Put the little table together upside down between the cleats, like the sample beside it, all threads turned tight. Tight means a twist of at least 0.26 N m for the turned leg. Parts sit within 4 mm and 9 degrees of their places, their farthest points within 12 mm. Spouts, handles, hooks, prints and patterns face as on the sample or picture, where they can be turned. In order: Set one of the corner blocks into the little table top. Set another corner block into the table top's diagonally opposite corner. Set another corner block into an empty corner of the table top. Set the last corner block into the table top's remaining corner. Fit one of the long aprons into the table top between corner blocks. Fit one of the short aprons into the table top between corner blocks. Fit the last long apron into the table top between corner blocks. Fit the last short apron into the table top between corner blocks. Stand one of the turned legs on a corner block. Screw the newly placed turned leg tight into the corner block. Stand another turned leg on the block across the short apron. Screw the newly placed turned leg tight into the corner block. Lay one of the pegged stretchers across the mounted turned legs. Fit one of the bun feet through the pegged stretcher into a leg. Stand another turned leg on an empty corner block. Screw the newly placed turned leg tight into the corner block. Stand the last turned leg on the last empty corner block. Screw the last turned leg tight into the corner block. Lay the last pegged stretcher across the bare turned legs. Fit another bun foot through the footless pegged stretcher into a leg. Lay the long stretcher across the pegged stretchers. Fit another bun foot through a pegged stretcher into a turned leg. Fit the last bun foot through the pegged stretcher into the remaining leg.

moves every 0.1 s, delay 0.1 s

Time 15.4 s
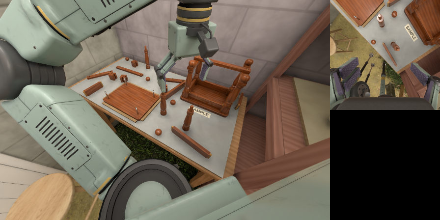C551 R516550319500600500595500531120e437526296

hold
R500497500
R500490500e500491500
R500482500e500482500
R500476500e500476500
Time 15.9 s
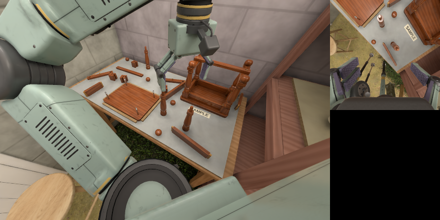C551 R516549319500600500595500531120e437527296

R500476500e500477500
R500478500e500478500
R500485500e499482500
hold
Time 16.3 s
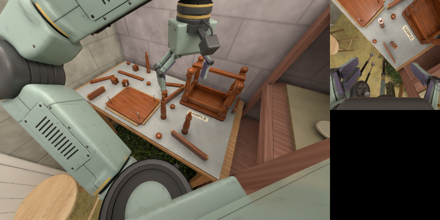C551 R516549319500600500595500531120e437526296

hold
hold
hold
hold
R499505505
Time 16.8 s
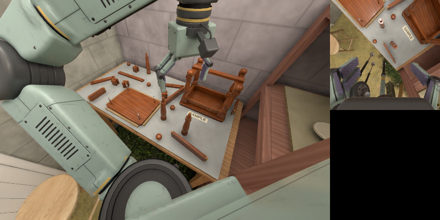C551 R516550320500600500595500531120e437526296

R498511512500501500492
R496520523501503500500
R495527533501504500487
R493532538501504500500
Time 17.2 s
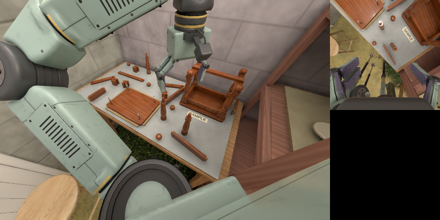C551 R515554324500600500596500529116e436529298

R492535541501504500492
R493535540502504500500
R493535541502504500490e499521512
R493534541502504500500e500519511
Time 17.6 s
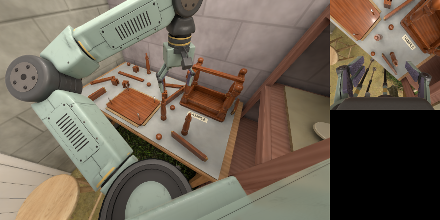C551 R512568340500600501597500523101e435539305

R493535542502504500490e500518510
R493534541502504500500e501507505
R492535541502504500491e503505505
R492534541502504500500
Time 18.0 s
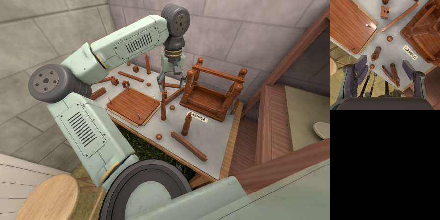C551 R509583357500600502598499517088e436545309

R492535542502504500491
R493535542502504500500
R493535541503504500491
R493534541503504500500
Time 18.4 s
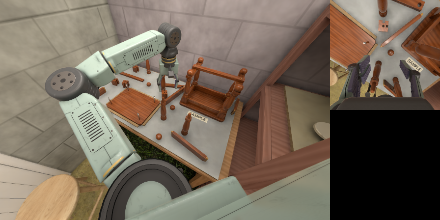C551 R506597374500600503599499512076e438551314

R492535542502504500491
R493533540502504500500
R493532538502504500495
R495523529502503501500
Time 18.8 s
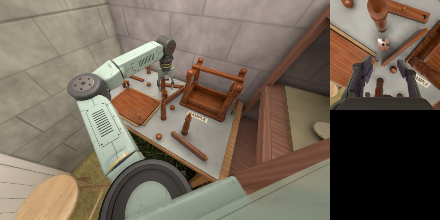C551 R503611391501600505600499506064e443560320

R496516520
R498506509
R499502503501500500500
hold
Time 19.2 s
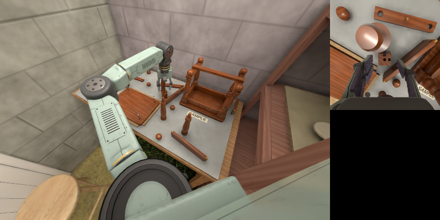C551 R502618399500600506600500503062e447563323

hold
R500506499
R500514498500499500500
R500523498
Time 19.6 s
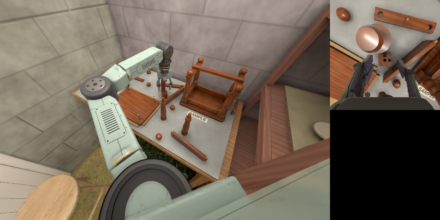C551 R502619399500600507600500503061e447564323

R500527498500499499500
R500524499
R500519500
R500510500
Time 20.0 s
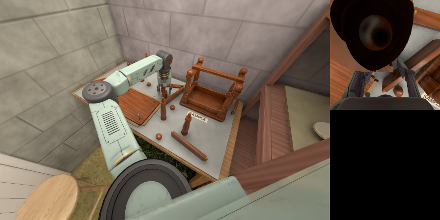C551 R502629398501600507600499504062e445569323

hold
hold
R500500500500500501460
R500500500500500501460
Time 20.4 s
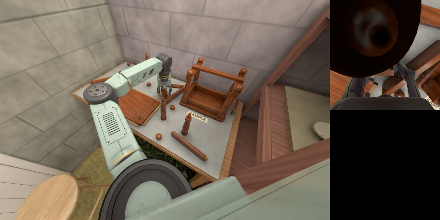C551 R502632398501600507600499504062e445570323

R500500500500500500460
R500499500500500500460
R500500500500500500460
R500500500500500500460
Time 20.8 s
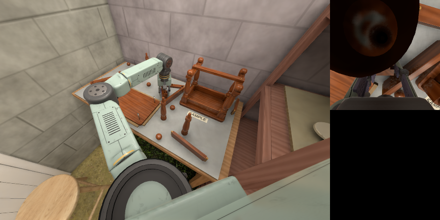C551 R502631398500600507600500504040e445570323

hold
hold
hold
hold
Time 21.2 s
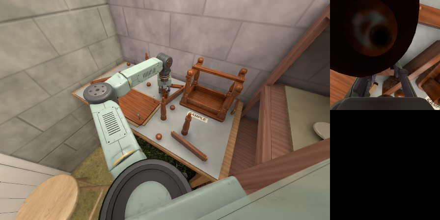C551 R501631398500600507600500504039e445570323

hold
hold
R500493500
R500484500
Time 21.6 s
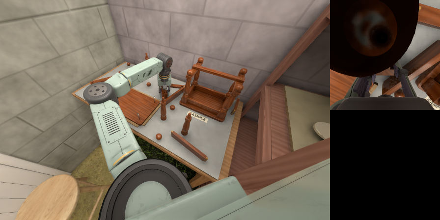C551 R501631398500600507600500504039e445570323

R498469497500498500500
R495458493500495500500
R490452486500490500500
R485456478499486500500
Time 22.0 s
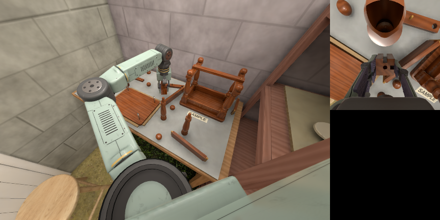C551 R500618397500600507600500509039e444564322

R479466470499482500500
R474476463499479500500
R470486458499477500500
R469494456498477499500
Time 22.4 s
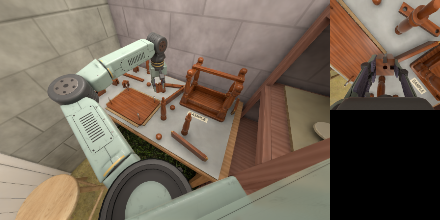C551 R491605383498600507594500535039e436555313

R469500455499477499500
R469503455499477500500
R468505455499477501500
R469506456499478500500
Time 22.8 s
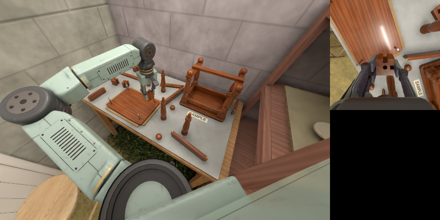C551 R478604365496600506578499563039e423553296

R471507458499479500500
R473507460499480500500e482503458
R479505470499485500500e488504469
R486504481500491500500
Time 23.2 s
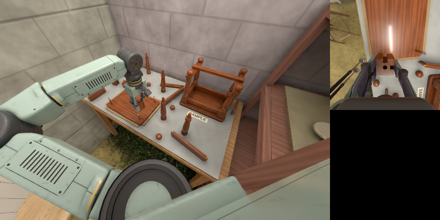C551 R467607349495600504557500582039e414553278

R494502491500496500500
hold
R500500500
hold
R500501500
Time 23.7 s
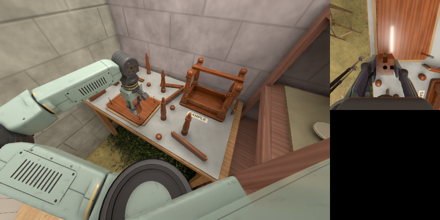C551 R464608345494600504552500585039e412554272

R500505500
R500510500
R499511501
R500509500
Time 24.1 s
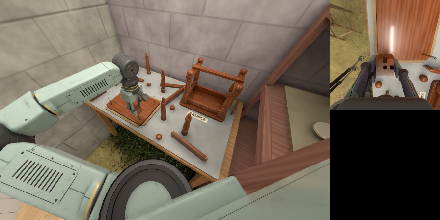C551 R464611345494600504552500585039e412555272

R500508500
R500506500
R500503500
R500501500
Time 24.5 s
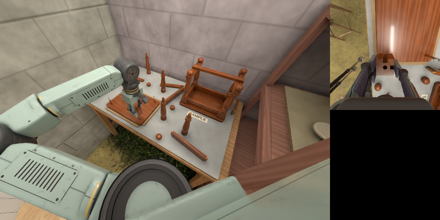C551 R464613345494600504552500585039e411556272

hold
hold
R500507500
R500514500
R500520500
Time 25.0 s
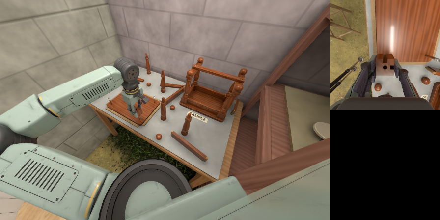C551 R464614346494600504552500585039e411557272

R500521500
R500520500
R500518500
R500515500
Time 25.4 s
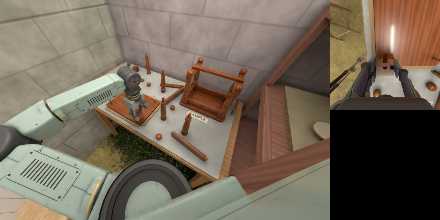C551 R464623345494600504552500585039e411561273

R501512500
R500506500
hold
hold
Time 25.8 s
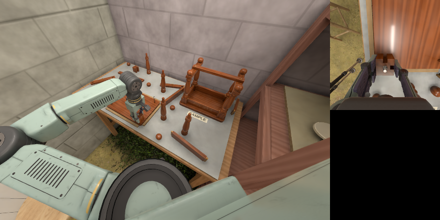C551 R464627346494600504552500585039e410563273

hold
R500501500500500500517
hold
hold
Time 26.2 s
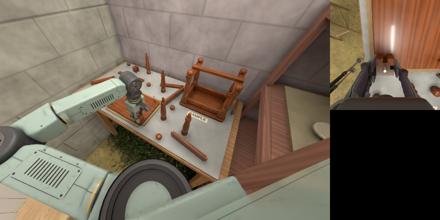C551 R464627346494600504552500585041e410563273

hold
hold
hold
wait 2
R500492500
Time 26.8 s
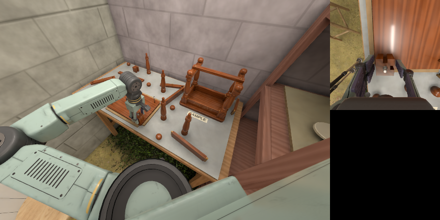C551 R464627346494600504552500585056e410563273

R500483500
R499469501500499500500
R499461505500496500500
R497463519500487499500
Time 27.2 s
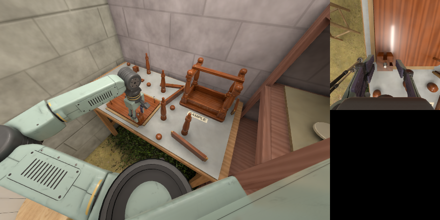C551 R464621346494600504552500586056e411560273

R496475534500477498500
R494488544500470498500
R494497547501467498503
R493501548501466498500
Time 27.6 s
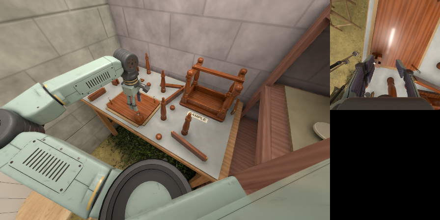C551 R463609357495600502526499596056e415553281

R493502549501467499500
R493502549501467499500
R493502549501466499500
R492502549501466499500
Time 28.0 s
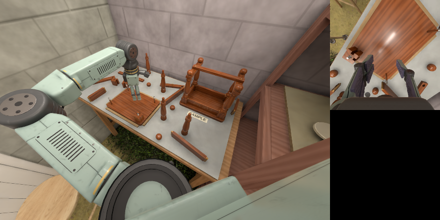C551 R460610377497600501480499598059e422553295

R493502548501467499500
R493503549501466499503
R493504547501467500500
R493508545501469500500
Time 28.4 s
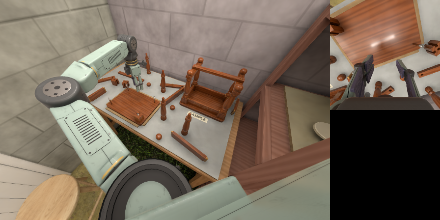C551 R457610397499600499436500577059e433554310

R494513540501473500500
R496517527501482500500
R498517513501491501500
R498511504
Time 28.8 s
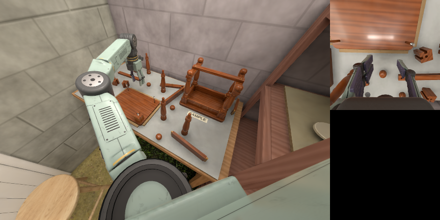C551 R455614412501600499413501549062e447559323

R499504501
hold
hold
hold
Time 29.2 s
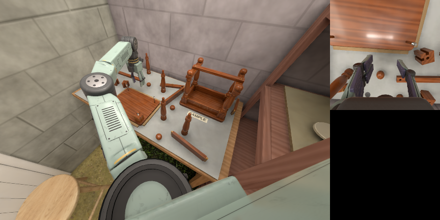C551 R455617413500600500412500547062e447560323

B505503499
B514507496
B525512492
B535517489
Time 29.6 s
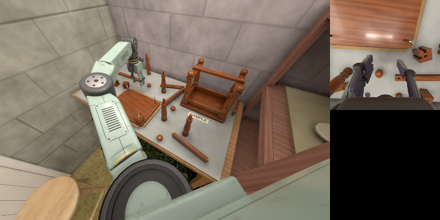C551 R455617413500600500412499547062e448560322

B543522487
B550525486
B557528484
B562530482
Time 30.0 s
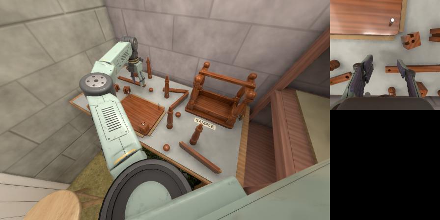C551 R455617413500600500412500547062e449560321

B564531480
B564531480
B562530481
B558528483
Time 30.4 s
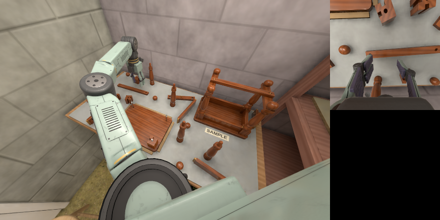C551 R455617413500600500412500547062e449560320

B555527484
B548524486
B540520488
B530515491
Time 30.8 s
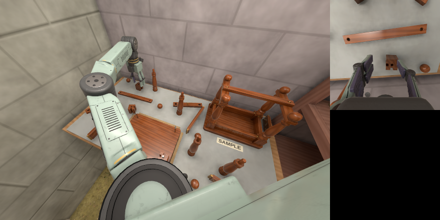C551 R455618413500600500412500547062e449560321

B520510494
B510505497
hold
hold
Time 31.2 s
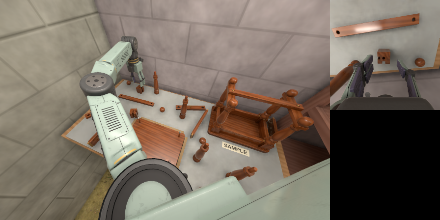C551 R455618413500600500412500547062e448560323

hold
hold
hold
hold
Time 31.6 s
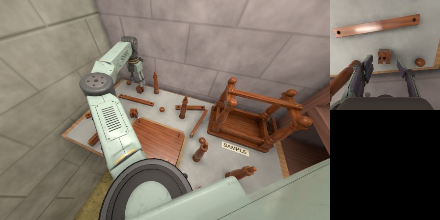C551 R455617413500600500412500547062e447560323

R501508500500501500500
R501517499
R501525499500501500500
R501529500
R501526500500501499500
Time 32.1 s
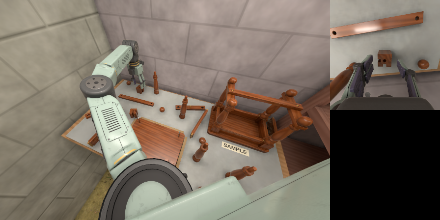C551 R455623413500600500412500548062e446563323

R500521500
R500511500
R500504500
hold
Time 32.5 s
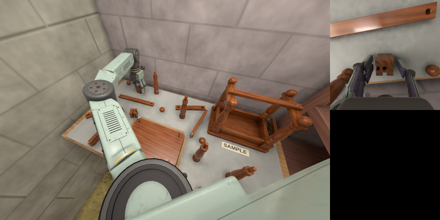C551 R455632413500600500413501548062e446567323

R500500500500500500460
R500500500500500500460
R500500500500500500460
R500500500500500500460
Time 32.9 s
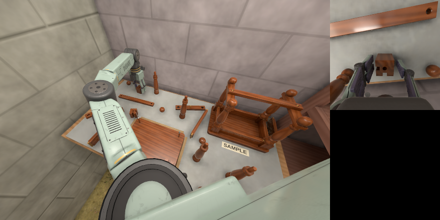C551 R455632413500600500413500548056e446567323

R500500500500500500460
R500500500500500500460
R500500500500500500490
R500500500500500500490
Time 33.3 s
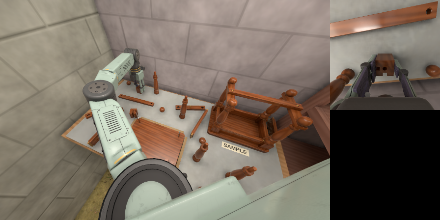C551 R455632413500600500413500548039e446567323

R500500500500500500490
hold
hold
hold
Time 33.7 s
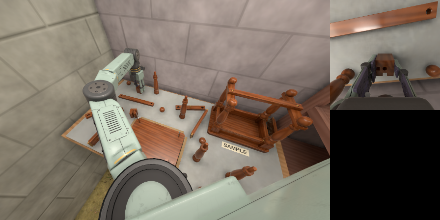C551 R455632413500600500413500548039e446567323

R500492499
R501484497500502500500
R502474486500508500500
R504469473500515500500
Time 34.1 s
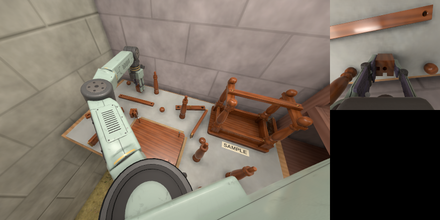C551 R456628412500600500414500550039e445566323

R505473460500523500500
R506481452499528500500
R507486448499530500500
R507486445499531500500
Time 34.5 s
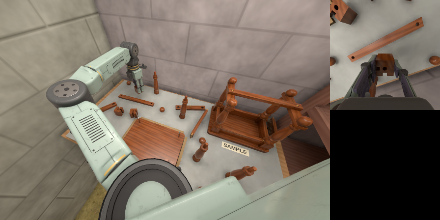C551 R458618395499600501435499576039e433558311

R507486445499531499500
R507486445499532499500
R507487445499532500500
R507486446498531500500
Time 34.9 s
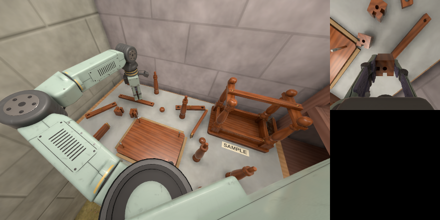C551 R461612373500600501473499596039e421554294

R508486446498531500500
R508487447499531499500
R507492448499530500500
R506499454499526500500
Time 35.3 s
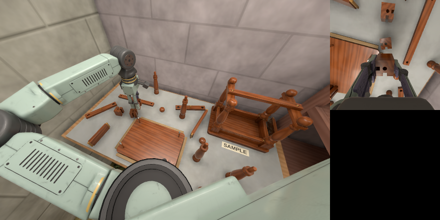C551 R464607352500600501517499599039e414552278

R504507469499518500500
R502512484499510499500
R501510495
hold
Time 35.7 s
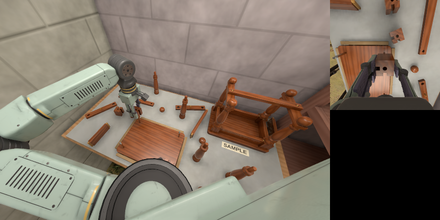C551 R465610340500600500538500592039e411555268

hold
hold
R499504499
R499507499
R500509499
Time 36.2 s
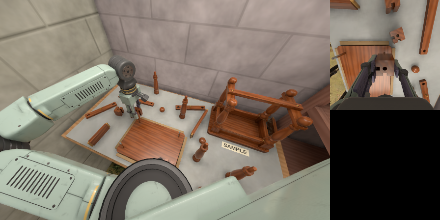C551 R465611340500600500538500592039e410556268

R501507500
R500505500
hold
hold
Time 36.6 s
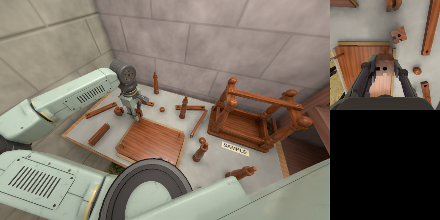C551 R465614340500600500538500592039e410557268

hold
R500506500
R500514500
R500520500
R500522500
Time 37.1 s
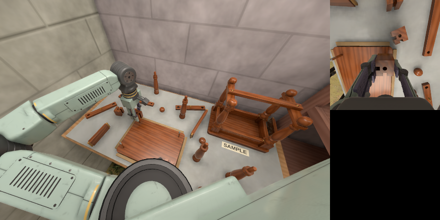C551 R465616340500600500538500592039e410559268

R501520500
R500518500
R500515500
R500512500
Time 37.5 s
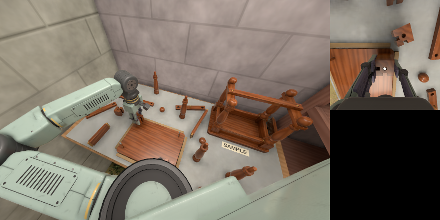C551 R465625340500600500538500592039e409563269

R500506500
hold
hold
hold
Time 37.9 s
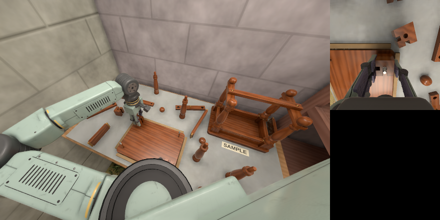C551 R465627340500600500538500592039e409564269

R500501500500499500517
hold
hold
hold
hold
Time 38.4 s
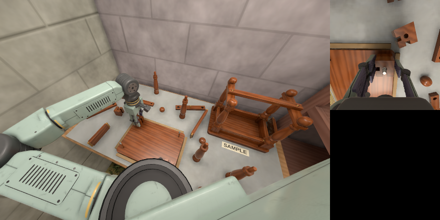C551 R465628340500600500538500593051e409564269

hold
hold
hold
R500491500
R499482500
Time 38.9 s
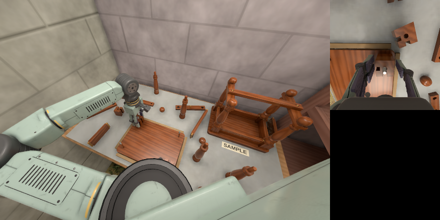C551 R465627340500600500538500593056e409564269

R492472504500499500500
R483468510500498500503
R468475518500495500500
R456488525500493500503
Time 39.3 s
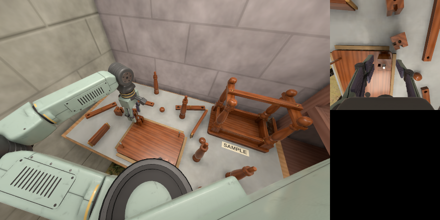C551 R461616343500600500536500593059e410559268

R448495529500492500500
R450497529500493501500
R451501528500493501500
R455506525500494501500
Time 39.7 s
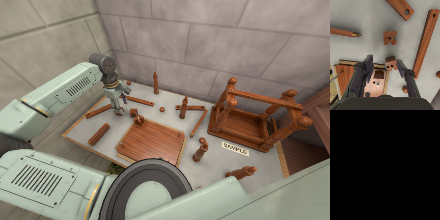C551 R441613354500600500526500597060e410558269

R468513518501495501500
R485516509
R496512503
hold
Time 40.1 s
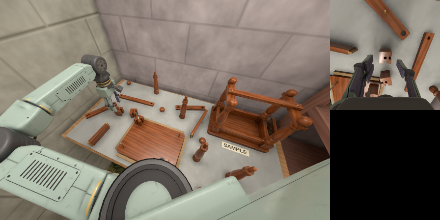C551 R430618360500600500520500598060e410561272

R500500500500500500500
hold
R500501500
R500507500
R501515500500501500500
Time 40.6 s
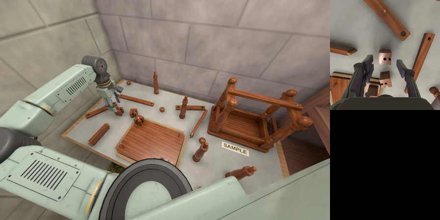C551 R429619360500600500520500598060e410562272

R501522500
R500526500
R500524500
R500518500
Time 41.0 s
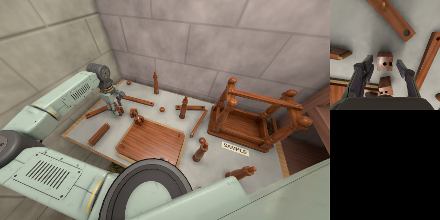C551 R430628360500600500521500598060e410565272

R500510500
hold
hold
R500499500500500500460
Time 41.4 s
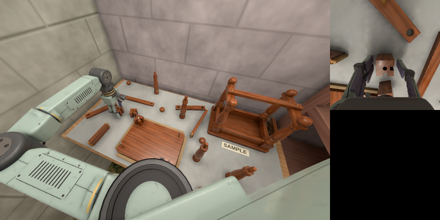C551 R430632360500600500521500598060e410568272

R500500500500500500460
R500500500500500500460
R500500500500500500460
R500500500500500500460
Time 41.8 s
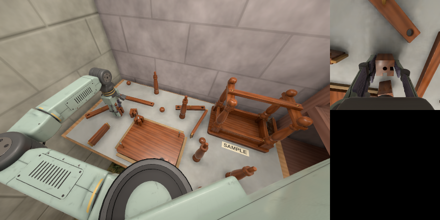C551 R430632360500600500521500598041e410568272

R500500500500500500490
R500500500500500500490
R500500500500500500490
hold
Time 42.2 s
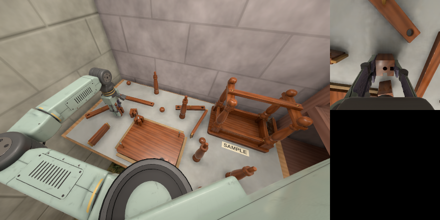C551 R430632360500600500521500598039e410568272

hold
hold
hold
R500492500
R499483498
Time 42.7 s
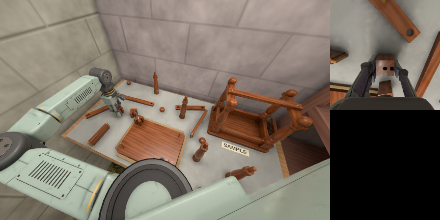C551 R430632360500600500521500598039e410568272

R495469493
R490462485500499500500
R482463474500497500500
R475474465500496500500e495492464
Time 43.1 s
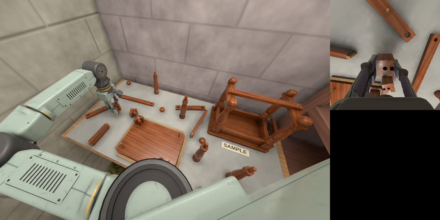C551 R428621357500600500521500598039e409562268

R470483459499496500500
R469489457499496499500
R468490456499495500500
R469491456500495500500
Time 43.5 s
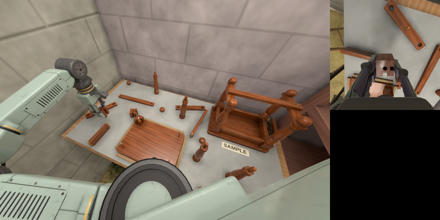C551 R416612342500600500515500599039e408560252

R469491456500495500500
R468491455499496500500
R468490455499496500500
R468490456500495500500
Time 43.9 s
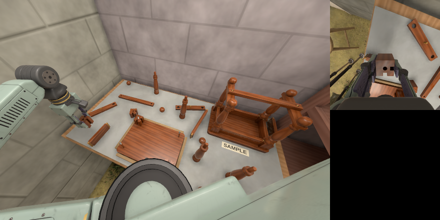C551 R403609323500600500508500600039e409559234

R468491456500495500500
R469491456499495500500
R470491458499496500500
R471491460499496500500
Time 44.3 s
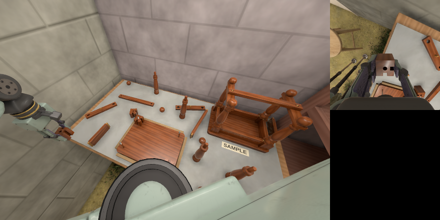C551 R390605305500600500502500600039e413559219

R478494469500497500500e510492481
R486496480500498501500e510483487
R493498491e506487494
Re502494499
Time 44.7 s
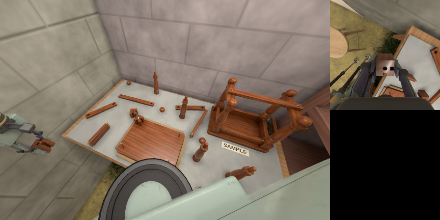C551 R381602292500600500497500600039e417555210

hold
hold
B499500499
B494498492
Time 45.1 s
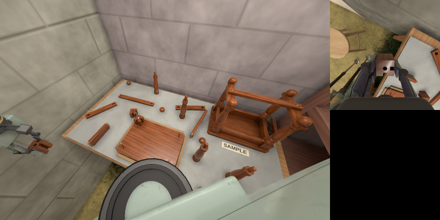C551 R380602292500600500497500600039e418554210

B486494478
B476490461
B467488447
R501499499 B460486438
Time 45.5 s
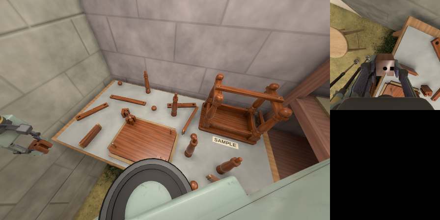C551 R380602292500600500497500600039e416554209

B455485430
B454484427
B457485431
B460487437
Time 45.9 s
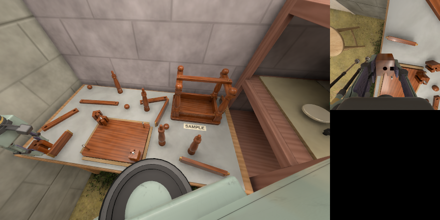C551 R380602292500600500497500600039e415554209

B467489448
B475491460
B485494476
hold
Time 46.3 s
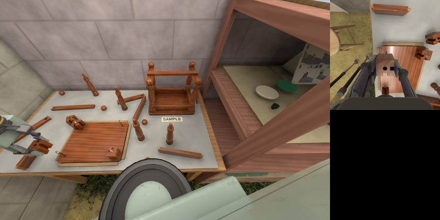C551 R380602292499600500497500600039e417554210

hold
hold
hold
hold
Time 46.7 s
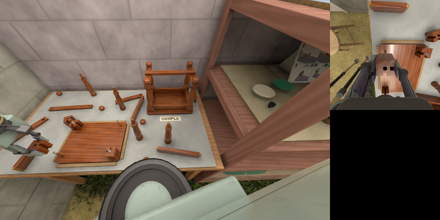C551 R380602291500600500497500600039e418554210

hold
R500506500
R499513501
R499519501
R499521502
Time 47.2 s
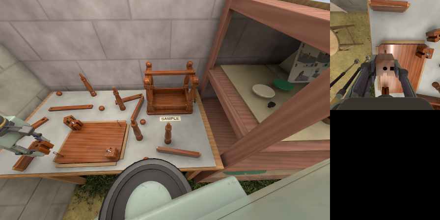C551 R380604292500600500497500600039e417555210

R499519501
R499514500
R500510500
R500508500
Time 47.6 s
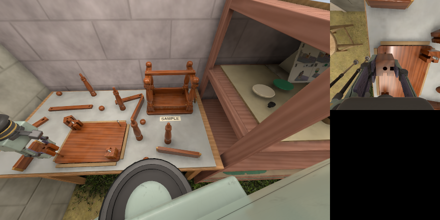C551 R380612292500600500497500600039e417559210

hold
hold
hold
R500507500
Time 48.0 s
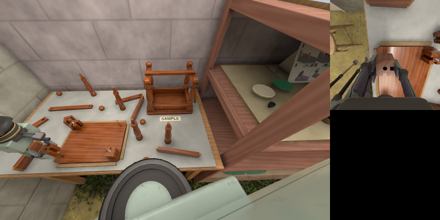C551 R380614292500600500497500600039e417560209

R500514500
R500520500
R500521500
R500521500
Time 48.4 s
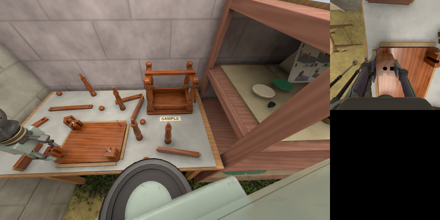C551 R380620292500600500497500600039e416562209

R500519500
R500515500
R500511500
R500506500
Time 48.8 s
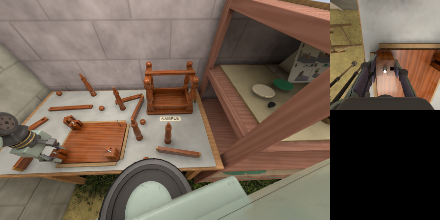C551 R380627292500600500497500600039e416566209

hold
hold
R500502500
R500501500500500500517
hold
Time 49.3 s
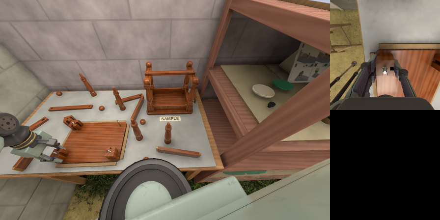C551 R380627292500600500497500600039e416566209

hold
hold
hold
hold
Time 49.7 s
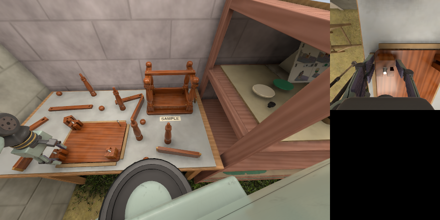C551 R380628292500600500497500600056e416566209

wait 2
R500493500
R500483500500499500500
R499468501500498500500
R498459504500495500500
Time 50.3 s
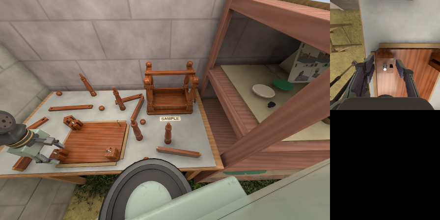C551 R380623292500600500496500600056e416565209

R495463513500485500500
R492475523500474500500
R490490530500468500500
R489499531500467500503
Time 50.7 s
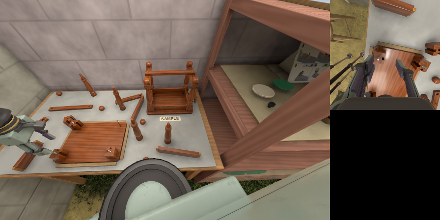C551 R377610298500600500471500596056e415557215

R489502530500466500500
R489502530500466500500
R489502530500467500500
R489502530500467500500
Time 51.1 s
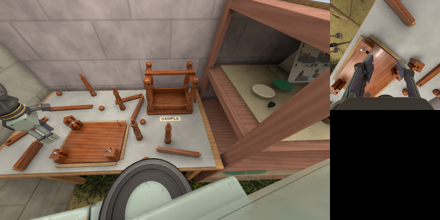C551 R373611311501600500430501571059e411555228

R489502530501466501500
R489502530501465501500
R489502530500466501500
R489502530500466500503
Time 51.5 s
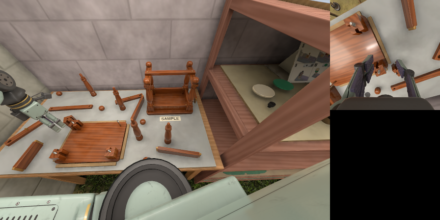C551 R368611323500600500405500530059e409555241

R490502530500466501500
R490503530500466501500
R490508530500467501500
R490513527501470500500
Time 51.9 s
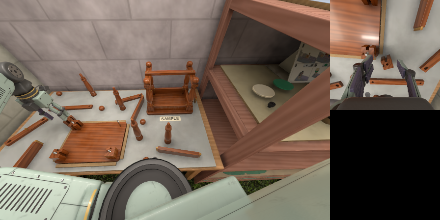C551 R364612336500600500401500483062e409555256

R493516518501479500500
R496515509500489501500
R499510503500496501500
R500504501
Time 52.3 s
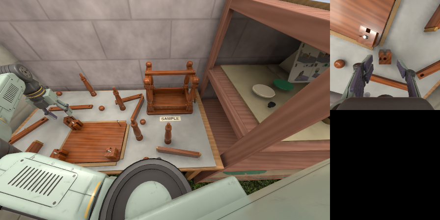C551 R362618342500600500409500458062e409558265

hold
hold
R500507500
R500515500
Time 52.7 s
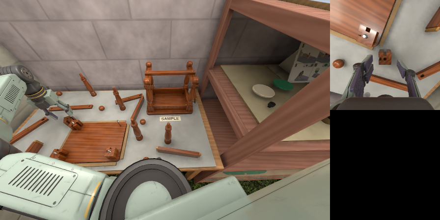C551 R362619342500600500409500458062e409559265

R500523500
R500525500
R500524500
R500519500
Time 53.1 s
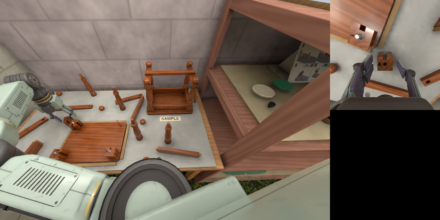C551 R362628342500600500409500458062e409563265

R500510500
hold
hold
R500500500500500500460
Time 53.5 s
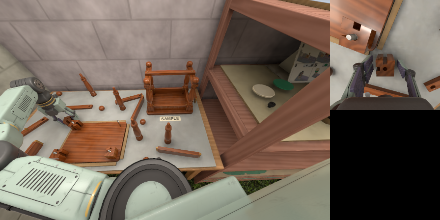C551 R362632342500600500409500458062e408565265

R500500500500500500460
R500500500500500500460
R500500500500500500460
R500500500500500500460
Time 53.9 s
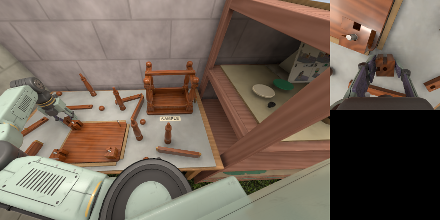C551 R362632342500600500409500458043e408565265

R500500500500500500460
hold
hold
hold
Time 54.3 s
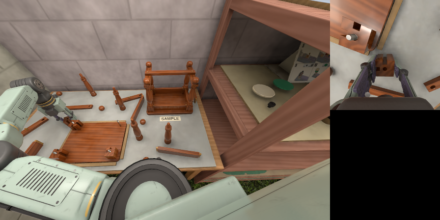C551 R362632342500600500409500458039e408565265

hold
hold
hold
R502493502500502500500
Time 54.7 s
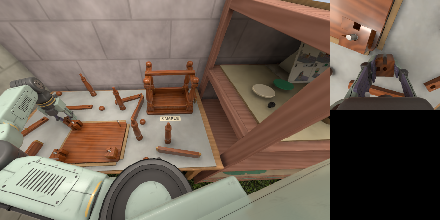C551 R362632342500600500409500458039e408565265

R507487505500506500500
R519484512500515500500
R531487518500524500500
R540487520500531500500
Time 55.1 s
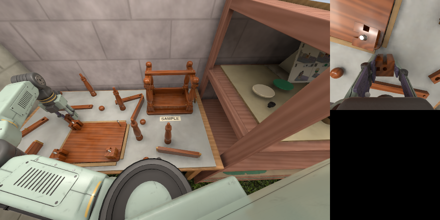C551 R367627346500600500404500471039e409563265

R544487517500533500500
R546486510500534500500
R545485502500534499500
R545485494500534499500
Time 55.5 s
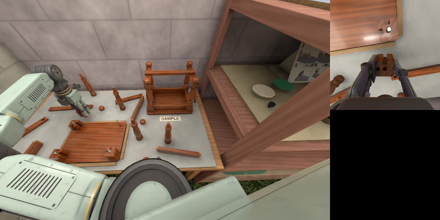C551 R385622351499600500402499519039e409559264

R546485489500534499500
R548485486499534499500
R548484484499534499500
R547484483499534499500
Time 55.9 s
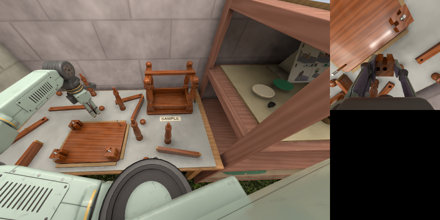C551 R404616347499600500422499563039e409555257

R547484482500534499500
R547485482499534499500
R547486481499533499500
R546490482499533499500
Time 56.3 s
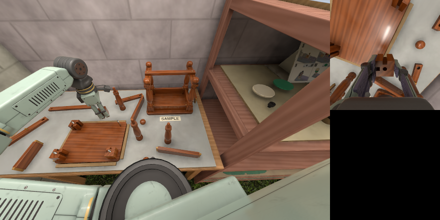C551 R424609340499600500461500592039e409552251

R541496484500529499500
R528505489500521499500
R514511495499511499500
R504509499
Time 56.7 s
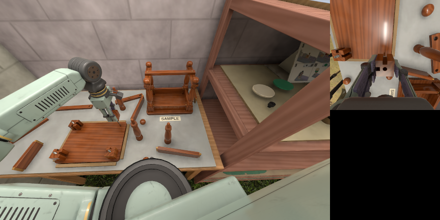C551 R438609334500600500496500600039e409552248

R501504500
hold
hold
R500500500
hold
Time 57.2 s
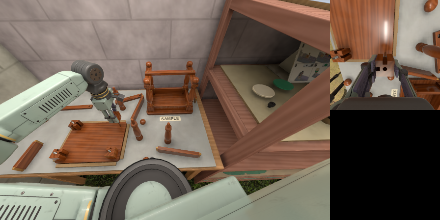C551 R438611334500600500497500600039e409553248

R500504500
R500507500
R500509501
R500507501
R500504500
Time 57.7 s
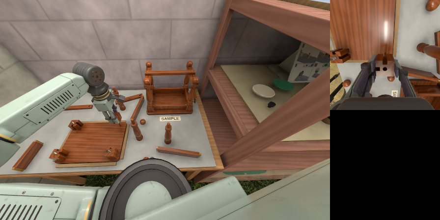C551 R438613334500600499497501600039e409555249

R500501500501500500500
hold
hold
hold
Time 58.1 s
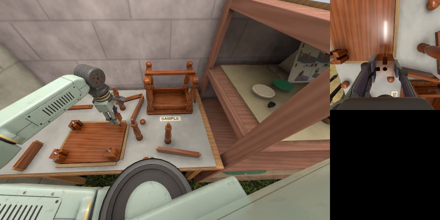C551 R438614334500600500497500600039e408555248

R500507500
R500514500
R500520500
R500522500
R500521500
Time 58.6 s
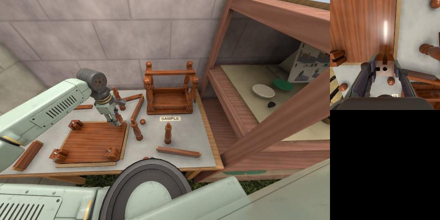C551 R438619334500600500497500600039e408557249

R500518500
R500515500
R500511500
R500506499
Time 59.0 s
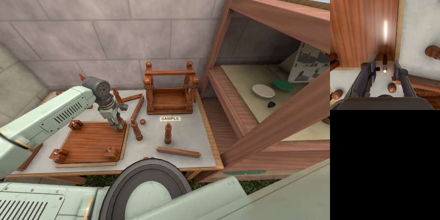C551 R438627334500600500497500600039e407561249

hold
hold
hold
R500502500500500500517
R500501500
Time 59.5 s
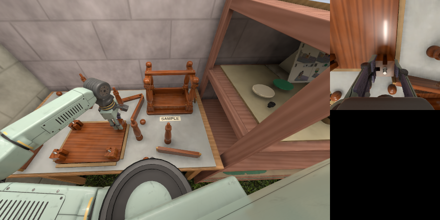C551 R438628334500600500497500600039e407562249

hold
hold
hold
hold
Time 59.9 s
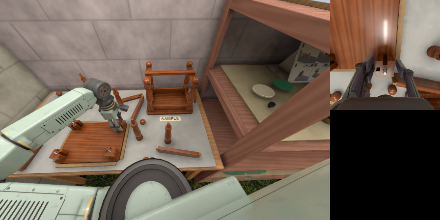C551 R438628334500600500497500600056e407562249

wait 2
R500493500
R500483500
R501468501500499500500
R503458504500495500497
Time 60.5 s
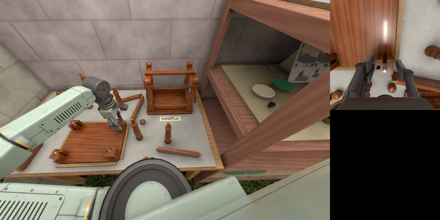C551 R438625334500600500497500600056e407560249

R509464513499484500500
R515478523499474500494
R517494528500468500500
R518501529500466500497
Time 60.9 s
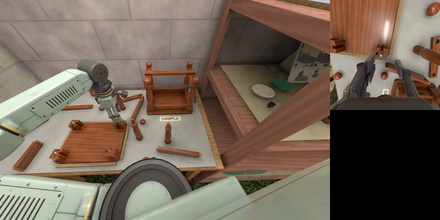C551 R442611339500600500477500597050e409552255

R518503528500466500500
R519504529500466500497
R518504528501466500500
R518504529501466500497
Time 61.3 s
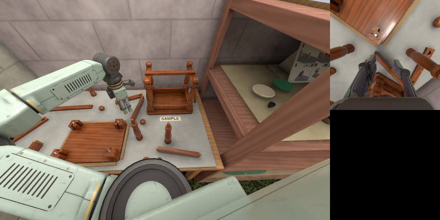C551 R449612351500600499434501575044e413547268

R518503528501466500500
R518504527500467500500
R513503521500474500500
R509502515501483500500
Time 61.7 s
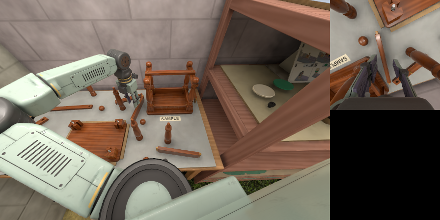C551 R457613362500600499407500536041e418544281

R505501507501491500500
hold
R500500500
hold
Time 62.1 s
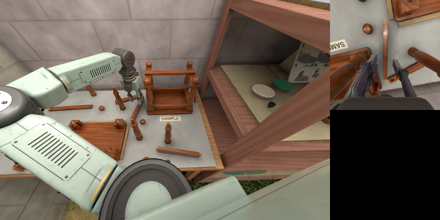C551 R459614366500600500402500520041e420544285

hold
hold
R500505500
R500512500
R500522500
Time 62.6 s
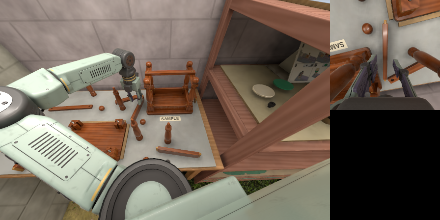C551 R459615366500600500402500520041e420544285

R500529500
R500531500
R500526500
R500520500
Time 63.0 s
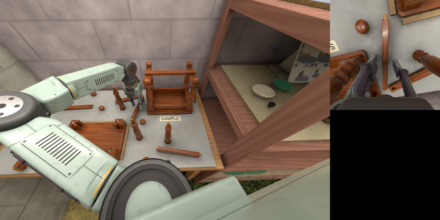C551 R459627366500600500402500520041e419549287

R500516500
R500508500
R500503499
hold
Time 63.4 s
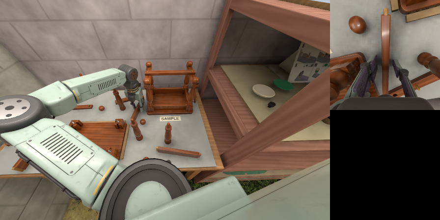C551 R459632366500600500402500521041e418552288

R500500500500500500460
hold
hold
hold
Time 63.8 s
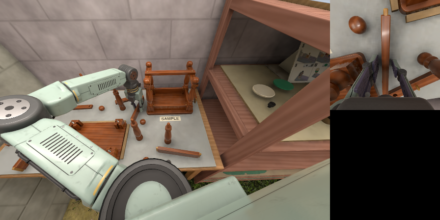C551 R459632366500600500402500521031e418552288

hold
hold
hold
hold
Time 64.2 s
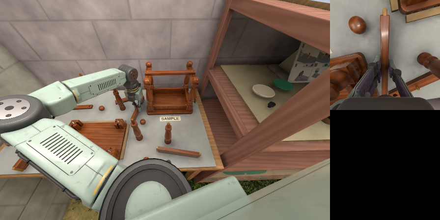C551 R459632366500600500402500521016e418552288

hold
hold
hold
hold
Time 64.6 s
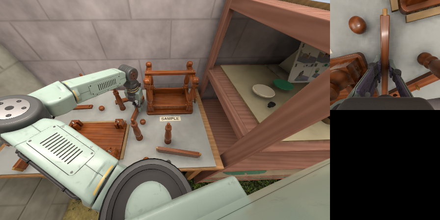C551 R459632366500600500402500521015e418552288

R500492500
R500481500
R499465500
R499452499500501500500e503482493
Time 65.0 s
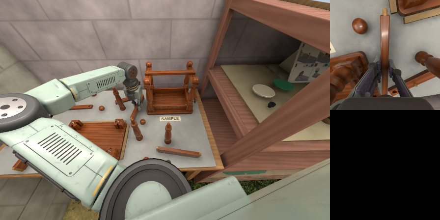C551 R459627366500600500402500521015e418551287

R493446496500505500500e500483487
R486449490500511500500e494496484
R472463482500520500500e488505475
R461479474499529500500e485510467
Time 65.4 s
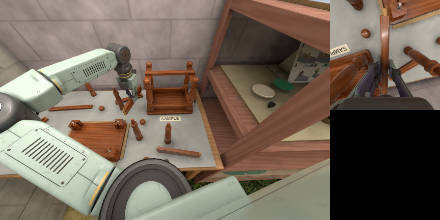C551 R455606364500600501405500531015e418545282

R455495471499533500500
R454502469500535500500
R453506469500535500500e489508459
R454506469500535501500
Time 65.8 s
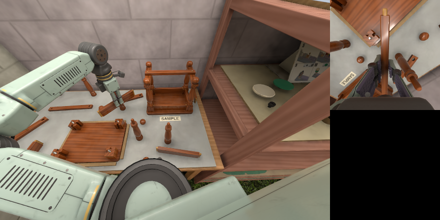C551 R437604351501600501430500571015e412550267

R454506469499535501500
R454506470500535501500
R456510471500534500500
R462514474500530500500
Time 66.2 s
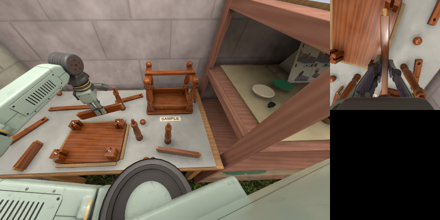C551 R418607339500600501472499596015e409555251

R475517483499520501500
R488517492499510501500
R497511498
hold
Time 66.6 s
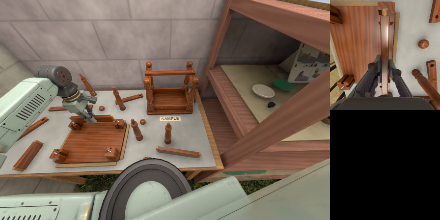C551 R409614333500600500496500600015e408561243

hold
hold
R500503501
R501507502500501500500
R501509501
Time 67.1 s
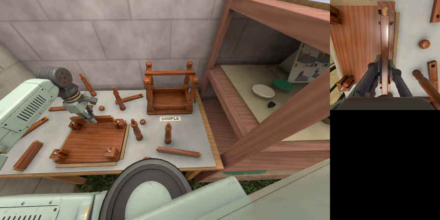C551 R409615333500600500496500600015e408561243

R500507501
R500503500
hold
hold
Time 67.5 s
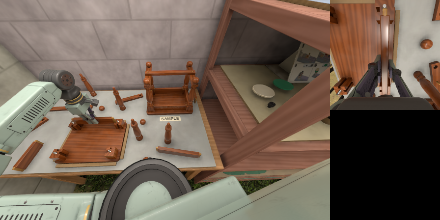C551 R409617333500600500497500600015e407563243

R500506500
R500512500
R501519500
R500522500
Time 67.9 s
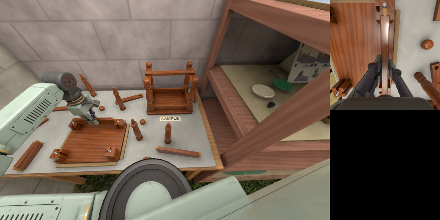C551 R408619333498600500497500600016e407563243

R501524500
R500522500
R500523500
R500525500
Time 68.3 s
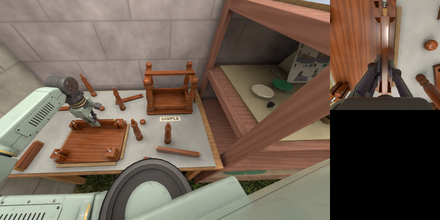C551 R408624334500600501497499600015e407566243

R500521500
hold
hold
R500508500
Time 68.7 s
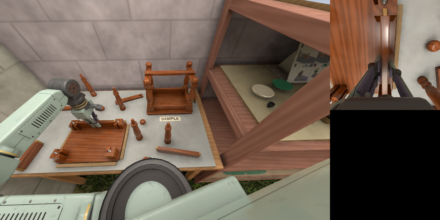C551 R408626334499600501497499600015e406567243

R500503499499500499517
R500501499
hold
R500499500
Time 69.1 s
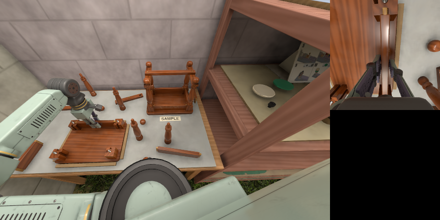C551 R409626333500600500497500600024e407567242

hold
hold
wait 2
R500496500
R501491500
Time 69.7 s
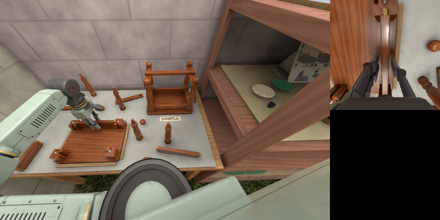C551 R409626333500600500497500600032e407567243

R501483500
R501479500
R500481500
R500487500
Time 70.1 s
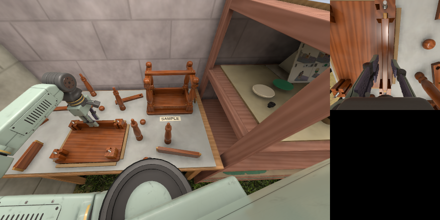C551 R409619333500600500497500600032e407564243

R500494500
hold
hold
R500500500500500500468
hold
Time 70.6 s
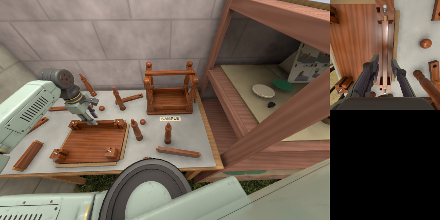C551 R409616333500600500497500600033e407562243

hold
hold
hold
hold
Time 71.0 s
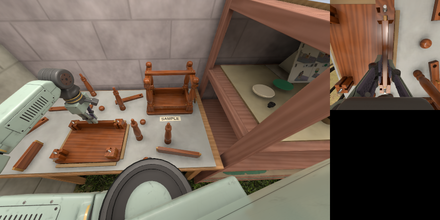C551 R409616333500600500497500600009e407562243

hold
hold
hold
hold
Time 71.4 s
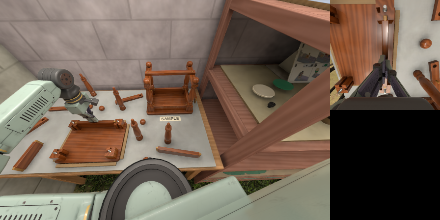C551 R409616333500600500497500600000e407562243

R500505500
R500509500
R500512500
R500512500
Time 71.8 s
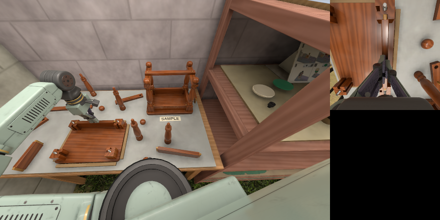C551 R409619333500600500497500600000e407563243

R500514500
R500518500
R500519500
hold
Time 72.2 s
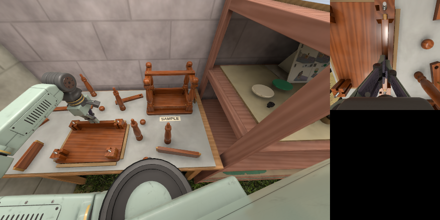C551 R408620334500600501497499600000e407564243

hold
hold
R500517500
R500519500
R500519499
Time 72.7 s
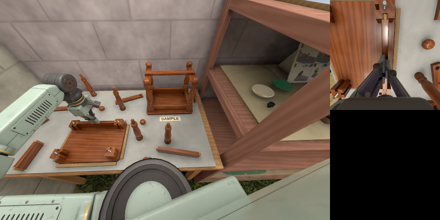C551 R409620334500600501497499600000e407564243

hold
hold
R501510499
R501505499
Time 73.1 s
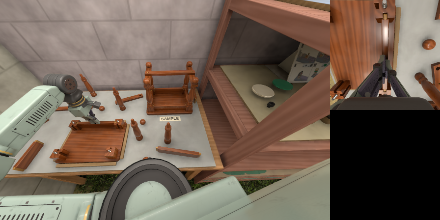C551 R408621334500600501497499600000e407565243

R501499500
R501494500
R500493500500500500500
hold
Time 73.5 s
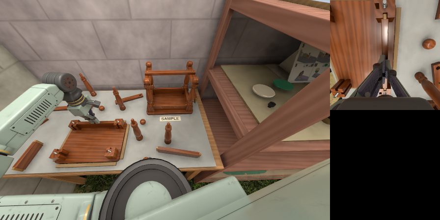C551 R409619333500600500497500600000e407564243

hold
R500500500
R500499500
R501491500
R502482501500499500500
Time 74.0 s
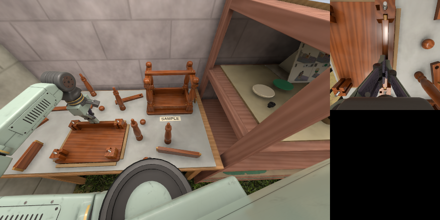C551 R409619333500600500497500600000e407563243

R510467503500497500500
R520457505500494501510
R533456508500491501507
R542463510500488501508
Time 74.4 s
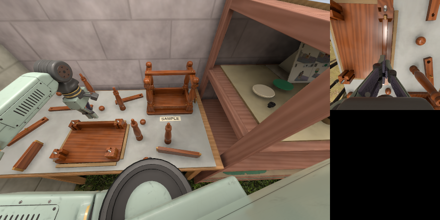C551 R413607334500600500493500600000e408557244

R547469511500486500500
R549471512500485500505
R550471512500485500500
R550472512500486500503
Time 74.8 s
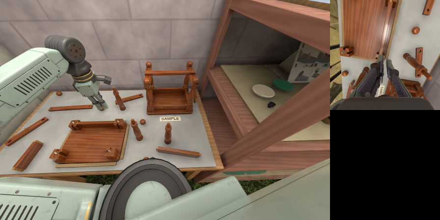C551 R432592338498600500474499597009e411546251

R550472512500486500500
R551472513500485500503e514478529
R550472513500485500500e512488534
R550472513500485500503e513492537
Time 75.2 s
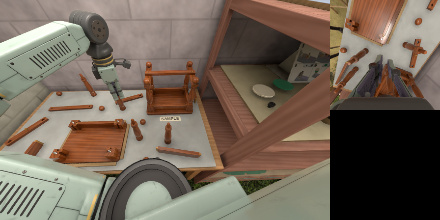C551 R452581343497600500455499589015e417535262

R551473514501485500500e516493540
R552475515501485501503e520490541
R552479517501484501500e523492544
R552482520500484500503e527492545
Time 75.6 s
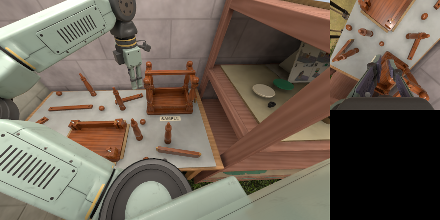C551 R473569349496600500437498578021e423531278

R551487523500484500500e530497546
R552491525501484501503e534498546
R552496528501485501500
R551499530501485500500e540496539
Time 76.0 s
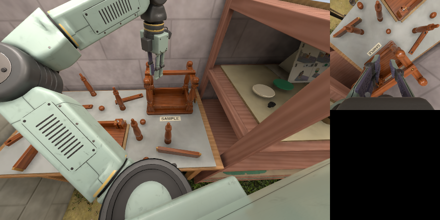C551 R495563358495600499421497561027e436529298

R550502532502485500500e542499537
R548505533502485501505
R547507533502485501500
R548507534502485500505
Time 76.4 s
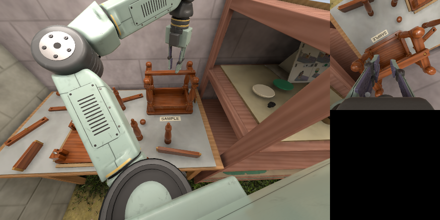C551 R515564371494600499410495543030e454527313

R548508534502486500500
R548508535502486501500
R547509535502485501500
R546511534502485500505
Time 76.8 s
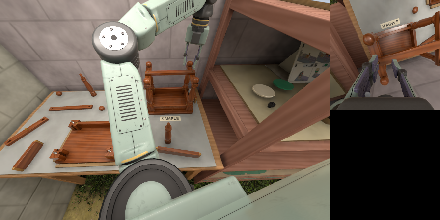C551 R535566384493600499403493523035e477529324

R542522531502487500500
R535535526502490501500
R522548518502493501500
R511556510502496500500
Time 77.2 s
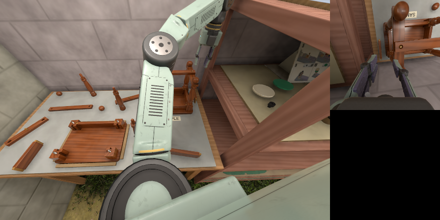C551 R553575396492600499400492505040e500536331

R501560505
R499559502
R498559501
R499556500
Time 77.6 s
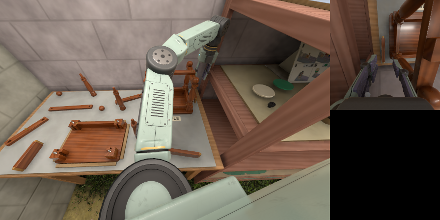C551 R556598399492600500400492501040e498546335

R499542500
R500528500
R500513500
R500504500
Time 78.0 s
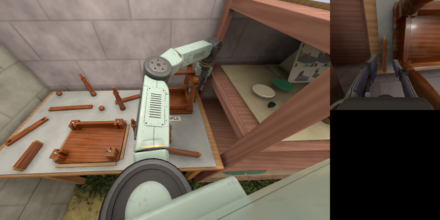C551 R556616399492600500400492501040e495554337

hold
hold
Re502495499
Re504485496
Re508477494
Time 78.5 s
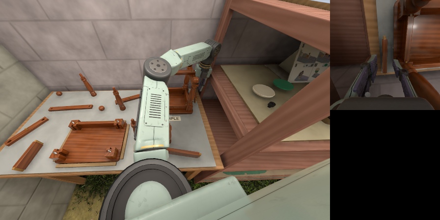C551 R556617399492600500400492501040e495554337

Re510474493
R500500500e511476492
Re513478492
Re514480491
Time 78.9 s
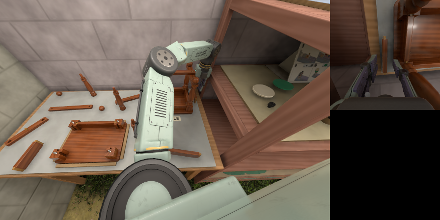C551 R556617399492600500400492502040e498544334

Re515481491
Re516483492
Re516485492
Re518486491
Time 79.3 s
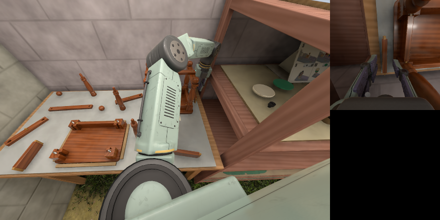C551 R556617399492600500400492501040e504536331

hold
hold
Re503498499
hold
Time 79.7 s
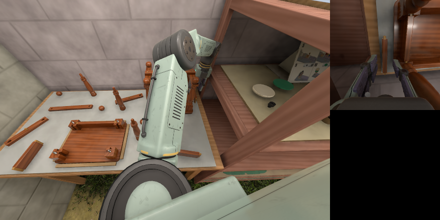C551 R556617399492600500400492501040e509533328

hold
R499507500e496505503
R499515500e492511507
R499524500e489517510
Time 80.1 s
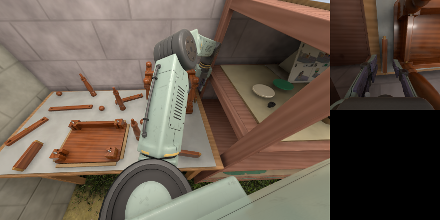C551 R556618399492600500400492501040e509533328

R500527500e489520511
R499525500e489520510
R500519500e491516508
R500510500
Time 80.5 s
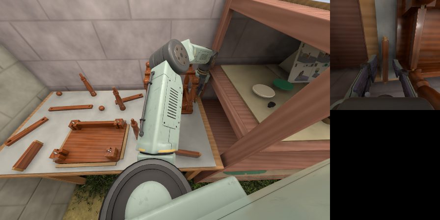C551 R555628399492600500400492501040e505540332

hold
hold
R499499501500499500460
hold
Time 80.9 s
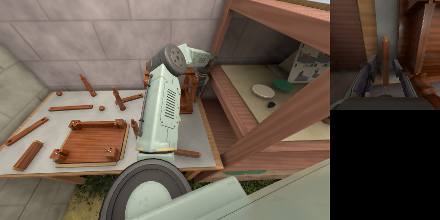C551 R555631399492600500400492501040e504543333

R500500500
hold
hold
hold
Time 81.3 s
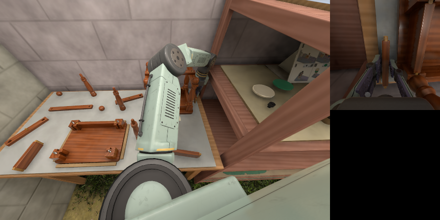C551 R555631399492600500400492501017e504543333

hold
hold
hold
hold
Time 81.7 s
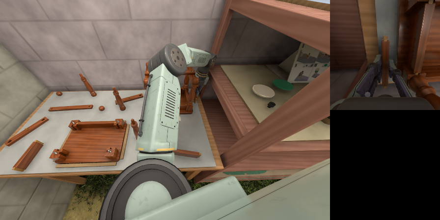C551 R555631399492600500400492501016e504543333

hold
hold
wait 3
R499499501
hold
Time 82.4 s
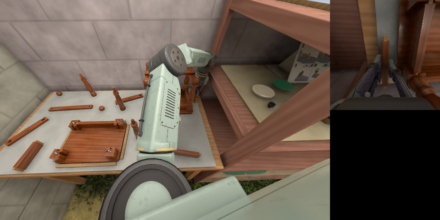C551 R555631399492600500400492501015e504543333

hold
hold
R501492499e496500500
R501482499e492499500
R500466500e489497499
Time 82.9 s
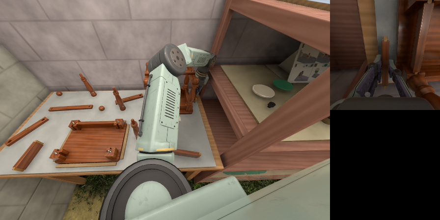C551 R555630399492600500400492501015e503543333

R500453500e488497499
R500445500e489498499
R500442498e493497499
R499445493499501500500e494493497
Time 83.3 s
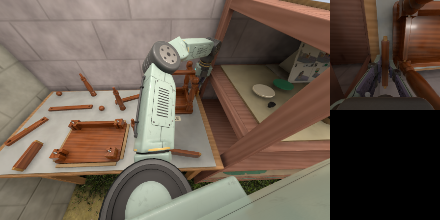C551 R555612399492600500400492501015e498541333

R500445486e492488494
R499449476500501500500e486486494
R500456468500502500500e481484492
R500462460499502500500e477487492
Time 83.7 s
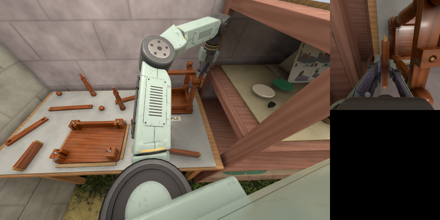C551 R555590393493600500400493502015e494537331

R500467455499502499500e476491494
R500470452499502499500e476493493
R499470451499503499500e479490491
R498470451498503500500e482494493
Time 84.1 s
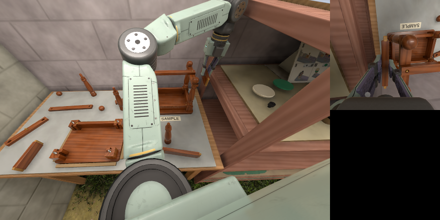C551 R555575376494600501400494505015e484532328

R494471451498503499500e481493492
R486472454498503499500e475491488
R476474458499503499500e470489483
R465479465499503499500
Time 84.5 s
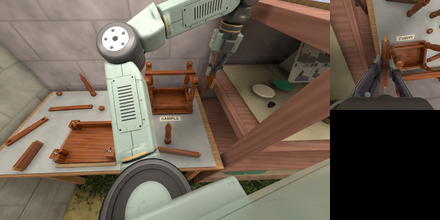C551 R552563356495600501401495509015e475528323

R455484473498503499500
R447491484498503499500
R445496494498503500500
R444500500498503500500
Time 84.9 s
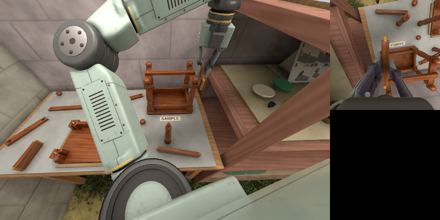C551 R535555345497600501401497513015e457527315

R443502503499503500500e460511477
R442503504
R442503504499502500500
R444503505499503499500e469506469
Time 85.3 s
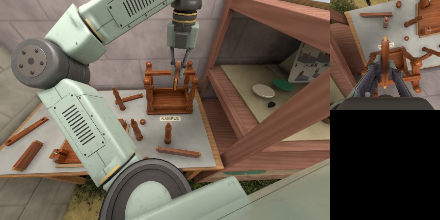C551 R511556346497600500401497517015e441532306

R444503506500503499500e471504467
R444502505500502500500e475501466
R443502505500502500500e478502467
R443505505500502500500e480505469
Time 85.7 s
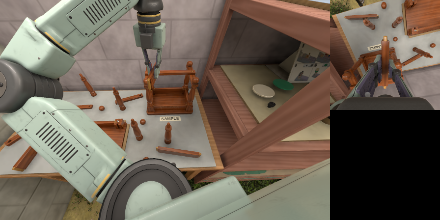C551 R488557348499600500402499521015e429535293

R446510504500503500500e483503469
R454524504500502500500e483509473
R467537503500501500500
R481548502e486518485
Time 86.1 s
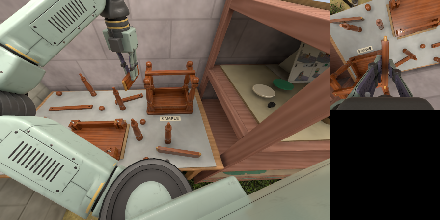C551 R466562350500600500403500524015e421537281

R492555501e489513485
R499555500e491514489
R500552500
R500539500
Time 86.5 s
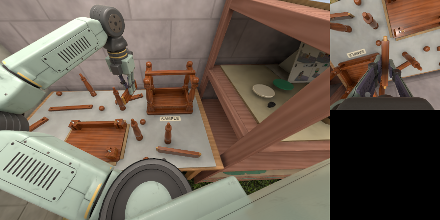C551 R461583350499600500403500524015e416544275

R500526500
R501511500
hold
hold
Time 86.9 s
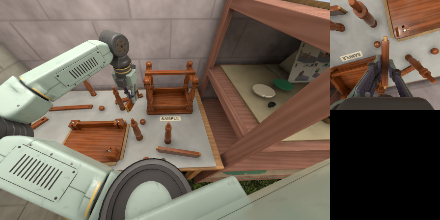C551 R461595350500600500403500524015e414549275

hold
B498501505
B491502517
B482504534
B473505551
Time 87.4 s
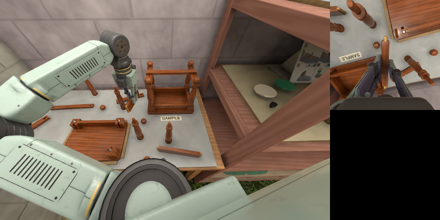C551 R461595350500600499403500524015e414549274

B467506561
B465506563
B467505559
B474504548
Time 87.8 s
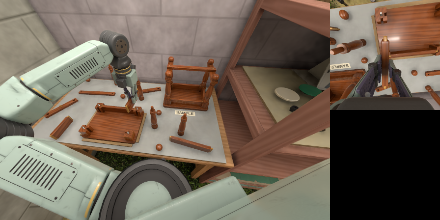C551 R461595350500600500403500524015e414549275

B483503534
B493502515
hold
hold
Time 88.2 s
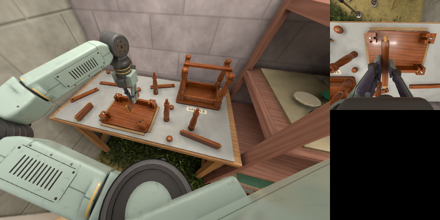C551 R461595350500600500403500524015e414549275

hold
hold
hold
R504503500
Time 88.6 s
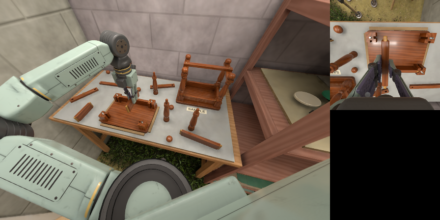C551 R461595350500600500403500524015e414549275

R508508500
R516516501
R522522502
R526526502
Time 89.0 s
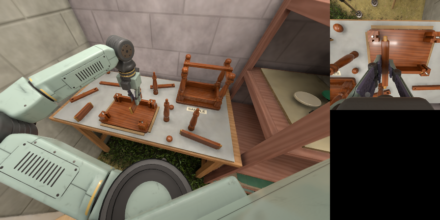C551 R466600351500600500403500524015e414550277

R525525502
R519519501
R512511500
R506505500
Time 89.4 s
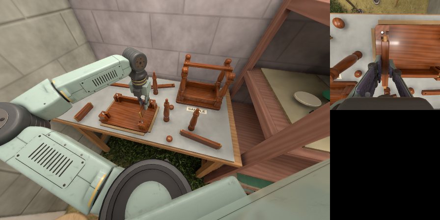C551 R475609351499600500403499524015e416553283

hold
hold
hold
R501505500
R502510501501501500500
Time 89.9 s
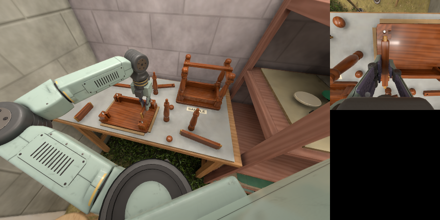C551 R476610351500600500403500524015e416553284

R502512501
R500510501
R500507500
R500506500
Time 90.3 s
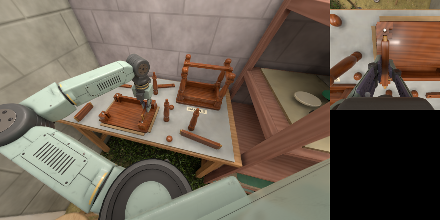C551 R476615352500600501403500525015e416555284

hold
hold
hold
R500507500
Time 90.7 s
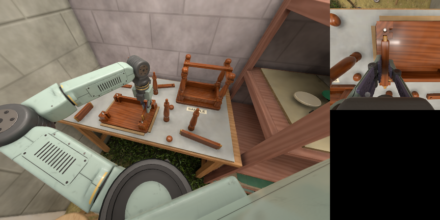C551 R476616352500600500403500525015e416556284

R500513500
R500519500
R500524500500500500500
R499525500
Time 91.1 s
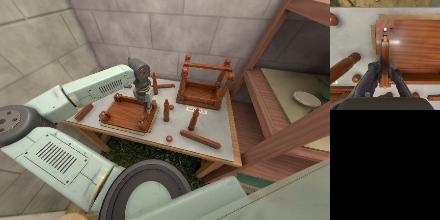C551 R476619352500600501403499525016e415557285

R499523500
R499519500
R499516500
R500513500
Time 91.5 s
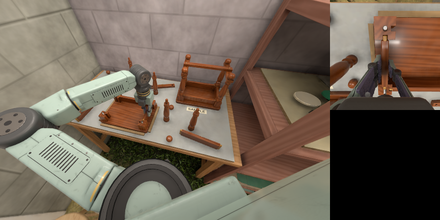C551 R476625352499600502403499525016e415560285

R500511500
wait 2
R499513500
R499516500
R499517500
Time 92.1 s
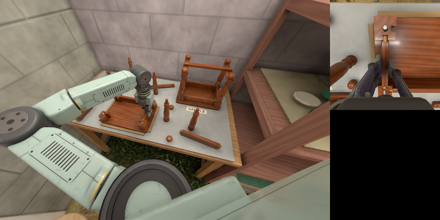C551 R476625352499600500403499525015e415560286

hold
hold
hold
R500509500
R500503500499500500517
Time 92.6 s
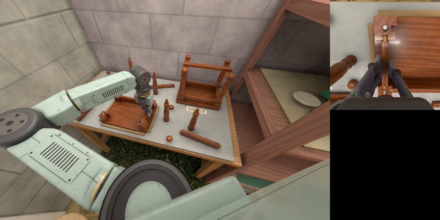C551 R476625352500600501403499525015e415561286

R500501500
hold
hold
hold
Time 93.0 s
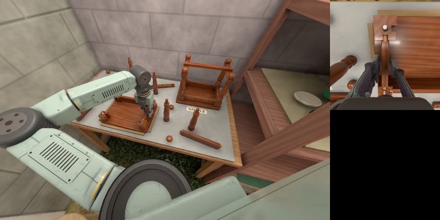C551 R476625352500600501403499525030e415560285

hold
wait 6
R500493500
R501484500
R500479500
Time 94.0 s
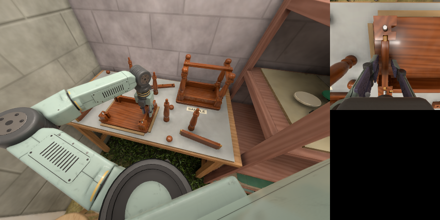C551 R476625352500600500403500525032e415560285

R500481499
R500488500
hold
R500500500
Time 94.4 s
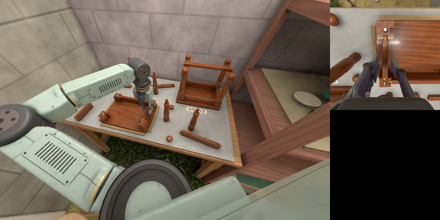C551 R477617352500600501403499525032e416556285

R500500500499500500468
hold
hold
hold
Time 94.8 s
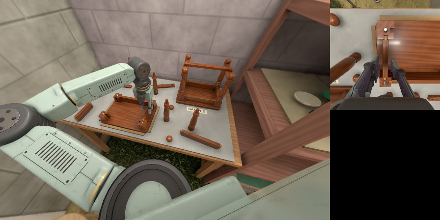C551 R477617352500600500403500525027e416556285

hold
hold
hold
hold
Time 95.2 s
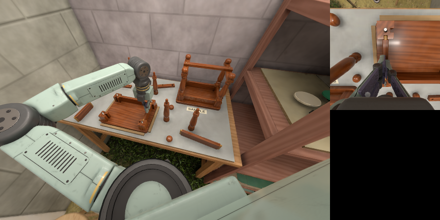C551 R477617352500600500403500525000e416556285

hold
hold
R500505500
R500509500
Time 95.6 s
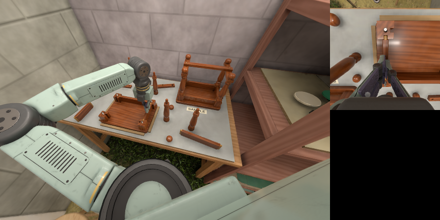C551 R477617352500600500403500525000e416556285

R500512500
R500513500
R500515500e498512501
R500518500e498512501
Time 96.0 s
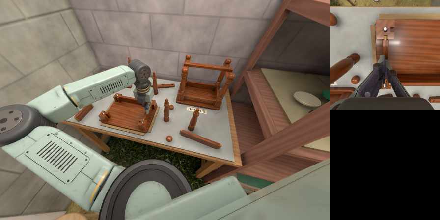C551 R477620352500600501403499525000e416558285

R500519500
hold
hold
R500515499499500499500
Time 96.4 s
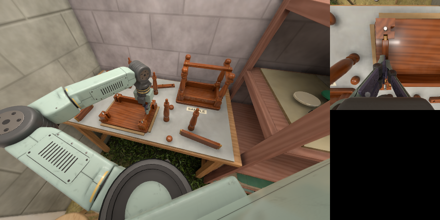C551 R477620352499600501403499525000e415559286

hold
hold
R500510499
R500504499
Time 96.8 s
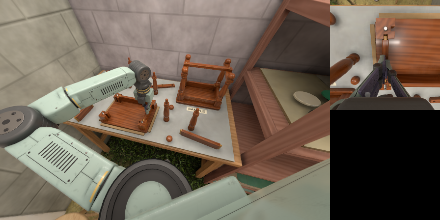C551 R477620352500600501403499525000e415559286

R500498499
R500494499
R500493500
hold
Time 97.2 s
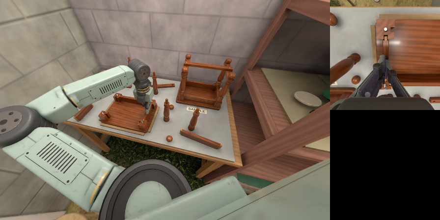C551 R477619352500600500403500525000e415558285

hold
hold
R504496495500503500500
R509491489500508500510
R519485478500517500508
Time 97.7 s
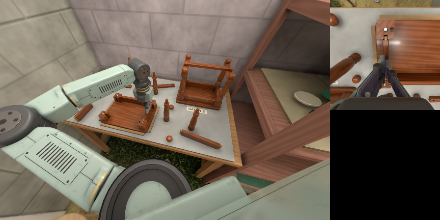C551 R477618351500600500404500526000e415557285

R528482469500525500512
R534479462500531500500
R537479459500534500510
R539480460500535500500
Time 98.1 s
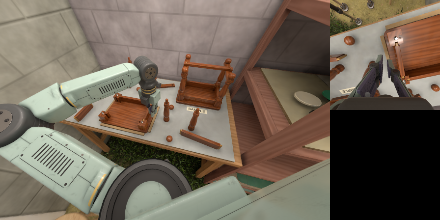C551 R487611340500600500416500555012e416554284

R543483462499535500508
R547488466499536500500
R551492470499537500509
R555497476499537500500
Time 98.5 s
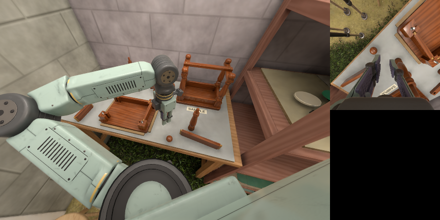C551 R504604324500600501452499588023e420552291

R557502482499536500508e543502556
R558507487499535499500e549503554
R558510490499533499506e554504550
R556514491500532499500
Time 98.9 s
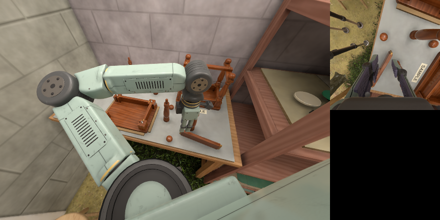C551 R527604316499600500502500600035e437551312

R548518493500527499500
R533520496500519499500
R517519498500509499500
R506512499500503499500
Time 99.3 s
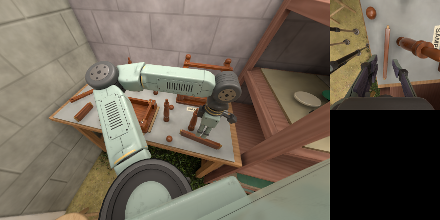C551 R546611313499600500539500592039e457553327

R501504500500501499500
hold
hold
R500506500
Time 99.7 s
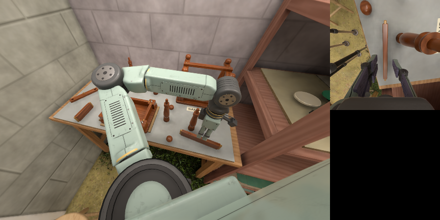C551 R547614313500600500542500591039e458555328

R500513500
R500523500
R500529500
R501530500
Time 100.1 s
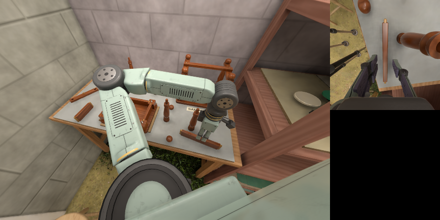C551 R547619313500600500542500591039e458557329

R500526500
R500520500
R500515500
R500508500
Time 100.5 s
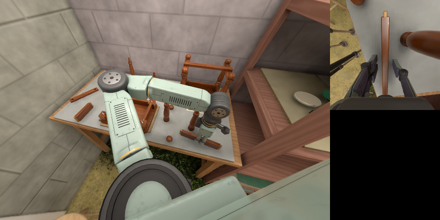C551 R547630313500600500542500591039e459562330

hold
hold
R500500500500500500461
hold
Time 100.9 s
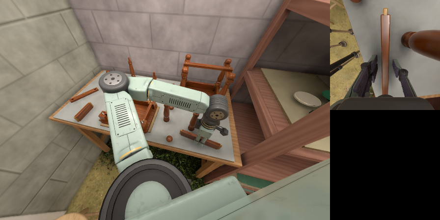C551 R547632313500600500542500591039e459563330

hold
hold
hold
hold
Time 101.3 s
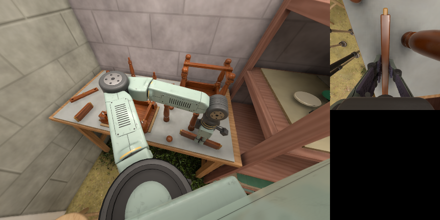C551 R547632313500600500542500591016e459563330

hold
hold
hold
hold
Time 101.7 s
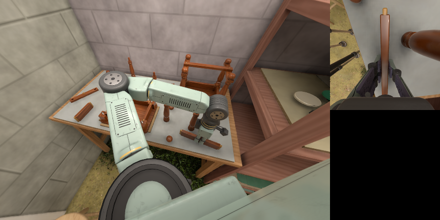C551 R547632313500600500542500591016e459563330

hold
hold
R500492500
R500483500
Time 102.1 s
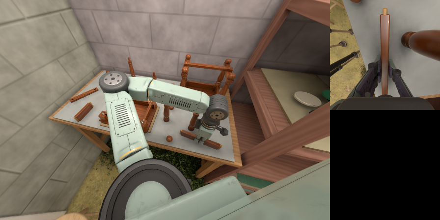C551 R547632313500600500542500591015e459563330

R497468501
R493456502500499500500
R481453505
R469460508500498500500e467491478
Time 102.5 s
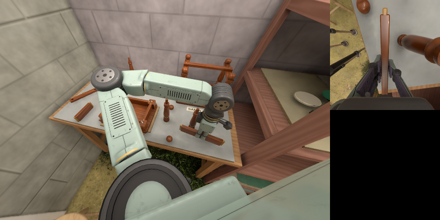C551 R545617313500600500541500591015e456557328

R457473511500498500500
R450484513500498501500
R446492513500497501500
R445495514500497501500
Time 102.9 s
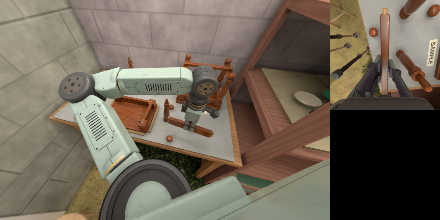C551 R527607318500600500539500592015e440556317

R446497514500497501500e458504453
R445497514500497501500e461496447
R446496513500497501500e468499450
R446496514e474496450
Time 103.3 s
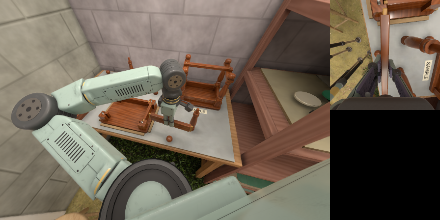C551 R505606324500600500535500594015e422559297

R447496514500498500500e479494451
R446496513500497501500e483497455
R445496513500497501500e487494457
R446496514500497501500e492489462
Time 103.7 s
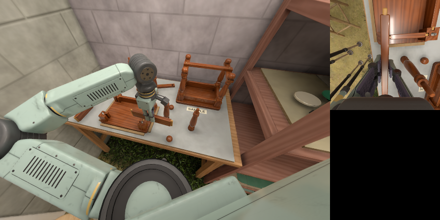C551 R483604329500600500531500595015e412558277

R446495515500497500500e494494468
R446496514501497501500
R445498514501497501500
R449502513500497501500e498497481
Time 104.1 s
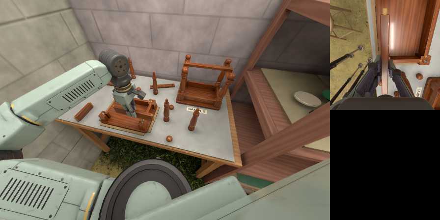C551 R461603335500600500528500596015e409557263

R455514512e500493486
R464525510500498501500e498501488
R480527505
R493521502
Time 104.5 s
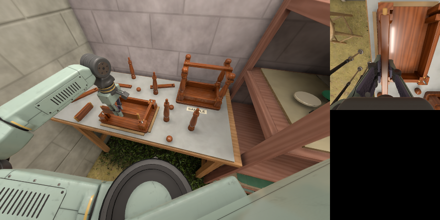C551 R443610339500600499525501597015e408557257

R500511501
hold
R501500500
hold
R501501500
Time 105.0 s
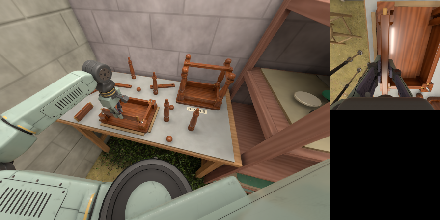C551 R442614340500600500525500597015e408559256

R501504500
R501507500
R501508500
R500506500
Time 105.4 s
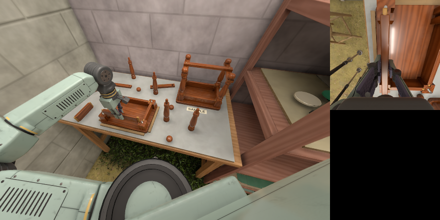C551 R443616340500600500525500597015e408560256

R500503500
hold
hold
R500506500500501500500
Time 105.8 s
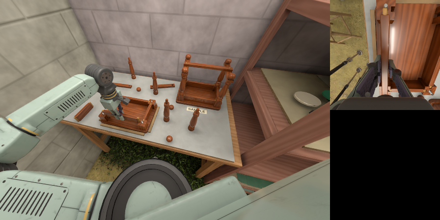C551 R443617340500600500524500597015e408561256

R500512500
R501519500
R500522500
R501523499
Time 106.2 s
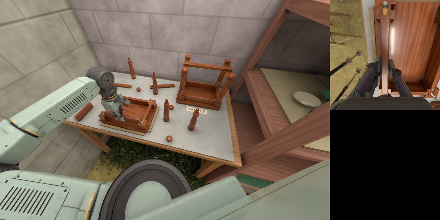C551 R442620340501600500525500597016e407563257

R500522500
R501519500
R501519500
hold
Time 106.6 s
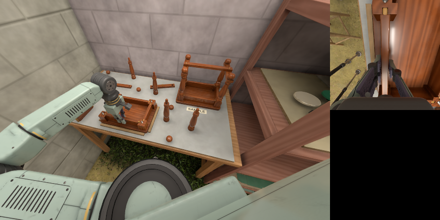C551 R442626340501600500525500597016e407565257

R501510499
hold
hold
R501513499
R501516499
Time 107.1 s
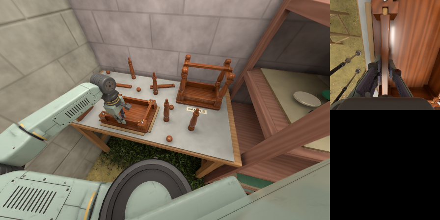C551 R442627340501600500525500597015e407566257

R501514499
hold
hold
R500507500
R500503499500500500517
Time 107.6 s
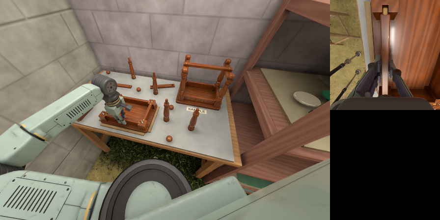C551 R442628340500600500525500597015e407566257

R500502499
hold
R500498500
hold
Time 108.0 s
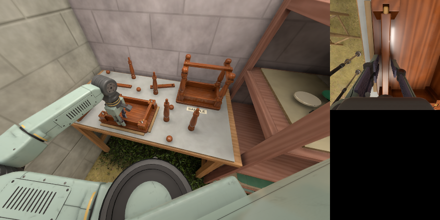C551 R443628340500600500525500597033e407566256

hold
hold
R500493500
R499483501500499500500
R495469502500496500500
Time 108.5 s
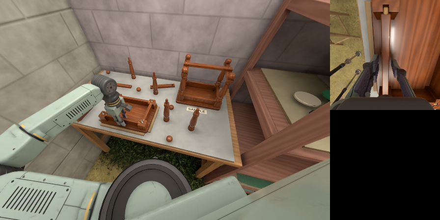C551 R443627340500600500525500597032e407566256

R488459503499492500500
R473462507499483500500
R459473512500474499503
R450483515500469499500
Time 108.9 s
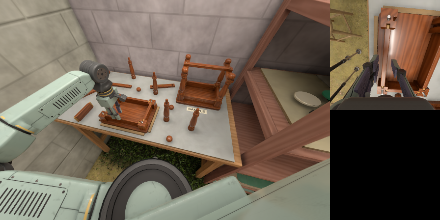C551 R437613341500600500513500599032e408558256

R447487515500467500500
R447493515500466501500
R446498515500465501500
R447504515500466501500
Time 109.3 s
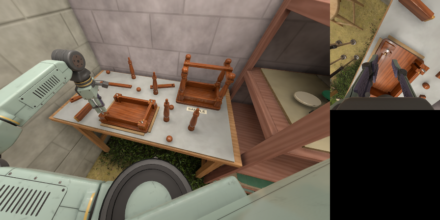C551 R416606347501600500467501595035e409555258

R447509515500466501503
R448514516500466501500
R448518516501466501504
R450520515501468501500
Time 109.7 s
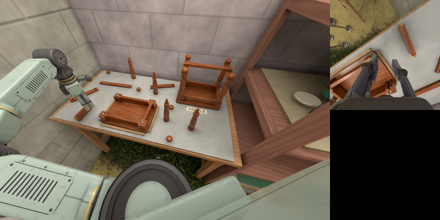C551 R395609353501600499427501569039e410556265

R457519512500472501500
R467516509500478501500
R479511506500486502500
R491505503
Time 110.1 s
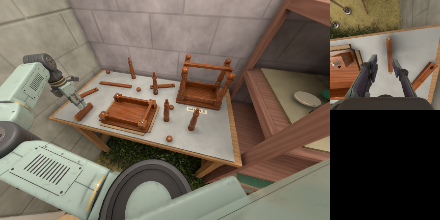C551 R377616358502600500406502534040e411560275

R497502502500498501500
hold
hold
R501508500
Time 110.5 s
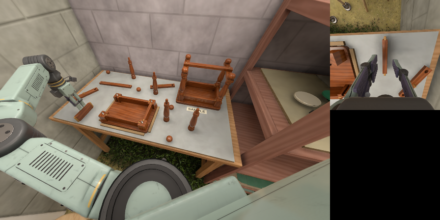C551 R375617359500600500404500529040e412561277

R501516501
R501526501
R500528501
R500526500
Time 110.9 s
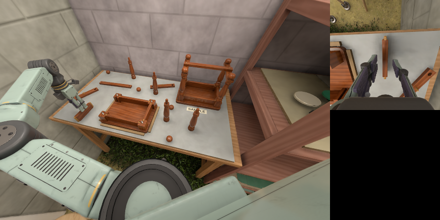C551 R375623360500600500404500529040e411564277

R500521500
R500511500
hold
hold
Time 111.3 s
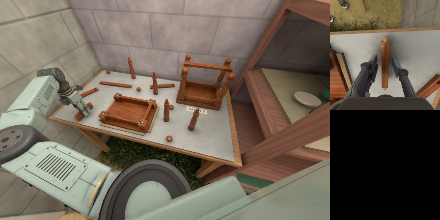C551 R375632360500600500404500529040e411568277

R500500500500500500460
hold
hold
hold
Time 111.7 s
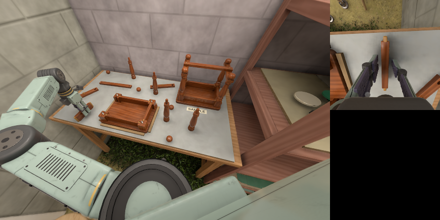C551 R375632360500600500404500529032e411568277

hold
hold
hold
hold
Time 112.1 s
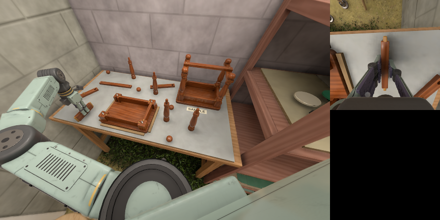C551 R375632360500600500404500529016e411568277

hold
hold
hold
hold
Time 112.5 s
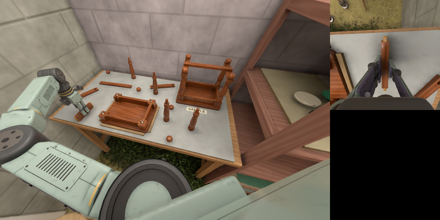C551 R375632360500600500404500529015e411568277

R501491500
R504482500
R517470503
R531466505500499500500
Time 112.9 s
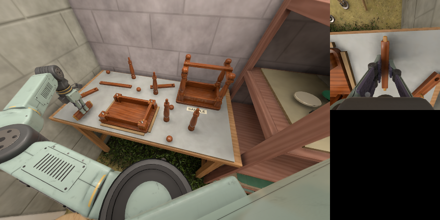C551 R376627360500600500404500529015e411566276

R544469507500499500500
R551476508500498500500
R554481508500498499500
R556482509500498499500
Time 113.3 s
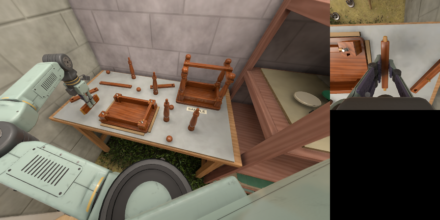C551 R394616363499600500404499527015e411559274

R556485509
R553491509500499499500
R536502506
R517510503500499499500
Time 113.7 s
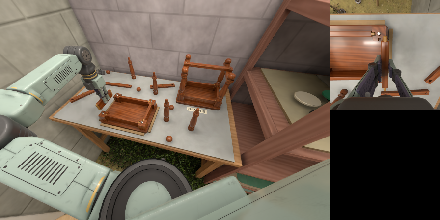C551 R416611366499600500403499526015e413554275

R505510501
hold
hold
hold
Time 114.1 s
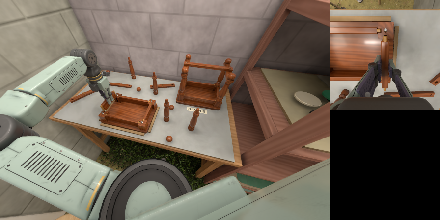C551 R419614366500600500403500525015e413555276

R500504500
R499507500
R499509500
R500507500
R500504499
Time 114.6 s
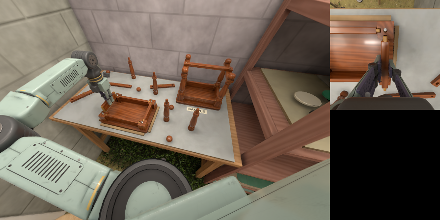C551 R418616366500600500403500525015e412556276

hold
R500501500
hold
R500502500
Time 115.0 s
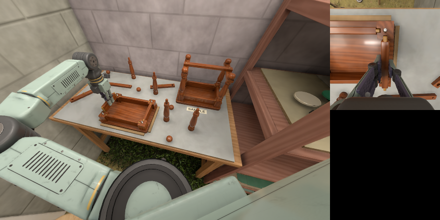C551 R418617366500600500403500525015e412557276

R500507500
R500513500
R500519500
R500524500
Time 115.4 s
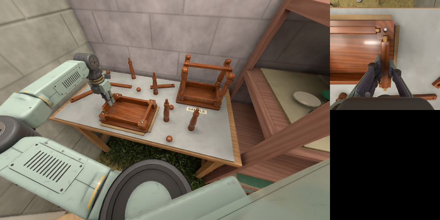C551 R418619367500600500403500525015e412557277

R500526499
R500527499
R499524499
R499526499
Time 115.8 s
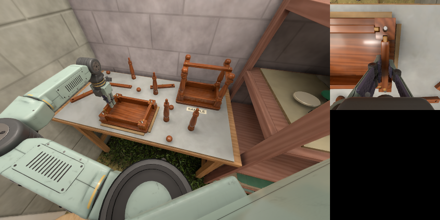C551 R418623367500600501403499525015e411560277

R500525499
hold
hold
hold
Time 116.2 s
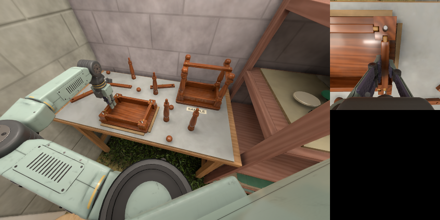C551 R418625367500600502403499525015e411561276

R500510499
R500503499498499500517
R500501499
R500500500499500500500
hold
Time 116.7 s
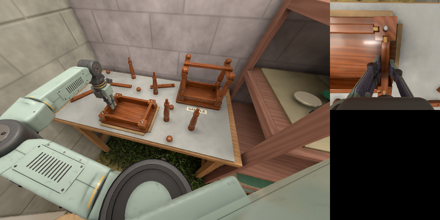C551 R419625366500600500403500524022e412560276

hold
hold
hold
hold
R500496501
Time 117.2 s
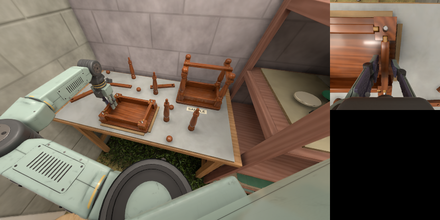C551 R418625366500600500403500525032e412560276

R500490501
R501481502
R501477503
R501479503
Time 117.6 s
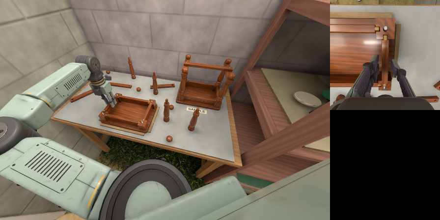C551 R419619367500600500403500525032e412558276

R501486502
R501493501
R500498500
hold
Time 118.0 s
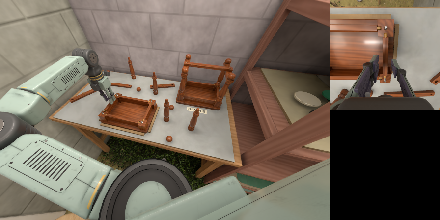C551 R419614368500600500403500525032e413555277

R499500500500500500468
hold
R500501500
hold
hold
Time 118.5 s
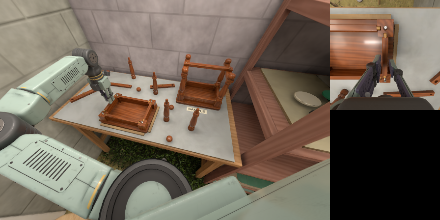C551 R419614368500600500403500525016e413555277

hold
hold
hold
hold
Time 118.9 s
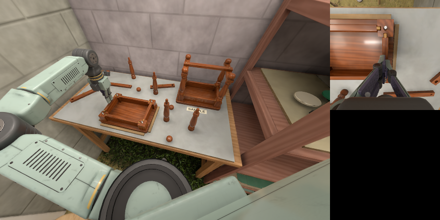C551 R419614368500600500403500525000e413555277

hold
R500504500
R500509500e498509500
R500513500e498510500
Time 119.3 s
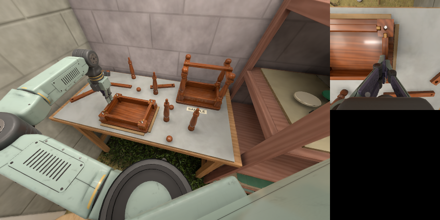C551 R419615368500600500403500525000e413555277

R500513500
R500512499
R500516499
R500516499
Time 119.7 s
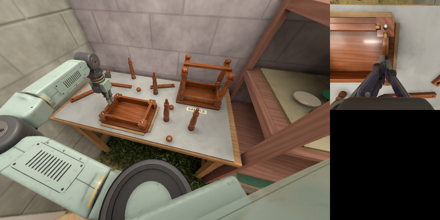C551 R419618368499600501403499525000e412558278

hold
hold
R499519499
R499521499
R499521499
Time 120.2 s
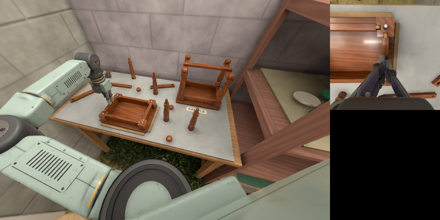C551 R419618369499600501403499525000e412558278

hold
R500519499
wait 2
R499520499
R499521499
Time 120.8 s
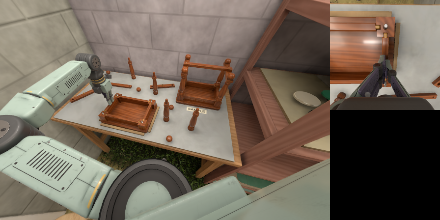C551 R419619369499600501403499525000e412558278

hold
hold
hold
R500519499
R500520499
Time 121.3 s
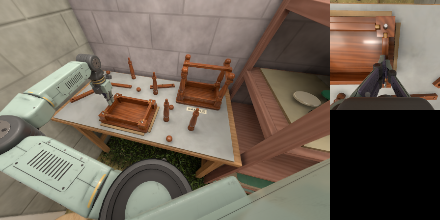C551 R419619369499600501403499525000e412559278

hold
hold
R499519499
hold
hold
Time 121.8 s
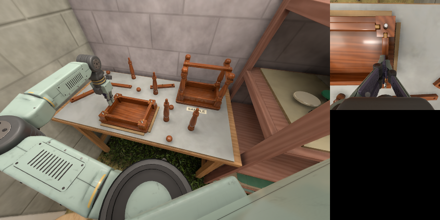C551 R419620369499600501403499525000e412559278

R499520499
R500521499
hold
hold
R499513499
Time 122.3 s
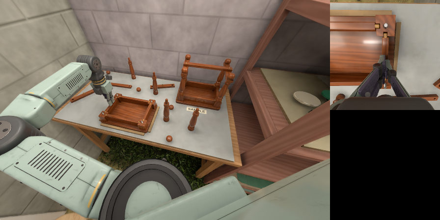C551 R419621369499600501403499525000e412559278

R499506499
R500500499499500499500
R500494499
R500493499
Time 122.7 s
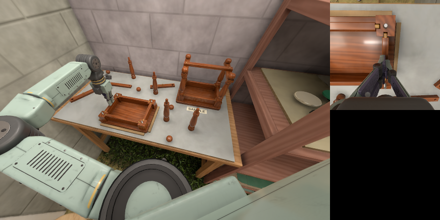C551 R419620368500600500403500525000e412559277

R500495500
hold
hold
R505496499
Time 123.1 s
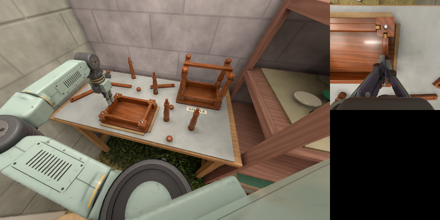C551 R419618368500600500403500525000e413558277

R512490497500500500510
R525483494500500500509
R537478491500500500514
R544475490
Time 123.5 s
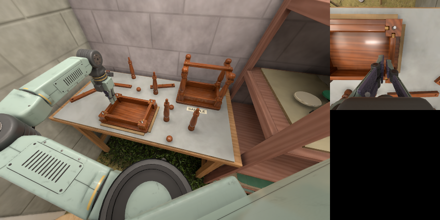C551 R426613366500600500403500525008e413555277

R547474490500500500511
R548473490
R548474489499500499509
R548474489
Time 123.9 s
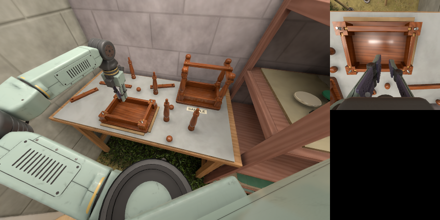C551 R445602362499600501403499525021e415548276

R548474489500500499509
R547475489
R549476489499501500509e511486513
R550479489e509498520
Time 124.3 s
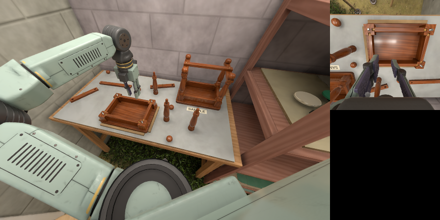C551 R464592357500600501403500525033e418540278

R551482488499500499510e509500521
R552487488e512494520
R552491488500500500510e515490521
R553496488e515502528
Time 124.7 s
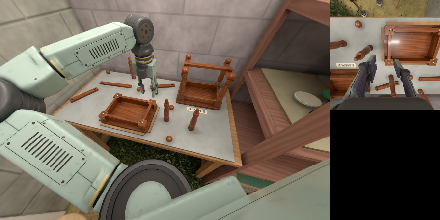C551 R486585352500600500403500525046e423538286

R548500489500500499505e514506528
R536503492e512504521
R523503495
R511503497
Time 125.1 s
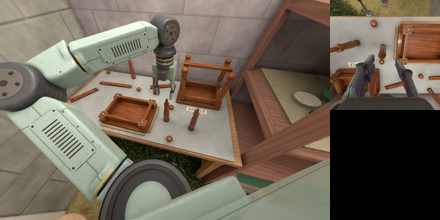C551 R503585348500600500403500525054e429538297

hold
hold
hold
R499506500
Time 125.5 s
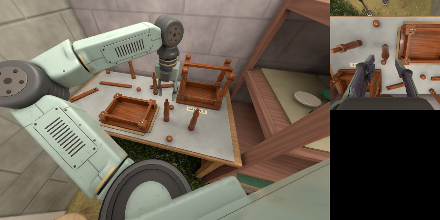C551 R505585348500600500403500525054e430538298

R499513500
R499521500
R500524500
R500527500
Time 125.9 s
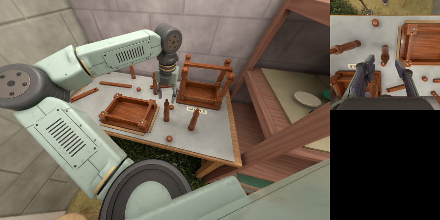C551 R504592348500600500403500525054e429540298

R500527500
R500526500
R500525500
R500521500
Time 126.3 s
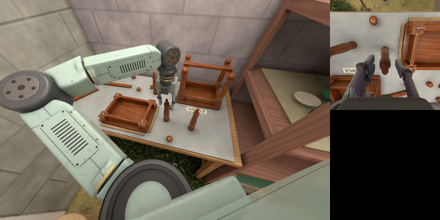C551 R505602348500600500403500525054e428544299

R500517500
R500509500
hold
hold
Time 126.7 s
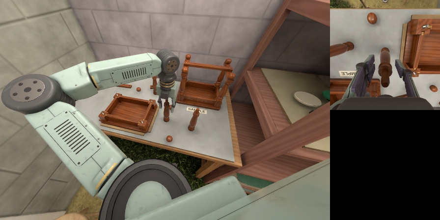C551 R505608348500600500403500525054e427547300

R500500500500500500460
R500500500500500500460
R500500500500500500460
R500500500500500500460
R500500500500500500462
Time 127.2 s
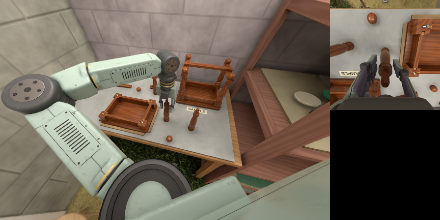C551 R505608348500600500403500525038e427547300

hold
hold
hold
hold
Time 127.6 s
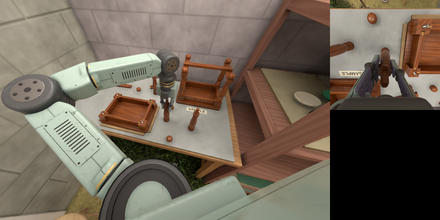C551 R505608348500600500403500525027e427547300

hold
hold
hold
R499493500
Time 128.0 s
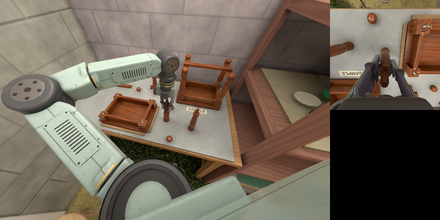C551 R505608348500600500403500525026e427547300

R497484499
R490472495
R480466490
R469466485500501500500
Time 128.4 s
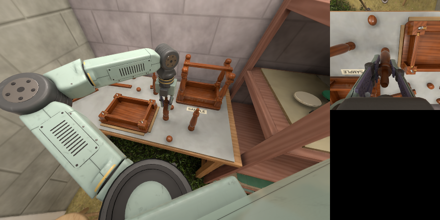C551 R503602347500600500403500525026e427544297

R461472482
R457475480499501501500
R456477479499501501500
R456480479e483508461
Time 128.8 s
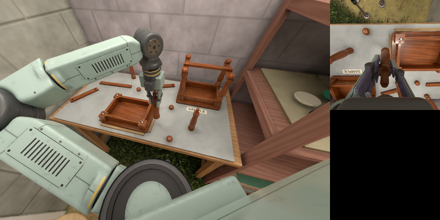C551 R488590340501600501403500526026e419542282

R459487481499501500500e485511464
R473500488e490511477
R487509494
R497509498
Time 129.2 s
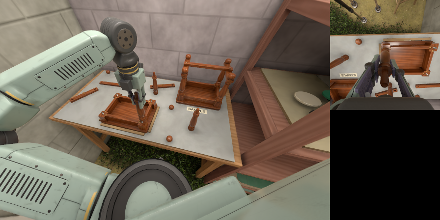C551 R473584333501600500404501527026e413546268

R499504500
hold
hold
R501503501
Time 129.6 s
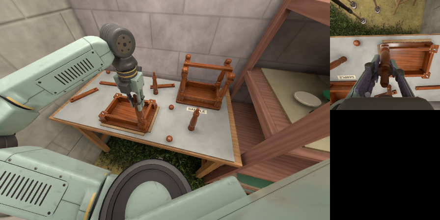C551 R472587332500600500404500527026e413547267

R500506501
R500508501
R500508501
R500507500
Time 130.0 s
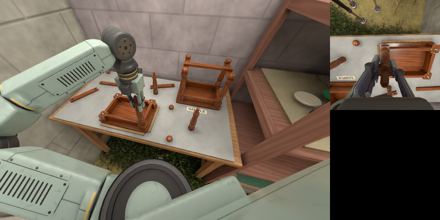C551 R472589332500600500404500527026e412548267

R500507500
R500506500
R500505500
hold
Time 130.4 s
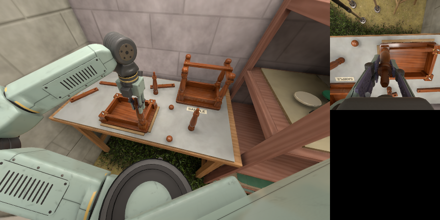C551 R472591332500600500404500527026e412549267

hold
R500503500501521500500e500497496
R500504500501543500500e500502500
R500504500500553500500e500500499
R500504500500554501500e499502500
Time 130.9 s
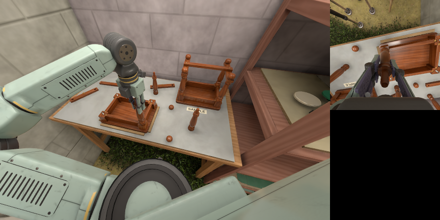C551 R472592333500600500415500553026e412549267

R500504500500555501500e499499498
R500503499500555501500e499503501
R500503499500555500500e500501500
R500503499501554500500e500499497
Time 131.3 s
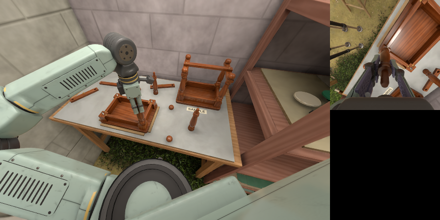C551 R471592333500600500475500597026e412549267

R500503499501554500500e500500498
R500504499501554500500e499501497
R500504499501554500500e499504499
R500504499501554500500e499503498
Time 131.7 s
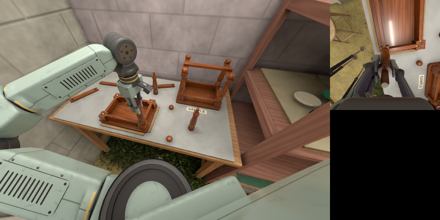C551 R472592333500600499549500587026e412549267

R500503499501555500500e498505499
R500503499501555500500e499499496
R499503498500555500500e498505499
R499502498500555500500e499504499
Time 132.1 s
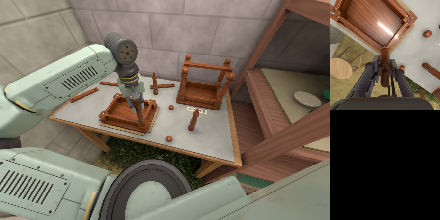C551 R472592333500600500595500530026e412549267

R499502499500555500500e499506501
R499502499500551500500
R499501499500534500500
R499501499500514500500
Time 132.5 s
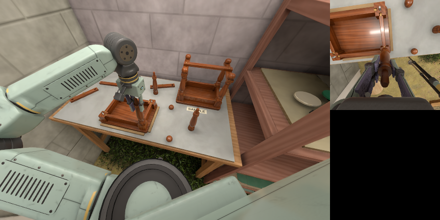C551 R472592333500600500590500456026e411551268

hold
hold
R499502499500500500515
hold
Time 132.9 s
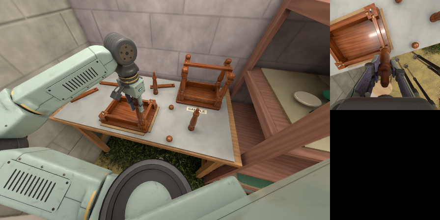C551 R472592332500600500584500446026e411553269

hold
hold
hold
hold
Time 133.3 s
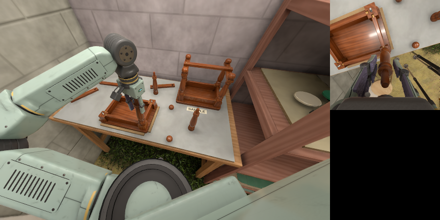C551 R471592332500600500584500446041e411554269

R500500500500496500500
R500499500500477500500e502487494
R500499500500457500500
R500499500500445500500
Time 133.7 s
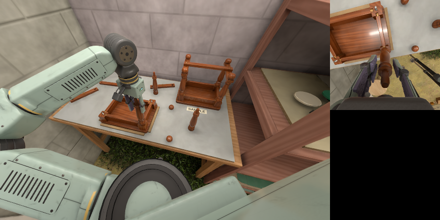C551 R471592332500600500594500465041e411552268

R500500500500443500500e508471488
R500500500500442499500e506479490
R500499500500443499500e504488494
R500500500500443499500e500500499
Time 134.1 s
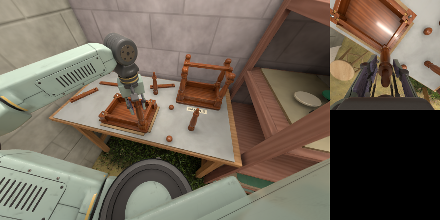C551 R471592332500600500590500543041e414541263

R500500500500443500500e500500500
R500500500500443500500e500500500
R500500500500443500500e500500500
R500500500500442500500e501498499
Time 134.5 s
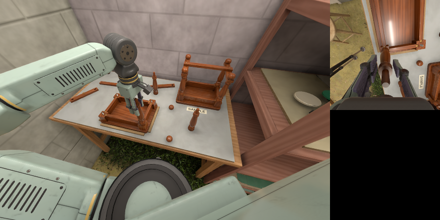C551 R472592332500600500531500595041e414540263

R500500500500443500500e500501500
R500500500500443500500e500499499
R500500500500443500500e500499500
R500500500500442500500e500499500
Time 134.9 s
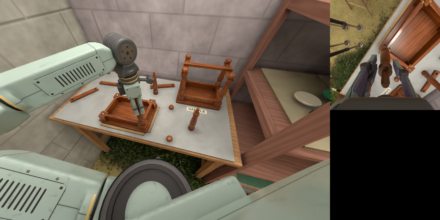C551 R472592332500600500453500588041e414540263

R500500500500442500500e499502501
R500500500500443500500e499503501
R500500500500443500500e499503501
R500500500500442500500e501498499
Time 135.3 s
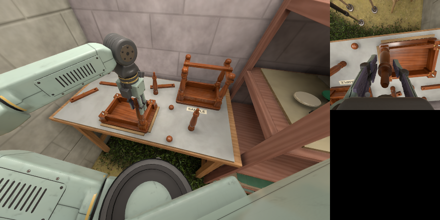C551 R472592332500600500403500525041e414540263

R500500500500443500500e500500500
R500500500500442500500e501498499
R500500500500442500494e500500500
R500500500500442500500e500500500
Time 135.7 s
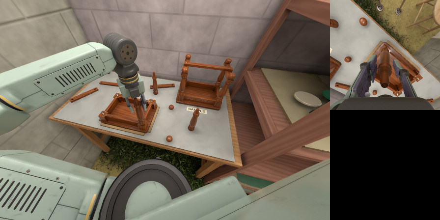C551 R472592332500600500415500447041e414540263

R500500500500442500500e500498499
R500500500500442500500e500500500
R500500500500443500500e501497499
R500500500500443500500e500499499
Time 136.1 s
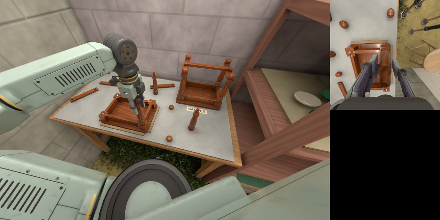C551 R472592332500600500481500402035e414540263

R500500500500447500500
R500500500500465500500e503492496
hold
hold
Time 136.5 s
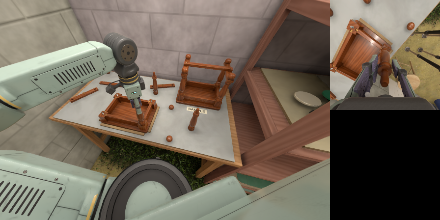C551 R471592332499600500541500409035e416537262

R500500500500500499465
hold
R500500500500500500500
hold
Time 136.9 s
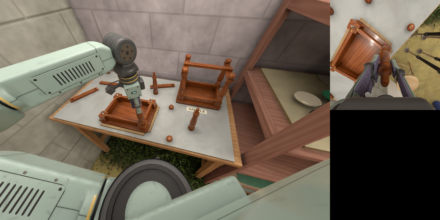C551 R471592332500600500541500409028e415537261

hold
hold
hold
hold
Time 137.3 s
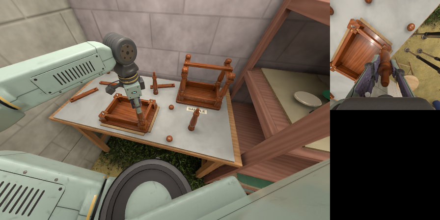C551 R471592332500600500541500409027e415537261

hold
hold
R500500500500523500500
R500500500500545500500
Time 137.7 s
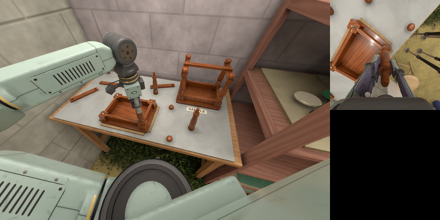C551 R471592332500600500539500408026e415537261

R500500500500556500500
R500500500500556500500
R501500500500557500500e495520510
R500500499500557500500e497512505
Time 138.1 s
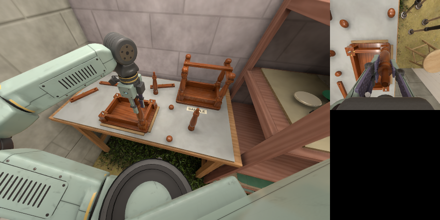C551 R471592332500600500464500407026e413546266

R500500499500558500500e499501499
R500500499500557500500e500500499
R500500499500557500500e500498498
R500500499500558500500e501497498
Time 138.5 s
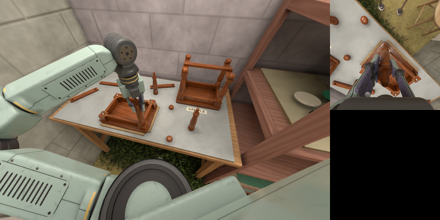C551 R471592332500600500408500461026e412549267

R500500499500558500500e500500500
R500500499500557500500e500501500
R500500499500557500500e499504501
R499500499500557500500e500499498
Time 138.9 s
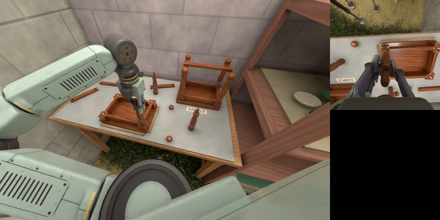C551 R472592332500600500408500540026e412549267

R499500500500557500500e500500500
R499500500500557500500e500499499
R499500500500557500500e500503502
R499500500500557500500e500501500
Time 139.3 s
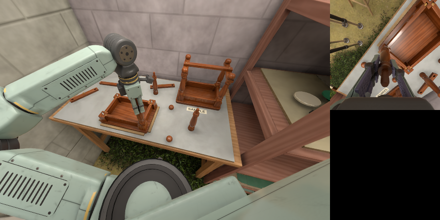C551 R472592332500600500465500594026e412549267

R499500500500557500500e500498499
R499500500500557500500e500500500
R499500501500557500500e501496499
R499500501501557500500e500499498
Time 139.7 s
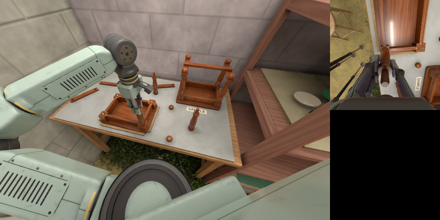C551 R472592332500600500544500590026e412549267

R499500501501556500500e500498498
R499500501501558500500e499504501
R499500501501557500500e500502501
R499500501501557500500e499505501
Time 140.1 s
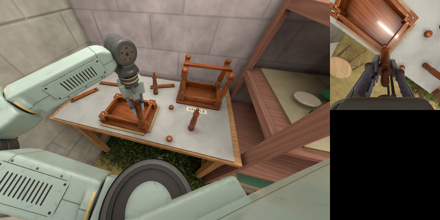C551 R472592332500600500595500530026e412549267

R500500501501556500500e500502501
R500500501501553500500
R500500501500534500500
R500500501500514500500e500504503
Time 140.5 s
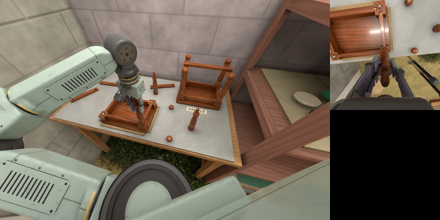C551 R471592332500600500590500457026e411551268

hold
hold
R500500501500500500514
hold
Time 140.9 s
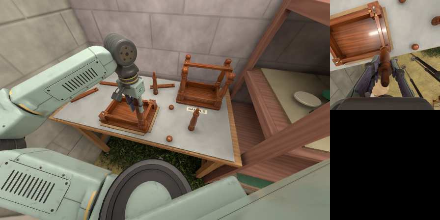C551 R471592332500600500588500452026e411552268

hold
hold
hold
hold
R500500500500496500500
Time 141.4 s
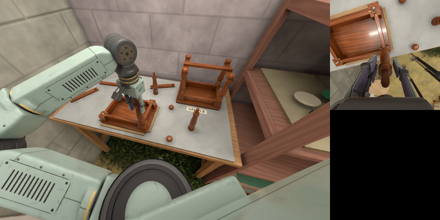C551 R471592332500600500588500452041e411552268

R500500500500477500500
R500500500500457500500
R500500500500445500500e506472486
R500500500500443500500
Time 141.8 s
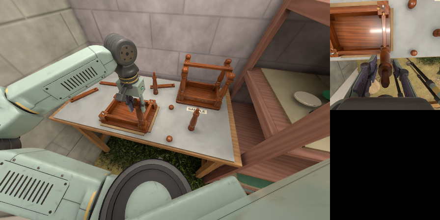C551 R471592332500600500598500480041e412549267

R500500500500443500500e505481490
R500500500501443500500e503490495
R500500500501442500500e500500499
R500500500500443500500e500499499
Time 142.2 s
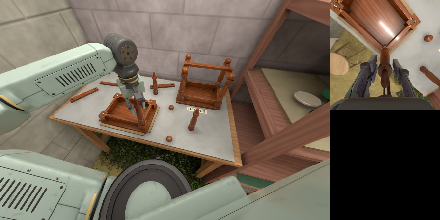C551 R472592332500600500582500557041e414540263

R500500500500444499500e500501500
R500500500500444500500e499501500
R500500500500443500500e500499499
R500500500500444500500e500500500
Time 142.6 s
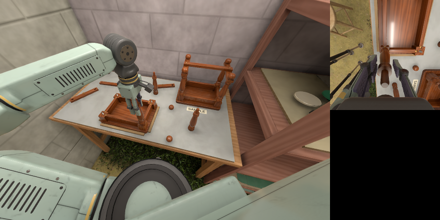C551 R471592332500600500515500599041e414540263

R500500500500443500500e498505501
R500500500500443500500e499502500
R500500500500443500500e499503501
R500500500500442500500e500499499
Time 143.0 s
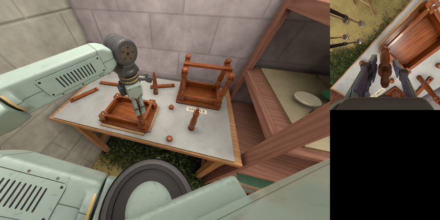C551 R472592332500600500440500580041e414541263

R500500500500443500500e500500500
R500500500500443500500e499500500
R500500500500444500500e500498499
R500500500500443500500e499501500
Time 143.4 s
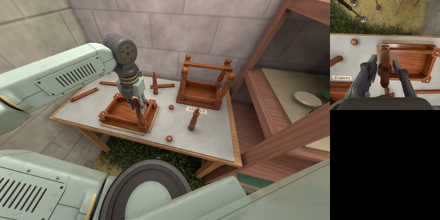C551 R471592332500600500401500513041e414541263

R500500500500444500500e500500499
R500500500500444500494e500500500
R500500500500442500500e500500500
R500500500500442500500e500498499
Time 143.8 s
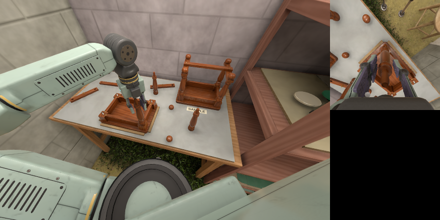C551 R471592332500600500422500438039e414540263

R500500500500443500500e500501500
R500500500500444500500e502494497
R500500500500443500500e501498499
R500500500500446500500e502493497
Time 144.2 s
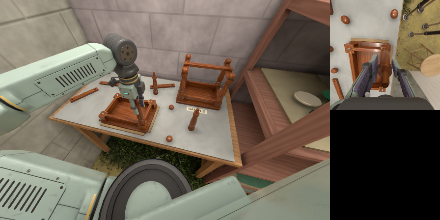C551 R472592332500600500491500400035e414540263

R501500500500466500500
R500500500500486500500
R500500500
R500500500500500500465
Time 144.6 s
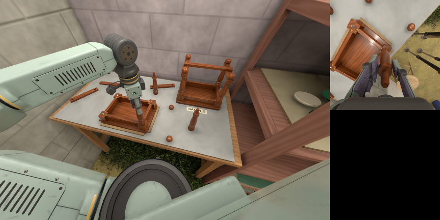C551 R472592332500600500542500409035e415537262

hold
hold
hold
hold
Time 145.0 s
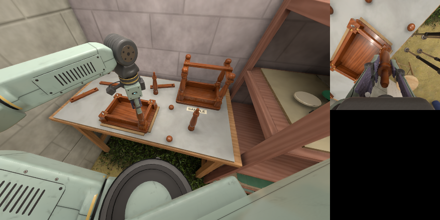C551 R472592332500600500542500409027e415537262

hold
hold
hold
hold
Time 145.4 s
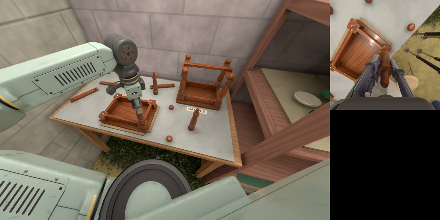C551 R472592332500600500542500409026e415537262

hold
R500500500500523500500
R500500500500545500500e491526510
R500500501500556500500
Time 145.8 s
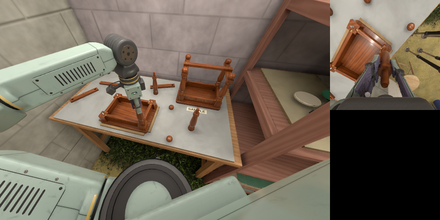C551 R472592332500600500532500405026e415539262

R500500501500556500500
R500500501500556500500e496513505
R500500500500558500500e498506502
R500500500500558500500e500499499
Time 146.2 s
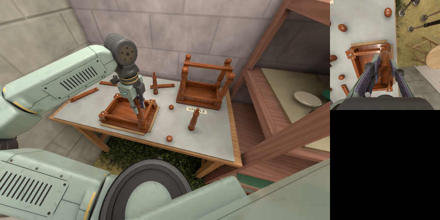C551 R472592332500600500455500411026e412549267

R500500500500556500500e499504501
R500500500500556500500e500502501
R500500500500556500500e501498500
R500500500500558500500e500499499
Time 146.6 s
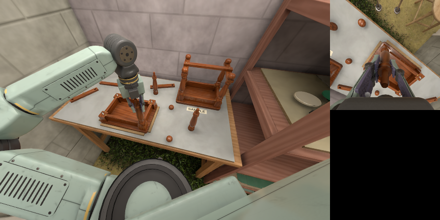C551 R471592332500600500405500470026e412550267

R500500500500557500500e501497499
R500500500500557500500e500503502
R500500500500558500500e500500500
R500500500500557500500e500502502
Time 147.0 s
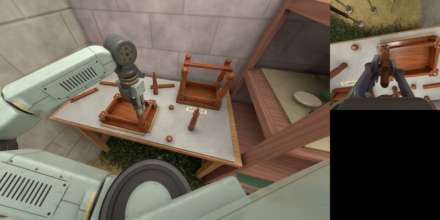C551 R471592332500600500413500549026e412549266

R500500500500557500500e501498500
R500500500500557500500e501497499
R500500500500557501500e500499500
R500500500500557501500e500497499
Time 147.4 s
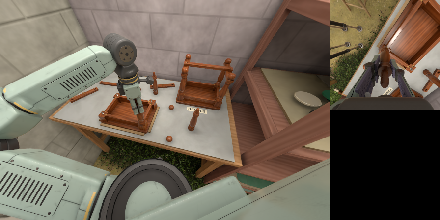C551 R472592332500600500475500597026e412549266

R500500500500557500500e499503501
R500500500500557500500e500500500
R500500500501558500500e499502499
R500500500501556500500e500499499
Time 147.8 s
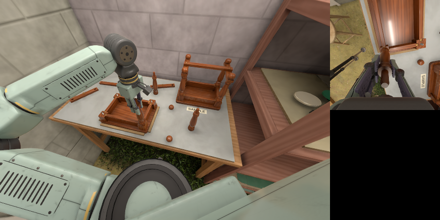C551 R472592332500600500553500585026e412549267

R500500500501556500500e500498498
R500500500501557500500e500501499
R500500500500558500500e499502499
R500500500500557500500e499505502
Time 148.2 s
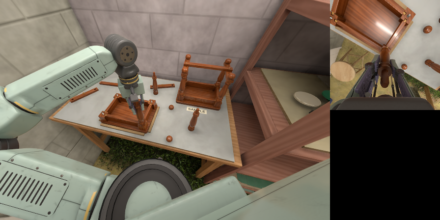C551 R472593332500600500598500521026e412549267

R499500500500554500500
R499500500500535500500
R499500500500514500500
hold
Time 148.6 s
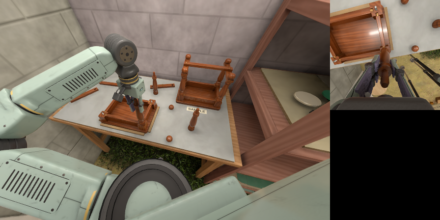C551 R472592332500600500589500454026e411553269

hold
R500500500500499500515
hold
hold
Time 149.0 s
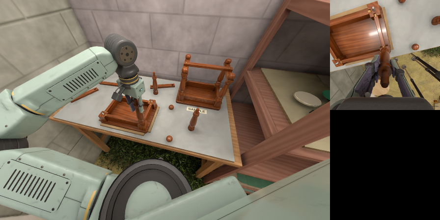C551 R472592332500600500588500452028e411553269

hold
R500500500500496500500
R500500500500477500500e502487494
R500500500500456500500
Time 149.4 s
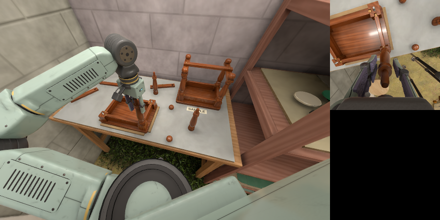C551 R472592332500600500589500454041e411553269

R500500500500445500500
R500500500501442500500e508471486
R500500500501442500500e505480489
R500500500500441499500e504487493
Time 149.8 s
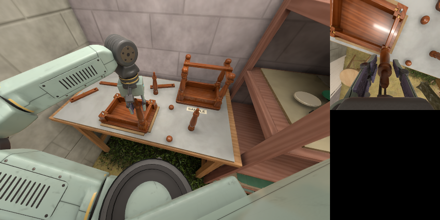C551 R472593332500600500598501521041e413543264

R500500500500442499500e500499499
R499500500500442500500e500499499
R500500500500443500500e500501500
R500500500500441500500e498505501
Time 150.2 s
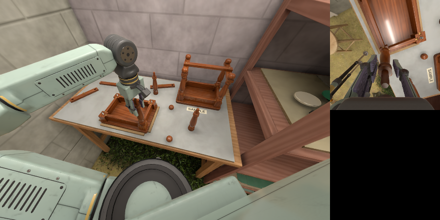C551 R472593332500600500551500586041e414540263

R500500500500442500500e499503501
R500500500500441500500e500500500
R500500500500441500500e500500500
R500500500500442500500e501497499
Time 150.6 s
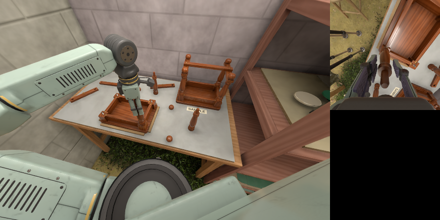C551 R471593332500600500470500595041e414541263

R500500500500443500500e500500500
R500500500500441500500e500498499
R500500500500442500500e500500500
R500500500500442500494e498504501
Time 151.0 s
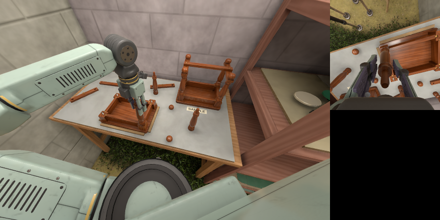C551 R472593332500600500410500543041e414540263

R500500500500442500500e499503500
R500500500500441500500e500500500
R500500500500441500500e500500500
R500500500500442500500e501497499
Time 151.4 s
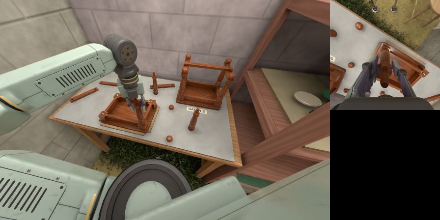C551 R471593332500600500407500462035e414541263

R500500500500442500500e500500500
R500500500500445500500e501496498
R500500500500466500500
R500500500500485500500
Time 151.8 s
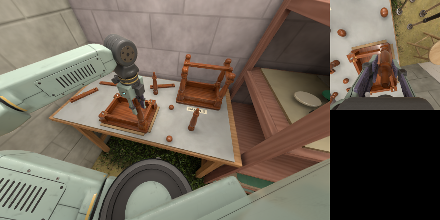C551 R472593332500600500462500407035e414540263

hold
R500500500500500500465
hold
hold
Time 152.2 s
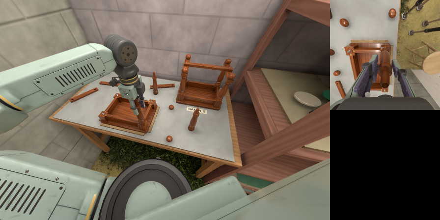C551 R472593332500600500475500403035e415539262

hold
hold
hold
hold
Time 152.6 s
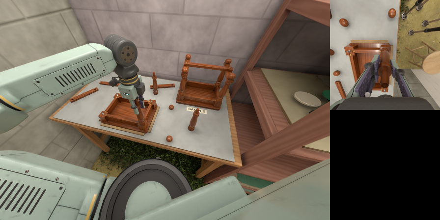C551 R471593332500600500475500403027e415539262

hold
hold
hold
R500500500500522500500
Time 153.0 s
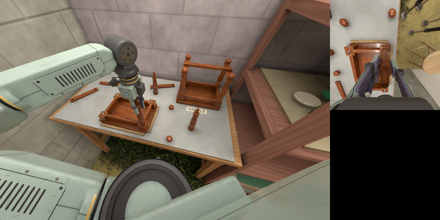C551 R471593332500600500475500403026e415539262

R500500500500544500500
R500500500500556500500
R500500500500556500500
R500500500500555500500e497515507
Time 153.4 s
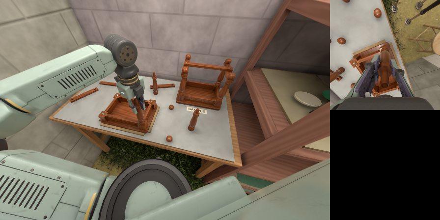C551 R471593332500600500432500427026e413545265

R500500500500555500500e499506503
R500500500500556500500e500500500
R500500500500557500500e501497499
R500500500500556500500e500499499
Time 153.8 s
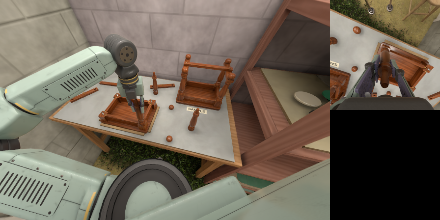C551 R471593332500600500400500496026e412550267

R500500500500556500500e500500500
R500500500500556500500e499503501
R500500500500556500500e501498500
R500500500500555500500e499503501
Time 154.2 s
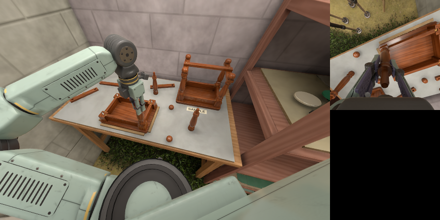C551 R471593332500600500427500569026e412550267

R500500500500556500500e500499500
R500500500500556500500e500501501
R500500500500556500500e501498500
R500500500500556500500e500503502
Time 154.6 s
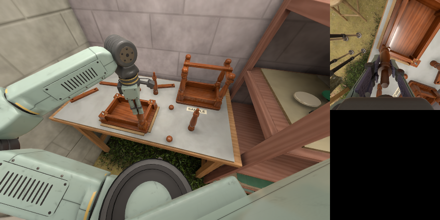C551 R472593332500600500497500600026e412550267

R500500500500555500500e500500500
R500500500500556500500e500497498
R500500500501555500500e500499499
R499500500501557500500e501497498
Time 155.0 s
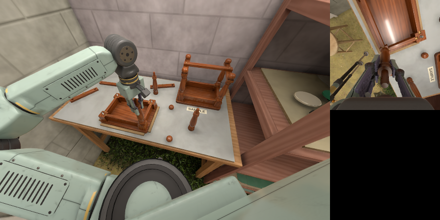C551 R472593332500600500568500573026e412549267

R499500500500552500500e500502501
R500500500500535500500
hold
R500500500500504500500
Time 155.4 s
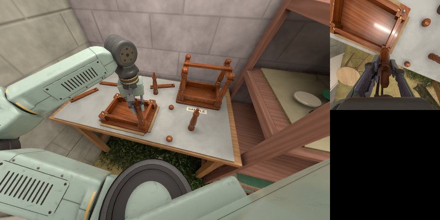C551 R472593332500600500599500515026e412550267

hold
hold
R499500500500502500518
hold
hold
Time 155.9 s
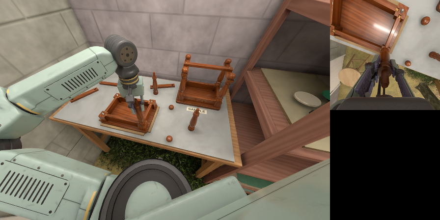C551 R472593332500600500599500513027e412550267

hold
hold
hold
hold
hold
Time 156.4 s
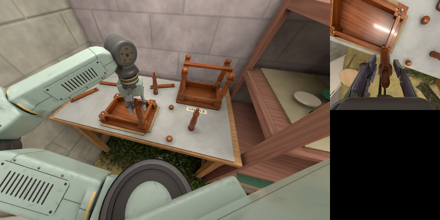C551 R471593332500600500599500511044e412551267

R501493500
R501483500
R500468500
R500457500
R504450500e511473503
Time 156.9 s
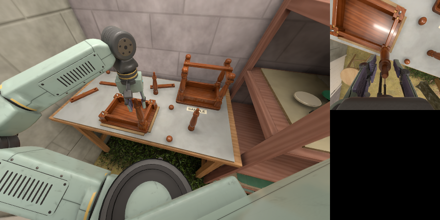C551 R472586332500600500599500511044e413547268

R512451500500498500500e514469505
R528465500500494500500
R543483500500491500503
R551502501500489500500
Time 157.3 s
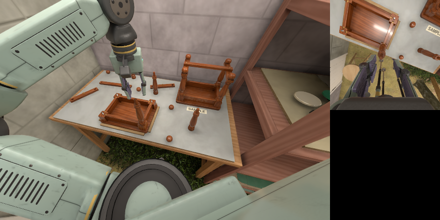C551 R477567332500600500599500515044e418536270

R551513501500489500504e516491532
R551517500500489499500e515504541
R553519500500489499500e517509546
R552519500500489499500e521510547
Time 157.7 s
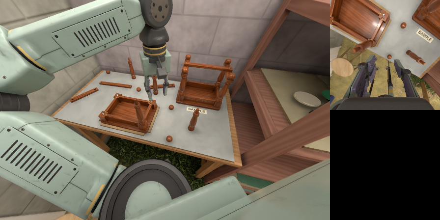C551 R498571332500600500595500530049e425531283

R552518500500489499503e526509547
R553518500500489499500e530510547
R552519500500489500500e533508543
R549517500500489500500e535510540
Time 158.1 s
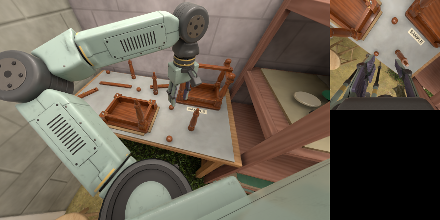C551 R519578332500600500590501544052e436534302

R546516500501490499500e534511535
R535512500501492499500e526506524
R523508500500495499503
R510503500
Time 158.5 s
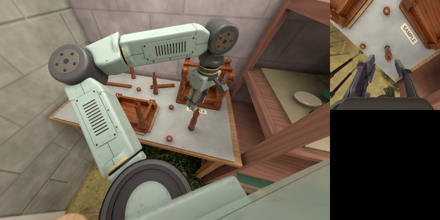C551 R538585332499600500583501556052e450537317

hold
hold
hold
hold
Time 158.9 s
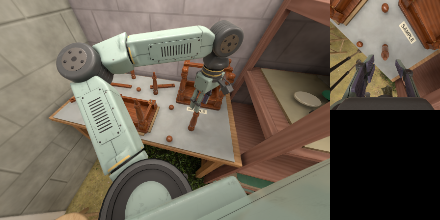C551 R540586332500600500581500558055e452537318

R500506500
R500513500
R500520500
R500524500
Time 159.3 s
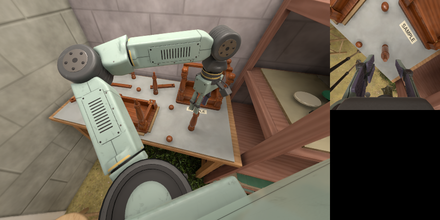C551 R540589332500600500582500558055e452538318

R500526500
R500527500
R501526500
R500526500
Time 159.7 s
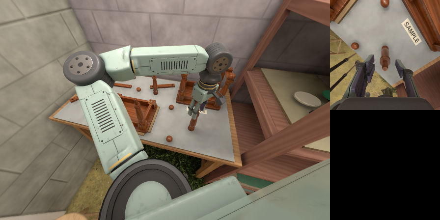C551 R540600332500600500582500558055e451543320

R500522500
R500516500
R500508500
R500503500
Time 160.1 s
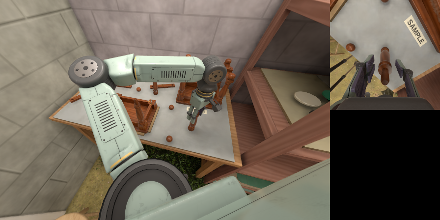C551 R540608332500600500582500558055e450546321

hold
R500500500500500500460
R500499500500500500460
R500499500500500500460
R500500500500500500460
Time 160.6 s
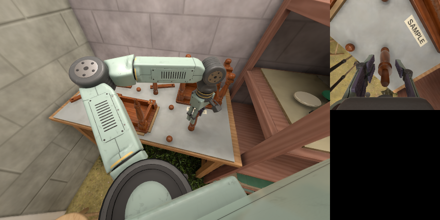C551 R540608332500600500582500558051e450547321

R500500500500500500460
R500500500500500500464
hold
hold
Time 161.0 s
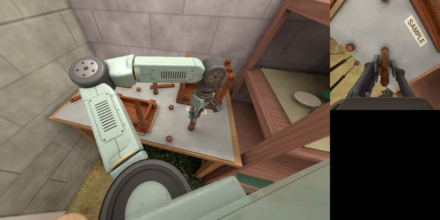C551 R540608332500600500582500558027e450547321

hold
hold
hold
hold
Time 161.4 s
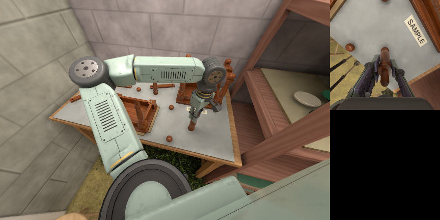C551 R540608332500600500582500558026e450547321

R497494502500498500500
R493487505500494500500
R482483512500484500500
R471483519500474500500
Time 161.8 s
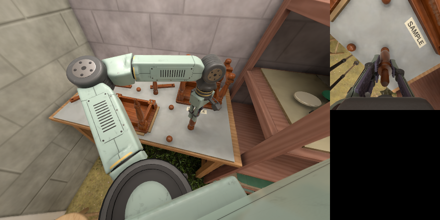C551 R539606333500600500579500561026e449546320

R463484524500468500500
R461483526500466500500e476502481
R461483526500466501500e478505483
R460484527500465501500
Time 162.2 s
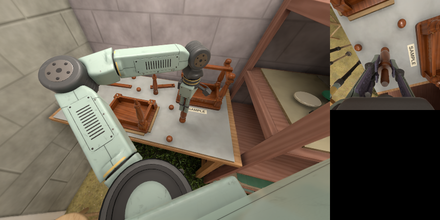C551 R526599342501600500548500588026e440543312

R460483527500465501500
R461483526501466500500
R460483526501465500500
R461484526500466501500
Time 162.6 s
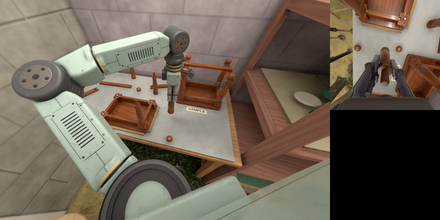C551 R509592353500600500500500600026e433541304

R461483527500465501500e495496491
R462484526500466500500e495504496
R461488525500466500500e495503496
R465495523500469501500
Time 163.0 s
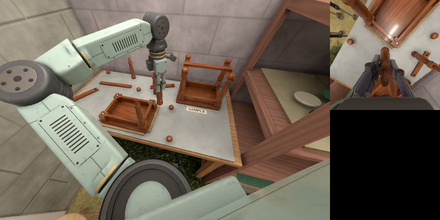C551 R493585364501600500452501588026e431539300

R476504516501479501500
R489511508501490501500
R496510503
R500504501500499500500
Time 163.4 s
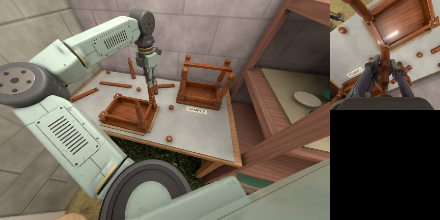C551 R482586371500600500427500568026e430539298

hold
hold
R500503500
R499506500
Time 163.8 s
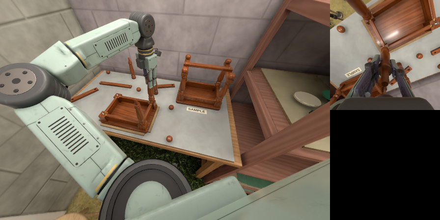C551 R482587371500600500426500567026e430540299

R499508500
R500507500
R500507500
R500507499
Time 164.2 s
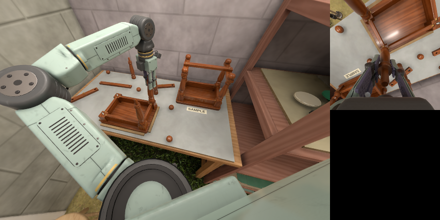C551 R482590371500600500426500568026e429541299

R500506500
R500505500
hold
hold
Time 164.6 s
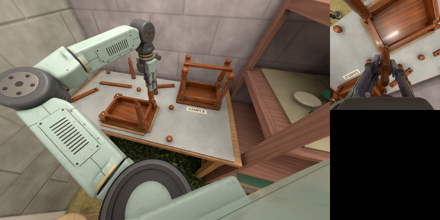C551 R482592371500600500426500568026e429542299

R501503500500523500500
R501503499500546500500
R500503499500558500500
R500503499500558500500
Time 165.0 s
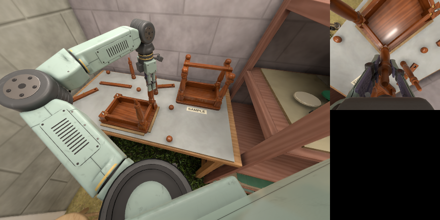C551 R482592371500600500450500586026e428544300

R500503499500559500500
R500503500500558500500e498512503
R500503500500558500500e499501499
R499503500500559500500
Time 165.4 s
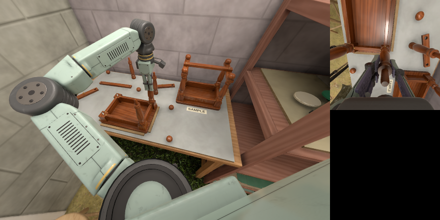C551 R482592371500600500528500596026e427550301

R499503500500559500500e499504500
R500503500500558500500e499499498
R500503500500558500500
R500502500500559500500
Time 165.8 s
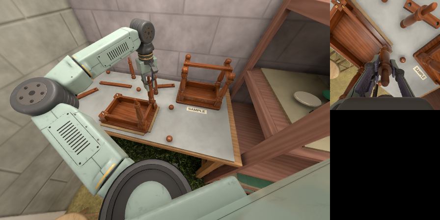C551 R482592371500600500589500545026e427550301

R500502500500559500500
R500502500500555500500
R500501501500536500500
hold
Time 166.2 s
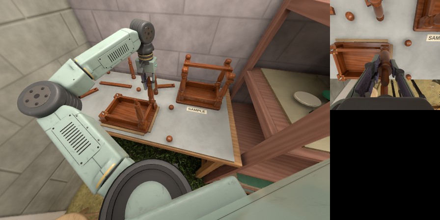C551 R482592371500600500595500468026e427554303

hold
R501501500
R501502500500501500515
hold
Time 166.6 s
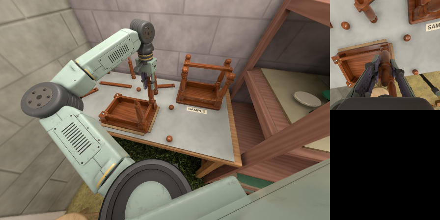C551 R482592371500600500590500456026e427555303

hold
R500499500
R500499500501496500500
R500499500500477500500
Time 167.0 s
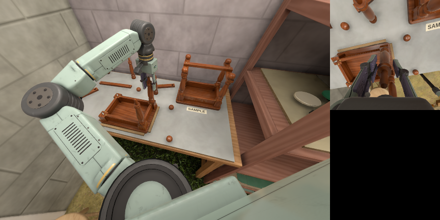C551 R482592371500600500589500455041e427555303

R500500500500457500500
R500500500500446500500e501484494
R500500500500443500500
R500499500500442500500
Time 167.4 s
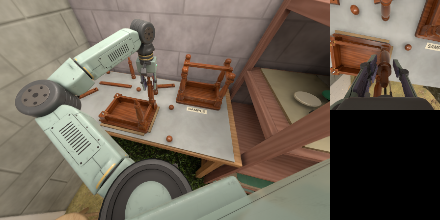C551 R482592371500600500600500503041e427551302

R500500500500442499500
R499500500500442499500
R499500500500443500500
R500499500500443500500
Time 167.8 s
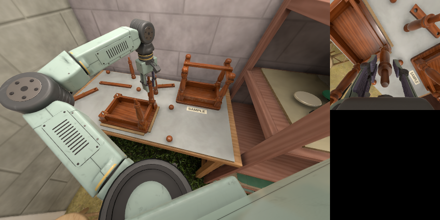C551 R482592371500600500566500575041e428545299

R501499500500443500500e502491497
R500500500500443500500e500497499
R500501500500442500500e500498499
R500500500500443500500e499502500
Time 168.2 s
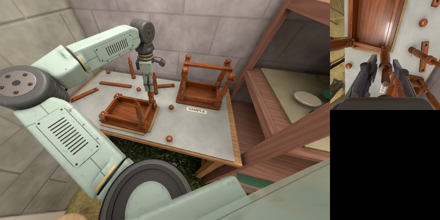C551 R482592371500600500492500600041e429541298

R500500500500442500500
R500500500500443500500e500500500
R500500500500443500500e500500500
R500500500500443500500e500500500
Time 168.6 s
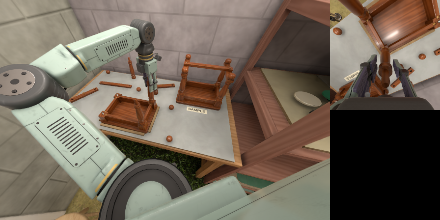C551 R482592371500600500422500562041e429540298

R500500500500443500500e499502500
R500500500500443500500
R500500500500444500500e499503501
R500500500500443500500
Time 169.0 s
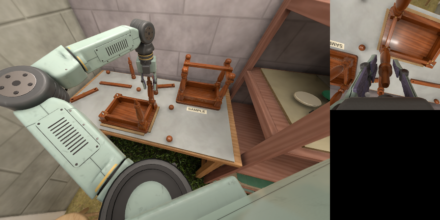C551 R482592371500600500401500487041e429540298

R501500500500442499494e500500500
R500500500500443500500e501498499
R500500500500443500500e499504501
R499500500500443500500e500499500
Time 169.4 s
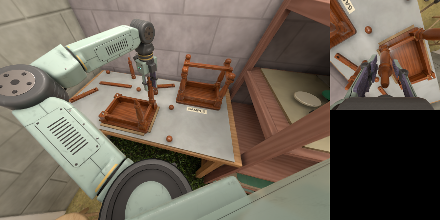C551 R482592371500600500441500419037e429540298

R500500500500443500500e499503501
R500500500500443500500e500500500
R501500500500447500500
R500500500500465500500
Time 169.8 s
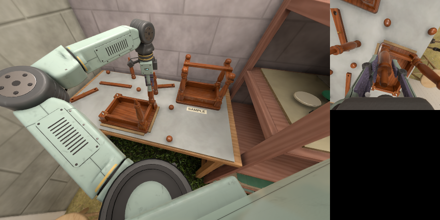C551 R482592371500600500518500402035e429541298

R500500500500485500500
hold
R500500500500500500465
hold
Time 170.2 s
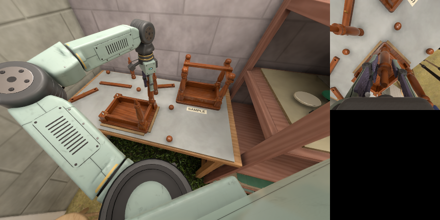C551 R482592371500600500548500412035e430538297

hold
R500500500
hold
hold
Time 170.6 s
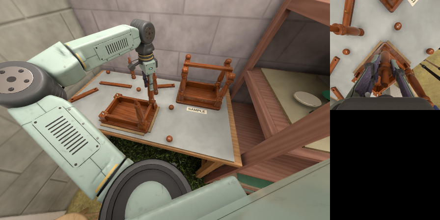C551 R482592371500600500548500412027e430538297

hold
hold
hold
hold
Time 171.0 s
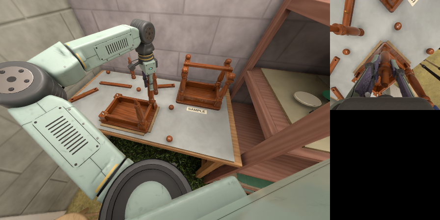C551 R482592371500600500547500412026e430538297

R500500499500523500500
R500500499500545500500
R500500499500557500500
R500500500500557500500e496520507
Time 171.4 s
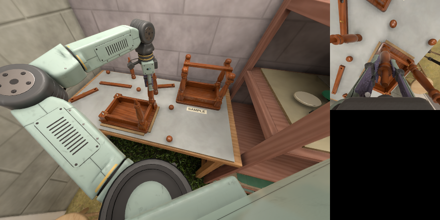C551 R482592371500600500519500402026e429540298

R500500500500557500500
R500500500500558500500
R500500500500557500500
R500500500500556500500
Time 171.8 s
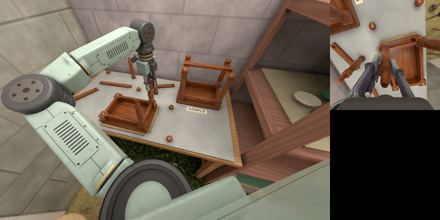C551 R482592371500600500442500419026e427547300

R500500500500557500500e500500500
R500500500500558500500
R500500500500557500500e500502501
R501500500500558500500e501498500
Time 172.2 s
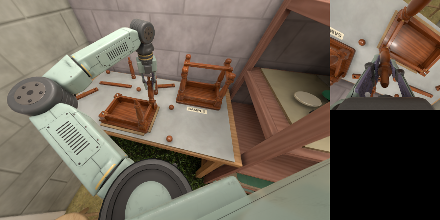C551 R482592371500600500401500484026e427550301

R501500500500558500500
R501500500500558500500e500502501
R501500500500557500500e500497499
R501500500500558500500
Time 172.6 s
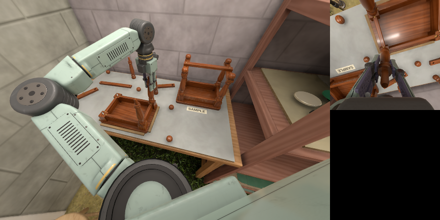C551 R482592371500600500421500561026e427550301

R501500500500558500500e500502501
R501500500501557500500e500497499
R501500499501557500500
R501500499501557500500e500503501
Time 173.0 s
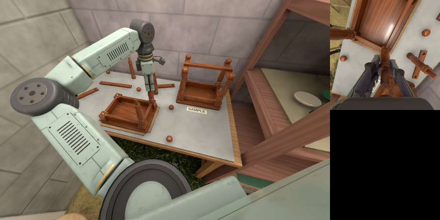C551 R482592371500600500490500599026e427550301

R501500499501558500500e500497498
R501500499501557500500
R501500499501556500500e499503500
R501500499501557500500e499498498
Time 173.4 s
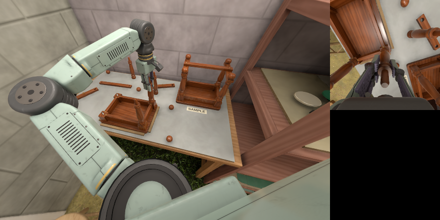C551 R482592371500600499564501576026e427550301

R501500499501558500500
R501500499500558500500
R501500499500558500500
R500500499500554499500
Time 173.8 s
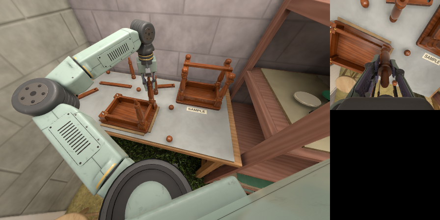C551 R482592371499600500600501507026e427551302

R500500499500535500500
R500500499500515500500
hold
hold
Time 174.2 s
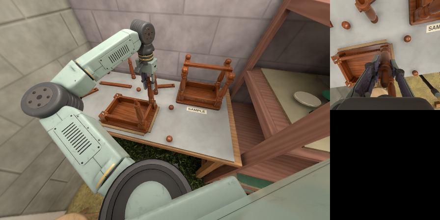C551 R482592371500600500590500457026e427555303

R500500499500500499515
hold
hold
hold
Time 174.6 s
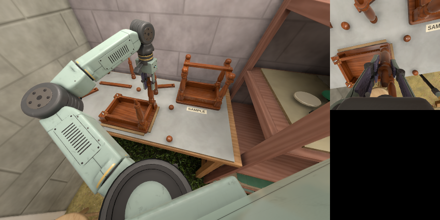C551 R482592371500600500590500456032e427555303

hold
hold
R500500500500496500500
R500500500500477500500
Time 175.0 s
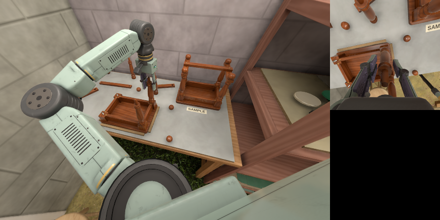C551 R482592371500600500590500456041e427555303

R500500500500457500500
R500500500500445500500
R500500500500443500500e502483495
R500500500500443500500
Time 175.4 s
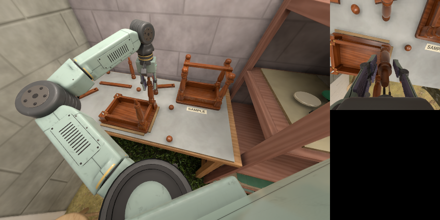C551 R482592371500600500600500505041e427552302

R500500500500443500500
R500500500500443500500
R500500500500444500500
R500500500500443499500
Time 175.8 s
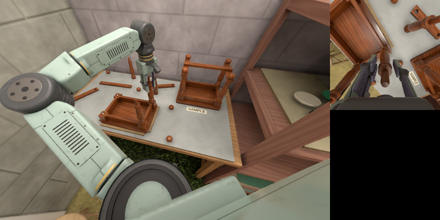C551 R482592371499600500565500576041e428545299

R500500500500443499500
R500500500500444500500e501496499
R500499500500444500500
R500500500500443500500e499504501
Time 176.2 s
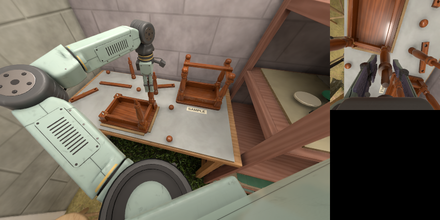C551 R482592371500600500491500600041e429540298

R500500500500442500500
R501500500500443499500e499504501
R500500500500442500500e499502500
R500500500500442500500e499501500
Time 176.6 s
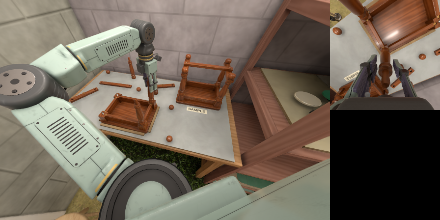C551 R482592371500600500422500562041e429540298

R500500500500443500500e500502501
R500500500500443500500
R500501500500443500500e500500500
R500499500500443500500e500500500
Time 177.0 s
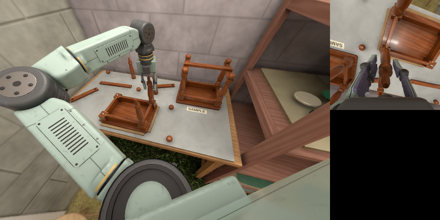C551 R482592371500600500401500486041e429541298

R500500500500443500494e500500500
R500500500500442500500e500500500
R500500500500443500500e500498499
R500500500500443499500e499504501
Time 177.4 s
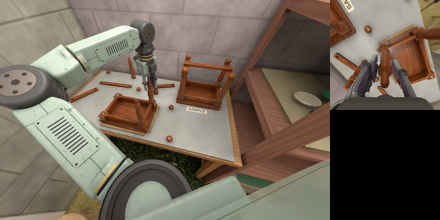C551 R482592371500600500442500419035e429540298

R500500500500442500500e500500500
R500500500500442500500
R500500500500446500500
R500500500500465500500
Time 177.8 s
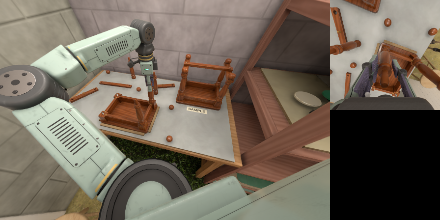C551 R482592371500600500519500402035e429539297

hold
hold
R500500500500500500465
hold
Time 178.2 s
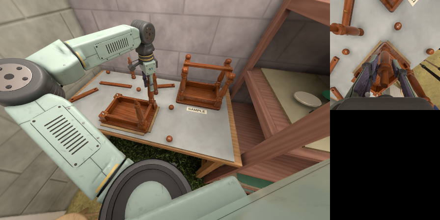C551 R482592371500600500548500412035e430536297

hold
hold
hold
hold
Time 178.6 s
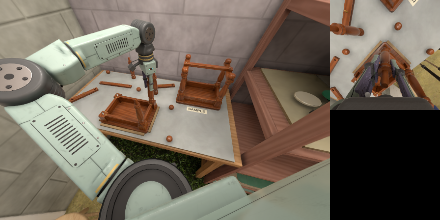C551 R482592371500600500548500412027e430536297

hold
hold
hold
hold
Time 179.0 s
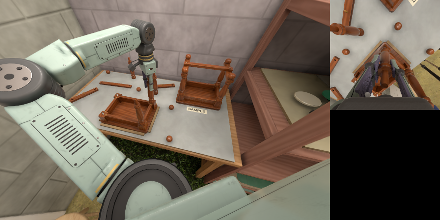C551 R482592371500600500548500412026e430536297

R500500499500523500500
R500500499500545500500
R500500499500556500500
R500500500500557500500e495520506
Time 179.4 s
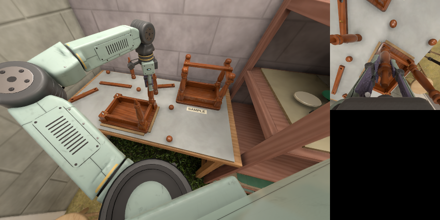C551 R482592371500600500520500402026e429539297

R500500500500558500500
R500500500500557500500
R500500500500557500500
R500500500500557500500
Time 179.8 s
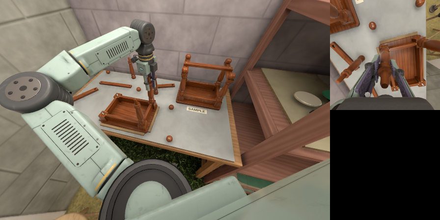C551 R482592371500600500443500418026e428546300

R500500500500557500500
R500500500500557500500e500501501
R500500500500558500500
R501500500500558500500e500501501
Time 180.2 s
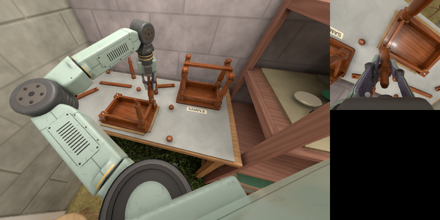C551 R482592371500600500401500484026e427550301

R501500500500557500500e501497500
R501500500500557500500
R501500500500557501500e500502501
R501500500500557501500e501496499
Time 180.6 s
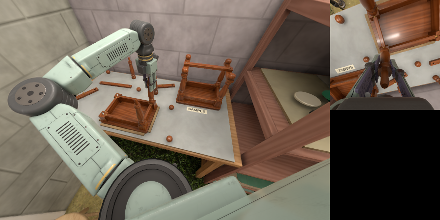C551 R482593371500600500420500561026e427550301

R501500500500558500500
R501500500500558500500e500502501
R501500499501557500500e500497499
R501500499501558500500
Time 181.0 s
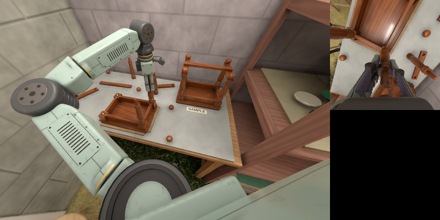C551 R482592371500600500488501599026e427551301

R501500499501558500500e500501500
R501500499501558500500e500496498
R501500499501557500500
R501500499501557500500e499503500
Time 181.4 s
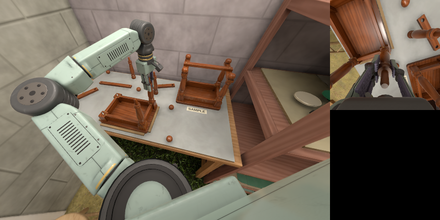C551 R482592371500600499564501577026e427550301

R501500499501556500500e499497497
R501500499501558500500
R501500499500558500500
R500500499500553500500
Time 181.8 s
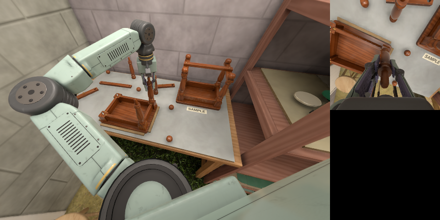C551 R482593371500600500600500507026e427550301

R500500499500535500500
R500500499500514500500
hold
hold
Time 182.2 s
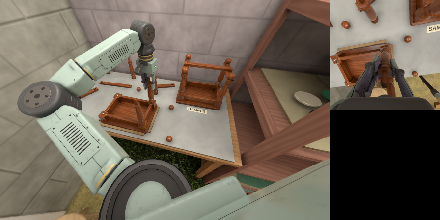C551 R482593371500600500591500458026e427553302

R500500499500500500515
hold
hold
hold
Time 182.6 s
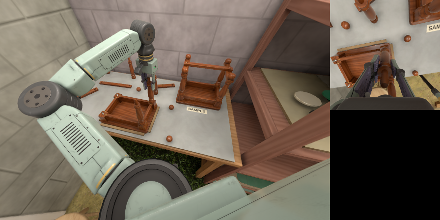C551 R482593371500600500590500457031e427553302

hold
hold
R500500500500496500500
R500500500500478500500
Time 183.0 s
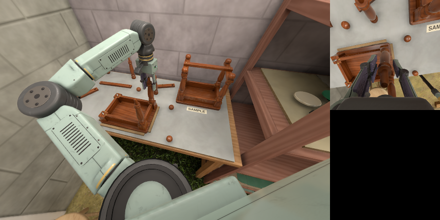C551 R482593371500600500590500457041e427553302

R500500500500458499500
R500500500500447499500
R500500500500445500500e502482494
R500500500500444500500
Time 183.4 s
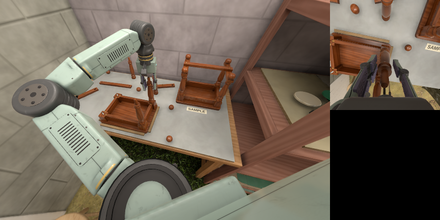C551 R482593371500600500600500504041e427551301

R500499500500444500500
R500500500500444499500
R500500500500444500500
R500500500500445500500
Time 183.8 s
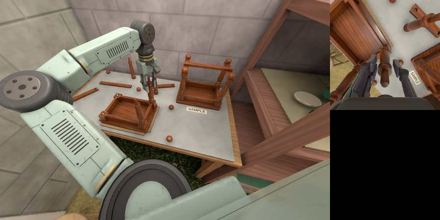C551 R482593371500600500567500574041e428544299

R500500500500446500500e500499500
R500500500500445499500
R500501500500444499500e499503500
R500500500500444500500e500500500
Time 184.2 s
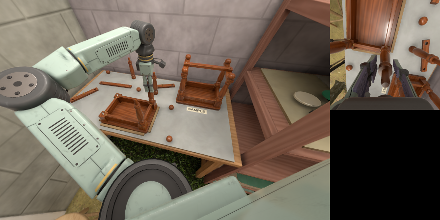C551 R482593371500600500496500600041e429541298

R500500500500444500500e500500500
R500500500500445500500e499503501
R500500500500445500500
R500500500500444500500e500500500
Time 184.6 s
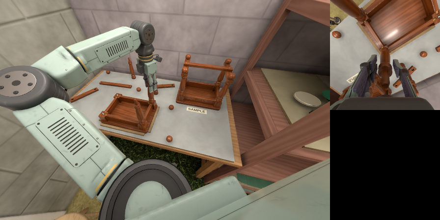C551 R482593371500600500427500568041e428541298

R500499500500444500500e500500500
R500500500500444500500e500501500
R500500500500445500500e500502501
R500500500500444500500
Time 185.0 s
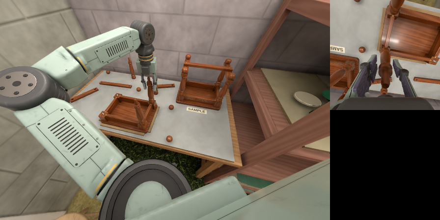C551 R482593371500600500400500497041e429541298

R500500500500445499494e501496499
R500500500500445500500e499503501
R500500500500446500500e498506502
R500500500500445500500
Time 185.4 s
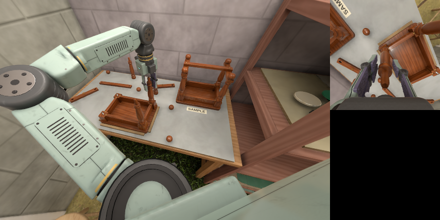C551 R482593371500600500432500426036e429541298

R500500500500444500500e500500500
R500500499500444500500e500501500
R500501500500448499500
R500500500500467500500
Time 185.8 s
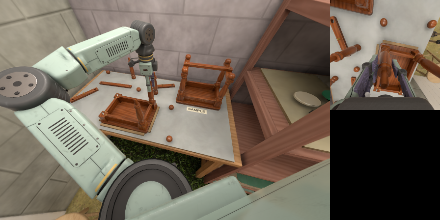C551 R482593371500600500504500400035e428541298

R500499500500487500500
hold
R500500500500500500465
R500500500
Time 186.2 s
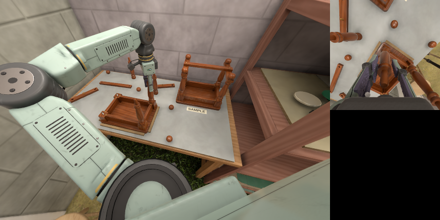C551 R482593371500600500533500406035e429539297

hold
hold
hold
hold
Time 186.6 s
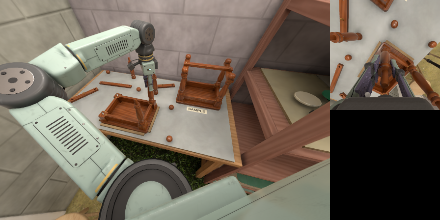C551 R482593371500600500533500406027e429539297

hold
hold
hold
hold
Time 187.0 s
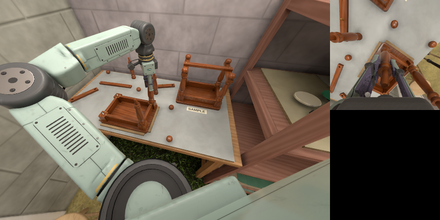C551 R482593371500600500533500406026e429539297

R500500499500522500500
R500500499500545500500
R500500500500558500500
R500500500500558500500
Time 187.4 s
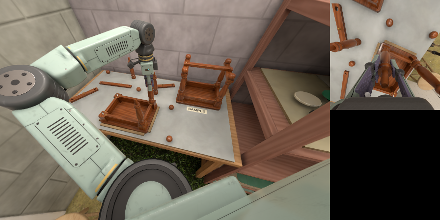C551 R482593371500600500505500400026e429541298

R500500500500557500500
R500500500500557500500e497518506
R500500500500558500500
R500500500500558500500
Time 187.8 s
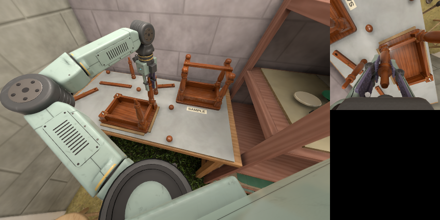C551 R482593371500600500430500428026e427548300

R500500500500558500500e500500500
R500500500500557500500
R501500500500557500500e500502501
R501500500500557500500e501497500
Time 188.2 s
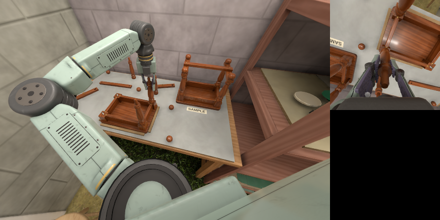C551 R482593371500600500400500502026e427550301

R501500500500559500500
R501500500500557500500e500502501
R501500500500557500500e501496499
R501500500501558500500
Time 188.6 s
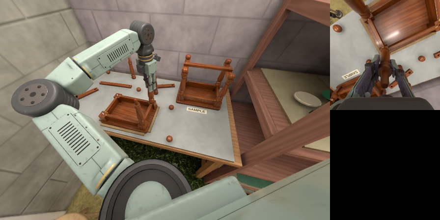C551 R482593371500600500432500573026e427551301

R501500500501557500500e500502501
R501500500501558500500e500497499
R501500499501557500500
R501500499501558500500e499503500
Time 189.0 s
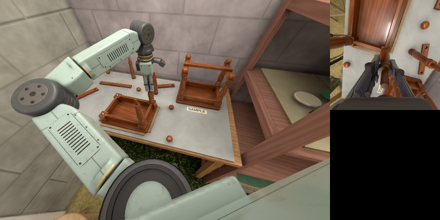C551 R482593371500600499506501600026e427550301

R501500499501559500500e500497498
R501500499501558500500
R501500499501559500500e499502500
R501500499501555500500e499496497
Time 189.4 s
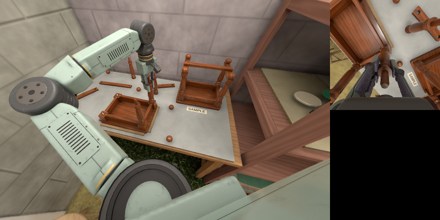C551 R482593371500600499577501564026e427550301

R501500499501535500500
hold
R501500499500504499500
hold
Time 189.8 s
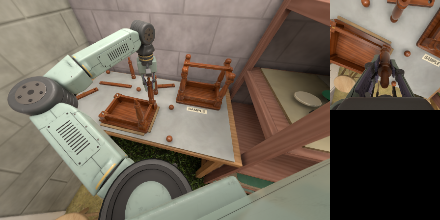C551 R482593371499600500598501519026e427549301

hold
R500500499500502500518
hold
hold
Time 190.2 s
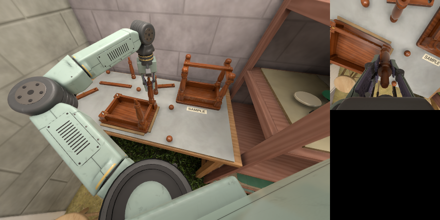C551 R482593371500600500598500518026e427549301

hold
hold
hold
hold
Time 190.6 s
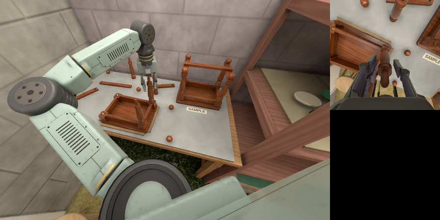C551 R482593371500600500599500517044e427549301

hold
R500493500
R500483500
R501467500
R501455500
R503447502
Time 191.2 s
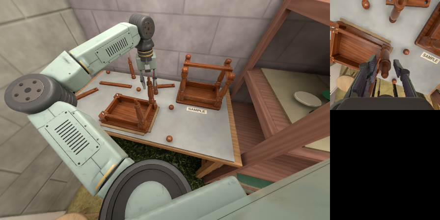C551 R482586371500600500599500517044e428546301

R507449505
R520470514
R532494523
R538515528
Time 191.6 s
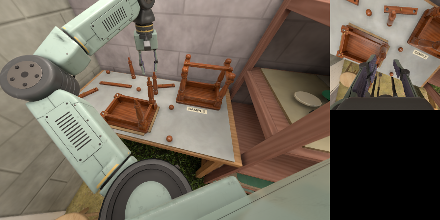C551 R485567373500600500599500517044e436537304

R540524529
R536531526
R532533523
R519530514
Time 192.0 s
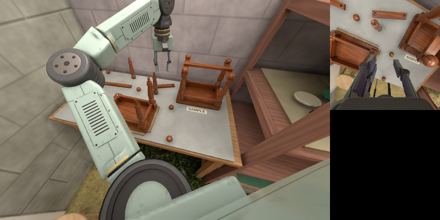C551 R501575384499600499599501517044e448540317

R508522506
R501512501
R500504500
hold
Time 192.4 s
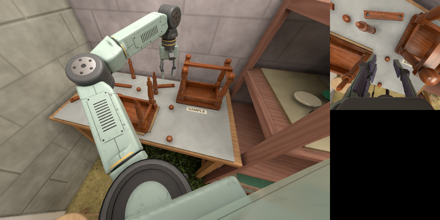C551 R506585388499600500599501517044e450544320

R500500500
B501500501
B505498508
B512496521
B520494537
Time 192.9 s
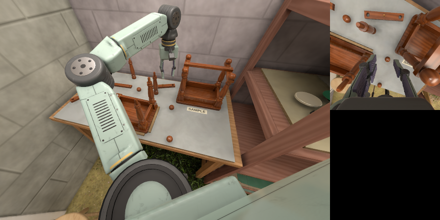C551 R506585388499600500599500517044e450545321

B528492551
B534490562
B538489569
B539489572
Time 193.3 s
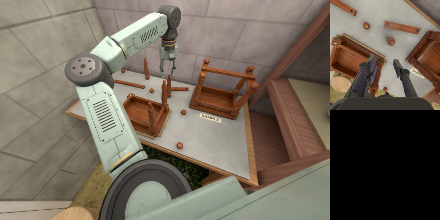C551 R506585388499600500599501517044e450544320

B539489572
B536490567
B531491558
B525492546
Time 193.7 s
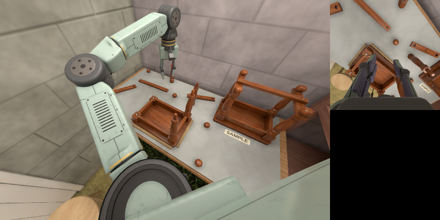C551 R506585388500600500599500517044e450544320

B517494532
R501500499500500500500 B509497516
R501499499
hold
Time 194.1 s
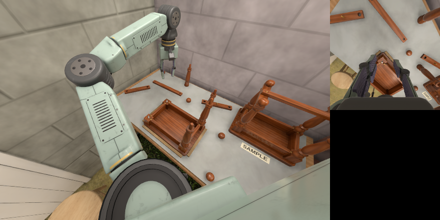C551 R506585388500600500599500517044e450545320

hold
hold
hold
hold
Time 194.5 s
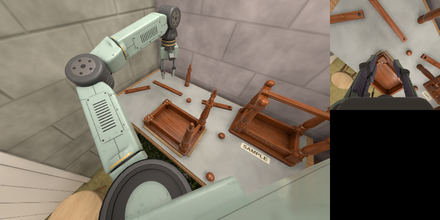C551 R506585388500600500599500517044e450545320

R506503501500498500500
R515506502500495500500
R529512503500490500500
R539515504500487500503
R546519505500485500500
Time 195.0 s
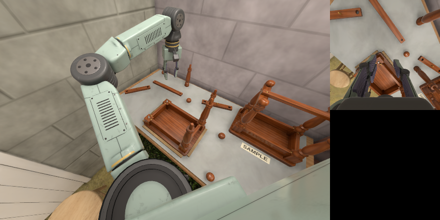C551 R512587389500600500597500524044e454545323

R550520505500483500503
R551521505500482500500
R551520506501482500500
R550520506501483500500
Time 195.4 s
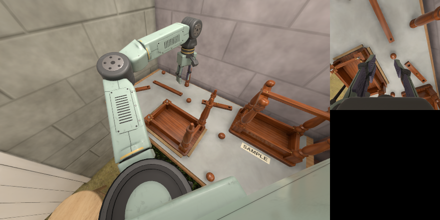C551 R532595391499600499589501546048e467548330

R550520504501483499500
R551521501500483499503
R550520499500483500504
R550520495501482500500
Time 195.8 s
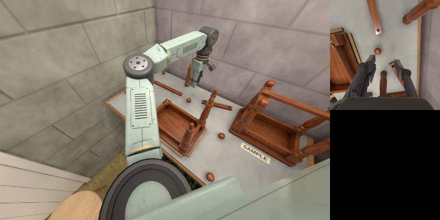C551 R553604392500600499575501566051e483551335

R549520490501481499500
R548521484501481499500
R546520481500482500500
R541518477500483500503
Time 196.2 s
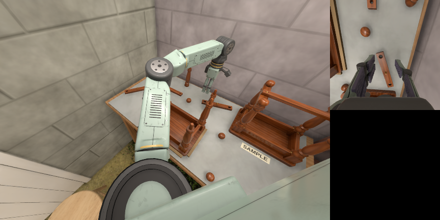C551 R573612388500600500555500584052e499555337

R537517475500484499500
R528512478501488499500
R517507485500492500500
R508503493
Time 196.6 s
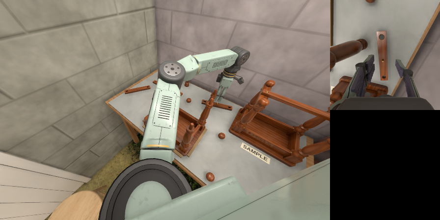C551 R588619379500600500536500593055e508558337

hold
hold
hold
R500500500
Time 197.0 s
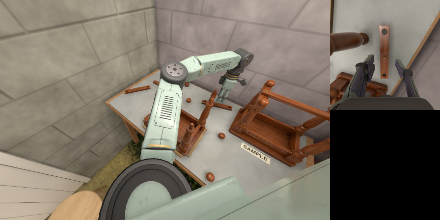C551 R590620377500600500533500595055e509558337

hold
R500500499
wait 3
R500507500
R501516499
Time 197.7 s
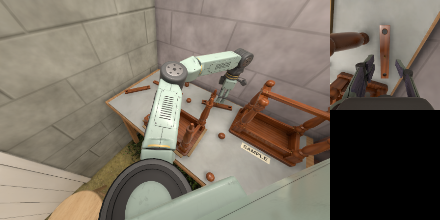C551 R590620377500600500533500594055e509558337

R501526498
R501530499
R500527499
R500521499
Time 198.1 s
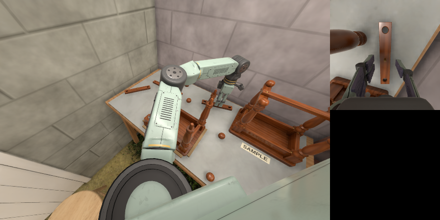C551 R590629377500600500533500595055e509562338

R500511500
hold
hold
R500499500500500500460
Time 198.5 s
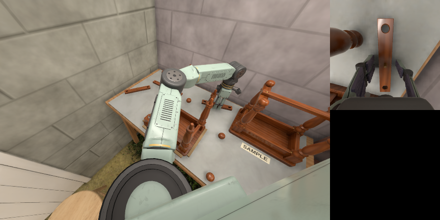C551 R590635377500600500533500594055e509565338

R500499500500500500460
R500500500500500500460
R500500500500500500460
R500500500500500500460
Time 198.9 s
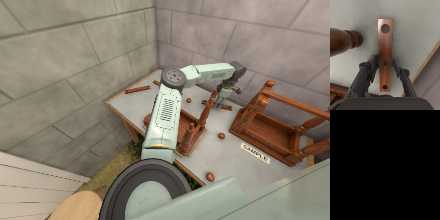C551 R590634377500600500533500594040e509565338

hold
hold
hold
hold
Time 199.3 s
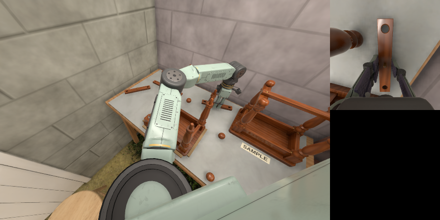C551 R590634377500600500533500594031e509565338

hold
hold
hold
R500492500
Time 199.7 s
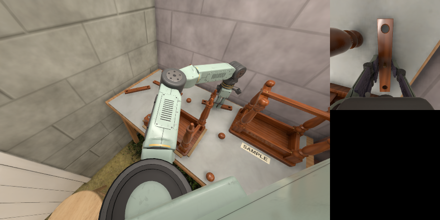C551 R590634377500600500533500594031e509565338

R500481500
R500463500
R500450500
R500442500
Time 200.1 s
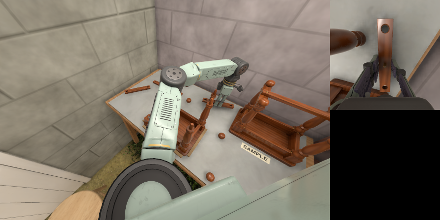C551 R590627377500600500533500594031e509561338

R500442500
R499440499500499500500
R497441496500498500500
R491445489500494500500
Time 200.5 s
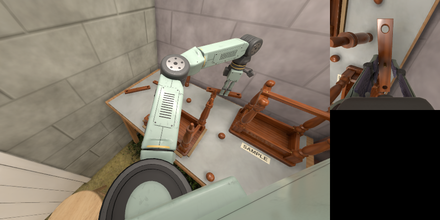C551 R590603377500600500532500595031e510550335

R484448482500490500500
R475457472500484501500
R470467465499480501500
R466475460499477500500e456484493
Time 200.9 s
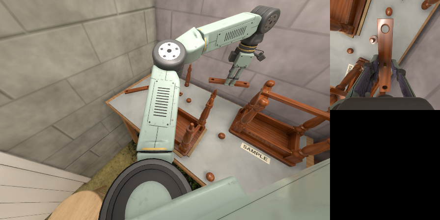C551 R584582369500600501519499598031e503538332

R464478458499476500500e454488492
R462481457499475500500e456492492
R463481458499475501500e459494490
R462484457498475501500e459494488
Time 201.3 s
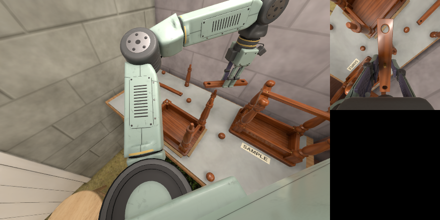C551 R570572353500600501486499599031e485532328

R461488455498474500500e460500489
R461493455499474500500e459500486
R461499455499473500500
R463505457498474501500e461501482
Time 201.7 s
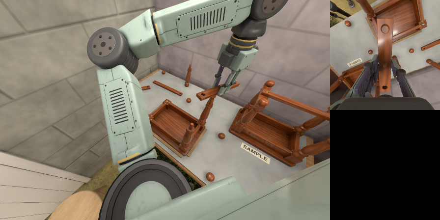C551 R554567335500600501452499588031e468531323

R466511461498477501500e466510488
R474512470499482500500e473511491
R483510480499488500500e481505491
R492506490499494500500
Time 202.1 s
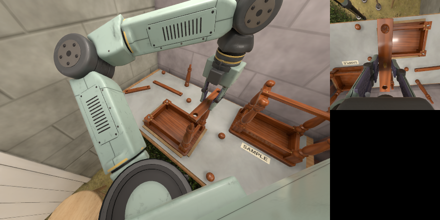C551 R541570319500600501427499569031e454533316

hold
hold
hold
R500503501
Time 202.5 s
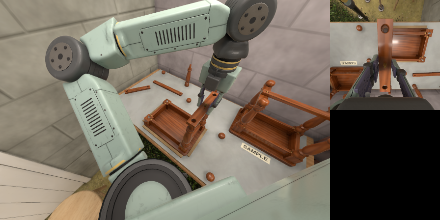C551 R539571317500600500424500565031e451533315

R499505501
R499506501
R499506500
R500506500
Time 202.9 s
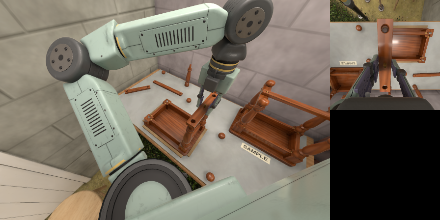C551 R538573317500600500424500565031e451534315

R500505500
hold
hold
hold
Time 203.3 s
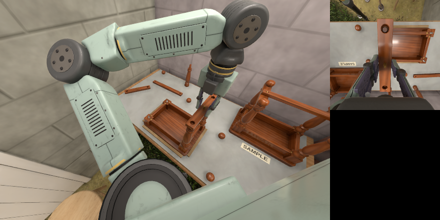C551 R538575317500600500424500565031e450534315

R500504500
R500509500
R500513500
R500514500
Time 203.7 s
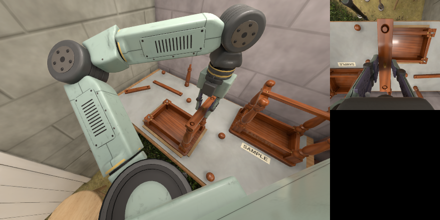C551 R538577317500600500424500565031e450535315

R499512500
R500508500
R500504500
hold
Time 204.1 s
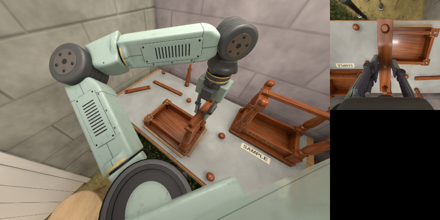C551 R538581317500600500424500565031e449537316

hold
R500502500
R500501500500500500517
hold
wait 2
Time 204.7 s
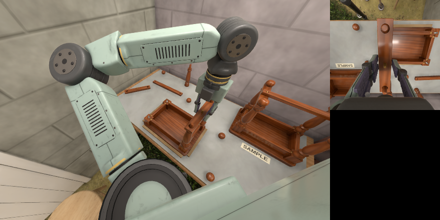C551 R538581317500600500424500565039e449537316

hold
hold
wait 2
R500492500
R499482501
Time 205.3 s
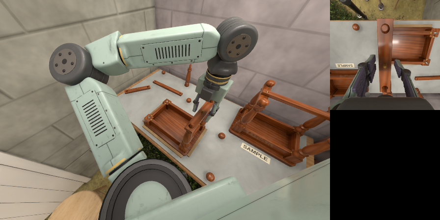C551 R538581317500600500424500565048e449537316

R496468505500499500500
R490461512501497501500
R479473524502494501500
R470492535503491501500e481507490
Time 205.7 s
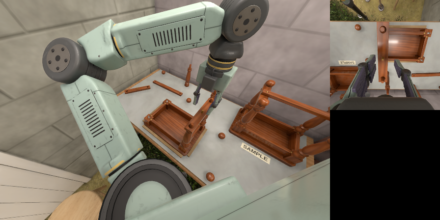C551 R536570320500600500423500563048e449533314

R465510541503490501500
R464518543503490501503
R465522541504491501500
R465522541504491501500
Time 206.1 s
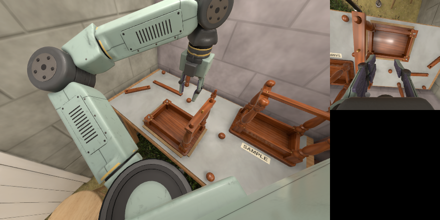C551 R523571335499600504415497553049e441537310

R465522541504490501500
R464523542504490500500
R465522540505491500500
R466522540505491500500e488517495
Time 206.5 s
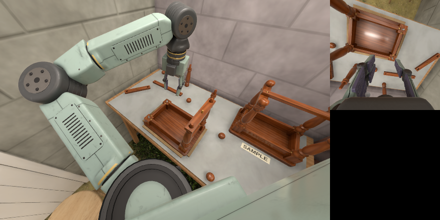C551 R509580352497600508409494540051e434544306

R466522540505490501500e491516497
R466522541504490500500
R465522541504490500500
R465522541504491500500
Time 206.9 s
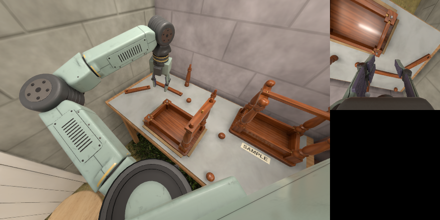C551 R495589368496599513404492527051e430550304

R466522541505491500500
R467522540505491500503
R466522541505490500500
R466521541505491499500
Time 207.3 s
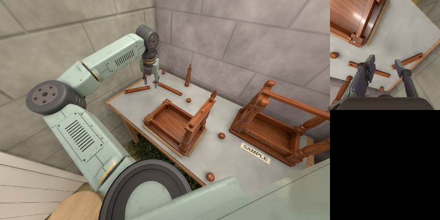C551 R480598385494598517401492513051e428555305

R467521541505491499500
R468521538505491499500
R477516529504494500500
R485510519503496500500
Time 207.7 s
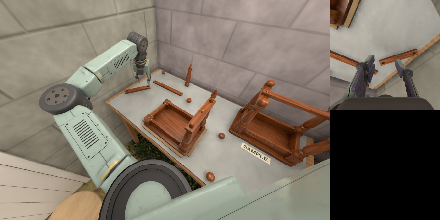C551 R467606401493597522400493500054e430561308

R493504510
hold
hold
hold
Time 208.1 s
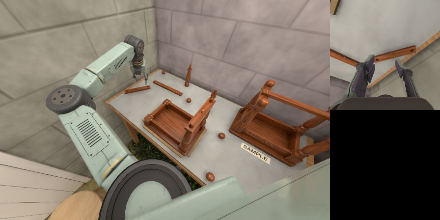C551 R462609406493597524400493496054e431562310

hold
B500500499
B506501490
B518501474
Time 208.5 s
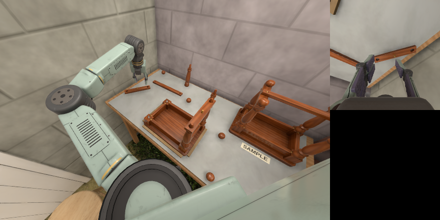C551 R462609406492597524400493496054e431562309

B531502456
B540501443
B543501437
B541501439
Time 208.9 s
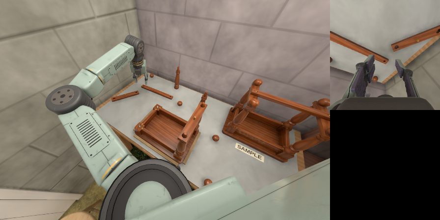C551 R463609406493597524400493496054e429562305

B536502446
B525501463
B513501481
hold
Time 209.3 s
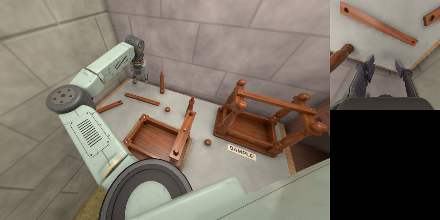C551 R463609406492597524400493496054e430562308

hold
hold
hold
hold
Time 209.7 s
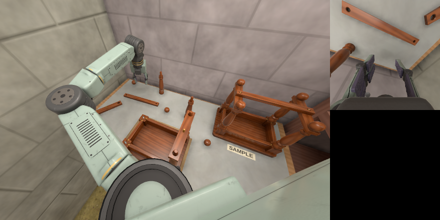C551 R462609406492597524400493496054e431562309

hold
R496502505501499500500
R490504513501497500500
R481508524502495499500
R474511533503493499500
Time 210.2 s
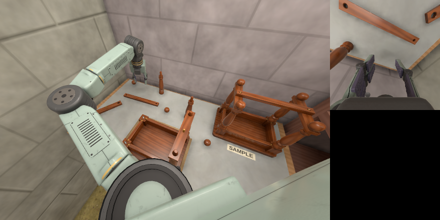C551 R461610409492597525400493494054e431563310

R468513539504491499500
R467513542505491498500
R468513540505491498500
R469513538505491499503
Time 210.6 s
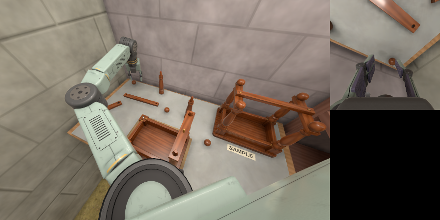C551 R449615423492596528402496483054e439566318

R477509529504494500500
R485506519503496500500
R492502510
hold
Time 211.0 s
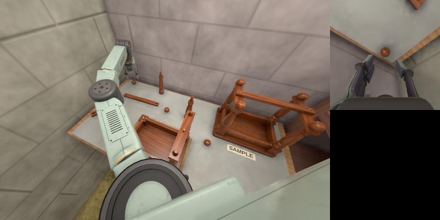C551 R439619435491595531403499474057e450569326

hold
hold
hold
hold
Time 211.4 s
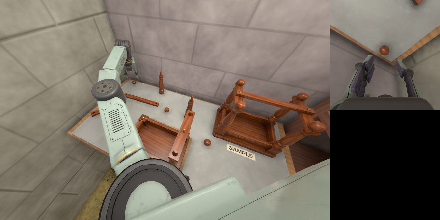C551 R439619436490594532404499473057e451569327

hold
R501508500
R502516500499500500500
R501525500
R501527501
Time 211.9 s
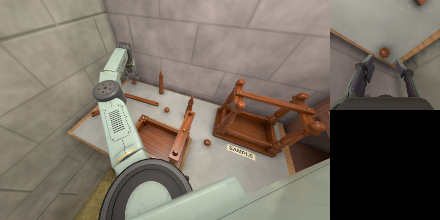C551 R439623436490595531404499473057e451570327

R500526500
R500520500
R500511500
hold
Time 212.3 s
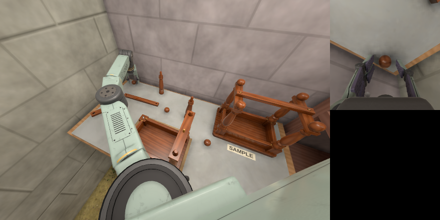C551 R439633436490595531404499473057e451575327

hold
R500499500500500500460
R500500500500500500460
R500500500500500500460
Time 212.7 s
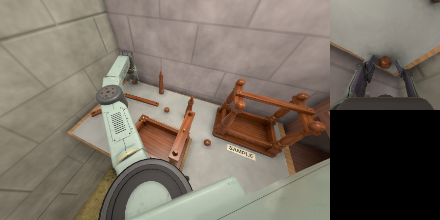C551 R439633436490595531404499473053e451576327

R500500500500500500460
R500500500500500500460
hold
hold
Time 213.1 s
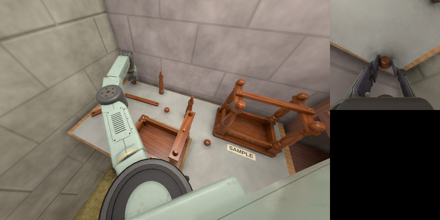C551 R439633437490595531404499473034e451576327

hold
hold
hold
hold
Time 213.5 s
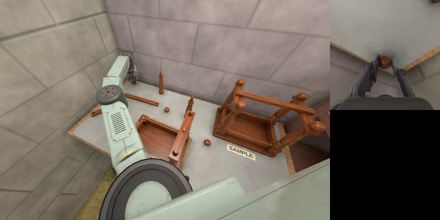C551 R439633437490595531404499473033e451576327

hold
R502492497499501500500
R505485492498504500500
R514479480497512502500
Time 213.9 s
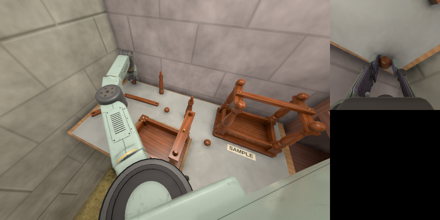C551 R440631436490595531403499474033e451575327

R524478467494520503500
R530477458492525503500
R532476455492527503500
R533476454492528503500
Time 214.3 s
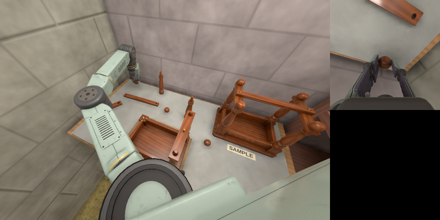C551 R449622422494596526400493502033e440570319

R533475454492528502500
R533475456492528501500
R533475456492528501500e489491486
R533475455493528500500
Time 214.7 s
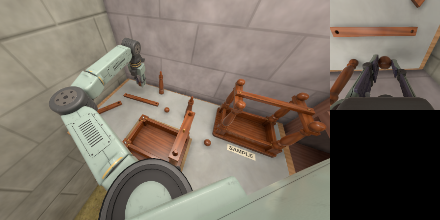C551 R462612404499598518409491541033e431564310

R533476455494528499500
R532475455494529499500
R533475455494529499500
R533475456495528498500
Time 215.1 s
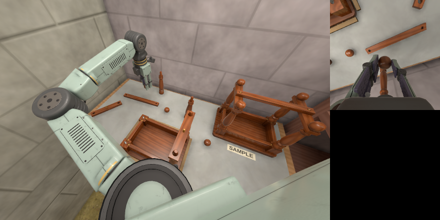C551 R475602386504599510432495574033e427561305

R533475455495529497500e497486492
R532475456495528497500e499480492
R534474455496529497500e500483494
R533475456496528496500e501484494
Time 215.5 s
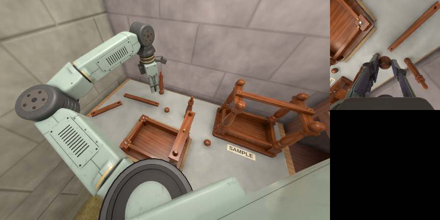C551 R489592367509600502466502594033e425555301

R533475455496529495500e502482494
R533475455497529494500e502488497
R534474455498529493500
R533475456498528493500
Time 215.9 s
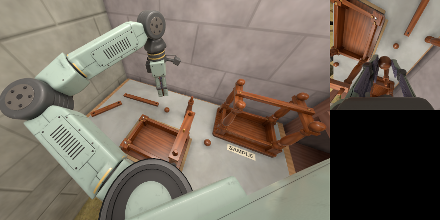C551 R502582349514599494506505600033e426548298

R533475456498528493500
R534474455498528492500e509499512
R533475455498528492500e509488506
R533479455499527491500e510488506
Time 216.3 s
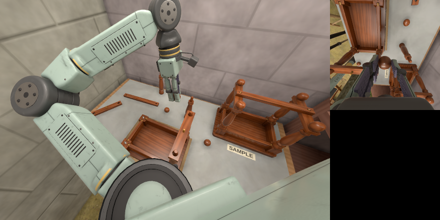C551 R515572331520597485544505590033e428548302

R530485459500525491500e510499511
R522497471499518493500e507509513
R512507485499510496500e503511509
R505508494499504498500e500508504
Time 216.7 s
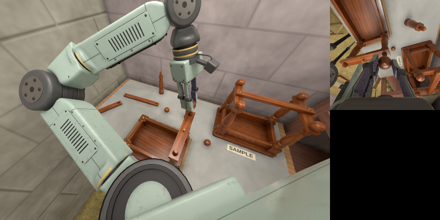C551 R525568317523595479568500573033e432546305

R502503498e500502501
hold
hold
R500504501
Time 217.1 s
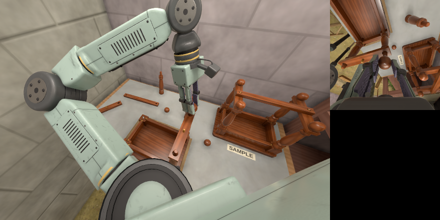C551 R526569316524595478570499572033e432548306

R501507501
R501508501
R500507500
R500506500
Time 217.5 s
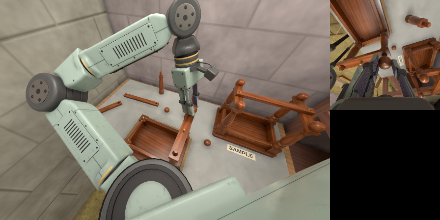C551 R526572316524595478570499572033e432549306

R500505500
R500503500
hold
hold
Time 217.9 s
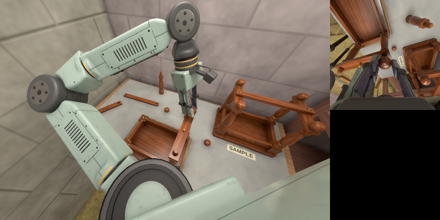C551 R526574316524595478570499572033e431550306

R500503500
R500507500
R500509500
R500507500
R500504500
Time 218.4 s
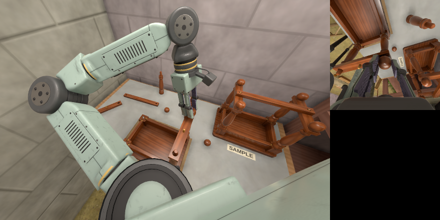C551 R526576316524595478570499572033e431552306

hold
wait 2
R500501500500500500517
hold
hold
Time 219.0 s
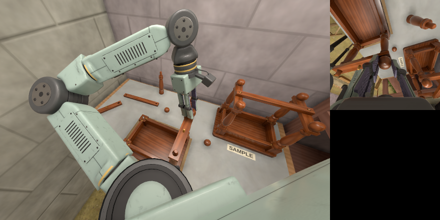C551 R526576316524594478570499572034e431552306

hold
hold
hold
hold
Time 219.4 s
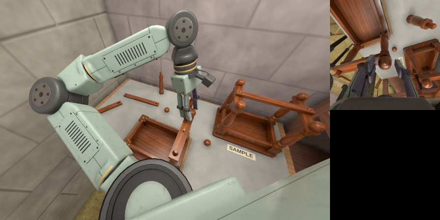C551 R526577316524594478570499572050e431552306

hold
R500493500
R499484502
R496474511501500501500
R493471522502500502500
R489483536503500503500
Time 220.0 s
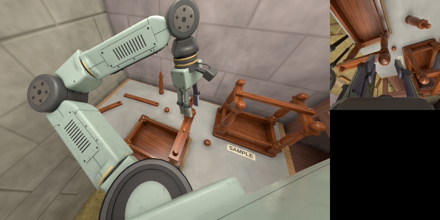C551 R525571318524595478570499572050e432549306

R486499546503500503500e507495505
R483511551503500504500e504490499
R482513552504500504500e505489500
R482512552505500504500e507496505
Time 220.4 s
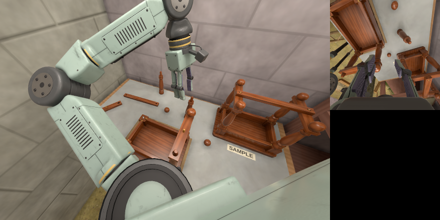C551 R520568335520596482570499571050e435545308

R483513553505500504500e510502511
R483513552504500504500e512503513
R483513553504500505503
R483513552505500505500
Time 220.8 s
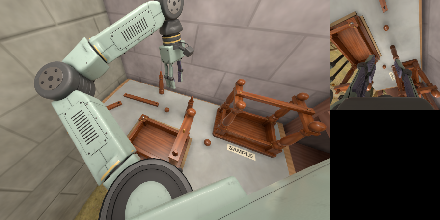C551 R513573356515598486570500571050e438545311

R483513553505500504500
R483513552505500504500
R482514553505500504500
R483513552505500505500
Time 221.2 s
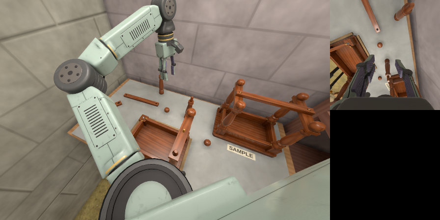C551 R506577377509599491570500571053e445547318

R483513552505500505500
R484513551505500504500
R485512547504500504500
R488509537504500503500
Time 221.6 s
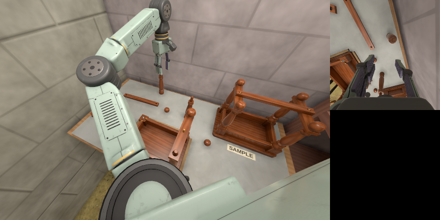C551 R499582398503600496570500571053e455548325

R492506525503500503500
R495504513
hold
hold
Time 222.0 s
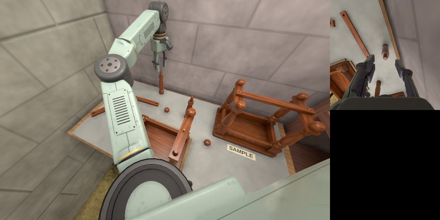C551 R496585409500600499570501571053e463548329

R500500500
R500501500
R501506500
R500513499
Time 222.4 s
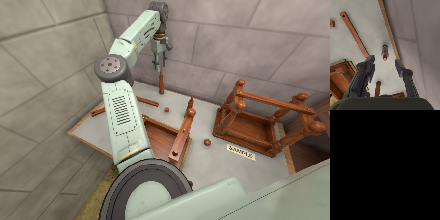C551 R496585409500600500570500571053e463549329

R500520499
R500524500
R500527500
R500528500
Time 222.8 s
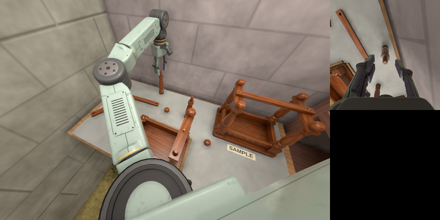C551 R496592409500600500570500571053e460552329

R500526500
R501525500
R500521500
R500517500
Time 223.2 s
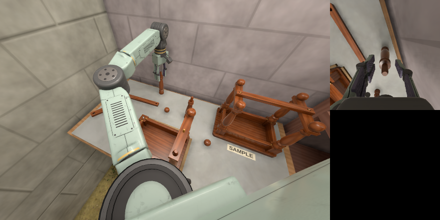C551 R496603409500600500570500571053e458557329

R499509500
hold
R500500500
R501500500500500499460
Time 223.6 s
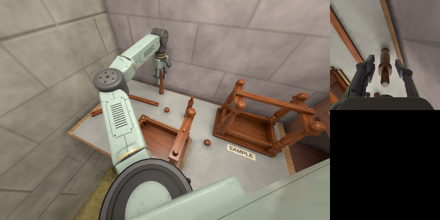C551 R495608409500600500570500571053e457560329

R501500500500500500460
R500500500500500500460
R500500500500500500460
R500500500500500500460
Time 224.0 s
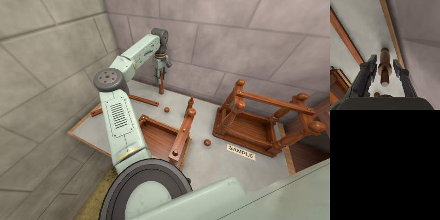C551 R496608409500600500570500571038e457560329

R500500500500500500466
hold
hold
hold
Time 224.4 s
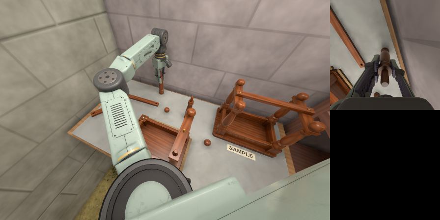C551 R496608409500600500570500571027e457560329

hold
hold
hold
R499493498500498500500
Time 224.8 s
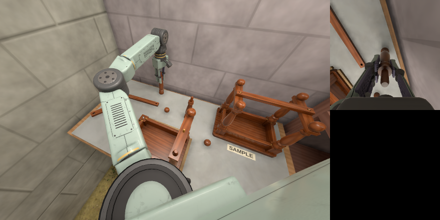C551 R496608409500600500570500571026e457560329

R498487493500495500500
R493483480500487500500
R489483466500479500500
R484483456500472500500
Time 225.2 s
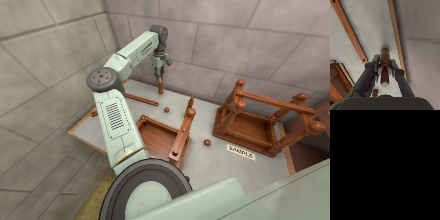C551 R494603404500600500561500580026e453557326

R484483453499470499500
R484483451499468499500
R484482450499468500500
R484482451499468500500
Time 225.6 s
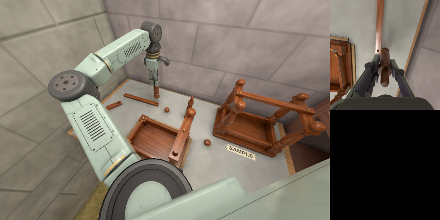C551 R488596384500600501522499598026e437553313

R484482451498468500500
R483482451499468499500
R483482450499468499500
R484482451499468499500
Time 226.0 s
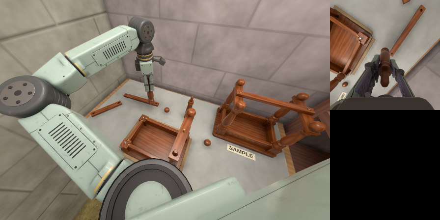C551 R481589365500600501478499598026e426546297

R484483451498468500500
R485489453499470500500
R486495458499473500500
R490504471499481500500
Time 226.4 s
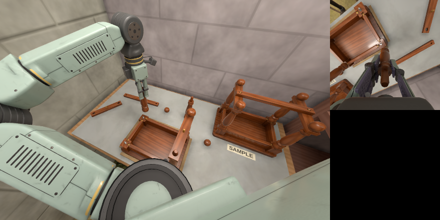C551 R475584345500600501439499579026e419540279

R495510486499490500500
R499509496
hold
R500500500
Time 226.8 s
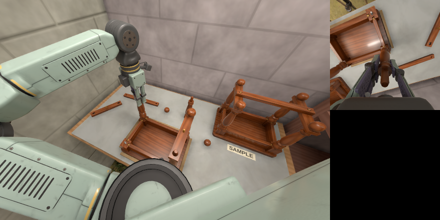C551 R473586339500600500429500570026e416539270

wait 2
R499503501
R499506501
R499508500
R500507500
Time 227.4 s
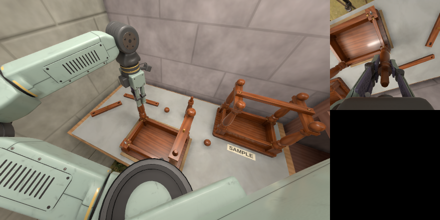C551 R472588340500600500429500570026e416540270

R500506500
R500506500
R500507500
R500506500
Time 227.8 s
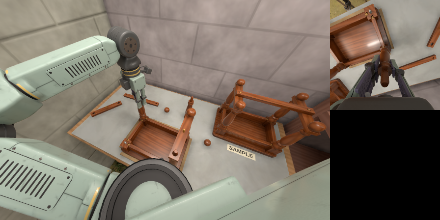C551 R472590340500600500429500570026e416541270

hold
hold
R500507500
R500509500
R500509500
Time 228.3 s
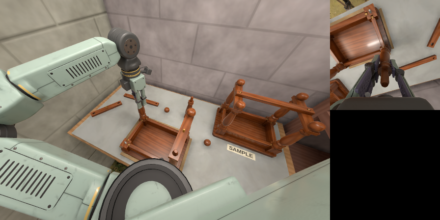C551 R472591340500600500429500570026e415541271

hold
hold
R500507500500523500500
R500507500499546500500
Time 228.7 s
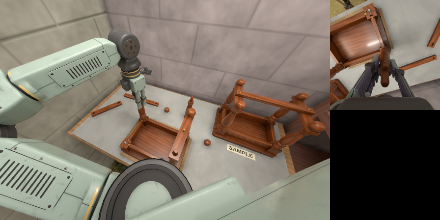C551 R472591340500600500430500572026e415542271

R500507500499558500500
R500507500500560500500e497513504
R500507500500559500500e498509502
R500507500500558500500e499501498
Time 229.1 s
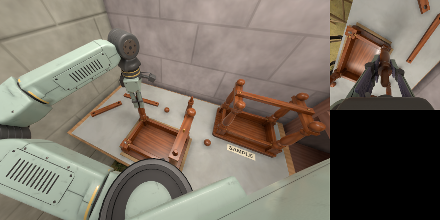C551 R472591340500600500502500600026e414549274

R500507500500559500500e499506501
R500507500500559501500e499501499
R500507500500559501500e498508502
R500507500500559500500e499502499
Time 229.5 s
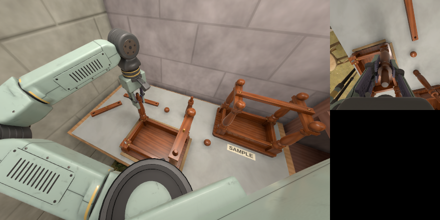C551 R472591340500600500574500567026e414549274

R500507500500559500500e499505501
R500506499500559501500e500498498
R500506500500560501500e499506502
R499505500500555501500e498514505
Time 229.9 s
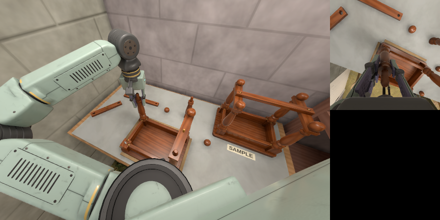C551 R472591340500600500600500491026e414549274

R499505500500537501500e498513505
Re499506502
hold
hold
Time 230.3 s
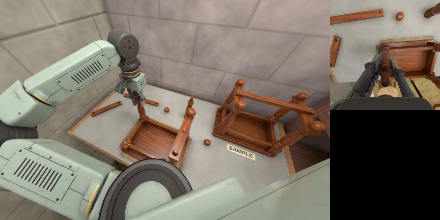C551 R472591340501600500587500451026e413553275

R500502500
R500500500500501501515
hold
hold
hold
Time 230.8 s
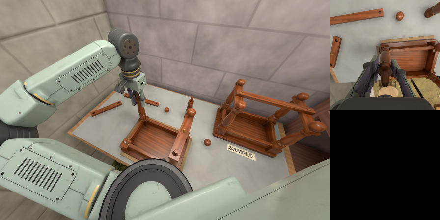C551 R472591340500600500587500451034e413552275

hold
hold
R500500500500496500500
R500500500500478500500
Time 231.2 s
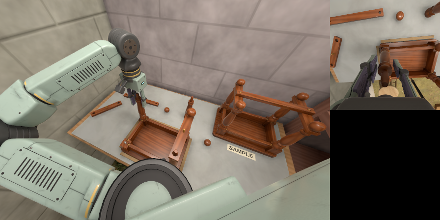C551 R472591340500600500587500451041e413552275

R500500500500457500500
R500500500500446500500
R499500500500443500500e505474487
R499500500500443499500
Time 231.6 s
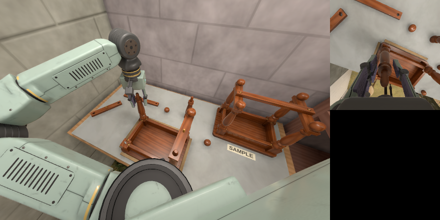C551 R472591340499600500600501508041e414547273

R500500500501442500500e503487493
R500500500500443500500e501496498
R500500500500444500500e500501501
R500500500500443500500e499503501
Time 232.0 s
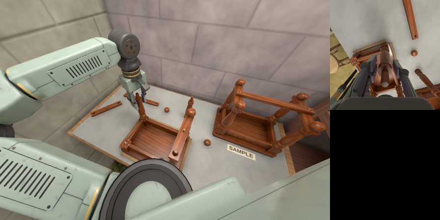C551 R472591340500600500563500578041e416540270

R500500500501443500500e500500499
R500500500500442500500e500499499
R500500500500443499500e501496498
R500500500500442499500e499502500
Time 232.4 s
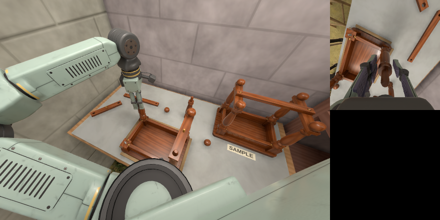C551 R472591340500600500486500599041e416540270

R500500500500444500500e500501500
R500500500500442500500e500502501
R500500500500442500500e499502501
R500500500500443500500e500500500
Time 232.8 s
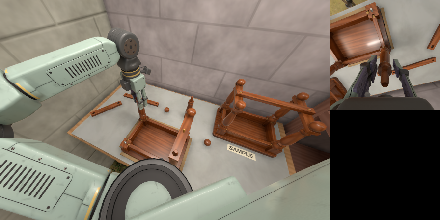C551 R472591340500600500419500559041e416540270

R500500500500443500500e501499500
R500500500500442500500e502496499
R500500500500443500500e499501501
R500500500500443500500e500500500
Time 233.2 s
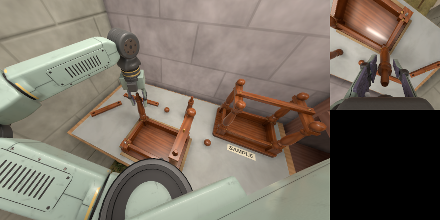C551 R472591340500600500402500481041e416540270

R500500500500444500494e500502501
R500500500500443500500e499502500
R500500500500443500500e500500501
R500500500500443500500e500498499
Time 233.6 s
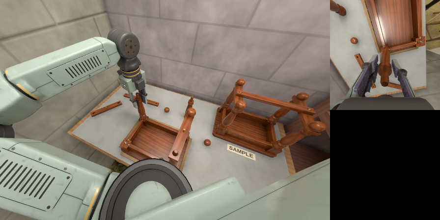C551 R472591340500600500445500417035e416540270

R500500500500443500500e501496498
R500500500500443499500e501497498
R500500500500447500500e501497499
R500500500500465500500
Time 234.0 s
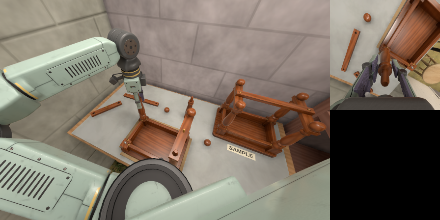C551 R472591340500600500522500402035e416539269

R501500500500486500500
hold
R500501500500500500465
hold
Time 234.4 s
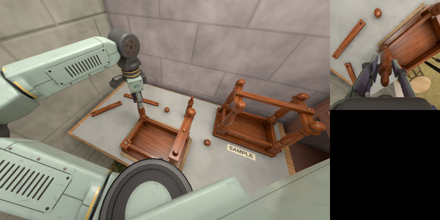C551 R472591340500600500542500409035e416538269

hold
hold
hold
hold
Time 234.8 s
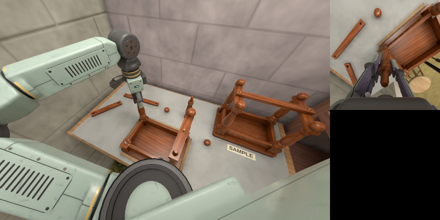C551 R472591340500600500542500409027e416538269

hold
hold
hold
hold
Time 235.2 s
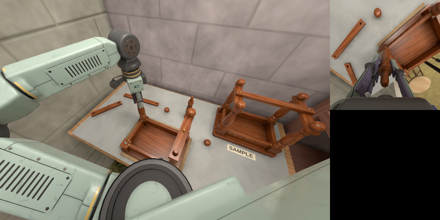C551 R472591340500600500542500409026e416538269

R500500500500523500500
R500500500500545500500
R500500500500556500500e492528511
R500500500500556500500
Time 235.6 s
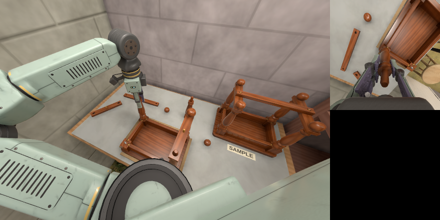C551 R472591340500600500504500400026e415542271

R500500500500557500500e497513505
R500500500500558500500
R500500500500558500500e500500500
R500500500500558500500e501498500
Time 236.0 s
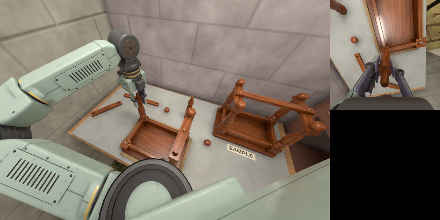C551 R472591340500600500431500428026e413549274

R500500500500558500500e501495498
R500500500500558500500e500501501
R500500500500556500500e501499501
R500500500500557501500e500502502
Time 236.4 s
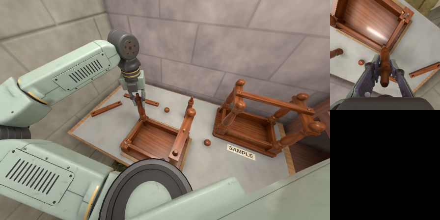C551 R472592340500600500400500501026e414549273

R500500500500557501500e501499501
R500500500500558501500e500502502
R500500500500556501500e500499500
R500500500500558501500e501495499
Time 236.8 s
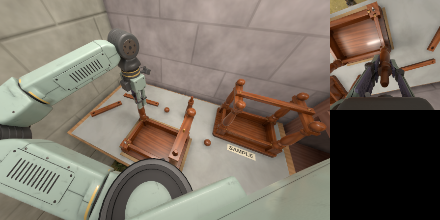C551 R472591340500600500431500572026e414549274

R500500500500557500500e500498499
R500500500501557500500e500499499
R500500500501557500500e500501500
R500500500501557500500e500500499
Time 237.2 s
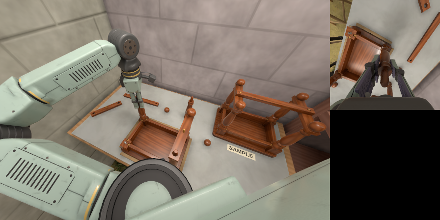C551 R472592340500600499504501600026e414549274

R500500500501558500500e499503500
R500500500501558500500e500501500
R500500500501558500500e499502499
R500500500501558500500e500497497
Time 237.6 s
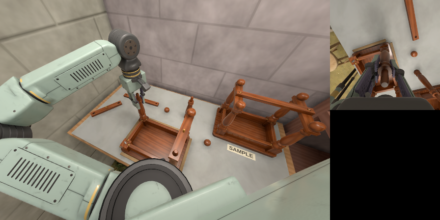C551 R472592340500600499575501566026e414549274

R500500500501558500500e499502499
R500500500501557500500e500499498
R500500500500558500500e499504501
R500500500500553500500
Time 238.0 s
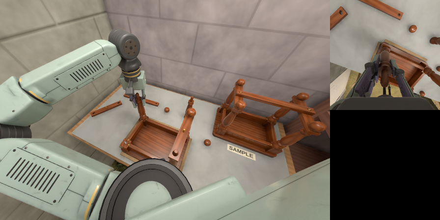C551 R472592340500600500600500491026e414548274

R499500500500535500500
R500499500500514500500
hold
hold
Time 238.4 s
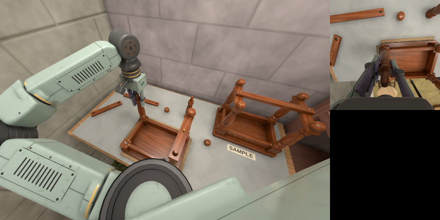C551 R472592340500600500588500453026e413552275

hold
hold
hold
R499498500
hold
hold
R500498500500500500515
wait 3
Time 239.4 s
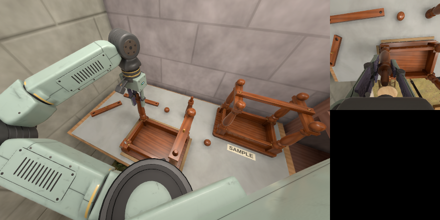C551 R472591340500600500588500452032e413552275

hold
hold
R500501500500488500500
R500501500500467500500
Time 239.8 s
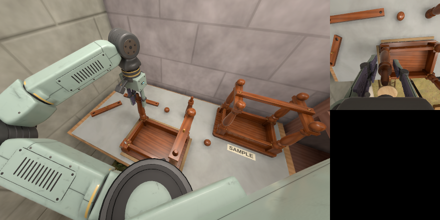C551 R472591340500600500588500452041e413552275

R500500500500450500500e504476489
R500499500500444500500
R499499500500442499500
R500500500501443499500e503488493
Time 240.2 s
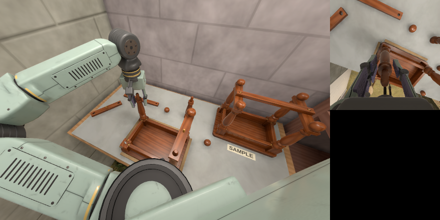C551 R472591340499600500599501510041e415544272

R500500500501443500500e502491495
R500500500500443500500e501498499
R500500500500444500500e501497499
R500500500500443500500e499503501
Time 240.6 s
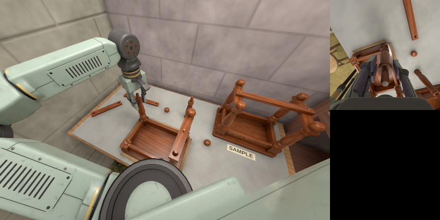C551 R472591340500600500562500579041e416540270

R500500500500444500500e499502501
R500500500500443499500e500502500
R500500500500443500500e499503501
R500500500500443500500e501497499
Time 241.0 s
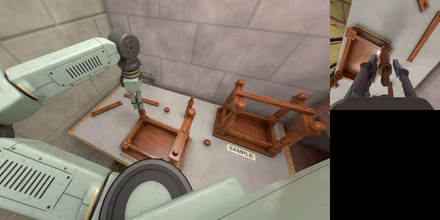C551 R472591340500600500486500599041e416540270

R500500501500444500500e500499500
R500500500500443500500e501496498
R500500500500443500500e499502501
R500500500500442500500e499502500
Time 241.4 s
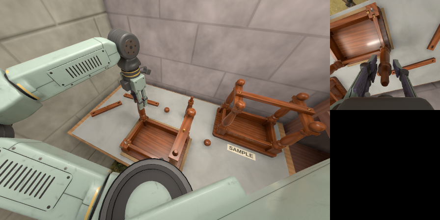C551 R472591340500600500419500559041e416540270

R500500500500442500500e499502500
R500500500500444500500e499503501
R500500500500443500500e501498500
R500500500500443500500e500499499
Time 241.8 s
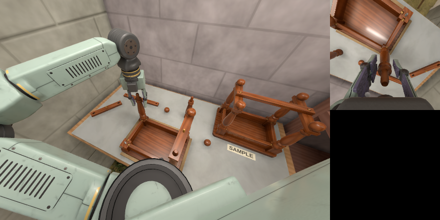C551 R472591340500600500402500482041e416541270

R500500500500443500494e501497498
R500500500500443500500e499502500
R500500500500442500500e499502500
R500500500500443500500e499501500
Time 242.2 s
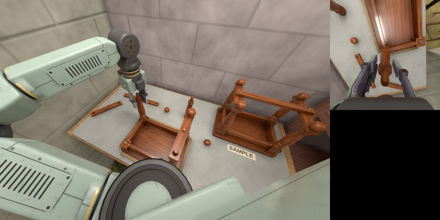C551 R472591340500600500445500416037e416540270

R500500500500443500500e503492497
R500500500500444500500e502495499
R500500500500455500500
R500500500500476499500e500499499
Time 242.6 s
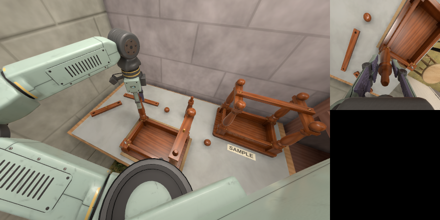C551 R472591340500600500522500402035e416538269

R500500500500493500500
hold
R500500500500500500465
hold
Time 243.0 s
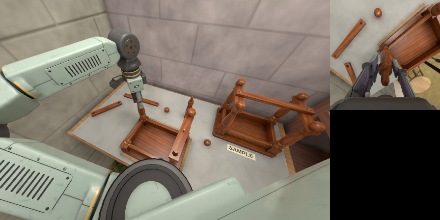C551 R472591340500600500543500410035e417538269

hold
hold
hold
hold
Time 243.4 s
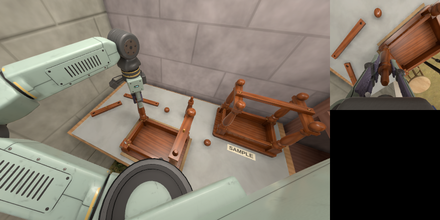C551 R472591340500600500543500410027e416538269

hold
hold
hold
hold
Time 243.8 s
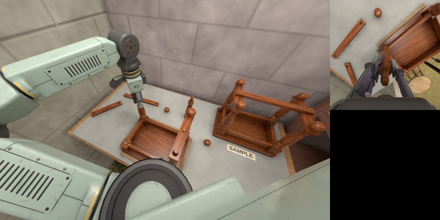C551 R472591340500600500543500410026e416538269

R500500500500523500500
R500500500500545500500
R500500500500556500500e492529512
R500500500500557500500
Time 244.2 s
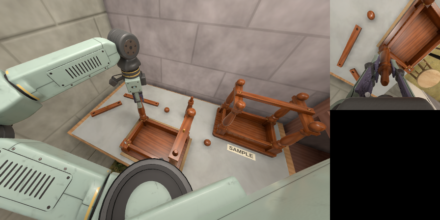C551 R472591340500600500514500401026e415542270

R500500500500557500500e498512506
R500500500500558500500e499506503
R500500500500556500500e500498499
R500500500500557500500
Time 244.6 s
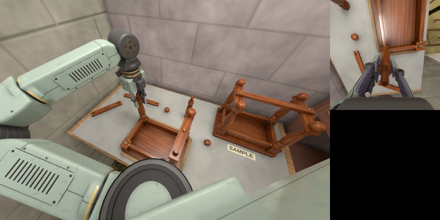C551 R472591340500600500438500421026e414549273

R500500500500557500500e500499499
R500500500500557500500e501497499
R500500499500558500500e501494497
R500500499500558500500e500502501
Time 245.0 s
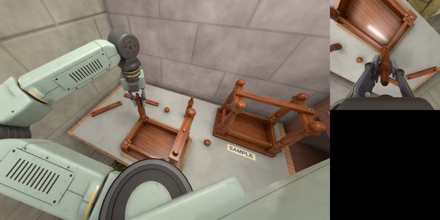C551 R472591340500600500401500490026e414548273

R500500499500558500500e500500500
R500500499500556500500e500502501
R500500499500558500500e500499499
R499500500500557500500e499504501
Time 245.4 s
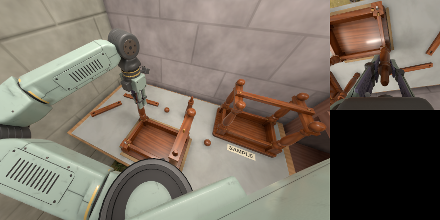C551 R472592340500600500424500565026e414549274

R499500500500557500500e500500500
R499500500501557500500e500497497
R499500500501557500500e500498498
R499500500501558500500e500500499
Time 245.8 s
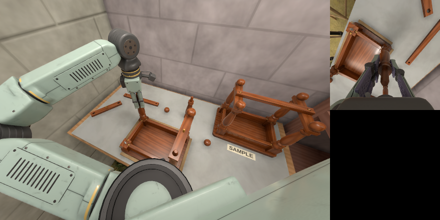C551 R472591340500600500494500600026e414548274

R499500500501557500500e499504500
R499500500501556500500e500501499
R499500500501557500500e500502500
R499500500501558500500e500500499
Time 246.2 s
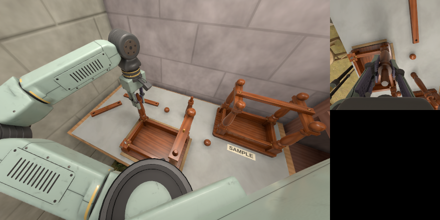C551 R472591340500600499567500574026e414549274

R499500500501558500500e499503500
R499500501501557500500e500500499
R499500501500557500500e499502500
R500500501500554500500
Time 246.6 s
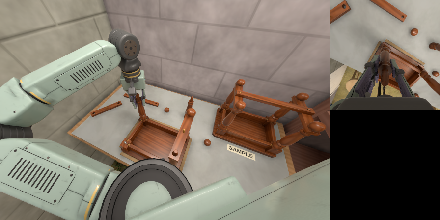C551 R472592340500600500600500502026e414549274

R500500501500536500500
hold
hold
hold
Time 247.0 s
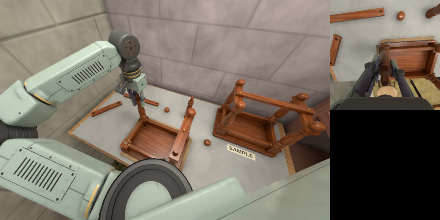C551 R472592340500600500588500452026e413552275

R500500501500500500515
hold
R500500500
hold
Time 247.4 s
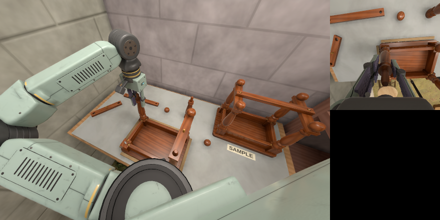C551 R472592340500600500588500452034e413552275

hold
hold
R500500500500488500500
R500500500500467500500e502484492
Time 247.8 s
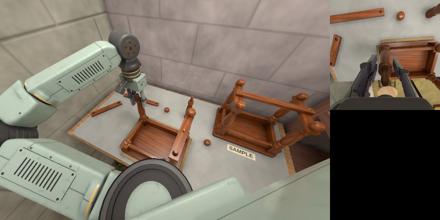C551 R472592340500600500588500453041e413552275

R500499500500451500500
R500499500500445500500
R500499500501446499500
R500500500501445500500e503487493
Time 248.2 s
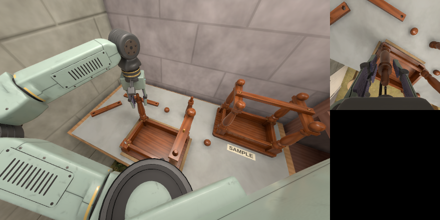C551 R472591340500600500598500519041e415545272

R500500500500445500500
R500500500500445499500e501498499
R500499500500445499500e500500499
R500500500500445500500e498505502
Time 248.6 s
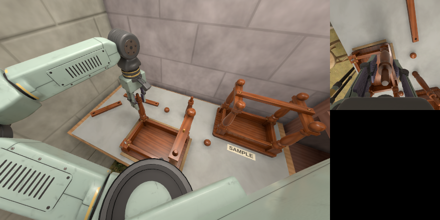C551 R472591340500600500556500583041e416540270

R500500501500445500500e502496500
R500500500500446500500e500500500
R500500500500444500500e500501500
R500500500500444500500e499502501
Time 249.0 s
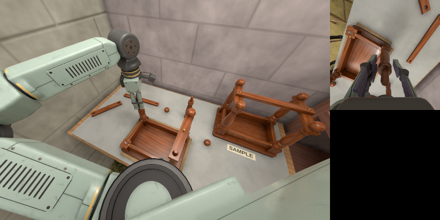C551 R472591340500600500482500598041e416540270

R500500500500444500500e499503501
R500499500500445500500e500498499
R500500500500446500500e500500500
R500500500500444500500e501498499
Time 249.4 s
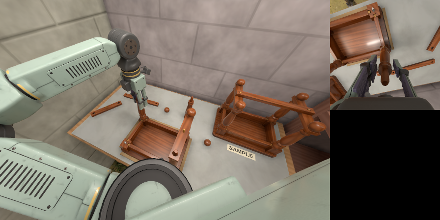C551 R472591340500600500418500557041e416541270

R500501500500443500500e499503500
R500500500500445500500e501497498
R500499500500445500500e500500500
R500500500500445500500e500500500
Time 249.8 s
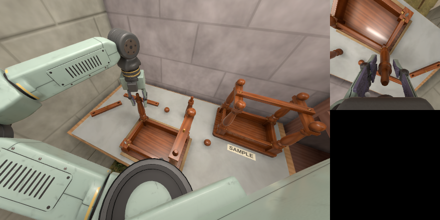C551 R472591340500600500402500481041e416540270

R500500500500445500494e499501500
R500500500500445500500e499503501
R500500500500444500500e500499499
R500500500500444500500e500500500
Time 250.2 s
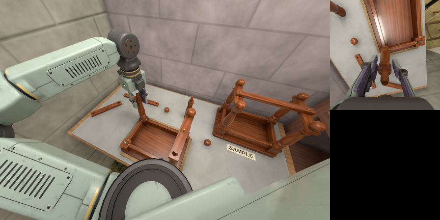C551 R472591340500600500443500418035e416540270

R500500500500445500500e501495498
R500500500500445500500e500500500
R500500500500456500500e500501501
R500500500500476500500
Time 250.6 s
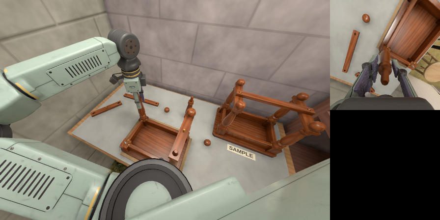C551 R472591340500600500517500402035e416539270

hold
hold
R500500500500501500465
hold
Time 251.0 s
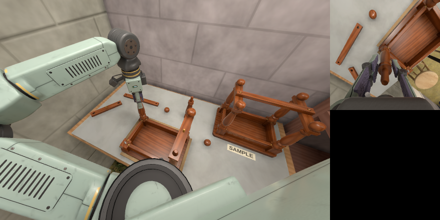C551 R472591340500600500529500404035e416540270

hold
hold
hold
hold
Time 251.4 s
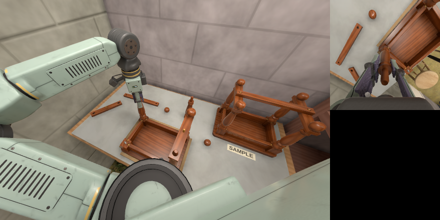C551 R472591340500600500528500404027e416540270

hold
hold
hold
hold
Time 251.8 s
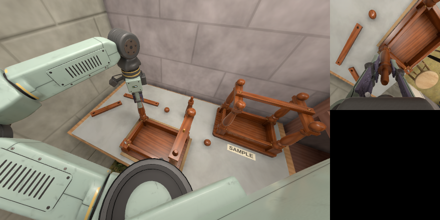C551 R472591340500600500528500404026e416540270

hold
R500500500500522500500
R500500500500545500500
R500500500500557500500e493528512
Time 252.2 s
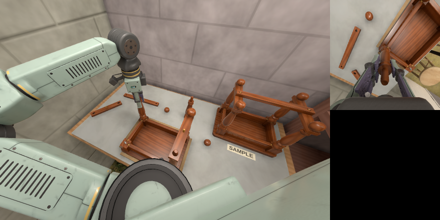C551 R472591340500600500509500400026e416541270

R500500500500557500500e496518508
R500500500500557500500e498509504
R500500500500557500500e500501500
R500500500500558500500e500502501
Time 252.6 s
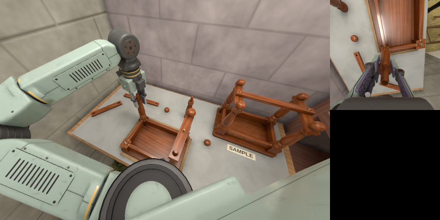C551 R472591340500600500433500425026e414549273

R500500500500557500500e500500500
R500500500500558500500e500502501
R500500500500558500500e501496499
R500500500500558500500e500501501
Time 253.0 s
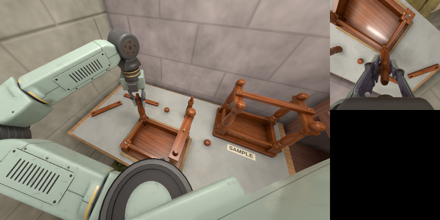C551 R472591340500600500400500495026e414549273

R500500499500559500500e501498500
R500500499500558501500e500504502
R500500499500558501500e500500500
R500500500500558501500e500499500
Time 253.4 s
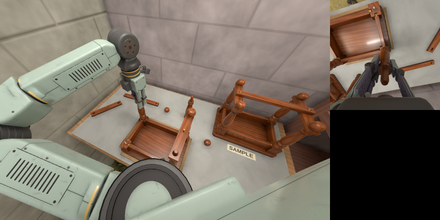C551 R472591340500600500428500570026e414549273

R500500500500558501500e500495498
R499500500500559501500e500499500
R499500500501559500500e500500499
R499500500501558500500e499504500
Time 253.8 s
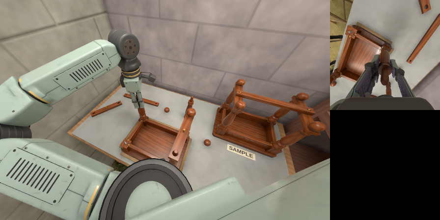C551 R472591340500600500502500600026e414549274

R499500500501557500500e500500499
R499500500501558500500e500497497
R499500500501559500500e500499498
R499500500501558500500e500500499
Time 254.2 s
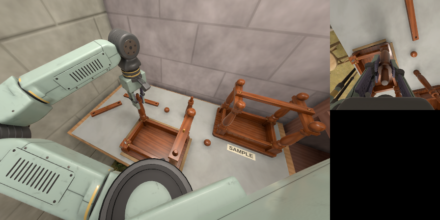C551 R472592340500600499575500567026e414548274

R499500500501553500500e499501498
R499500500501536500500
hold
hold
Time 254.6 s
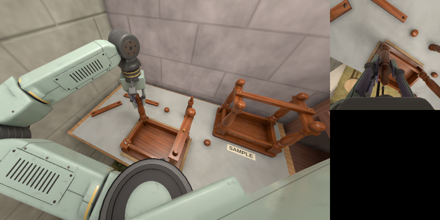C551 R472592340500600500599500513026e414549274

hold
R500500500500502500518
hold
hold
hold
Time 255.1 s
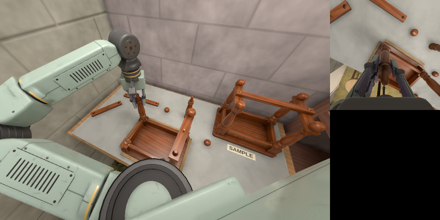C551 R472592340500600500599500512030e414549274

hold
hold
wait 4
R499501500
hold
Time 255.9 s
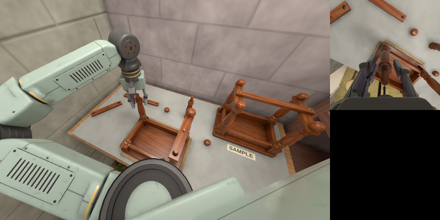C551 R472592340500600500599500512044e414549274

R500501500
hold
hold
R500491500
R500480500
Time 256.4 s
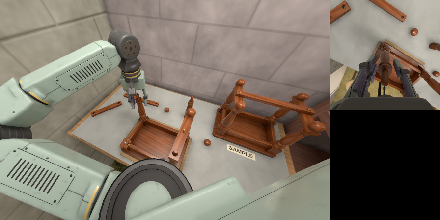C551 R472592340500600500599500512044e414549274

R500464500
R501453501
R509448502500499500500
R519451503500497500503e518469512
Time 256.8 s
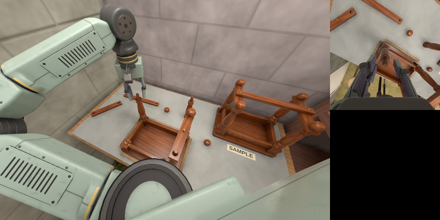C551 R472576340500600500599500512044e416543274

R536470506500495500503e522470519
R549494509499493500503e524476526
R556512510499492500500e524485533
R555518510500492500500e521500540
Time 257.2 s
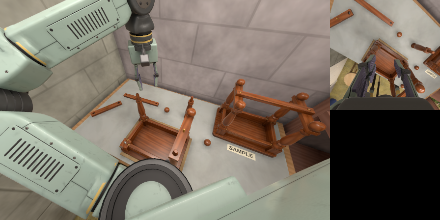C551 R488567343500600500598501520048e424532282

R555521509501492499500e521507542
R555522510500492499504e524514547
R555521510500492499500e529509543
R555521510500492499500e532509541
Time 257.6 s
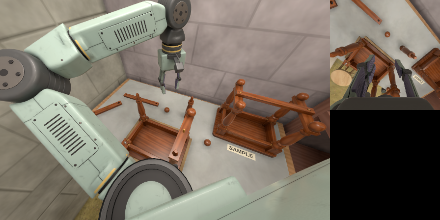C551 R511575347499600499595501531052e434533299

R553520510501492499500e534505535
R550519509501493500500e534509534
R539515507501494500500e528508526
R526511505500496499503
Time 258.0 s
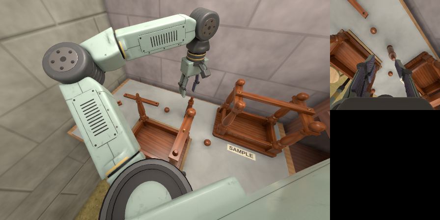C551 R532583350499600500591501541052e448536314

R512505503500498499503
hold
hold
hold
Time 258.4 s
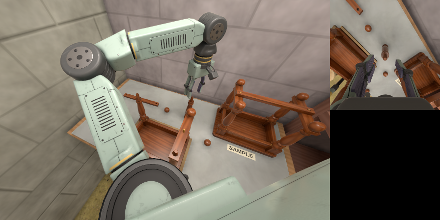C551 R536585351500600499590501543055e453537319

hold
hold
R500506500
R500513500
R500521500
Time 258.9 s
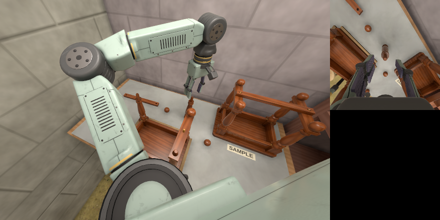C551 R536586351500600500590500543055e453538319

R500525500
R500527500
R500526500
R500526500
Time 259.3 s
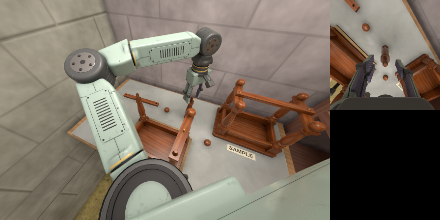C551 R536595351500600500590500543055e452542320

R500526500
R500522500
R500516499
R500508500
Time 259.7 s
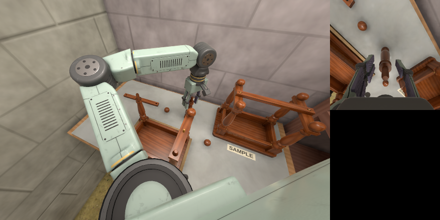C551 R536606351500600500590500543055e451546322

R500503500
hold
R500500500500500500460
R500500500500500500460
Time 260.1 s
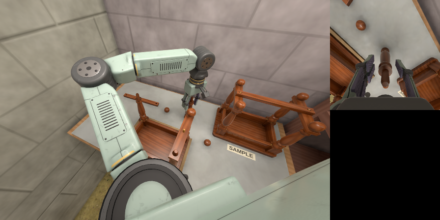C551 R536608351500600500590500543055e451547322

R500500500500500500460
R500500500500500500460
R500500500501500500460
hold
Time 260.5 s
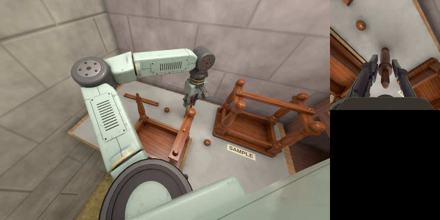C551 R536608351500600500590500543032e451547322

R500500500500500500500
hold
hold
hold
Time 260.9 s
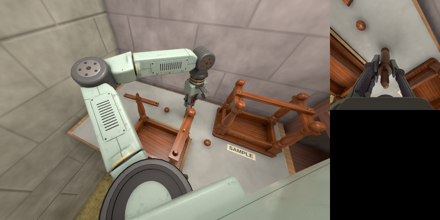C551 R536608351500600500590500543027e451547322

hold
hold
R499494499500498500500
R496487497500495500500
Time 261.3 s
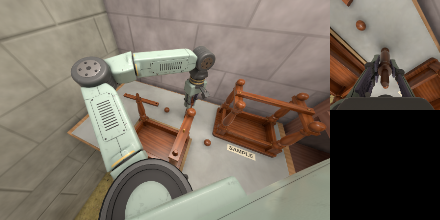C551 R536608351500600500590500543026e451547322

R489481492500485500500
R482480487500476500500e482491484
R476479484500470500500e477497482
R475479483499468500500
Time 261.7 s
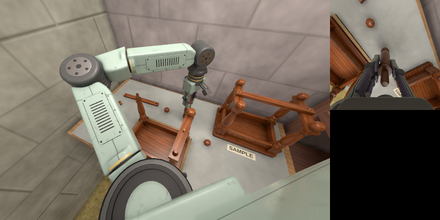C551 R532601348500600500580500560026e447543318

R475479483499467500500e479488476
R476480482500468500500e480496479
R476480482500468500500e479498478
R475480483499467500500
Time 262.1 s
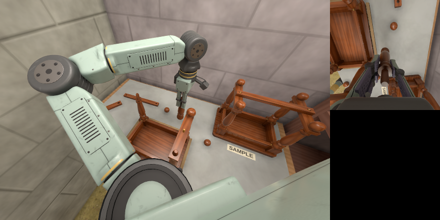C551 R522593341500600501546499589026e438541309

R474479483499467500500
R475479482499467501500e484489472
R476480482499468501500e484497476
R477481484499470500500e486496475
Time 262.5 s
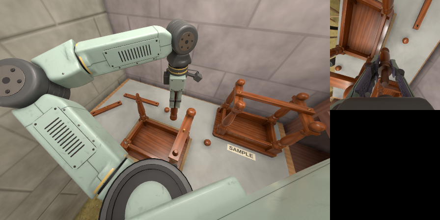C551 R512584334500600500501500600026e430537297

R483486488500477500500
R489490492500485500500
R495495496500493500500
hold
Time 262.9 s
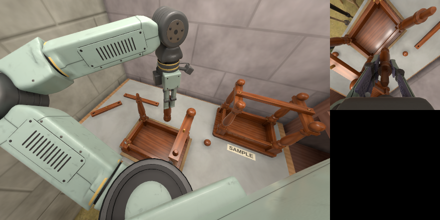C551 R504578329500600500467500594026e425535288

hold
hold
B499500504
B497501515
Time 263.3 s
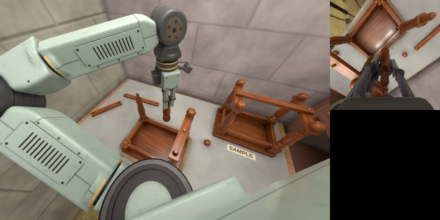C551 R504578328500600500465500594026e425534287

B493502531
B490503547
B488504560
B487504568
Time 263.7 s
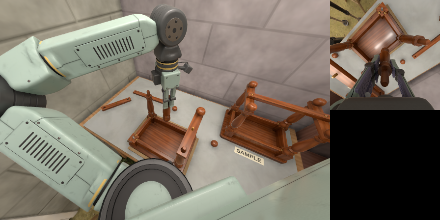C551 R504578328500600500465500594026e427534290

B486504570
R500500500 B486504567
B487504562
B490504550
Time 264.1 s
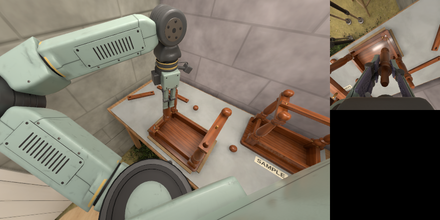C551 R504578328501600500465500594026e427535290

B493503538
B496501522
hold
hold
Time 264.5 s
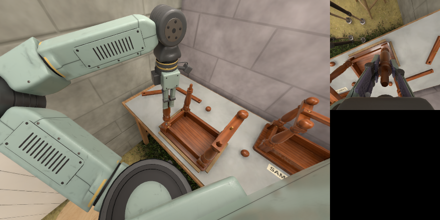C551 R504578328501600500465500594026e425535287

hold
hold
hold
hold
R500505500
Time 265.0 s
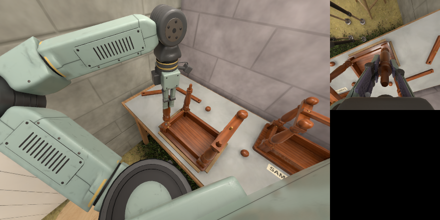C551 R504578328500600500465500594026e425534287

R499511500
R499517500
R499519501
R499518500
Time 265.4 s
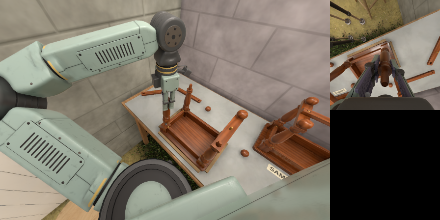C551 R504582329500600500465500594026e424536287

R499515500
R499512500
R499508501
R500506500
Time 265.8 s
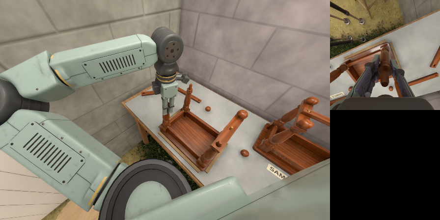C551 R503588329500600500465500594026e423539288

R500507499
R500507500
R500506500
hold
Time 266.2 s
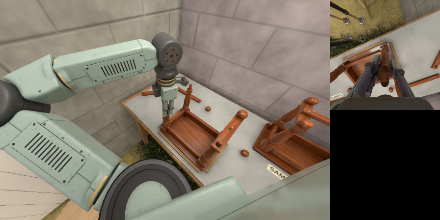C551 R503591329500600500465500594026e423540288

hold
R500504500500523501500
R500504500500545501500
R500504500500557500500
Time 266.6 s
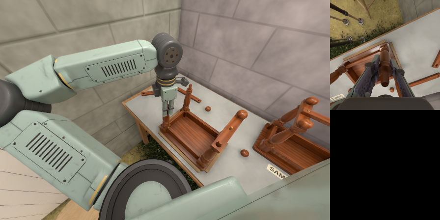C551 R503591329500600500475500597026e423541289

R500504500500558500500e499519510
R500504501500559500500e500509505
R500504501500558500500e500501500
R500504501500558500500e500497498
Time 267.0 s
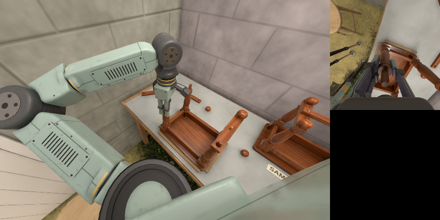C551 R503591329500600500552500585026e422549294

R500504501500557500500e500500500
R500504501501559500500e500503501
R500504501501559500500e500502500
R500504501501559500500e500504501
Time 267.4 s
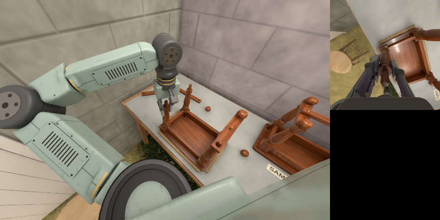C551 R503591329500600500598500521026e422549294

R500503501500559500500e499501500
R500503501500559500500e499508504
R500502501501554500500
R500502501500536500500
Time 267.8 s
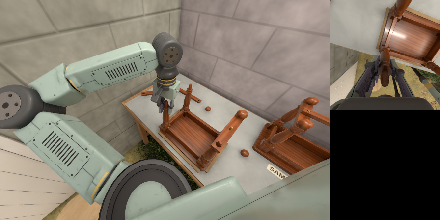C551 R504591329500600500582500443026e422550294

hold
R500502501500503500500
hold
R500502501500501500515
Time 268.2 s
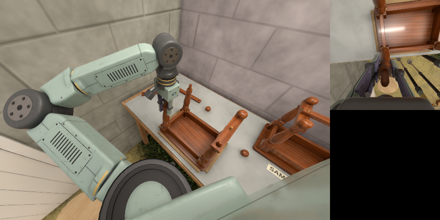C551 R504591329500600500561500421026e423554297

hold
hold
hold
R500500500501496500500
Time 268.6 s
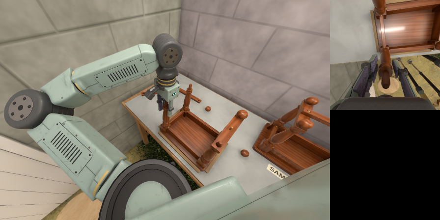C551 R504592329500600500560500420042e423554297

R500500500500478500500
R500499500500457500500e499475486
R500499500500445500500
R500499500500443500500
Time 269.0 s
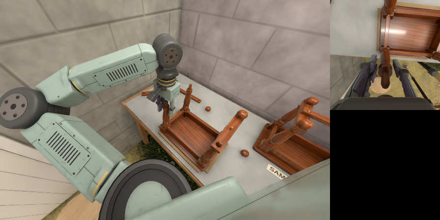C551 R504592329500600500581500441041e422550294

R500499500500444500500
R499499500500443500500e502485491
R500499500500444499500e499501499
R500500500500444499500e499502500
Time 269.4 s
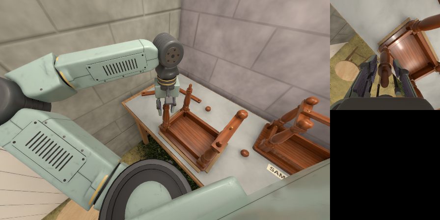C551 R503591329499600500598501518041e423539288

R500500500500444500500e500498499
R500500500500443500500e500502501
R500500500500443500500e500500500
R500500500500444500500e500499499
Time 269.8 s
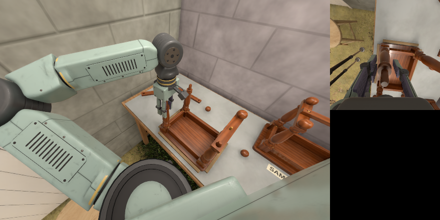C551 R503591329500600500555500583041e423540289

R500500500500443500500e500502501
R500500500500444500500e500500500
R500500500500443500500e500498499
R500500500500443500500e499502501
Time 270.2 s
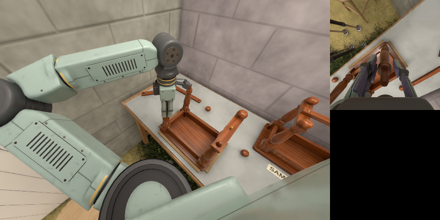C551 R504591329500600500480500598041e423540288

R500500500500443500500e500501500
R500500500500443500500e500499499
R500500500500443500500e499502501
R500500500500444500500e500499500
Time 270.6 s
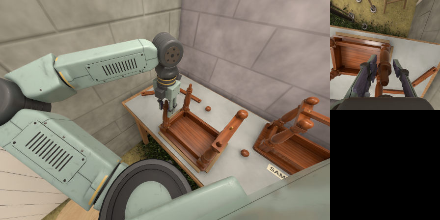C551 R504591329500600500415500553041e423539288

R500501500500444500500e500499499
R500500500500443500494e499502501
R500500500500443500500e500500500
R500500500500442500500e500498499
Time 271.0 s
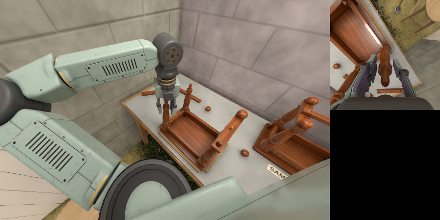C551 R503591329500600500403500477041e423540288

R500500500500442500500e499502501
R500500500500443500500e500500500
R500500500500444500500e500498499
R500500500500447500500
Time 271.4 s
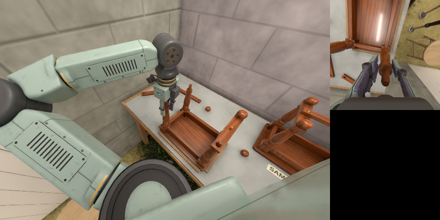C551 R504591329500600500450500413035e423540288

R500500500500466500500
R500500500500486500500e501495496
hold
R500500500500500499464
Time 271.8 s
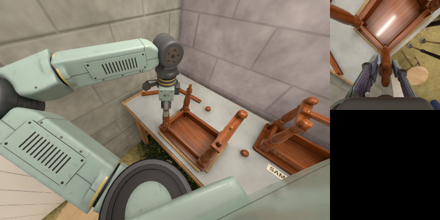C551 R503591329499600500499500400035e424536286

hold
hold
hold
hold
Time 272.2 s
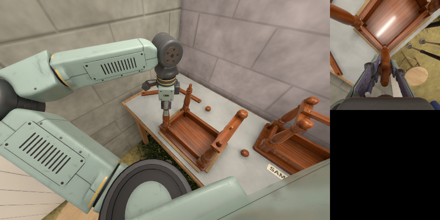C551 R503591329500600500499500400027e424536286

hold
hold
hold
hold
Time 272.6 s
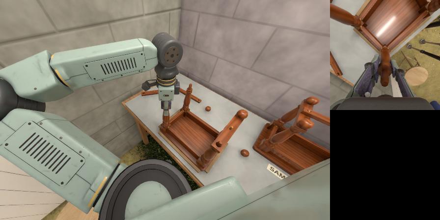C551 R503591329500600500499500400026e424536286

hold
R500500501500522500500
R500500501500545500500
R500500501500557500500e496533520
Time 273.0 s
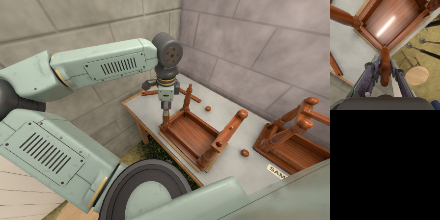C551 R503591329500600500489500401026e423538287

R500500501500556500500
R500500501500556500500e499516510
R500500501500556500500e500501501
R500500501500557500500e500500500
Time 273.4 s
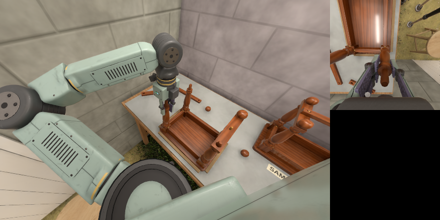C551 R503591329500600500422500438026e422549293

R500500501500558500500e500499499
R500500501500556500500e500502501
R500500501500557500500e500501501
R500500501500556500500e499500500
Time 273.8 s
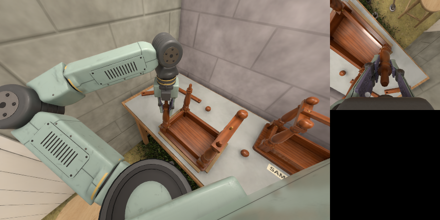C551 R503591329500600500401500514026e422548293

R500500501501557500500e500502501
R500500501501557500500e500500500
R500500501500557500500e500496498
R500500500500557500500e500498499
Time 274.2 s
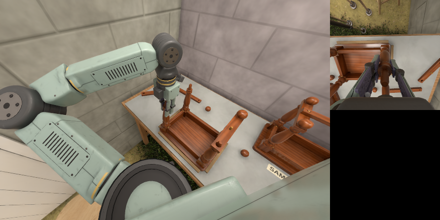C551 R503591329500600500441500581026e422549294

R500500500500557500500e500499499
R500500500500556500500e500502501
R500500500500557500500e499501500
R500500501500557500500e499500500
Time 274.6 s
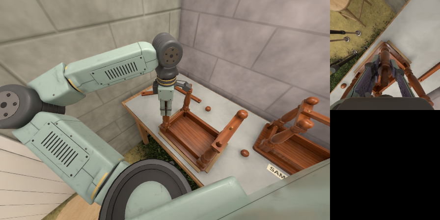C551 R503591329500600500516500599026e422549293

R500500501500556500500e499502501
R500500501501557500500e500500500
R500500501500557500500e500496498
R500500501500556500500e499499499
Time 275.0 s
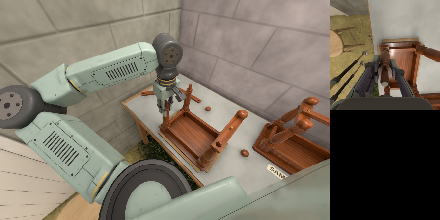C551 R504591329500600500582500557026e422549294

R500500501500556500500e498499498
R500500501500557500500e499503501
R500500501500556500500e499501500
R500500501500556500500
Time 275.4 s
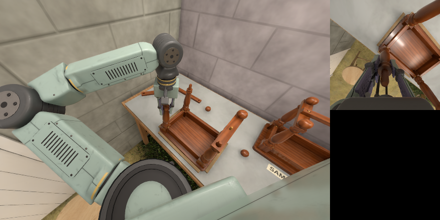C551 R504591329500600500598500480026e422549294

R500500501500553500500e500520511
R500500501500535500500
hold
R500500501500502500500
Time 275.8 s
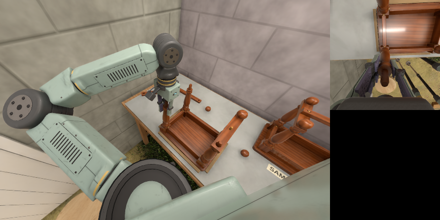C551 R504592329500600500563500423026e423554297

hold
R500500501500500500515
hold
hold
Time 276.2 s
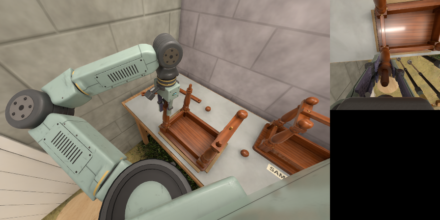C551 R504592329500600500562500421027e423555297

hold
hold
hold
R500500500500496500500
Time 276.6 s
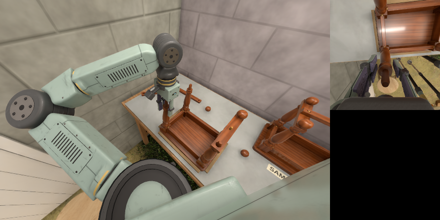C551 R504592329500600500562500421041e423555297

R500500500500478500500
R500500500500457500500
R500500499500446500500e499470482
R500500500500444500500
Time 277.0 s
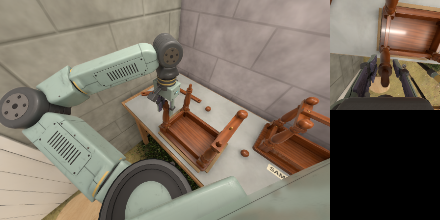C551 R504592329500600500582500443041e423551295

R500500500500443499500
R500500500500444499500e501487491
R499500500500443500500e500497497
R500500500500444500500e500501501
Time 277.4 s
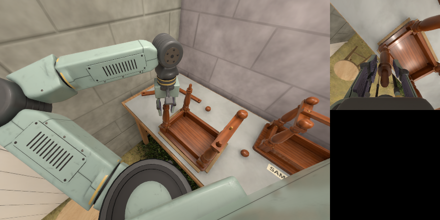C551 R504592329500600500598500519041e423540288

R500500500500444500500e500500500
R500499500500443500500e500501501
R500500500500443500500e500497498
R500500500500444500500e500499499
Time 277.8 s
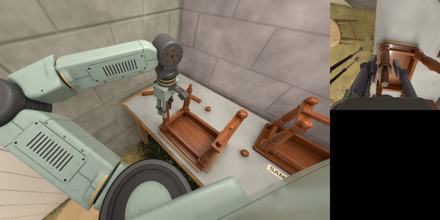C551 R503592329500600500554500584041e423540289

R500500500500444500500e499503501
R500500500500444500500e500499499
R500500500500443500500e500500500
R500500500500443500500e500502501
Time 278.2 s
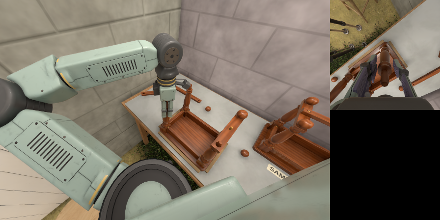C551 R504591329500600500478500598041e423540288

R500500500500444500500e500500500
R500500500500444500500e500499500
R500500500500444500500e499502501
R500500500500443500500e500499499
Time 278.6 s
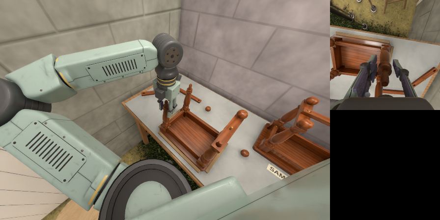C551 R504592329500600500415500553041e423540288

R500500500500443500500e500500500
R500500500500444500494e500499499
R500500500500444500500e500500500
R500500500500444500500e500500500
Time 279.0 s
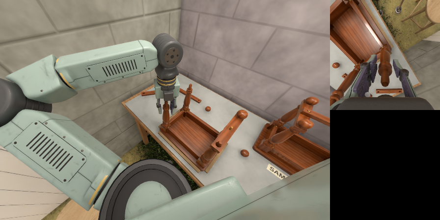C551 R504592329500600500403500474041e423540288

R500500500500443500500e500501501
R500500500500444500500e500501501
R500500500500443500500e501495497
R500500500500448500500
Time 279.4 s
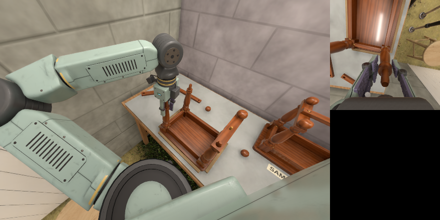C551 R503592329500600500451500413035e423540288

R500500500500466500500
R500500500500486500500
hold
R500500500500500500465
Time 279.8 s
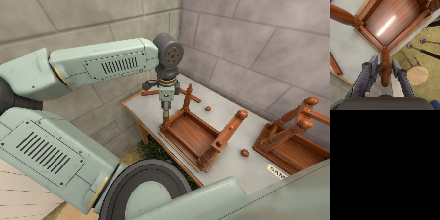C551 R504591329500600500499500400035e424534286

hold
hold
hold
hold
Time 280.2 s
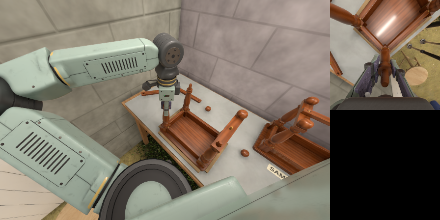C551 R504591329500600500499500400027e424534285

hold
hold
hold
hold
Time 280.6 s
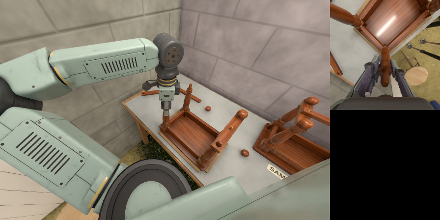C551 R504591329500600500499500400027e424534285

hold
R500500501500522500500e496515509
R500500501500545500500
R500500501500556500500
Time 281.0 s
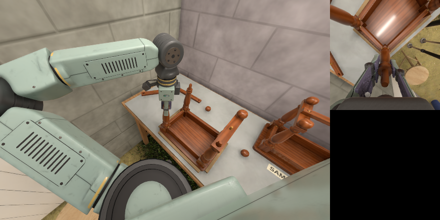C551 R503591329500600500489500401026e424536287

R500500501500556500500e496533518
R500500500500556500500e497524512
R500500500499557500500e498514507
R500500500499556500500e500502501
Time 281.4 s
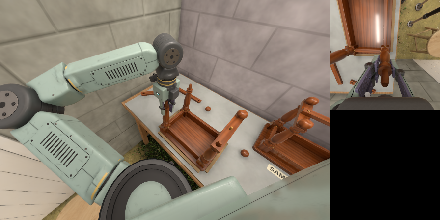C551 R504592329500600501421500438026e422548293

R500500501499556500500e500496498
R500500501500555500500e500500500
R500500501500557500500e501498500
R500500500500557500500e500502501
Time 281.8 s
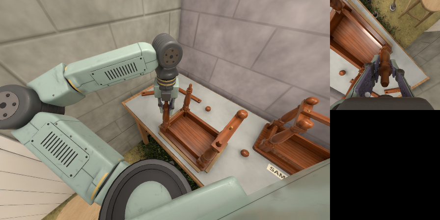C551 R503592329500600500401500513026e422549293

R500500500500556500500e500500500
R500500500500557500500e502499501
R500500500500556500500e501502502
R500500500500557500500e501500501
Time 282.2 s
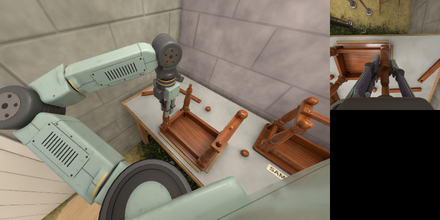C551 R503592329500600500440500580026e422549293

R500500500500557500500e501502502
R500500500500556500500e501499500
R500500500501557500500e502495498
R500500500501557500500e501497499
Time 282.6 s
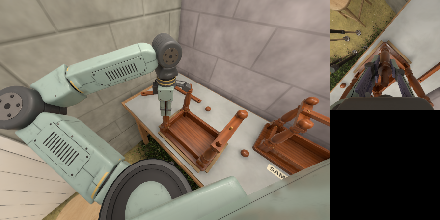C551 R503592329500600500516500599026e422550294

R500500500501557500500e500500500
R500500500501556500500e500500500
R500500500501557500500e500502501
R500500500501556500500e500500499
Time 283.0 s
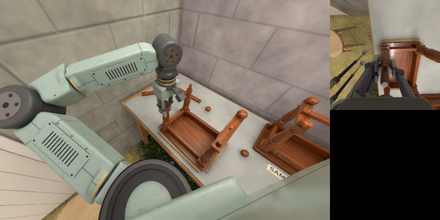C551 R503592329500600499582500557026e422549294

R500500500501556500500e500502500
R500500500501556500500e499501499
R500500500500556500500e499499499
R500500500500556500500e499503501
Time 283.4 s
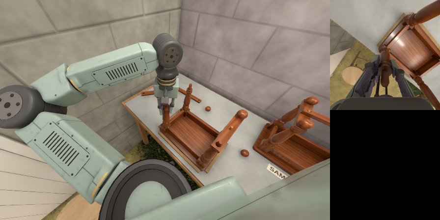C551 R504592329500600500598500481026e423549294

R500500500500553500500
R500500500500535500500
hold
hold
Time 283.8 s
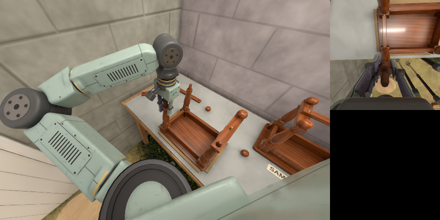C551 R504592329500600500564500423026e423553296

hold
R500500500500500500515
hold
hold
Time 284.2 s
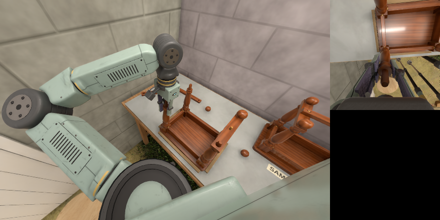C551 R504592329500600500562500422029e423554296

hold
hold
hold
R500500500500488500500
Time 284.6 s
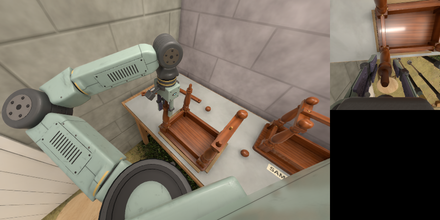C551 R504592329500600500562500422042e423554296

R500500500500467500500e498480488
R499500500500451500500
R500500500500444500500
R500500500500444499500
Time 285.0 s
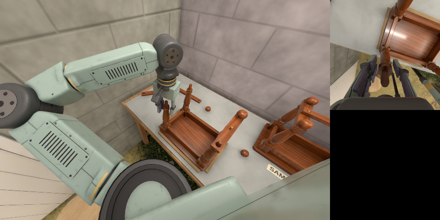C551 R503592329499600500592501461041e423547293

R500500500500443499500e501484489
R500499499500444500500e500499499
R500500500500443500500e501499500
R500500501500443500500e500500500
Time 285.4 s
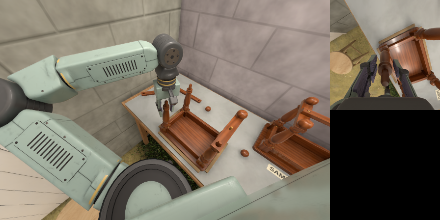C551 R504592329500600500592500539041e423540289

R500500500500444500500e500497498
R500500500500444500500e500499499
R500500500500443500500e499502501
R500500500500443500500e499501500
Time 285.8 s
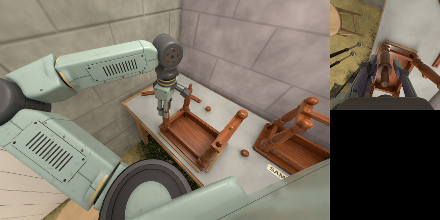C551 R504592329500600500536500593041e423539288

R500500500500444500500e500500500
R500500500500443500500e499502500
R500500500500443500500e499501500
R500500500500442500500e500500500
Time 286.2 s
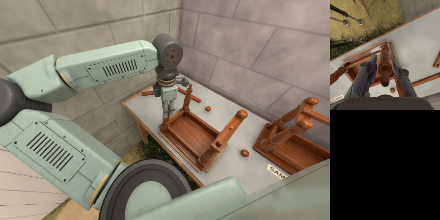C551 R504592329500600500459500591041e423540289

R500500500500443500500e499502501
R500500500500443500500e500500500
R500500500500443500500e500497498
R500500500500444500500e500499499
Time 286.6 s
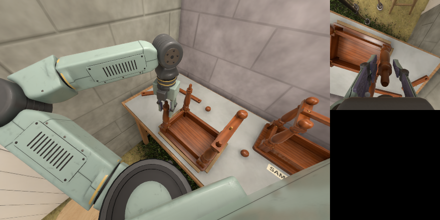C551 R504592329500600500406500533041e423540289

R500500500500444500500e500502501
R500500500500443500494e500500500
R500500500500443500500e500500500
R500500500500443500500e500501501
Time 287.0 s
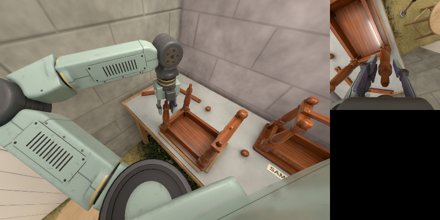C551 R504592329500600500410500456040e423540288

R500500500500444500500e500500500
R500500500500444500500e500500500
R500500500500443500500e501493496
R500500500500454500500
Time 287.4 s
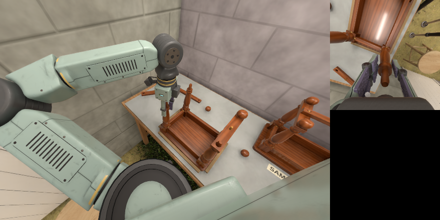C551 R504592329500600500469500405035e423540288

R500500500500477500500
hold
hold
R500500500500500500464
hold
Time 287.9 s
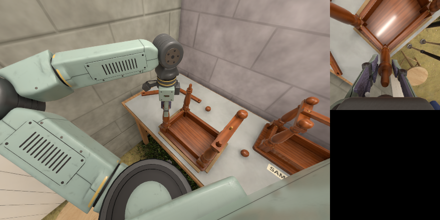C551 R504592329500600500499500400035e424536286

hold
hold
hold
hold
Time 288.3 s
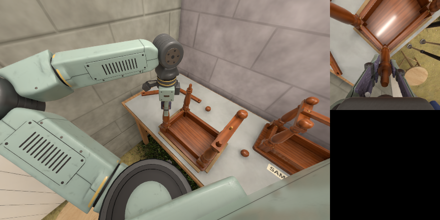C551 R504592329500600500500500400027e424536286

hold
hold
hold
hold
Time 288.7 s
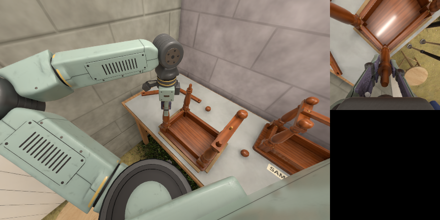C551 R503592329500600500500500400026e424536286

R500500500500523500500
R500500500500546500500e494529516
R500500500500559500500
R500500500500559500500
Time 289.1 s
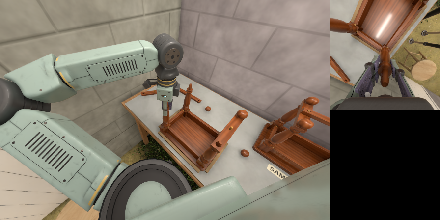C551 R503592329500600500470500405026e423541289

R500500500500558500500e499516508
R500500500500559500500e500503501
R500500500500559500500e501498499
R500500500500560500500e500499499
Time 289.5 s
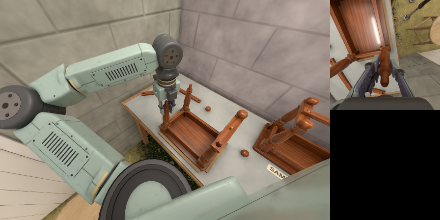C551 R503592329500600500409500458026e422549293

R500500500500558500500e501499500
R500500500500559500500e500504502
R500500500500558500500e501501501
R500500500500560500500e501497499
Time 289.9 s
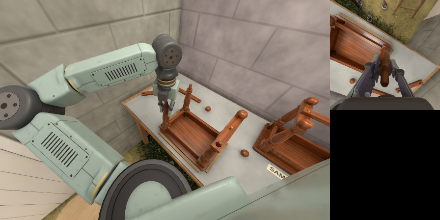C551 R503592329500600500408500539026e422549293

R500500500500560500500e501500501
R500500500500559501500e501499501
R500500500500558501500e501501502
R500500500500560500500e501500501
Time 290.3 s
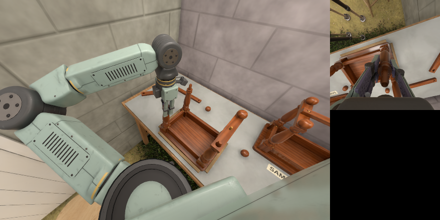C551 R503592329500600500467500594026e422549293

R500500500500560500500e500496498
R500500500501560500500e500498499
R500500500501559500500e501501501
R500500500501559500500e500502501
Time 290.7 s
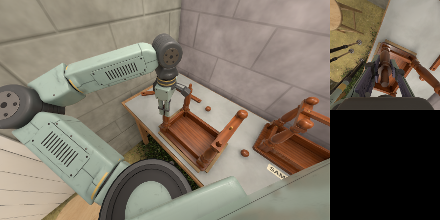C551 R503592329500600500548500588026e422549293

R500500500501560500500e500501500
R500500500501560500500e499499498
R500500500501560500500e499499498
R500500500501554500500e499502500
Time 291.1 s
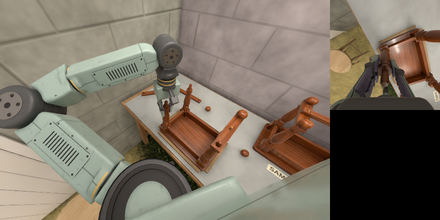C551 R504592329500600500597500522026e422549294

R500500500500536500500
hold
hold
hold
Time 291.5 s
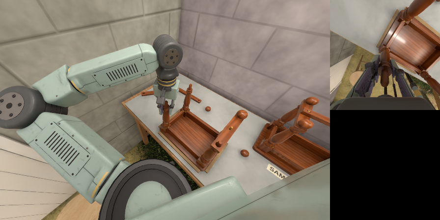C551 R504592329500600500596500473026e422550294

R500500500500503500518
hold
hold
hold
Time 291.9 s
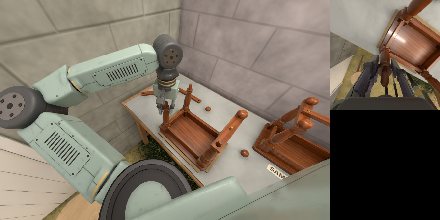C551 R504592329500600500596500471035e422550294

hold
hold
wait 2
R500492500
R500481500
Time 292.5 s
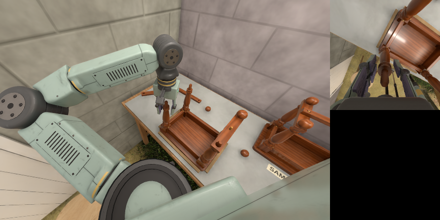C551 R504592329500600500596500470044e422551295

R500465500e505481497
R499457502500498500500e507476496
R495472516500487500500
R492495532500476500503
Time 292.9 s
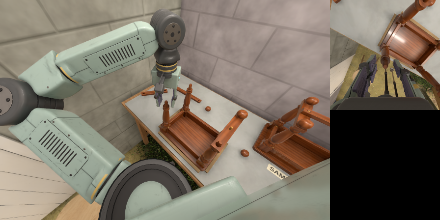C551 R503578330500600500596500473044e424544294

R488516544500468500500
R487524548500465500500
R487528549500464500500
R487528548501464500500
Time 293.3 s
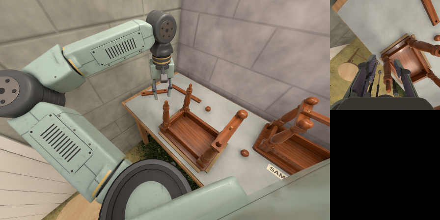C551 R499584347500600499598500518047e427541295

R487529549501464500500
R486529549501463500503
R487529549501463500500
R487529549501463500504
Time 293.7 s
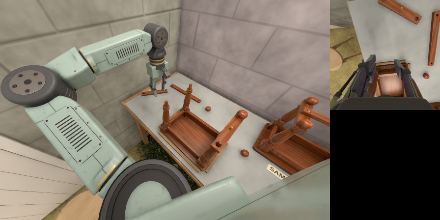C551 R493595367500600499578501563050e431543302

R487529550501463501500
R487529549501464501500
R487529548501464500500
R487529548502464500503
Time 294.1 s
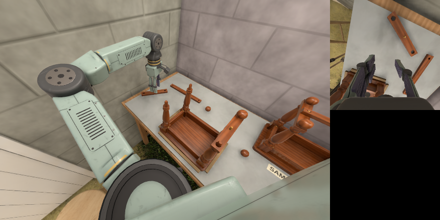C551 R488607387500600498536501593052e437547311

R487528548502465501500
R489526544501468501500
R492519532501476500500
R494513521501484500500
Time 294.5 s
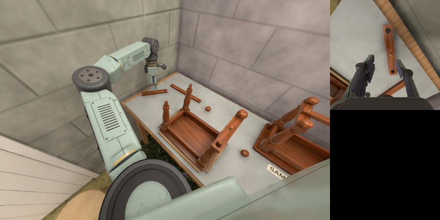C551 R483617405500600499490501600055e447554321

R496506510501492501500
hold
R500501500
hold
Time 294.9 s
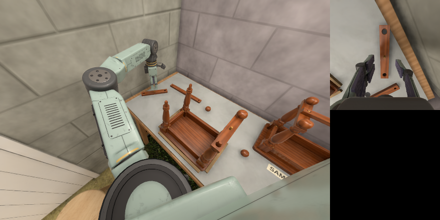C551 R482619409500600499480500598055e451556324

R500502500
R500508500
R501516499
R501525499
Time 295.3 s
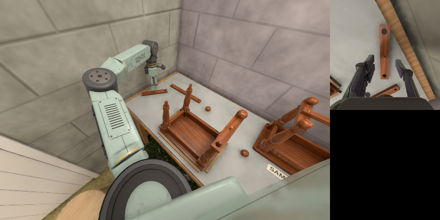C551 R482622409500600500480500598055e450557324

R501529499
R500527499
R500521500
R500511500
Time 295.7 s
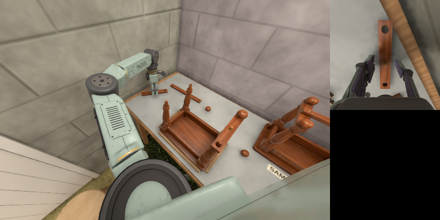C551 R483632408500600500480500598055e449562325

R500504500
hold
R500499500500500500460
R500500500500500500460
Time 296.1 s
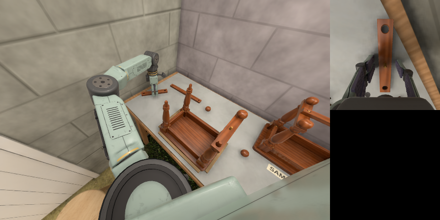C551 R483634408500600500481500598055e449563325

R500500500500500500460
R500500500500500500460
R500500500500500500460
hold
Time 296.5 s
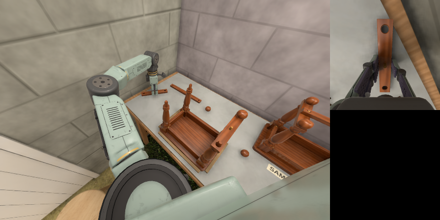C551 R483634408500600500481500598032e449563325

hold
hold
hold
hold
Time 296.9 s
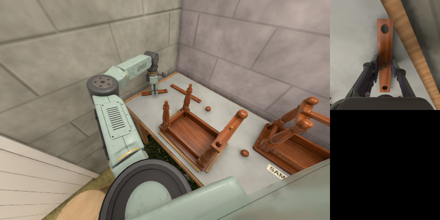C551 R483634408500600500481500598031e449563325

hold
hold
R501493498500499500500
R502484495
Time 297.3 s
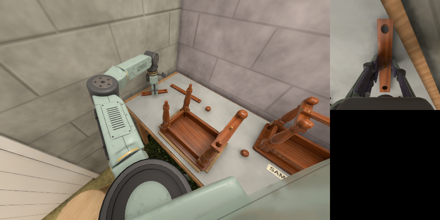C551 R483634408500600500480500598031e449563325

R507473486500496500500
R513465477500494499500e489472486
R517460470500492499500e488468483
R517459468499492500500
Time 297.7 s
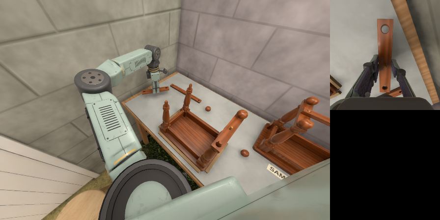C551 R486623402500600501474499597031e446556322

R518459467499491500500
R518460467499491500500e491480485
R518459466499491499500e490486486
R518458466499491500500e491492488
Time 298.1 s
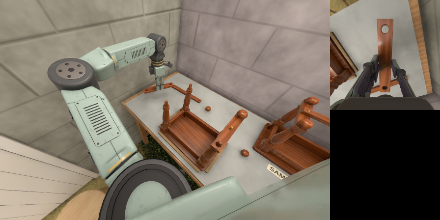C551 R493606388500600501463499593031e442545314

R517459467499491500500e494492490
R518459467499492500500e497486490
R518459467499492499500e499481489
R519459466499491500500e499489493
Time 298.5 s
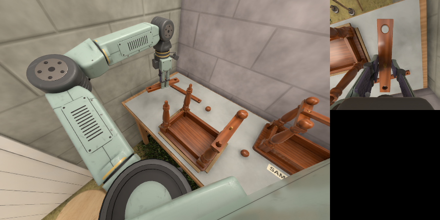C551 R501589375500600501452499588031e439540309

R519461465499491500500e501490494
R520463464499491500500
R520467462499491500500
R522471460499491499500e502492496
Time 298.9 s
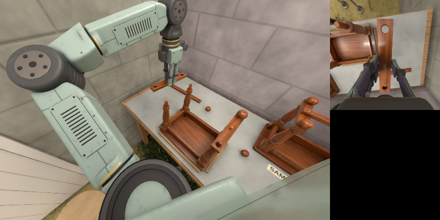C551 R508574360500600501441499581031e439534306

R523482458499492499500e500498499
R522495460499492500500e500497497
R515507472
R507512487
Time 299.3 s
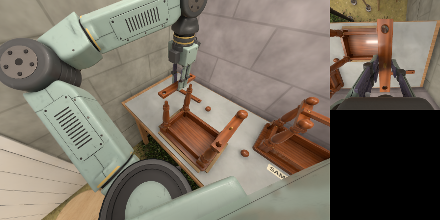C551 R517568344499600501432499573031e440530303

R502510497499499499500
hold
hold
hold
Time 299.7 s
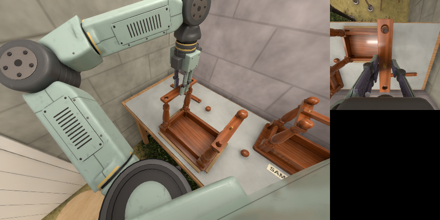C551 R518571342500600500431500572031e439531303

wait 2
R500502501
R500505502
R500507502
R500506501
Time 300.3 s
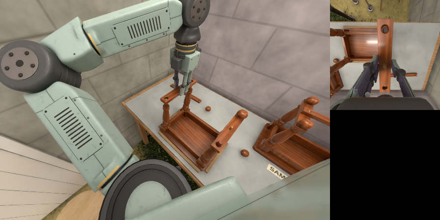C551 R518572342500600500431500572031e439531303

R500505500
R500504500
hold
hold
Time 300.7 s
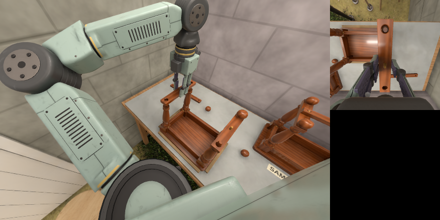C551 R518575343500600500431500572031e439532304

hold
R500504500
R500509500
R499513500
R499514500
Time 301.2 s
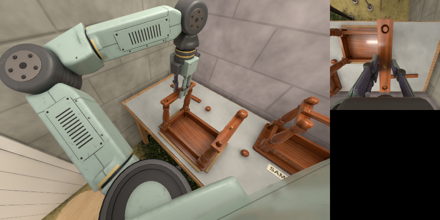C551 R518577343500600500431500572031e438533304

R500512500
R500509500
hold
R500503500
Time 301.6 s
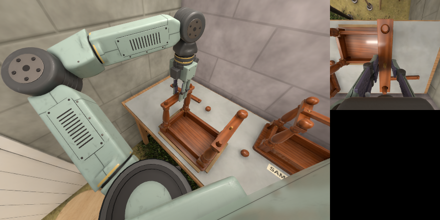C551 R518581343500600500431500572031e437535304

hold
hold
R500502500
R500502500500500500517
R500501500
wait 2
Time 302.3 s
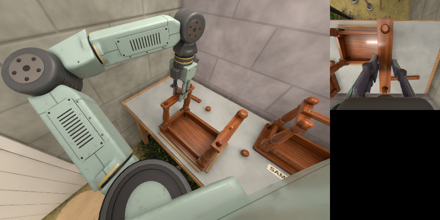C551 R518581343500600500431500573038e437535304

hold
hold
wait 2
R500493500
R502484501500501500500
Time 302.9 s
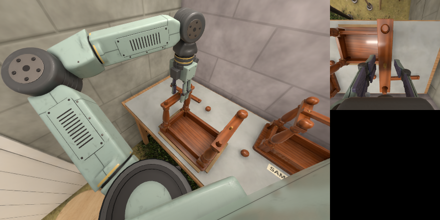C551 R518581343500600500431500572048e437535304

R513476506500507500500
R526473512500515500500
R538477517500521500503
R544482520500525500500
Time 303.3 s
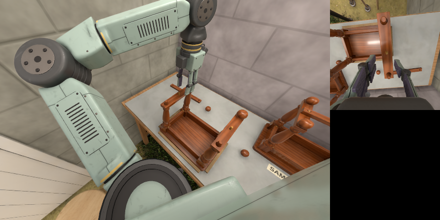C551 R525571346500600500442500581048e443532308

R549492522501529500500
R548505522501531500500
R545520521500532500500
R542530519500532499503
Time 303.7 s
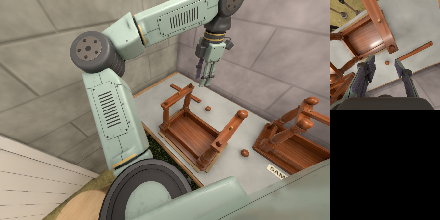C551 R544570355500600499479500598051e461532321

R537538517501530499500
R533543515501529499500
R530546514501528499500
R529548514501527499500
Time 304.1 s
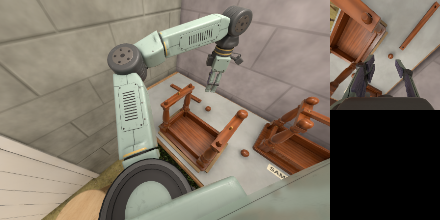C551 R559585361500600499521501598054e475542330

R527549513501525500500
R524550511501522500500
R518550509501517499500
R512548506500512499500
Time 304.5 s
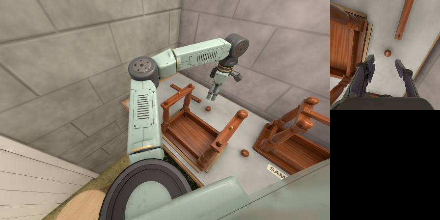C551 R570605366499600500553501585054e485553336

R506538503500507499500
R502525501
R499512500
R499504500
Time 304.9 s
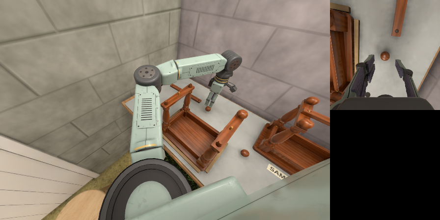C551 R572619367500600500560500580054e487562338

hold
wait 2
R501500500e501485498
Re503469495
Re504460492
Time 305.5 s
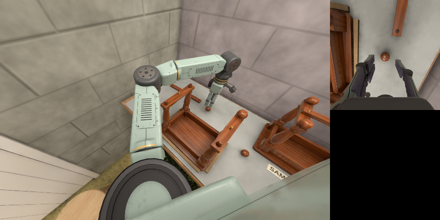C551 R572619367500600500560500580054e486561338

Re506460490
Re508460488
Re511463487
Re513466487
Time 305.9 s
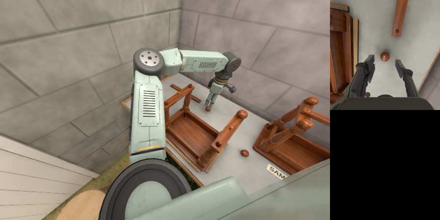C551 R572619367500600500560500580054e489544334

Re515468486
Re516470486
hold
Re505491495
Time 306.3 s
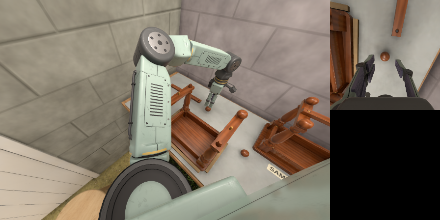C551 R572619367500600500559500580054e495531328

hold
hold
hold
R500500499500506500500e496507504
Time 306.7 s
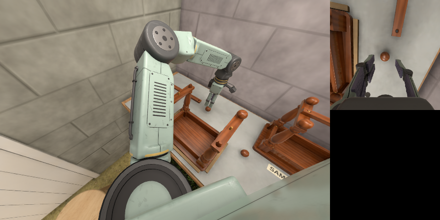C551 R572619367500600500560500580054e496529327

R500501499500511500500e492513507
R500502500500515500500e491517509
R501501500500517500500e491520510
R501501499500518500500e492520509
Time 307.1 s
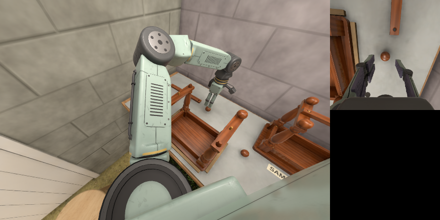C551 R572619367500600500570500572054e494533329

R501502499500518500500e492521509
R501502500500518500500e493521508
R501503500500517500500e494521508
R500510500500513500500
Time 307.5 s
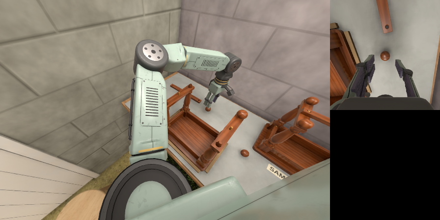C551 R573620367500600500586500552054e490541333

R500518500501508500500
R501525500501504500500
R501527499
R500523500
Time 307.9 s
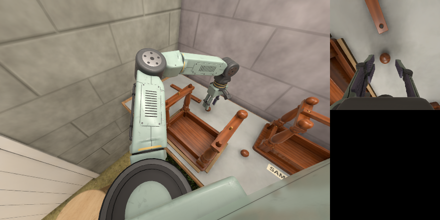C551 R573626367500600500592500540054e490548335

R500518500
R500510500
hold
hold
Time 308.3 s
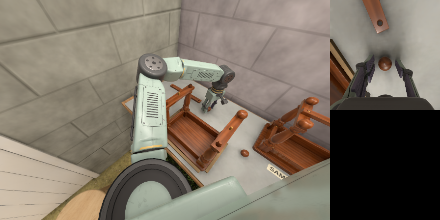C551 R573634367500600500592500539054e490551336

R500500500500500500460
R500500500500500500460
R500500500500500500460
R500500500500500500460
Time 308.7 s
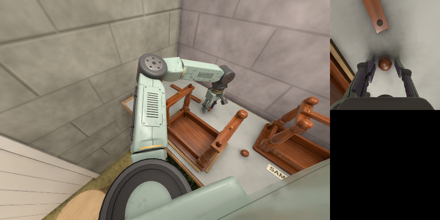C551 R573634367500600500592500539047e490551336

R500500500500500500460
R500500500500500500465
hold
hold
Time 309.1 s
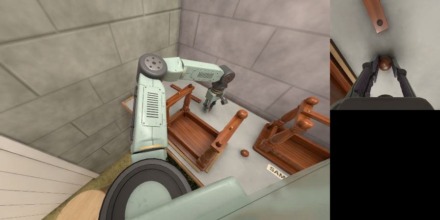C551 R573634367500600500592500539033e490551336

hold
hold
hold
hold
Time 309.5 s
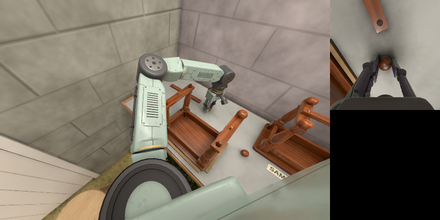C551 R573634367500600500592500539033e490551336

R499492500
R497482499500501500500
R492467498500504500500
R486456497499507500500
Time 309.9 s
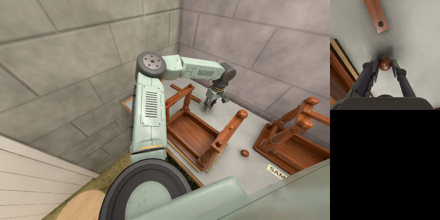C551 R572629366500600500592500538033e489550335

R484449496499509500500e480488493
R482448495500510501500e479498496
R482448495500510501500e481501497
R482447496500510501500e484490493
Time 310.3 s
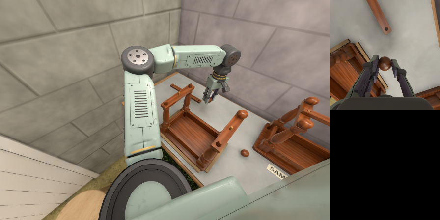C551 R565608365500600501597500526033e481544333

R481446496499510500500
R480446495499511500500
R477448494499511501500
R474451493500511501500
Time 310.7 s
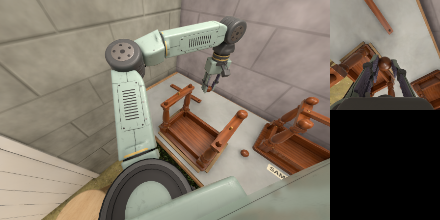C551 R557586363501600500599499511033e475539329

R469455492500511500500
R464462491500510500500
R457476489499510501500
R455490488499509501500
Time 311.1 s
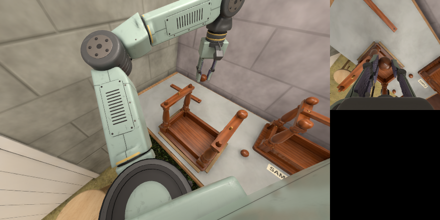C551 R544569359501600501600499496033e466533323

R468505492499506500500
R483513496500503500500
R495512499
hold
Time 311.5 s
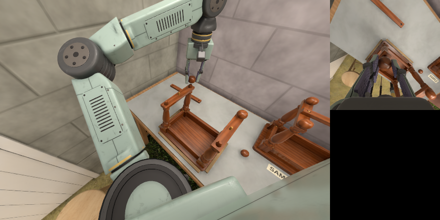C551 R532571356500600500599500488033e454535318

hold
hold
R501504500
R501508500
R501509500
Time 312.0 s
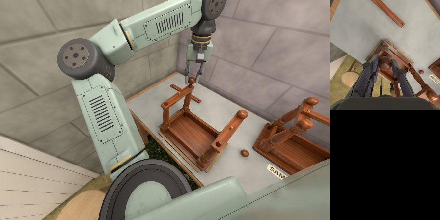C551 R532571356500600500599500489033e454535318

R500508501
hold
R500502500
hold
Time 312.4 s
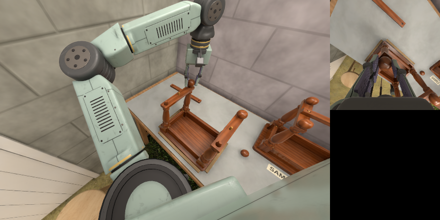C551 R533575356500600500599500489033e453537319

hold
R500503500
R500507500
R500509500
R500508500e499500499
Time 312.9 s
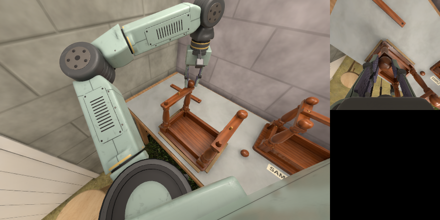C551 R533576356500600500599500489033e453537319

hold
hold
hold
R500502500
R500501500500500500517
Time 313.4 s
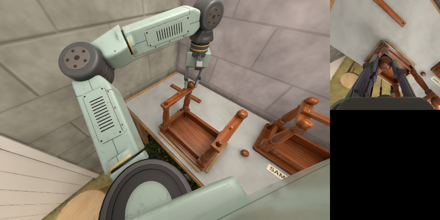C551 R533577356500600500599500489033e453537319

hold
hold
hold
R500500500
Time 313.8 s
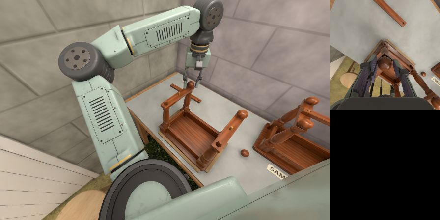C551 R533577356500600500599500489045e453537319

hold
hold
hold
R500492500
R500482502
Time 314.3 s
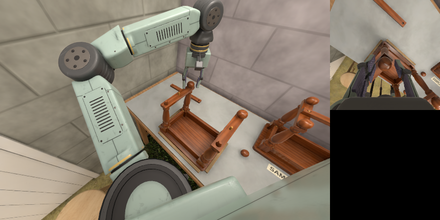C551 R533577356500600500599500489050e453537319

R502470510500497500500
R503467521500492500500
R504485534500486500500
R505510543500481500500
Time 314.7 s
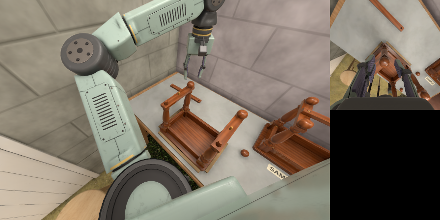C551 R533566362500600500600500496050e457533319

R506531546500478500500
R505539542500478500500
R505544539501478500500
R504545537501479500500
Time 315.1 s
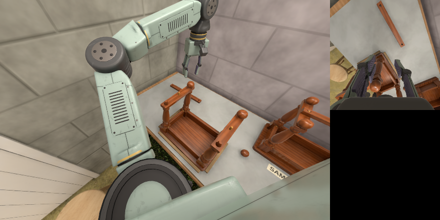C551 R536578380500600499597500526050e466536325

R505546536501480500500
R504547537501479500500
R504546535501480500500
R504547535501480500500
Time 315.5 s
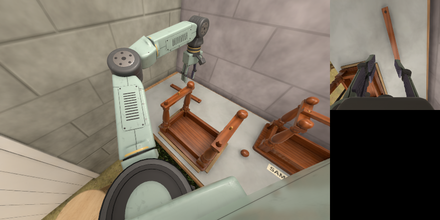C551 R537596394500600499585500552050e472545331

R504548532501481500500
R504546527501484500500
R502539517501490500500
R501526508501495500500
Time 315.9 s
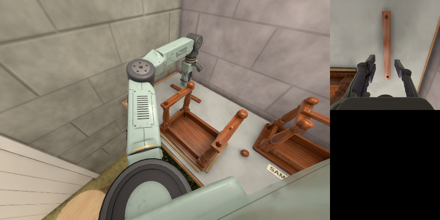C551 R539614406500600499570500571050e481556336

R500514503
R501505501
hold
hold
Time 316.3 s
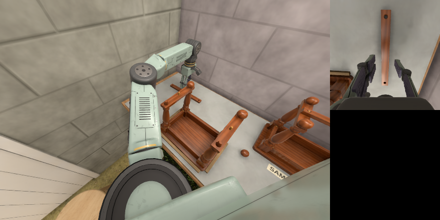C551 R539620407500600500568500573050e483559337

R500506500
R501515499
R502527499
R502532499
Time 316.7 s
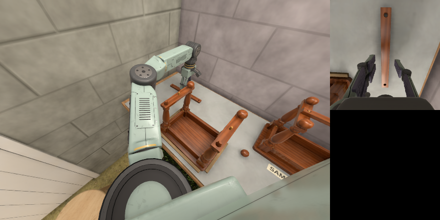C551 R539623407500600500568500573050e482560337

R501530499
R501520500
R500510500
hold
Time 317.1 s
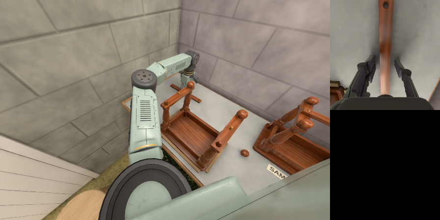C551 R540634407500600500568500573050e482566338

R500500500
R500500500500501500460
R500500500500501500460
R500500500500500500460
R500500500500500500460
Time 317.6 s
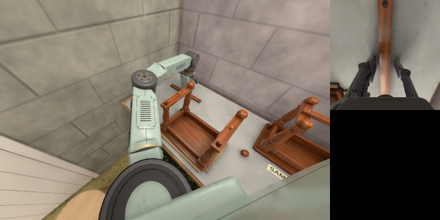C551 R540634407500600500569500572044e482566338

R500500500500500500464
hold
hold
hold
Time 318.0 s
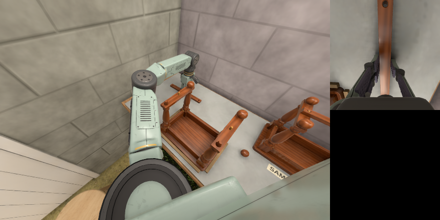C551 R540634407500600500569500573027e482566338

hold
hold
hold
hold
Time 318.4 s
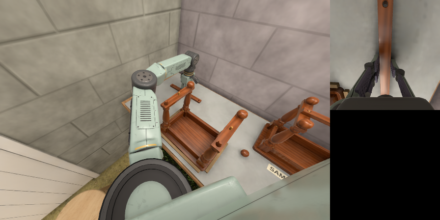C551 R540634407500600500569500573027e482566338

R500492500
R500482500
R501466498
R502455496
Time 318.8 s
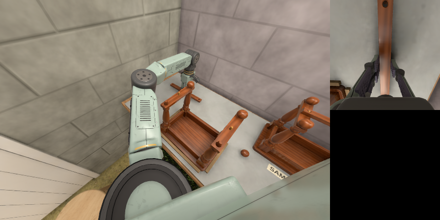C551 R540631407500600500569500573027e482565337

R503447491
R505447485
R507450478
R509452472
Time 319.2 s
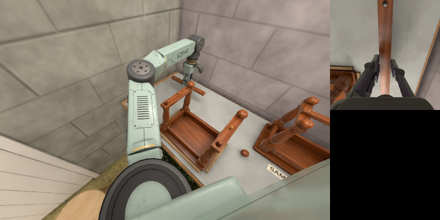C551 R541611404500600500569500573027e481555336

R510456468499501500500e493471490
R511458466
R512458464499501500500
R512459463
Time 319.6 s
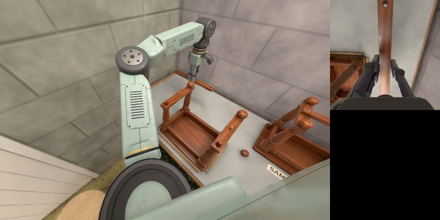C551 R545593391500600500569500572027e478543331

R511460463500501500500
R510462461e496484491
R507465458499501500500e493491493
R504468455499501500500e490490491
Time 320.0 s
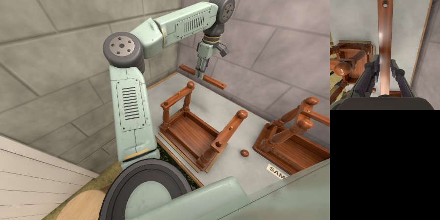C551 R550576376500600501570499571027e475534327

R499473452499501500500
R496480448499501500500e483493490
R491488447499501500500e479503494
R487495446499501500500e475505493
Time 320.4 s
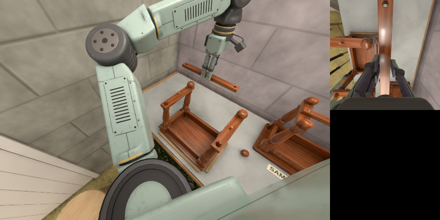C551 R550564356500600501571499570027e470529322

R483501447e473501489
R482505447498501500500
R482511451
R483516455499501500500
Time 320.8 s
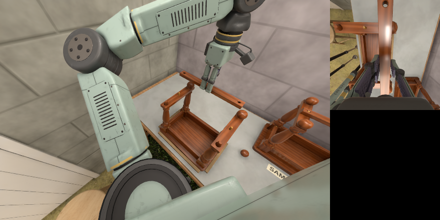C551 R544564334500600501572499569027e459530318

R489518470
R495517484
R499511496
hold
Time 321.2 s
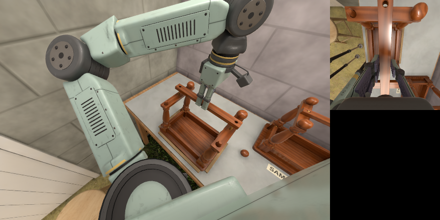C551 R539571321500600501573499569027e451533315

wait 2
R500500500
hold
R499504500
R499507500
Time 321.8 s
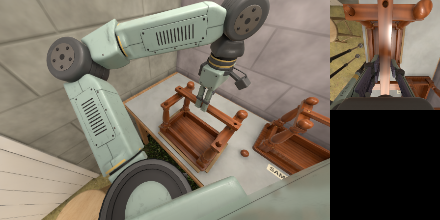C551 R539572321500600500573500569027e451533315

R499509500
R500507500
R500504500
hold
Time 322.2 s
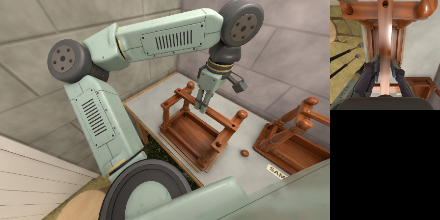C551 R538575321500600500573500569027e450535315

R500501500
hold
hold
hold
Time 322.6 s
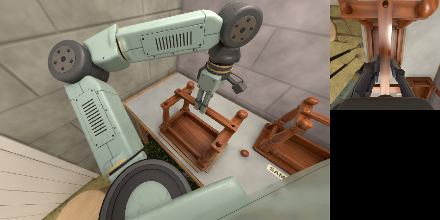C551 R538575321500600500573500569027e450535316

R500500501
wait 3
R500505500
R500509500
R500511500
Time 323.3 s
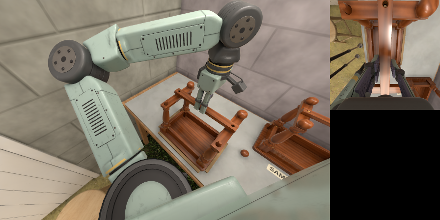C551 R538576321500600500573500569027e450535316

R500511500
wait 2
R500509500
R500512500
R500514500
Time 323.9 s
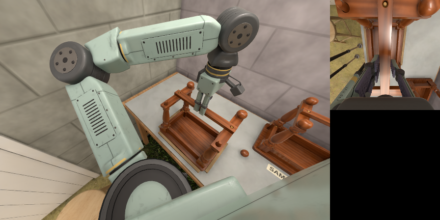C551 R539578321500600500573500569027e450536316

R500516500
hold
hold
R499509500
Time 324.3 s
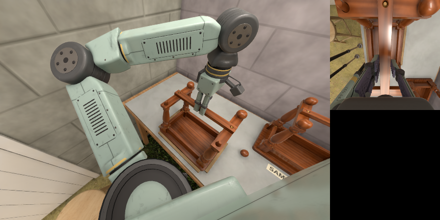C551 R539578321500600500573500569027e450536317

R499503500500500500517
R500502500
R500500500
hold
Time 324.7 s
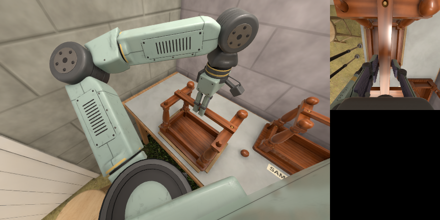C551 R538578321500600500573500569038e450536316

hold
hold
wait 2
R500494500
R501487501
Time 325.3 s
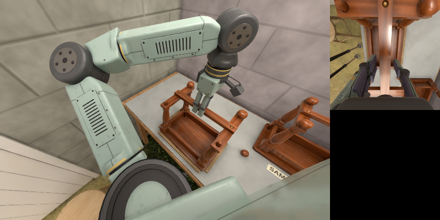C551 R538578321500600500573500569044e450536316

R503476506500502500500
R507470514500505500503
R512474525500508500500
R515484531500510500500
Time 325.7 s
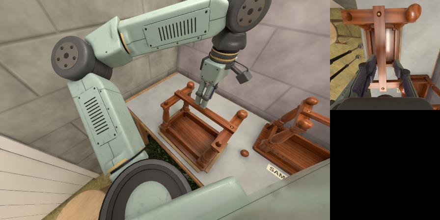C551 R540568325500600500576500565047e453533316

R513492528500508501500
R509496518500506500500
R504498509
hold
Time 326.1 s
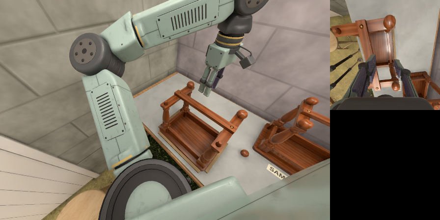C551 R545564334500600499582500557047e460533321

hold
hold
B497501498
B489505492
B476510484
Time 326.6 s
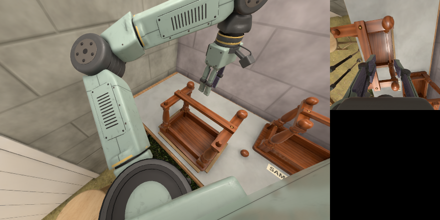C551 R545564335500600500582500557047e461533321

B463515475
B452520468
B446524463
B441526460
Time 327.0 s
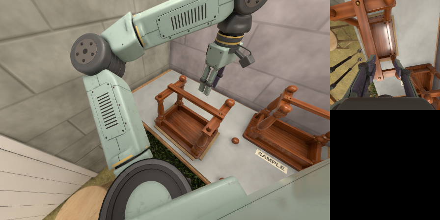C551 R545564335500600500582500557047e461533321

B440526459
B441526460
B445524463
B452521468
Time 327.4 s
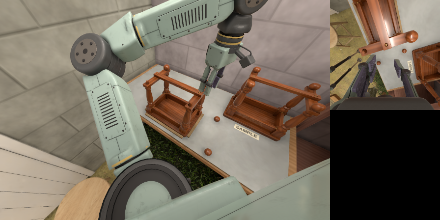C551 R545564335500600500582500557047e460533321

B463516474
B474511482
B488505491
hold
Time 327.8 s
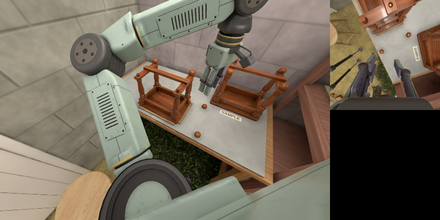C551 R545564335500600500582500557047e461533321

hold
hold
hold
hold
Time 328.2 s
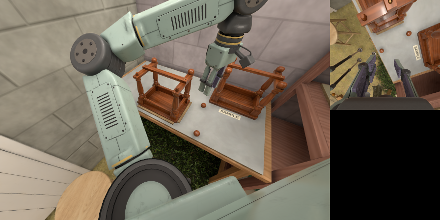C551 R545565335500600500582500557047e461533321

hold
R502505504500501500500
R505512509500503500500
R509524517500506500500
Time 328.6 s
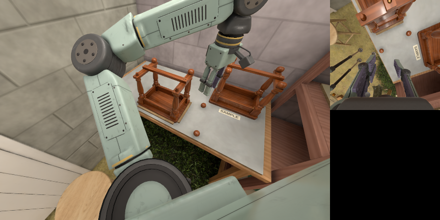C551 R546566336500600500583500556047e461534321

R512533523500508500503
R514538527500509500500
R516540529500510500504
R516540529501510500500
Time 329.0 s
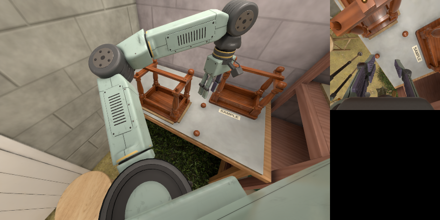C551 R550579345500600499588501547051e465541326

R516542530501510500500
R515542530501510500500
R515541530501510499503
R516541530501510499500
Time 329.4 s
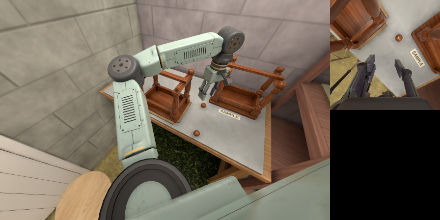C551 R557596357499600499594501533052e471551332

R516541530501510499500
R515539528501509500500
R513536526501508500500
R511528520501507500500
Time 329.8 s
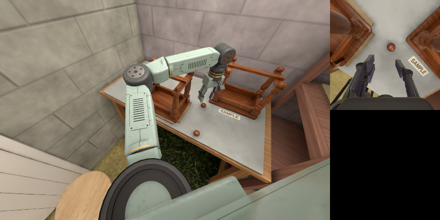C551 R563613369499600499598501520054e478560336

R507517513
R504507507501502499500
hold
hold
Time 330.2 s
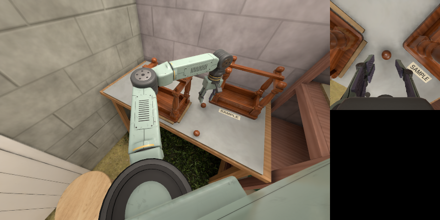C551 R566619374500600500599500515054e483564338

R499500500
hold
hold
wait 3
Re500492499
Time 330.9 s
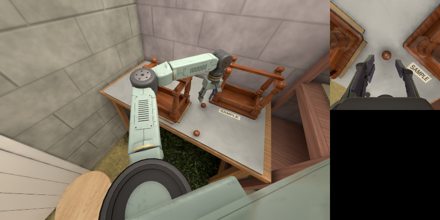C551 R566619374500600500599500515054e483564338

Re500475496
Re503463494
Re506459492
Re508460490
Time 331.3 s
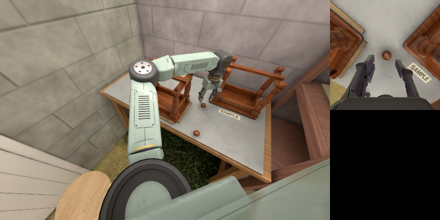C551 R566620374500600500599500515054e483556336

Re510462489
Re513464488
Re515466488
Re517468487
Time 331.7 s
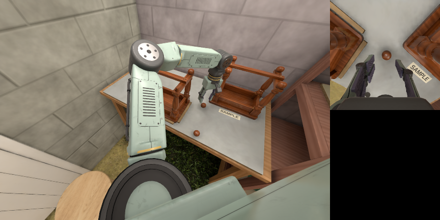C551 R566619374500600500599500515054e487540332

Re518471487
Re513481490
hold
hold
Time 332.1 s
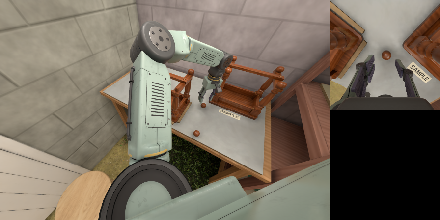C551 R566619374500600500599500515054e494529327

hold
R501507501e498509505
R503516501e497519510
R503526501e495528514
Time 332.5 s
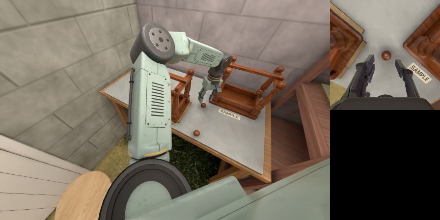C551 R566621374500600500599500515054e494530328

R503531501e494533516
R501528501e493532514
R500521501e494526510
R500511500e496514505
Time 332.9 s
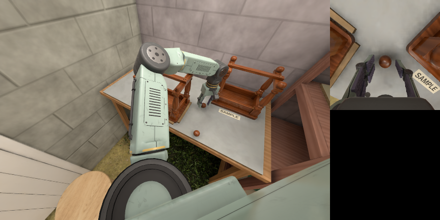C551 R567632375500600500599500515054e491542333

hold
hold
R500500500500500500460
R500500500500500500460
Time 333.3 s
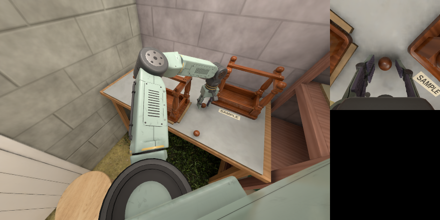C551 R567634374500600500599500515054e490546334

R500500500500500500460
R500499500500500500460
R500500500500500500460
hold
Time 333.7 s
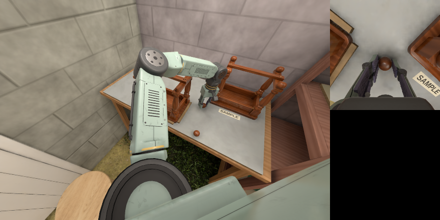C551 R567634374500600500599500515034e490546334

R500500500
hold
hold
hold
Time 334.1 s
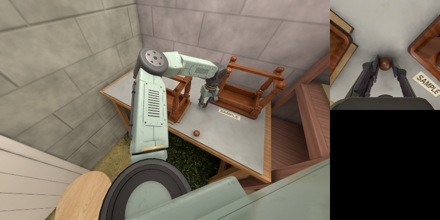C551 R567634374500600500599500515033e490546334

hold
hold
R499493499e495502500
R496483497e491502500
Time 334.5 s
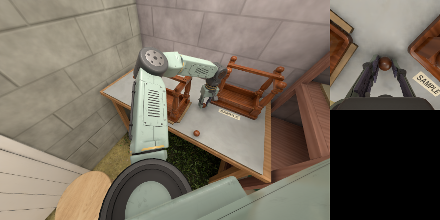C551 R567634374500600500599500515033e490546334

R489471490e479498497
R483462482e469499495
R479457478e465498493
R477455476e466499492
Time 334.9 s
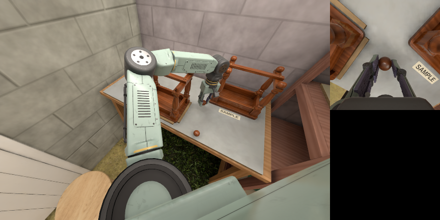C551 R562621369501600501599499515033e482545333

R477455476e469501492
R477454476e472500491
R477455477
R476453476
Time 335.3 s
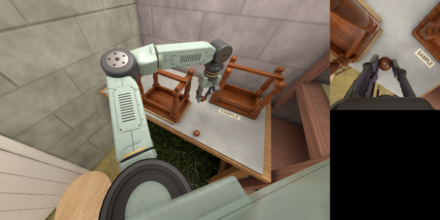C551 R553603360501600501599499515033e468545329

R476453475
R475455477e480493487
R473456479e480498488
R470457482
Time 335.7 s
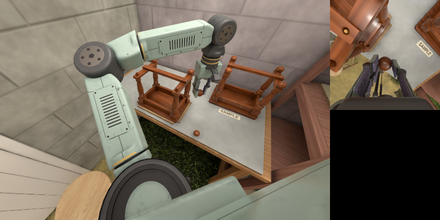C551 R543584351501600501599499515033e459538323

R465459486
R460465493
R455480504e473494477
R455494512e474499479
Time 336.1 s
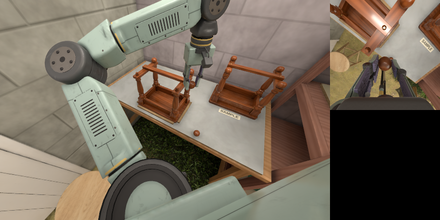C551 R528568346501600501599499515033e449535315

R468507511
R485513506
R496510502
hold
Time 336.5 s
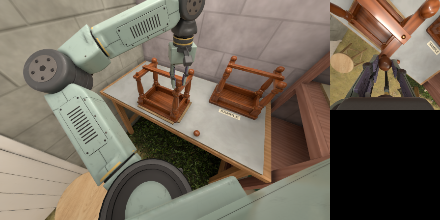C551 R517571350500600500599500515033e441537309

hold
hold
R500504501
R499508501
R499510501
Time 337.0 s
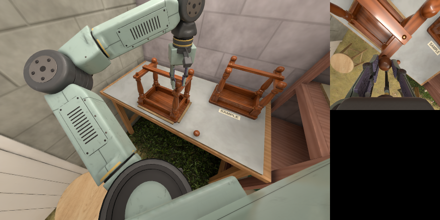C551 R517571350500600500599500515033e440538309

R499507501
R500504500
hold
hold
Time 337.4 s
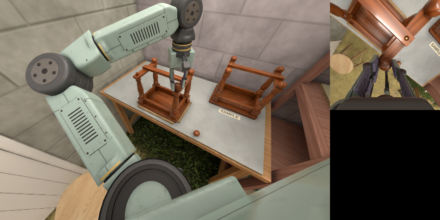C551 R516575350500600500599500515033e439539309

hold
R500504500
R500507500
R500508500
R500507500
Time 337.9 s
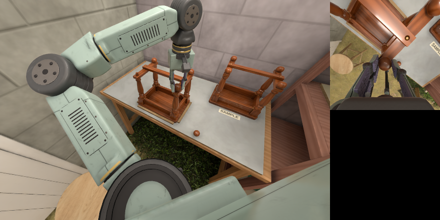C551 R516576350500600500599500515033e439540310

hold
R500502500
hold
hold
R500502500500500500517
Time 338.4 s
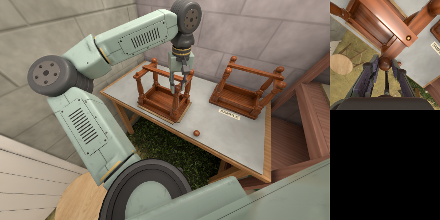C551 R516578350500600500599500515033e439541310

hold
hold
hold
hold
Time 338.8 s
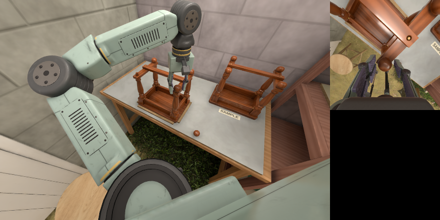C551 R516578350500600500599500515050e439541310

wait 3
R500493500
R500485498
R498478489
R497479478
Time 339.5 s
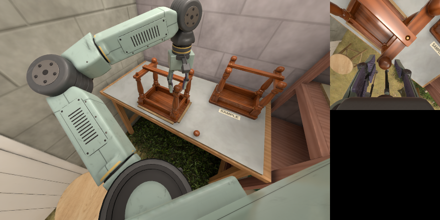C551 R516575350500600500599500515050e439540309

R498497467
R503519463500500500503
R513534466
R522539472499500500503e503505506
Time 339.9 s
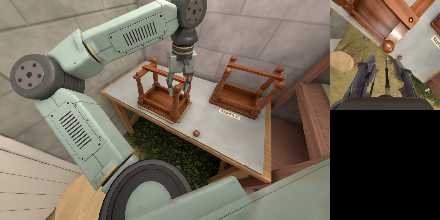C551 R516574338500600501599500515051e436538305

R530540480e512502514
R534539484
R536538487
R536538489
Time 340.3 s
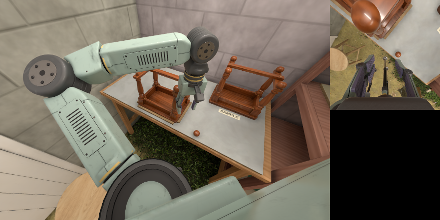C551 R527590329500600500599500515054e439540310

R535540490e528523532
R532542491500500499503e527529531
R525545494e523526524
R517543496e518519516
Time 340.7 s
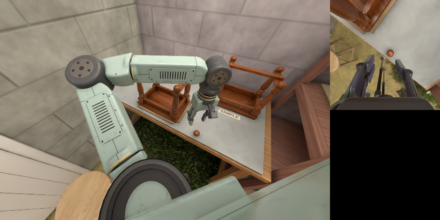C551 R541606324500600500599500515054e451547322

R509535497e511516510
R504523499
R500511500
hold
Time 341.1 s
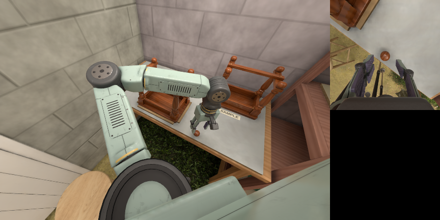C551 R546621323500600500599500515057e456553327

hold
hold
hold
R500506500
R500513500
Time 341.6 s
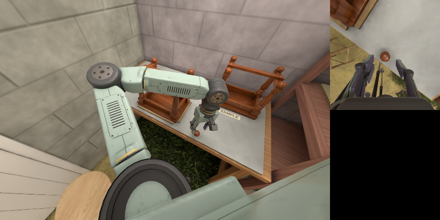C551 R546622323500600500599500515057e456554327

R500521500
R500526500
R500524500
R500517500
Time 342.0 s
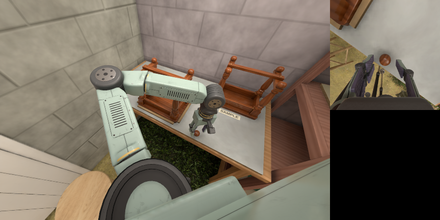C551 R546630323500600500599500515057e456557328

R500508500
hold
R500500500
R500500500500500500460
R500500500500500500460
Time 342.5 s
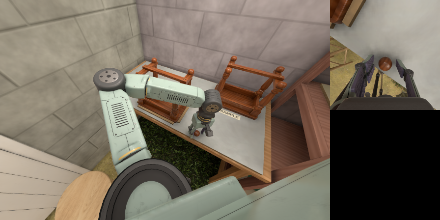C551 R546634323500600500599500515057e456559328

R500500500500500500460
R500500500500500500460
R500500500500500500460
R500500500500500500462
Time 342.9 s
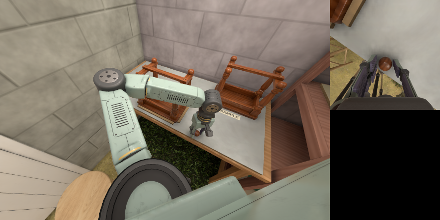C551 R546634323500600500599500515038e456559328

hold
hold
hold
hold
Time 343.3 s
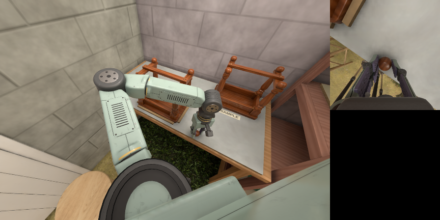C551 R546634323500600500599500515033e456559328

hold
hold
R497493500
R492485501
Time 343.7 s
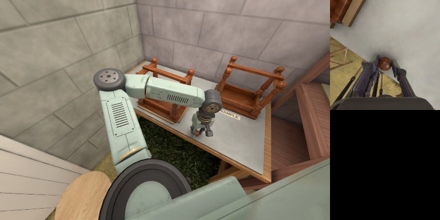C551 R546634323500600500599500515033e456559328

R478478502
R464476503
R455474503
R451473504
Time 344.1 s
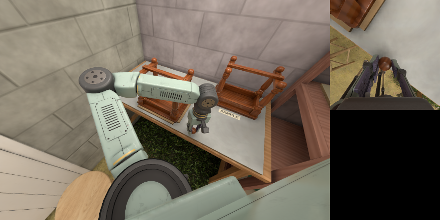C551 R538626323501600500599499515033e447556322

R452473504
R452473504
R452473505
R452472507
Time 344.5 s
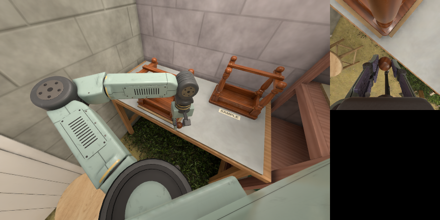C551 R518615325501600500599499515033e429553305

R454471512
R456471516
R458470521
R461470525500500501500
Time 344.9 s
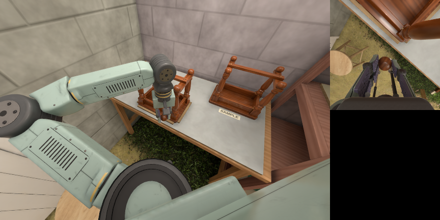C551 R499603329501600500599499515033e418553288

R464469531e500483488
R468470535e505475493
R472470539e509478503
R476471542e511486513
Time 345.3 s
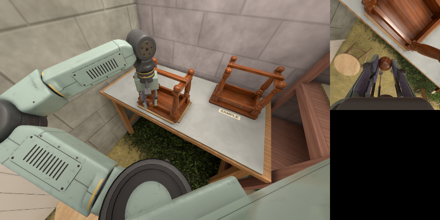C551 R484590341501600499599500515033e417548282

R479472545e513489519
R480473546
R481473545
R482474545
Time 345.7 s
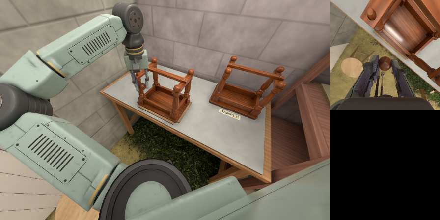C551 R474579359501600499599499515033e422543289

R482477546
R483484543
R487496531
R493507518
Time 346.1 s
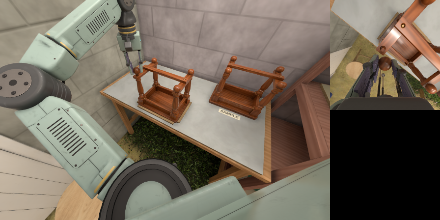C551 R467569377501600499599499515033e431539300

R498509507
hold
hold
hold
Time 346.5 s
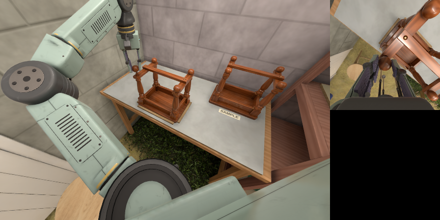C551 R465571381500600500599500515033e432540302

R501504500
R502508501
R501510501
R501508500
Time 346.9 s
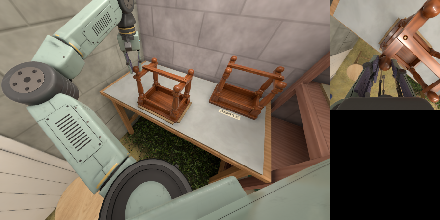C551 R465573381500600500599500515033e432541303

hold
hold
hold
R500504500
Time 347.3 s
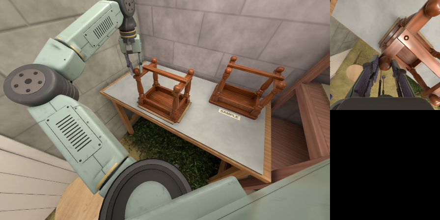C551 R465575381500600500599500515033e431542302

R500508500
R500509500
R500507500
R500504500
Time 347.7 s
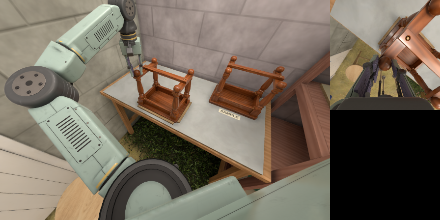C551 R465577381500600500599500515033e431543302

hold
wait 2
R500501500500500500517
hold
hold
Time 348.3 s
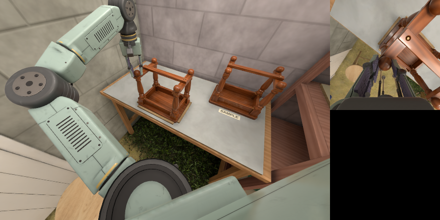C551 R465578381500600500599500515034e431544302

hold
hold
hold
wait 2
R500493500
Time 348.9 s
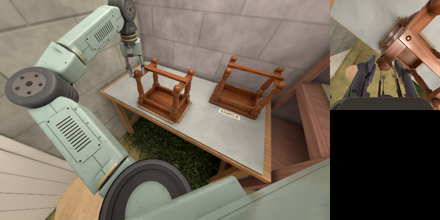C551 R465578381500600500599500515050e431544302

R500484500
R501470498
R502462493500500500513
R507465479
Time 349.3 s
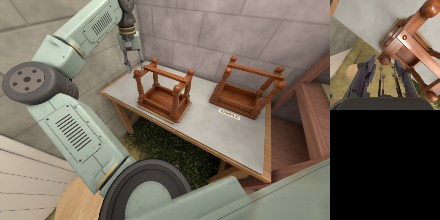C551 R466570381500600500599500515050e432541302

R512476464500500500525
R515488454
R516494451500500500524e484493469
R516497452499500500500e486493471
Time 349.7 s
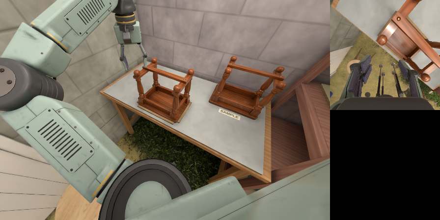C551 R470561366500600501599500515075e430535295

R515497455499500500510
R512498466
R508499477
R503500489
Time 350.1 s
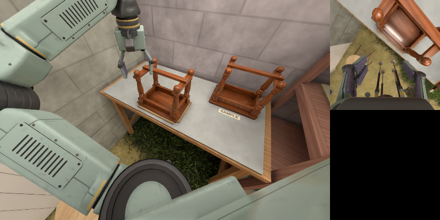C551 R476559350499600501599500515089e425533285

hold
hold
hold
hold
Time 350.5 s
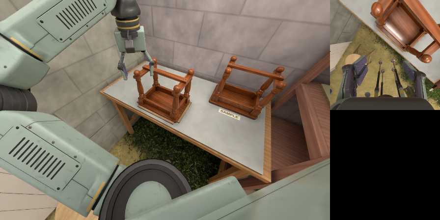C551 R476559348500600500599500515090e424533283

hold
hold
hold
hold
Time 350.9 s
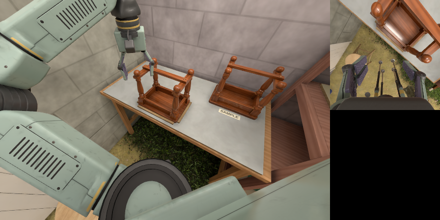C551 R476559348500600500599500515090e424533283

hold
hold
hold
hold
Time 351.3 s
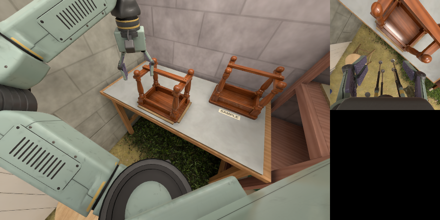C551 R476559348500600500599500515090e424533283

done
